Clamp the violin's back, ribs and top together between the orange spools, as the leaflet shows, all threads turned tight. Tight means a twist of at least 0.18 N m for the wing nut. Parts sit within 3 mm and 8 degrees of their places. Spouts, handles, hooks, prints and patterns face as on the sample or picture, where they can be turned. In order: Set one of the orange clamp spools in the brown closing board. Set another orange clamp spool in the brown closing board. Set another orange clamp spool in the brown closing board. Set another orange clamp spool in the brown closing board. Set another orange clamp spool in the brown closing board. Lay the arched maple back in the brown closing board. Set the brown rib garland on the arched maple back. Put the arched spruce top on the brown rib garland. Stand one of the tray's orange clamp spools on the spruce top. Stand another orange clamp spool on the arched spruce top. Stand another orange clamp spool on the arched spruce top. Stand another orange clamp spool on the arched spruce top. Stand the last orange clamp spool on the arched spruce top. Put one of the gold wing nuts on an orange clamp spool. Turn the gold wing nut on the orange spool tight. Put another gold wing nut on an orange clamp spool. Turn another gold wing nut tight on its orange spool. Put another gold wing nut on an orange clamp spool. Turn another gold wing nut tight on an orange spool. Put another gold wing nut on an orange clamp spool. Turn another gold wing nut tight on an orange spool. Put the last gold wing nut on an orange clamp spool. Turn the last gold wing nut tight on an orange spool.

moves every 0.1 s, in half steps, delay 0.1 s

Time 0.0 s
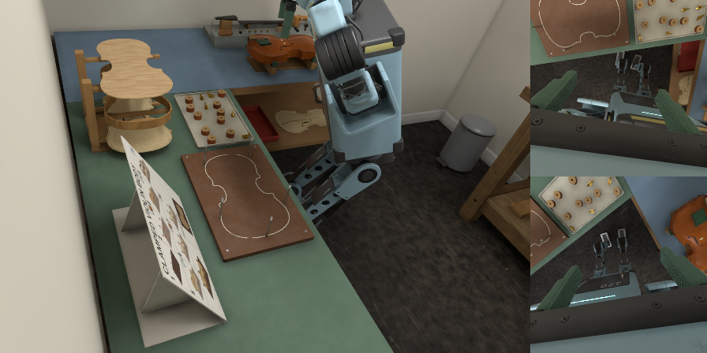C543 R522624611500600500497500600110e546599678 L531621528500600501496499600110e558603465

hold
R496502498
R485506491498502497500
R465516480497506492500e484500479
R443528470496508491500e478498466
R423538462496512491500e469502456
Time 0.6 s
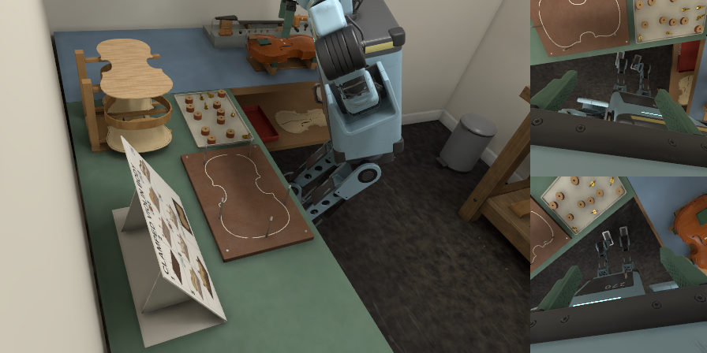C543 R517626608504600499499501600110e544599676 L531621528500600501496499600110e558603465

R403552458496516491500e461508444
R390564459497518492500e459512436
R383574466498518497500e456516433
R382574476499518503500e460518435
R386574486503518508500e464520433
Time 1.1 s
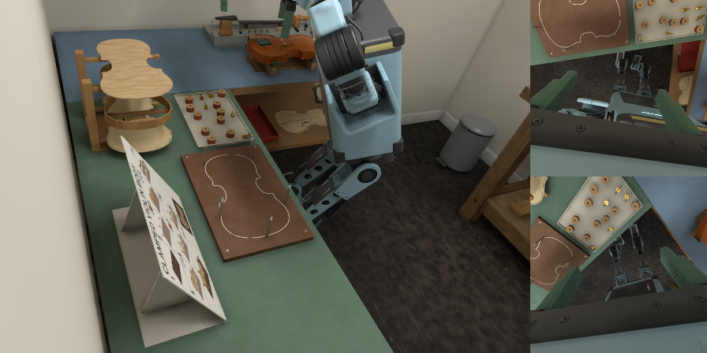C543 R489642598510599495515503599110e534601660 L531621528500600501496499600110e558603465

R399566494505516511500e469522441
R416554500508512512500e477520450
R436536504508508512500e487514461
R457524504504504509500e488510474
R479512501502502506500
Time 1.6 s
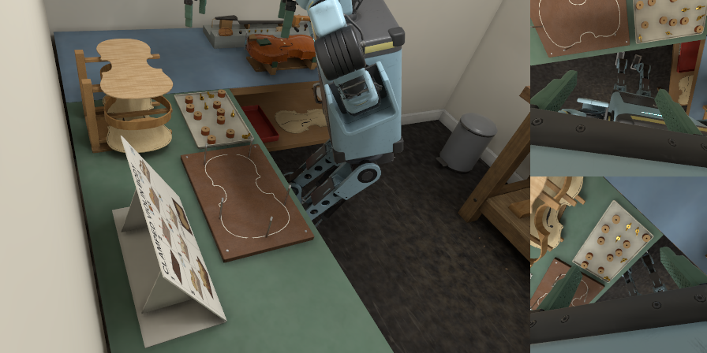C543 R466657597502600500526500597110e526607645 L531621528500600501496499600110e558603465

hold
hold
hold
hold
R500520500500500500460e492510510 L499506491501516502500
R500544500500500500460e484522520 L499510484502530503500
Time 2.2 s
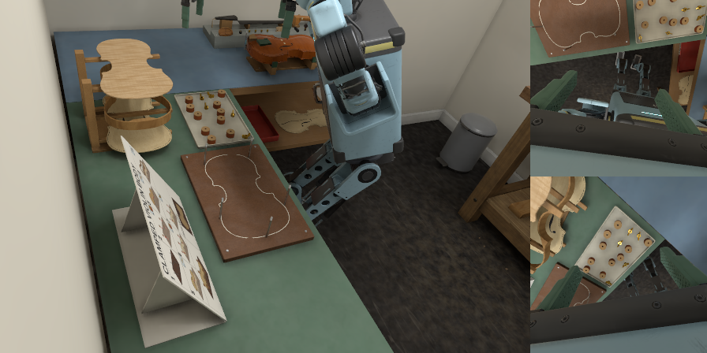C543 R465658597500600500526500597110e526608644 L531621528500600501497499600110e558603465

R500572500499500498460 L500512481503536505500
R500590500500500500460 L498512482503538505500
R500600500500500500464 L499512484505538504500
R500600500e484530508 L499510484505536504500
R500600500 L499510484503536505500
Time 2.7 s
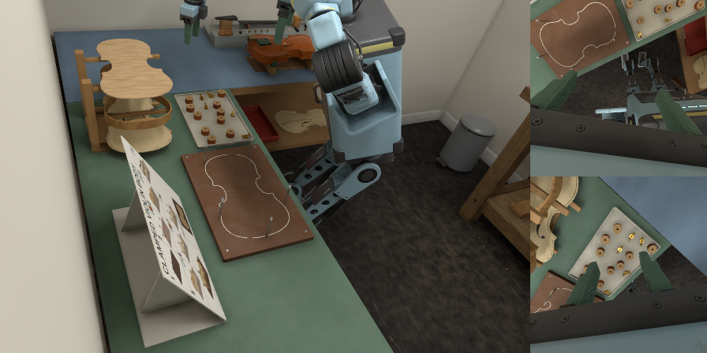C543 R465677597500600500526500597049e521615649 L531624523497600505529496596110e557610460

R502600499 L500510486502538503500
R500598500e476552511 L500508486502538503500e504516483
R501602502e474558507 L498510487503538505500
R500602500 L498510487503536505500
R500602500 L500510486502536503500
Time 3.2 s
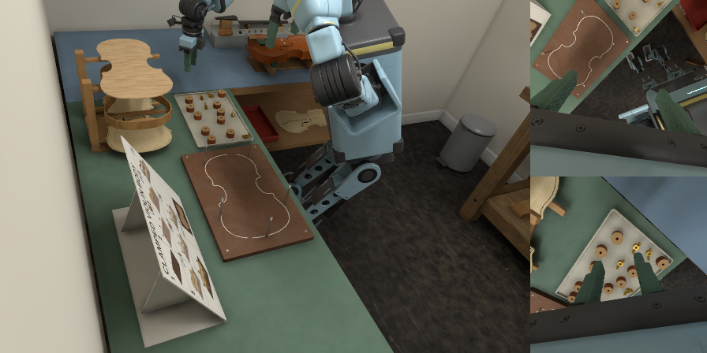C543 R465704597500600500526500597042e516627651 L531627519494599509560496580110e558615455

R500586500e483554499 L501508487503538505500
R501578502e485556503 L501510487503538505500
R500558500 L500510486503536505500
R500540500 L499510484502536503500
R499516498 L501510483502538503500
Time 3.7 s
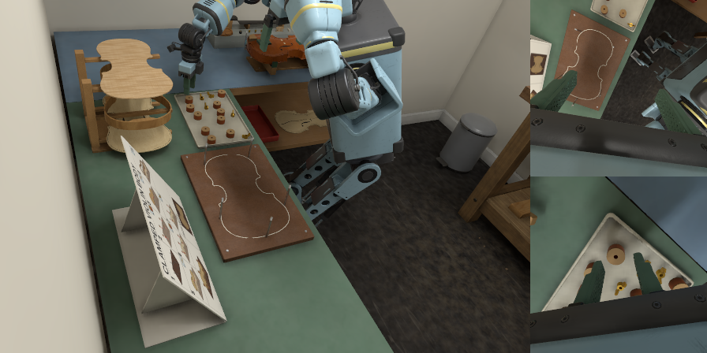C543 R465727597500600500526500597042e511641650 L531629516494599514584497554110e558622451

L501512483505538504500e509520485
L501512483505534504500
L502510484502530503500
L501508490501520502500
hold
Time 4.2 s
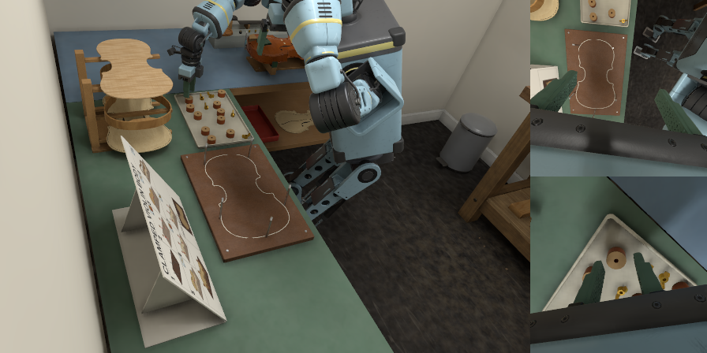C543 R465729596500600500526500597042e511642650 L532632511496598519597500523110e560628447

hold
hold
R502504499500514500500
R501508497500526500500
R501510497500530500500
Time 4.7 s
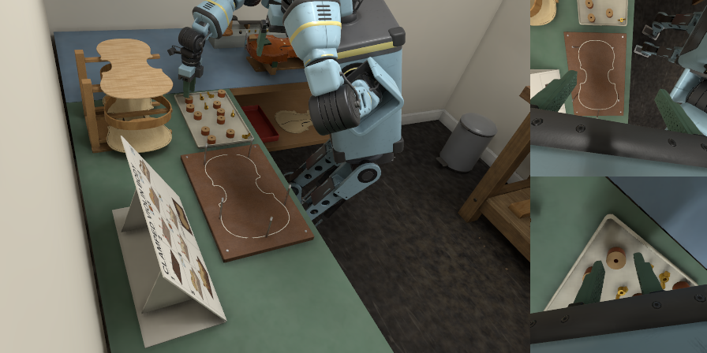C543 R465730596500600500530500595042e511642650 L532633511496598520598500520110e560628447

R501510497500528500500e496512498
R501514494500524500500e497520502
R502516496500520500500
R502518499500512500500
R500518500
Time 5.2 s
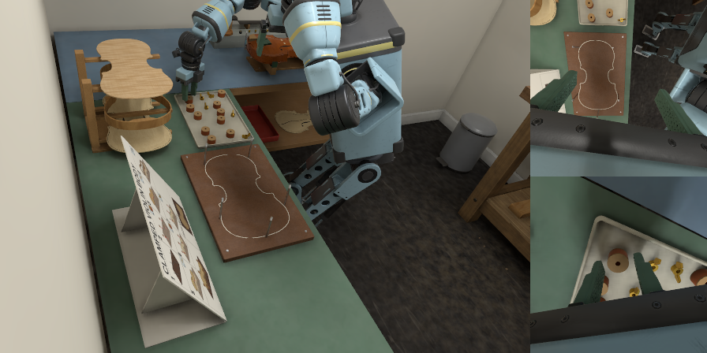C543 R466733596500600500552500585042e510645649 L531633511496598520598500520110e560628447

R500512500
R499504498
hold
hold
R500500500500500500460
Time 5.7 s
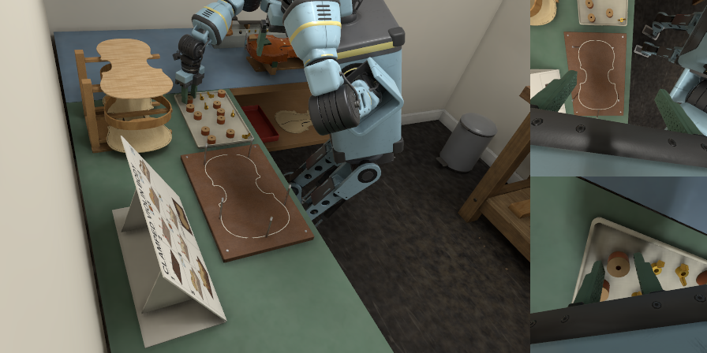C543 R465736595500600500553500585042e510647649 L531633511496598520598500520110e560628447

R500500500500500500460
R500500500500500500463
hold
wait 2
R500484500
R499466503
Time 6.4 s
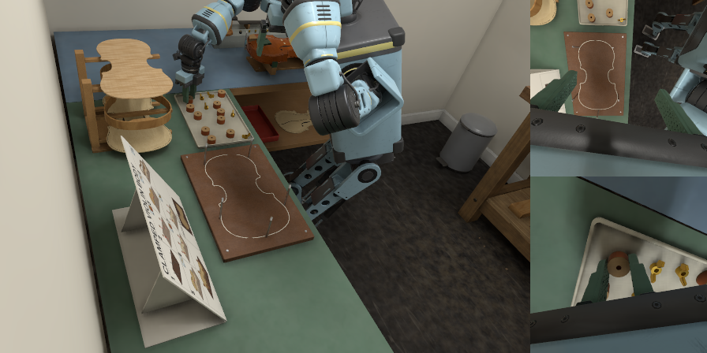C543 R465736595500600500553500585028e510647649 L531633511496598520598500520110e560628447

R500448514
R501440531
R497442554
R496452574
R495456587
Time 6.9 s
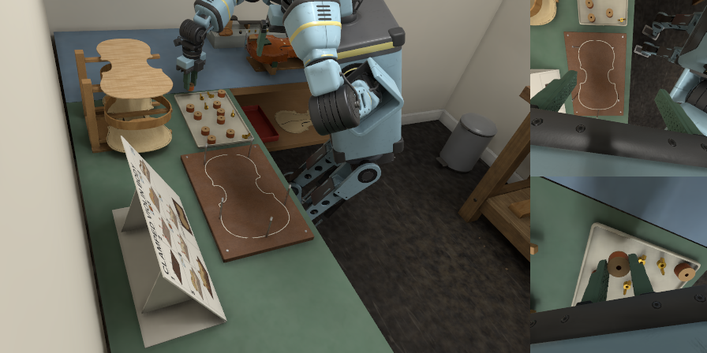C543 R465723602500600500553500585028e513639656 L532633510496598520598500520110e560628447

R494458590e526472562
R496458589
R497458588
R495460580
R495468570
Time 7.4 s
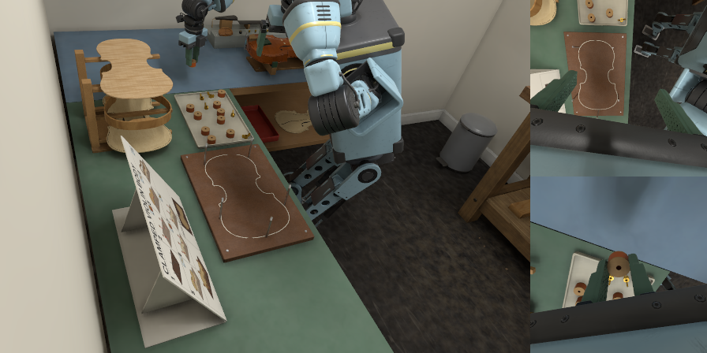C543 R464711625500600500553500585028e520633674 L531633511496598520598500520110e559628447

R497476550 L500500500
R499484532
R498492516
R499498506
hold
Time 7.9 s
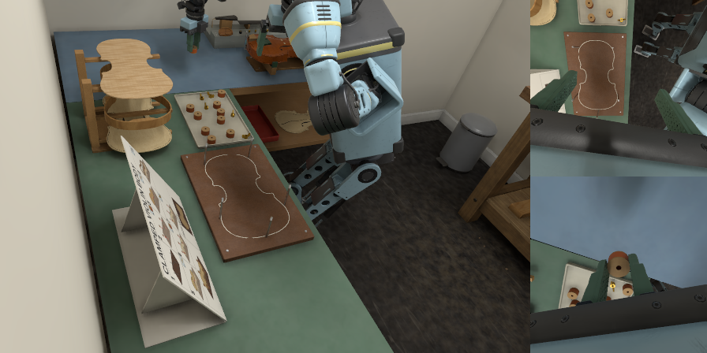C543 R463705638500600500553500585028e524632681 L532633511496598520598500520110e559628447

hold
hold
B500503500
B499506501
B498509501
B498511501
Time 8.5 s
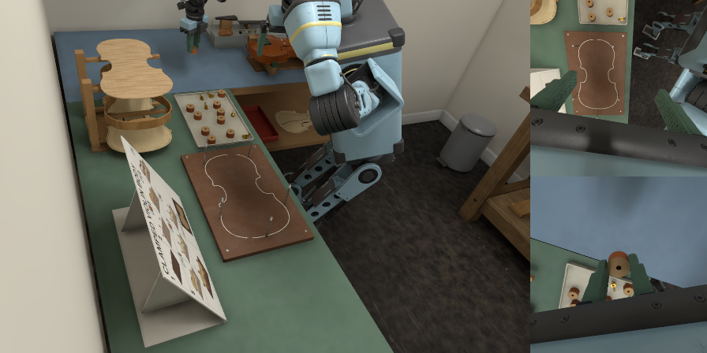C543 R463705636500600500553500585028e524632680 L532633509496598520598500520110e560628446

B498514501
B498517502
B497520502
B497522502
B496524502
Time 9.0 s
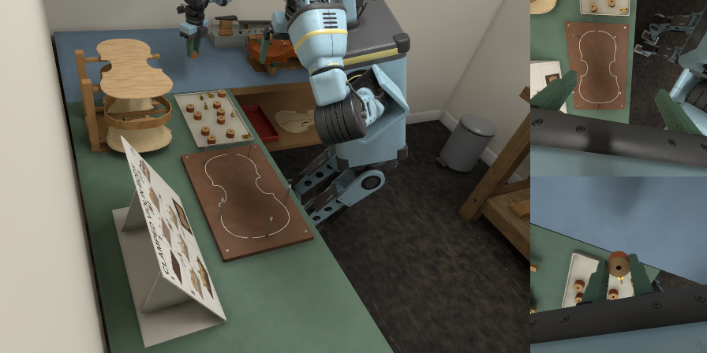C543 R464705626500600500553500585028e525632671 L534633500496598520598500521110e562628437

B496526502
B495529503
B495531503
B495532503
B495534503
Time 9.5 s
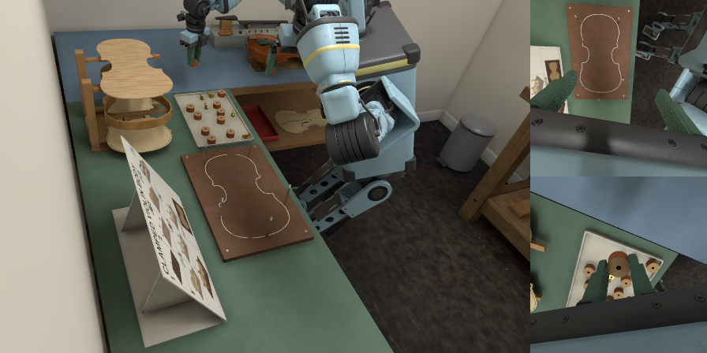C543 R467705610500600500552500585028e527632656 L538633484496598520598500522110e566628422

B495536503
B494537503
B494538504
B494538504
B494539504
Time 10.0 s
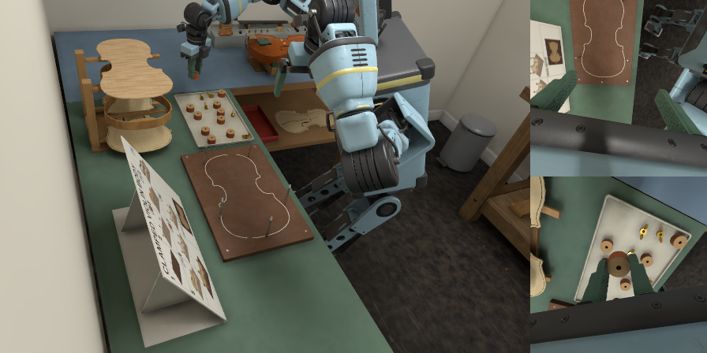C543 R470705588500600500551500586028e530632636 L543633463496598520597500523110e572628402

B494540503
B494540504
B494540504
B494539504
B494539503
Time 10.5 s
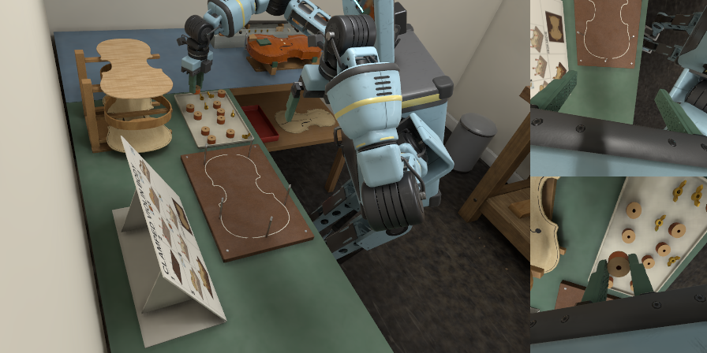C543 R474705564500600500549500587028e533632613 L548633440495598520597500525110e578628380

B494538503
B494538503
B494537504
B494536504
B494534503
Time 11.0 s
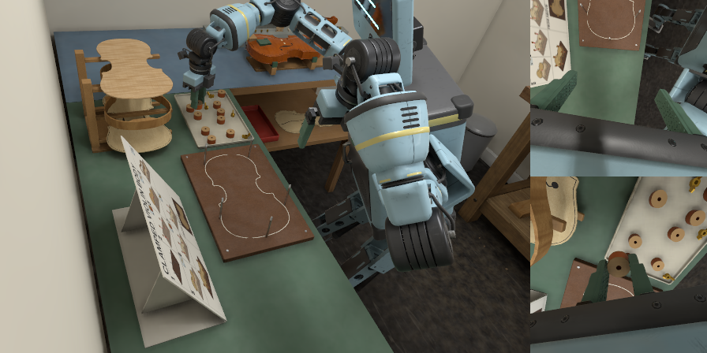C543 R478705542500600500548500588028e536632591 L554633419495598519597500526110e585628359

B495532503
B496530503
B496528503
B496526502
B496524502
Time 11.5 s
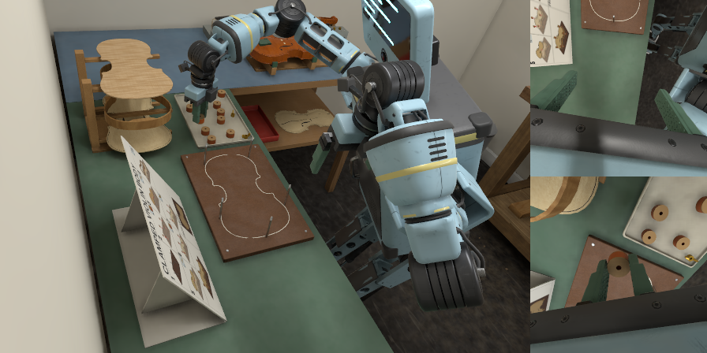C543 R481705524500600500547500588028e539632573 L559633402495598519596500527110e591628342

B496522502
B497519502
B498517502
B498514501
B498511501
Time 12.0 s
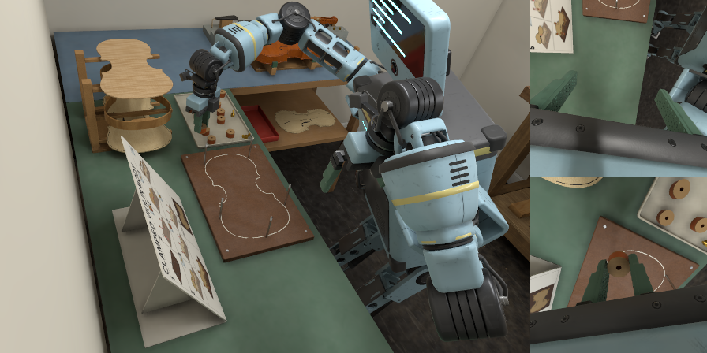C543 R484705513500600500547500588028e541632562 L562633391495598519596500528110e594628331

B499508501
B499505500
hold
hold
hold
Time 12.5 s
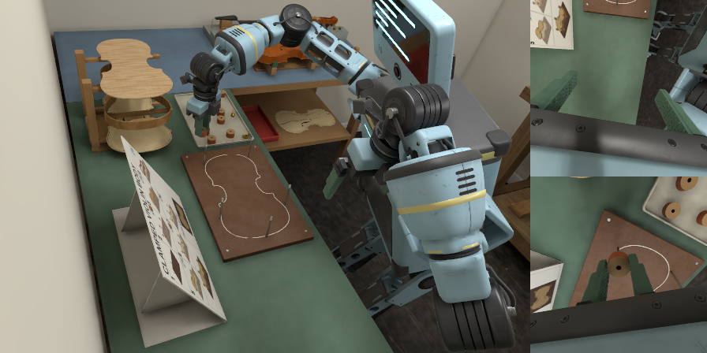C543 R485705510500600500547500588028e542632558 L563633388495598519596500528110e596628327

hold
hold
R511508488
R522518476
R521522477
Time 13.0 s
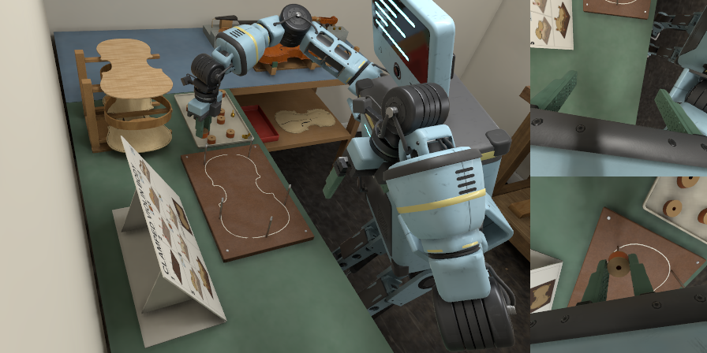C543 R486706508500600500547500588028e542632558 L563633388495598519596500528110e596628327

R514522484
R507520493
R503518498
R500510500
hold
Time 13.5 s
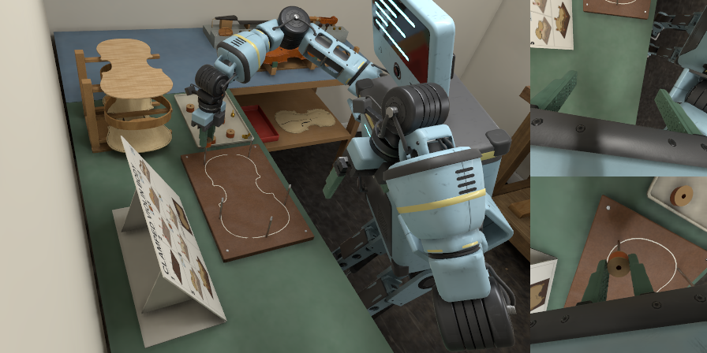C543 R489712505500600500547500588028e542633557 L563633388495598519596500528110e596628327

hold
hold
R500522500
R500544500
R500560500e489540502
R500564500e489544502
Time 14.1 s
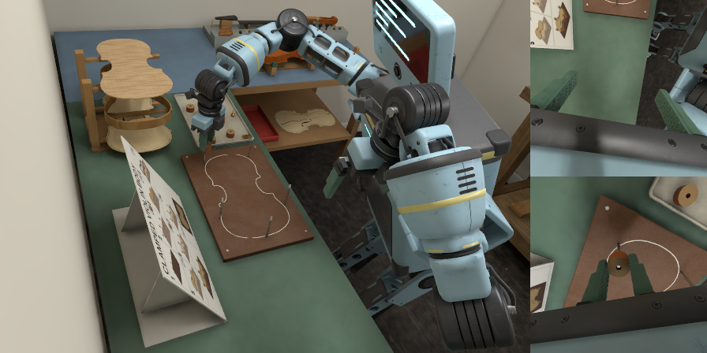C543 R489716505500600500547500588028e541636557 L563633388495598519596500528110e596628327

R500562500
R498552501
R500538500
R500526500
R500512500
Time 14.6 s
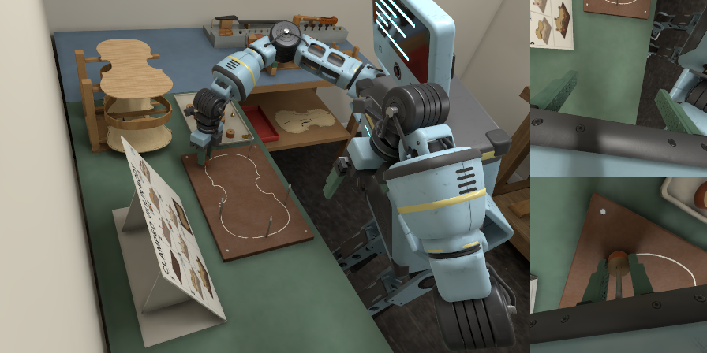C543 R489731505500600500547500588028e538645556 L563633388495598519596500528110e596628327

hold
hold
R501502502500500500514
hold
hold
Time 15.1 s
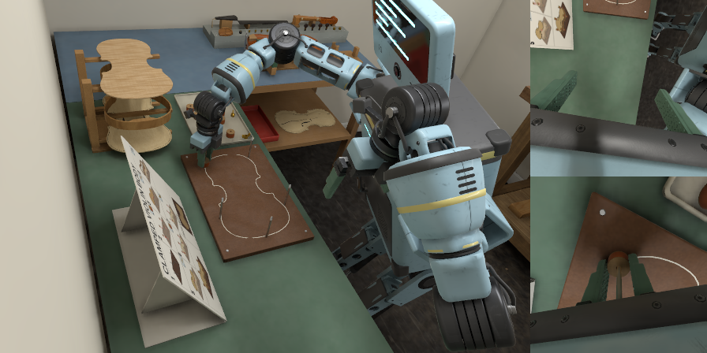C543 R489732505500600500547500588036e538646556 L563633388495598519596500528110e596628327

hold
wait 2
R499476498
R499450498
R500422500
R501408502
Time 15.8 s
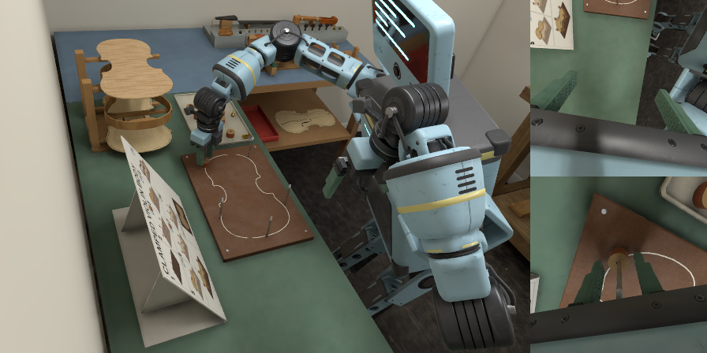C543 R489727505500600500547500588042e539643557 L563633388495598519596500528110e596628327

R500410507e515456509
R500428519e517462515
R501454542500502500500
R503478567
R506502589501502497500
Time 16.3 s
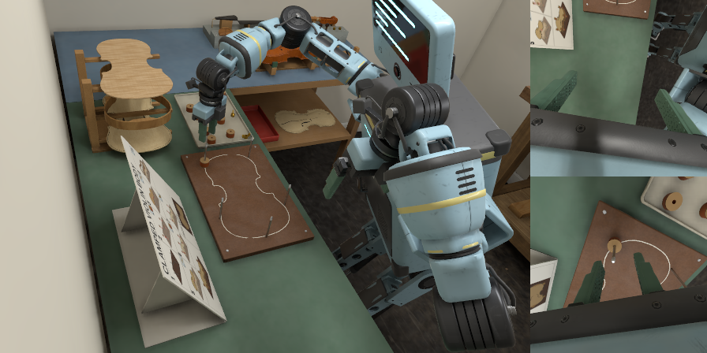C543 R489707510499600500547500588042e544634562 L563633388495598519596500528110e596628327

R505516599502502499500
R505526604500504500500
R506530601
R505532604500502500500
R504532602502502499500
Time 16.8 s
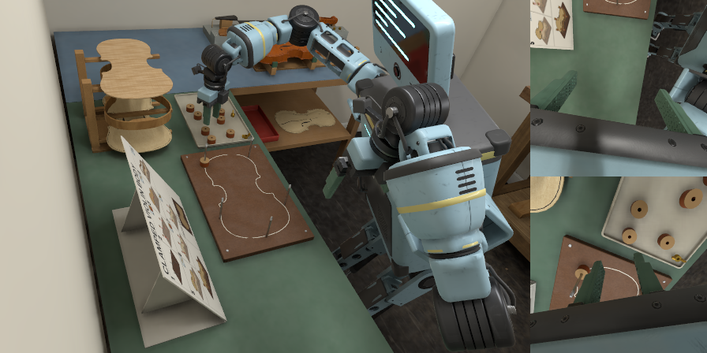C543 R490711536500600500549500587042e553639578 L563633388495598519596500528110e596628327

R504532602502504499500
R504532602
R506532601500502500500
R506532601500502500500
R504532602501504502500
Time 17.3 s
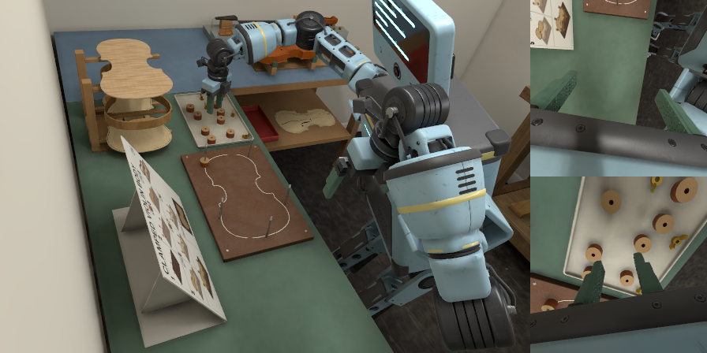C543 R491720564500600500551500586042e562646588 L563633388495598519596500528110e596628327

R505530599
R505528592
R503524582502502499500
R502518561
R503514541
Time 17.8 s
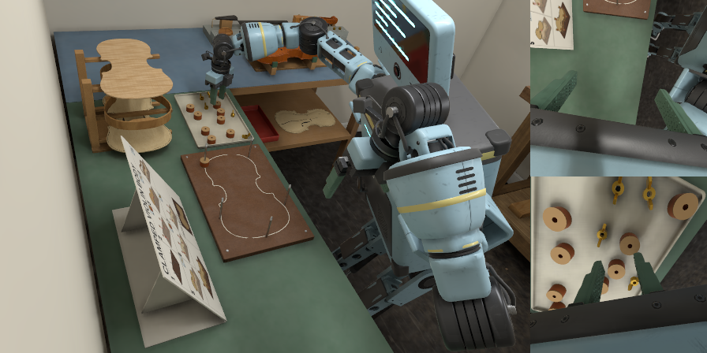C543 R492727589500600500553500585042e566652592 L563633388495598519596500528110e596628327

R502506518
R501502504
hold
hold
R498512494
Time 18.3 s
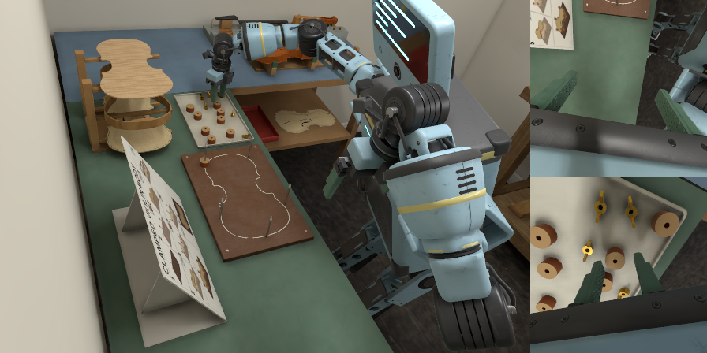C543 R492729594500600500553500585042e566654592 L563633388495598519596500528110e596628327

R498524489
R499528491
R499524496
hold
R500504500
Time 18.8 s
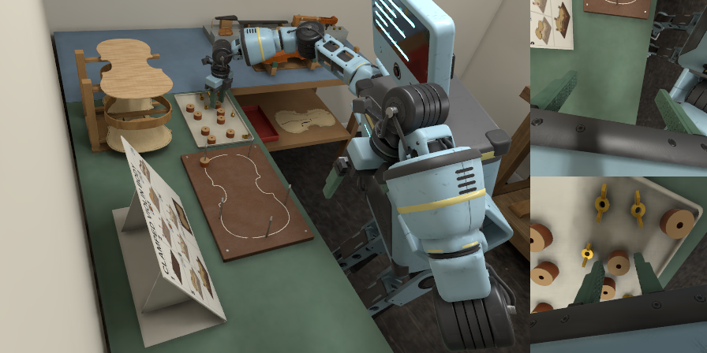C543 R492735593500600500553499585042e565655591 L563633388495598519596500528110e596628327

R500500500
hold
R500500500500500500460
R500500500498500501460
R500500500498500501460
R500500500500500500471
hold
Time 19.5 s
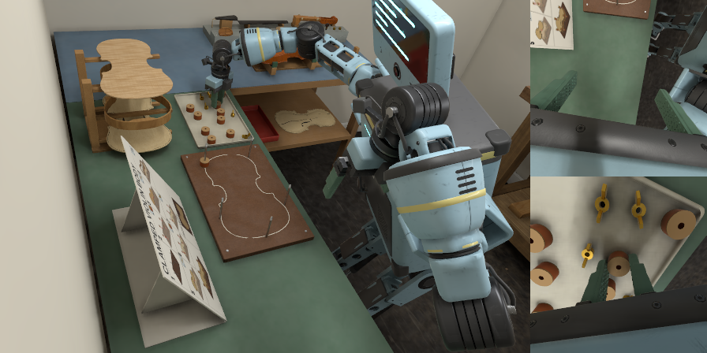C543 R492735593500600500553500585029e565656591 L563633388495598519596500528110e596628327

hold
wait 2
R500482500
R502462496
R507446481
R514442462
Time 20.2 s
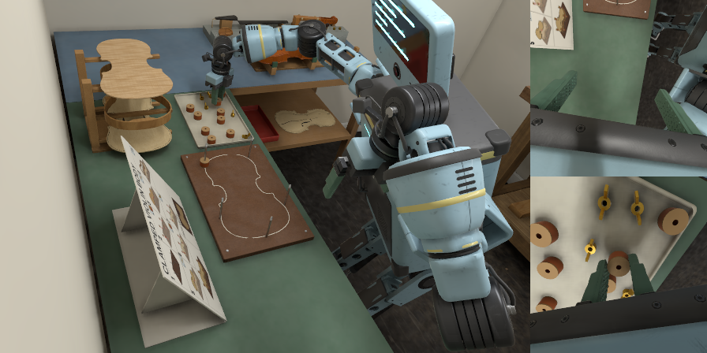C543 R492730592500600500553500585029e566654592 L563633388495598519596500528110e596628327

R522450435
R530462414
R533466404
R534466402
R536466401e499482498
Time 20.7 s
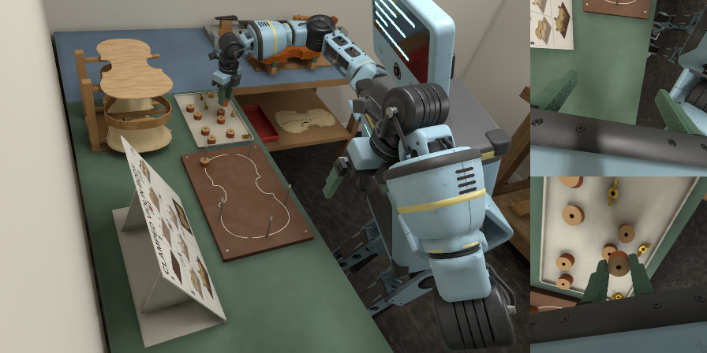C543 R499718572500600501553500585029e572650595 L563633388495598519596500528110e596628327

R536466401499498498500e494476494
R536466401
R534466402
R536468401
R538472401
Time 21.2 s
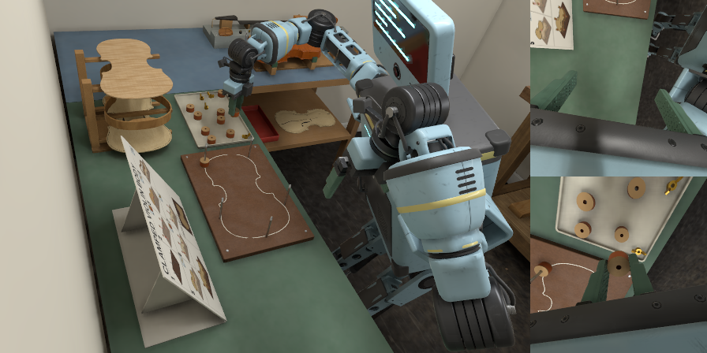C543 R509708545500600501553499585029e570645593 L563633388495598519596500528110e596628327

R540480400498498501500e472476475
R543490398e466476470
R547496400e462476463
R547498403e457476456
R547498400e453478450
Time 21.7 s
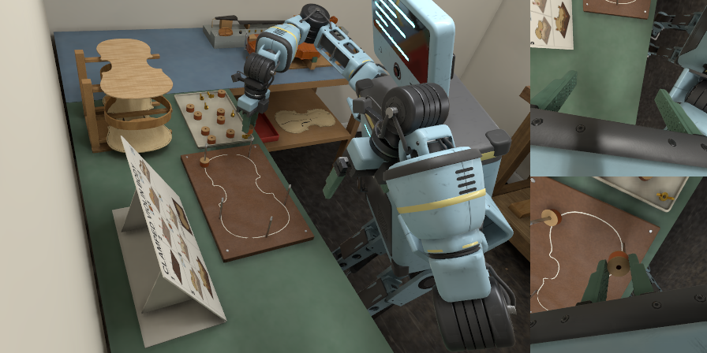C543 R522705519500600501552500585029e561639586 L563633388495598519596500528110e596628327

R550500401e452474441
R555502405
R559498407
R562498408
R561500410499498498500e459476419
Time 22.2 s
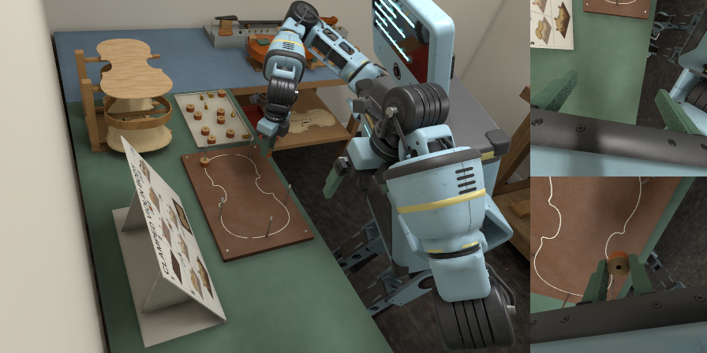C543 R537704493499600501552500585029e549633569 L563633388495598519596500528110e596628327

R558500417e465476417
R552498426e473478422
R541498445e481488438
R526500464
R512500482
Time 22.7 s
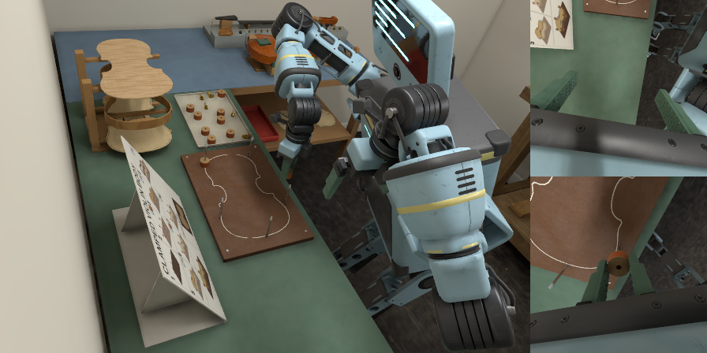C543 R550704474500600501551499586029e540627548 L563633388495598519596500528110e596629327

hold
hold
hold
hold
R507512496
R513524494
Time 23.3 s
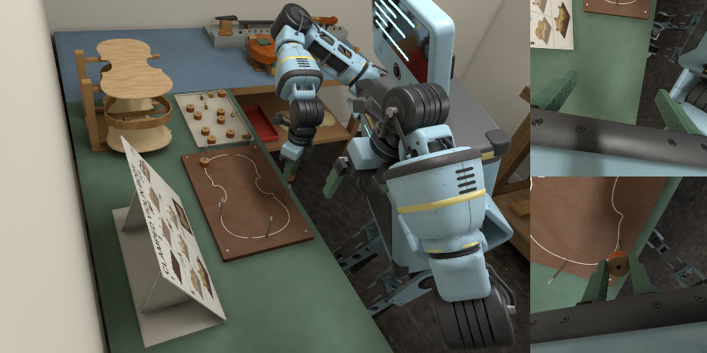C543 R551704473500600500551500586029e540627546 L563633388495598519596500528110e596628327

R511526495
R505522497498500501500
R502518499
R500514500
R500508500
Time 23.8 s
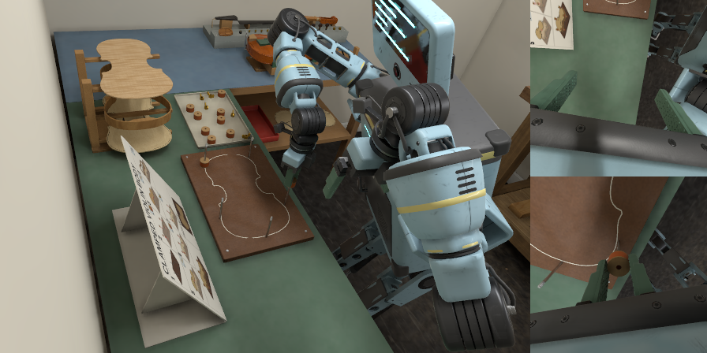C543 R553710472500600500551500586029e538630543 L563633388495598519596500528110e596628327

hold
hold
R500500500
R500504500
R500522500
R500542500
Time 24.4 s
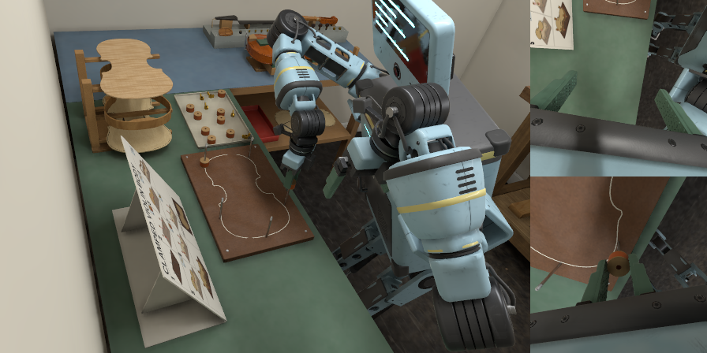C543 R553712471500600500551500586029e537631543 L563633388495598519596500528110e596628327

R500556500e489524486
R500562500
R500562500
R500556500
R498538501
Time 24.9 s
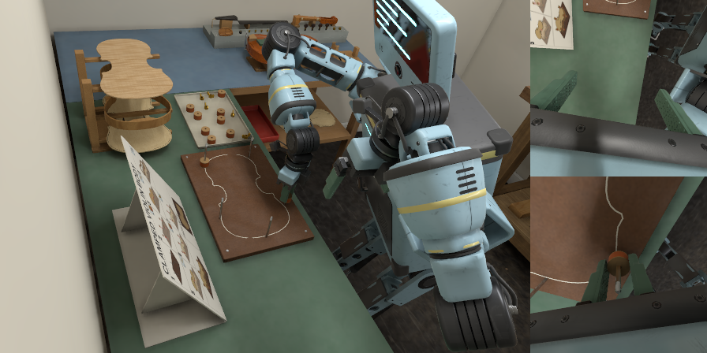C543 R554728471500600500551500586029e534639539 L563633388495598519596500528110e596628327

R500524500
R500512500
hold
hold
R500500500
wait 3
R500500500500500500513
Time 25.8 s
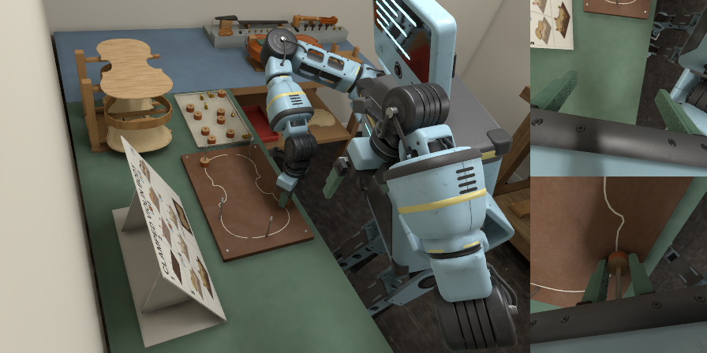C543 R553732471500600500551500586028e533643538 L563633388495598519596500528110e596628327

hold
hold
hold
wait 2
R500476500
R500448500
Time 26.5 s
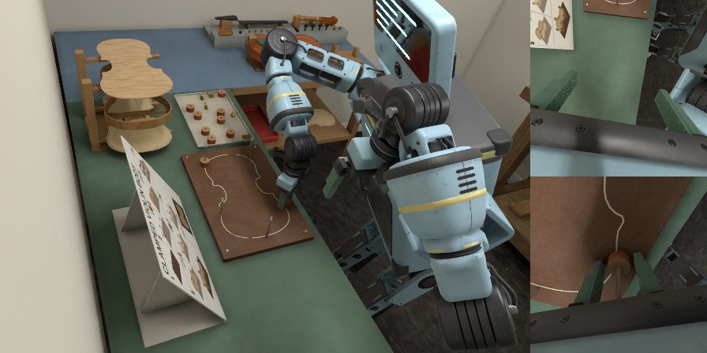C543 R554732471500600500551500586041e533643538 L563633388495598519596500528110e596628327

R498420501
R499404503
R493410512500504500500e524446530
R485430524502508499500e529456541
R471458547502512499500
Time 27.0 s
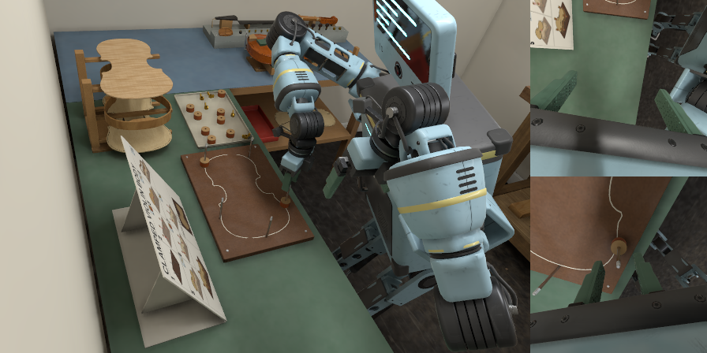C543 R553712472499600500552501585041e538631544 L563633388495598519596500528110e596628327

R459482569500516500500
R449496586500518500500
R444502594500520500500
R442504595500520500500e549520587
R443504596502522499500e551520579
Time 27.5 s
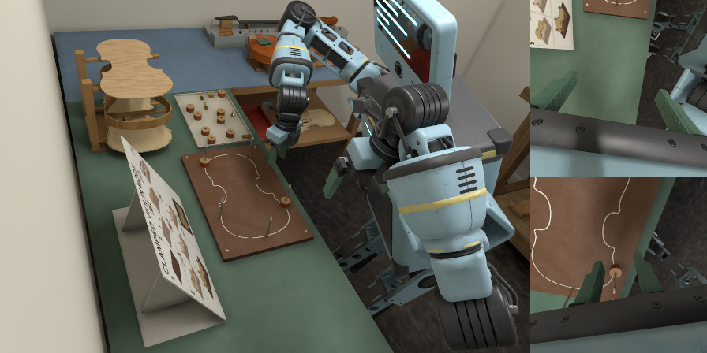C543 R541706491500600499564500576041e547632566 L563633388495598519596500528110e596628327

R442502595503522501500e550520570
R442502598501524502500e551520560
R442504598501524502500 Le504496499
R443504596500524500500
R442502595500524500500
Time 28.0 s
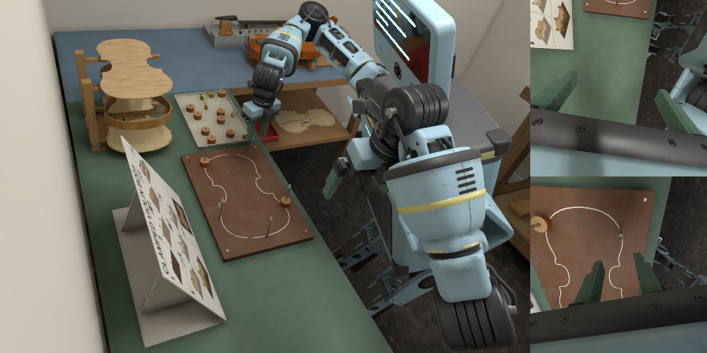C543 R525707517500600500579500561041e561637584 L563633388495598519596499528110e596628327

R446512597502524499500
R450516599503526501500
R454522599501526502500
R458526601501524502500
R460528600501524502500e516514514
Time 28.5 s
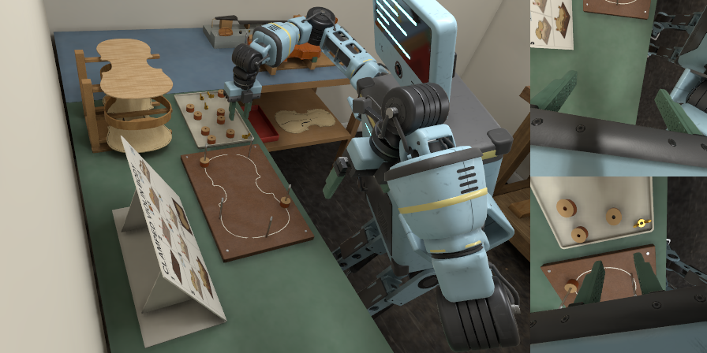C543 R511710543500600500591500541041e569644593 L563633388495598519596500528110e597628327

R460528600500524500500
R462528599500524500500
R467528603503524501500
R475528605503522501500
R483528606501522502500
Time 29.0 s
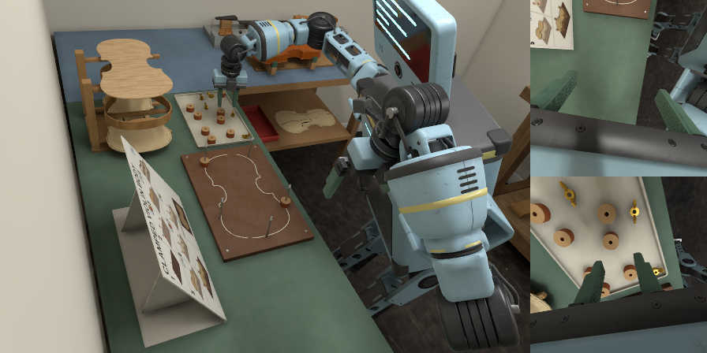C543 R500718570500600500598500519041e572648595 L563633388495598519596500528110e597628327

R488528606501520502500e501508502
R490528606500520500500
R490526606500518500500
R493526603502516499500
R493522588501512502500
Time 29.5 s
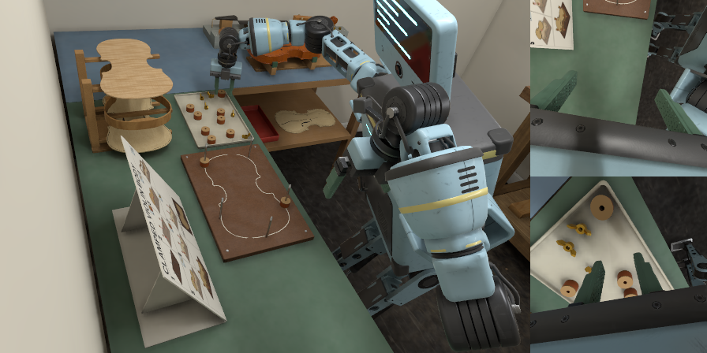C543 R496725600500600499600500500041e571652595 L563633388495598519596500528110e597628327

R495518565501506502500
R496512545
R497504521
hold
hold
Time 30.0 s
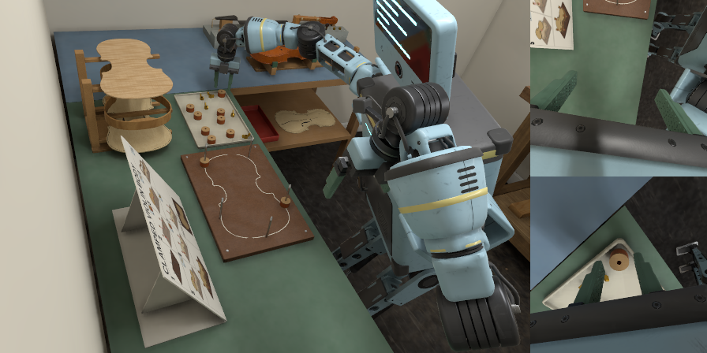C543 R495729615500600500600500495041e566656592 L563633388495598519596500528110e597628327

R498512494
R497524488
R498526489
R498522494
R501514497
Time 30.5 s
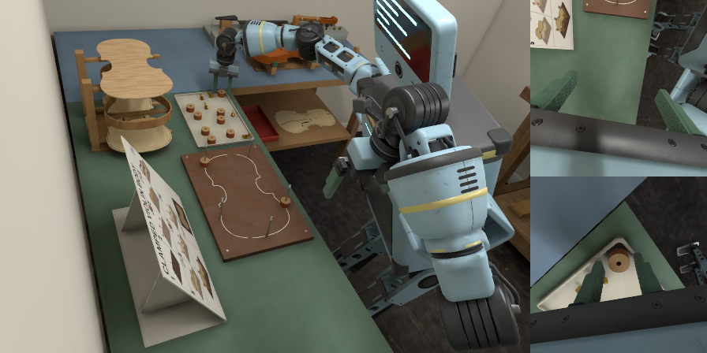C543 R494733614500600500600500495041e565657591 L563633388495598519596500528110e597628327

hold
hold
hold
R500500500500500500460
R500500500500500500460
R500500500500500500460
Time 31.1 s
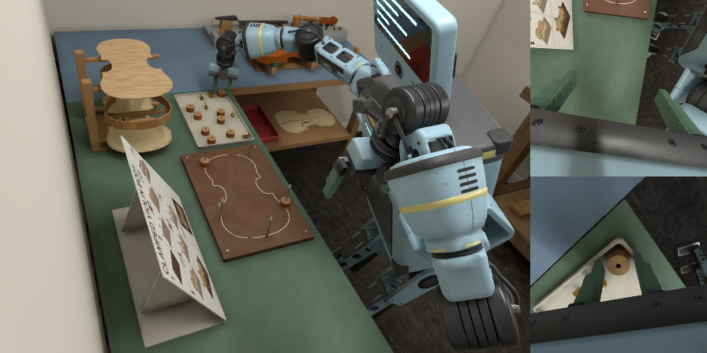C543 R494735613500600500600500495035e565658591 L563633388495598519596500528110e597628327

R500500500500500500470
hold
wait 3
R500480500
R499462496
R500448478
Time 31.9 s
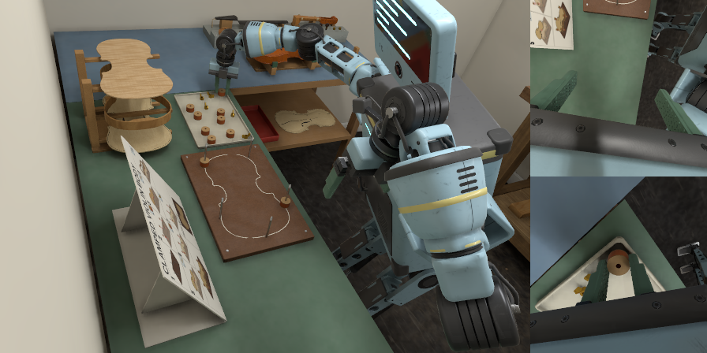C543 R494732613500600500600500495029e566657592 L563633388495598519596500528110e597628327

R501446457500498500500e518470512
R501456428500496500500e520476513
R501468406499494498500e518488510
R500474397500492500500e510488505
R500474393500492500500
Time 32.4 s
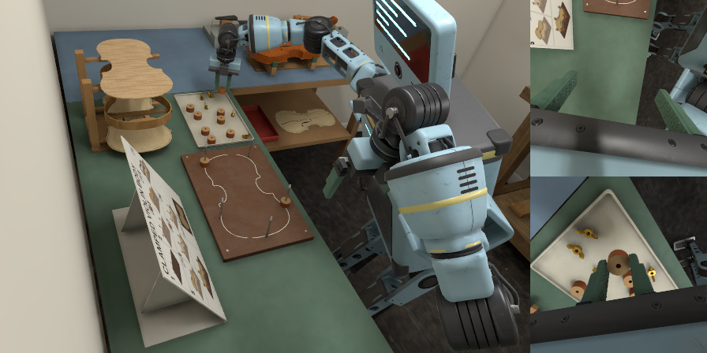C543 R495721596500600500600500498029e571652595 L563633388495598519596500528110e596628327

R501476392499492498500
R504476392499492498500
R511476393500492500500
R520474394498492501500
R526472397497492499500
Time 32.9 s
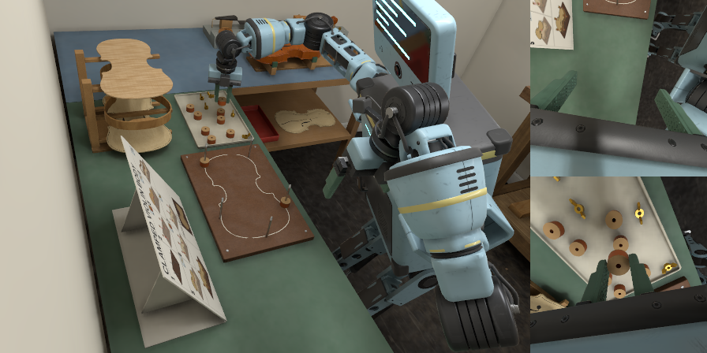C543 R497714567500600501600500506029e569648593 L563633388495598519596500528110e596628327

R530474399499490498500e488476489
R532474398499490498500
R533474400500492500500
R542478406500494500500
R554482415497494499500
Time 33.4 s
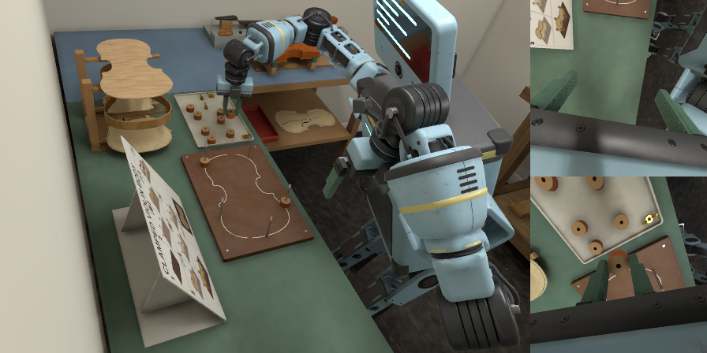C543 R506707540500600501599500514029e565643590 L563633388495598519596500528110e597628327

R565488431497494499500
R571494447499494498500e504490502
R558496465e507492503
R538498478e504494502
R520502490
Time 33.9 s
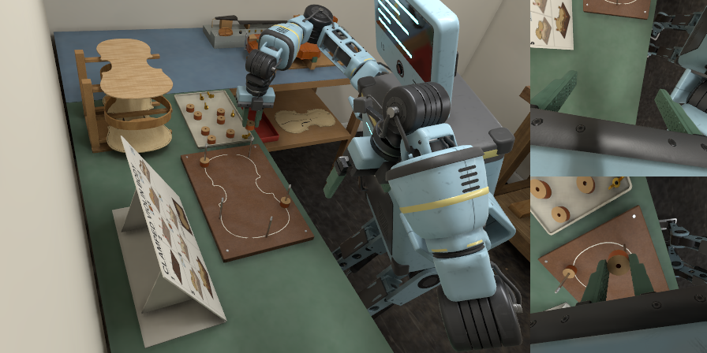C543 R523704525500600500598500518029e565640589 L563633388495598519596500528110e597627327

R505500497500500500500
hold
hold
R501510490
R502520482
R504524483
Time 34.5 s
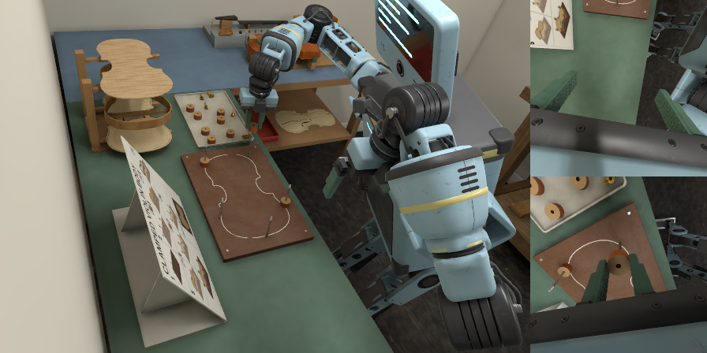C543 R524705523500600500598500518029e564640589 L563633388495598519596500528110e597627326

R501520490
R501518497
R500516500
R500510500
hold
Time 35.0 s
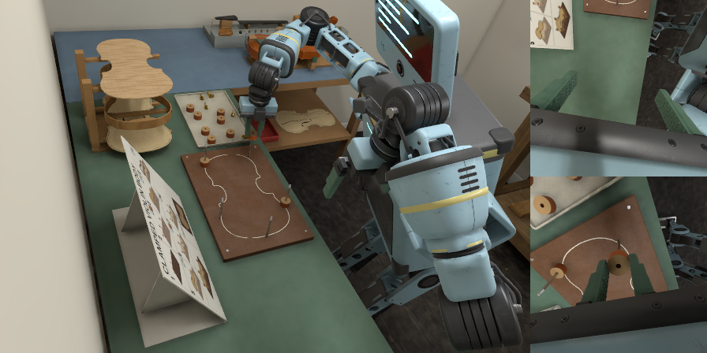C543 R525711521500600500598500518029e562642587 L563633388495598519596500528110e597627326

hold
R500520500
R500542500
R500560500e490514495
R500564500
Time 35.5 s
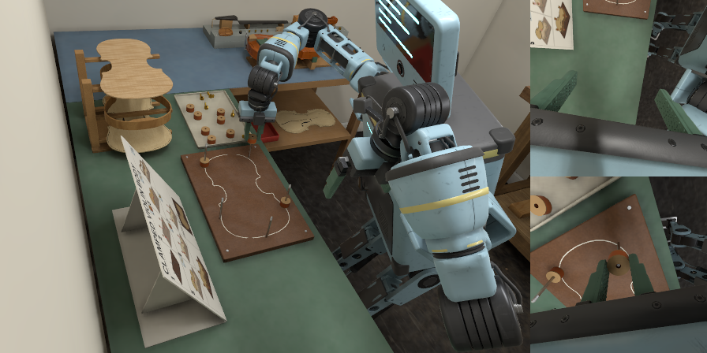C543 R525716521500600500598500518029e561644587 L563633388495598519596500528110e597627326

R500560500
R501552502
R501538502
R500524500
R500512500
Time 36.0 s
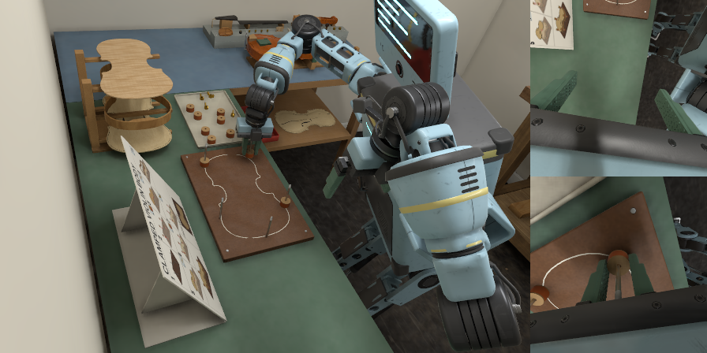C543 R525730521500600500598500518029e559649585 L563633388495598519596500528110e597627327

hold
hold
R500500500500500500513
hold
hold
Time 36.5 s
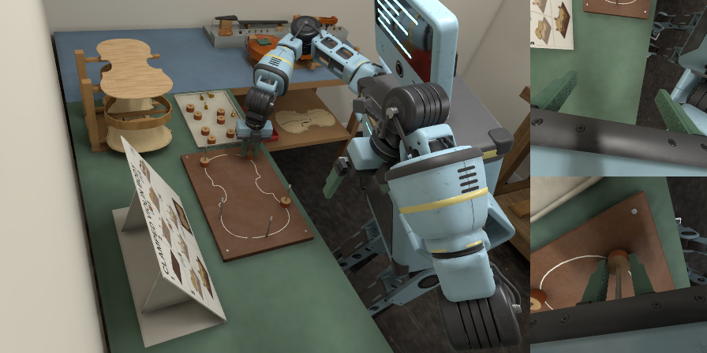C543 R525732521500600500598500518035e558650585 L563633388495598519596500528110e597627327

hold
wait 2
R500476500
R500450500
R500422500e514466507
R498406501
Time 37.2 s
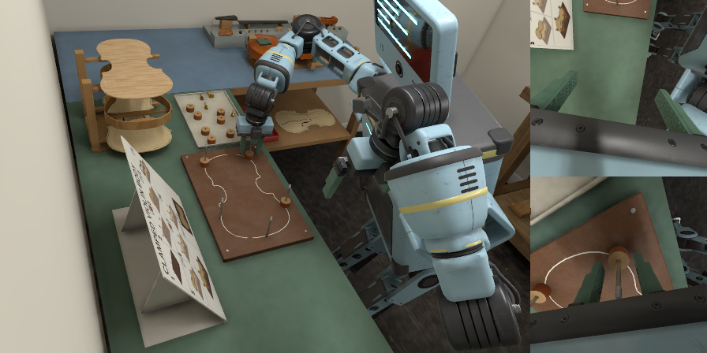C543 R525727521500600500598500518042e559648586 L563633388495598519596500528110e597627327

R497412509500496500500
R491428523500492500500
R480460546499492498500
R470486567500490500500
R462510584502488499500e531516525
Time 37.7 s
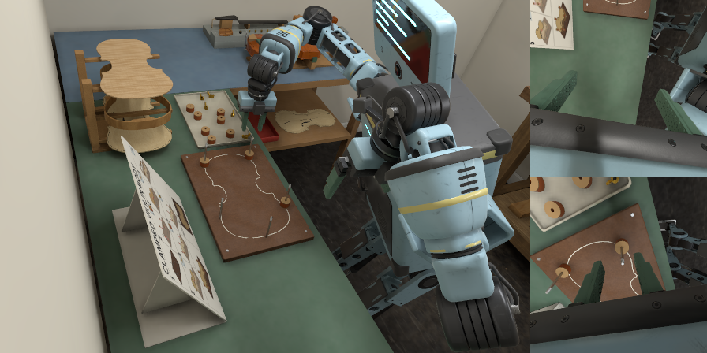C543 R522707526500600500597500523042e566642590 L563633388495598519596500528110e596628327

R458524594502484499500e529516522
R459534595500484500500e526520519
R460542593501484502500e523522516
R460544593501482502500e514520510
R462546592502482499500
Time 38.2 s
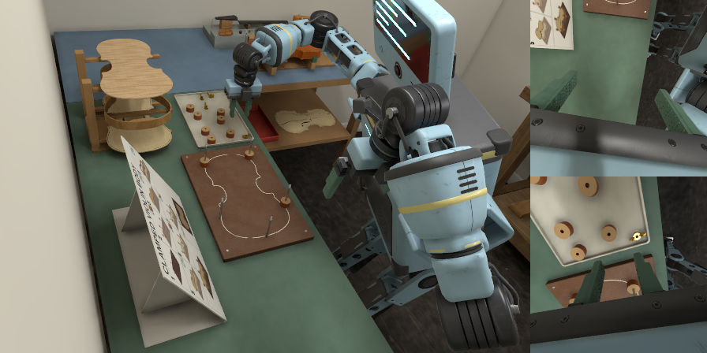C543 R511713550500600500593500536042e573647596 L563633388495598519596500528110e597628327

R462546592500484500500
R461544590501486502500
R464540583501488502500
R467536574501488502500
R474526555
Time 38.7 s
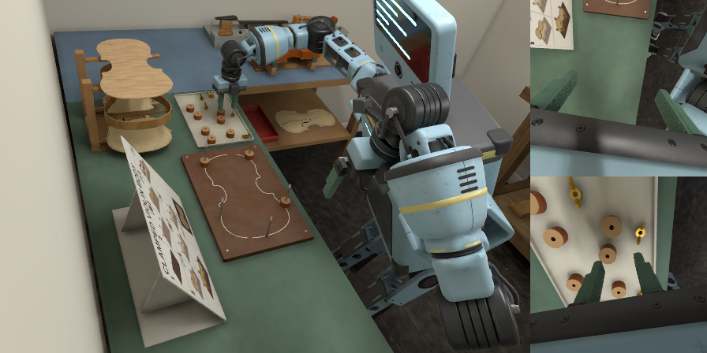C543 R501725574500600500587500548042e573652596 L563633388495598519596500528110e597628327

R483518537
R492508517
hold
hold
hold
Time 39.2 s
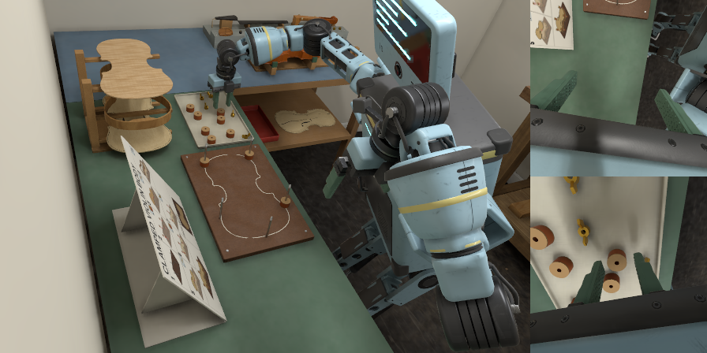C543 R496729583500600500586500551042e570654595 L563633388495598519596500528110e597628327

R500512493
R500524488e488496493
R500528488e486500493
R498522494
R502514499
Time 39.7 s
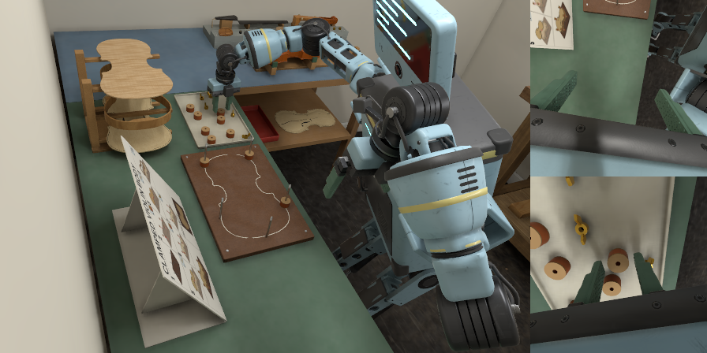C543 R496733581500600500586500551042e569654594 L563633388495598519596500528110e597628327

R501502502500500500500
R500500500
hold
hold
hold
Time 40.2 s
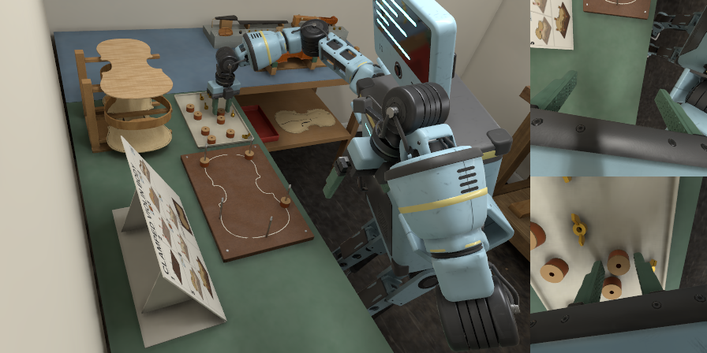C543 R496735581500600500586500551042e568654593 L563633388495598519596500528110e596628327

R501500502500500500460
R501500502500500500460
R500500500500500500461
hold
hold
hold
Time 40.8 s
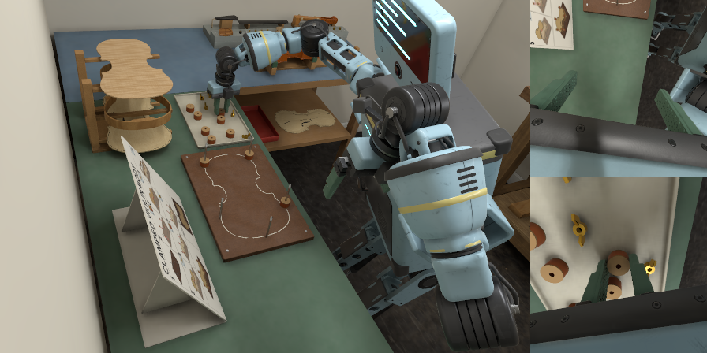C543 R496735581500600500586500551029e568654593 L563633388495598519596500528110e596628327

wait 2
R500482500
R501462497
R506444480
R510438457
R517446431
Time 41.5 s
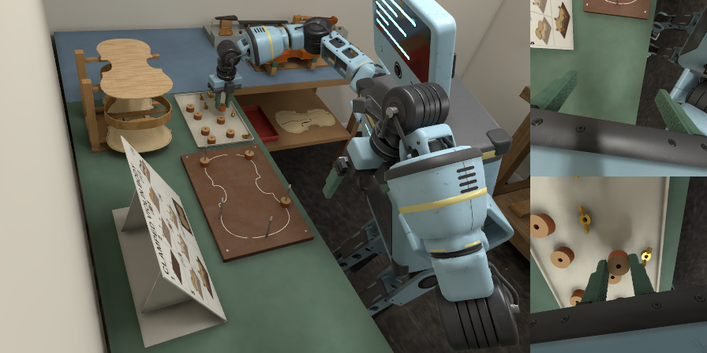C543 R497726578499600500586500551029e570652595 L563633388495598519596500528110e596628327

R524456413499498498500
R528460403e494480494
R528460400e489474490
R528460400500498500500
R527464402
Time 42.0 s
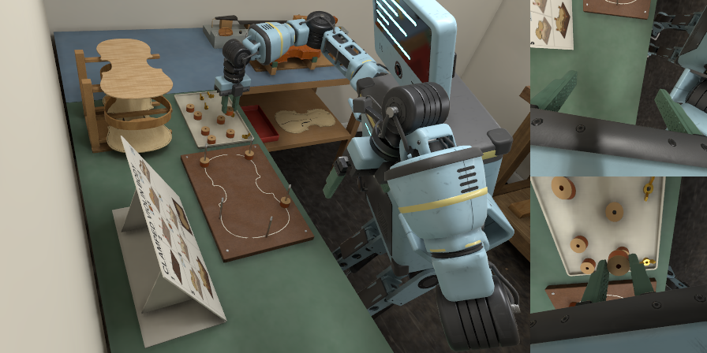C543 R504714554500600500585500552029e570647594 L563633388495598519596500528110e597628327

R527462402
R528464400499498498500
R529474398e461474466
R528484396e456474455
R528492396e454474451
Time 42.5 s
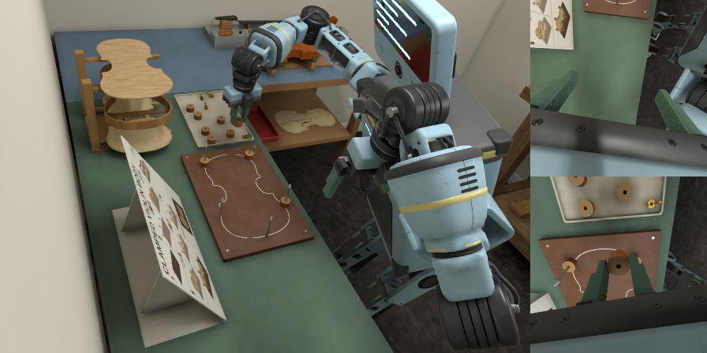C543 R513705527500600501585500553029e562641587 L563632388495598519596500528110e597628327

R528498393498498501500e451476443
R530498392
R531500394499498498500
R530498395499498498500
R528500393e455482420
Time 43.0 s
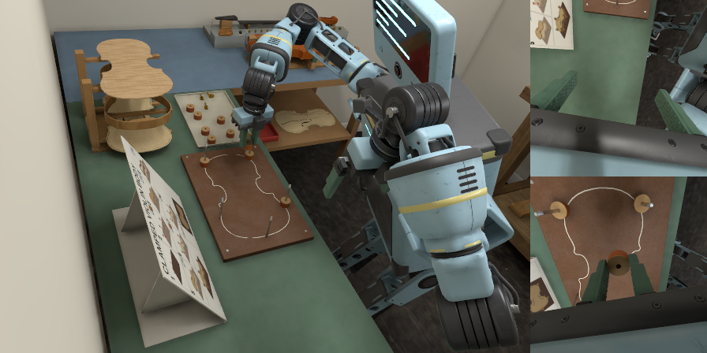C543 R521705498500600501584499555029e549635571 L563633388495598519596500528110e596628327

R530500395498498501500e459482415
R530498395e463486410
R530500395e468488406
R528500396500498500500
R530500395
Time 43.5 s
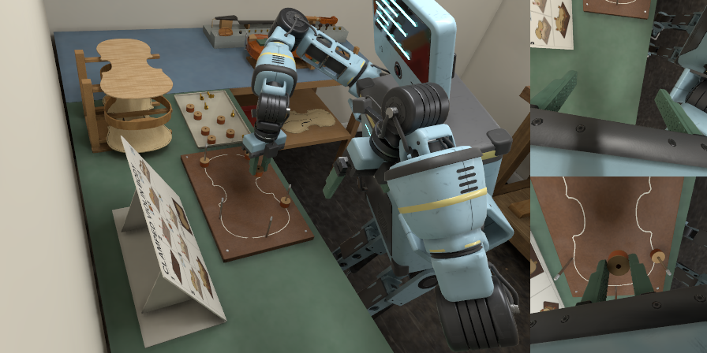C543 R529705470500600501583500556029e538631547 L563633388495598519596500528110e596628327

R530500395
R527498402
R525498414497498499500e498498420
R519500438
R512500459
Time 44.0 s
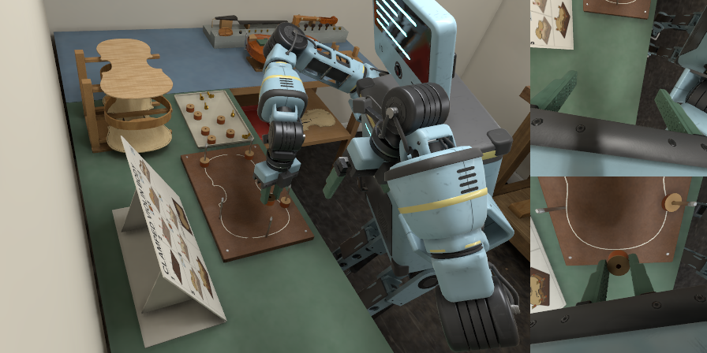C543 R537704444500600500582500557029e535631521 L563633388495598519596500528110e597628327

R506500480500500500500
hold
hold
hold
R503512493
R506524487
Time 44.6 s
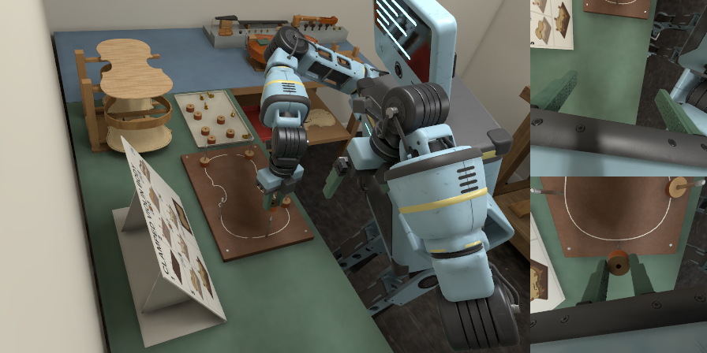C543 R538704440500600500582500557029e535631515 L563633388495598519596500528110e597628327

R507528488
R504522495
R502518499
R500514500
R500510500
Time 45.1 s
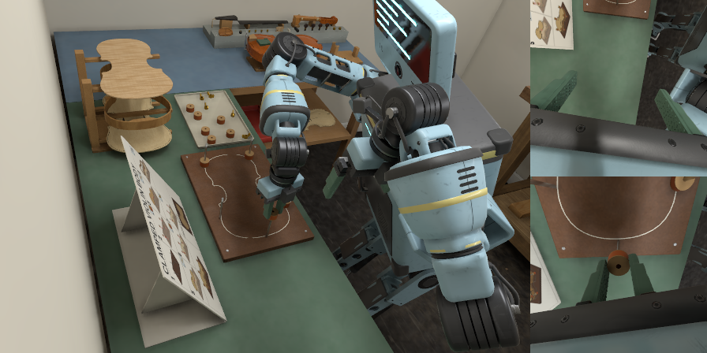C543 R540710438500600500582500557029e535634512 L563633388495598519596500528110e597628327

R500504500
hold
hold
R500520500
R500542500
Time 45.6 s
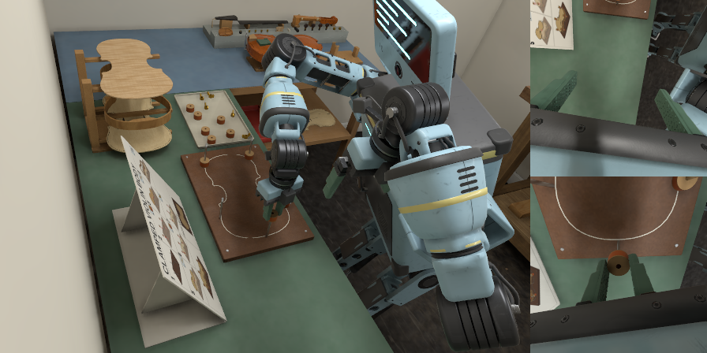C543 R540712438500600500582500557029e535635512 L563633388495598519596500528110e597628327

R500558500
R500564500
R501564502e496530486
R500552500
R500538500
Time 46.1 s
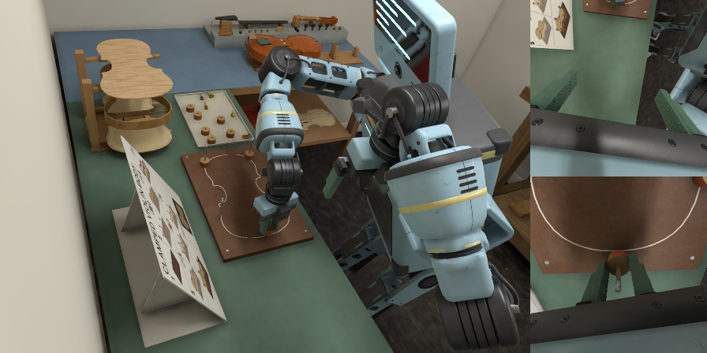C543 R540728438500600500582500557029e533643510 L563633388495598519596500528110e597628327

R500524500
R500512500
hold
hold
R500502500500500500513
hold
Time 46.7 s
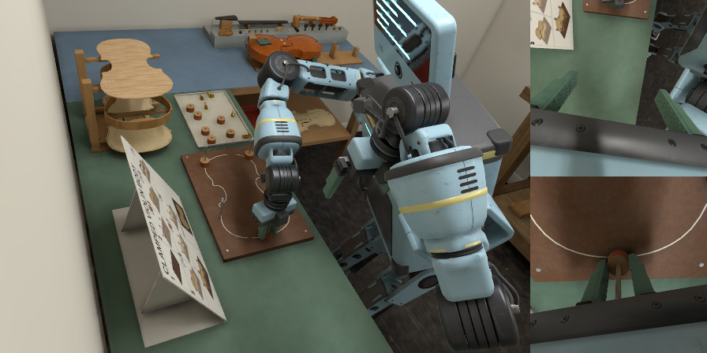C543 R540732438500600500582500557029e533646509 L563633388495598519596500528110e596628327

hold
hold
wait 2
R500476500
R500448500
R500420500
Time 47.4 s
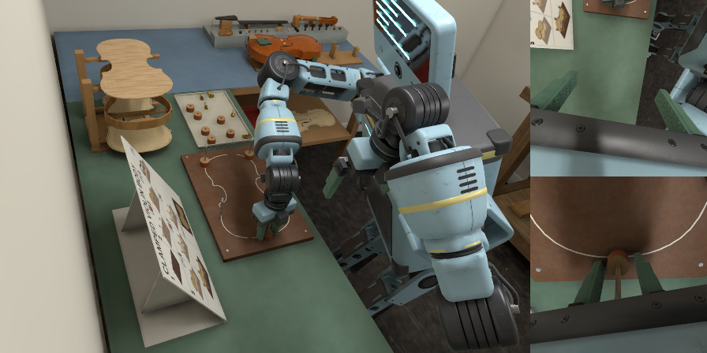C543 R540730438500600500582500557042e533645509 L563633388495598519596500528110e596628327

R499406503
R495410510
R489428524e508456535
R480454546
R470476567
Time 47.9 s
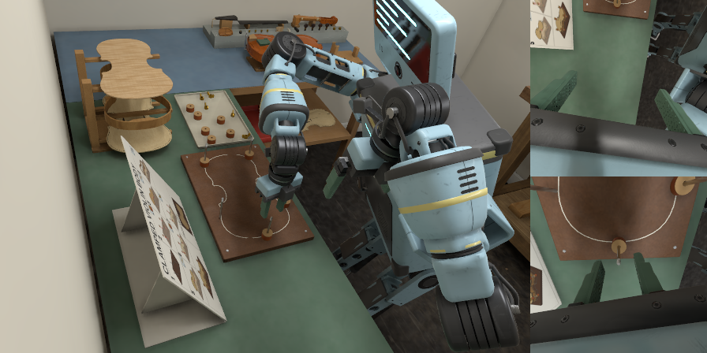C543 R539709441500600500582500557042e535633515 L563633388495598519596500528110e597628327

R460494586
R455502596
R454504602e511506593
R456502600e517502589
R456502600e522506588
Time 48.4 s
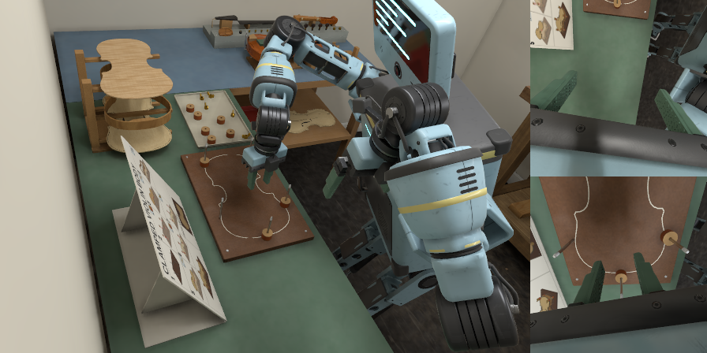C543 R528706463500600500582500557042e536632538 L563633388495598519596500528110e596628327

R456504600e525512586
R454504602e528514580
R456502600e531512573
R454502599e532514567
R454504599e532514560
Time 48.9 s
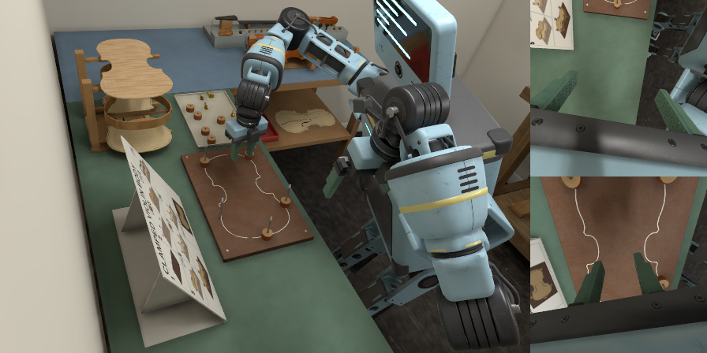C543 R515706490500600500582500557042e543635561 L563632388495598519596500528110e597628327

R454504602
R456506600
R458522597
R460540588
R464558583e511528521
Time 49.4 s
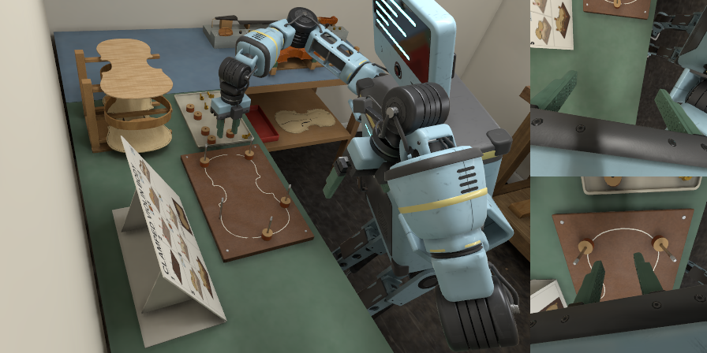C543 R503709517500600499582500557042e551640576 L563633388495598519596500528110e596628327

R465566578
R468566571
R473560561
R480546546
R486530530
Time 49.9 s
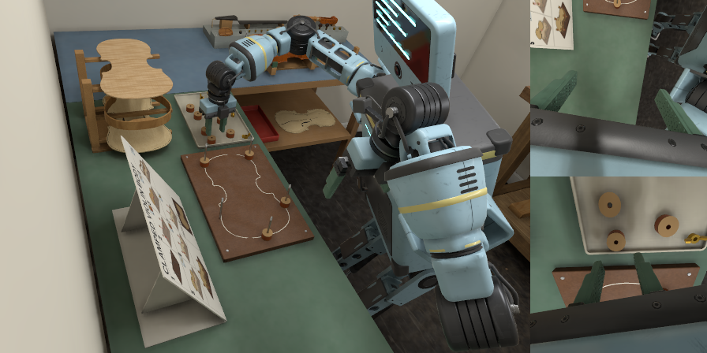C543 R493725537501600499582500557042e553649580 L563633388495598519596500528110e596628327

R493512514
R498504504
hold
hold
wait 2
R502510492
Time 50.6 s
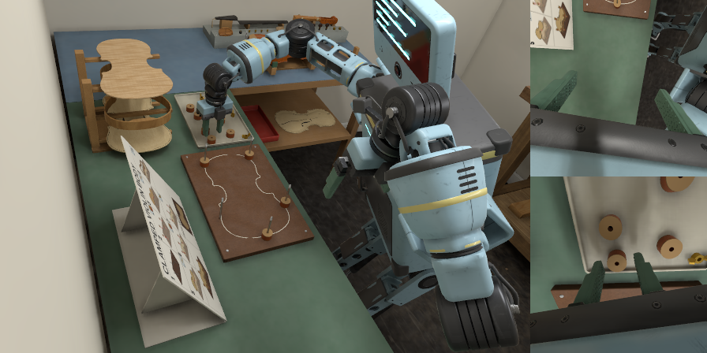C543 R491729541500600500582500557042e554651581 L563633388495598519596500528110e596628327

R502522484
R501526487
R499522496
R500514500
hold
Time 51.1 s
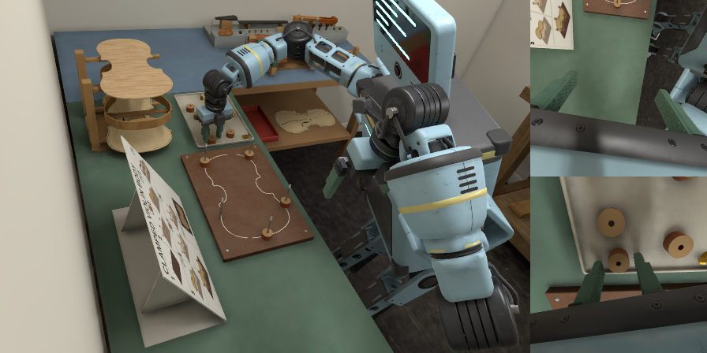C543 R492734539500600500582500557042e552653579 L563633388495598519596500528110e596628327

hold
R500500500500500500460
R500500500500500500460
R500500500500500500463
hold
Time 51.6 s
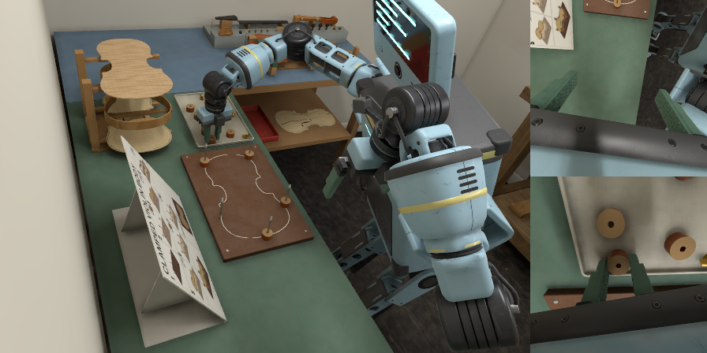C543 R492735539500600500582500557029e552653579 L563633388495598519596500528110e596628327

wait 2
R500484500
R501462497
R501438487e506466501
R503424475
R505418456
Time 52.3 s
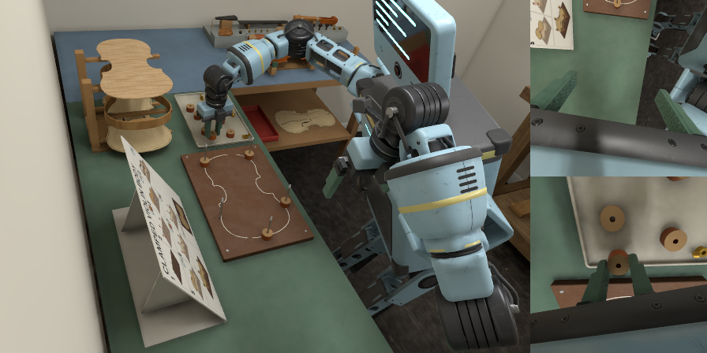C543 R492727538500600500582500557028e553650580 L563633388495598519596500528110e596628327

R508420440
R509430430
R509442425
R511462414e474470457
R512480404500498500500
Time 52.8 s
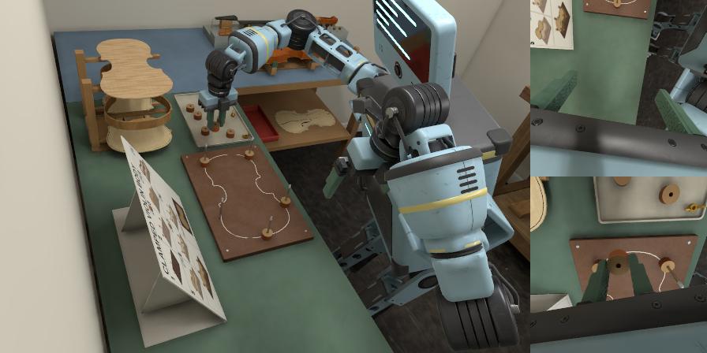C543 R494707522500600500582500557028e550641574 L563633388495598519596500528110e596628327

R513492399
R513500399
R512500397
R512500397e469488427
R513500396
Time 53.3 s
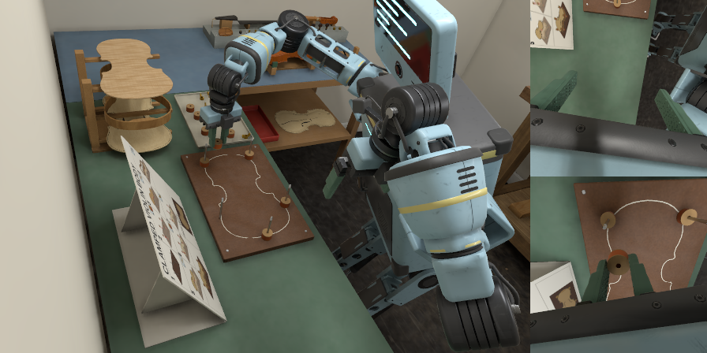C543 R498705495500600500582500557028e541637558 L563633388495598519596500528110e597628327

R515498398
R515498398
R513500399
R510500405498498501500
R509500418
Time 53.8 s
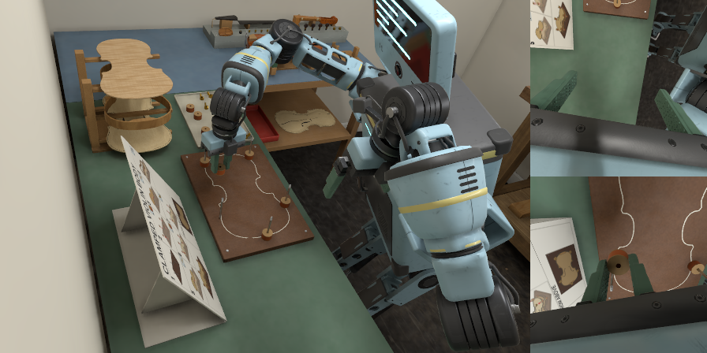C543 R502705467500600500582499557028e534636536 L563633388495598519596500528110e597628327

R508500440
R505498461500500500500
R502498482
hold
hold
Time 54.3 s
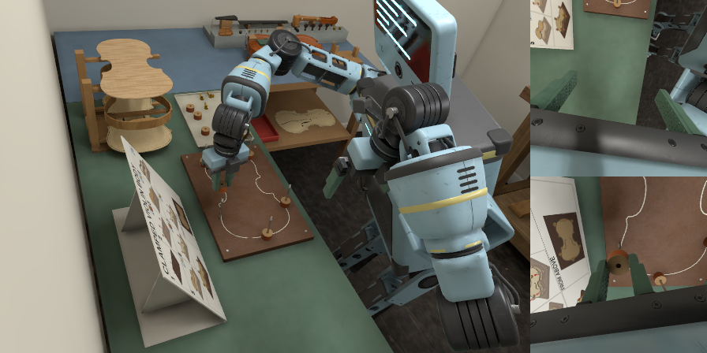C543 R504704452500600500581500558028e533637523 L563633388495598519596500528110e597628327

hold
R505512492e500500493
R509522485e499502484
R510524486
R506520494
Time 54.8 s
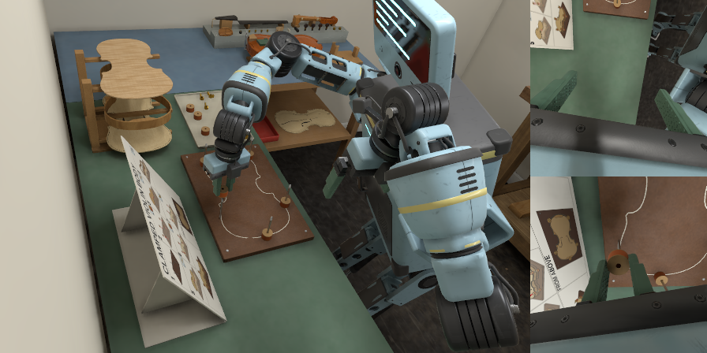C543 R505708451500600500581500558028e533638522 L563633388495598519596500528110e596628327

R502518499
R500516500
hold
hold
hold
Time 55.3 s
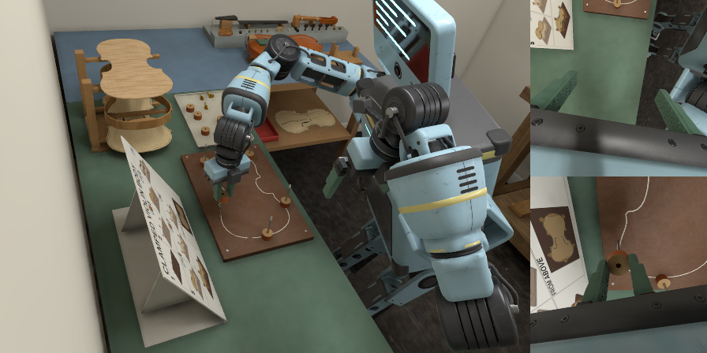C543 R506711450500600500581500558028e533640521 L563633388495598519596500528110e596628327

R500522500
R500544500
R500560500
R500566500
R500562500
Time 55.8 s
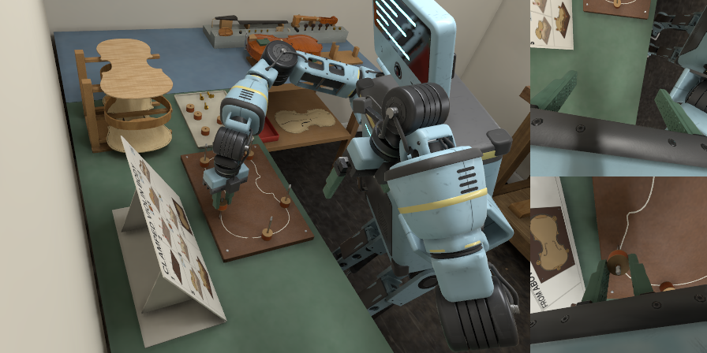C543 R506721450500600500581500558028e532644520 L563633388495598519596500528110e596628327

R500554500
R501540502
R500524500
R500512500
hold
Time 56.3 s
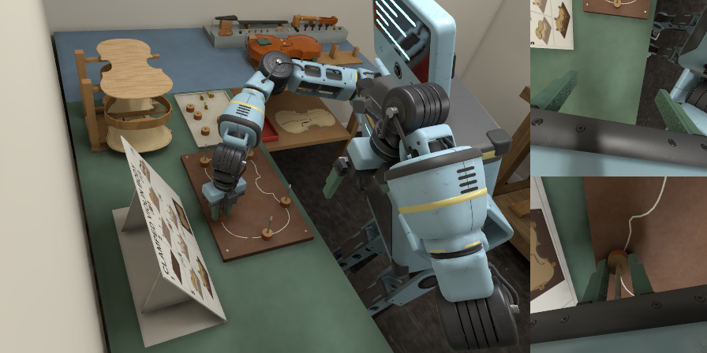C543 R506732450500600500581500558028e531651519 L563633388495598519596500528110e596628327

hold
hold
R500500500
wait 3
R500500500500500500514
hold
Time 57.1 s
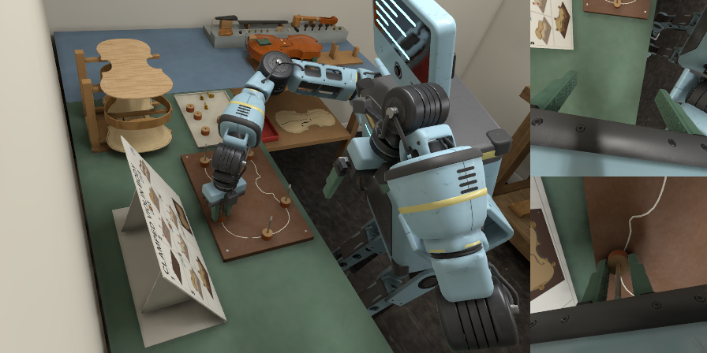C543 R506732450500600500581500558028e531651519 L563633388495598519596500528110e596628327

hold
hold
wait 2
R500490500500500500540
R500476500500500500540
R498454501500500500540
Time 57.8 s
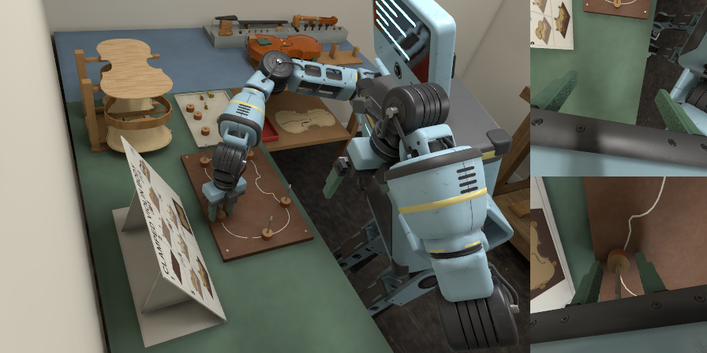C543 R506730450500600500581500558054e531651519 L563633388495598519596500528110e596628327

R500436500500500500540
R501416502500500500534
R503406505500502500500
R506408520500506500500
R510420537500508500500
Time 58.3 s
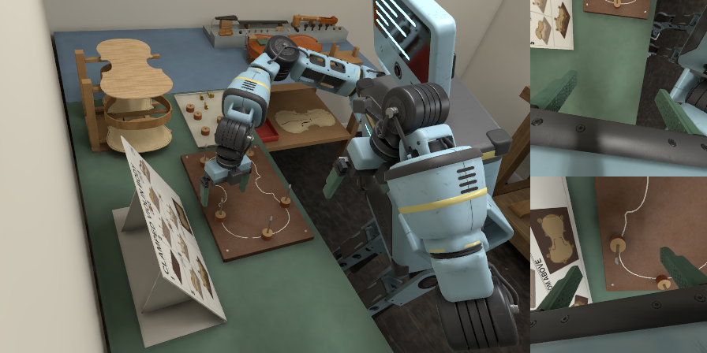C543 R506710451500600500582500557110e532641522 L563633388495598519596500528110e596628327

R515430557500508500500e518450560
R521438572502510499500
R523440580502512499500
R525442582499512498500
R525440582499510498500
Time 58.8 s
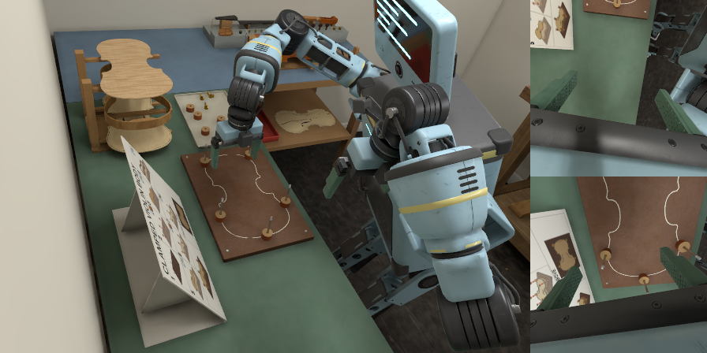C543 R511691469499600500587500549110e537629538 L563633388495598519596500528110e597628327

R525440582500510500500
R524446573502508499500
R520454563502506499500e535482554
R514466548502504499500e529486541
R509478532e519492526
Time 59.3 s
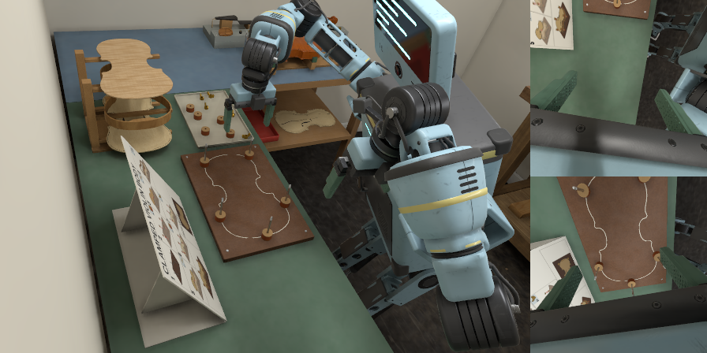C543 R517677488500600500591501542110e546623558 L563633388495598519596500528110e597628327

R503488515
hold
hold
hold
R500500500
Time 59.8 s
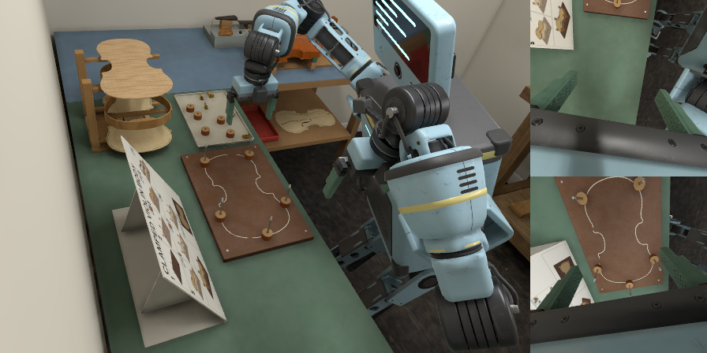C543 R517675491500600500591500542110e549622562 L563633388495598519596500528110e596628327

B501498501
B502494502
B504489503
B506485505
B508481507
B509477508
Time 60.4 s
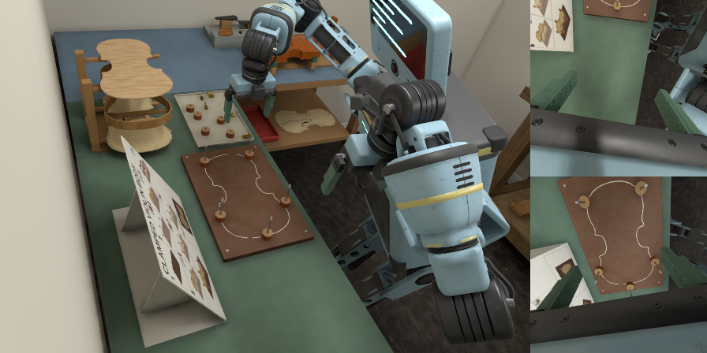C543 R515675494500600501590500543110e546622565 L562633391495598519596500529110e596628330

B510473508
B511470509
B512468511
B513466512
B514465512
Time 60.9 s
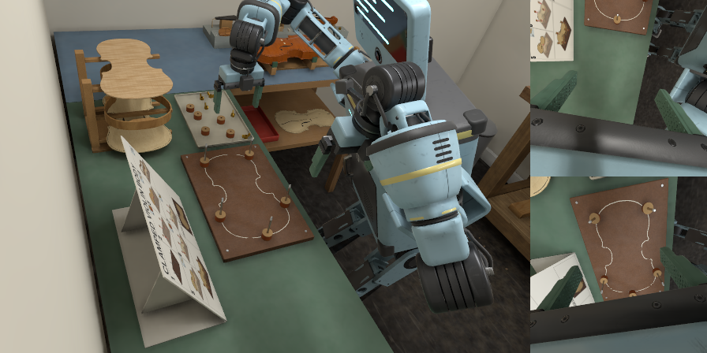C543 R507675504500600500589500546110e535622576 L557633403494598519595500532110e593628343

B515463512
B515462512
B515462512
B514463512
B514464512
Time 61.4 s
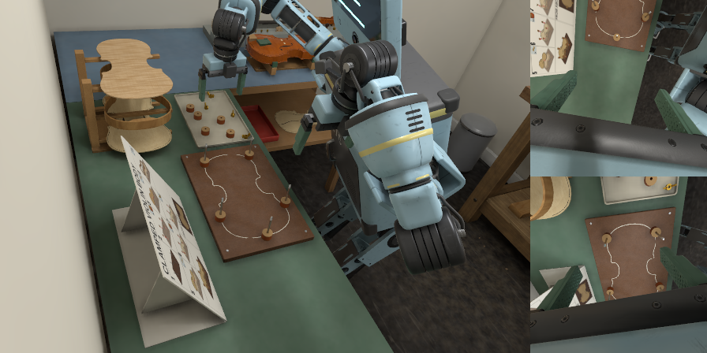C543 R495675517500600500587500550110e520622590 L549633419493598519593500536110e588628360

B514465512
B513467511
B511470510
B510473509
B509476508
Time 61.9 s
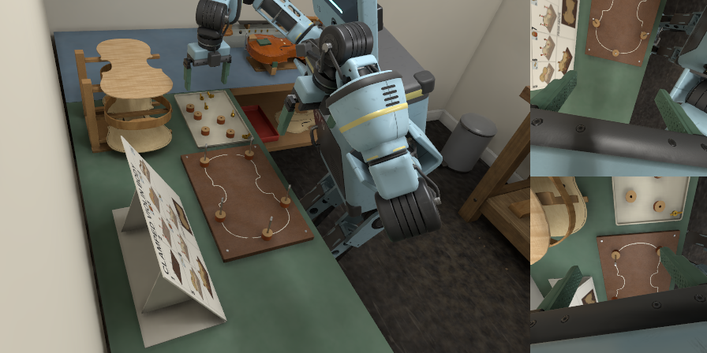C543 R483675529500600500584500554110e505622603 L542633433492598518592500540110e583628376

B508480507
B507484505
B505488504
B503492503
hold
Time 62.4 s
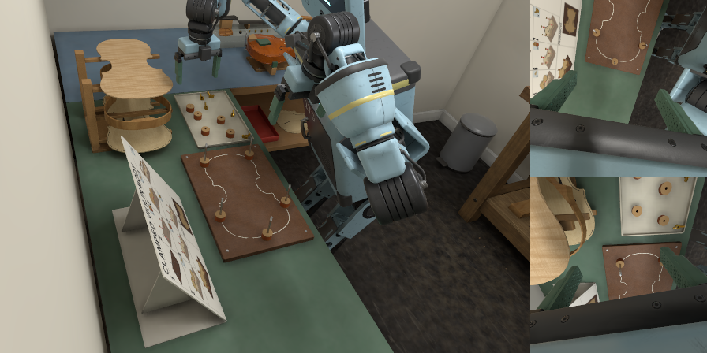C543 R476675535500600500583500556110e497622610 L537633441492598518591500542110e580628385

hold
hold
hold
hold
R497498521
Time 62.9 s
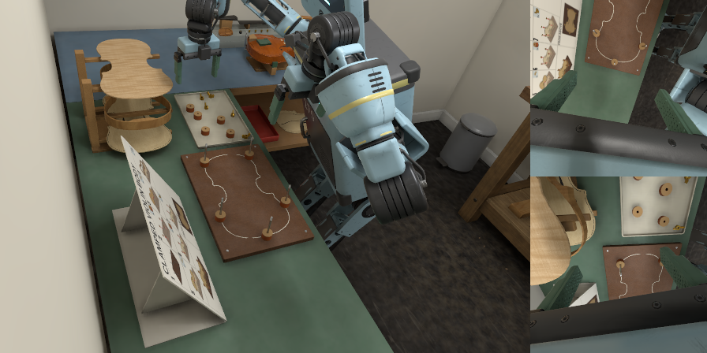C543 R476675535500600500583500556110e496622610 L538633441492598518590500543110e580628385

R492494543
R483494559499504503500
R472494563496506505500
R459496558495508508500
R448496548495510508500e516508532
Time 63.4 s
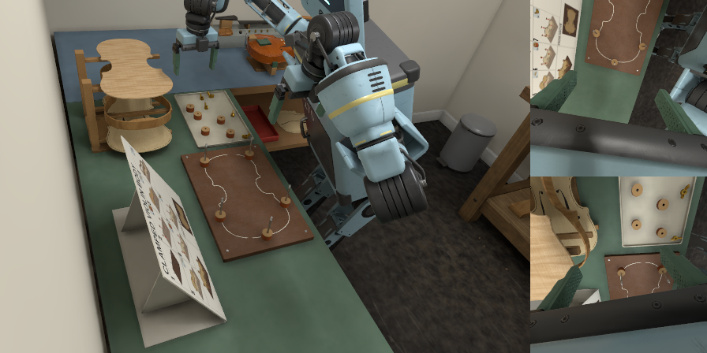C543 R472674546498600499584502554110e499625620 L538633441492598518590500543110e580628385

R436498537497512509500
R426498526495514510500
R413502513495514510500
R403504506495514510500
R399506499497510509500
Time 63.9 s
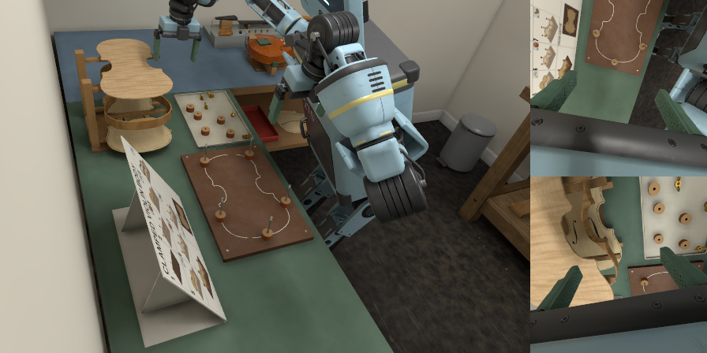C543 R454673555489599495589512544110e500628623 L538633441492598518590500543110e580628385

R399506494497506507500e471500448
R406504494e470504443
R416502495e473508444
R440506496
R459502496
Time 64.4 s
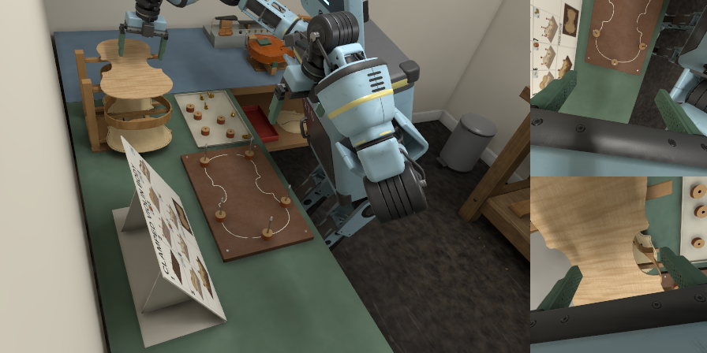C543 R428674554485599493591516538110e493630610 L537633441492598518590500543110e580628385

R482500498
R494498499
hold
hold
R503512493
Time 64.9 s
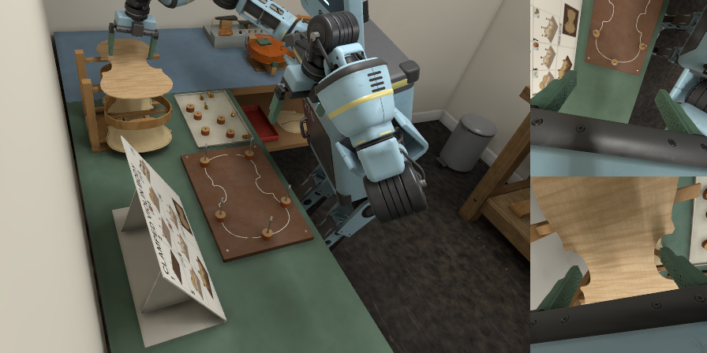C543 R423675554485599493591517539110e491630606 L537633441492598518591500543110e580628385

R502524489502498499500
R500526488
R496518491
R496512493
R494510494
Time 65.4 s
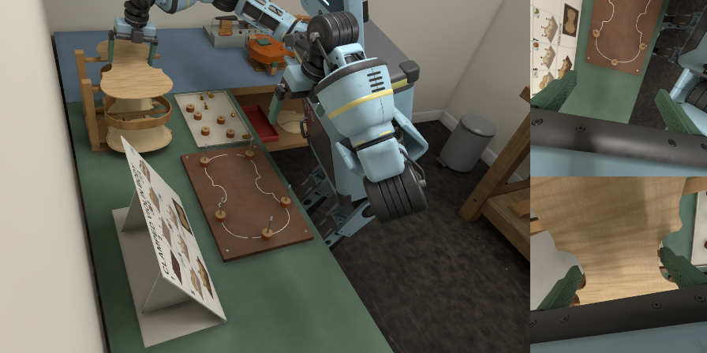C543 R423679552485599494590516540110e490632605 L537633441492598518590500543110e580628385

R495510496
R497510499
R498508501
R500508500501500497500
R500504500505500492500
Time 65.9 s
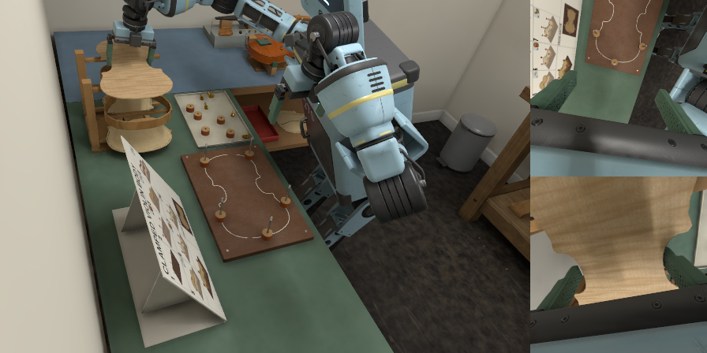C543 R422682551485599494590516540110e489633604 L537633441492598518590500543110e580628385

R502500499506500487500
R500496500507500486500
R503496501506500487500
R503498501504500488500
R501500502503500491500
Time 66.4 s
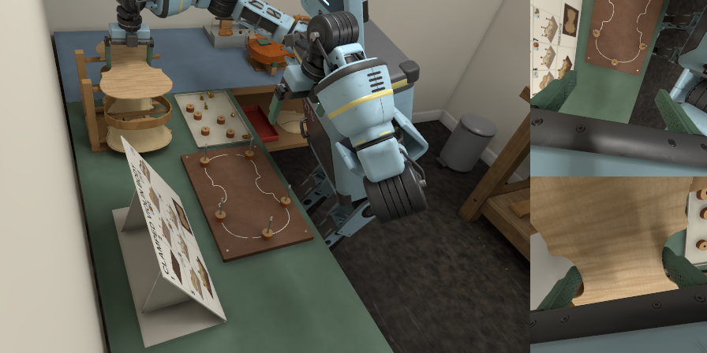C543 R422682551496600499591505540110e487634596 L537633441492598518590500543110e580628385

hold
hold
R500500500500500500500
hold
R500500500500500500491
hold
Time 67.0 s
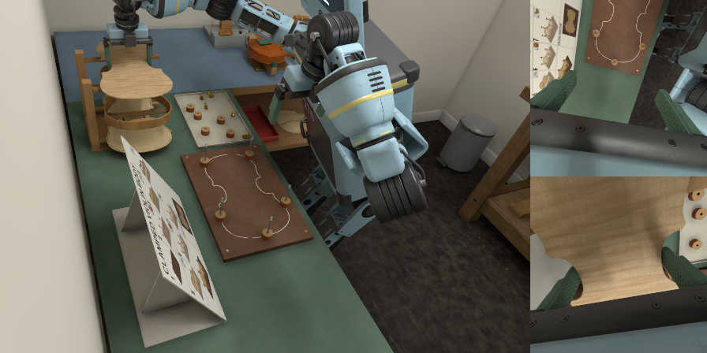C543 R422682551500600500592500540110e487635593 L537633441492598518591500543110e580628385

hold
hold
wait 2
R500486500
R504472502
R522464507
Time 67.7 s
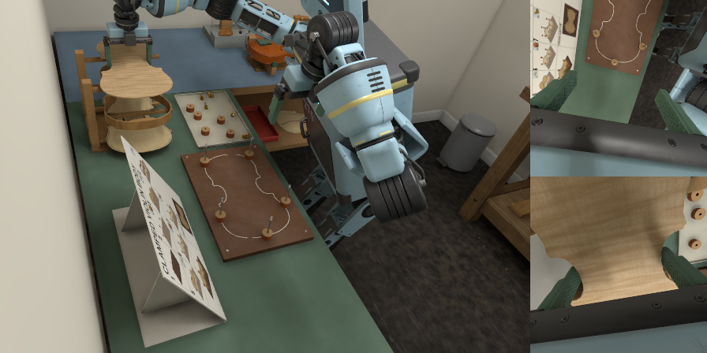C543 R422680551500600500592500540108e487634593 L537633441492598518590500543110e580628385

R544468517
R564480525
R577494526e529482581
R580500513e526486566
R578500495e523492550
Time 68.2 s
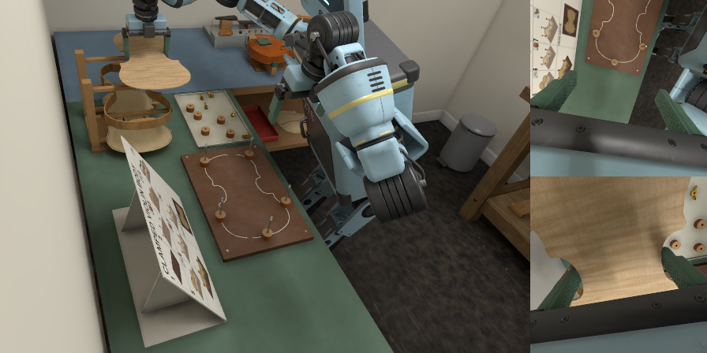C543 R437675557499600500592501540108e492629608 L537633441492598518591500543110e580628385

R580502472e517490530
R584504453
R584502438
R580504429
R577502421
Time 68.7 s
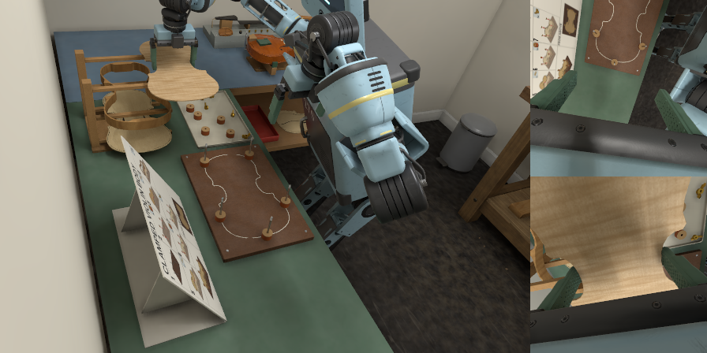C543 R459676546499600501592500540108e496626615 L537633441492598518590500543110e580628385

R575502420e493478457
R575504420e493476449
R575508420e492480443
R573512422e491484439
R573518422e493486438
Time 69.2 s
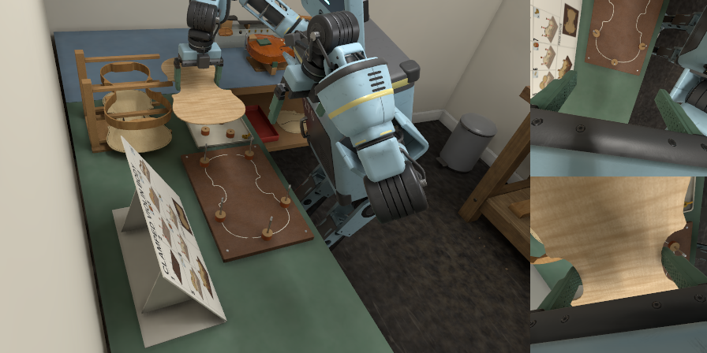C543 R480677525499600501592500540108e494621602 L537632441492598518591500543110e580628385

R573522422e493490431
R571526423e495492427
R570534424e498496423
R567542428e498504423
R564548430e500510419
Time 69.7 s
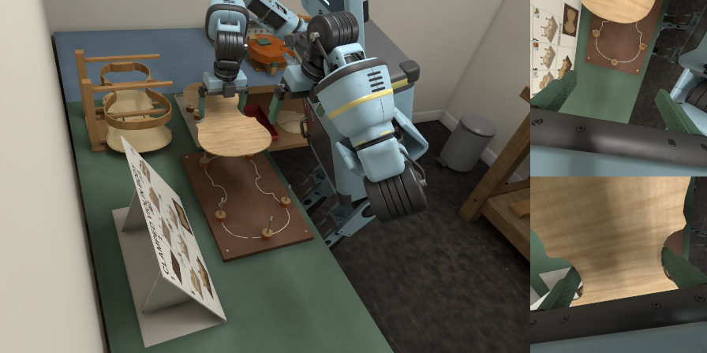C543 R500685504500600501592500540108e493618582 L537633441492598518590500543110e580628385

R564554430e503512417
R562558434e508516414
R558558439
R547564451
R532566465
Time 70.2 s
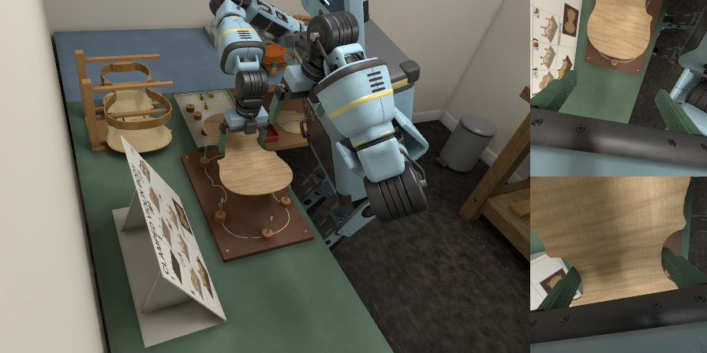C543 R517701487500600501592500540108e495622559 L537633441492598518590500543110e580628385

R517556482
R506540494
R500520500
hold
hold
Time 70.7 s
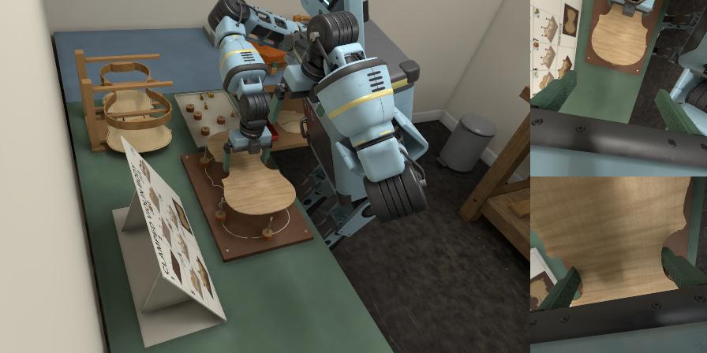C543 R520712483500600500592500540108e495629551 L537633441492598518591500543110e580628385

R501508502
R504518502
R504520502
R501516502
hold
R500502500
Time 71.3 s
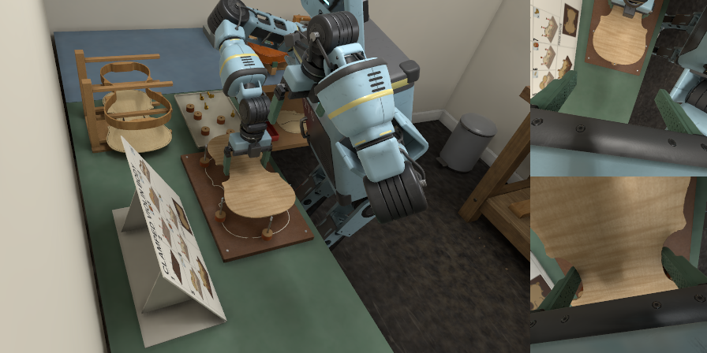C543 R520715484500600501592500540108e494631550 L537633441492598518590500543110e580628385

hold
hold
R500516500
R500534500
R500546500
R500548500e500520486
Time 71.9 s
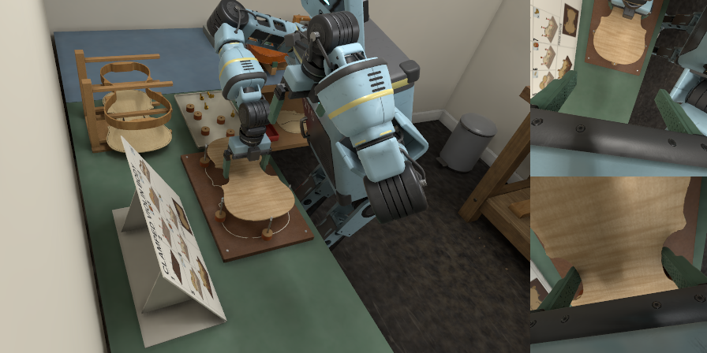C543 R520719484500600501592500540108e494633549 L537633441492598518590500543110e580628385

R500544500
R500536500
R500528500
R498518501
R500508500
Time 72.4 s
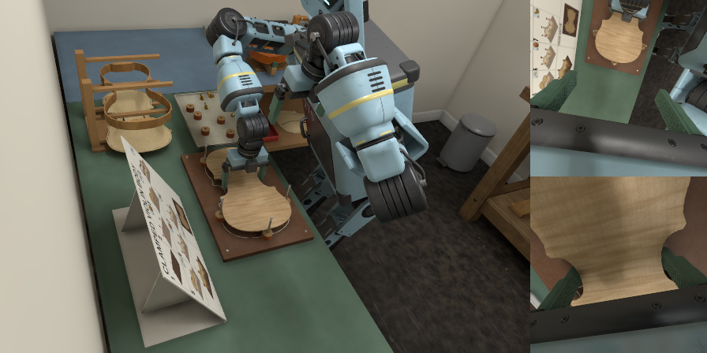C543 R520730484500600501592500540108e494638546 L537633441492598518590500543110e580628385

hold
R500500500
hold
R500500500500500500510
hold
hold
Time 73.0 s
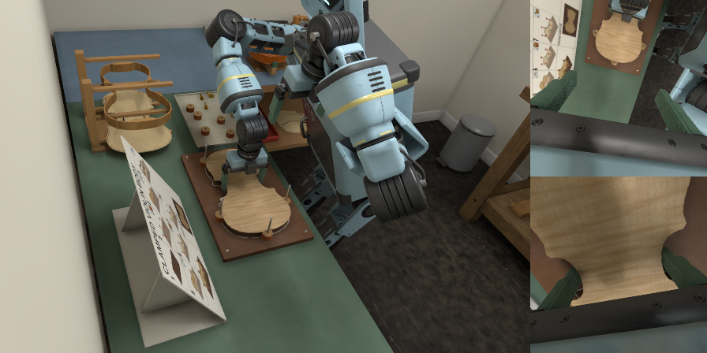C543 R520731484500600500592500540110e494639546 L537633441492598518591500543110e580628385

hold
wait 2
R500488500
R500470500
R500446500
R498428501
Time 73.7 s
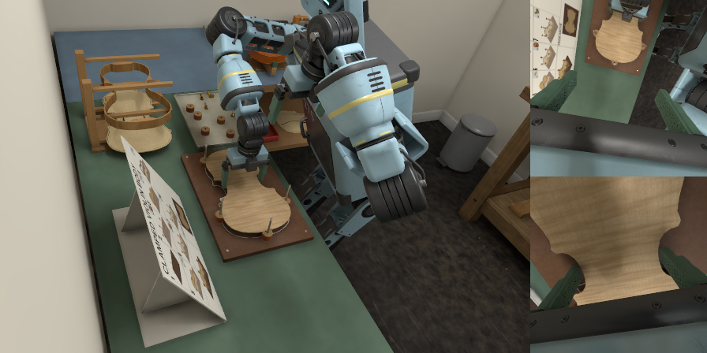C543 R520727484500600500592500540110e494637547 L537633441492598518590500543110e580628385

R498414501
R497412507
R490424521e503454538
R482444538
R470464560
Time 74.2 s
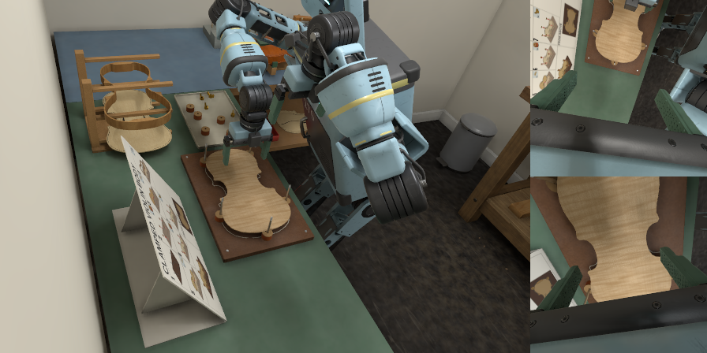C543 R518706487500600500592500540110e495626554 L538633441492598518590500543110e580628385

R460482578
R455490592
R452494595
R452494598e495500610
R452494598e505500607
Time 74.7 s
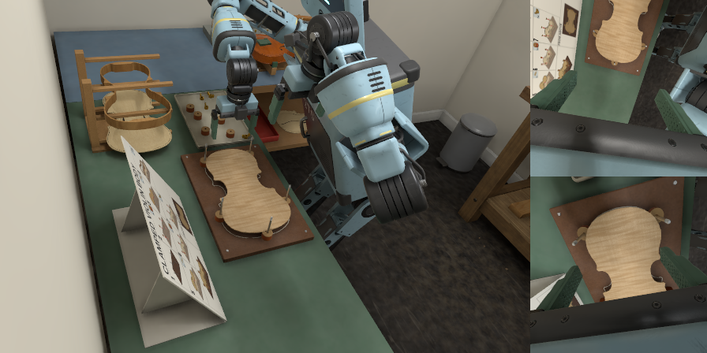C543 R507701509500600500592500540110e491623578 L537633441492598518590500543110e580628385

R452492598e511504609
R451494597e516512609
R451494597e524512606
R452492598500502500500
R452492598
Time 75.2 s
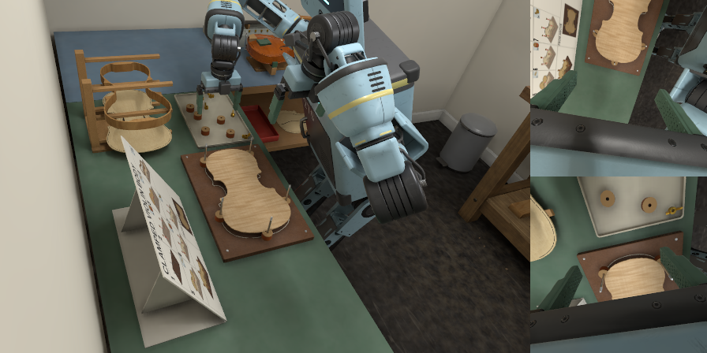C543 R493699536500600500592500540110e494625608 L537632441492598518590500543110e580628385

R451494597
R451494587e537520571
R452496577
R446496564
R441496553
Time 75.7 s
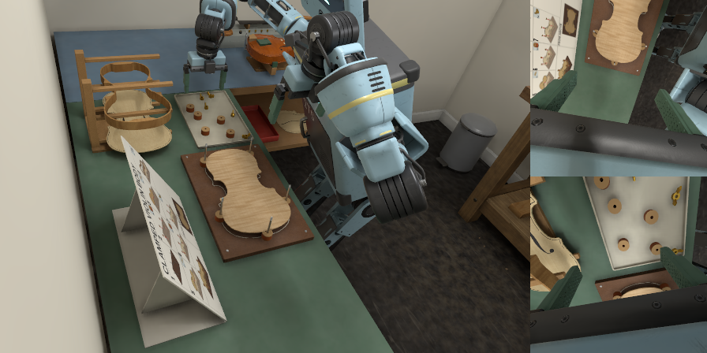C543 R480698559500600499592500539110e503632631 L537633441492598518591500543110e580628385

R432496539
R427496524
R422498508e480494473
R417498494
R410498480
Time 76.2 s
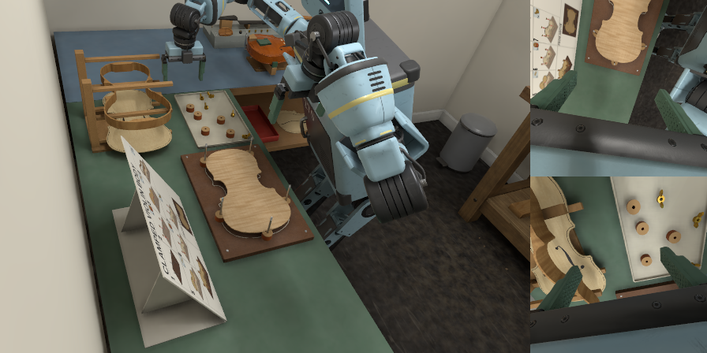C543 R460697566500600499592500539110e503634632 L537632441492598518591500543110e580628385

R406502468
R403500461
R402500459501500502500e456504410
R407500460
R417500464
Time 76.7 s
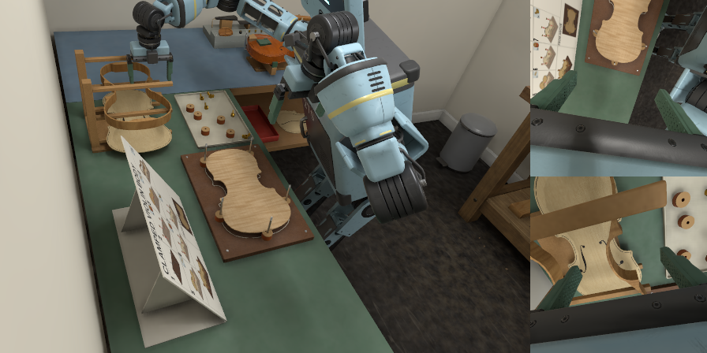C543 R434697557501600500592499539110e492635612 L537633441492598518590500543110e580628385

R437498472
R459500481
R479500490
hold
hold
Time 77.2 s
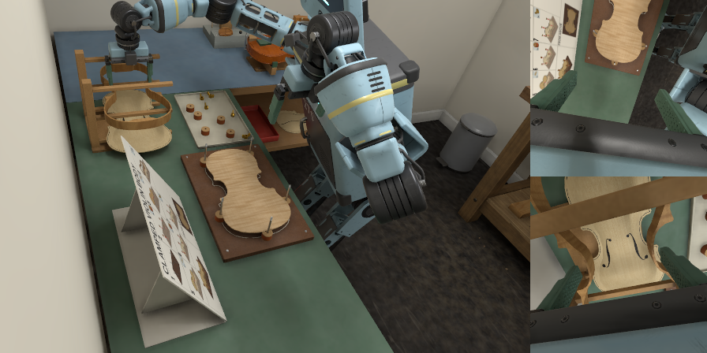C543 R422697551500600500592500539110e486639595 L537633441492598518591500543110e580628385

hold
R501510502
R501520502500498500500
R501526502
R500524500
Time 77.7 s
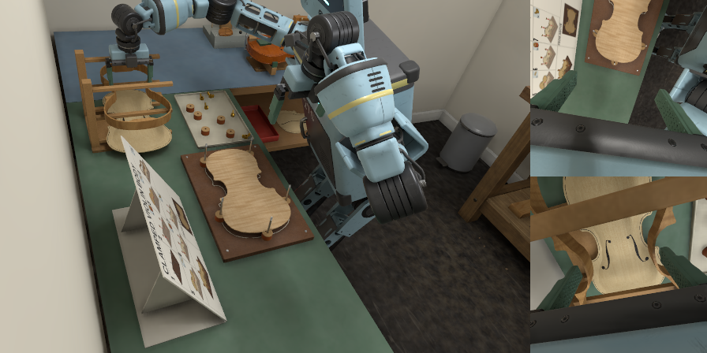C543 R422699551500600500592500540110e486640595 L537633441492598518590500543110e580628385

R500520500
R500516500
R500512500
hold
hold
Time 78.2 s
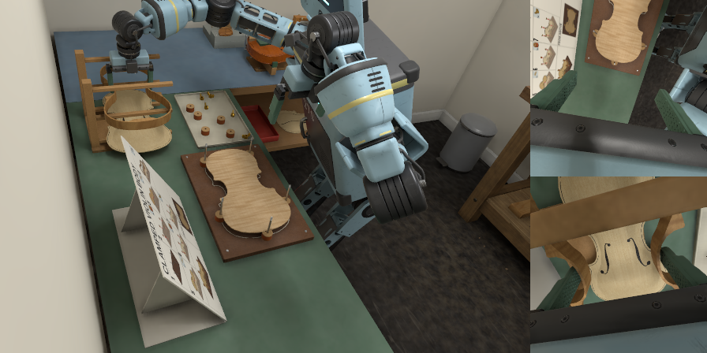C543 R422704551500600500592500540110e485642596 L537633441492598518590500543110e580628385

hold
R500500500500500500486
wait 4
R500500500500500500492
hold
hold
R503486501
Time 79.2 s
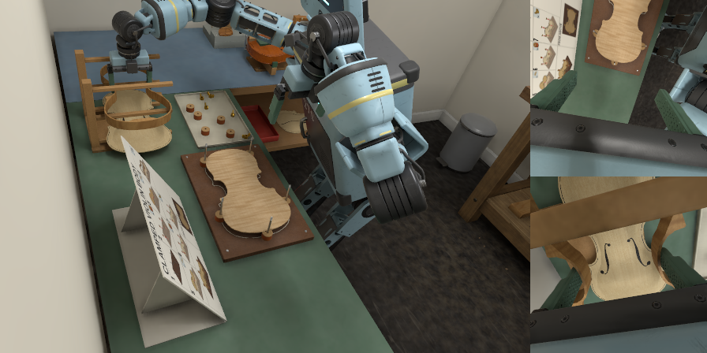C543 R422704551500600500592500540103e485642596 L537633441492598518590500543110e580628385

R509476503
R532476513
R560486526
R582494535e533474588
R597498539e541474593
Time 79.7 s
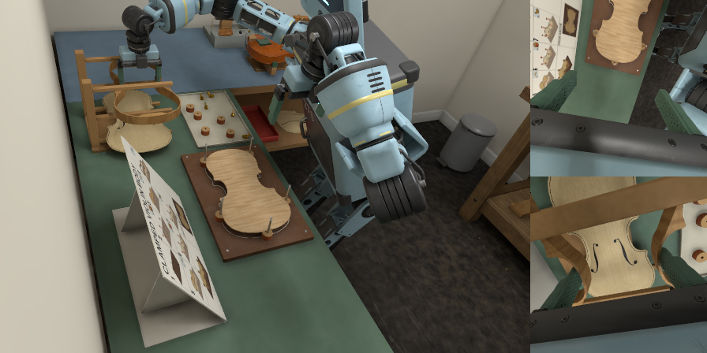C543 R431700555499600500592501540103e488638604 L537633441492598518591500543110e580628385

R603496541
R603498541
R600498540
R597500535
R592500524e542502554
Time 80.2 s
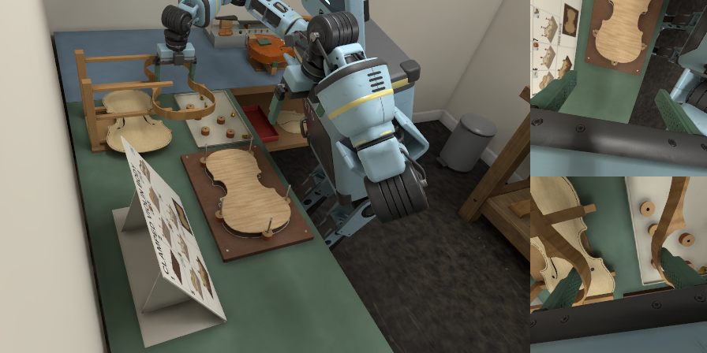C543 R458699566499600500592501540103e500635628 L537633441492598518590500543110e580628385

R585500509e533496536
R578500492
R569500477
R560504461
R555504445
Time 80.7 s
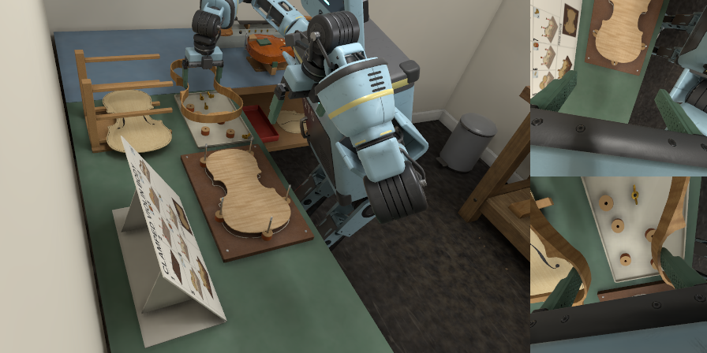C543 R480699565499600500592501540103e508635637 L538633441492598518591500543110e580628385

R549506428
R544506414e459468429
R543506405e456466414
R543506401e457474404
R544508400e459484400
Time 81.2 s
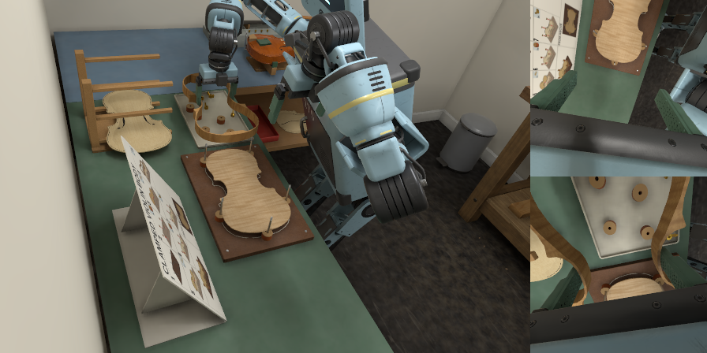C543 R493701544500600501592500540103e499628621 L537633441492598518590500543110e580628385

R542506399e467484398
R542506399e474486390
R544508400e482488388
R543506401e490492392
R543508401e497496392
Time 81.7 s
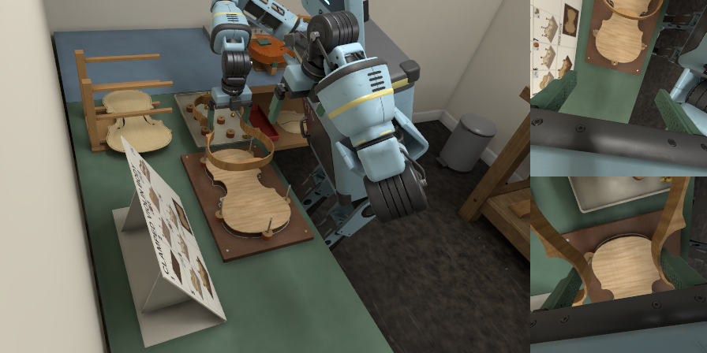C543 R505703517500600501592500540103e491624592 L537632441492598518590500543110e580628385

R543508401e503504391
R543506401e511504395
R541508409e516506404
R535504418
R526504438
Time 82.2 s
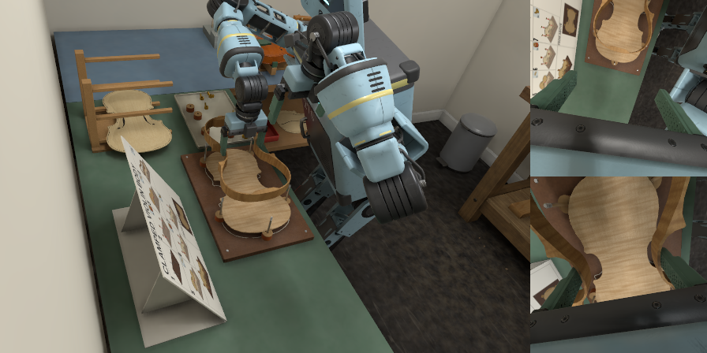C543 R517705491500600501592500540103e493625562 L537633441492598518590500543110e580628385

R517504460
R509500480
hold
hold
hold
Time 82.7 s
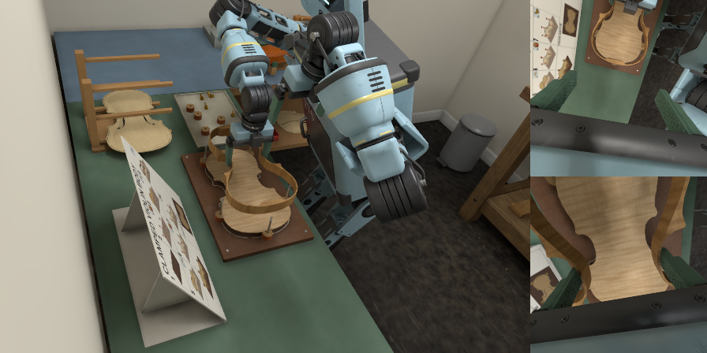C543 R520706484500600500592500540103e495626552 L537633441492598518591500543110e580628385

R499516503
R499534503
R499542503
R498544501
R500546500
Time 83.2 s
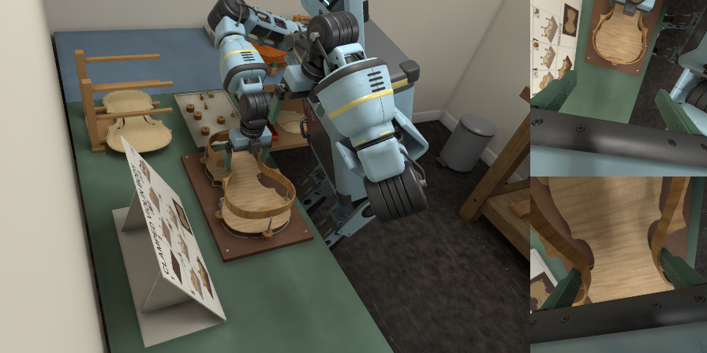C543 R520713484500600500592500540103e494629551 L537633441492598518590500543110e580628385

R500546500
R500538500
R500532500
R500524500
R500516500
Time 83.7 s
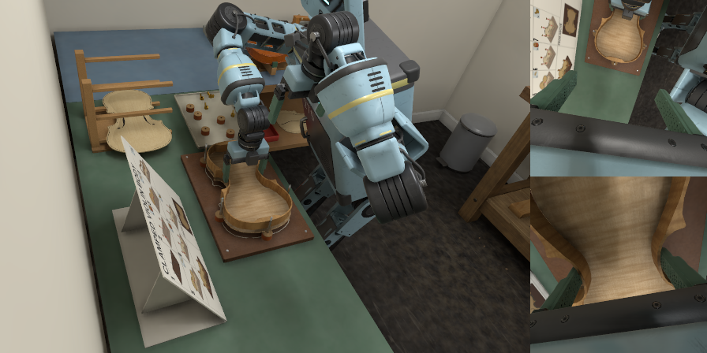C543 R520724484500600500592500540103e493635549 L537633441492598518590500543110e580628385

hold
R500502500
hold
hold
R500502500500500500510
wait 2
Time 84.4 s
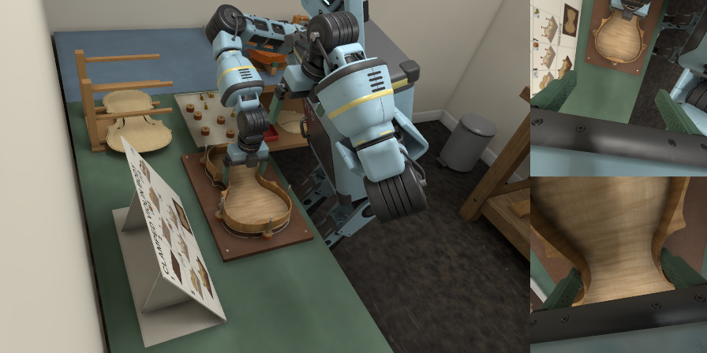C543 R520725484500600500592500540110e493636548 L537633441492598518591500543110e580628385

hold
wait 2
R500486500e504484502
R500470500
R500448500
R501434502
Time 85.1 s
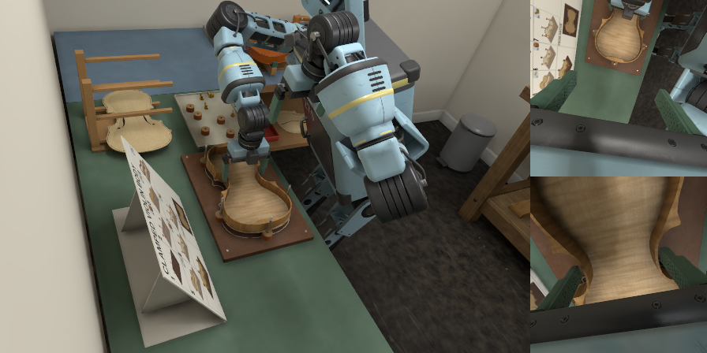C543 R520721484500600500592500540110e494634549 L537633441492598518590500543110e580628385

R497426509
R493432522501500502500
R483454544
R476478566502500503500
R468494583501500504500e489480579
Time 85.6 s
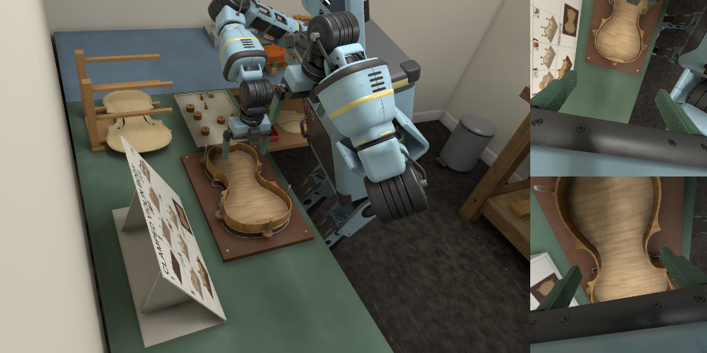C543 R517705491499600501592501540110e494625558 L538633441492598518590500543110e580628385

R462504596502500506500e490484590
R462510603503500505500e492492594
R462510603504500507500
R462512599503500508500
R457514599503500508500
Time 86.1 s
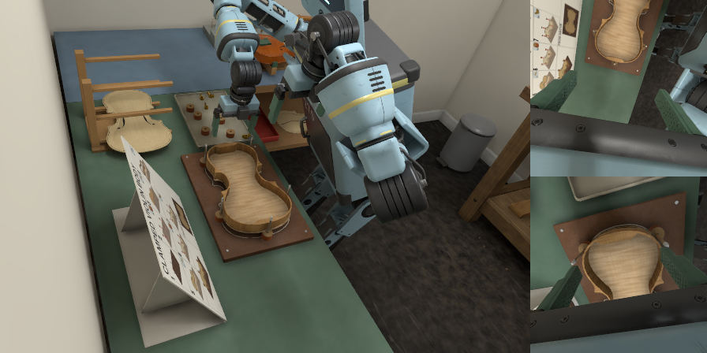C543 R507706517493600502591506540110e491622582 L537633441492598518590500543110e580628385

R453520597503500505500e510510596
R450526592503500505500e514514591
R446530590503500508500e516522587
R443532589503500508500e520530585
R445532588503500508500e522542586
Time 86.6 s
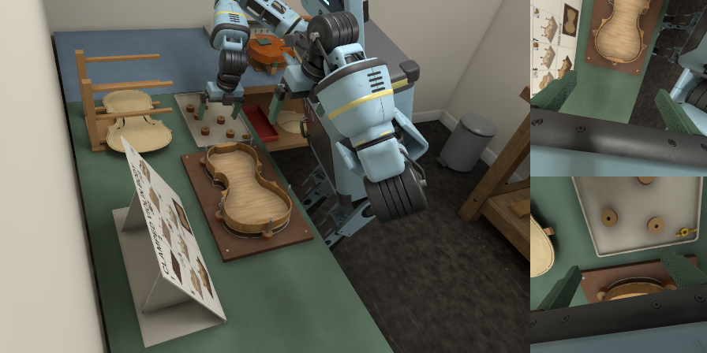C543 R493713542487599504591511541110e494626608 L537632441492598518590500543110e580628385

R444534586504502507500e523560590
R443528578503502505500e525566582
R441528571503500505500
R437526558
R435522543e514532529
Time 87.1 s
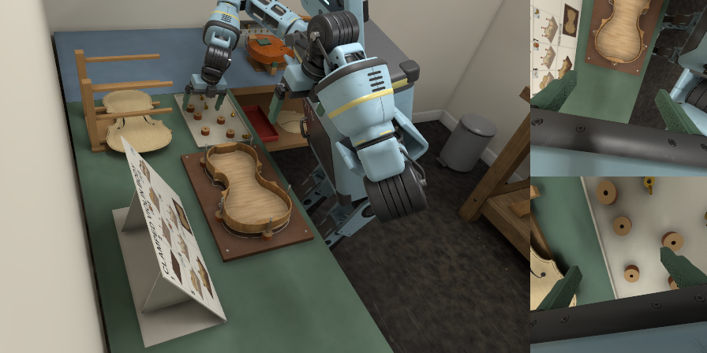C543 R477721563482598506590514541110e500640630 L537633441492598518590500543110e580628385

R430518529e502530511
R427516516
R422512501
R419508489
R410504475
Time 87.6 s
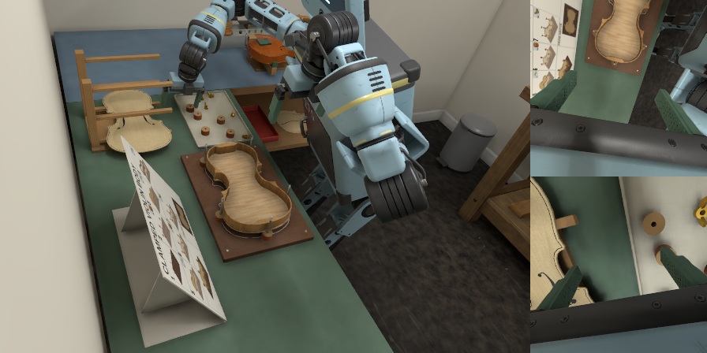C543 R457725568482598506590514541110e500646631 L537633441492598518590500543110e580628385

R407504467
R409502463
R419500467e469504437
R440500474499500503500
R460500483
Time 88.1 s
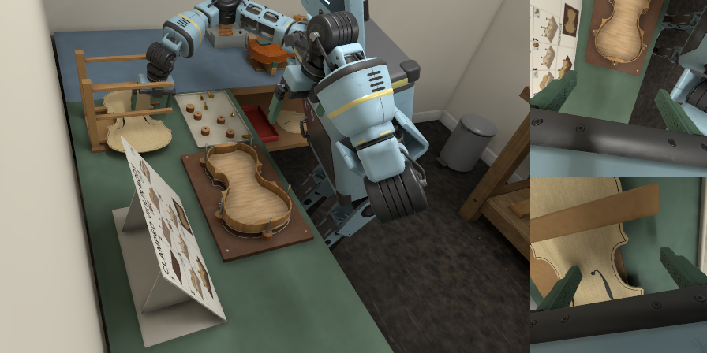C543 R434726559482598506590514541110e490648615 L537633441492598518590500543110e580628385

R481500493
R494500499
hold
hold
R485504484
R469510467500498500500
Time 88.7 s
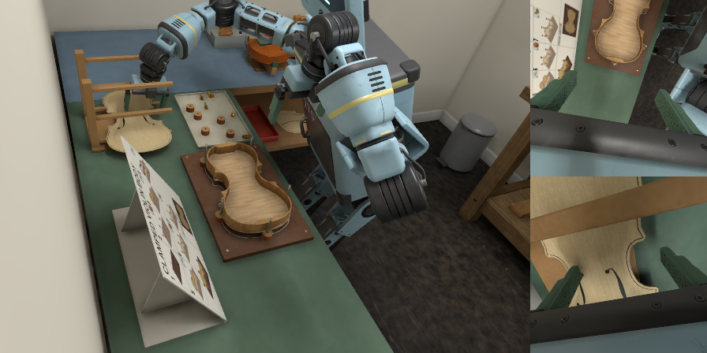C543 R431726557481598506590515540110e488648611 L537633441492598518591500543110e580628385

R466516470
R469516482
R477514491
R485512495
R492510498
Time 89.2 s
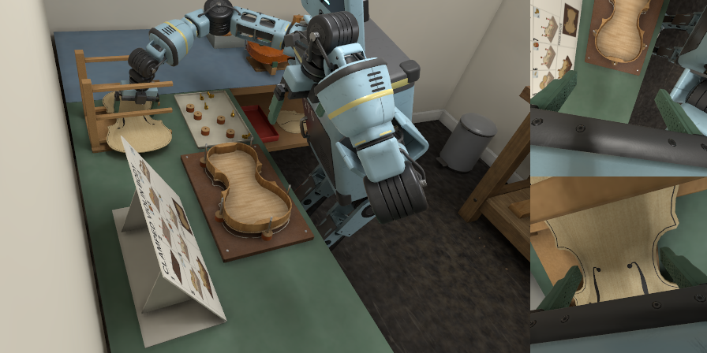C543 R423730551481598506590515541110e485653601 L537633441492598518590500543110e580628385

R496508498
R498508501502500499500
R498508501502500496500
R501504502503502493500
R500500500505502490500
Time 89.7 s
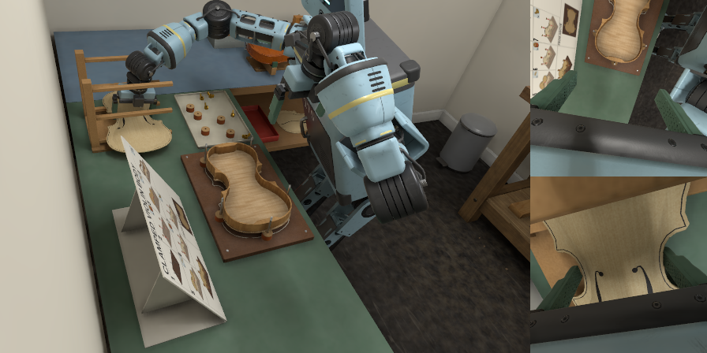C543 R422732551483598506590513541110e485654599 L537633441492598518591500543110e580628385

R500498500506502487500
R502498499506502487500
R503498501505500490500
R503500501503500493500
hold
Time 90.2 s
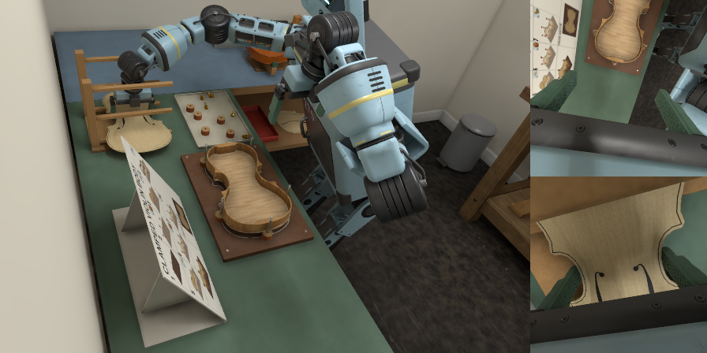C543 R422732551493599511591502540110e484656592 L537633441492598518590500543110e580628385

hold
hold
R500500500500500500491
hold
hold
R500500500500500500490
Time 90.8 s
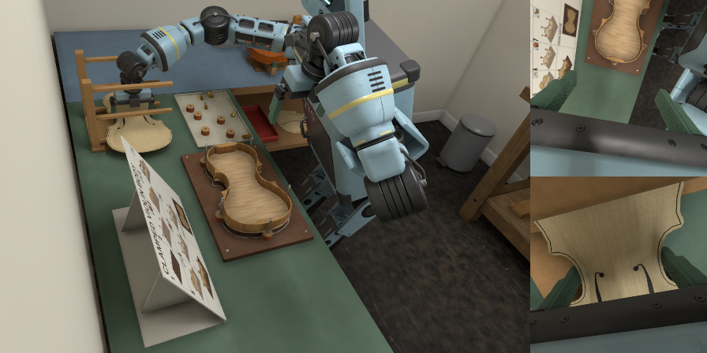C543 R422732551494599512591501540108e483656592 L537633441492598518590500543110e580628385

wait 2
R501488502
R509478506
R533478514
R561488525
R584492534e521466580
R594494539
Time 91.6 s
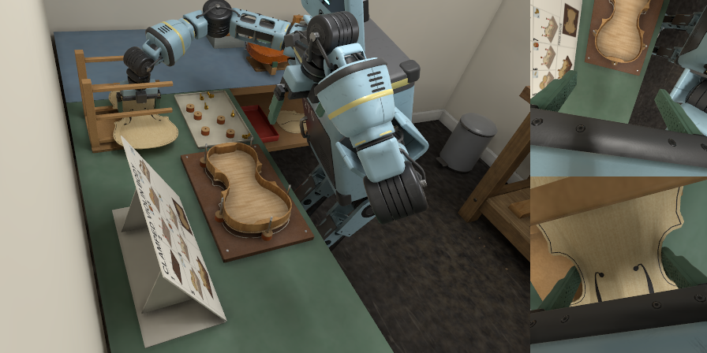C543 R429728554494599512591501540108e485652601 L537633441492598518590500543110e580628385

R600494540
R600494540
R600492540501500497500
R600488540
R597480539e544488564
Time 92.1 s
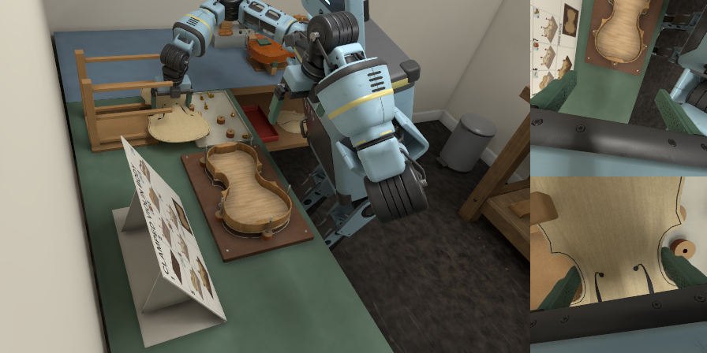C543 R455726565494599512591501541108e494646623 L537633441492598518591500543110e580628385

R593474537e546486560
R580462524
R562450507
R542440484
R528438463
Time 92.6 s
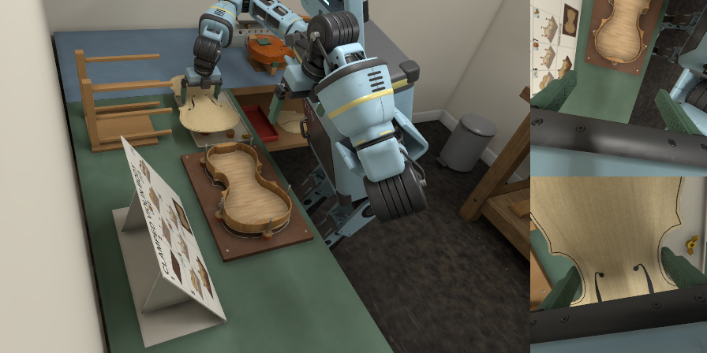C543 R478718573494599512591501540108e505643637 L538633441492598518591500543110e580628385

R526452440
R533472422e461464437
R539492410e454468422
R542500403e452478412
R543506401497500499500e456486402
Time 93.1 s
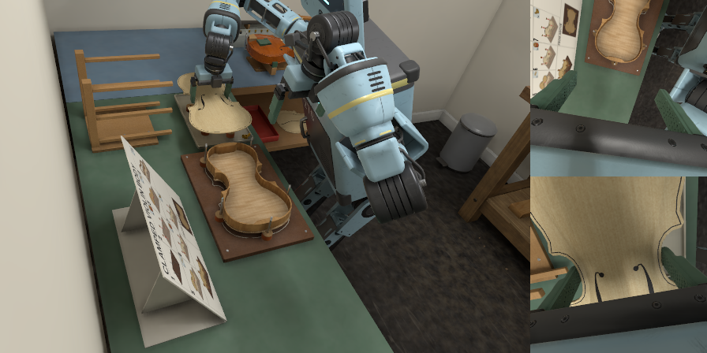C543 R487708556494599513591500540108e498635624 L537633441492598518590500543110e580628385

R542504399e462484398
R543506401e468488392
R543504401e476490389
R544506402
R543504401
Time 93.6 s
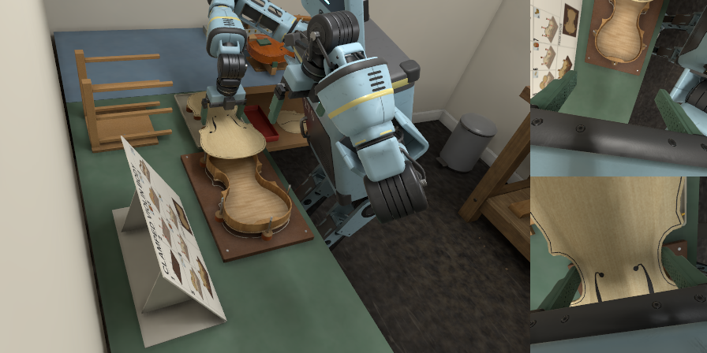C543 R499709530495599512592500540108e488631596 L537632441492598518590500543110e580628385

R541504402
R543504401
R543504401e514502393
R542504403
R539504410
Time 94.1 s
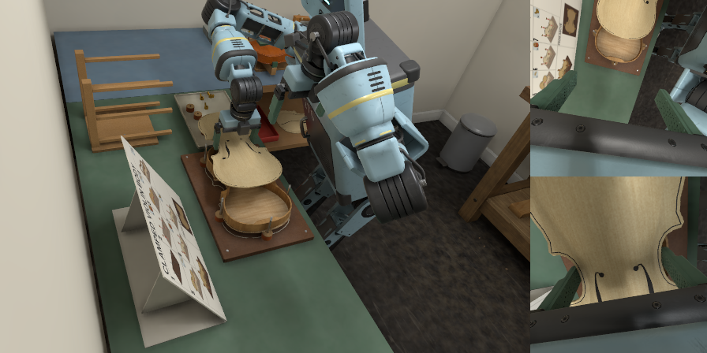C543 R511710503495599512592500540108e489632566 L537633441492598518590500543110e580628385

R536504419
R526504440
R515502461
R507500481
hold
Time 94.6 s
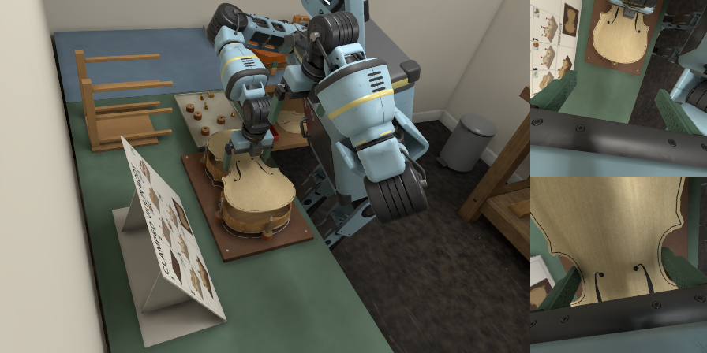C543 R520711484495599512592500540108e494635547 L537633441492598518590500543110e580628385

hold
hold
R500508500
R500518500501500502500
R500520500
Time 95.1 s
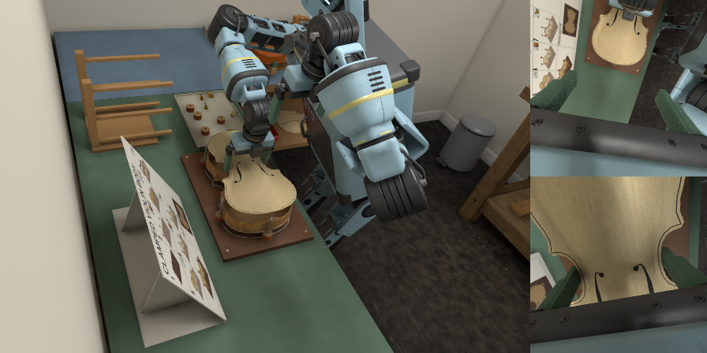C543 R520712484495599511591500540108e495636546 L537633441492598518591500543110e580628385

R498516501
R498510501
hold
hold
hold
R502512499
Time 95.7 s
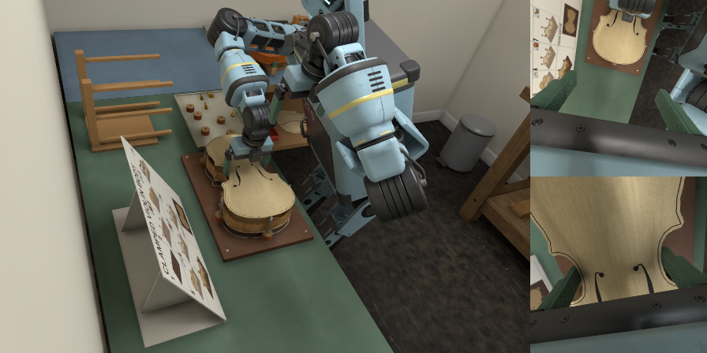C543 R520716484494599512591501540108e495637545 L537633441492598518590500543110e580628385

R500526500
R500528500
R500522500
R500518500
R500514500
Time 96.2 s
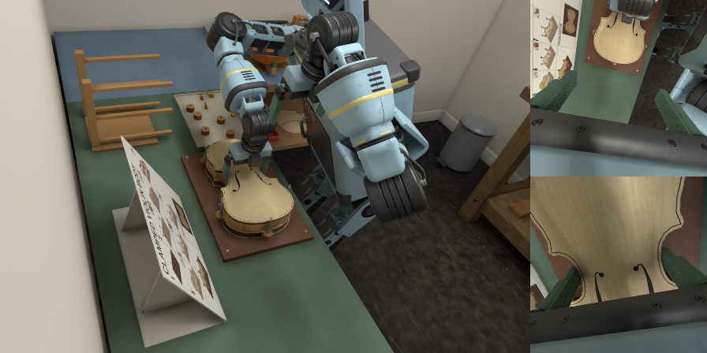C543 R520721484494599512591501540108e494640544 L537633441492598518590500543110e580628385

hold
hold
hold
R500500500500500500510
hold
hold
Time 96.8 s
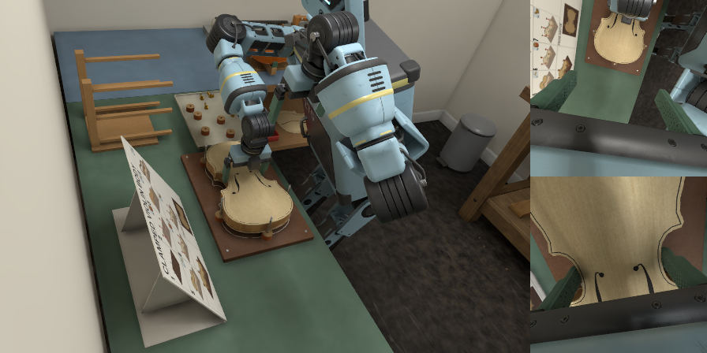C543 R520723484494599512591501540110e494642544 L537633441492598518590500543110e580628385

hold
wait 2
R502486499
R501468497
R501450497e504466509
R500440500
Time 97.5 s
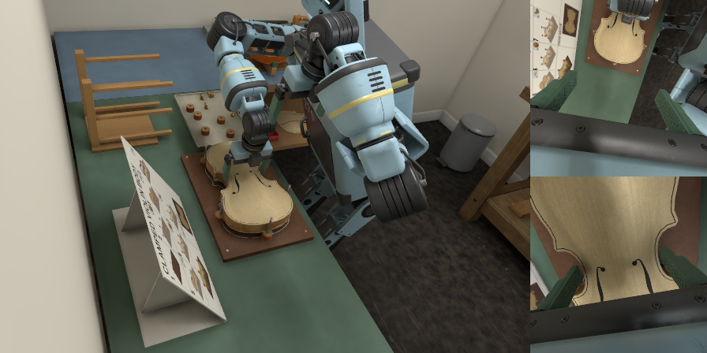C543 R520718483494599512591501540110e494640544 L537633441492598518590500543110e580628385

R502448499
R500464500
R499482498
hold
R500500500
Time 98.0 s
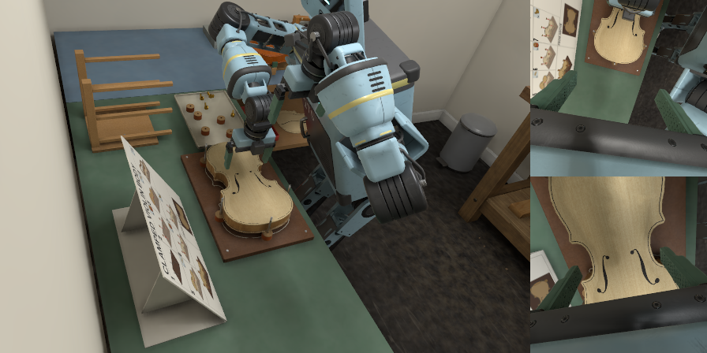C543 R520708483494599512591501540110e495633546 L537633441492598518590500543110e580628385

hold
R498500504500500500460
R491500520500500500460
R480500539500500500460
R468498564500500500460
R460498581500500500470
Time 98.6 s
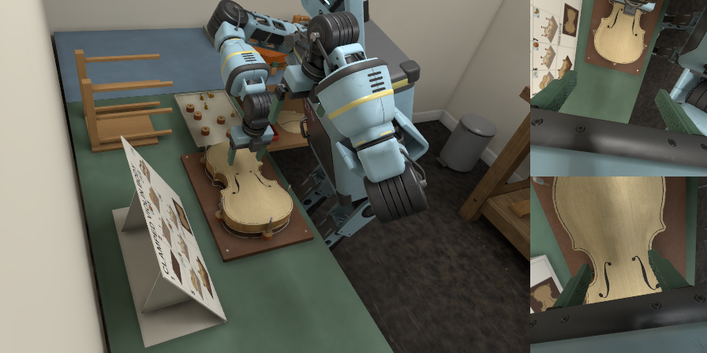C543 R518708487494599512591501540072e494633550 L538633441492598518590500543110e580628385

R456498590
R455498592e482490597
R455500592499500498500e488492603
R455504589496500498500
R457514588496500498500
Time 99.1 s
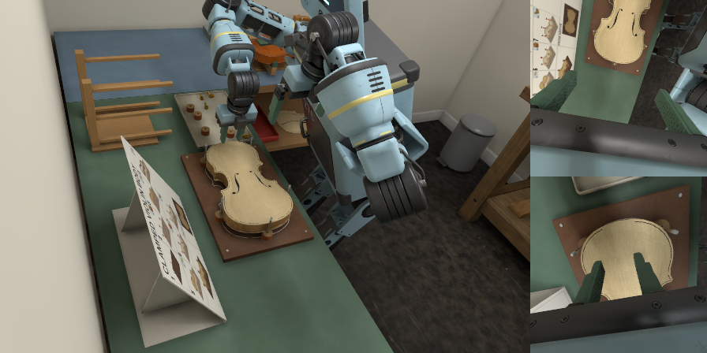C543 R506708511494599511591501540042e488631576 L537633441492598518590500543110e580628385

R457528585495498496500
R461542580492498495500
R462552577493500497500e511536593
R462554577493500497500e518532586
R463552574493498497500
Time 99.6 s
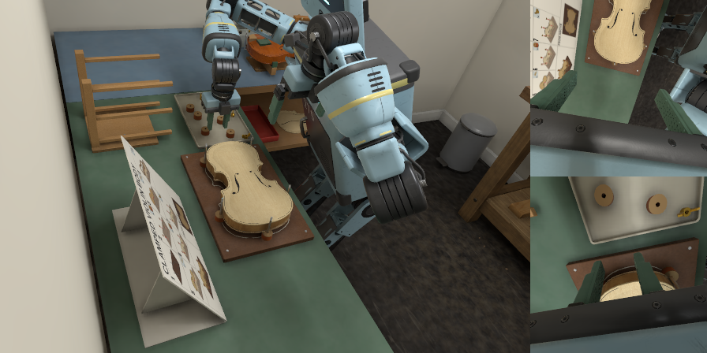C543 R495716533498600505591500541042e488638604 L537633441492598518590500543110e580628385

R466548570493498497500
R471544562
R476530544
R485520529500500500500
R493510514
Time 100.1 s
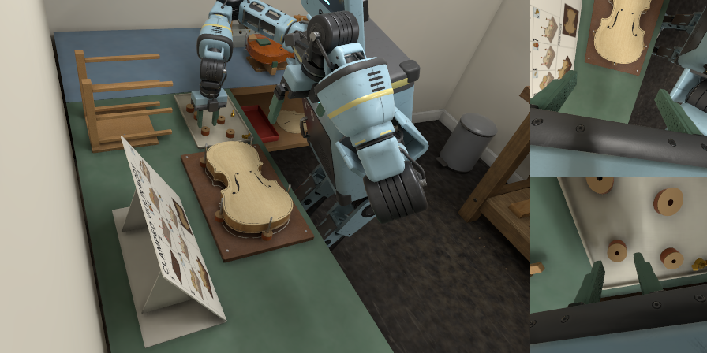C543 R486728550500600500591500542042e494647622 L537633441492598518590500543110e580628385

hold
hold
hold
R503510493
R505522490
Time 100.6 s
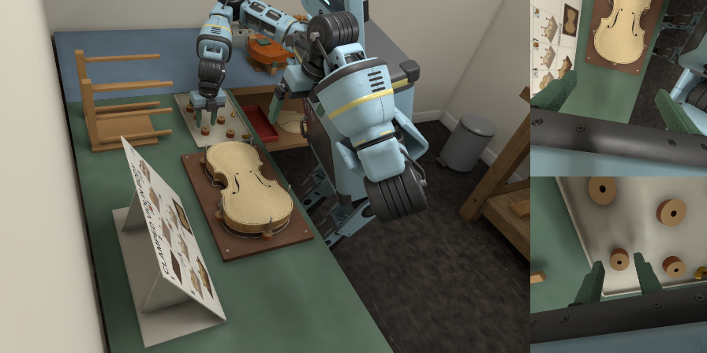C543 R485730552500600500591500542042e495648624 L537633441492598518590500543110e580628385

R505526492
R501522497
R500514500
hold
hold
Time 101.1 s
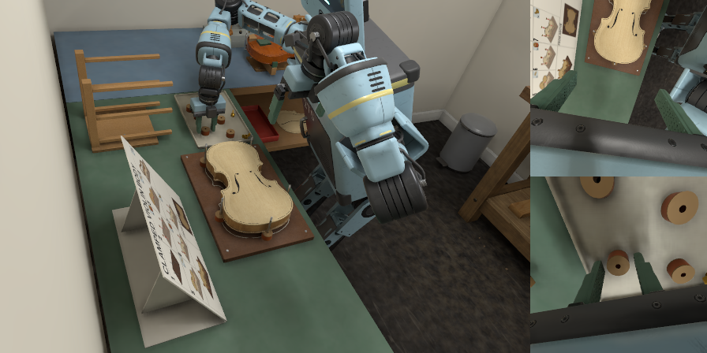C543 R486735550500600500591500542042e493651622 L537633441492598518590500543110e580628385

R500500500500500500460
R500500500500500500460
R500500500500500500463
hold
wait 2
R500482500e502486499
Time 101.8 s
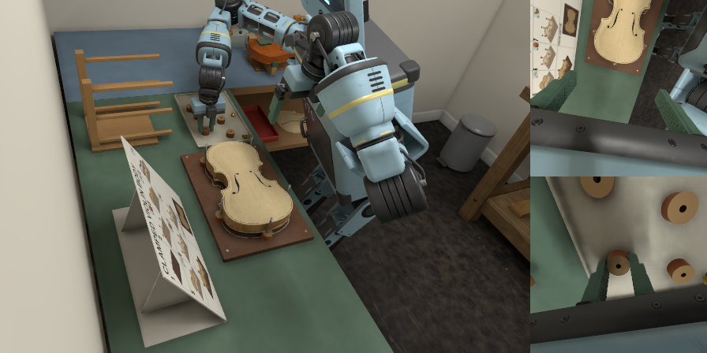C543 R486735550500600500591500542029e493651622 L537633441492598518590500543110e580628385

R501464497e504476502
R500444486500498500500e502468496
R500432471500494500500
R500430448500492500500
R501436428499490498500
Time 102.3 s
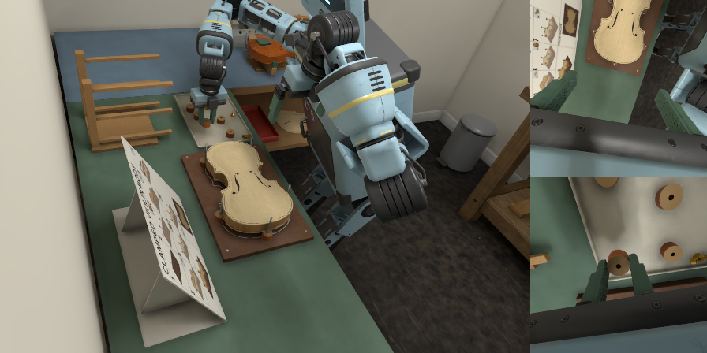C543 R486722546500600500589500545029e493644620 L538633441492598518590500543110e580628385

R503438420499488498500
R502440418500486500500e482464428
R504448414500486500500e484464417
R503460410500486500500
R503476412500488500500
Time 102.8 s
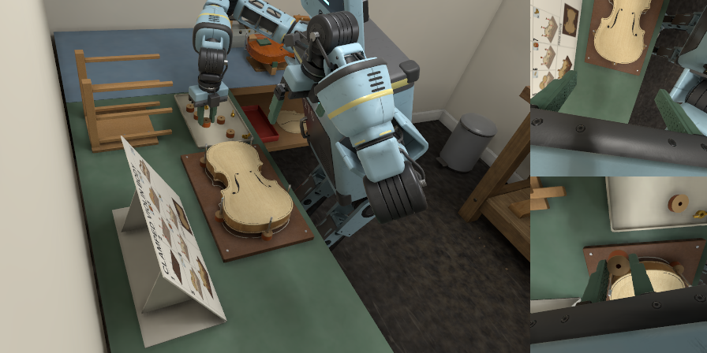C543 R487707524500600500584500555029e488635602 L537633441492598518591500543110e580628385

R503490420500490500500
R502498441
R499498462498498501500
R500498481
R499500496
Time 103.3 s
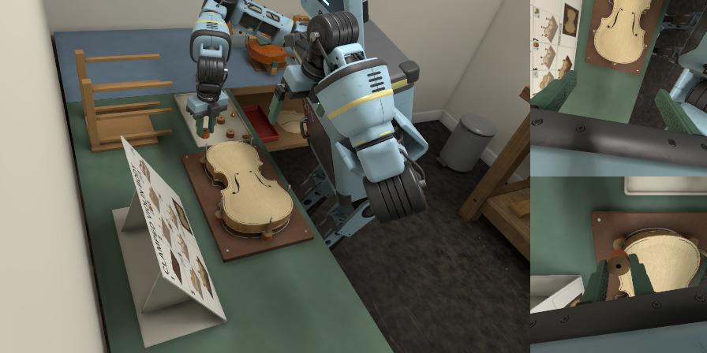C543 R487704507500600500580500560029e486634584 L537633441492598518591500543110e580628385

hold
hold
R507514496
R512524492
R509526492
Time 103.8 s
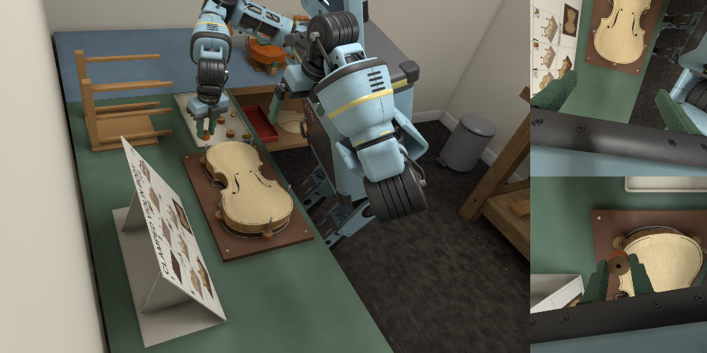C543 R488706507500600500580500560029e486635583 L537633441492598518590500543110e580628385

R504522495
R502520499
R500516500
R500508500
R500502500
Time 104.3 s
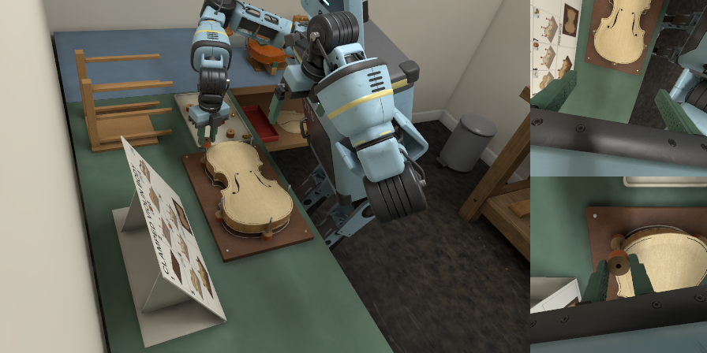C543 R489711506500600500580500560029e485638581 L537633441492598518590500543110e580628385

hold
hold
R500516500
R500532500e498508494
R500532500e498510494
R500522500
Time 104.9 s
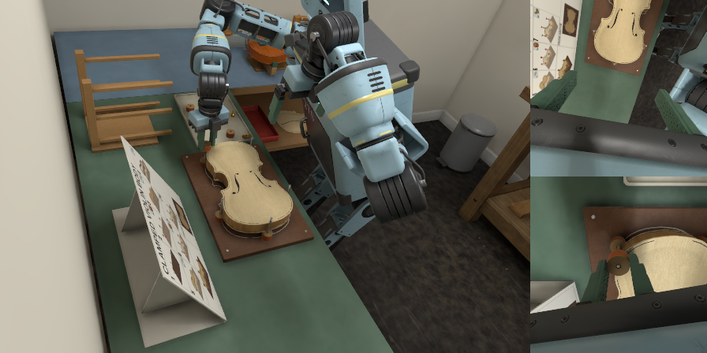C543 R489716506500600500580500560029e485639580 L537633441492598518590500543110e580628385

R500514500
R500504500
hold
hold
R500500500
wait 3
R500500500500500500513
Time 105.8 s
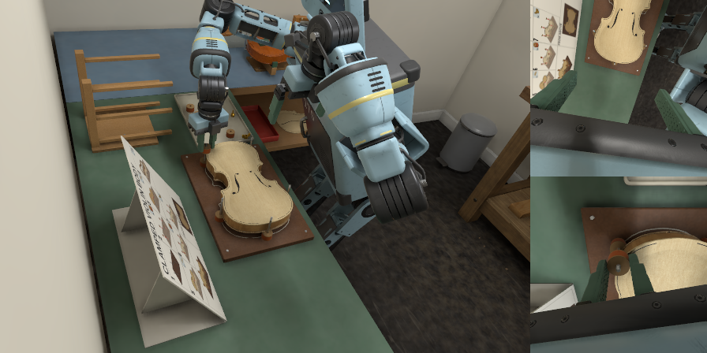C543 R489717506500600500580500560029e485641580 L537633441492598518590500543110e580628385

hold
hold
hold
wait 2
R500480500
R499460503
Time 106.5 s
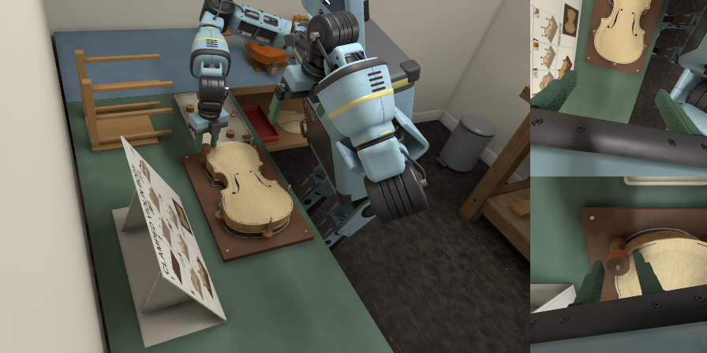C543 R489717506500600500580500560042e485641580 L537633441492598518590500543110e580628385

R495448515
R491454534
R485472558
R479496578
R475512590e512502585
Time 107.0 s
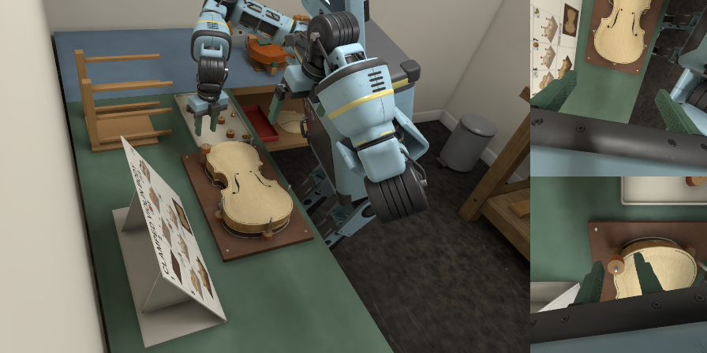C543 R487707515500600500580500560042e486636589 L538633441492598518590500543110e580628385

R474520596
R476526595500498500500
R476532595
R474534596
R474534596e533520576
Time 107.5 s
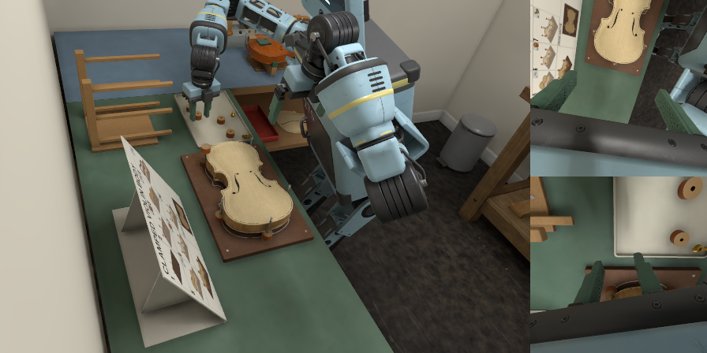C543 R479713540500600499580500561042e491640613 L537633441492598518590500543110e580628385

R475534593
R475532593
R475532593
R476534595503498501500
R477532586e538516547
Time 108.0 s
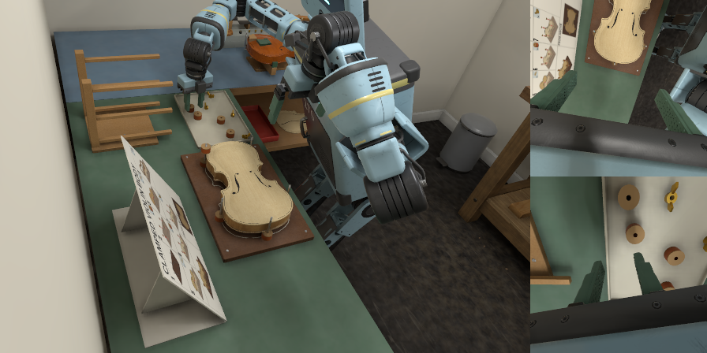C543 R472722566500600499579500561042e501647633 L537633441492598518590500543110e580628385

R480526575
R484518553
R491514537
R495506518
hold
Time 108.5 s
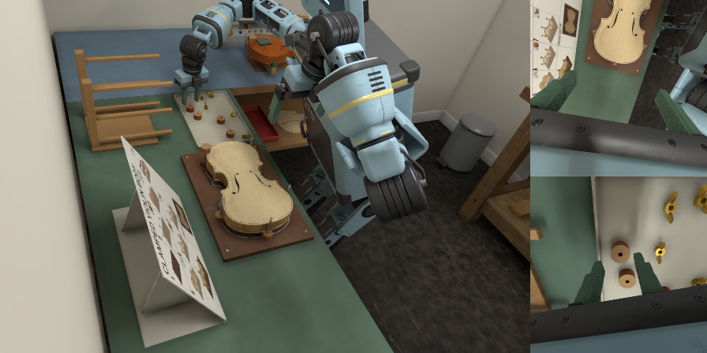C543 R468728581500600500579500561042e509651643 L537633441492598518590500543110e580628385

hold
hold
hold
R501516502
R502532503
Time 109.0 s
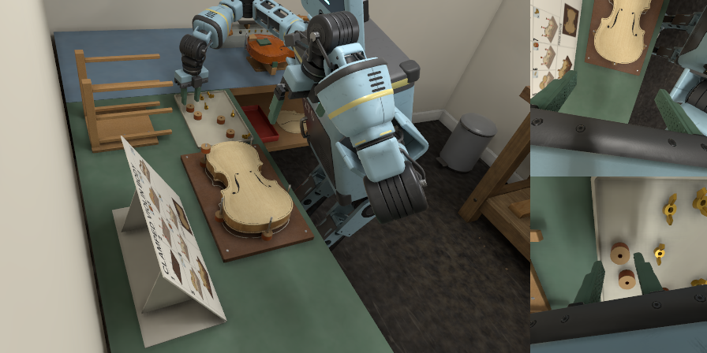C543 R468728581500600500579500561042e509651643 L537633441492598518590500543110e580628385

R502534503
R501526502
R501516502
hold
R500500500
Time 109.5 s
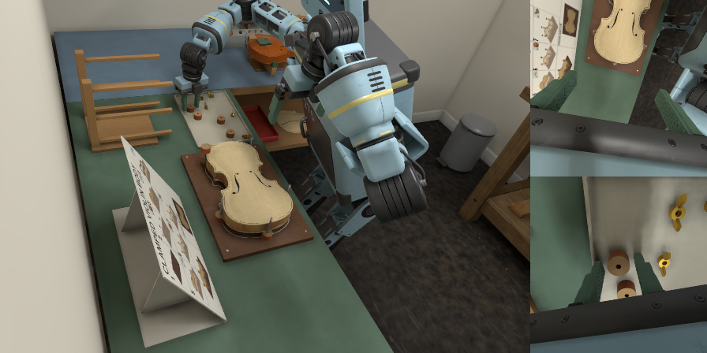C543 R468735582500600500579500561042e508653642 L537633441492598518590500543110e580628385

hold
R500500500500500500460
R500500500500500500460
R500500500500500500460
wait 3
R500480500
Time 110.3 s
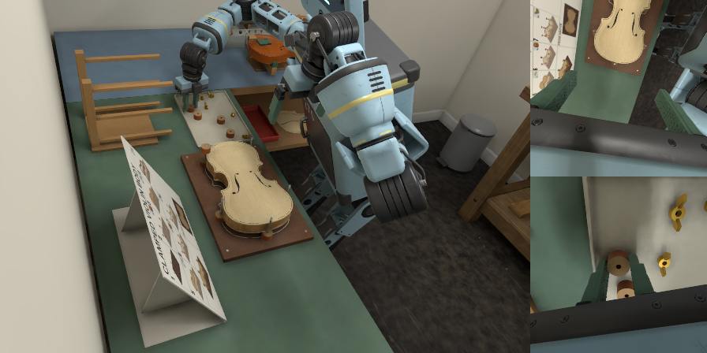C543 R468735582500600500579500561029e508653642 L537633441492598518590500543110e580628385

R499462496
R503448479500496500500e497478495
R509444458499490498500e486470483
R513452432499484498500
R517462408500480500500
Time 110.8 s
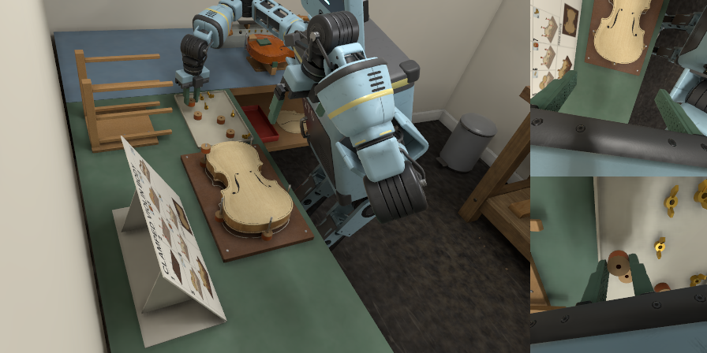C543 R469725578500600500577500564029e508649641 L538633441492598518590500543110e580628385

R522472398502476499500
R520470394500474500500
R515470395500474500500e453470421
R513468396500472500500
R509470396499472498500
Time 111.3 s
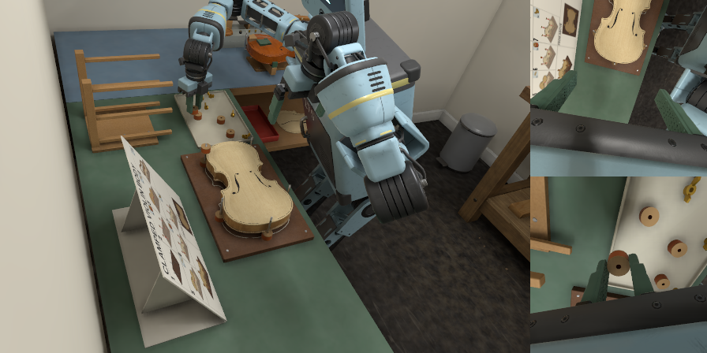C543 R474716551500600501561500579029e495642623 L537633441492598518590500543110e580628385

R505470394497472499500
R502472394498472501500
R502472394500470500500e478484404
R500474393500470500500e484486398
R495476393498474501500e491492401
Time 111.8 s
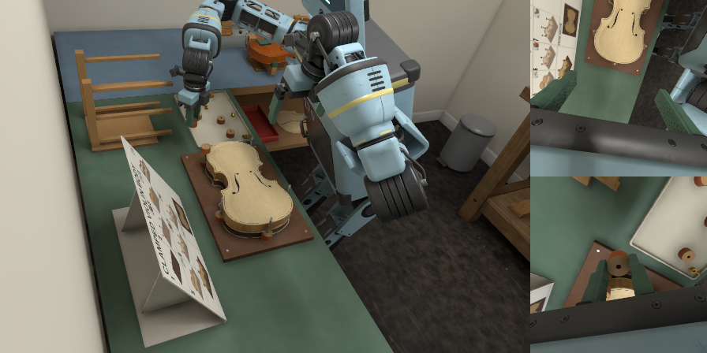C543 R476708523501600501537499593029e487638597 L537633441492598518591500543110e580628385

R491484394498476501500e495502396
R485492396500476500500e501508395
R483496401500478500500
R484496413498484501500
R486498435498490501500
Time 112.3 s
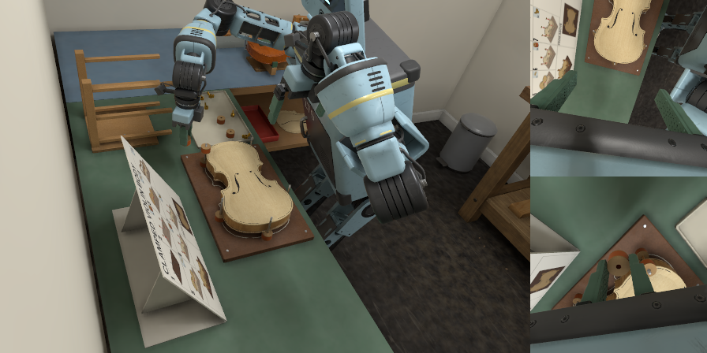C543 R474704494501600501515499599029e486639569 L537633441492598518590500543110e580628385

R489498457
R494500480
hold
hold
hold
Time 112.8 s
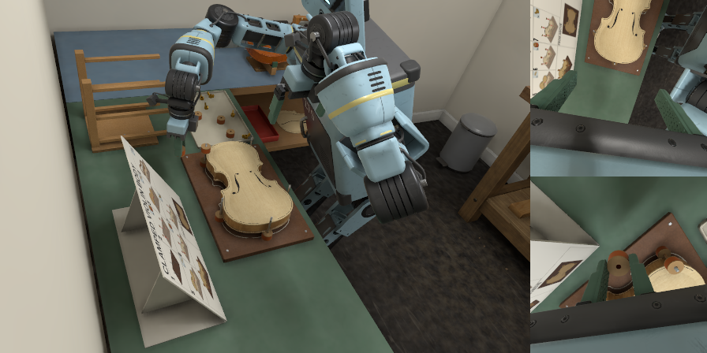C543 R472704484501600500510500599029e488641559 L537633441492598518591500543110e580628385

hold
hold
B499503499
B497507497
B495512495
B492517494
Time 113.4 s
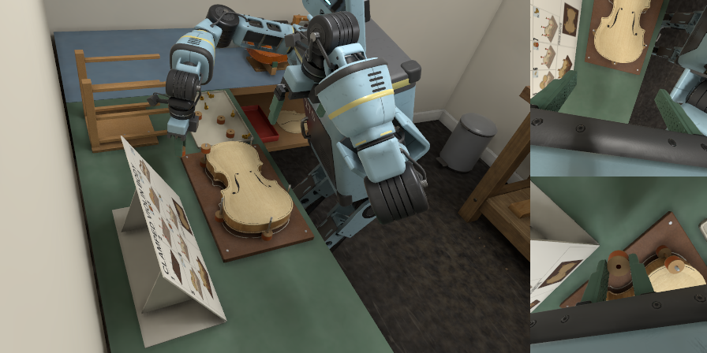C543 R473704483501600500511500599029e489641558 L538633440492598518591500542110e581628384

B490522493
B489526491
B488530489
B487532488
B486535487
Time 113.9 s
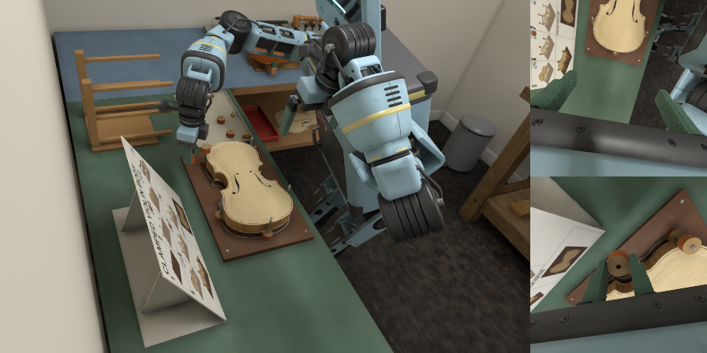C543 R480704475500600500514500599029e498641551 L544633430493598518592500539110e585628374

B485536487
B484537486
B484537486
B485537487
B486535488
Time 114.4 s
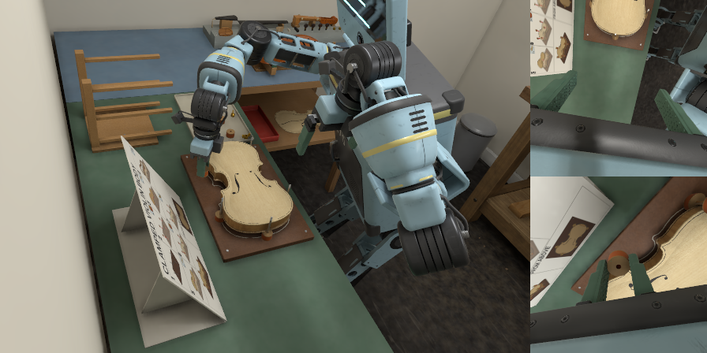C543 R491704464500600500520500598029e513641539 L553633416493598519594500534110e590628358

B486533488
B487530488
B488527490
B490524491
B492519493
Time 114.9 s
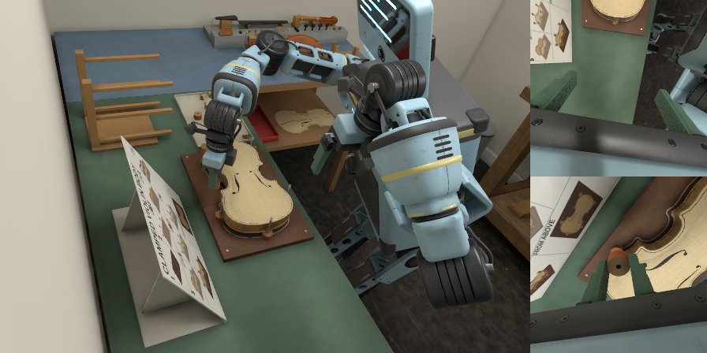C543 R500704454500600500524500597029e525641527 L559633403494598519595500530110e594628343

B494514495
B496510497
hold
hold
hold
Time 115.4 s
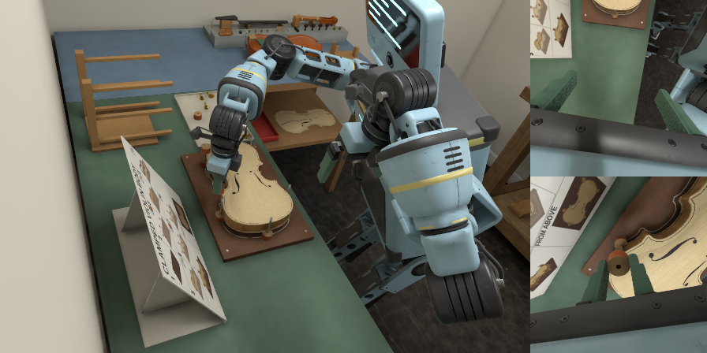C543 R503704450500600500525500597029e529641522 L561633398494598519596500529110e595628337

hold
hold
hold
hold
hold
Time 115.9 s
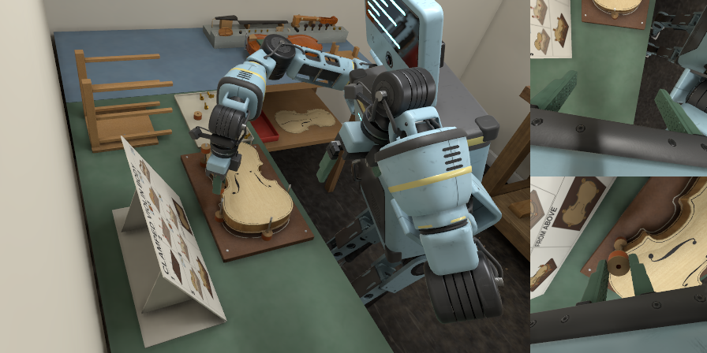C543 R502704450500600500525500597029e529641523 L561633399495598519596500529110e595628337

R509514499
R519526497
R518528498
R509522499
R504520499
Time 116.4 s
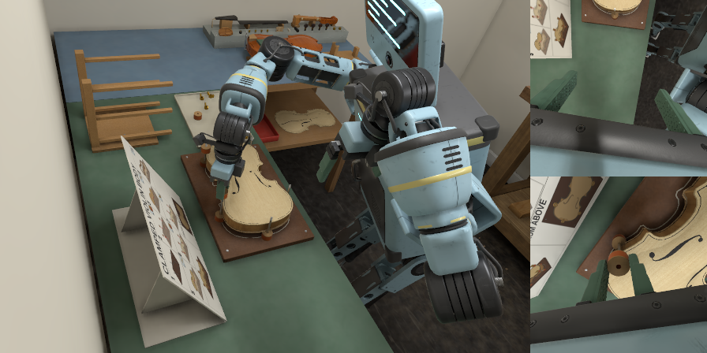C543 R505709450500600500525500597029e529643523 L561633399495598519596500529110e595628337

R502518499
R500510500
hold
hold
hold
R500516500
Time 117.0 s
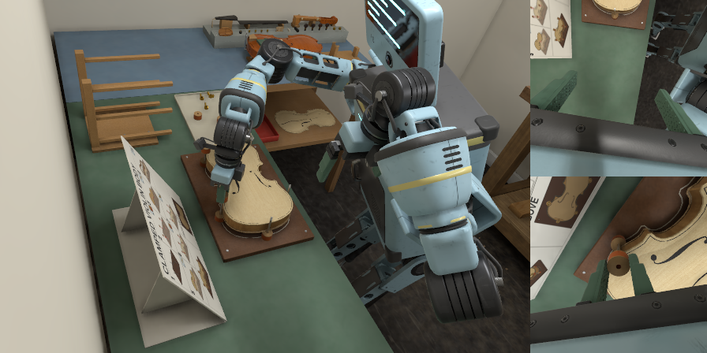C543 R506712450500600500525500597029e529644523 L561633399495598519596500529110e595628337

R500530500
R500532500
R500524500
R500512500
R500504500
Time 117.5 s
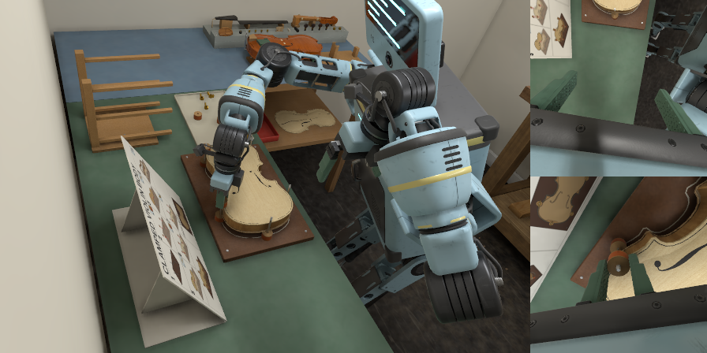C543 R506717450501600500525500597029e528648523 L561633399495598519596500529110e595628337

hold
hold
R500502500500500500513
hold
hold
hold
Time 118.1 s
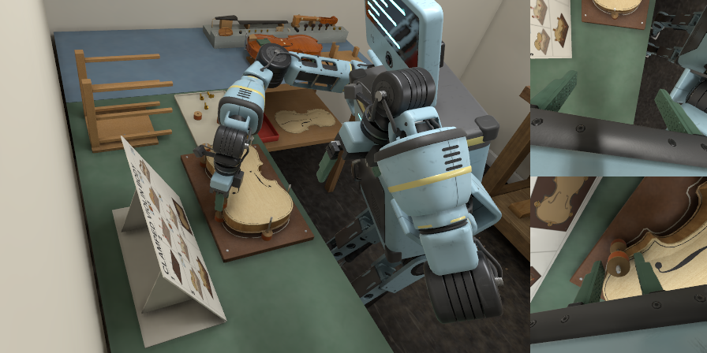C543 R506718450500600500525500597042e528648523 L561633399495598519596500529110e595628337

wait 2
R500478500
R499456503
R496444517
R494448535
R486466559
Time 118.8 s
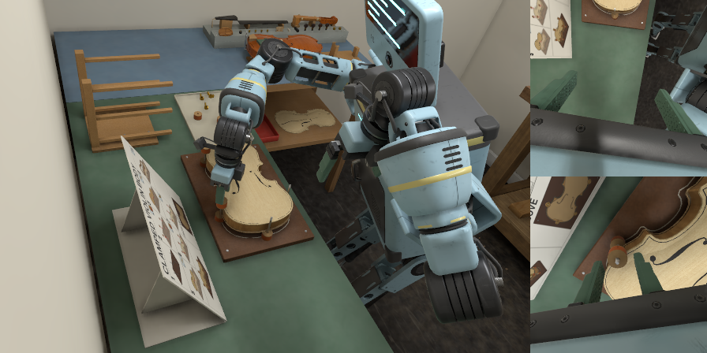C543 R505710451500600500525500597042e529644525 L561633399495598519596500529110e595628337

R480488582500502500500e501486575
R478500598e505490588
R478502602e508492586
R478504602502502499500e512500585
R476502602
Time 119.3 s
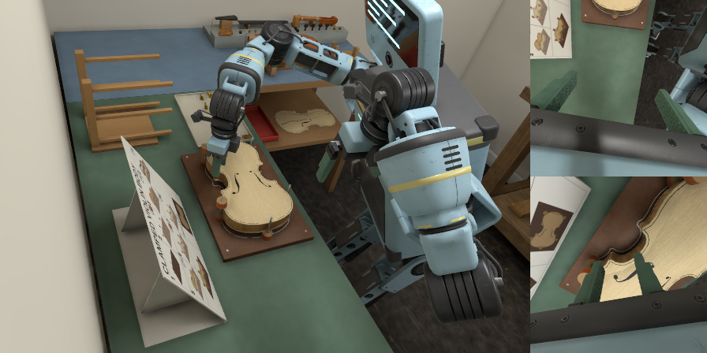C543 R500706474500600500526500597042e529640545 L561633399495598519596500529110e595628337

R477502603500502500500
R478504605500502500500
R478502602500502500500
R476504602
R476504602502502499500e529502560
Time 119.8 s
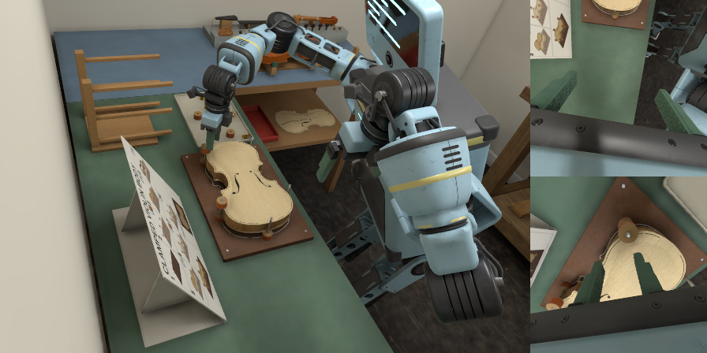C543 R493707501500600499528501596042e535642567 L561633399495598519596500529110e595628337

R477508601e532500556
R478516602501502502500
R477526601501504502500
R478534598
R478538595
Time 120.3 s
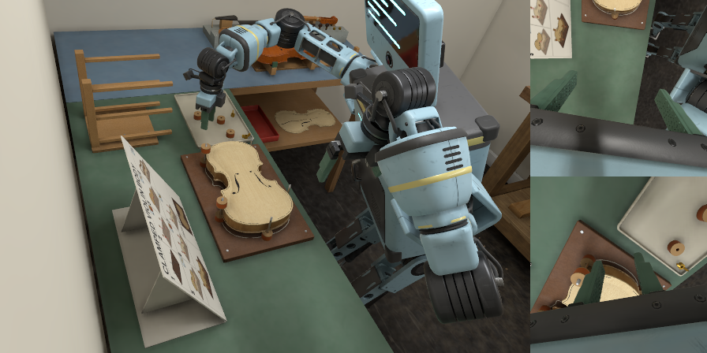C543 R487710529500600500530500595042e543645582 L561633399494598519596500529110e595628337

R480542594500502500500
R478542595
R478542595500502500500e515518519
R479540592e511516514
R482538586e507518510
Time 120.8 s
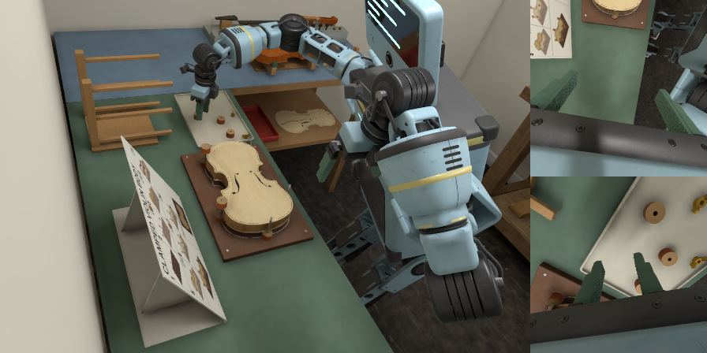C543 R481721555500600499531501595042e548651590 L561633399495598519596500529110e595628337

R484536577503502501500
R487524556
R491514537
R495506518500500500500
hold
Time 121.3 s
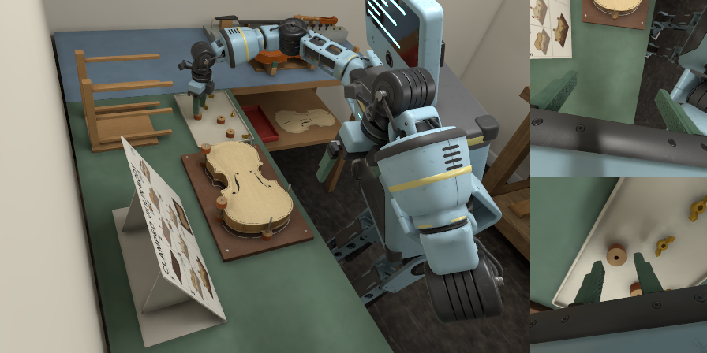C543 R476729572500600500532500595042e549656591 L561633399495598519596500529110e595628337

hold
hold
hold
R500512493
R500524486
R500528488
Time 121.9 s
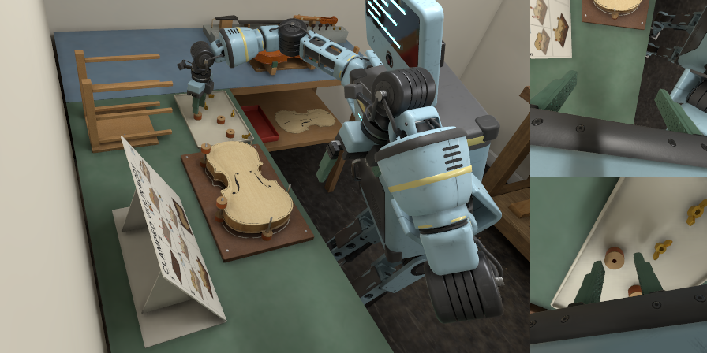C543 R476730573500600500532500595042e549656591 L561633399495598519596500529110e595628337

R499524496
R500514500
hold
hold
R500500500500500500460
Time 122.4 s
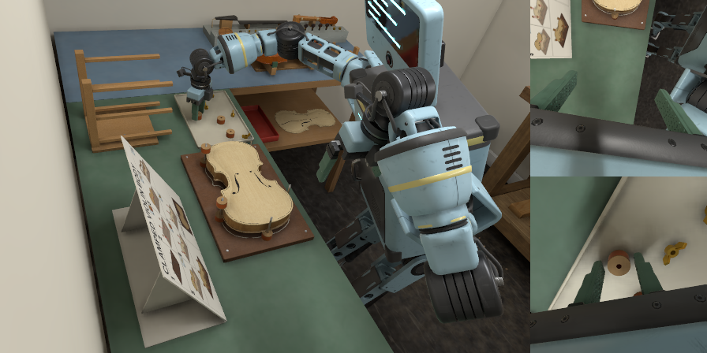C543 R476735571500600500532500595042e548658590 L561633399495598519596500529110e595628337

R500500500500500500460
R500500500500500500461
hold
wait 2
R500482500
R501462497
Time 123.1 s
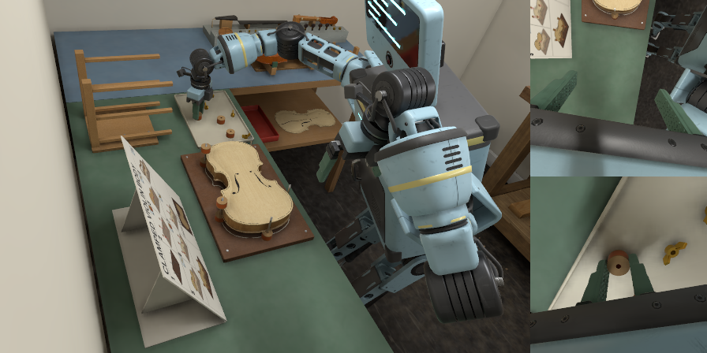C543 R476735571500600500532500595029e548658590 L561633399495598519596500529110e595628337

R508446483
R518442462
R528448437
R535458418e503472501
R539464410e501472497
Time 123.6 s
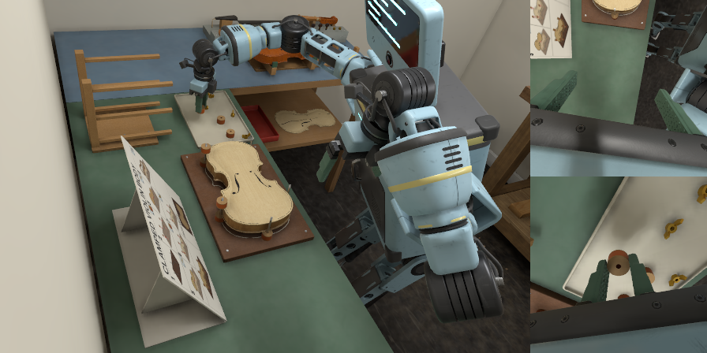C543 R480722563499600500532500595029e550653592 L561633399495598519596500529110e595628337

R542464406e495478492
R542464406e492480488
R542462403e484480479
R543464405e481480474
R542464406e481474471
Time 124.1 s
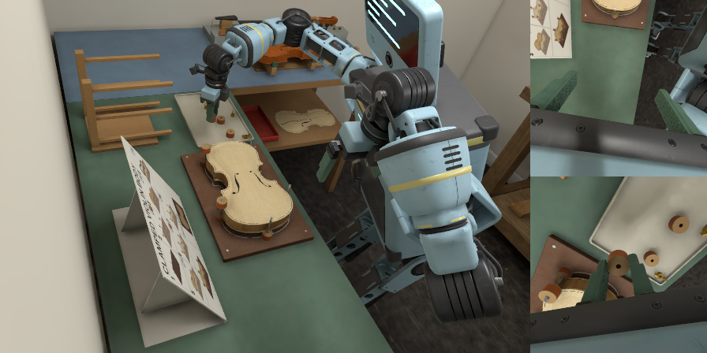C543 R491712538499600500532500595029e548646589 L561633399495598519596500529110e595628337

R541470405e477474465
R541476402
R544486400
R543492401
R544500400e469486441
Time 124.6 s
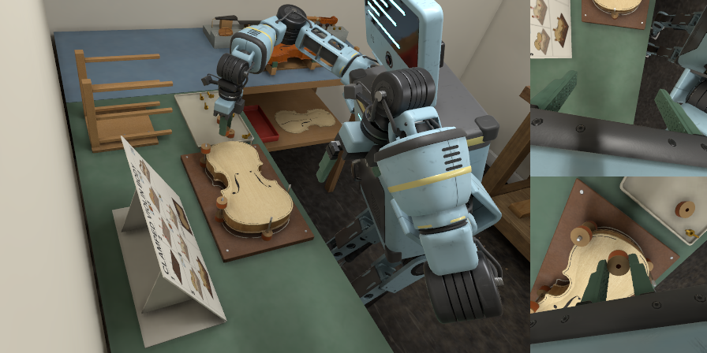C543 R503705512500600501532499595029e542640579 L561633399495598519596500529110e595628337

R544500400e469486434
R546498401e471486430
R546500401e473492425
R543498401498498501500e477490420
R543498401e479494413
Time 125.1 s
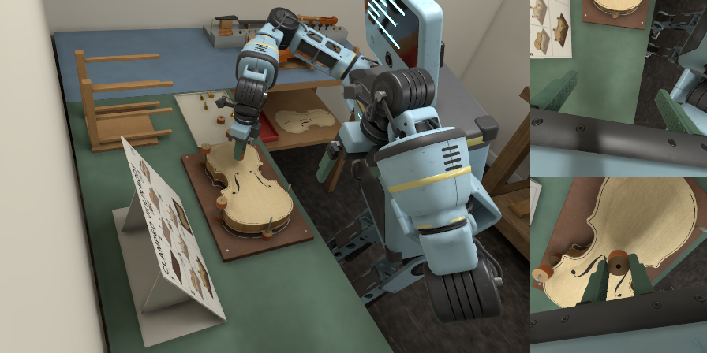C543 R516705485500600501532499595029e533637559 L561633399495598519596500529110e595628337

R544502400e483498411
R544500400499500498500e489496409
R543498401e496494405
R544500402
R542500406
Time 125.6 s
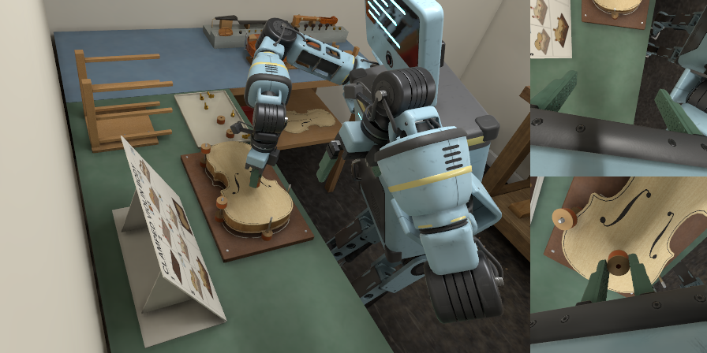C543 R528704459500600500532500595029e530635535 L561633399495598519596500529110e595627337

R536498417
R527498439
R517500460
R507500481
hold
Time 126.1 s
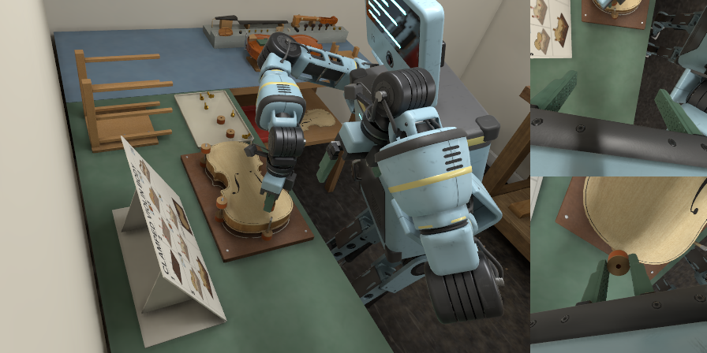C543 R537704440500600500531500595029e532636516 L561633399495598519596500529110e595627337

R500500500
hold
R502502499
R508512497
R514522496
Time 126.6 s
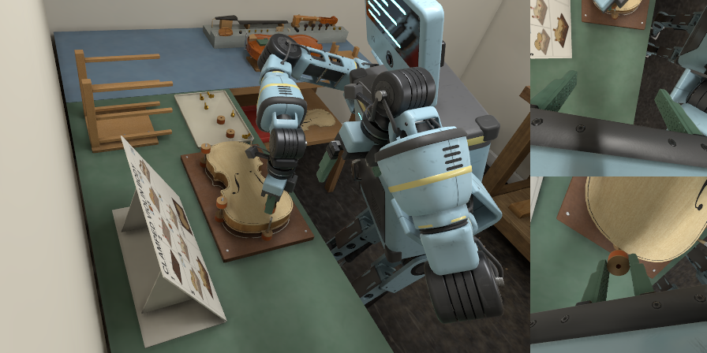C543 R537705439500600500531500595029e532637515 L561633399495598519596500529110e595627337

R514526496
R508522497
R502518499
R500516500
hold
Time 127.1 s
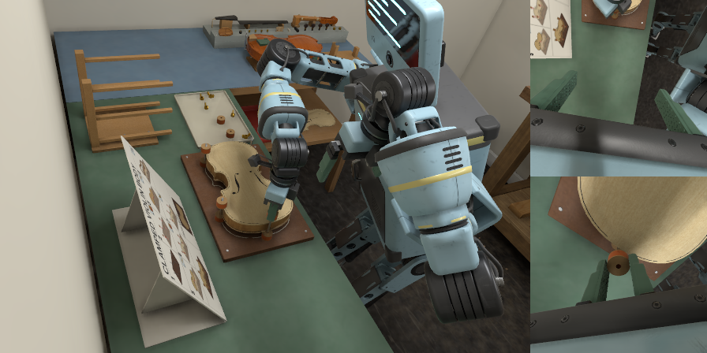C543 R540711438500600500531500595029e532639513 L561633399495598519596500529110e595627337

hold
hold
R500516500
R500530500
R500532500
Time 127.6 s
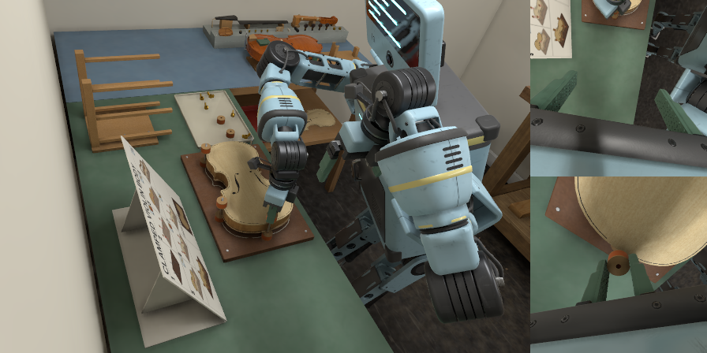C543 R540714438500600500531500595029e531641513 L561633399495598519596500529110e595627337

R500522500
R500512500
R500504500
hold
hold
R500502500500500500513
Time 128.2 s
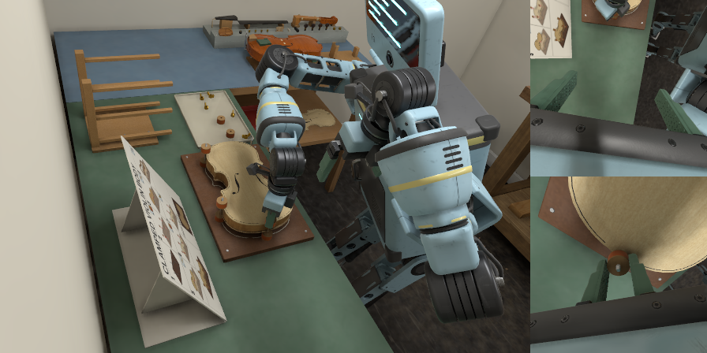C543 R540718438500600500531500595029e531643512 L561633399495598519596500529110e595627337

hold
hold
hold
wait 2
R500476500e504476502
R498454504e504466507
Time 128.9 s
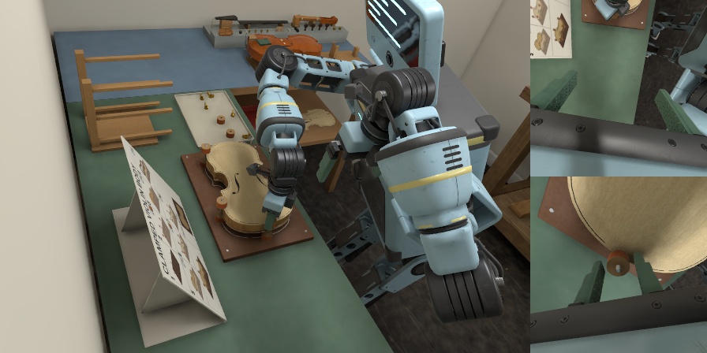C543 R540718438500600500531500595042e531644512 L561633399495598519596500529110e595627337

R495444518
R491450534
R480466561
R475486583
R471498598
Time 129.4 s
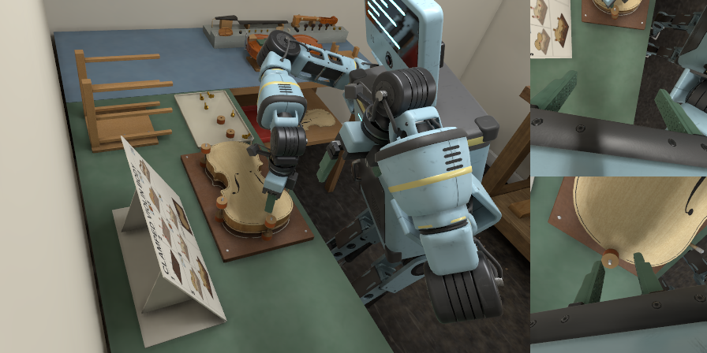C543 R538706445500600500531500595042e531636521 L561633399494598519596500529110e595628337

R468502602
R469504603e506498601
R471504602e513498597
R469502603e519502602
R469504603500502500500e524510599
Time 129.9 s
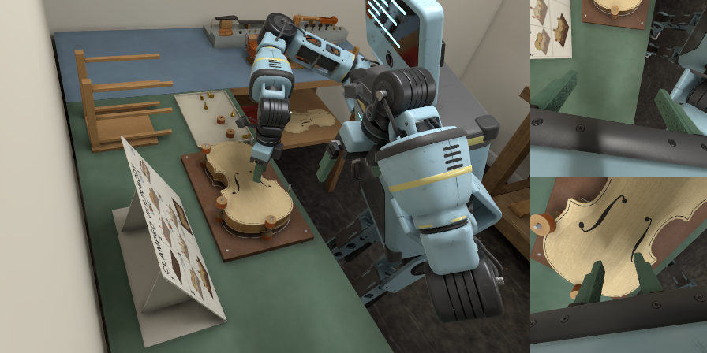C543 R529706472500600500531500595042e531635548 L561632399494598519596500529110e595627337

R467500603e531508595
R469502603e536506589
R469504603
R468502602
R468502602503502501500
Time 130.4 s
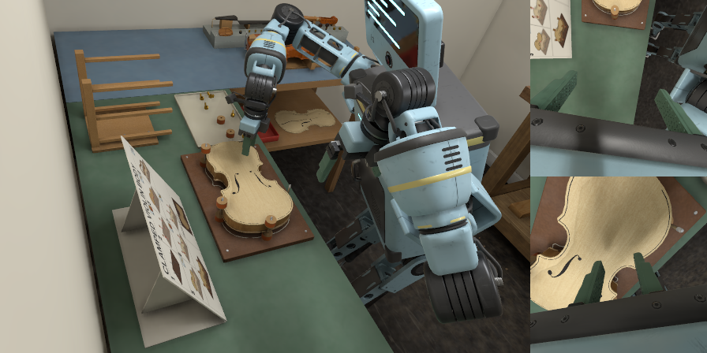C543 R520706500500600499532501595042e540638575 L561633399495598519596500529110e595628337

R469502603
R469506603e550512563
R469512603
R469524599
R472540597
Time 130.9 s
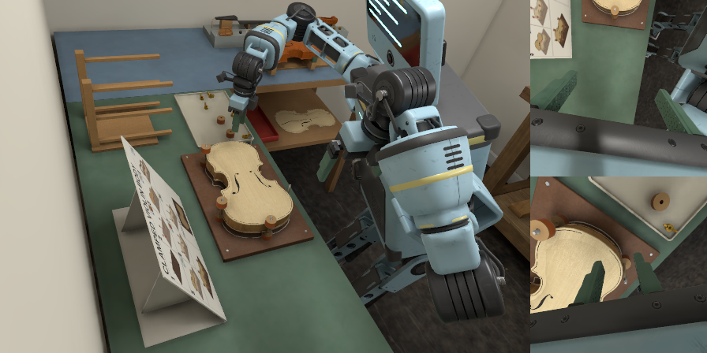C543 R511707528499600500533501594042e553642593 L561632399494598519596500529110e596627337

R470542593
R472546592
R473550591500502500500
R474548588
R475544583e515510512
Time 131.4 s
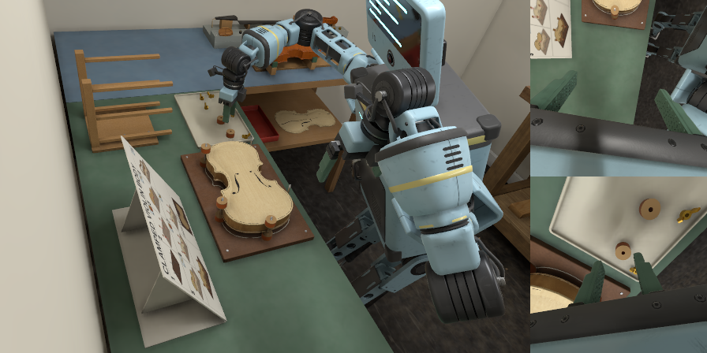C543 R503720553500600499533500594042e562650602 L561633399495598519596500529110e596627337

R477540575
R482528557
R488518536
R495510518
hold
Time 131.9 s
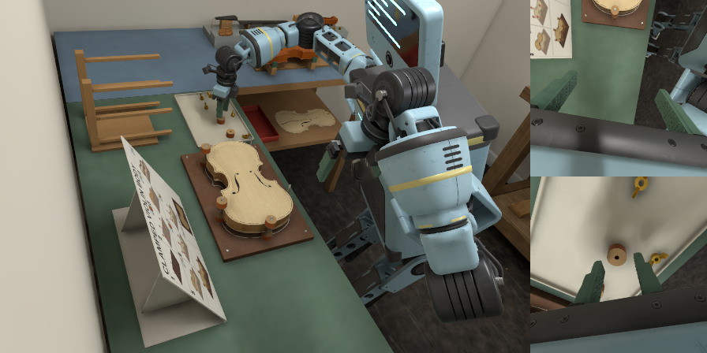C543 R498729571500600499534501594042e565653604 L561632399494598519596500529110e595627337

hold
hold
hold
R499512491
R500524486
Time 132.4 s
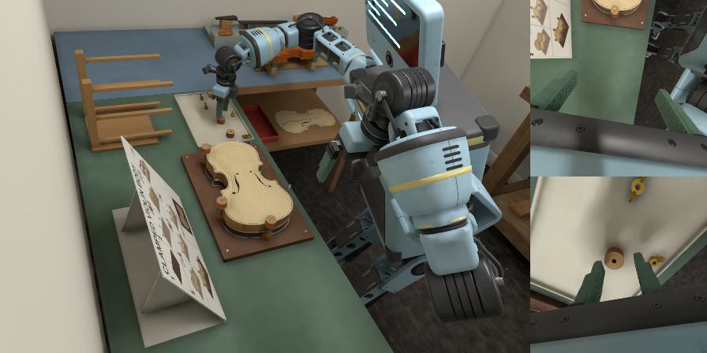C543 R497729571500600500534501594042e565654604 L561633399495598519596500529110e595628337

R501526490
R499522496
R499514498
hold
hold
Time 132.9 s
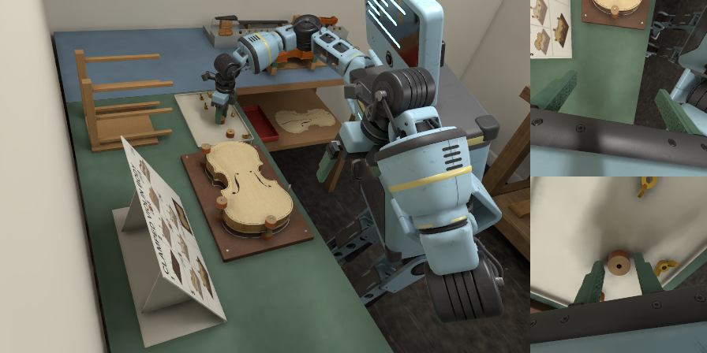C543 R497735569500600500534500594042e563655603 L561633399495598519596500529110e595628337

hold
R500500500500500500460
R500500500500500500460
R500500500500500500463
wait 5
R500484500
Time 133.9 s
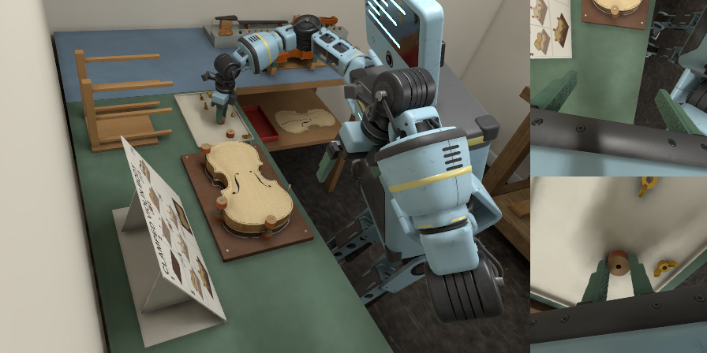C543 R497735569500600500534500594028e563655603 L561633399495598519596500529110e595628337

R502464499
R506446487500496500500
R513438472502492499500
R525440450502486499500
R533448433500482500500e498478497
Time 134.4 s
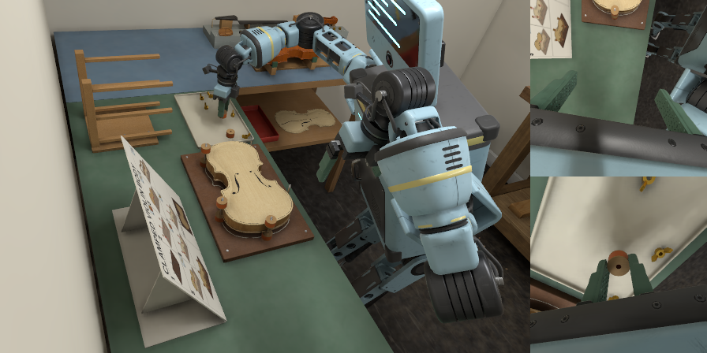C543 R499725566500600500531500595028e564652604 L561633399495598519596500529110e595628337

R536452424500478500500e494478494
R539452420499476498500e489476490
R539452417499476498500
R539452417499476498500
R541464416499478498500
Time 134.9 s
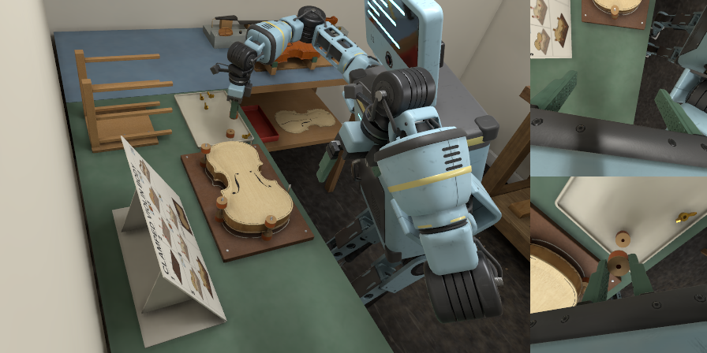C543 R509711546499600500511500599028e562646602 L561632399495598519596500529110e595628337

R540472414500478500500
R539484420500482500500
R535492429499486498500e468480469
R526498448499490498500
R518498465
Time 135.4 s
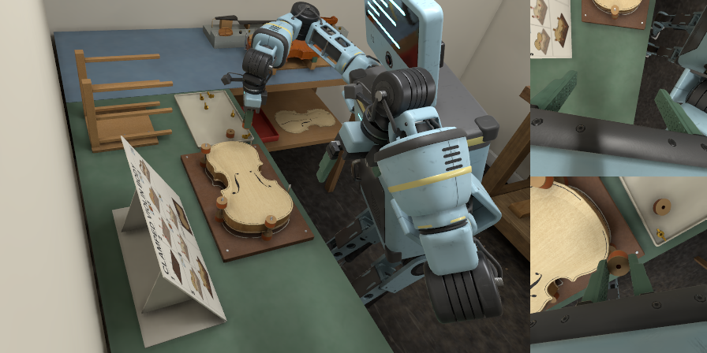C543 R520704525500600501493499600028e554641594 L561633399495598519596500529110e595628337

R508498483
hold
hold
hold
R506512501
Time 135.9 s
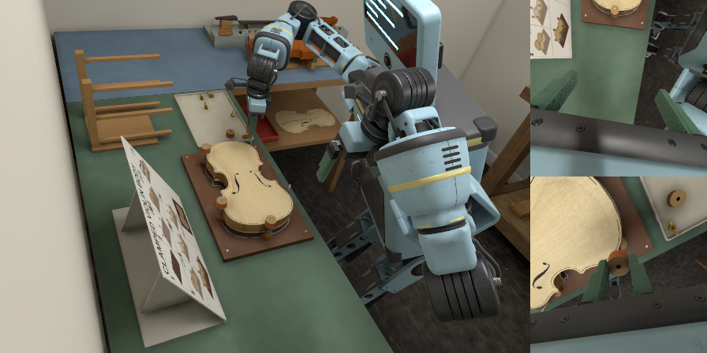C543 R522704521500600500491500600028e552640591 L561633399495598519596500529110e595628338

R513524501
R511526502
R507520503
R503518501
R502516499
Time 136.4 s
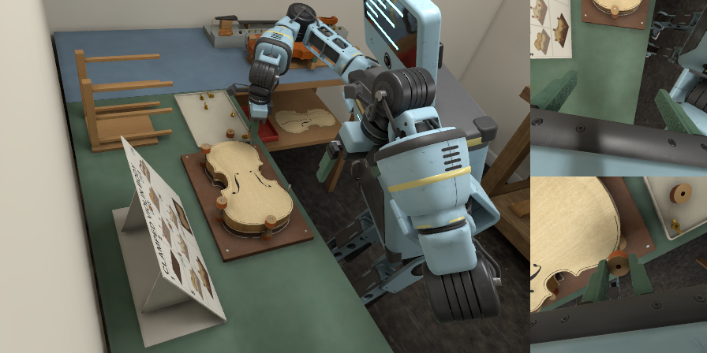C543 R524710521500600500491500600028e552643592 L561633399495598519596500529110e595628338

R500510500
hold
hold
hold
R500516500
R500530500
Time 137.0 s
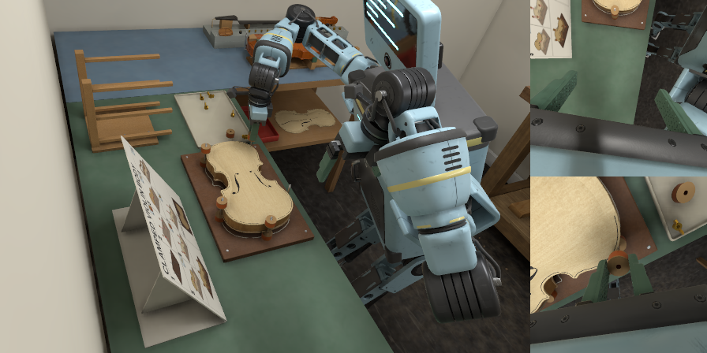C543 R525711521500600500491500600028e551644592 L561633399495598519596500529110e595628338

R500532500
R498522501
R500512500
hold
hold
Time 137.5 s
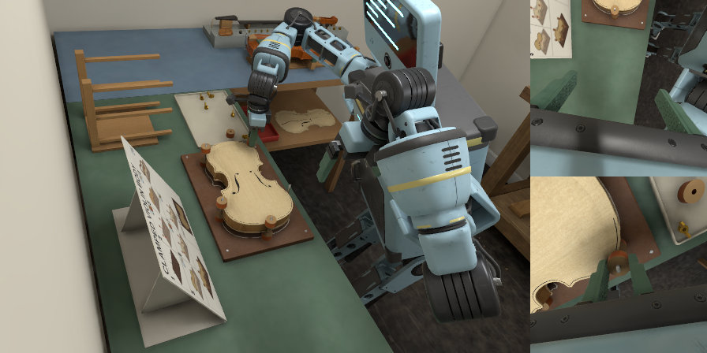C543 R525717521500600500491500600028e551646592 L561633399495598519596500529110e595628338

hold
R500500500
hold
hold
hold
R500500500500500500514
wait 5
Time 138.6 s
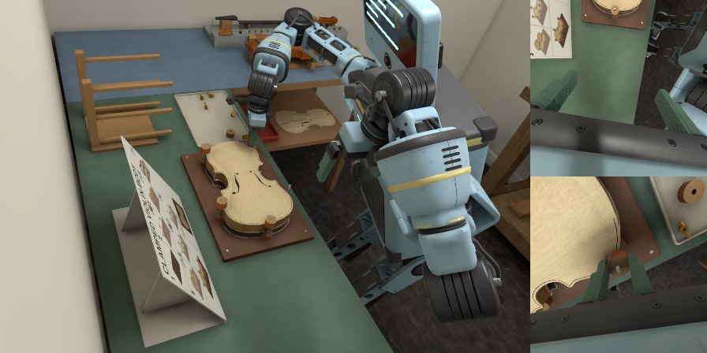C543 R525717521500600500491500600030e551646592 L561633399495598519596500529110e595628338

hold
hold
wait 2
R500480500
R498460501
R493450512
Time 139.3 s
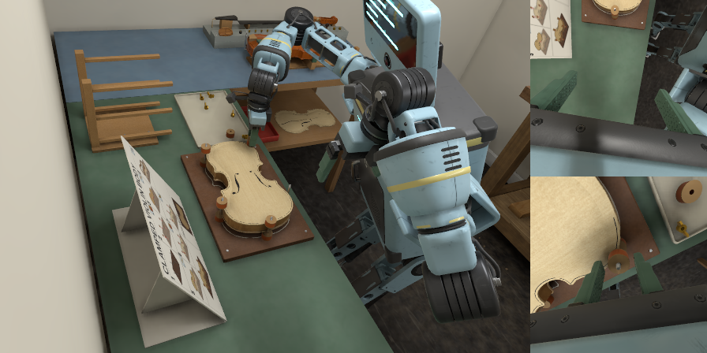C543 R524714521500600500491500600042e551646592 L561633399495598519596500529110e595628338

R486454526
R475472550500502500500
R465496568500504500500
R461522576500504500500e535514532
R461542576500504500500
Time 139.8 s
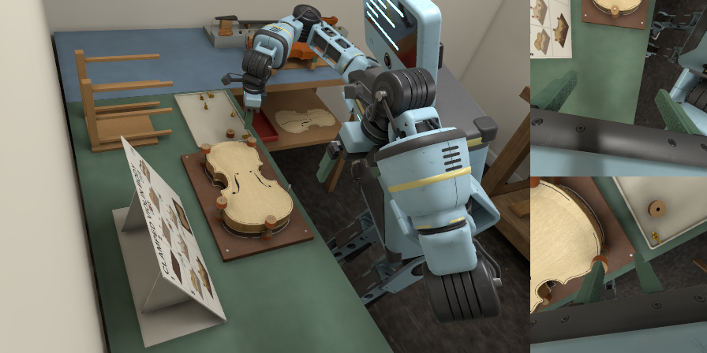C543 R518708533500600500493500600042e557645598 L561633399495598519596500529110e595628338

R464558566501504502500
R472572559502504499500
R473568551500504500500
R477562546501504502500
R484546534
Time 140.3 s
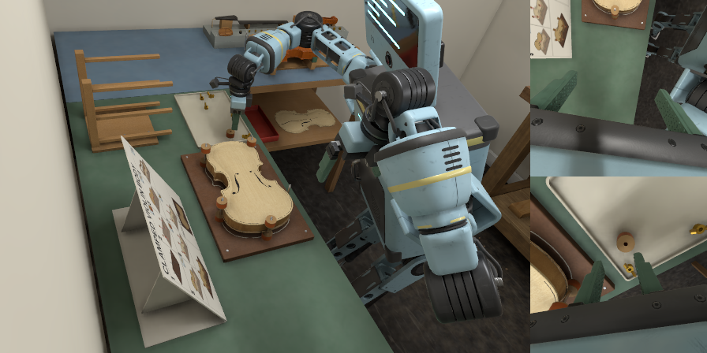C543 R509724549501600500497500600042e562652603 L561633399495598519596500529110e595628337

R490528521
R494514509
hold
R500500500
hold
R499500498
R500510493
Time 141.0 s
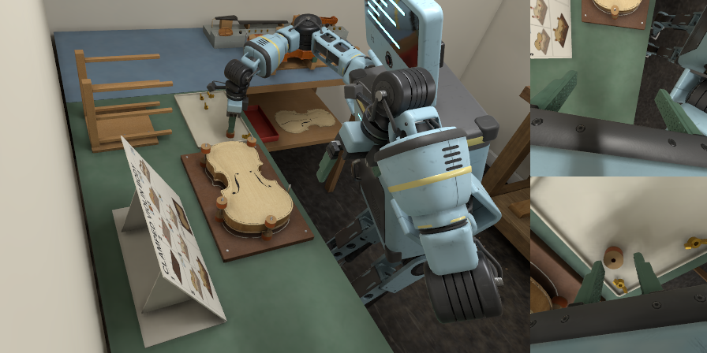C543 R507730553500600500497500600042e563654603 L561633399495598519596500529110e595628337

R501522487
R501526490
R501522497
R500512500
hold
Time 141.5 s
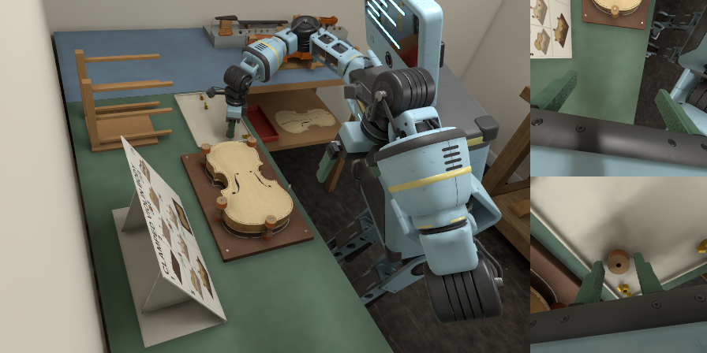C543 R507734551500600500497500600042e561656602 L561633399495598519596500529110e595628337

hold
R500500500500502500460
R500500500500502500460
R500500500500500500463
hold
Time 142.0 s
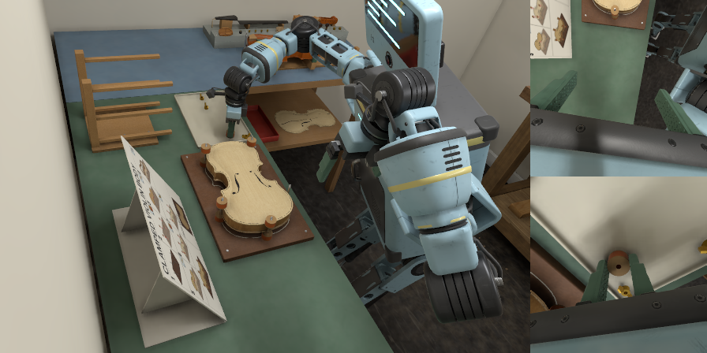C543 R507735551500600500498500600029e561656602 L561633399495598519596500529110e595628337

hold
hold
R500482500e501488502
R501462497e505482504 Le503498501
R506436487e508478505
R514418474e506472501
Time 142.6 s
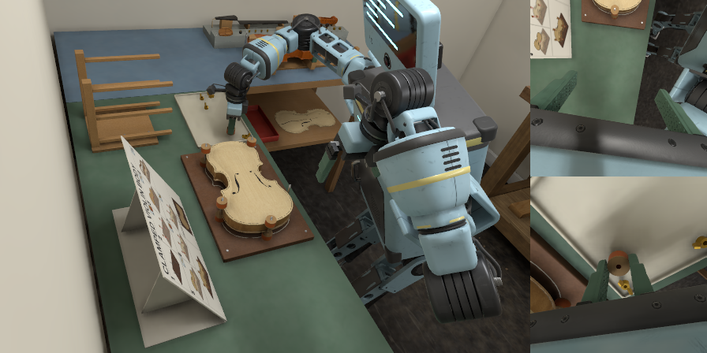C543 R507729551500600500498500600029e561654602 L561633399495598519596500529110e595628338

R523416459499500498500
R530420443
R535430432
R539444427
R543464420e468470469
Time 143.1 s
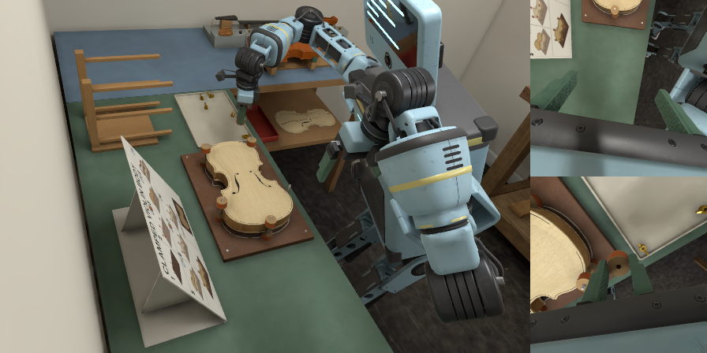C543 R515708537500600500498500600029e560647601 L561633399495598519596500529110e596627337

R547484410e459472460
R549494406e453476450
R548498405e451480446
R550500405e449480436
R550500405e450478430
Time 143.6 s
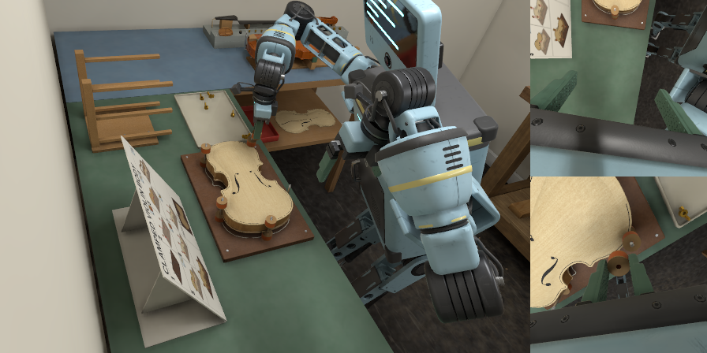C543 R528705513500600501498499600029e549640588 L561633399495598519596500529110e596627337

R549496403498498501500
R550500405
R549500406
R549500406e463484400
R546498413e473484403
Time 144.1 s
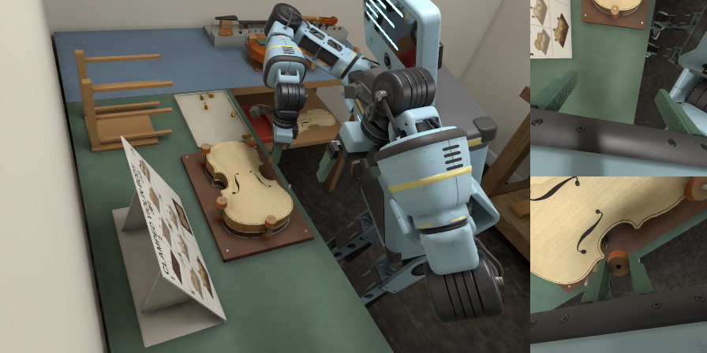C543 R542705487500600500497500600029e536635565 L561633399495598519596500529110e595628338

R541498423e481488412
R531500442e488492434
R519500464
R508500483
R501498494
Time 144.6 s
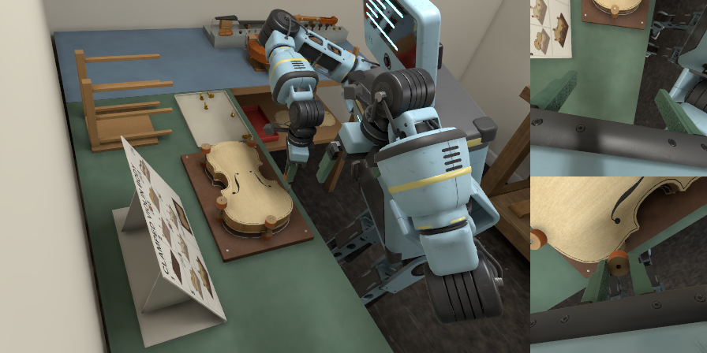C543 R551704471500600500497500600029e531632545 L561633399495598519596500529110e595628338

hold
hold
R508512502
R516524502
R513526501
R507522500
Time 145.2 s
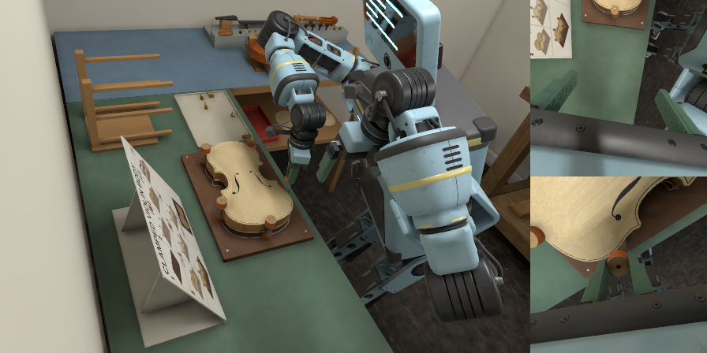C543 R553707471500600500497500600029e531633543 L561633399495598519596500529110e595628338

R503518501
R500514500
R500508500
hold
hold
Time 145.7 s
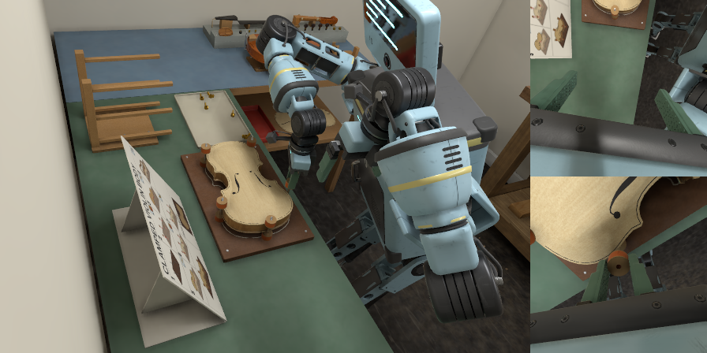C543 R554711471500600500497500600029e530636542 L561633399495598519596500529110e595628338

R500516500
R500530500
R500532500
R500524500
R500512500
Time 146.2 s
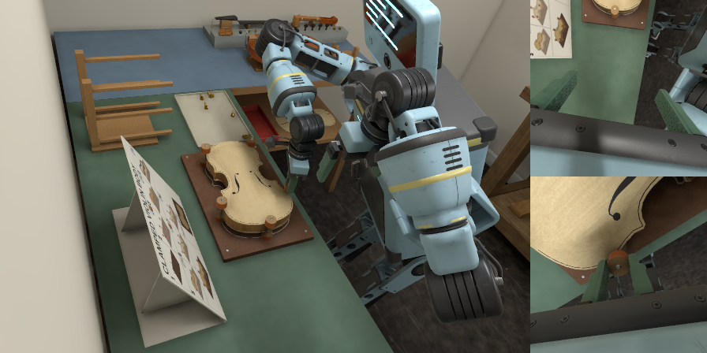C543 R554716471500600500497500600029e529639541 L561633399495598519596500529110e595628338

hold
hold
hold
R500500500
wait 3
R500500500500500500513
hold
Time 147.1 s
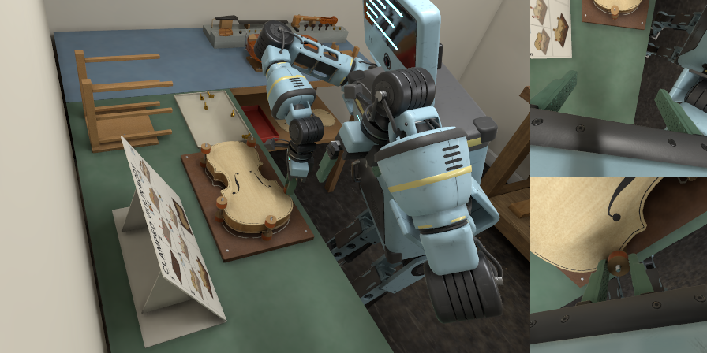C543 R554717471500600500497500600028e529639541 L561633399495598519596500529110e595628338

hold
hold
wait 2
R500488500
R500476500
R500462500
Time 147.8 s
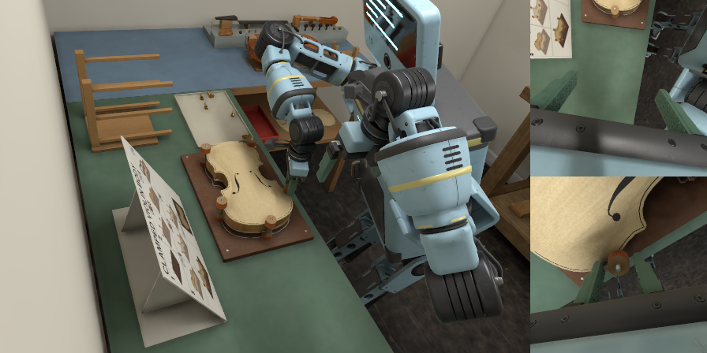C543 R554716471500600500497500600042e529639541 L561633399495598519596500529110e595628338

R500454500
R500460500
R500472500
R500486500
hold
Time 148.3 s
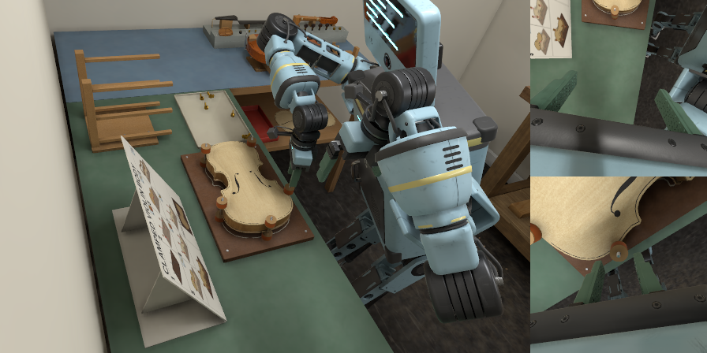C543 R554707471500600500497500600042e531634543 L561633399495598519596500529110e595628338

hold
R487498520500500500476
R473498544
R460500567e515506578
R452500584e524508596
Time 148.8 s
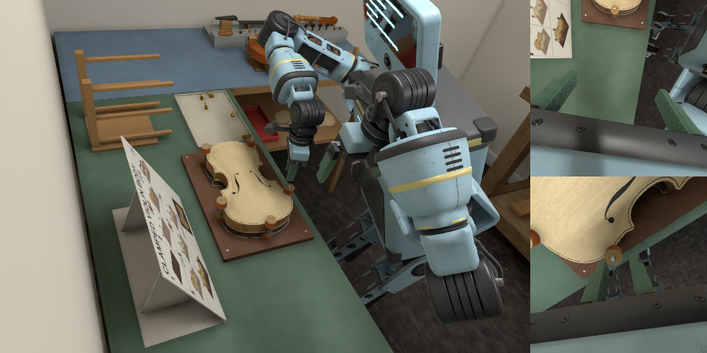C543 R551706476500600500497500600022e531634549 L561633398495598519596500529110e595628338

R446498593e534508604
R447500594e540512603
R446498593
R446500593
R446498593
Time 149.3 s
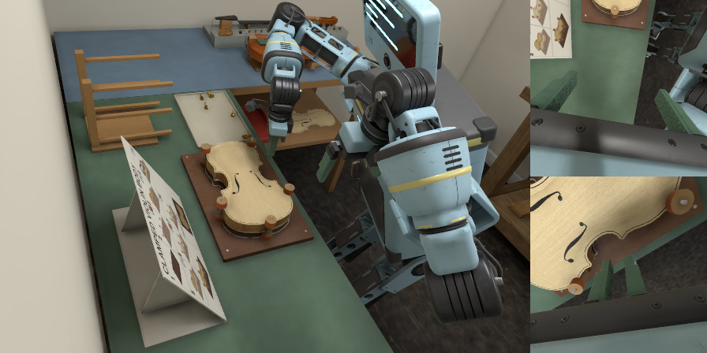C543 R536705499500600499497501600018e541638576 L561633399495598519596500529110e595628338

R446498593
R446498593502508499500e549514561
R446500593502514499500e547512550
R444504594503518501500e543516544
R447508594501518502500e542514539
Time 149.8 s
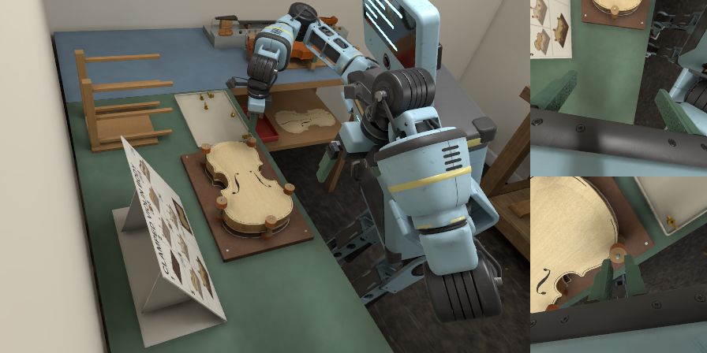C543 R521705524501600500502500600018e554643594 L561633399495598519596500529110e595628338

R451518594500520500500
R453524593501522502500
R457530592503522501500
R456530593501522502500
R455532592500522500500
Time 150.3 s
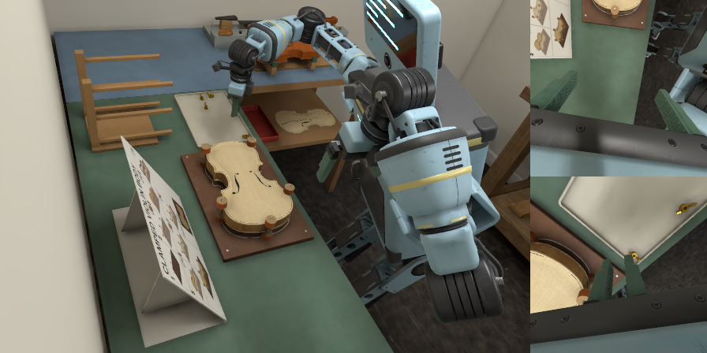C543 R508710549500600500521500598018e563648603 L561633399495598519596500529110e595628337

R457532592500522500500
R458532594501522502500e509508506
R462532596501522502500e505508504
R467530596503522501500e497508499
R471532598502522499500
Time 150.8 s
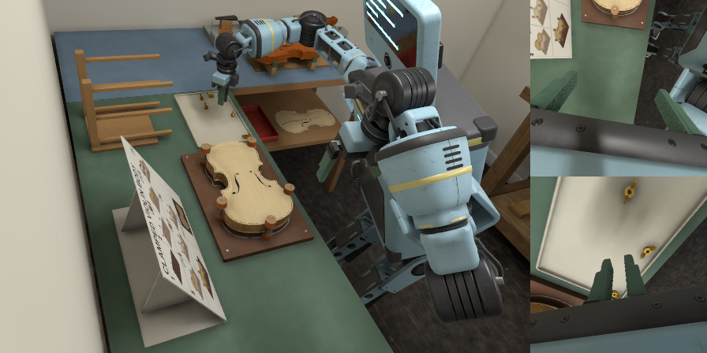C543 R496719575500600499541501591018e566652605 L561633399494598519596500529110e595628337

R469530596501520502500
R471534595501518502500
R471528588501514502500
R475524578500510500500
R482518560500506500500
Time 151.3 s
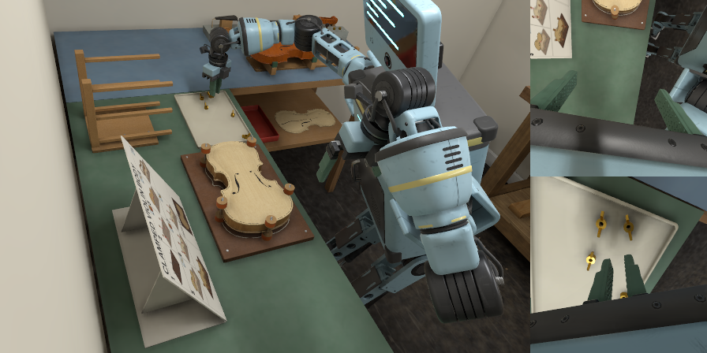C543 R488727601500600500556500583018e563656604 L561633399495598519596500529110e595628337

R486512538
R493506519
hold
hold
hold
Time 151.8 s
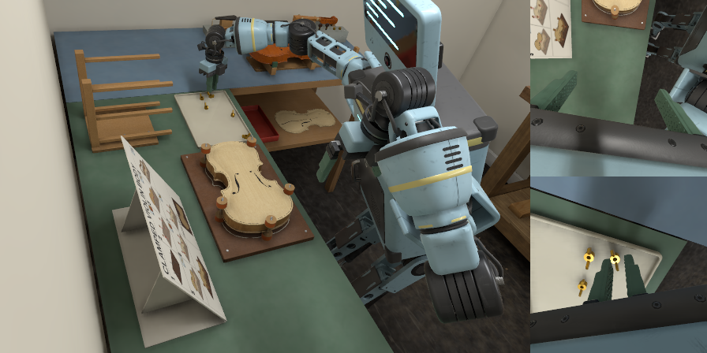C543 R484730610500600500558500581018e559658601 L561633399495598519596500529110e595628337

R498508494501498502500
R497518488500494500500
R498524489
R497520495
R500512500
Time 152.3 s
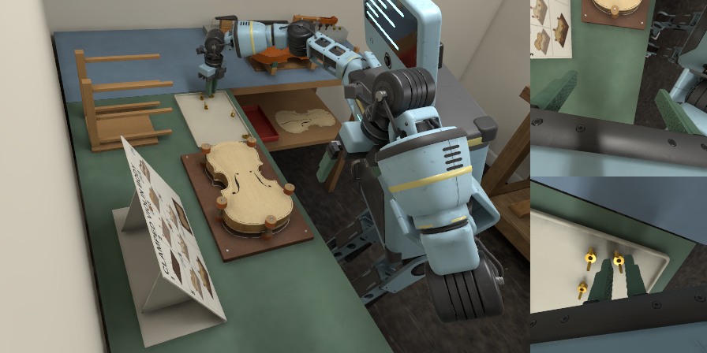C543 R484734608500600500556500583018e558659600 L561633399495598519596500529110e595628337

hold
hold
hold
R500500500501500502482
hold
hold
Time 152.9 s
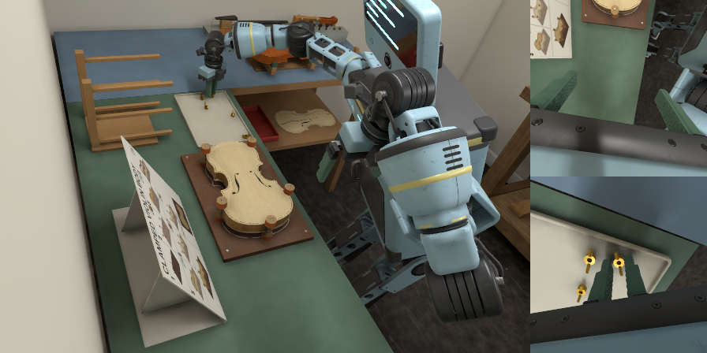C543 R484735608500600500556500583014e558660600 L561633399495598519596500529110e595628337

hold
hold
hold
R500482500
R499462496
R501448480e507472507
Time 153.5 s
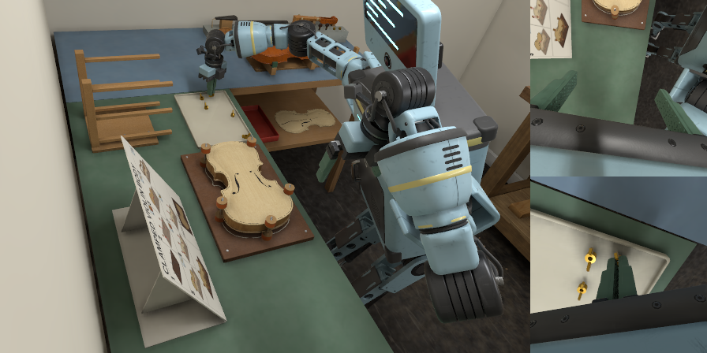C543 R484732608499600500556500583003e559659601 L561633399495598519596500529110e595628337

R504446459
R507456431
R509468408499500498500
R510476398
R511474395
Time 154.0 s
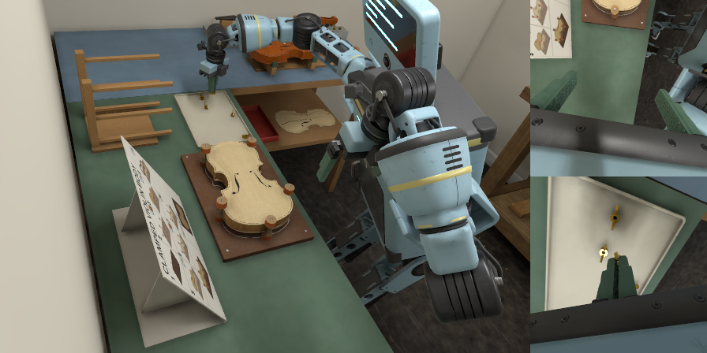C543 R486721591500600500556500583003e562653603 L561633399495598519596500529110e595628338

R511476395e485482488
R511476395e483480485
R511474393e478482481
R511476395e472484475
R510474394e470484472
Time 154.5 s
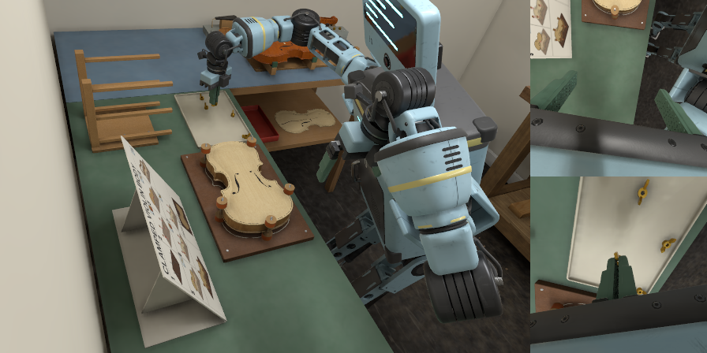C543 R490714563500600500556500583003e558649599 L561633399495598519596500529110e595628338

R511474393e467482467
R512478394e467480464
R511474395
R511476395
R511478395
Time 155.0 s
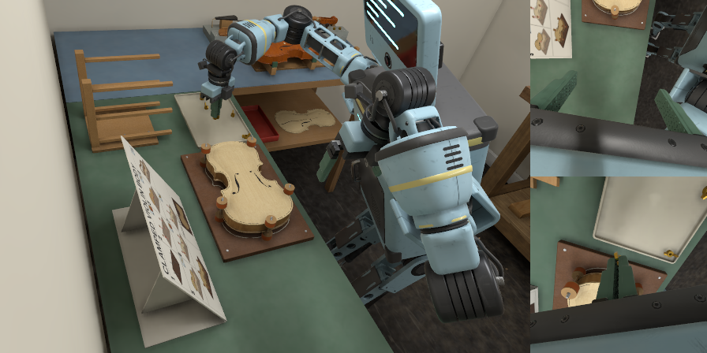C543 R493707534500600500556500583003e549644589 L561633399495598519596500529110e596627337

R510484394e458482439
R511490393e460484435
R512496394e464486433
R510494391
R511506393
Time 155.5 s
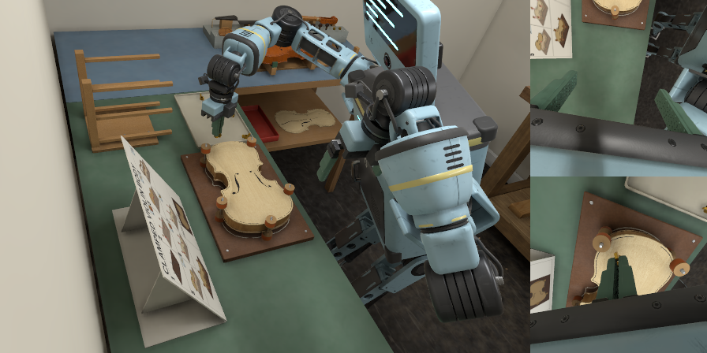C543 R497704505500600500556499583003e538639572 L561632399494598519596500529110e595627338

R511502393
R511502393
R511502393e479494409
R511500393
R511500393
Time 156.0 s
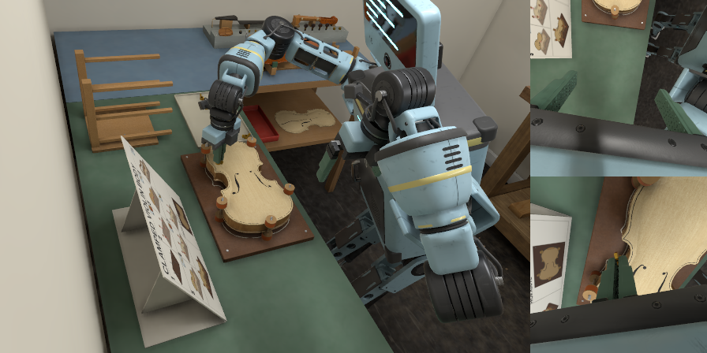C543 R500705476501600501556499583003e530639549 L561632399495598519596500529110e595628338

R511502400
R510502412
R508502435
R505500456
R501498480
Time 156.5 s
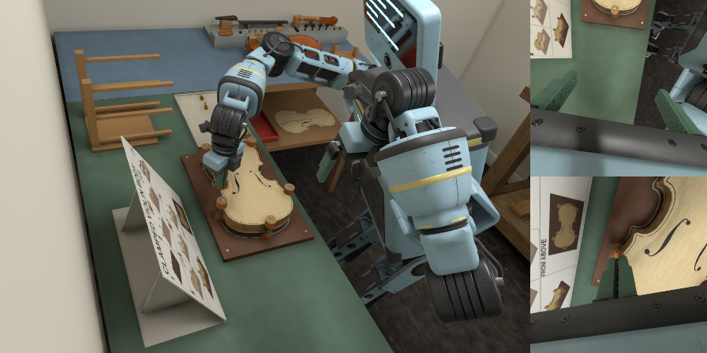C543 R503705453500600501556499583003e529641526 L561633399495598519596500529110e595628338

hold
R498500501
hold
R502502499
R510510493
R517520489
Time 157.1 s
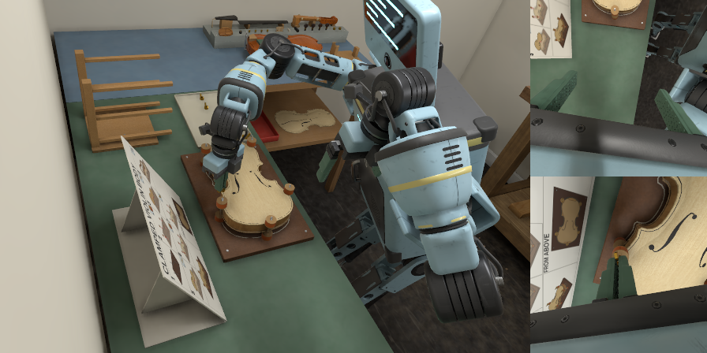C543 R503705452500600500556500583003e529641524 L561633399495598519596500529110e595628338

R513524491
R507522496
R502518499
R500514500500506500500
R500508500500544500500
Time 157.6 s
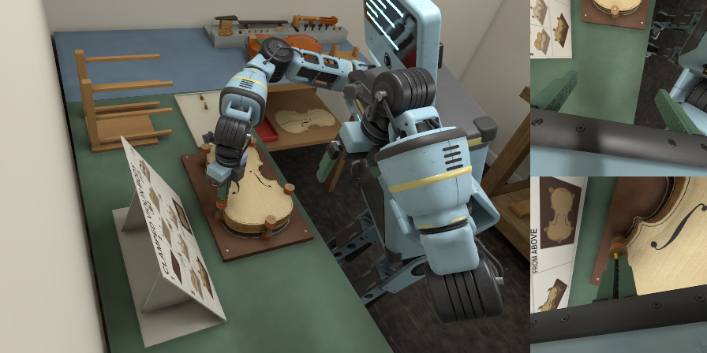C543 R506711450500600500556500583003e529644523 L561633399495598519596500529110e595628337

R500502500500584500500e502488496
R500502500500604500500
R500502500500600500500
R500502500500564500500
hold
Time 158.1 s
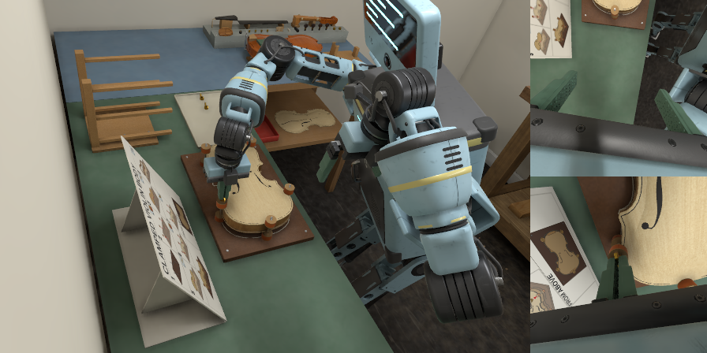C543 R506712450500600500596500527003e529642522 L561633399495598519596500529110e595628338

hold
R500502500500500500500
hold
hold
R500502500500498500540
R500502500500498500540
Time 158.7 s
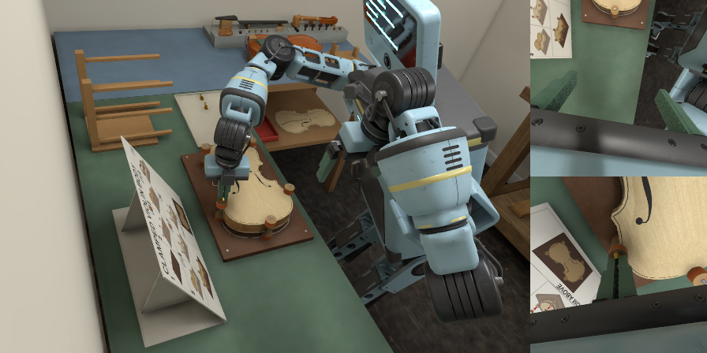C543 R506712450500600500599500517005e529641522 L561633399495598519596500529110e595628338

R497500499500500500532
hold
hold
hold
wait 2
R511500524500492500500
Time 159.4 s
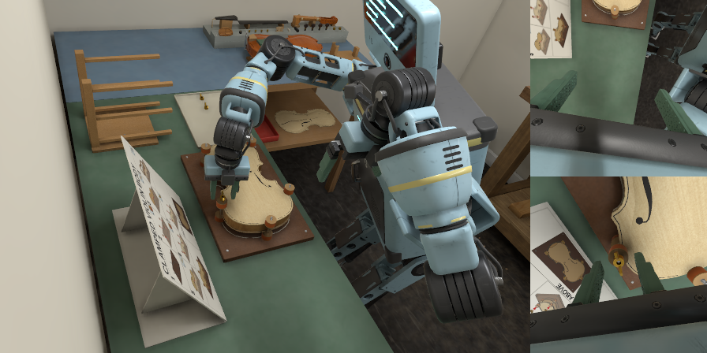C543 R506712450501600500599499517044e529641522 L561633399495598519596500529110e595628338

R524500544500484500500e498484549
R532500541498480501500e500482548
R534500523500480500500
R534502502502482499500
R535500480500482500500
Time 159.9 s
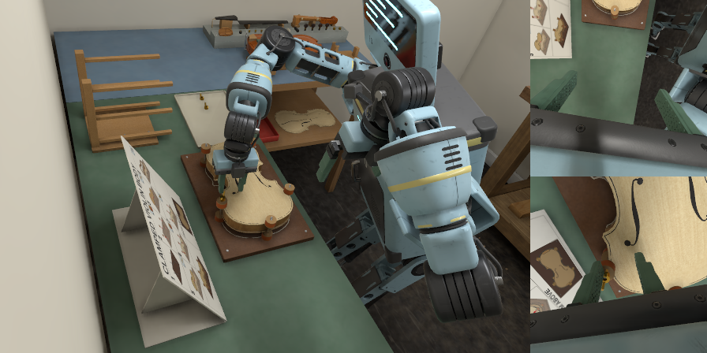C543 R511712458500600500595500530044e529638531 L561633399495598519596500529110e595628338

R528500465500480500500
R513500458500480500500
R495500460500482500500
R477500472500482500500
R463500491500482500500
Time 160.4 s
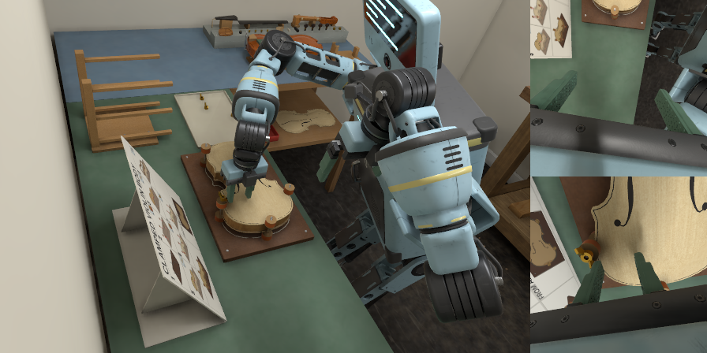C543 R516712450500600500589500546044e529639524 L561633399495598519596500529110e595628338

R458500508500480500500
R461502528500482500500
R466502543500482500500
R481502551500482500500
R501500545500482500500
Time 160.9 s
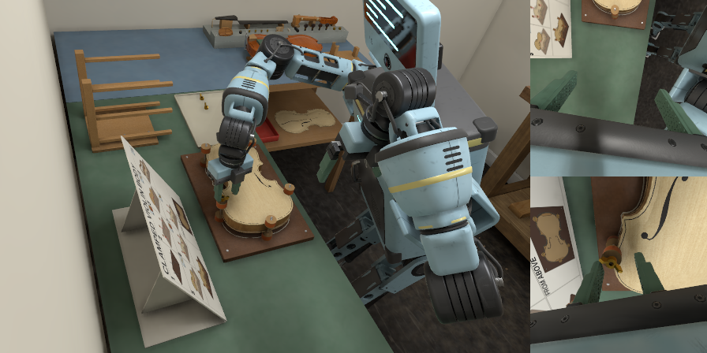C543 R507712453500600500579500561044e528642526 L561633398494598519596500529110e595628338

R520500530500482500500
R534500516500482500500
R540500495502480499500e503488501
R536500479502480499500
R528500465500482500500
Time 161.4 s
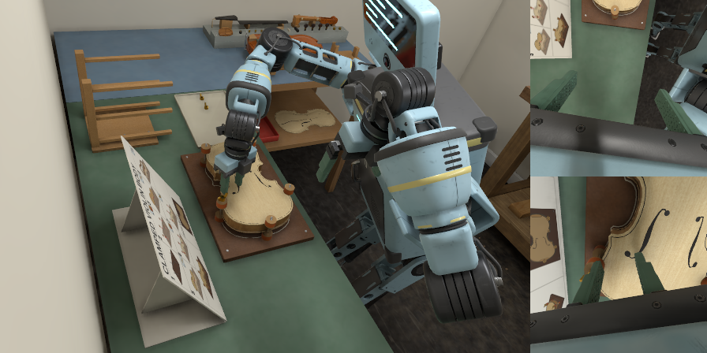C543 R512712460500600500567500574044e528641533 L561633399495598519596500529110e595628338

R513500461500482500500
R487500465500482500500
R470500476500482500500
R457500492500480500500
R451500508500480500500
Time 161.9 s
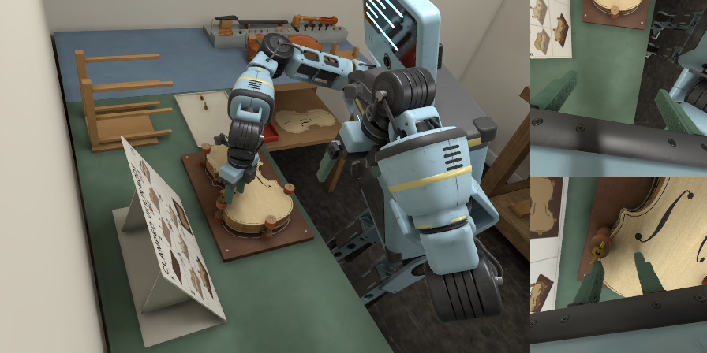C543 R512712452500600501554499584043e529642525 L561633399495598519596500529110e595628338

R455502527498482501500
R464502540498482501500
R485500543500482500500
R508500538500482500500
R526500526501482502500
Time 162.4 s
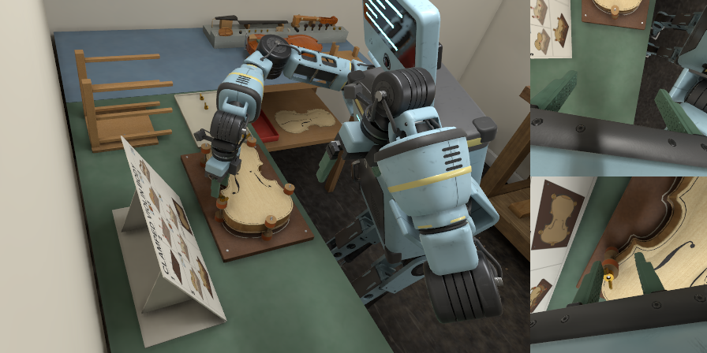C543 R503712458500600500537500593045e528644530 L561633399495598519596500529110e595628338

R538500511502482499500
R542500492502482499500
R538500478500480500500
R524500468500480500500
R502500463500482500500
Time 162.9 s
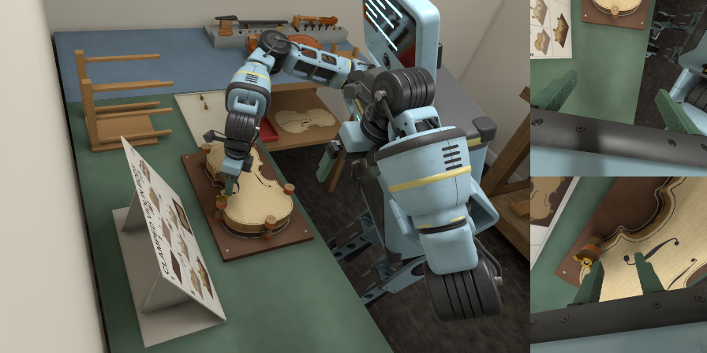C543 R512712459500600500521500598044e528643534 L561633399495598519596500529110e595628338

R479500468499482498500e500506464
R462500475499480498500e502506470
R451500491500480500500
R448502505500482500500
R456502521498482501500
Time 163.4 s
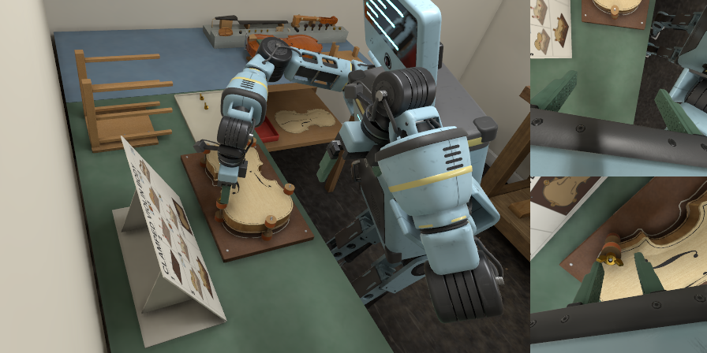C543 R506712452501600500503500600044e528645525 L561633399494598519596500529110e595628338

R473500532498482501500
R493500538501482502500
R514500536501482502500
R531500525500482500500
R541500512500482500500
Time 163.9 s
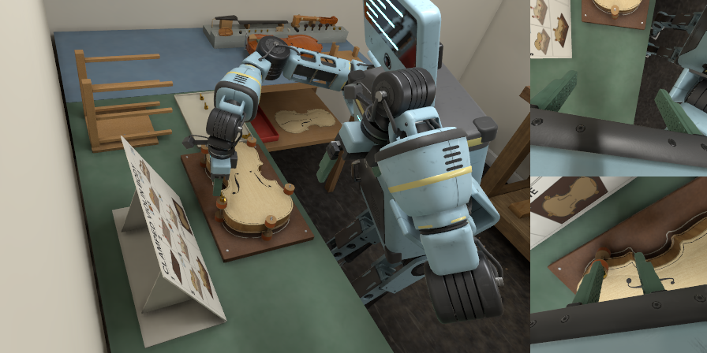C543 R501712460500600500485500599044e527646532 L561633399495598519596500529110e595628337

R542500492502480499500
R532500477502480499500
R513500465500482500500
R495502460500482500500
R475500461499480498500
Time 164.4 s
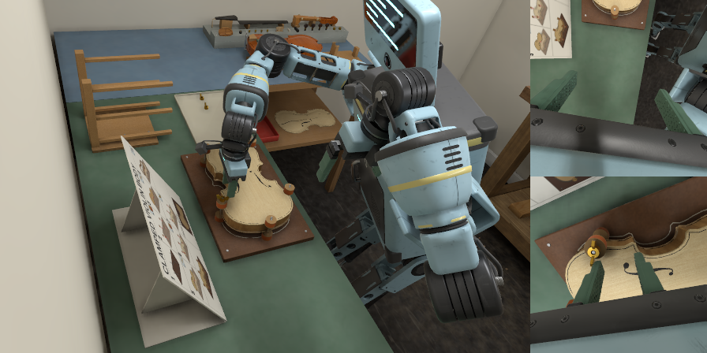C543 R509712458500600500469500595043e528646532 L561633399495598519596500529110e595628338

R459500470499480498500
R449500488498482501500
R458502501501484502500
R502500499501490502500
R543500489
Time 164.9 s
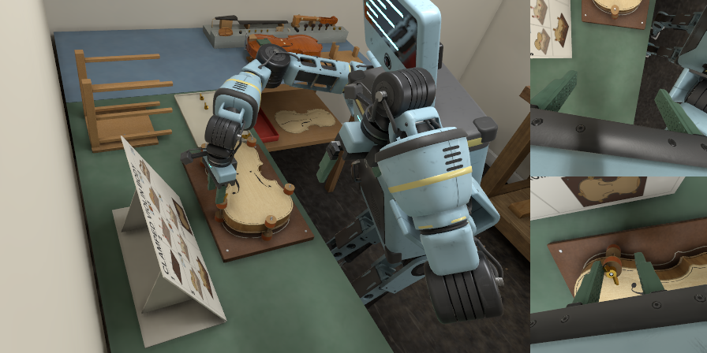C543 R500712452500600500452500588044e528649523 L561633399495598519596500529110e595628338

R540500488
R514500496
hold
R498500501
hold
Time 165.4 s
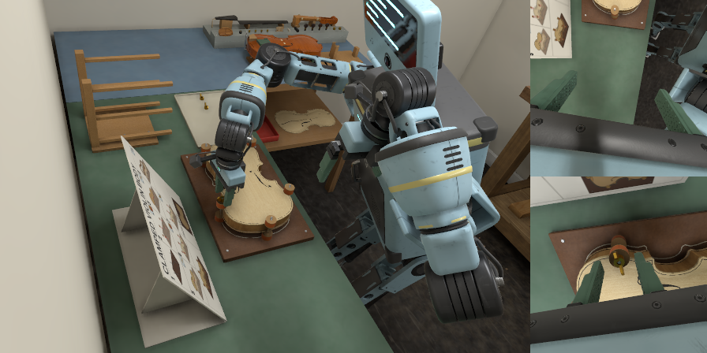C543 R506712450500600500451499587044e528648523 L561633399495598519596500529110e595628338

hold
R500500500500500500460
R500500500500500500460
R500500500499500498460
R500500500500500500471
R500500500500500500500
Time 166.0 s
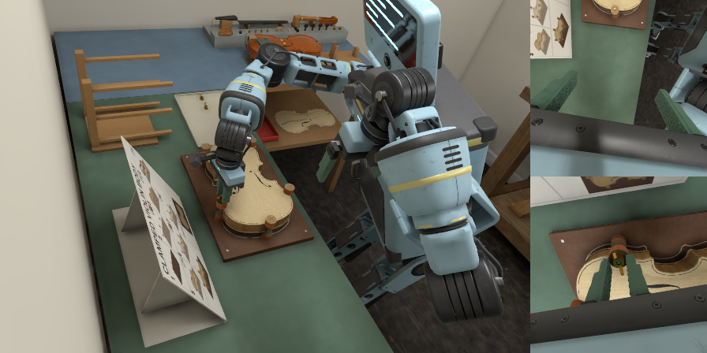C543 R506712450500600500451500587014e528648524 L561633399495598519596500529110e595628338

hold
hold
hold
R500500500500542500500e502488499
R500500500500584500500
R500500500500602500500
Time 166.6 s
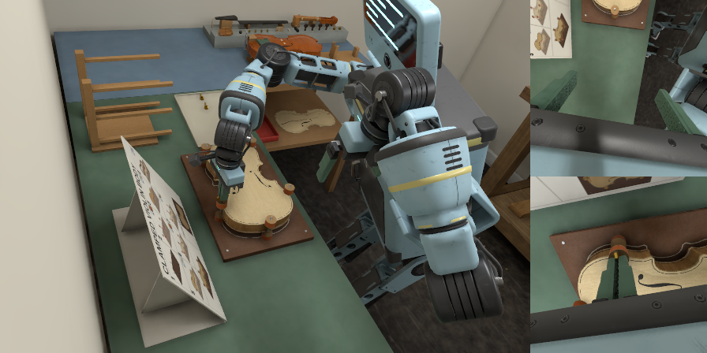C543 R506712450500600500462500592003e528647523 L561633399495598519596500529110e595628338

R500500500500602500500
R500500500500602500500
R500500500500602500500e504482495
R500500500500602500500
R500500500500602500500
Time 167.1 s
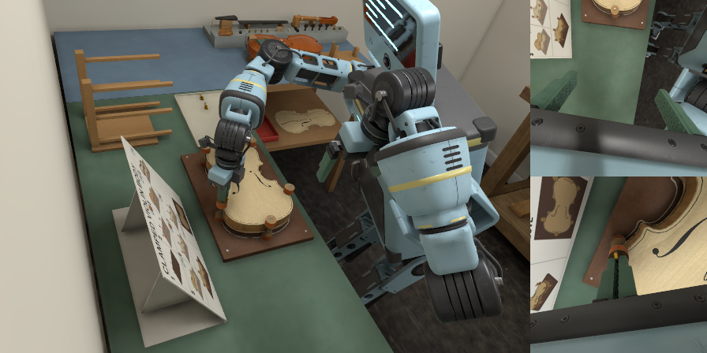C543 R506712450500600500552500585003e529644523 L561633399495598519596500529110e595628338

R500500500500590500500
R500500500500576500500
R500500500500560500500
R500500500500544500500
R500500500500524500500
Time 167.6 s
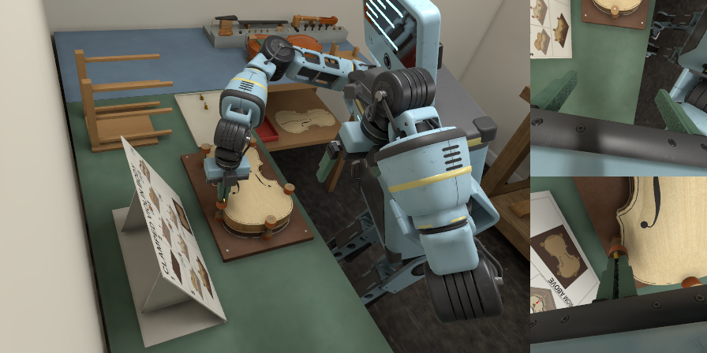C543 R506713450500600500597500526003e529642522 L561633399495598519596500529110e595628338

R500500500500510500500
hold
hold
R500500500500502500514
hold
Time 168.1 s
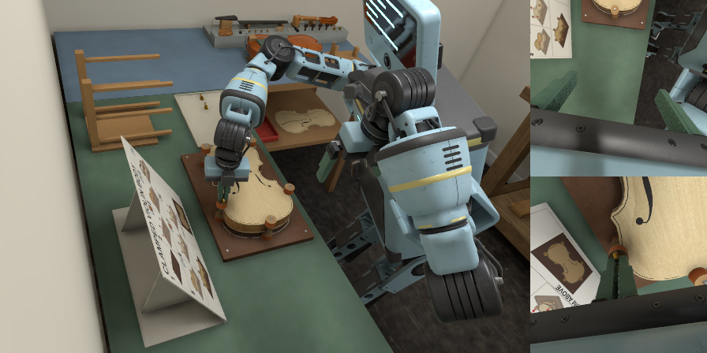C543 R506713450500600500599500516004e529641522 L561633399495598519596500529110e595628338

hold
hold
hold
hold
R501478502
R500456507
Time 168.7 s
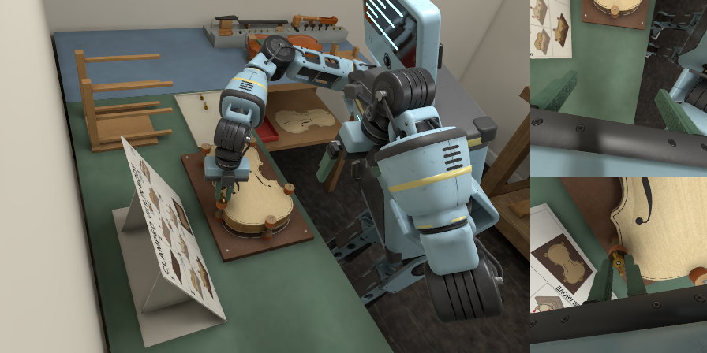C543 R506712450500600500599500516018e529641522 L561633399495598519596500529110e595628338

R496452527
R494464549500498500500
R487480575500496500500
R484496596500494500500e503486586
R485504605
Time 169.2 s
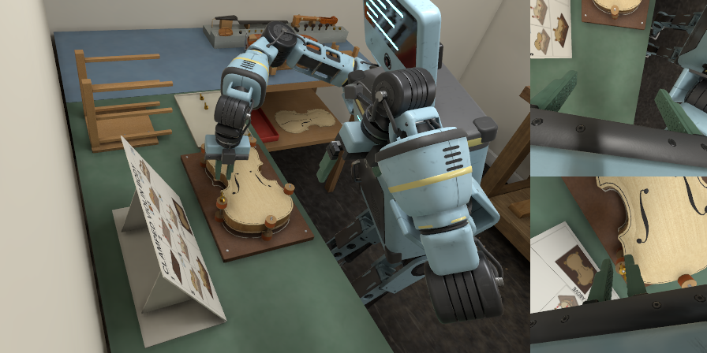C543 R504703463500600500598500518018e530636532 L561633399495598519596500529110e595628338

R485504605500496500500
R484504604502494499500
R482502605502492499500
R484502604500492500500
R483502606500494500500e528506580
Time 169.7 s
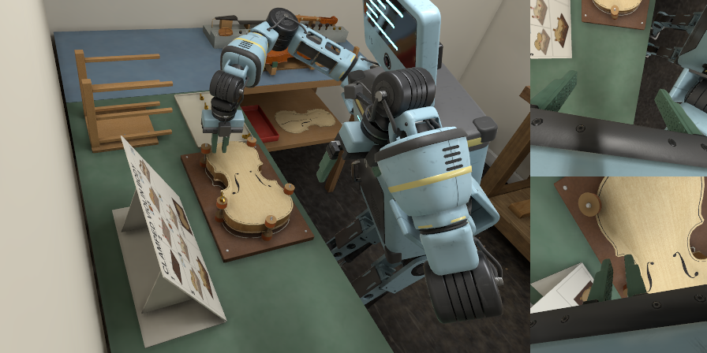C543 R499704491500600500597500523018e533636557 L561633399495598519596500529110e595628338

R483504606502494499500e533504576
R485504605502494499500e533508569
R485508605500494500500e533514565
R483510602500494500500e534516559
R484522601500494500500e532520553
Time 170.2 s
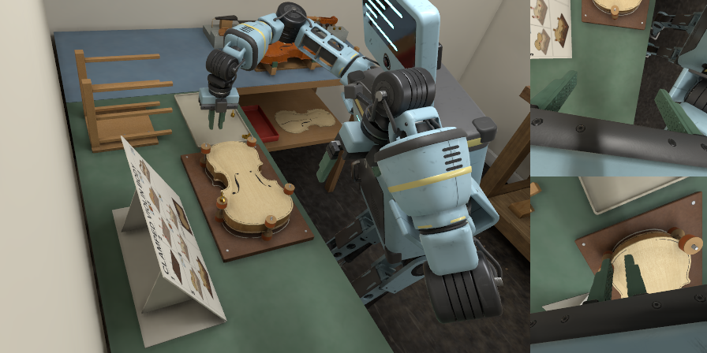C543 R494705520500600500596500529018e541638578 L561633399495598519596500529110e595628338

R484528601500494500500e532522549
R486536600502494499500e531524544
R485538598503492501500e531524540
R483536599501494502500e526522533
R485538598500494500500
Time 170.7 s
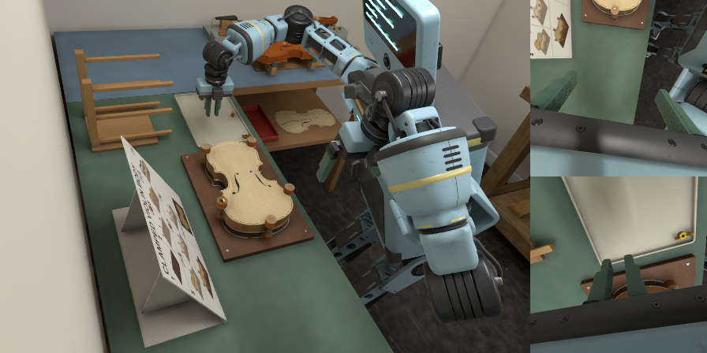C543 R489714547500600500594500535018e550644591 L561632399494598519596500529110e595628338

R485538598500494500500
R484538596500494500500
R485538598500494500500
R487536597
R487532590501496502500
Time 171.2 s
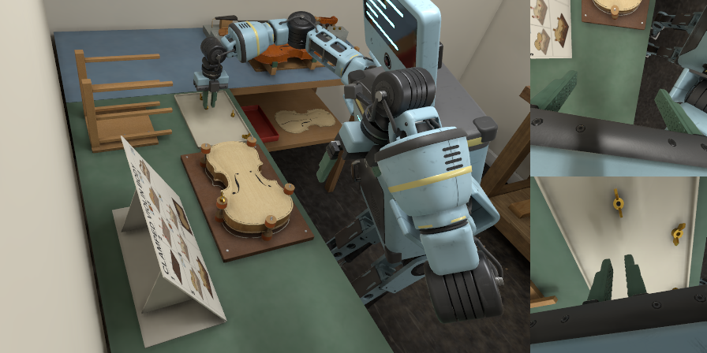C543 R485724573500600499592500540018e556651598 L561633399495598519596500529110e595628337

R487530580e501510502
R490524559
R493514538
R498508518
hold
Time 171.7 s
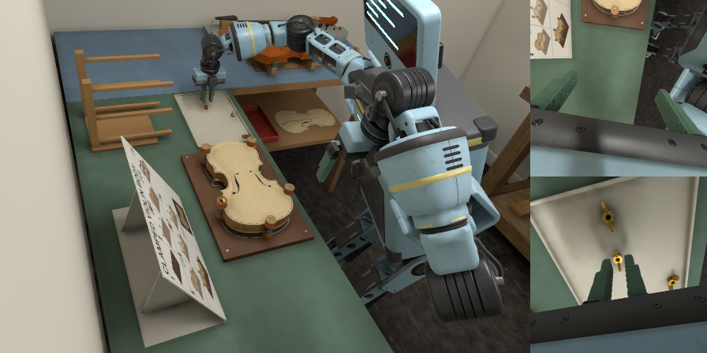C543 R482730590500600500591500541018e556655598 L561633399495598519596500529110e595628337

hold
hold
hold
R499508491
R500516486
R501520487
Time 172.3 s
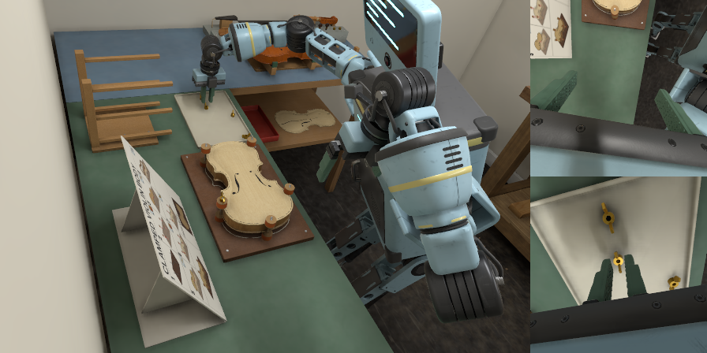C543 R482732589500600500591500541018e556655598 L561633399495598519596500529110e595628337

R501520494
hold
R500504500
hold
hold
R500500500500500500482
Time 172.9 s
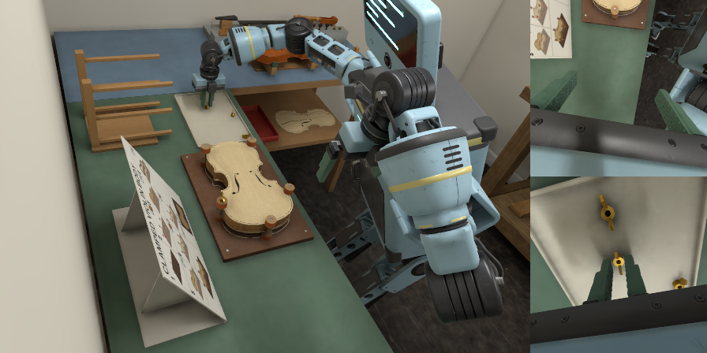C543 R482735588500600500591500541018e555656598 L561633399495598519596500529110e595628337

hold
hold
hold
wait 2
R500484500
R499466498
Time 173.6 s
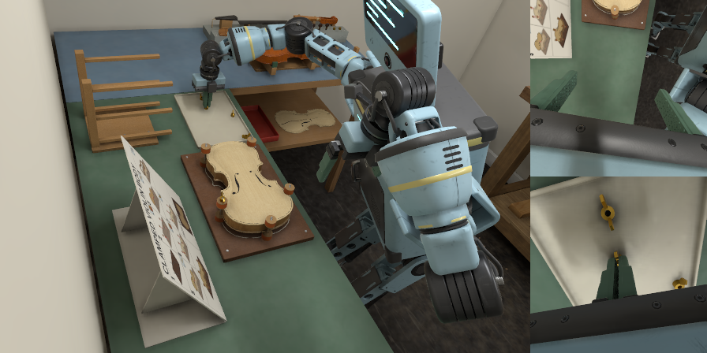C543 R482735588500600500591500541003e555656598 L561633399495598519596500529110e595628337

R500450486
R503446467
R504450440
R504462419
R503468405e481476481
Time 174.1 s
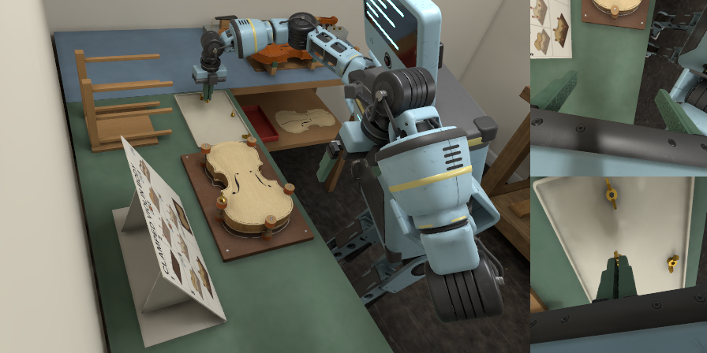C543 R483723581499600500591501541003e557652598 L561633399495598519596500529110e595628338

R505470401
R505468401
R506468403
R506470403
R506470403e470474462
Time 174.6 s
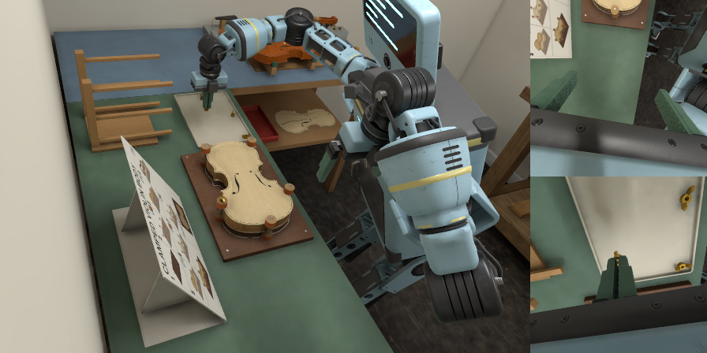C543 R484714555500600500591500541003e551646592 L561633399495598519596500529110e595628338

R505468401
R505468401
R506476403
R506480403
R505490409
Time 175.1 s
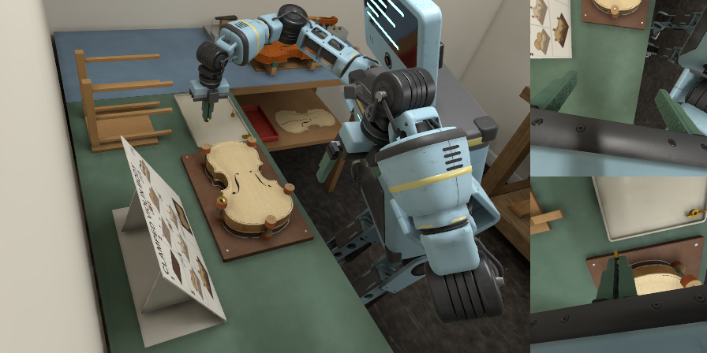C543 R486706528500600500591500541003e543641581 L561633399495598519596500529110e596628337

R505498420e475488450
R504502440
R501500461
R500502481
hold
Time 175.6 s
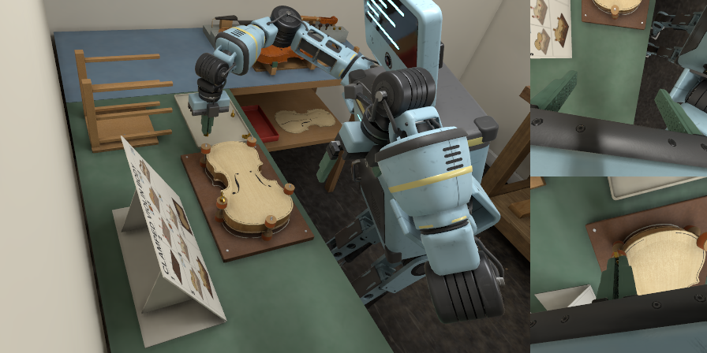C543 R488705510500600500591500541003e536639569 L561633399495598519596500529110e596627337

R500500500
hold
R502502499
R505510490
R506518480
R505522482
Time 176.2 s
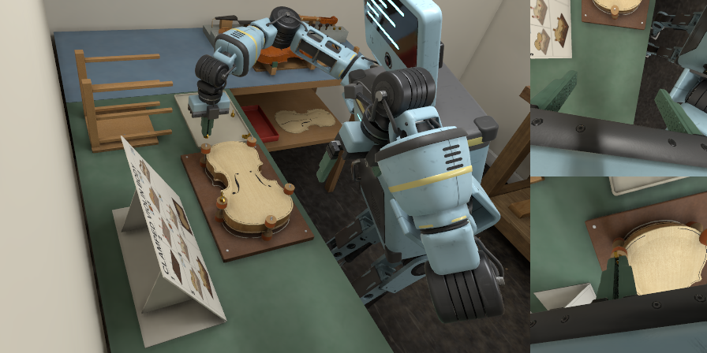C543 R488706508500600500591500541003e536639568 L561633399495598519596500529110e596627337

R503520491
R502520496
R500516500500508500500
R498510501500546500500
R500504500500584500500e501492497
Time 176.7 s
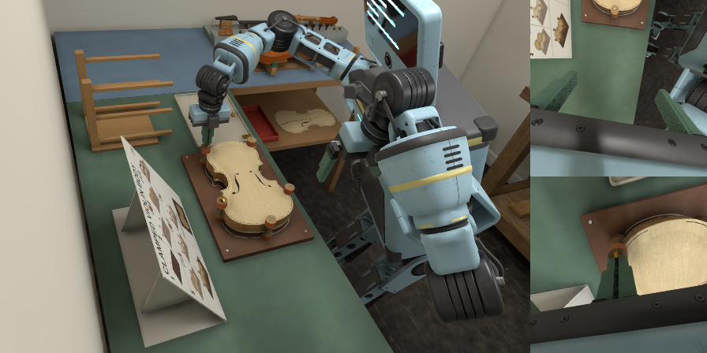C543 R489711505500600500592500539003e535641566 L561633399495598519596500529110e596627337

R500504500500604500500
R501504502500600500500
R501504502499564498500e499492496
R501504502499524498500
hold
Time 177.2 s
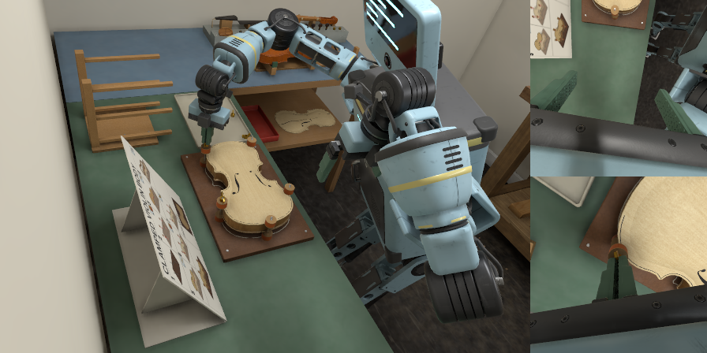C543 R489711505500600500594500465003e535639565 L561633399495598519596500529110e595628338

hold
R500502500500500500540
R500500500500500500540
R500500500500500500534
hold
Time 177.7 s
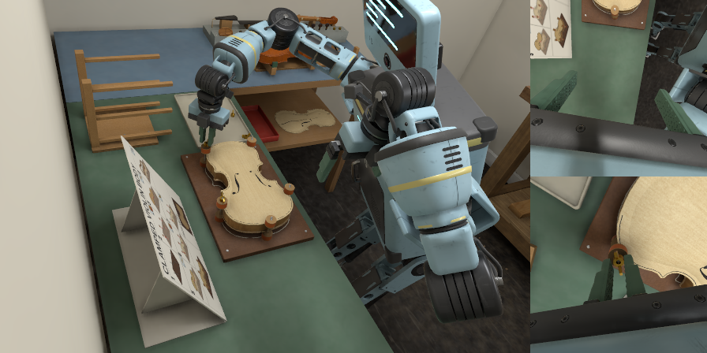C543 R489711505500600500593500463024e535639565 L561633399495598519596500529110e595628338

hold
hold
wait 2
R521500515500492500500
R542500528500484500500
R547500522500482500500
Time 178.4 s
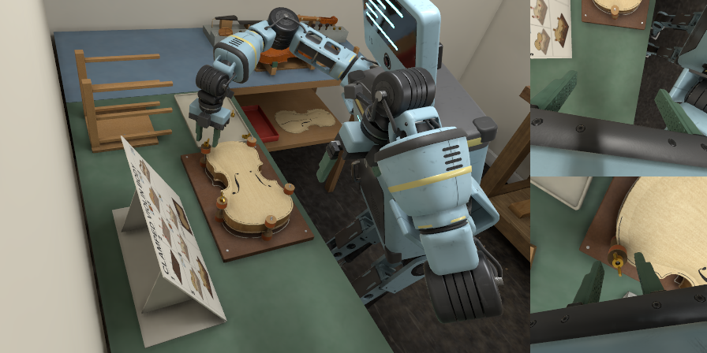C543 R491711506500600500594500465043e536638567 L561633399495598519596500529110e595628338

R540500503500480500500
R529500481500480500500
R520500465500480500500
R506500458499480498500
R492500458499480498500
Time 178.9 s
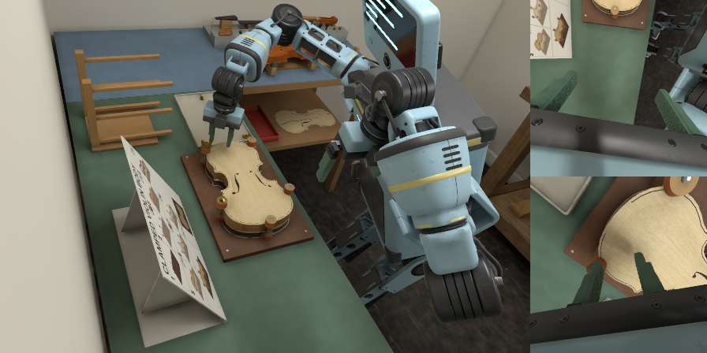C543 R500711506499600500598501483044e538638571 L561633399495598519596500529110e595628338

R475500469500482500500
R465500487500482500500
R464502511500480500500
R466502529500480500500e502504506
R479500545498480501500e510498522
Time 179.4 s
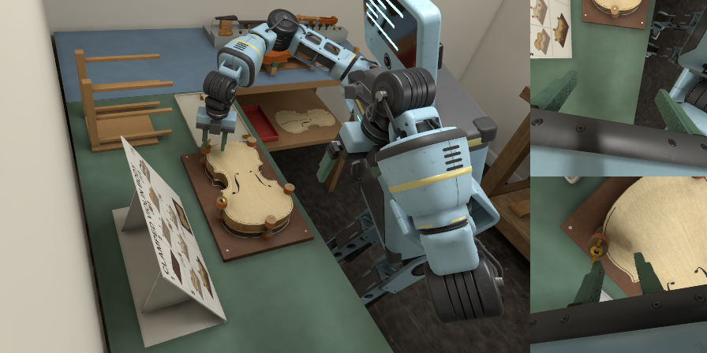C543 R494711500500600500600500501043e534640564 L561633399495598519596500529110e595628338

R493500552498480501500e517498537
R509500551501482502500e520500542
R525502539502482499500
R533498517500482500500
R537502498500480500500
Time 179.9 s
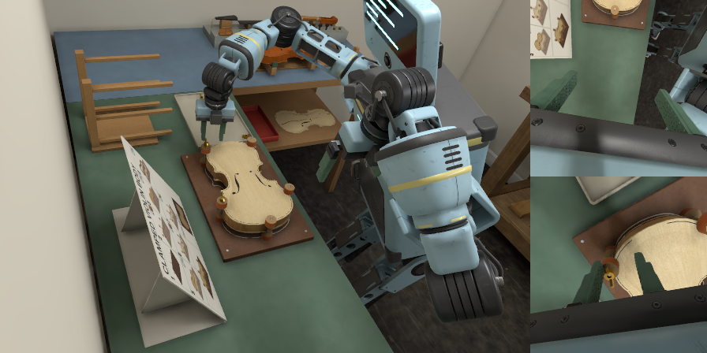C543 R493711512500600500598500519044e538640573 L561632399495598519596500529110e596627337

R532500477500480500500
R523500461502480499500
R505500456502480499500
R488500460500480500500
R473500477498482501500
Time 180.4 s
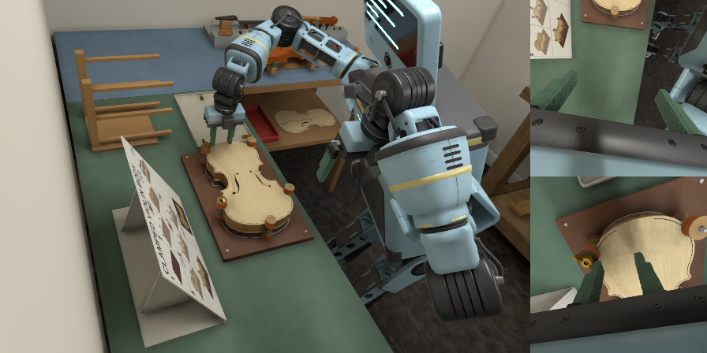C543 R500712506500600501593500537043e537639571 L561633399495598519596500529110e595628337

R463500495500482500500
R459500517500480500500
R461502532500480500500
R475502545500482500500
R489500550500482500500
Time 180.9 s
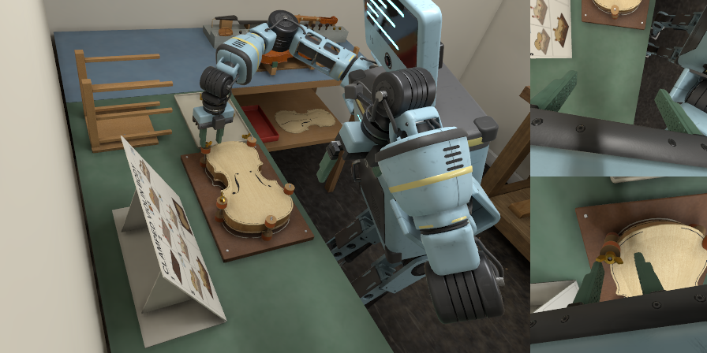C543 R491712506500600500585500553043e535642568 L561633398494598519596500529110e596628337

R508500542500480500500
R524500530500480500500e519494533
R535500510500482500500
R539500491500482500500
R533498474500480500500
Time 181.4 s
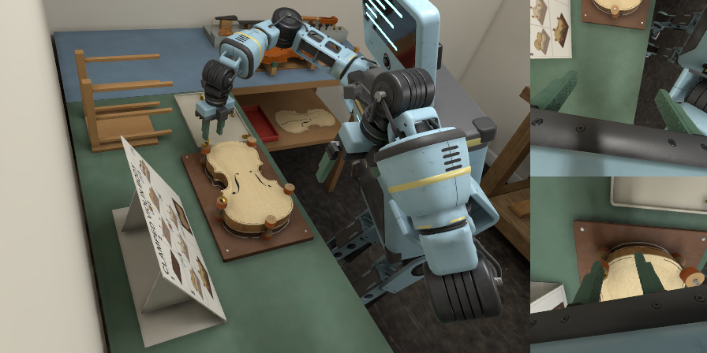C543 R494712515500600500574500567044e539642576 L561633399495598519596499529110e595628338

R523500461500480500500
R504502459500480500500
R484500468500482500500
R466500481499482498500
R455500496499480498500
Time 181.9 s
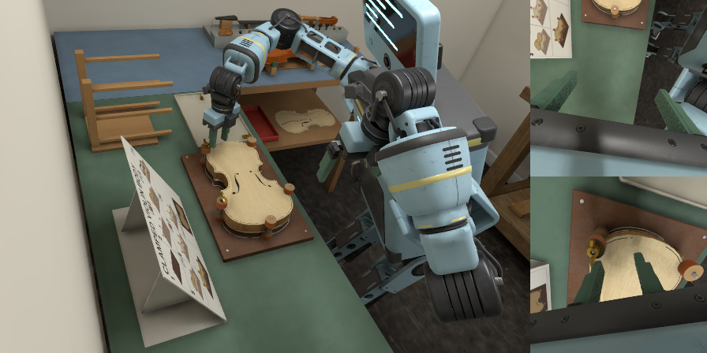C543 R497712507500600500561500580043e537642572 L561633399495598519596500529110e595628338

R452502517500480500500
R456500531501480502500
R472502542501482502500
R491502542500482500500e512498523
R513500535500480500500
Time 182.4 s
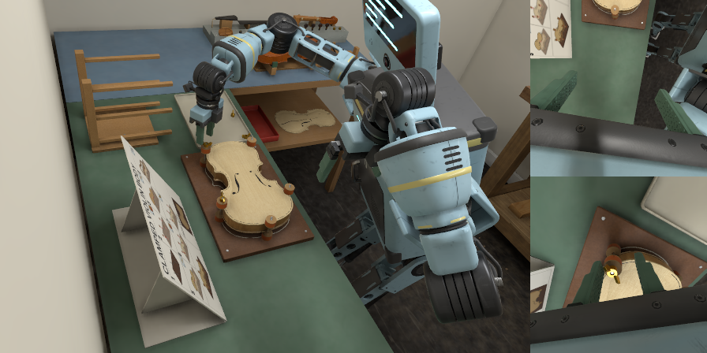C543 R487712511500600500545500589044e536644570 L561633399495598519596500529110e595628338

R528500525501480502500
R540502507500482500500
R543500489500482500500
R533500474500480500500
R518500465500480500500
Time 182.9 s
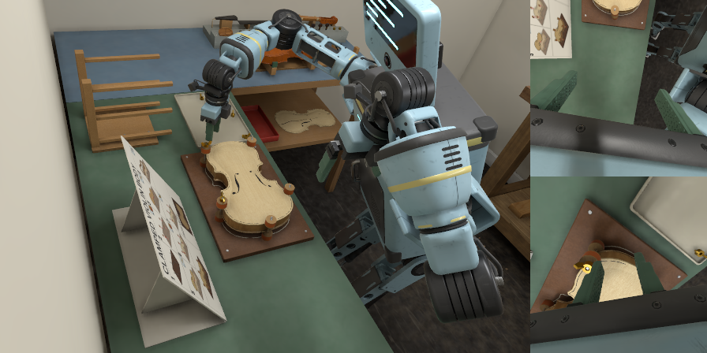C543 R494712515500600500528500596043e539644577 L561633399495598519596500529110e595628337

R495500463501480497500
R477500468499480498500
R458500480500480500500
R449500495501482502500
R450500511500482500500
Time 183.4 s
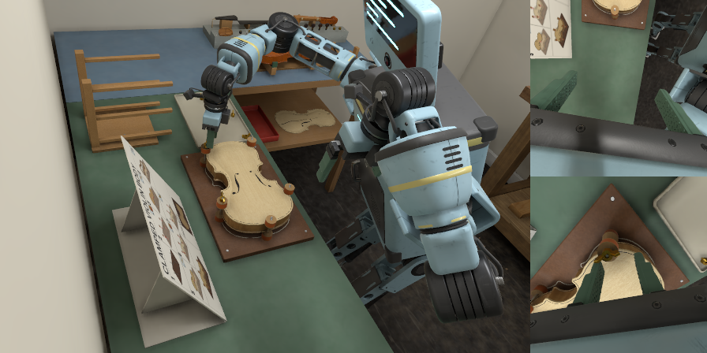C543 R491712508501600500510500600043e536644570 L561633399495598519596500529110e595628337

R463500520500482500500
R499500498e501492497
R532500472
R532498472
R514500489500498500500
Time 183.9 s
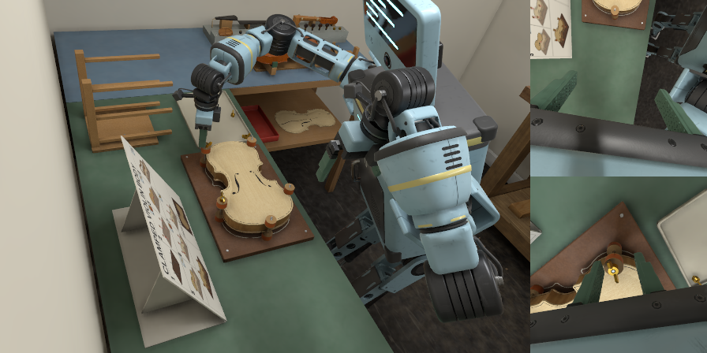C543 R487712507500600500498500600043e534644567 L561633399495598519596500529110e595627337

hold
hold
R500500500500502500460
R500500500500502500460
R500500500500500500461
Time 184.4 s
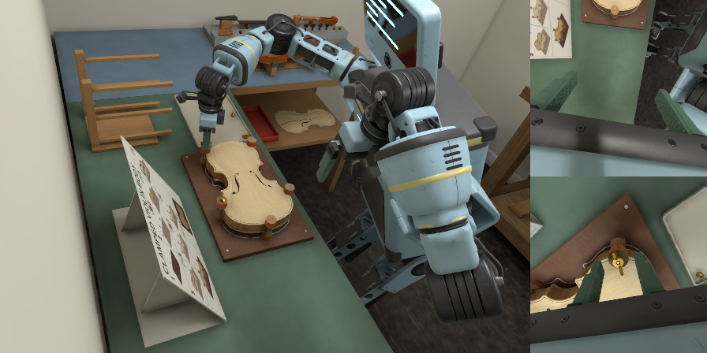C543 R489712505500600500498500600039e534644567 L561633399495598519596500529110e595628337

hold
hold
hold
hold
hold
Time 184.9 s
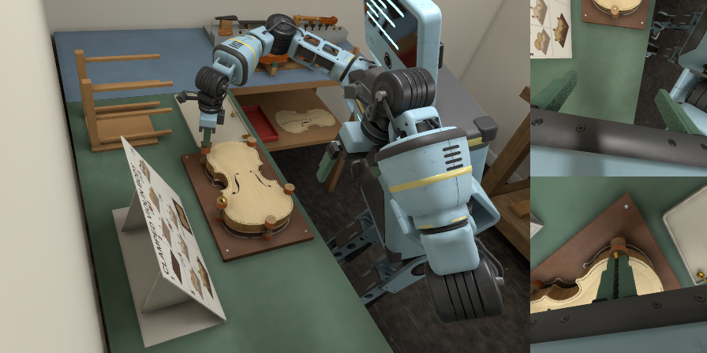C543 R489712505500600500498500600003e534644567 L561633399495598519596500529110e596628337

R500500500500542500500
R500500500500582500500
R500500500500598500500
R500500500500600500500e499490496
R500500500500602500500
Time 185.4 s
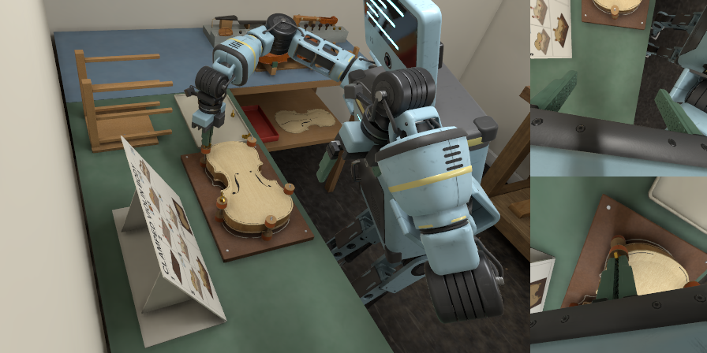C543 R489712505500600500553500585003e534644567 L561633399495598519596500529110e595628337

R500500500500598500500
R500500500500588500500e501490497
R500500500500576500500
R500500500500560500500
R500500500500544500500
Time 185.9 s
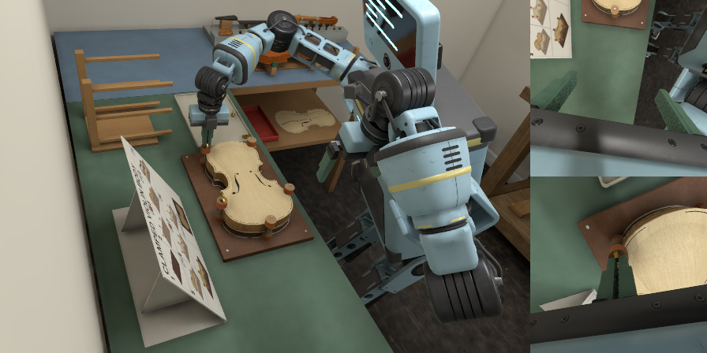C543 R489712505500600500598500522003e534641566 L561633399495598519596500529110e595628338

R500500500500524500500
hold
R500500500500504500500
hold
R500500500500502500515
hold
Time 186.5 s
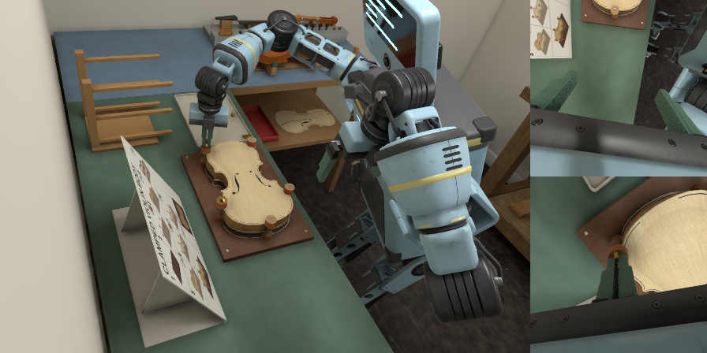C543 R489712505500600500600500508003e535641566 L561633399495598519596500529110e595628338

hold
hold
hold
hold
R501478502
R500458507e509476506
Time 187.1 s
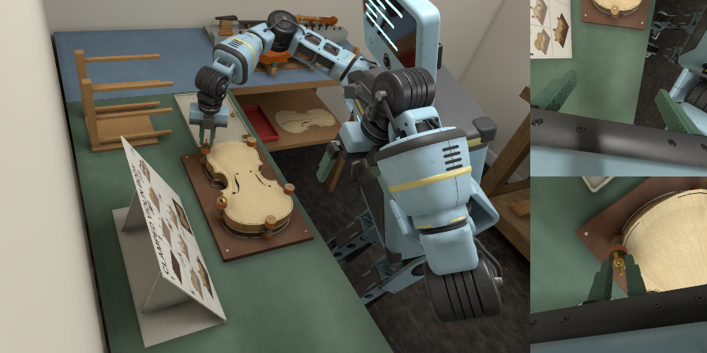C543 R489712505500600500600500507018e535641566 L561633399495598519596500529110e595628338

R497456528500498500500e516478521
R494472554500496500500e519486533
R490490580500492500500e524502549
R491512599500488500500e529514560
R488520606500486500500
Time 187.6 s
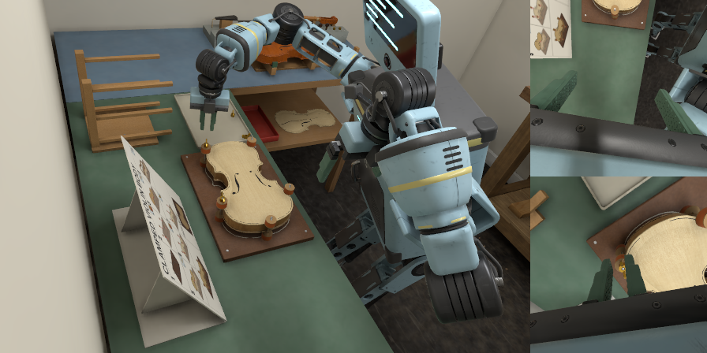C543 R488704516500600500599500510018e539637573 L561633399495598519596500529110e595628338

R489528605500486500500
R488530603500486500500
R488532603500486500500
R488534603503486501500
R490534602503484501500e525516531
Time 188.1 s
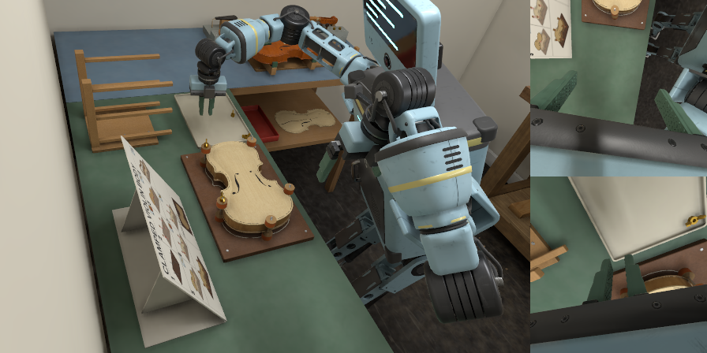C543 R484711544500600499597500524018e547644588 L561633399495598519596500529110e595628338

R489532605500484500500
R488530603500486500500
R488532603500486500500
R488534603500486500500
R490534602501486502500
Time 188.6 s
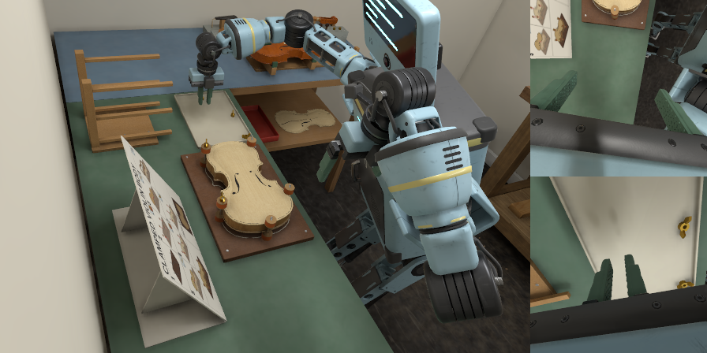C543 R481720572500600500593500537018e553650595 L561633399495598519596500529110e595628338

R490532602501486502500
R490528595500488500500
R490526583502492499500
R493520562503494501500e488510489
R496512541
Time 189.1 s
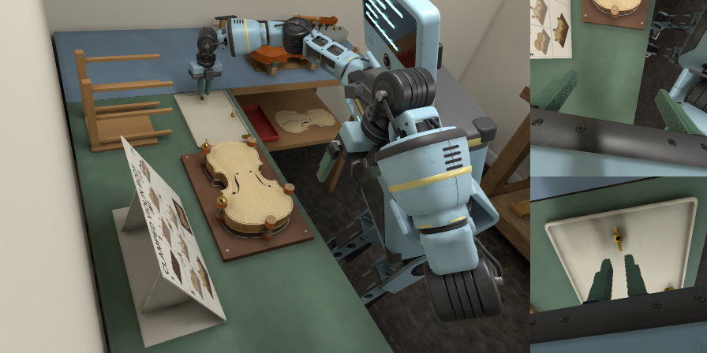C543 R478729598501600499588500547018e553657595 L561633399494598519596500529110e595628338

R499504520
hold
hold
R496510493500502500500
R493520490
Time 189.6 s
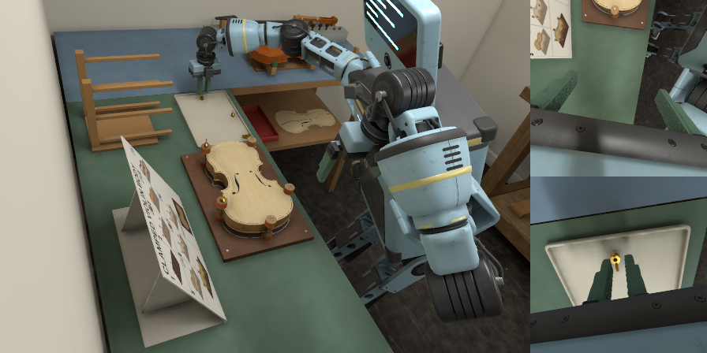C543 R477730604500600500588500548018e552657594 L561633399495598519596500529110e595628337

R495524492
R498520497
R499512498
hold
hold
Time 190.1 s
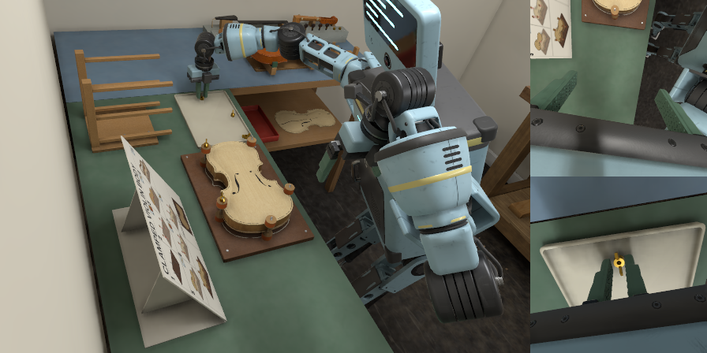C543 R476735602500600500588500547018e550660592 L561633399495598519596500529110e595628338

hold
R500500500500500500482
hold
hold
hold
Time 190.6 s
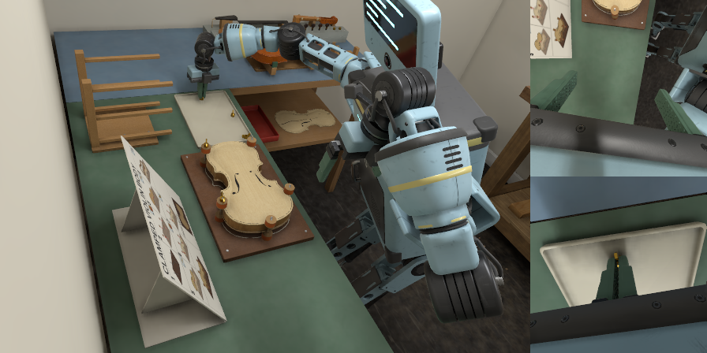C543 R476735602500600500588500547003e550660592 L561633399495598519596500529110e595628338

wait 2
R500484500
R502466499
R507450486
R518446469
R532452446
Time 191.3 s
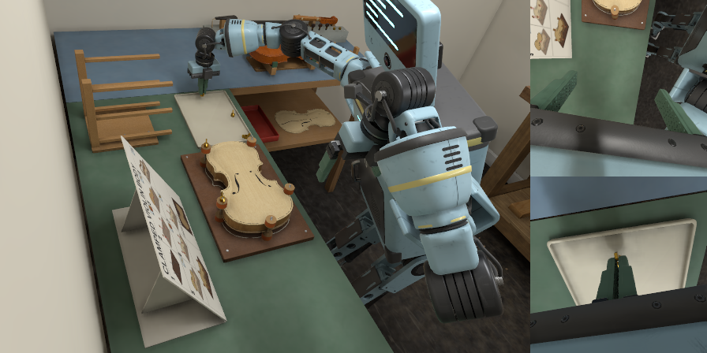C543 R476729601500600500588500547003e552657594 L561633399495598519596500529110e595628338

R541466428
R548472419
R550472415e530480521
R550472412
R549474413
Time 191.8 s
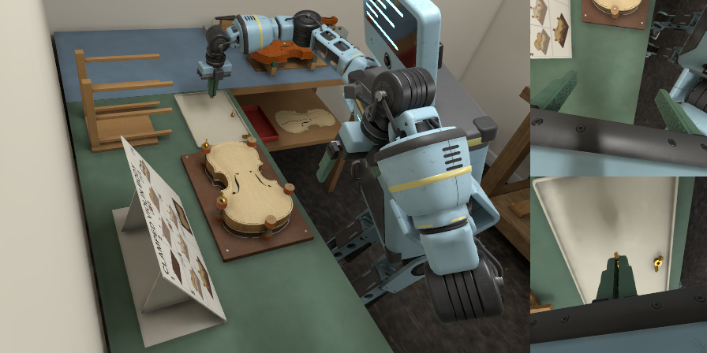C543 R488719582499600501588500547003e562650602 L561633399495598519596500529110e595628338

R549474413
R549472413
R550472412
R549472413497500499500e494480494
R549474413
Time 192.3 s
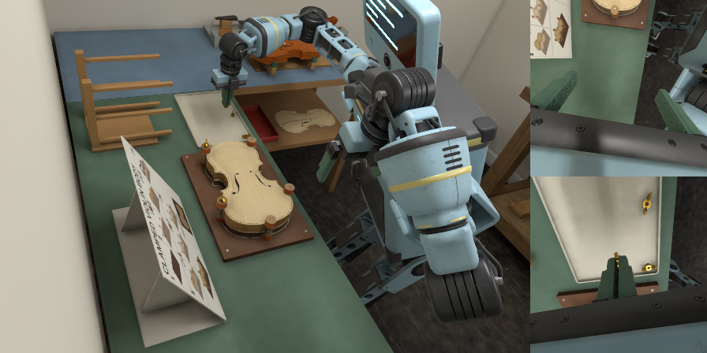C543 R502711559500600501588500547003e565648604 L561633399495598519596500529110e595628338

R550474412
R550478412
R549482413
R545492418e469480470
R541500431e471480471
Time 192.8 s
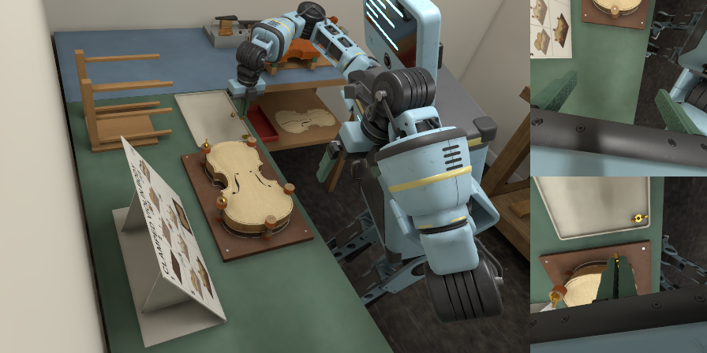C543 R516705536500600500588500547003e560642599 L561633399495598519596500529110e595628338

R531502449e479486478
R520502465e486490485
R510500482e493494493
hold
hold
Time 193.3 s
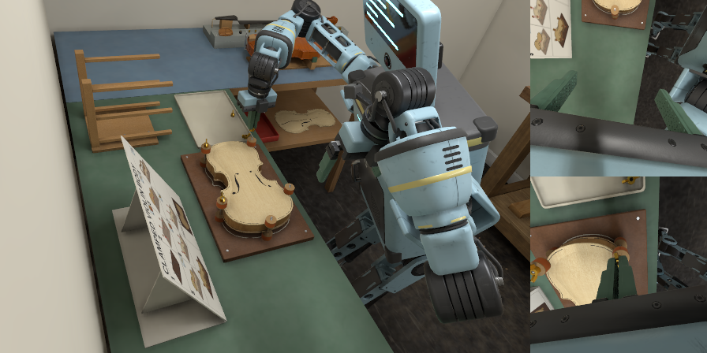C543 R523705524500600500588500547003e554639594 L561633399495598519596500529110e595628338

hold
R503510491
R508522483
R507524486
R503520493
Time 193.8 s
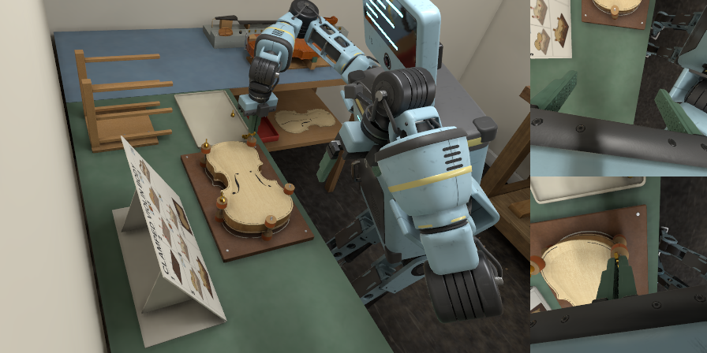C543 R524708521500600500588500547003e553639593 L561633399495598519596500529110e595628338

R502516499
R500516500500508500500
R500510500500544500500
R500502500500584500500e500496500
R500500500500604500500
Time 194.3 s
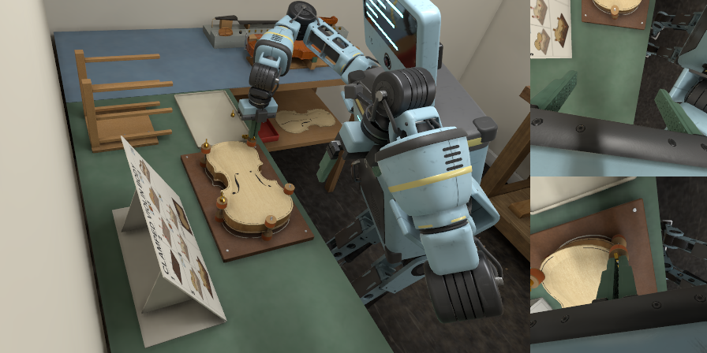C543 R525711521500600500596500527003e552641592 L561633399495598519596500529110e595628338

R500500500500600500500
R500500500500564500500e500496500
hold
hold
R498500501500500500500
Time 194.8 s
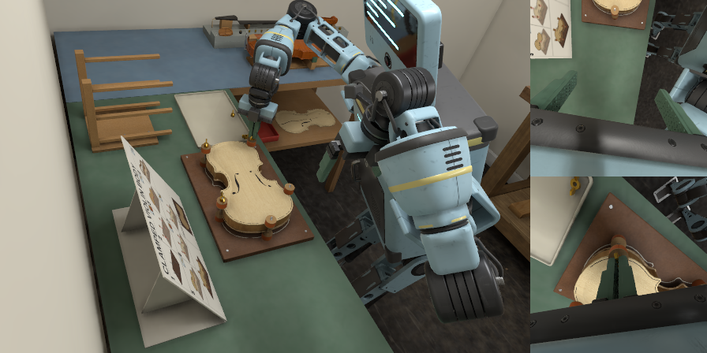C543 R525711521500600500595500470003e552640592 L561633399495598519596500529110e596628337

R500500500500500500540
R500500500500500500540
R500500500500500500538
hold
hold
hold
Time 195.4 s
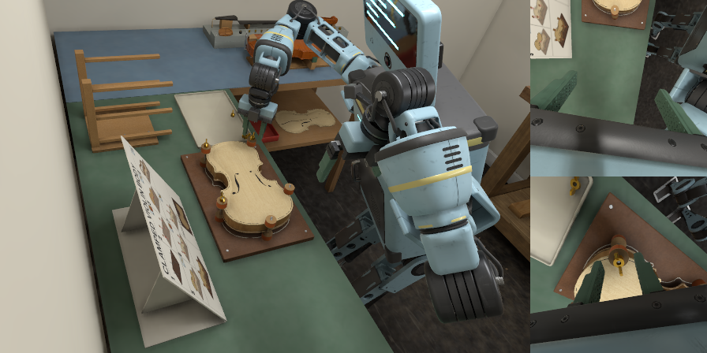C543 R525711521500600500595500470044e552640592 L561633399495598519596500529110e595628337

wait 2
R519500514500490500500
R537500528500480500500
R544500524500476500500
R542500509500476500500
R532500487500476500500
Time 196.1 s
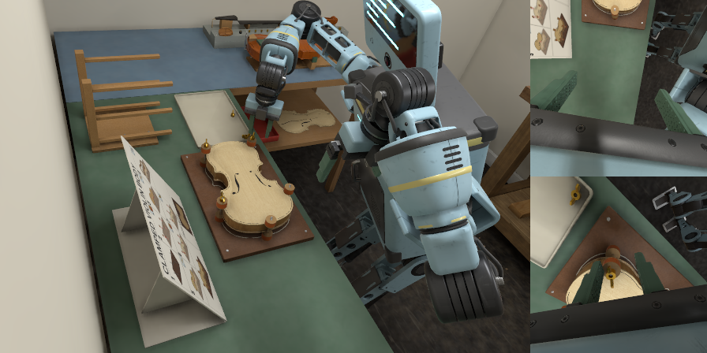C543 R531711525500600500598500481044e557642597 L561633399495598519596500529110e595628337

R524500470500476500500e485488481
R510500460500476500500e471482471
R494500458499476498500
R478500466499476498500
R467500483500476500500
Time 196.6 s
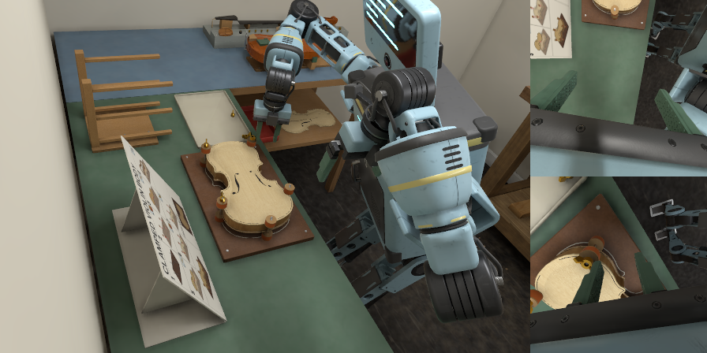C543 R535712518500600500600500504044e552639592 L561633399495598519596500529110e595628338

R464500507500476500500
R464500526500476500500
R472500542498476501500
R485500550499476503500
R499502550501476502500
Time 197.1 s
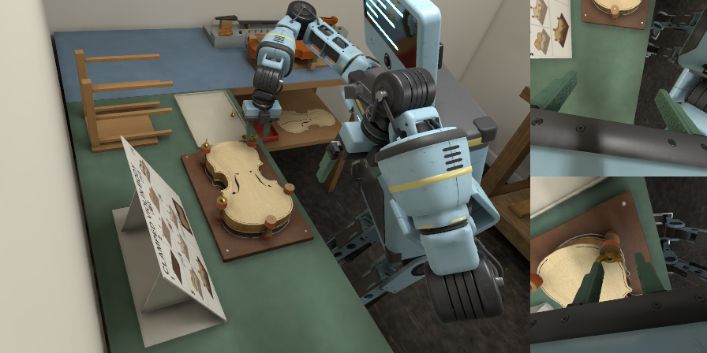C543 R527712520501600500597500526044e552641592 L561633398495598519596500529110e595628337

R516502542500476500500
R528500525500478500500e527504523
R535500506502478499500e513498513
R535500484502476499500e498496497
R531500470500476500500e485492484
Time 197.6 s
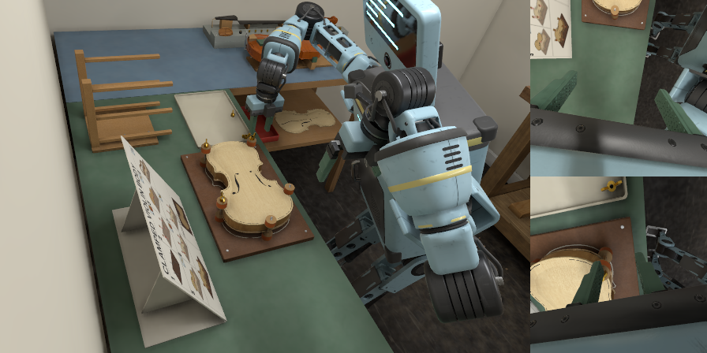C543 R531712529500600500588500547045e560643600 L561633399495598519596500529110e595628338

R515500461500476500500
R498500461500476500500
R479500471499476498500
R464500485499476498500
R456500505500476500500
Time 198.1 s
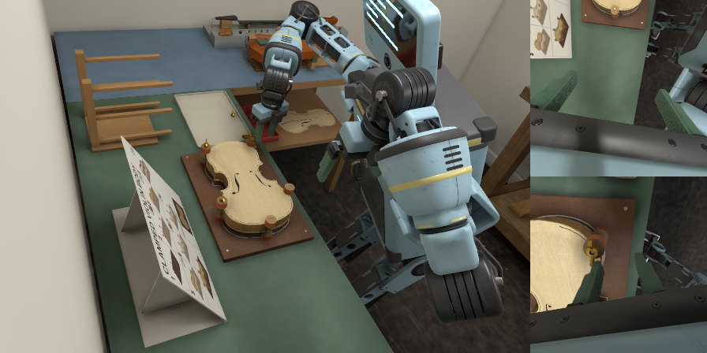C543 R533712521500600500576500565044e554641594 L561633399495598519596500529110e595628338

R455500522500476500500
R462500537498476501500
R475502545498476501500
R495502544501476502500
R513500535501478502500e528502525
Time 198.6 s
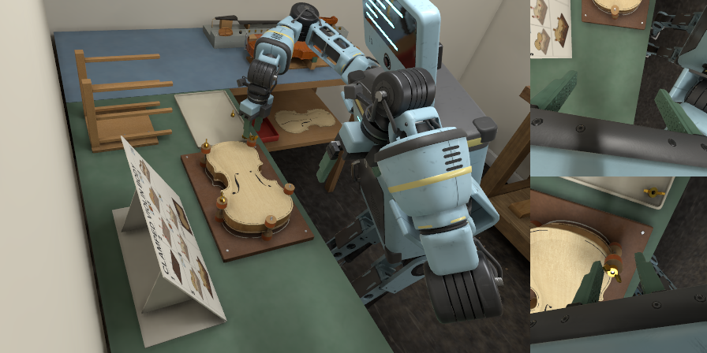C543 R523712527500600499559500581045e556643596 L561633399495598519596500529110e595628338

R529500519502478499500
R538500504502476499500
R537500488500476500500
R533500474500476500500
R516500466500476500500
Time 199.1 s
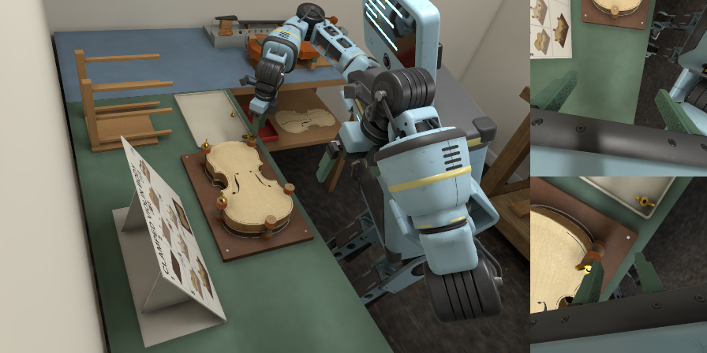C543 R530712531500600500540500592044e561644601 L561633399495598519596500529110e595628338

R496500464500476500500
R474500471499476498500
R458500480500476500500
R450500497500476500500e483494485
R448500512500476500500e493494493
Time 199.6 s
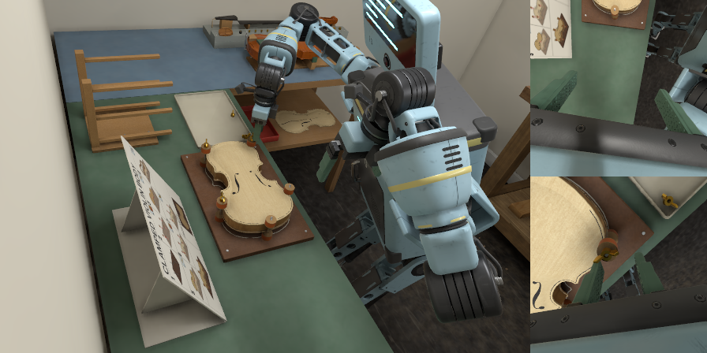C543 R528712523500600500518500598044e554643594 L561633399495598519596500529110e595628338

R457500526500476500500
R474500534498476501500
R497502535498478501500
R515502533501478502500
R531500523503476501500
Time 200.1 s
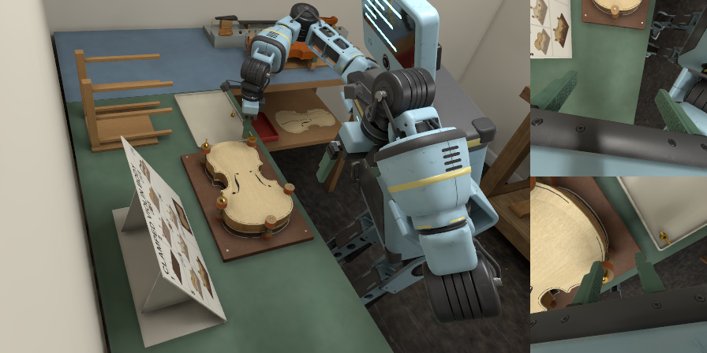C543 R519712529500600499495501600045e556644596 L561633399495598519596500529110e595628338

R542500509502476499500
R541500493500476500500
R531500478500476500500
R510500465500476500500
R491500461500476500500
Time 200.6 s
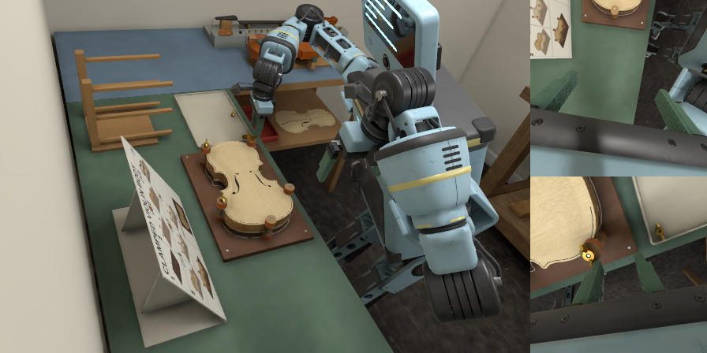C543 R528712530499600500474500596044e559645600 L561633399495598519596500529110e595628338

R472500461499476498500e464488466
R459500470499476498500e465488465
R449500483500476500500e474494474
R456502498500478500500e485498484
R501500497
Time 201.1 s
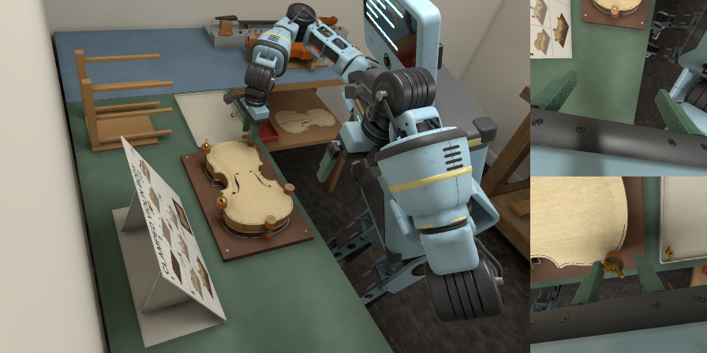C543 R521712522501600500452500588045e551643591 L561633399495598519596500529110e595628338

R542500492499496503500
R542502494
R517498496
hold
hold
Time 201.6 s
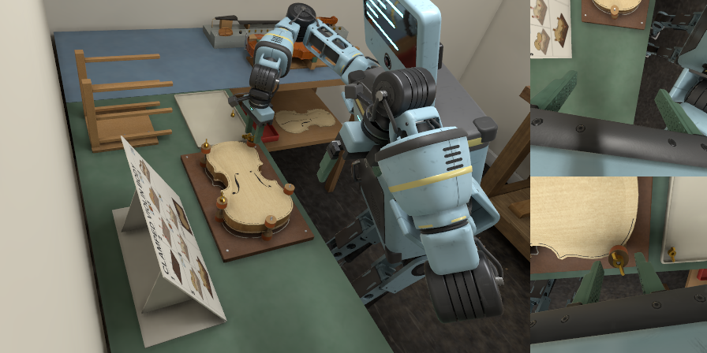C543 R525712521499600500447500585044e552643592 L561633399495598519596500529110e595628338

R498500501500500500460
R500500500500500500460
R500500500500500500462
hold
hold
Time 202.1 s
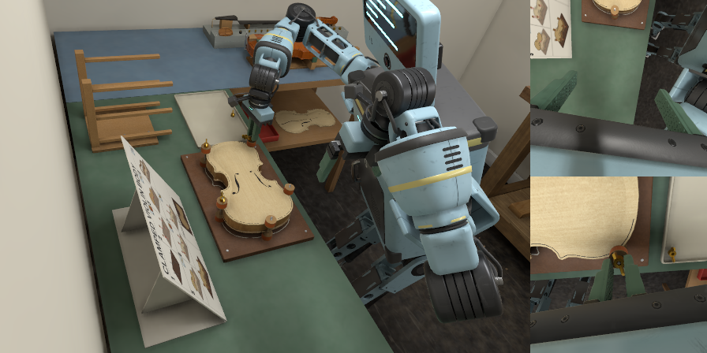C543 R525712521500600500447500585009e551643592 L561633399495598519596500529110e595628338

hold
hold
hold
R500500500500538500500
R500500500500574500500
R500500500500590500500e500496500
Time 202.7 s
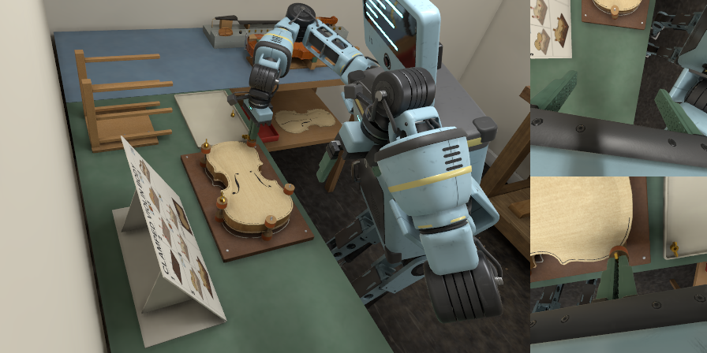C543 R524712521500600500464500593003e551643592 L561633399495598519596500529110e595628338

R500500500499592498500
R500500500499592498500e501490497
R500500500500588500500
R502500499500566500500
R502500499500540500500
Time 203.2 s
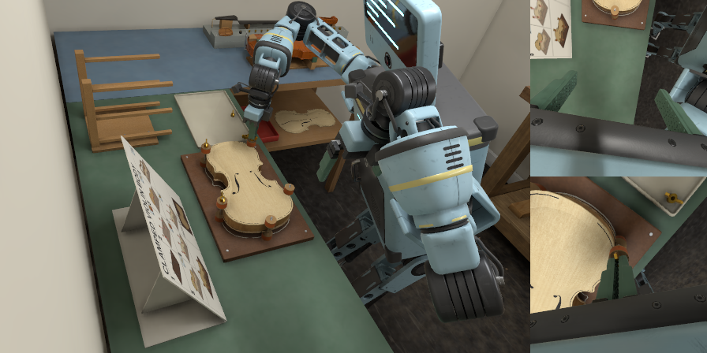C543 R525712521500600500541500591004e552641592 L561633399494598519596500529110e596627337

R501500497500528500500
R499500498499526498500
R499500498497526499500
R499500498498526501500
R499500498500522500500
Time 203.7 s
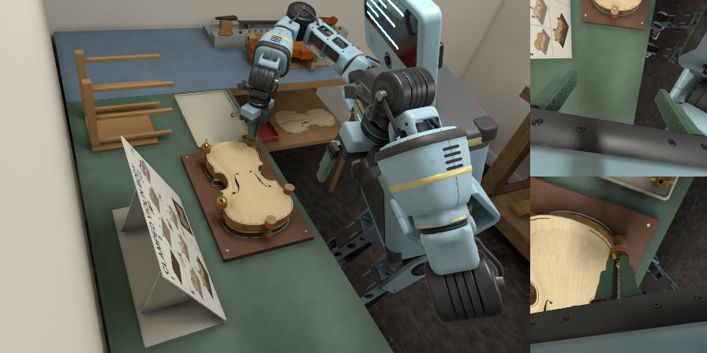C543 R525712521500600500562500579006e552642592 L561633399495598519596500529110e595628337

R501500497500518500500
R501500497500516500500
R499500498498514501500
R499500498498514501500
R499500498500514500500
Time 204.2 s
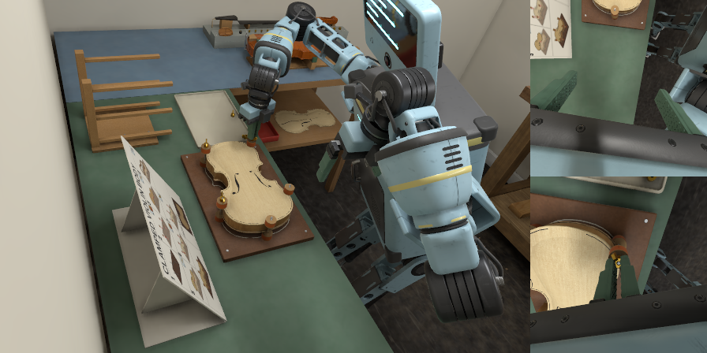C543 R525712521500600500571500570008e551642592 L561633399495598519596500529110e595628337

R499500498500510500500
hold
hold
R499500498498504501510
hold
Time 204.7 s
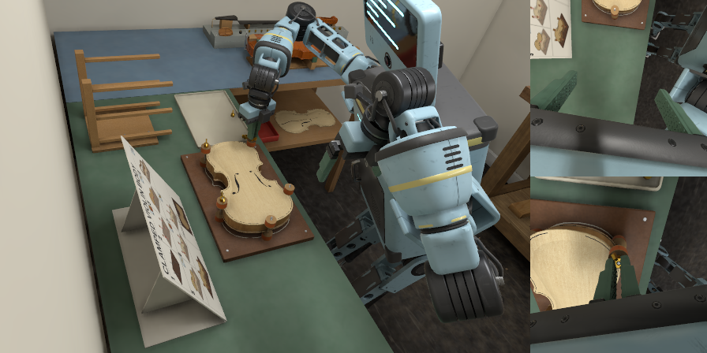C543 R525712521500600500575500567008e551642592 L561633399495598519596500529110e595628337

R500500500500502500500
hold
hold
R500500500
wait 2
R500478500e503484501
R498458504500502500500e511476502
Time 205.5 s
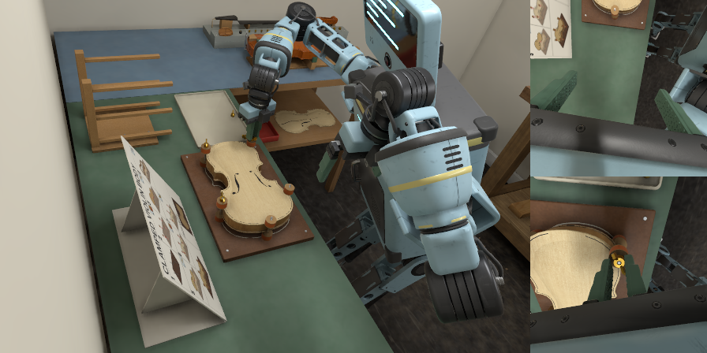C543 R525712521500600500575500566018e552642592 L561633399495598519596500529110e595628337

R487458520500510500500
R476472540500520500500
R468490554500526500500
R465506561500530500500
R471510550500524500500
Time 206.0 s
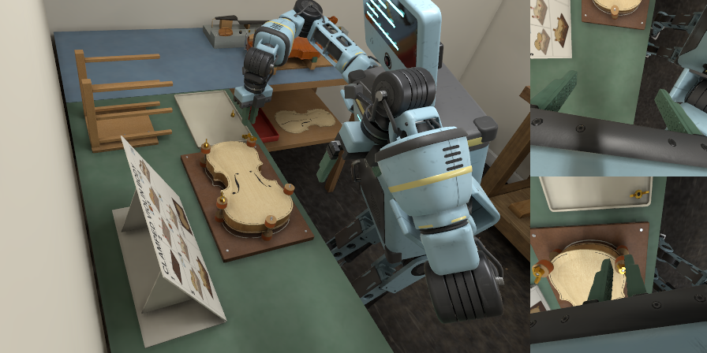C543 R519705530500600500585500553018e557640596 L561633399495598519596500529110e595628337

R481506534500512500500
R491504515502504499500
R496502505
hold
hold
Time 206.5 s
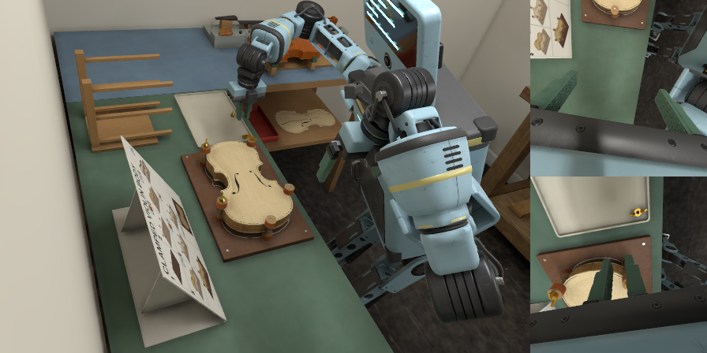C543 R515706536500600500589500545018e559642599 L561633399495598519596500529110e595628337

hold
B493505500
B482513499
B470521498
B461527497
B458529497
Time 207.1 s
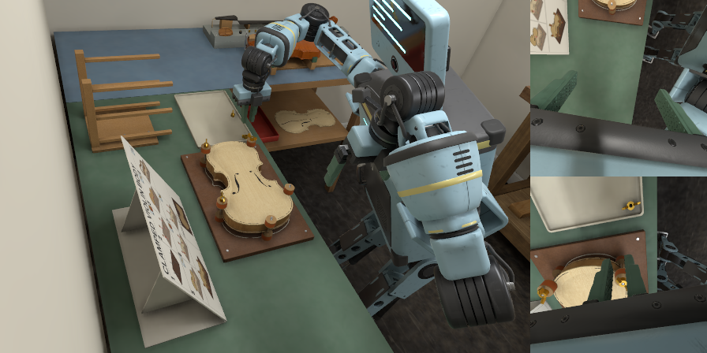C543 R522706533501600500589499545018e567642595 L567633395495598519596499529110e602628334

B460528498
B466524498
B476517498
B489508499
hold
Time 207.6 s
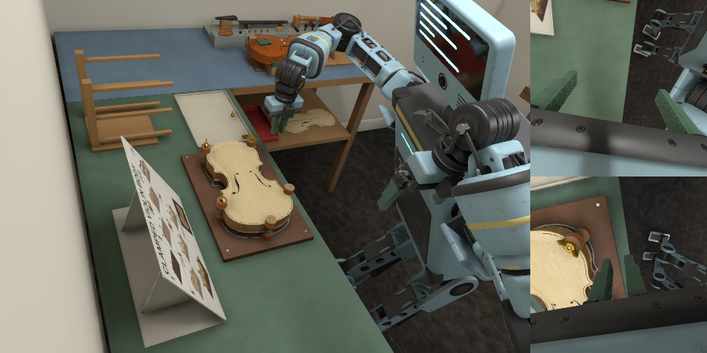C543 R545706522500600500590500544018e589642584 L589633384494598520596500528110e622628323

hold
hold
hold
hold
hold
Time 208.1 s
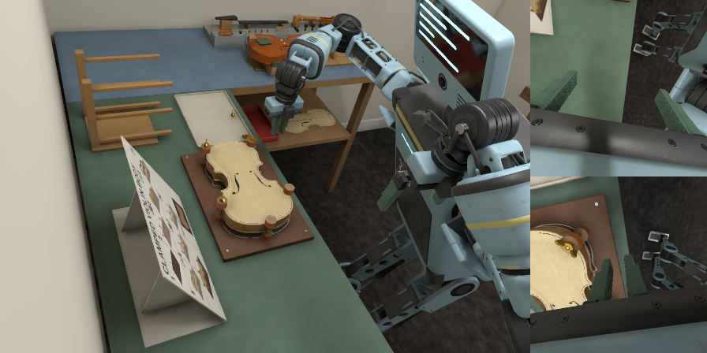C543 R544706522500600500590500544018e589642584 L588633384495598519596500528110e622628322

hold
hold
hold
R490498518
R475498542
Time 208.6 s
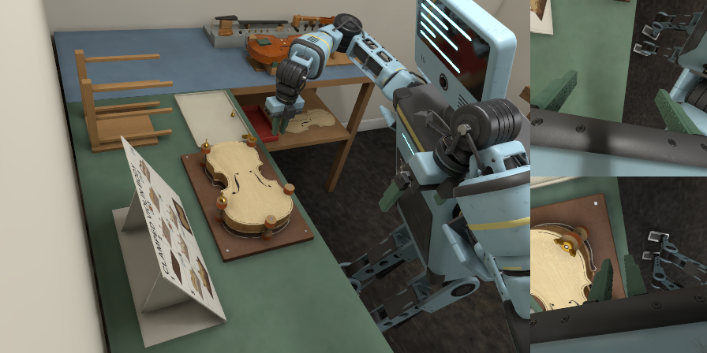C543 R544706522500600500590500544018e589642584 L589633384495598519596500528110e622628322

R461500568500504500500
R454506583500508500500
R451520589500512500500
R451534589500516500500e507512507
R451540587501518502500
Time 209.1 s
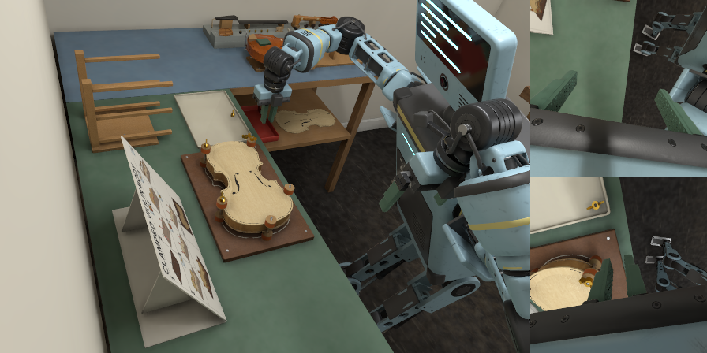C543 R534707539501600500592500539018e594646588 L589633384495598519596500528110e622628322

R452542584501520502500
R453546585501520502500
R452544584501520502500
R452544584501520502500
R452542581500520500500
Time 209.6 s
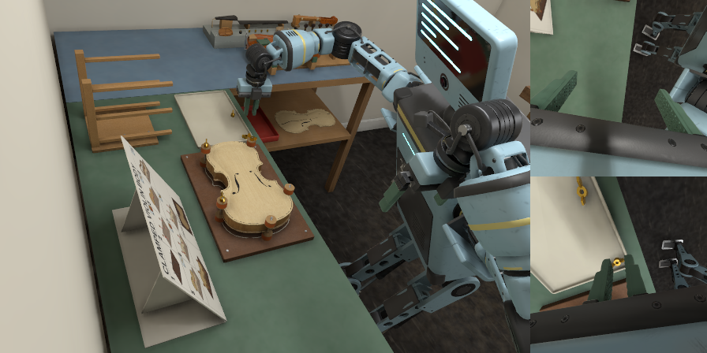C543 R521719563500600500598500522018e592650588 L589633384495598519596500528110e623628322

R456540576501516502500
R462534566501512502500
R471526550501508502500
R480518532e476506482
R491508515
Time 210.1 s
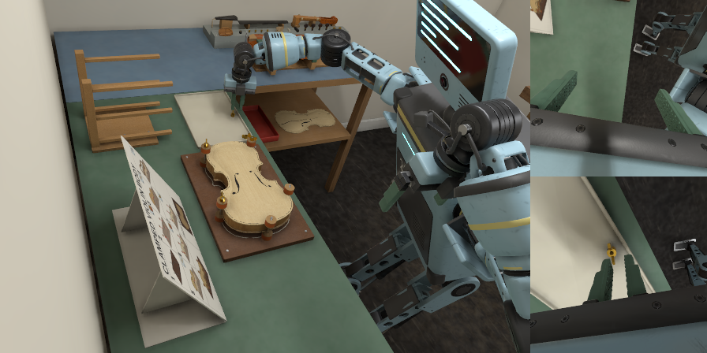C543 R510729581500600500600500509018e585656582 L589633384495598519596500528110e623628322

R495500503
hold
hold
R498510494502502499500
R497520488
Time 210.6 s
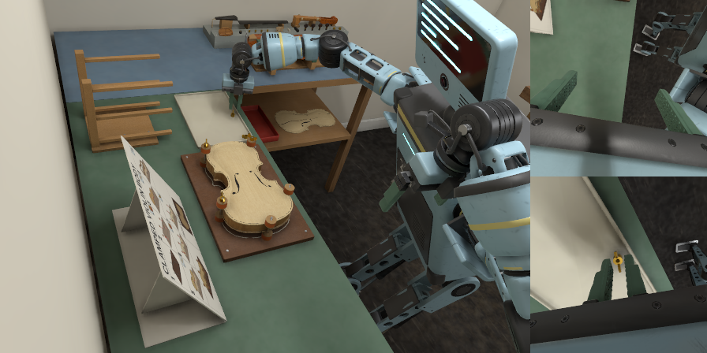C543 R508730583500600500600500508018e583655581 L589633384495598519596500528110e623628322

R497524488499502498500
R497520495
R500514500500500500500
hold
hold
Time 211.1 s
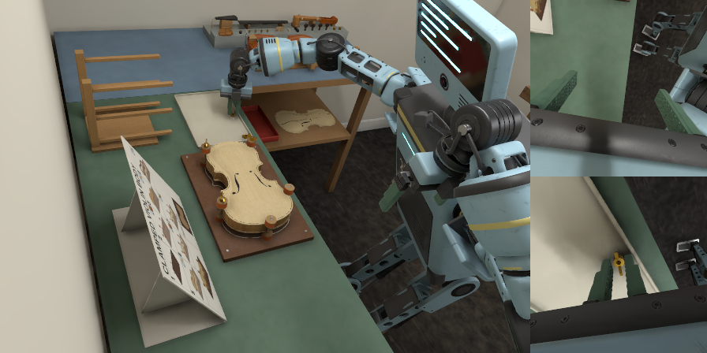C543 R508735581500600500600500507018e581658579 L589633384495598519596500528110e623628322

hold
R500500500500500500482
hold
R500500500
hold
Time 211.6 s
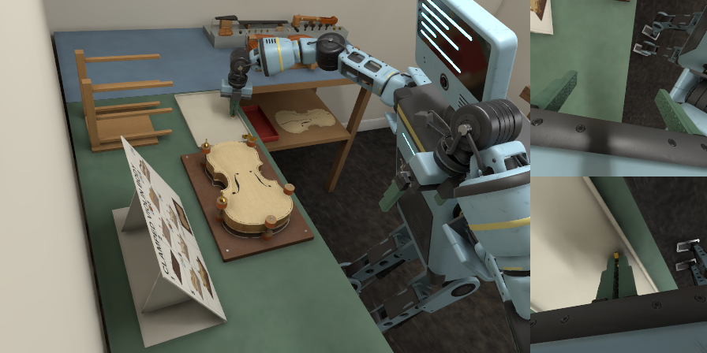C543 R508735581500600500600500507003e582658579 L589633384495598519596500528110e623628322

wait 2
R500482500
R501462497
R505446482
R515440464
R524442441
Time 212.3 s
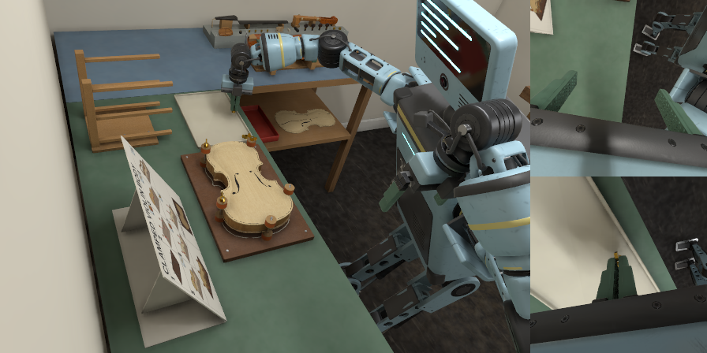C543 R508728580500600500600500507003e583655581 L589633384495598519596500528110e623628322

R533450422
R536456412
R535456411e514476507
R535456411e508474502
R537458409e503474498
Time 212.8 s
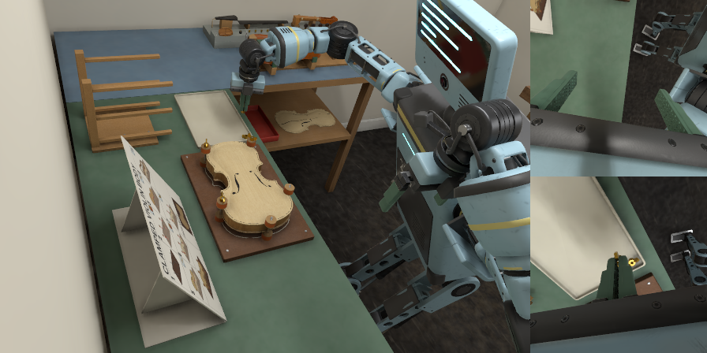C543 R517714560500600501600500507003e589648585 L589633384495598519596500528110e622628322

R538460408
R538468408
R537478407
R537488402
R539496403e475484476
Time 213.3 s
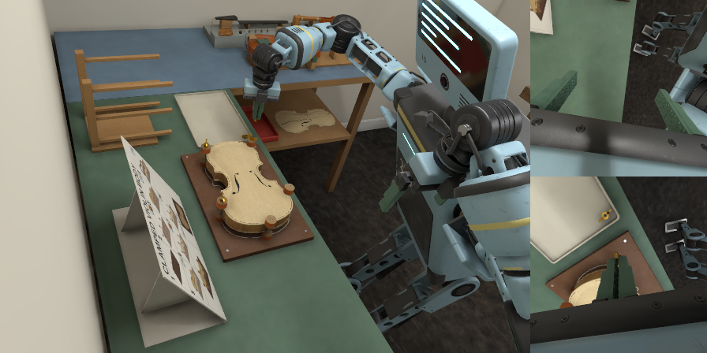C543 R528705535500600501600500507003e588642583 L589633384495598519596500528110e623627322

R540500400498500501500e471482471
R541502402e467482464
R539502403e467484457
R539500403e460484450
R539502403e460484445
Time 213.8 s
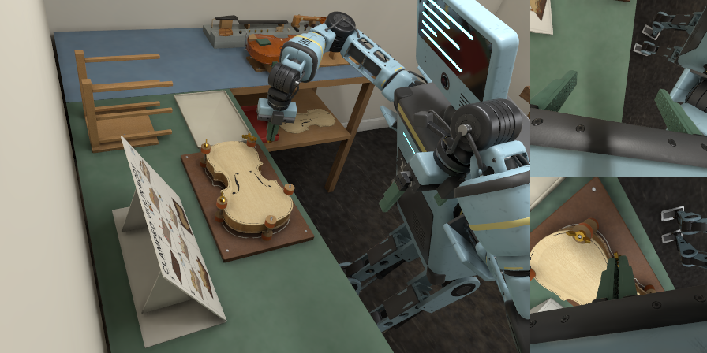C543 R539705509500600501600500507003e579638574 L589633384495598519596500528110e623628322

R539500403e462480441
R541502405e461482432
R537502409e465486435
R531500420e470488436
R524502441
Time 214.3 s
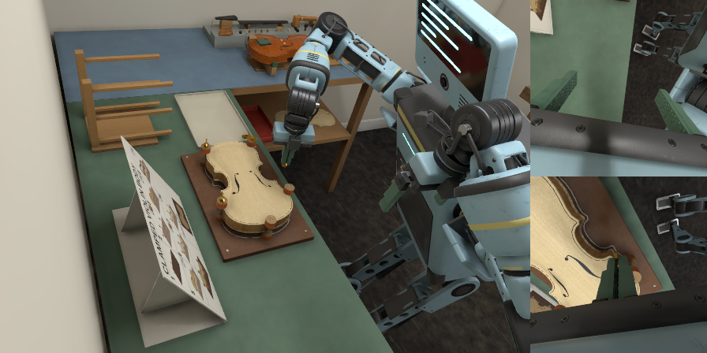C543 R550705483500600501600500507003e569633556 L589633384495598519596500528110e623627322

R514500462
R508500483
R502500496
hold
hold
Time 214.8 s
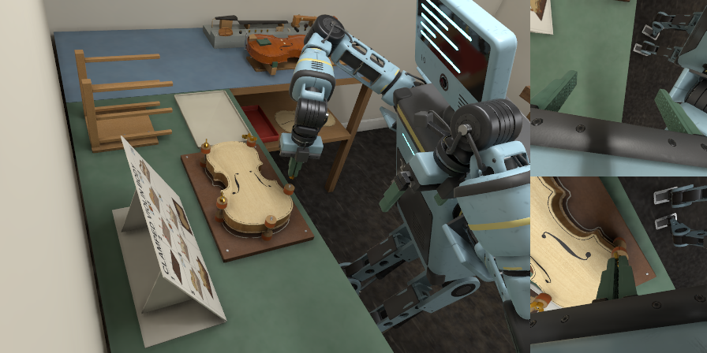C543 R554705474500600500600500507003e566632548 L589633384495598519596500528110e622628322

hold
R500510488
R500518478
R500522481
R499520491
R501518497
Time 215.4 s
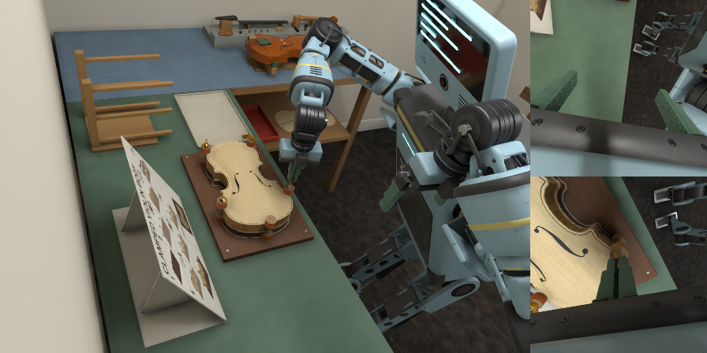C543 R554708471500600501600500507003e564634545 L589633384495598519596500528110e622628322

R500516500498508501500
R500510500498544501500
R500504500499584498500e503484498
R500500500499602498500
R500500500500598500500
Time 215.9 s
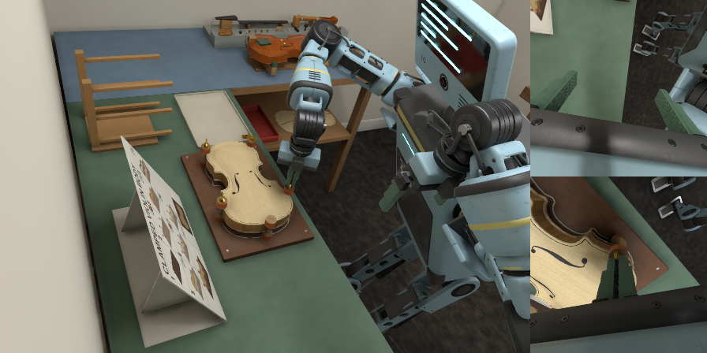C543 R554712471500600500597500475003e564634544 L589633384495598519596500528110e622628322

R500500500500562500500
R500500500500522500500
hold
hold
R500500500500500500540
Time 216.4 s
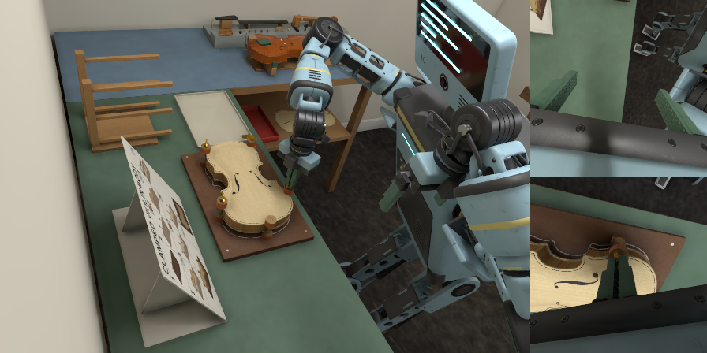C543 R554712471500600500575500434003e564632544 L589633384495598519596500528110e622628322

R500500500500502500540
R500500500500500500538
hold
hold
hold
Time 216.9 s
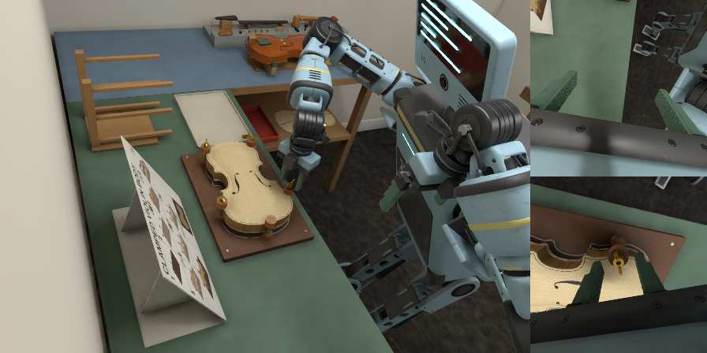C543 R554712471500600500575500434044e564632544 L589633384495598519596500528110e622628322

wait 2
R525500505500492500500
R547498510500482500500
R550498503500476500500
R539500491500476500500
R524502475500476500500
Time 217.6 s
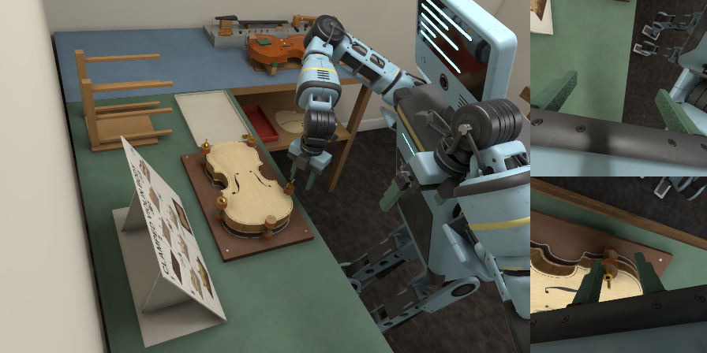C543 R562711472500600500583500444045e565631545 L589633384495598519596500528110e622628322

R511500462500476500500e489496462
R493500459500476500500e488500460
R477500465500476500500e489504469
R468502480500476500500
R464500500500476500500
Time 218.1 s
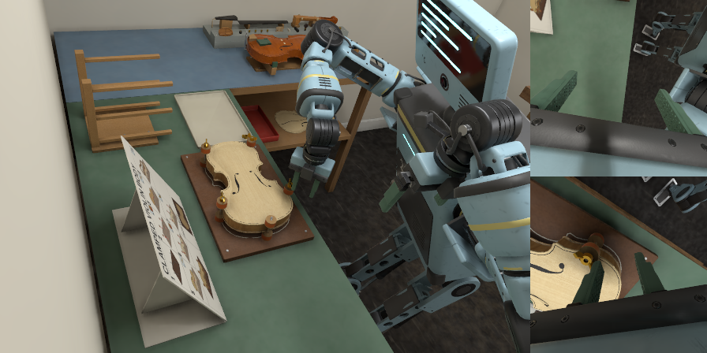C543 R562712463500600500593500464044e562631537 L589633384495598519596500528110e622628322

R468500521500476500500
R476500537498476501500
R491500549498478501500
R508502552500478500500
R521502546500478500500
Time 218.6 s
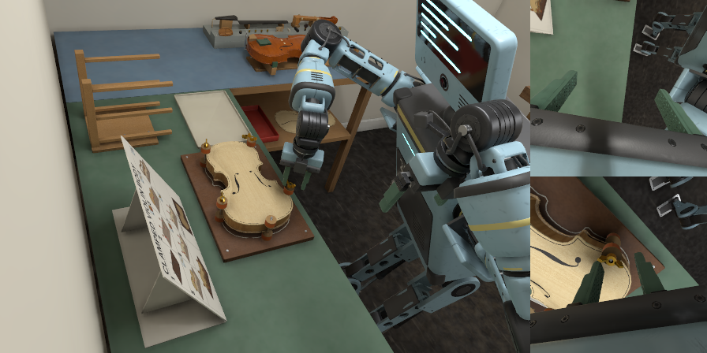C543 R556711471500600499599500485044e563634544 L589633384495598519596500528110e623628322

R532500531500476500500
R535500510502476499500
R534500490502476499500e497490485
R526500471500476500500
R514500460500476500500
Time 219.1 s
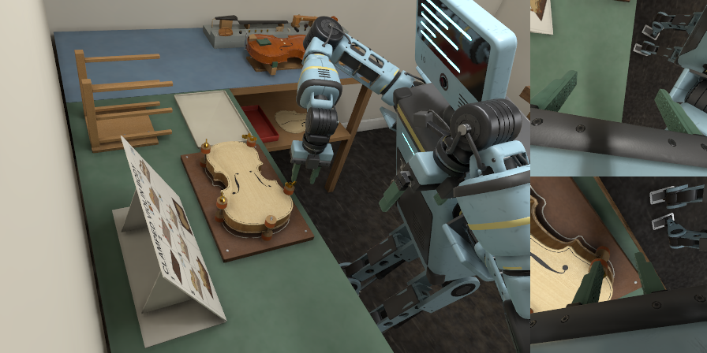C543 R564712475500600500600500508045e566634550 L589633384495598519596500528110e622628322

R499500458500476500500
R482500464500478500500
R469500485500478500500
R462500503500476500500
R462500522500476500500
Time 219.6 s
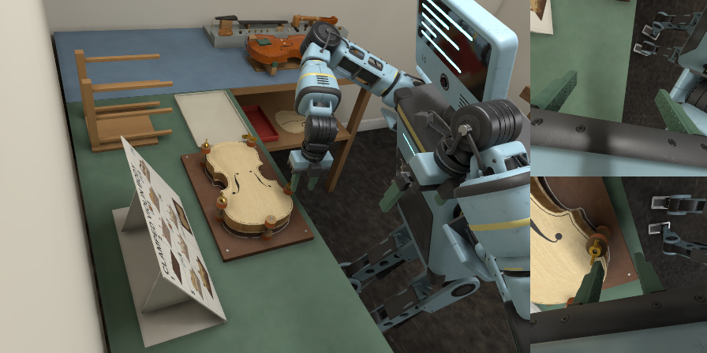C543 R561712467500600500596500529044e563635541 L589633384495598519596500528110e623628322

R468500540500476500500
R481502551500478500500
R495502551500478500500
R513502539500476500500
R526500526500476500500e514494525
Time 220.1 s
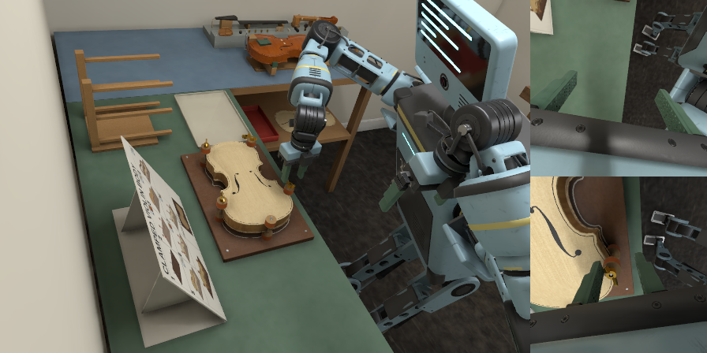C543 R555712478500600500587500550045e565637551 L589633384495598519596500528110e623628322

R535500506500478500500
R537500488500478500500
R531500470500476500500
R520500461500476500500
R499500462500476500500
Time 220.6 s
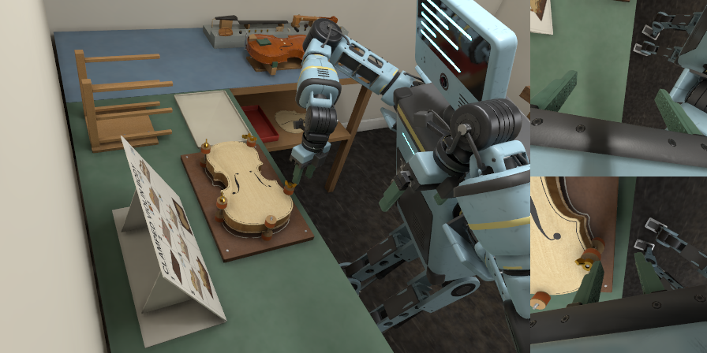C543 R563712476500600500574500567044e566636552 L589633384495598519596500528110e623628322

R480500470500476500500
R464500485500476500500
R453500502500476500500
R454500521500478500500
R458500534500478500500
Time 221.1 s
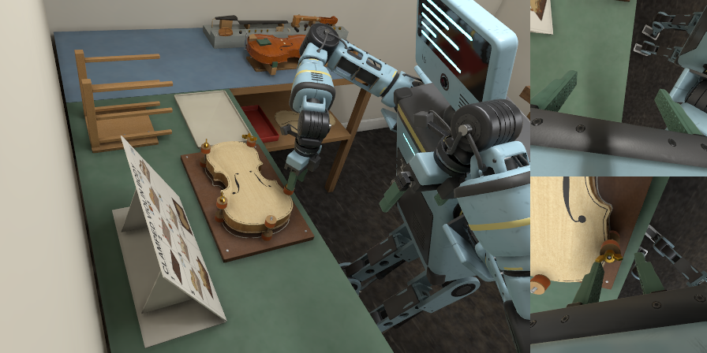C543 R556712472500600500557500582044e563638546 L589633384495598519596500528110e623628322

R472502542500476500500e514502536
R493502540500476500500
R513500532501478502500
R529498522501478502500
R539500505500476500500
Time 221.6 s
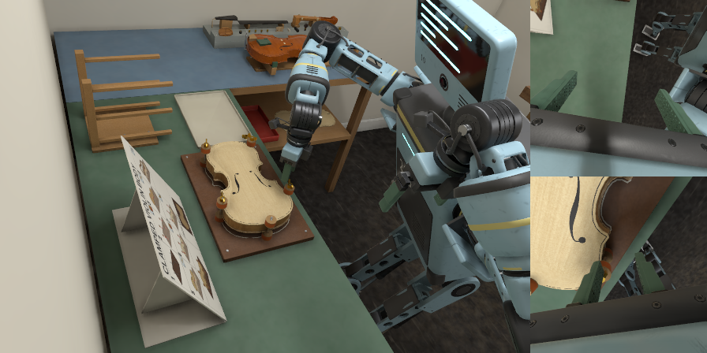C543 R553712481500600500538500593045e566639555 L589633384495598519596500528110e622628322

R541500490500476500500
R534500475502476499500
R518500465500476500500
R493500464499478498500
R475500469499478498500
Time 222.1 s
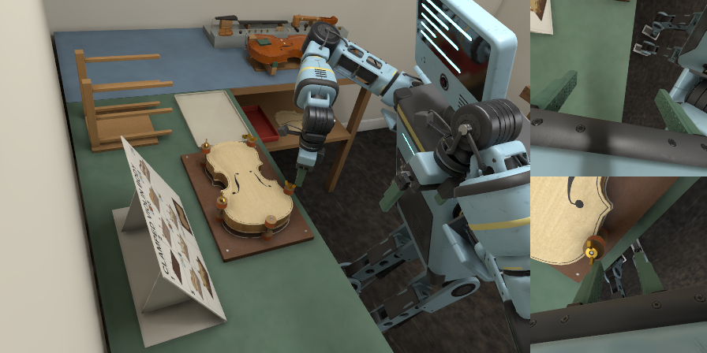C543 R561712477500600500516500599044e565639553 L589633384495598519596500528110e622628322

R458500480500476500500e490502478
R450500492500476500500e495500489
R449500509498476501500
R460502516498478501500
R498500497
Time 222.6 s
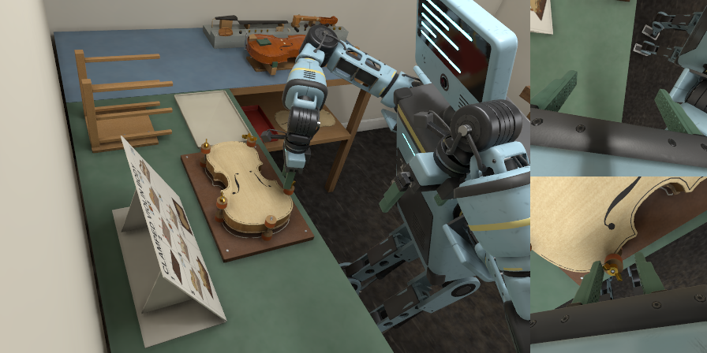C543 R549712474500600500494500600045e563640548 L589633384495598519596500528110e623628322

R535500473
R533500474
R512500490
R502500499500500500500
hold
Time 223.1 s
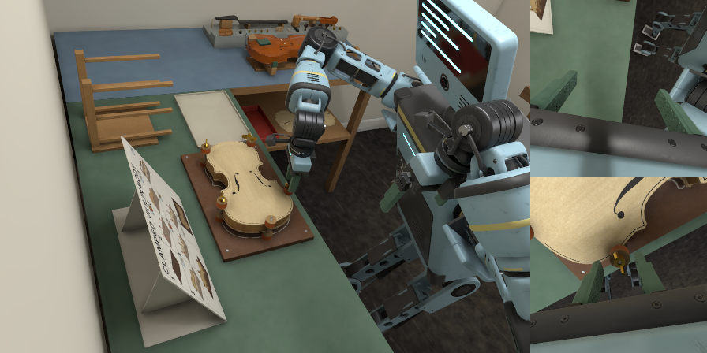C543 R554712471500600500491500600044e562640546 L589633384495598519596500528110e623628322

R501500502500500500460
R501500502500500500460
R500500500500500500460
hold
hold
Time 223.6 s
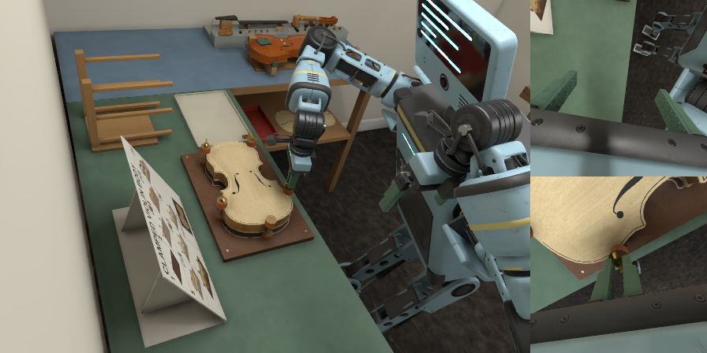C543 R554712471500600500491500600006e563640546 L589633384495598519596500528110e622628322

R500500500
hold
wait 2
R500500500500538500500
R500500500500578500500e501488494
R500500500500594500500
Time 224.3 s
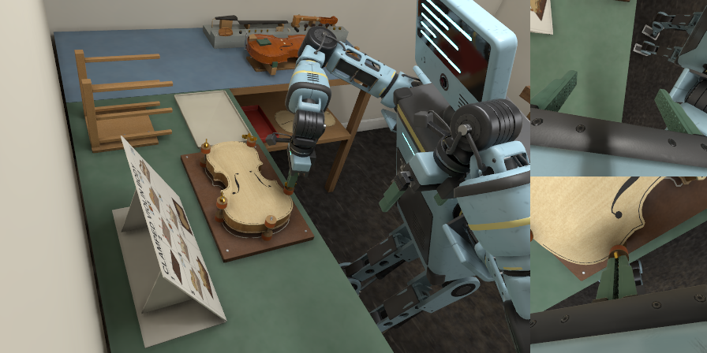C543 R554712471500600500502500600003e563640546 L589633384495598519596500528110e622628322

R500500500500594500500
R500500500500594500500e502486496
R500500500499594498500
R500500500499588498500
R500500500500574500500
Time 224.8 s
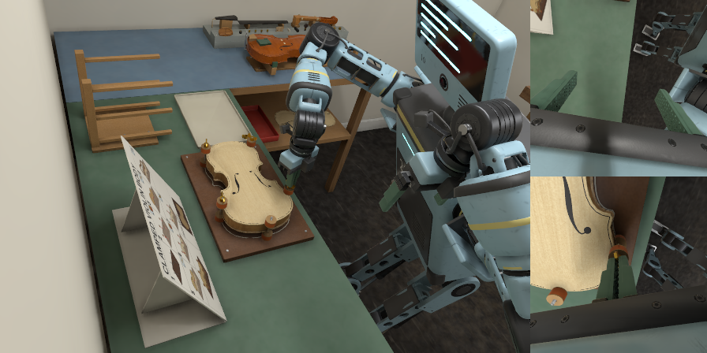C543 R554712471500600500577500563003e563637545 L589633384495598519596500528110e622628322

R500500500500550500500
R500500500500528500500
R500500500500518500500
R500500500500514500500
R500500500500514500500
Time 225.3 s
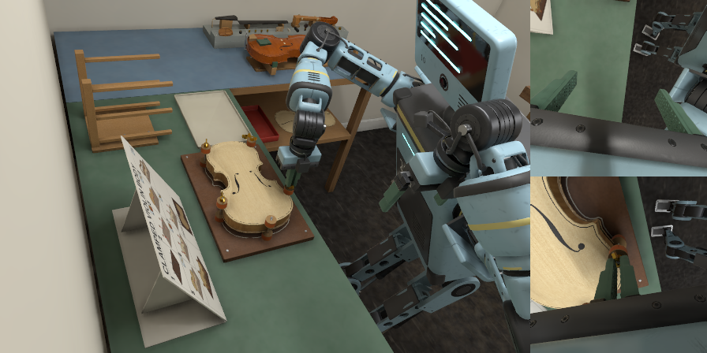C543 R554712471500600500596500529007e563636545 L589633384495598519596500528110e622628322

R500500500500516500500
Re502492499
hold
hold
hold
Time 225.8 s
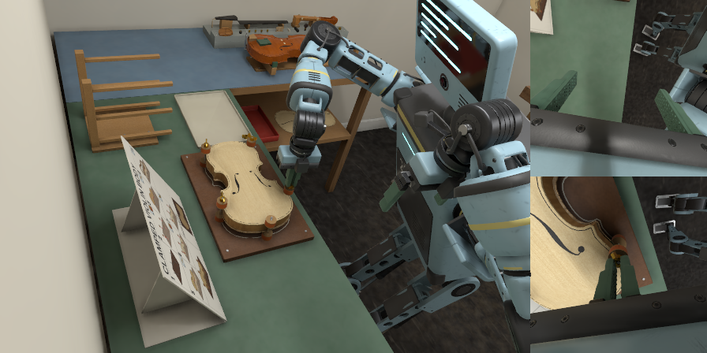C543 R554712471500600500598500522008e563635545 L589633384495598519596500528110e623628322

R500500500500504500510
hold
hold
hold
hold
hold
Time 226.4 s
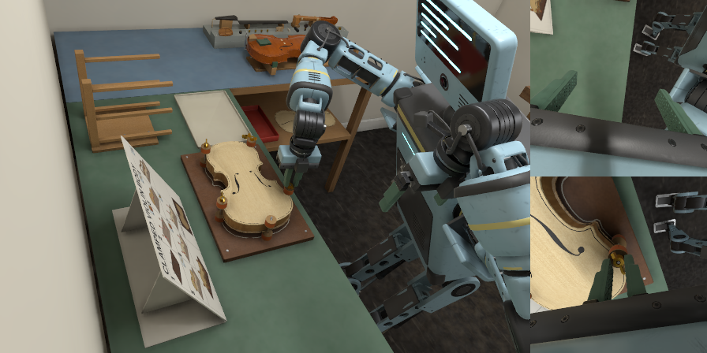C543 R554712471500600500598500520018e563635545 L589633384495598519596500528110e622628322

R499478503
R497458507
R492454524500506500500
R483464547500516500500
R473482572500524500500
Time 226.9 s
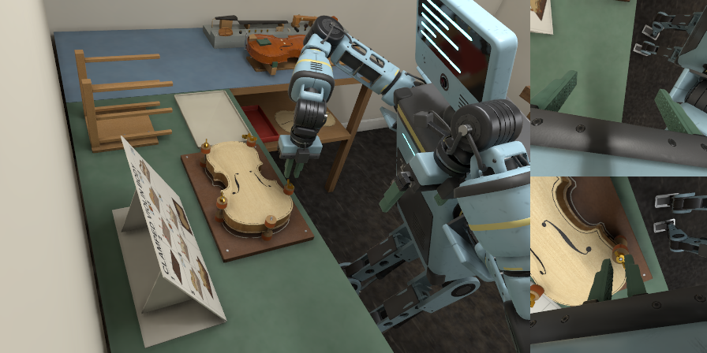C543 R552705475500600500599500516018e565633548 L589633384495598519596500528110e623628322

R465496589500530500500e536502570
R464504595500534500500
R466502594502536499500
R466502591502536499500
R467504586500536500500
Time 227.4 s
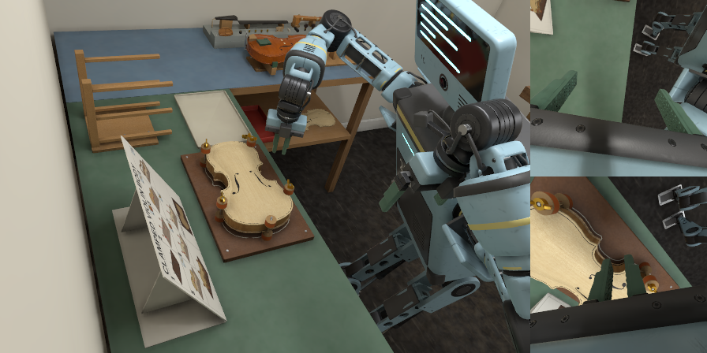C543 R543703498500600500599500487018e574634566 L589633384495598519596500528110e622628322

R468504583500536500500e537508545
R468502583500536500500
R468502583502536499500
R468504583502536499500
R470504582501536502500
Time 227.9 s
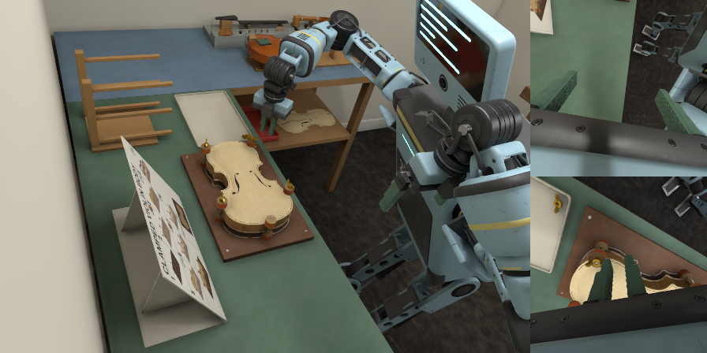C543 R534704521501600500589499454018e584638578 L589633384495598519596500528110e622628322

R470506582501536502500e525510524
R470522579500534500500e516514518
R471540573500534500500e511518514
R477564563502534499500
R480578554503532501500
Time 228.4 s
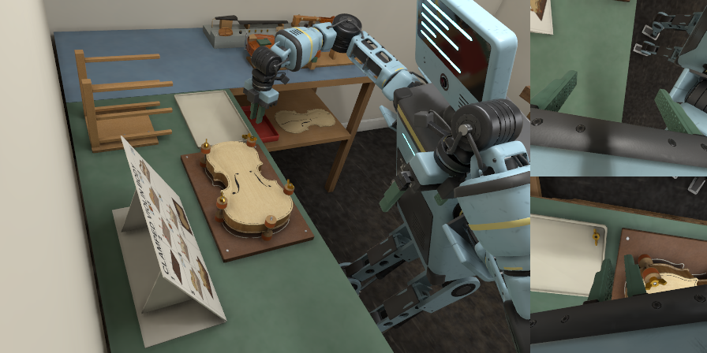C543 R526711542500600499569499427018e589642584 L589633384495598519596500528110e623628322

R483580547501528502500
R486570540501524502500
R490552528500514500500
R493536519500506500500
R497518509
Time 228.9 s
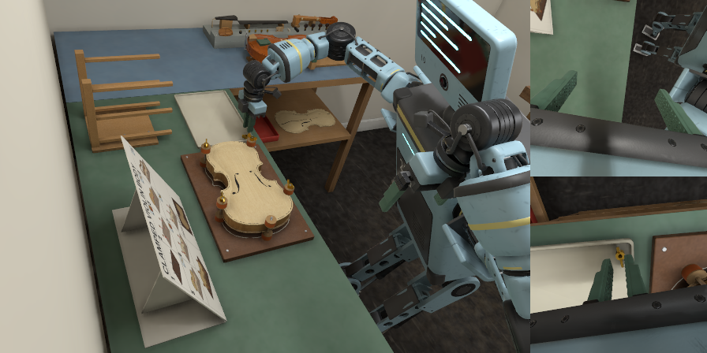C543 R522729552501600500552500415018e588650584 L589633384495598519596500528110e622628322

hold
hold
R499508491500498500500
R500518486500496500500
R500522488
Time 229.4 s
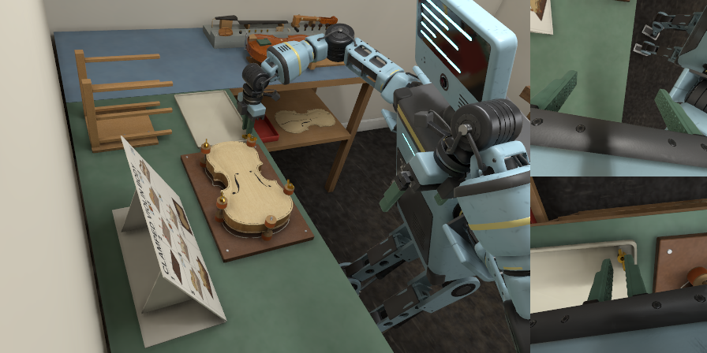C543 R521732552500600500553500415018e587651584 L589633384495598519596500528110e622628322

R499520496
Re495498496
R500504500
hold
hold
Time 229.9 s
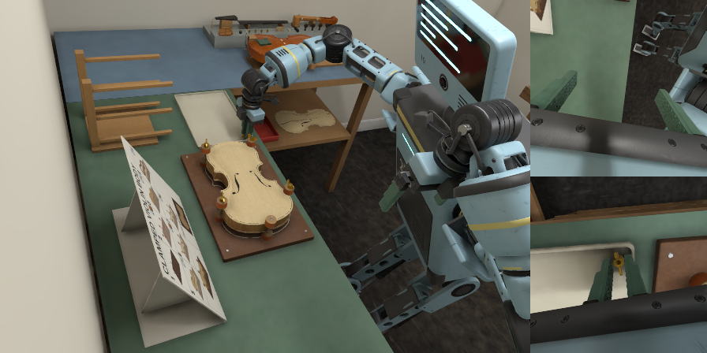C543 R521735551500600500553500415018e586651583 L589633384495598519596500528110e622628322

R500500500500500500482
hold
hold
hold
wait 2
R500480500
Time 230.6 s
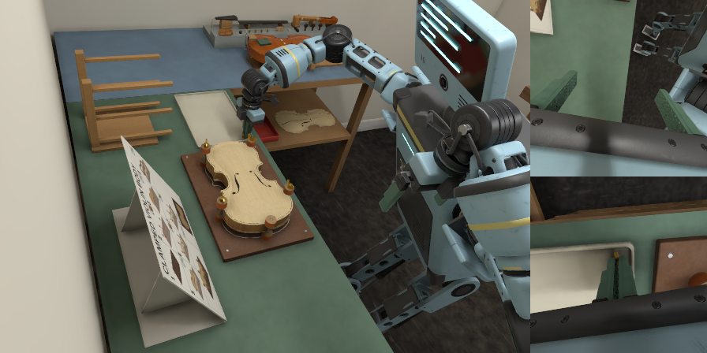C543 R521735551500600500553500415003e586651583 L589633384495598519596500528110e622628322

R501458497
R502432489
R505416478500500500500
R507406462e506462498
R509412451e496460491
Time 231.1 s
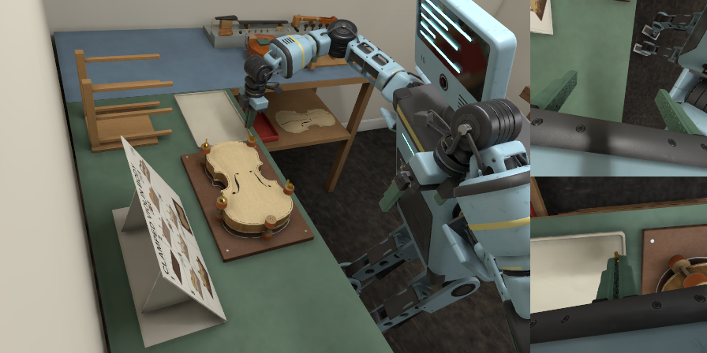C543 R522719547500600500553500415003e588647584 L589633384495598519596500528110e622628322

R510426439e493466485
R511448429e484474479
R514474415e474478471
R517490401e466480462
R517496394e462482456
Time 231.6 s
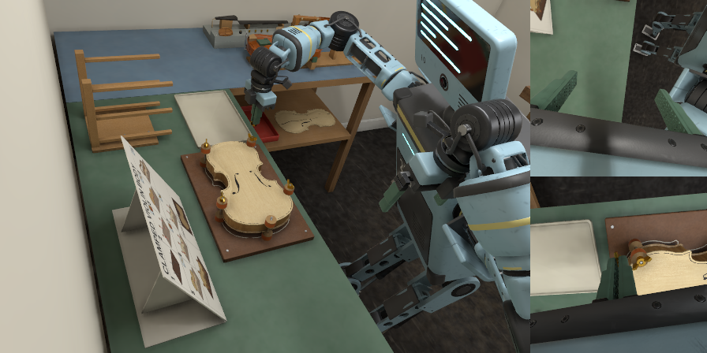C543 R526704528500600501553500415003e585639579 L589632384495598519596500528110e622628322

R518502393e461482451
R518502393
R518498393498500501500
R519502390
R518502393
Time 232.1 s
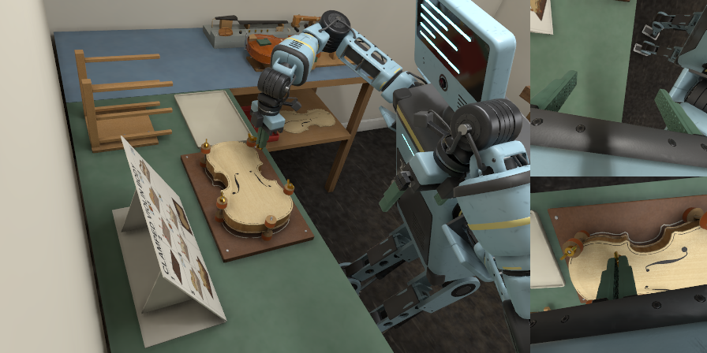C543 R531704499500600500553500415003e573634564 L589633384495598519596500528110e622628322

R518500393e463486421
R518500393e466486415
R518502393e470490414
R518504393
R517500391
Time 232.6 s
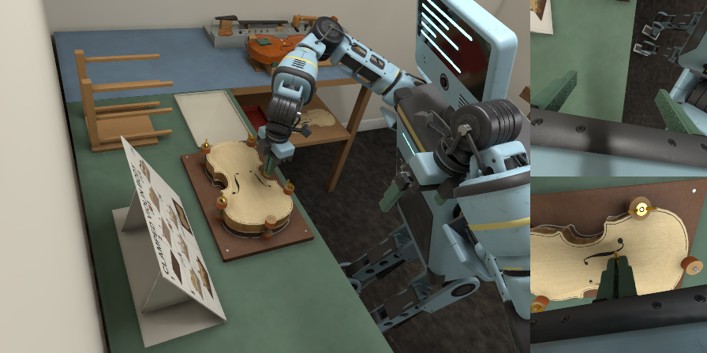C543 R537705470500600500553500415003e564631542 L589633384495598519596500528110e622628322

R520500394
R518500400
R514500412
R511500436
R508500457
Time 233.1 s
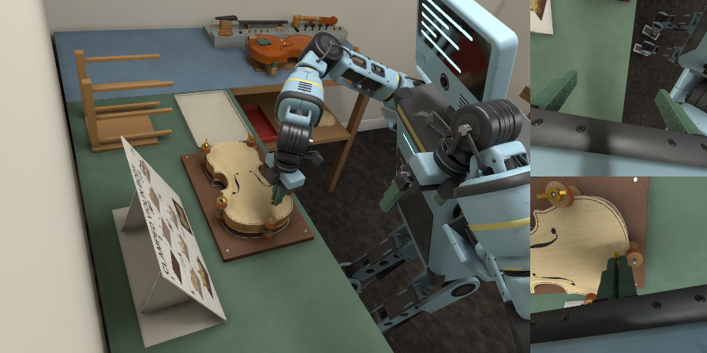C543 R542705444500600500553500415003e560632518 L589633384495598519596500528110e623627322

R503500479
hold
hold
hold
hold
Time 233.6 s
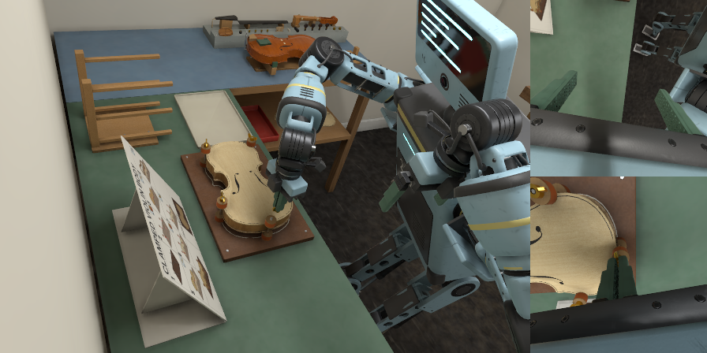C543 R542705440500600500553500415003e560633513 L589633384495598519596500528110e623627322

hold
R491510494
R482520488
R485524491e499508484
R492520495e499506491
R496516498
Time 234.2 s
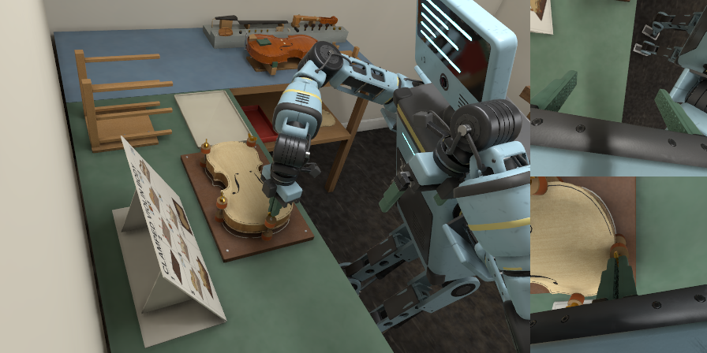C543 R540709438500600500553500415003e560635510 L589633384495598519596500528110e623628322

R500514500500508500500
R500508500500544500500
R500504500500584500500
R500502500500604500500
R500502500500598500500
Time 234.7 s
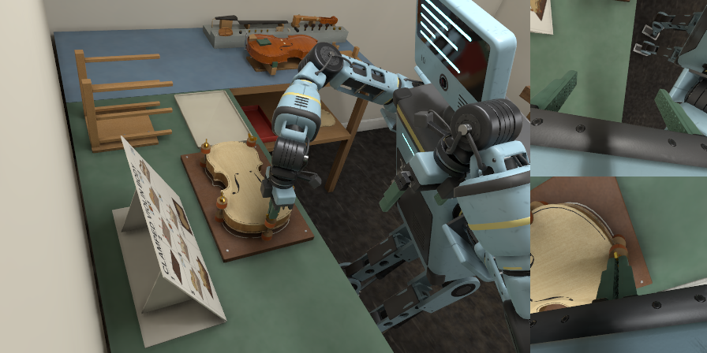C543 R540711438500600500514500401003e560635509 L589633384495598519596500528110e622628322

R500502500500564500500
hold
hold
hold
R500500500500500500540
R500500500500500500540
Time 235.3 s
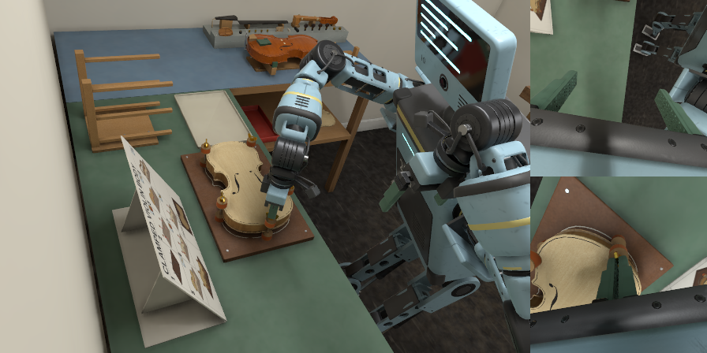C543 R540711438500600500476500403003e560633509 L589633384495598519596500528110e622628322

R500500500500498500540
hold
R500500500500500500500
Re503492498
hold
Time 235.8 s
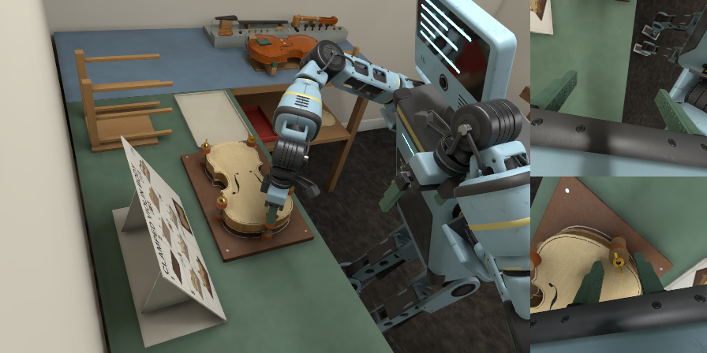C543 R540711438500600500477500403044e560633509 L589633384495598519596500528110e622628322

hold
hold
hold
R500498500
hold
R503500498500498500500
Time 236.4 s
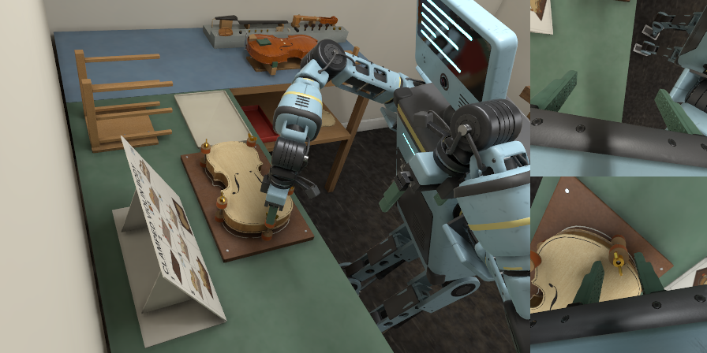C543 R540711438500600500476500403044e561632508 L589633384495598519596500528110e623628322

R517500482500490500500
R531500463500482500500
R527500456500480500500
R510500460500478500500
R489500469500478500500
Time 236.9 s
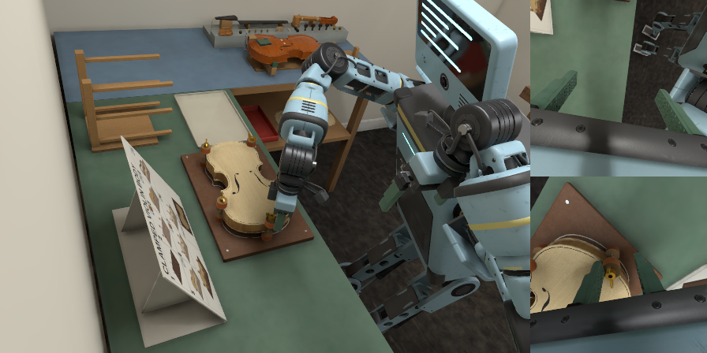C543 R544711432500600500487500401044e562633503 L589633384495598519596500528110e623627322

R472500475500478500500
R462500489500478500500
R459502503498478501500
R465502520498478501500
R480502532500478500500
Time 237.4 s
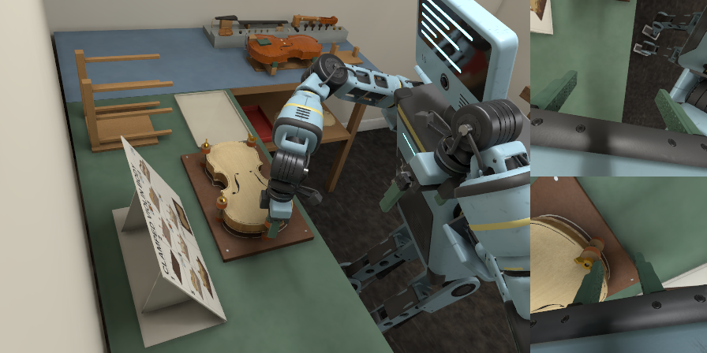C543 R538711427500600500508500400043e561638498 L589633384495598519596500528110e623627322

R502500537500478500500
R521500536501478502500
R538500530501478502500
R550500518500478500500
R552500500500478500500
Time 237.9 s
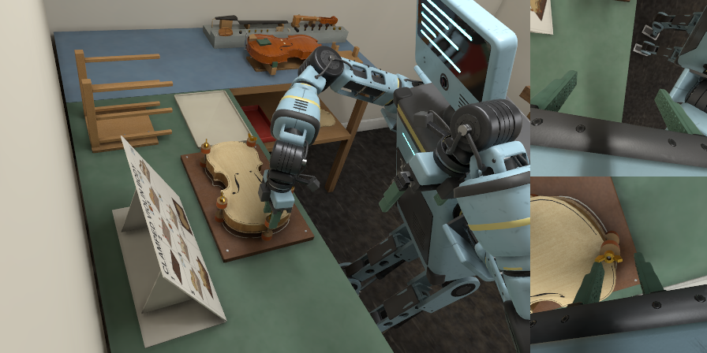C543 R539712435499600500528500404043e560636507 L589633384495598519596500528110e623628322

R542500484502478499500
R526500471502478499500
R508500464499480498500
R486500464499480498500
R470500472500478500500
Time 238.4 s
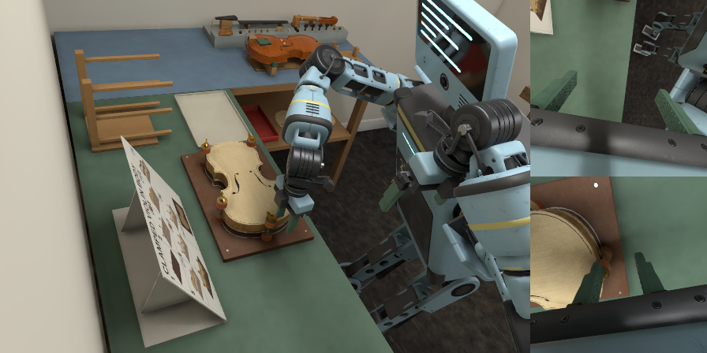C543 R548712431500600500547500412044e560636505 L589633384495598519596500528110e623628322

R460500486500478500500
R459502503500478500500
R471502521498478501500
R485500536498478501500
R505500544501478502500
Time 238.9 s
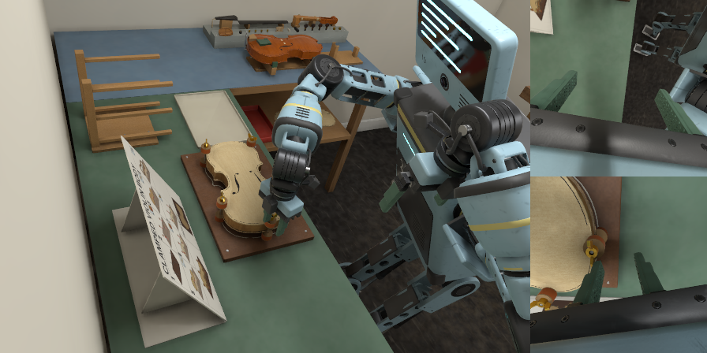C543 R540712429500600500564500423043e560640502 L589633384495598519596500528110e623627322

R523500547501478502500
R537500538500478500500
R544500524502478499500e501486528
R543500503502478499500e503486505
R535502484502480499500
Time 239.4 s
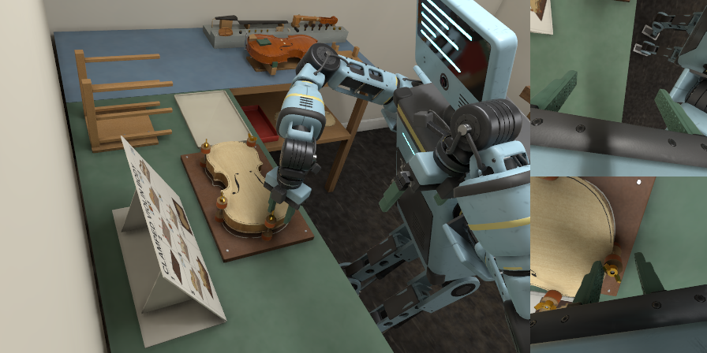C543 R546712439499600500579500438044e559637513 L589633384495598519596500528110e623628322

R520502468499480498500
R504500459499478498500
R487500461500478500500
R472500468500478500500
R465500487500478500500
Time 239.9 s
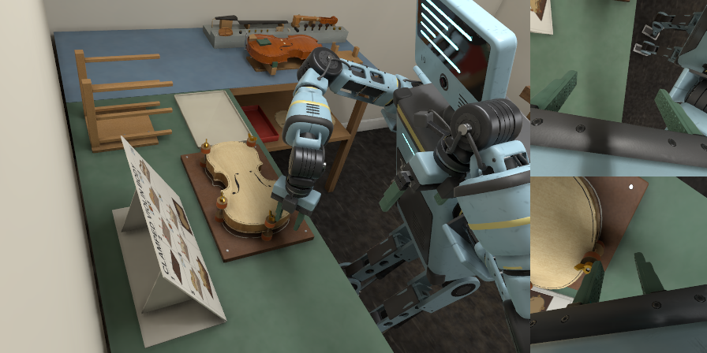C543 R549712432500600500589500455044e559638506 L589633384495598519596500528110e622628322

R465500508500478500500
R472500527500478500500
R481500544498478501500
R498500552499478503500
R515500552501480502500
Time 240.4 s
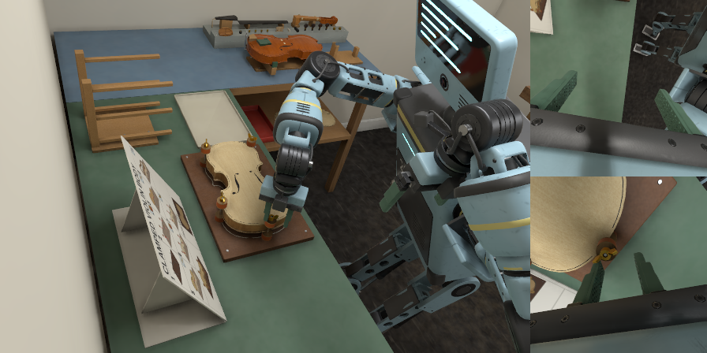C543 R542712434500600499597499475043e558641509 L589633384495598519596500528110e622628322

R529500541502480499500
R537502524502478499500
R536502500502478499500
R530500480500478500500
R519500464500478500500
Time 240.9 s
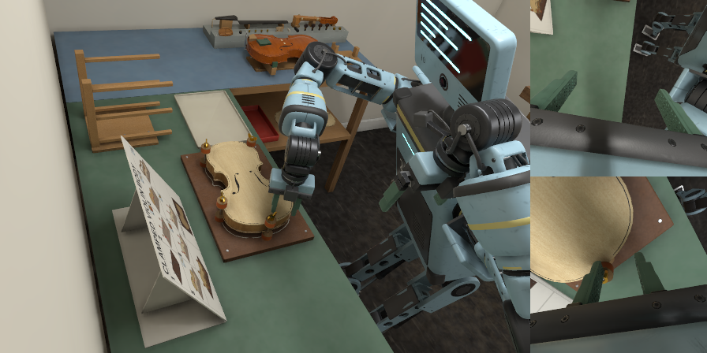C543 R548712443500600500600500495044e558639517 L589633384495598519596500528110e622628322

R506500458500478500500
R490500459500478500500
R474500471500478500500
R464500492500478500500
R461500513500478500500
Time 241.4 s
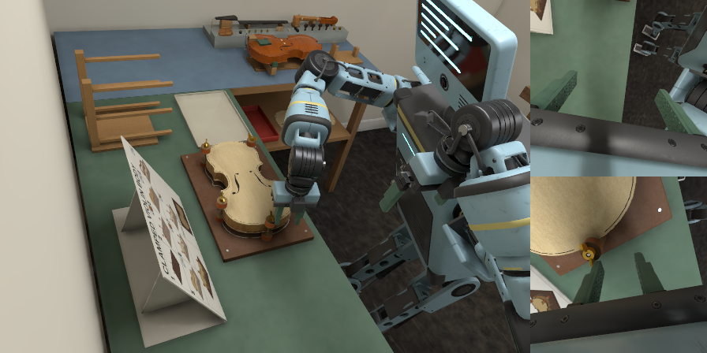C543 R548712434500600501599500516043e558641509 L589633384495598519596500528110e622628322

R467502533498478501500e497500528
R475502545498478501500e497498543
R489500553500480500500e498496549
R502500544502480499500
R497500499
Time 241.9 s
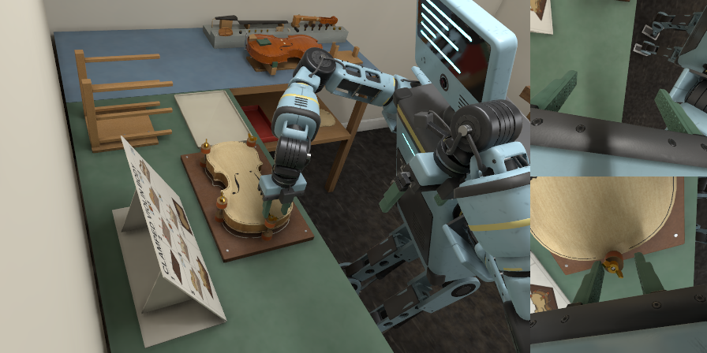C543 R541712442500600500593500536044e558642516 L589633384495598519596500528110e622628322

R487502458500496500500
R487500458
hold
hold
hold
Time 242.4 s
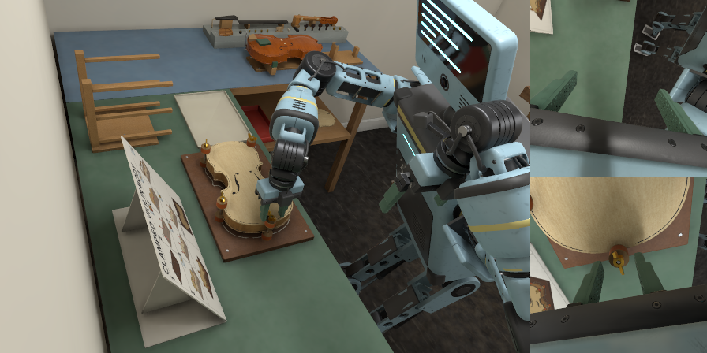C543 R540712438500600500591500541044e558643512 L589633383495598519596500528110e623628322

R500500500
hold
R499500498
R499500498
hold
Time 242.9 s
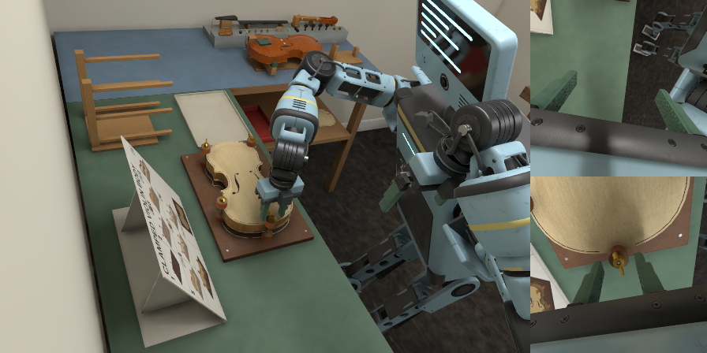C543 R540712438500600500591500541044e558643512 L589633384495598519596500528110e623628322

hold
R500500500500500500460
R502500499500500500460
R502500499500500500466
hold
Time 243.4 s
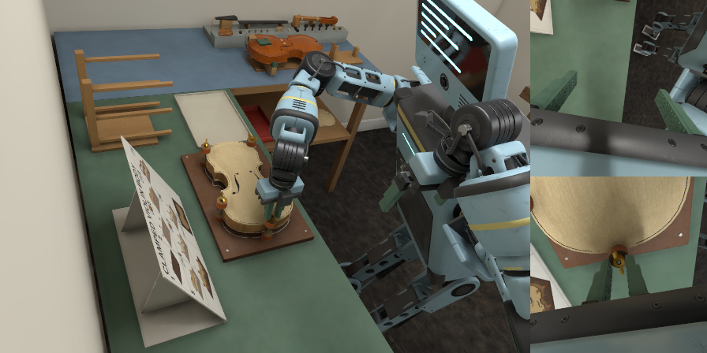C543 R540712438500600500591500541013e558643512 L589633384495598519596500528110e623628322

hold
hold
hold
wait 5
R500500500500538500500
R500500500500574500500
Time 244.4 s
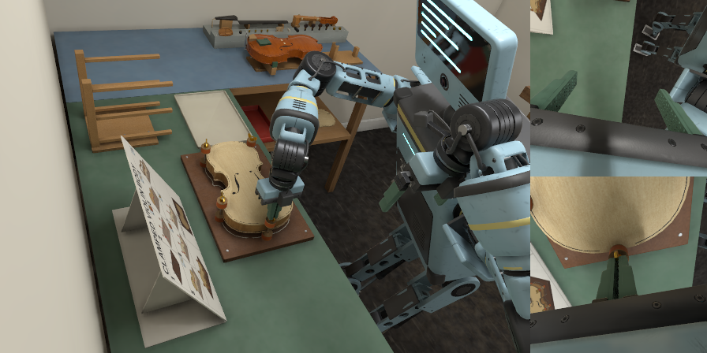C543 R540712438500600500591500541003e558643512 L589633384495598519596500528110e623628322

R501500502500588500500
R501500502500588500500e503484498
R501500502500590500500
R501500502500590500500
R501500502500590500500
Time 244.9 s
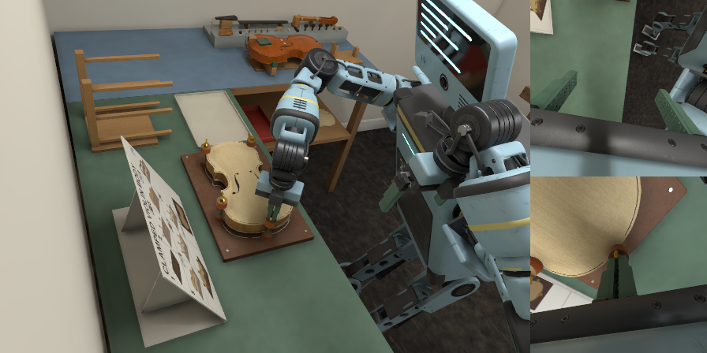C543 R540712438500600500594500466003e558640511 L589633384495598519596500528110e622628322

R501500502500588500500
R503500501500580500500e506480494
R503500501500572500500
R503500501500558500500
R503500501500544500500
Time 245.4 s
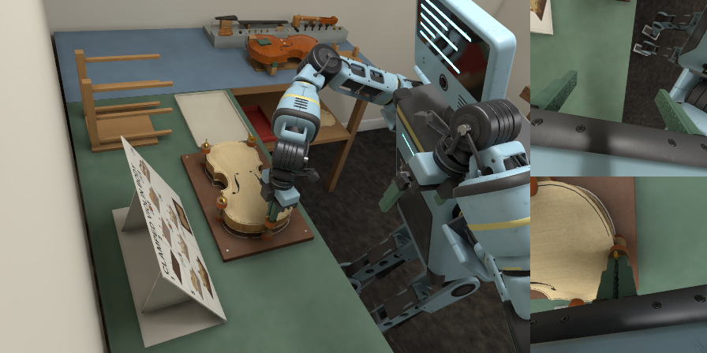C543 R539712438500600500545500410003e559637509 L589633384495598519596500528110e622628322

R503500501500524500500
hold
hold
R502500499500502500515
hold
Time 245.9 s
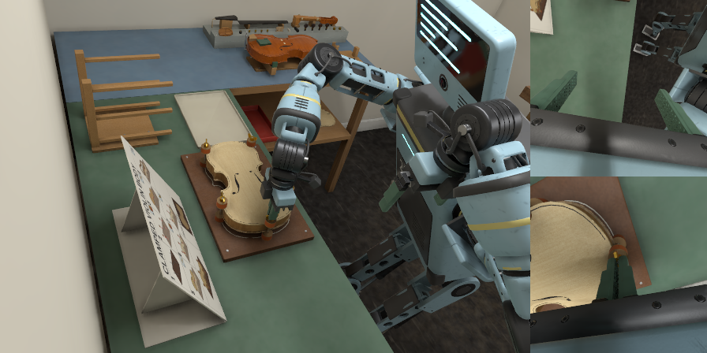C543 R539712438500600500526500404003e560636509 L589633384495598519596500528110e622628322

hold
hold
hold
hold
R501486502500500500540
R501468502500500500540
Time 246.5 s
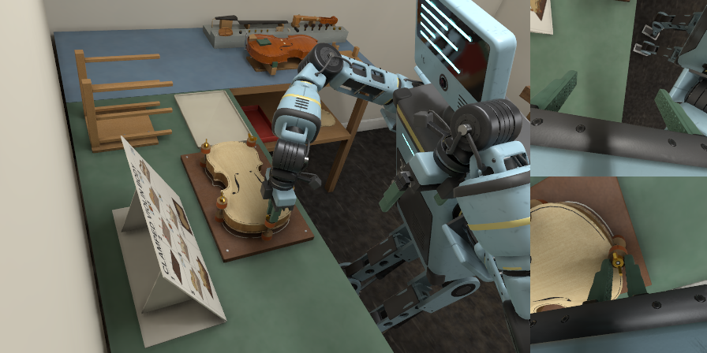C543 R540712438500600500526500403019e560636509 L589633384495598519596500528110e622628322

R503446501500500500540
R510430501499500498539
R524422501
R541420504500500500500
R560426504
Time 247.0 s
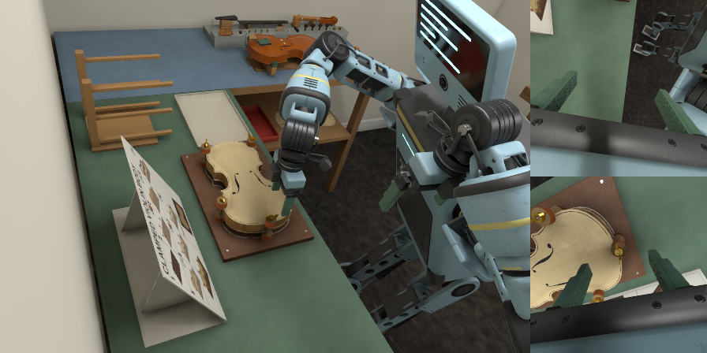C543 R543695438500600500526500403079e562628512 L589633384495598519596500528110e622628322

R573434505
R574444507
R568452506
R551464505e518468510
R533476503e514476507
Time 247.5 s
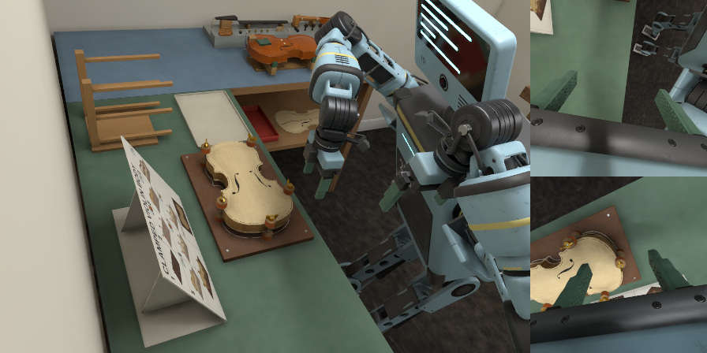C543 R562680440499600500526500403079e567616516 L589633384495598519596500528110e622628322

R517488501
hold
hold
hold
hold
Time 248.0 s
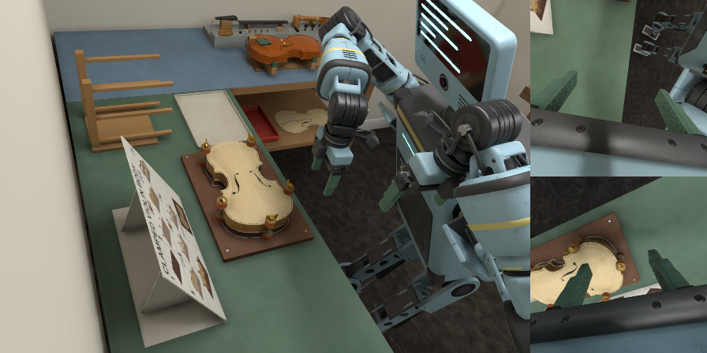C543 R565677440500600500525500403079e569613517 L589633384495598519596500528110e622628322

hold
hold
hold
hold
hold
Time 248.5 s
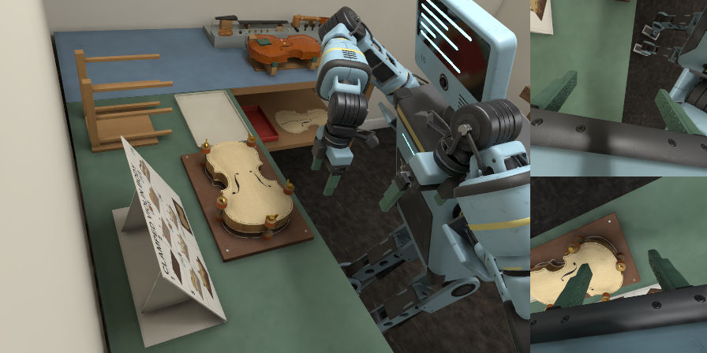C543 R565677440500600500526500403079e569613517 L589633384495598519596500528110e622628322

hold
hold
hold
hold
hold
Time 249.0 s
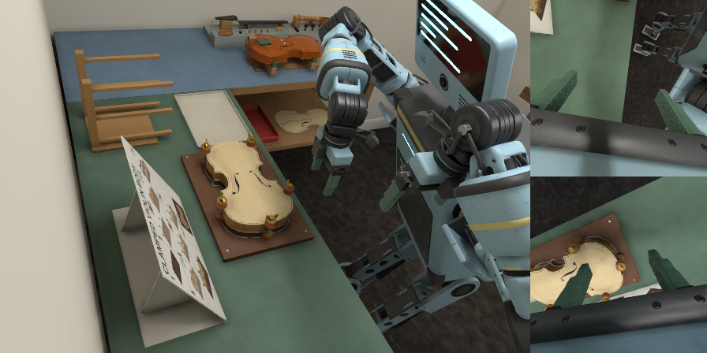C543 R565677440500600500526500403079e569613517 L589633384495598519596500528110e622628322

done
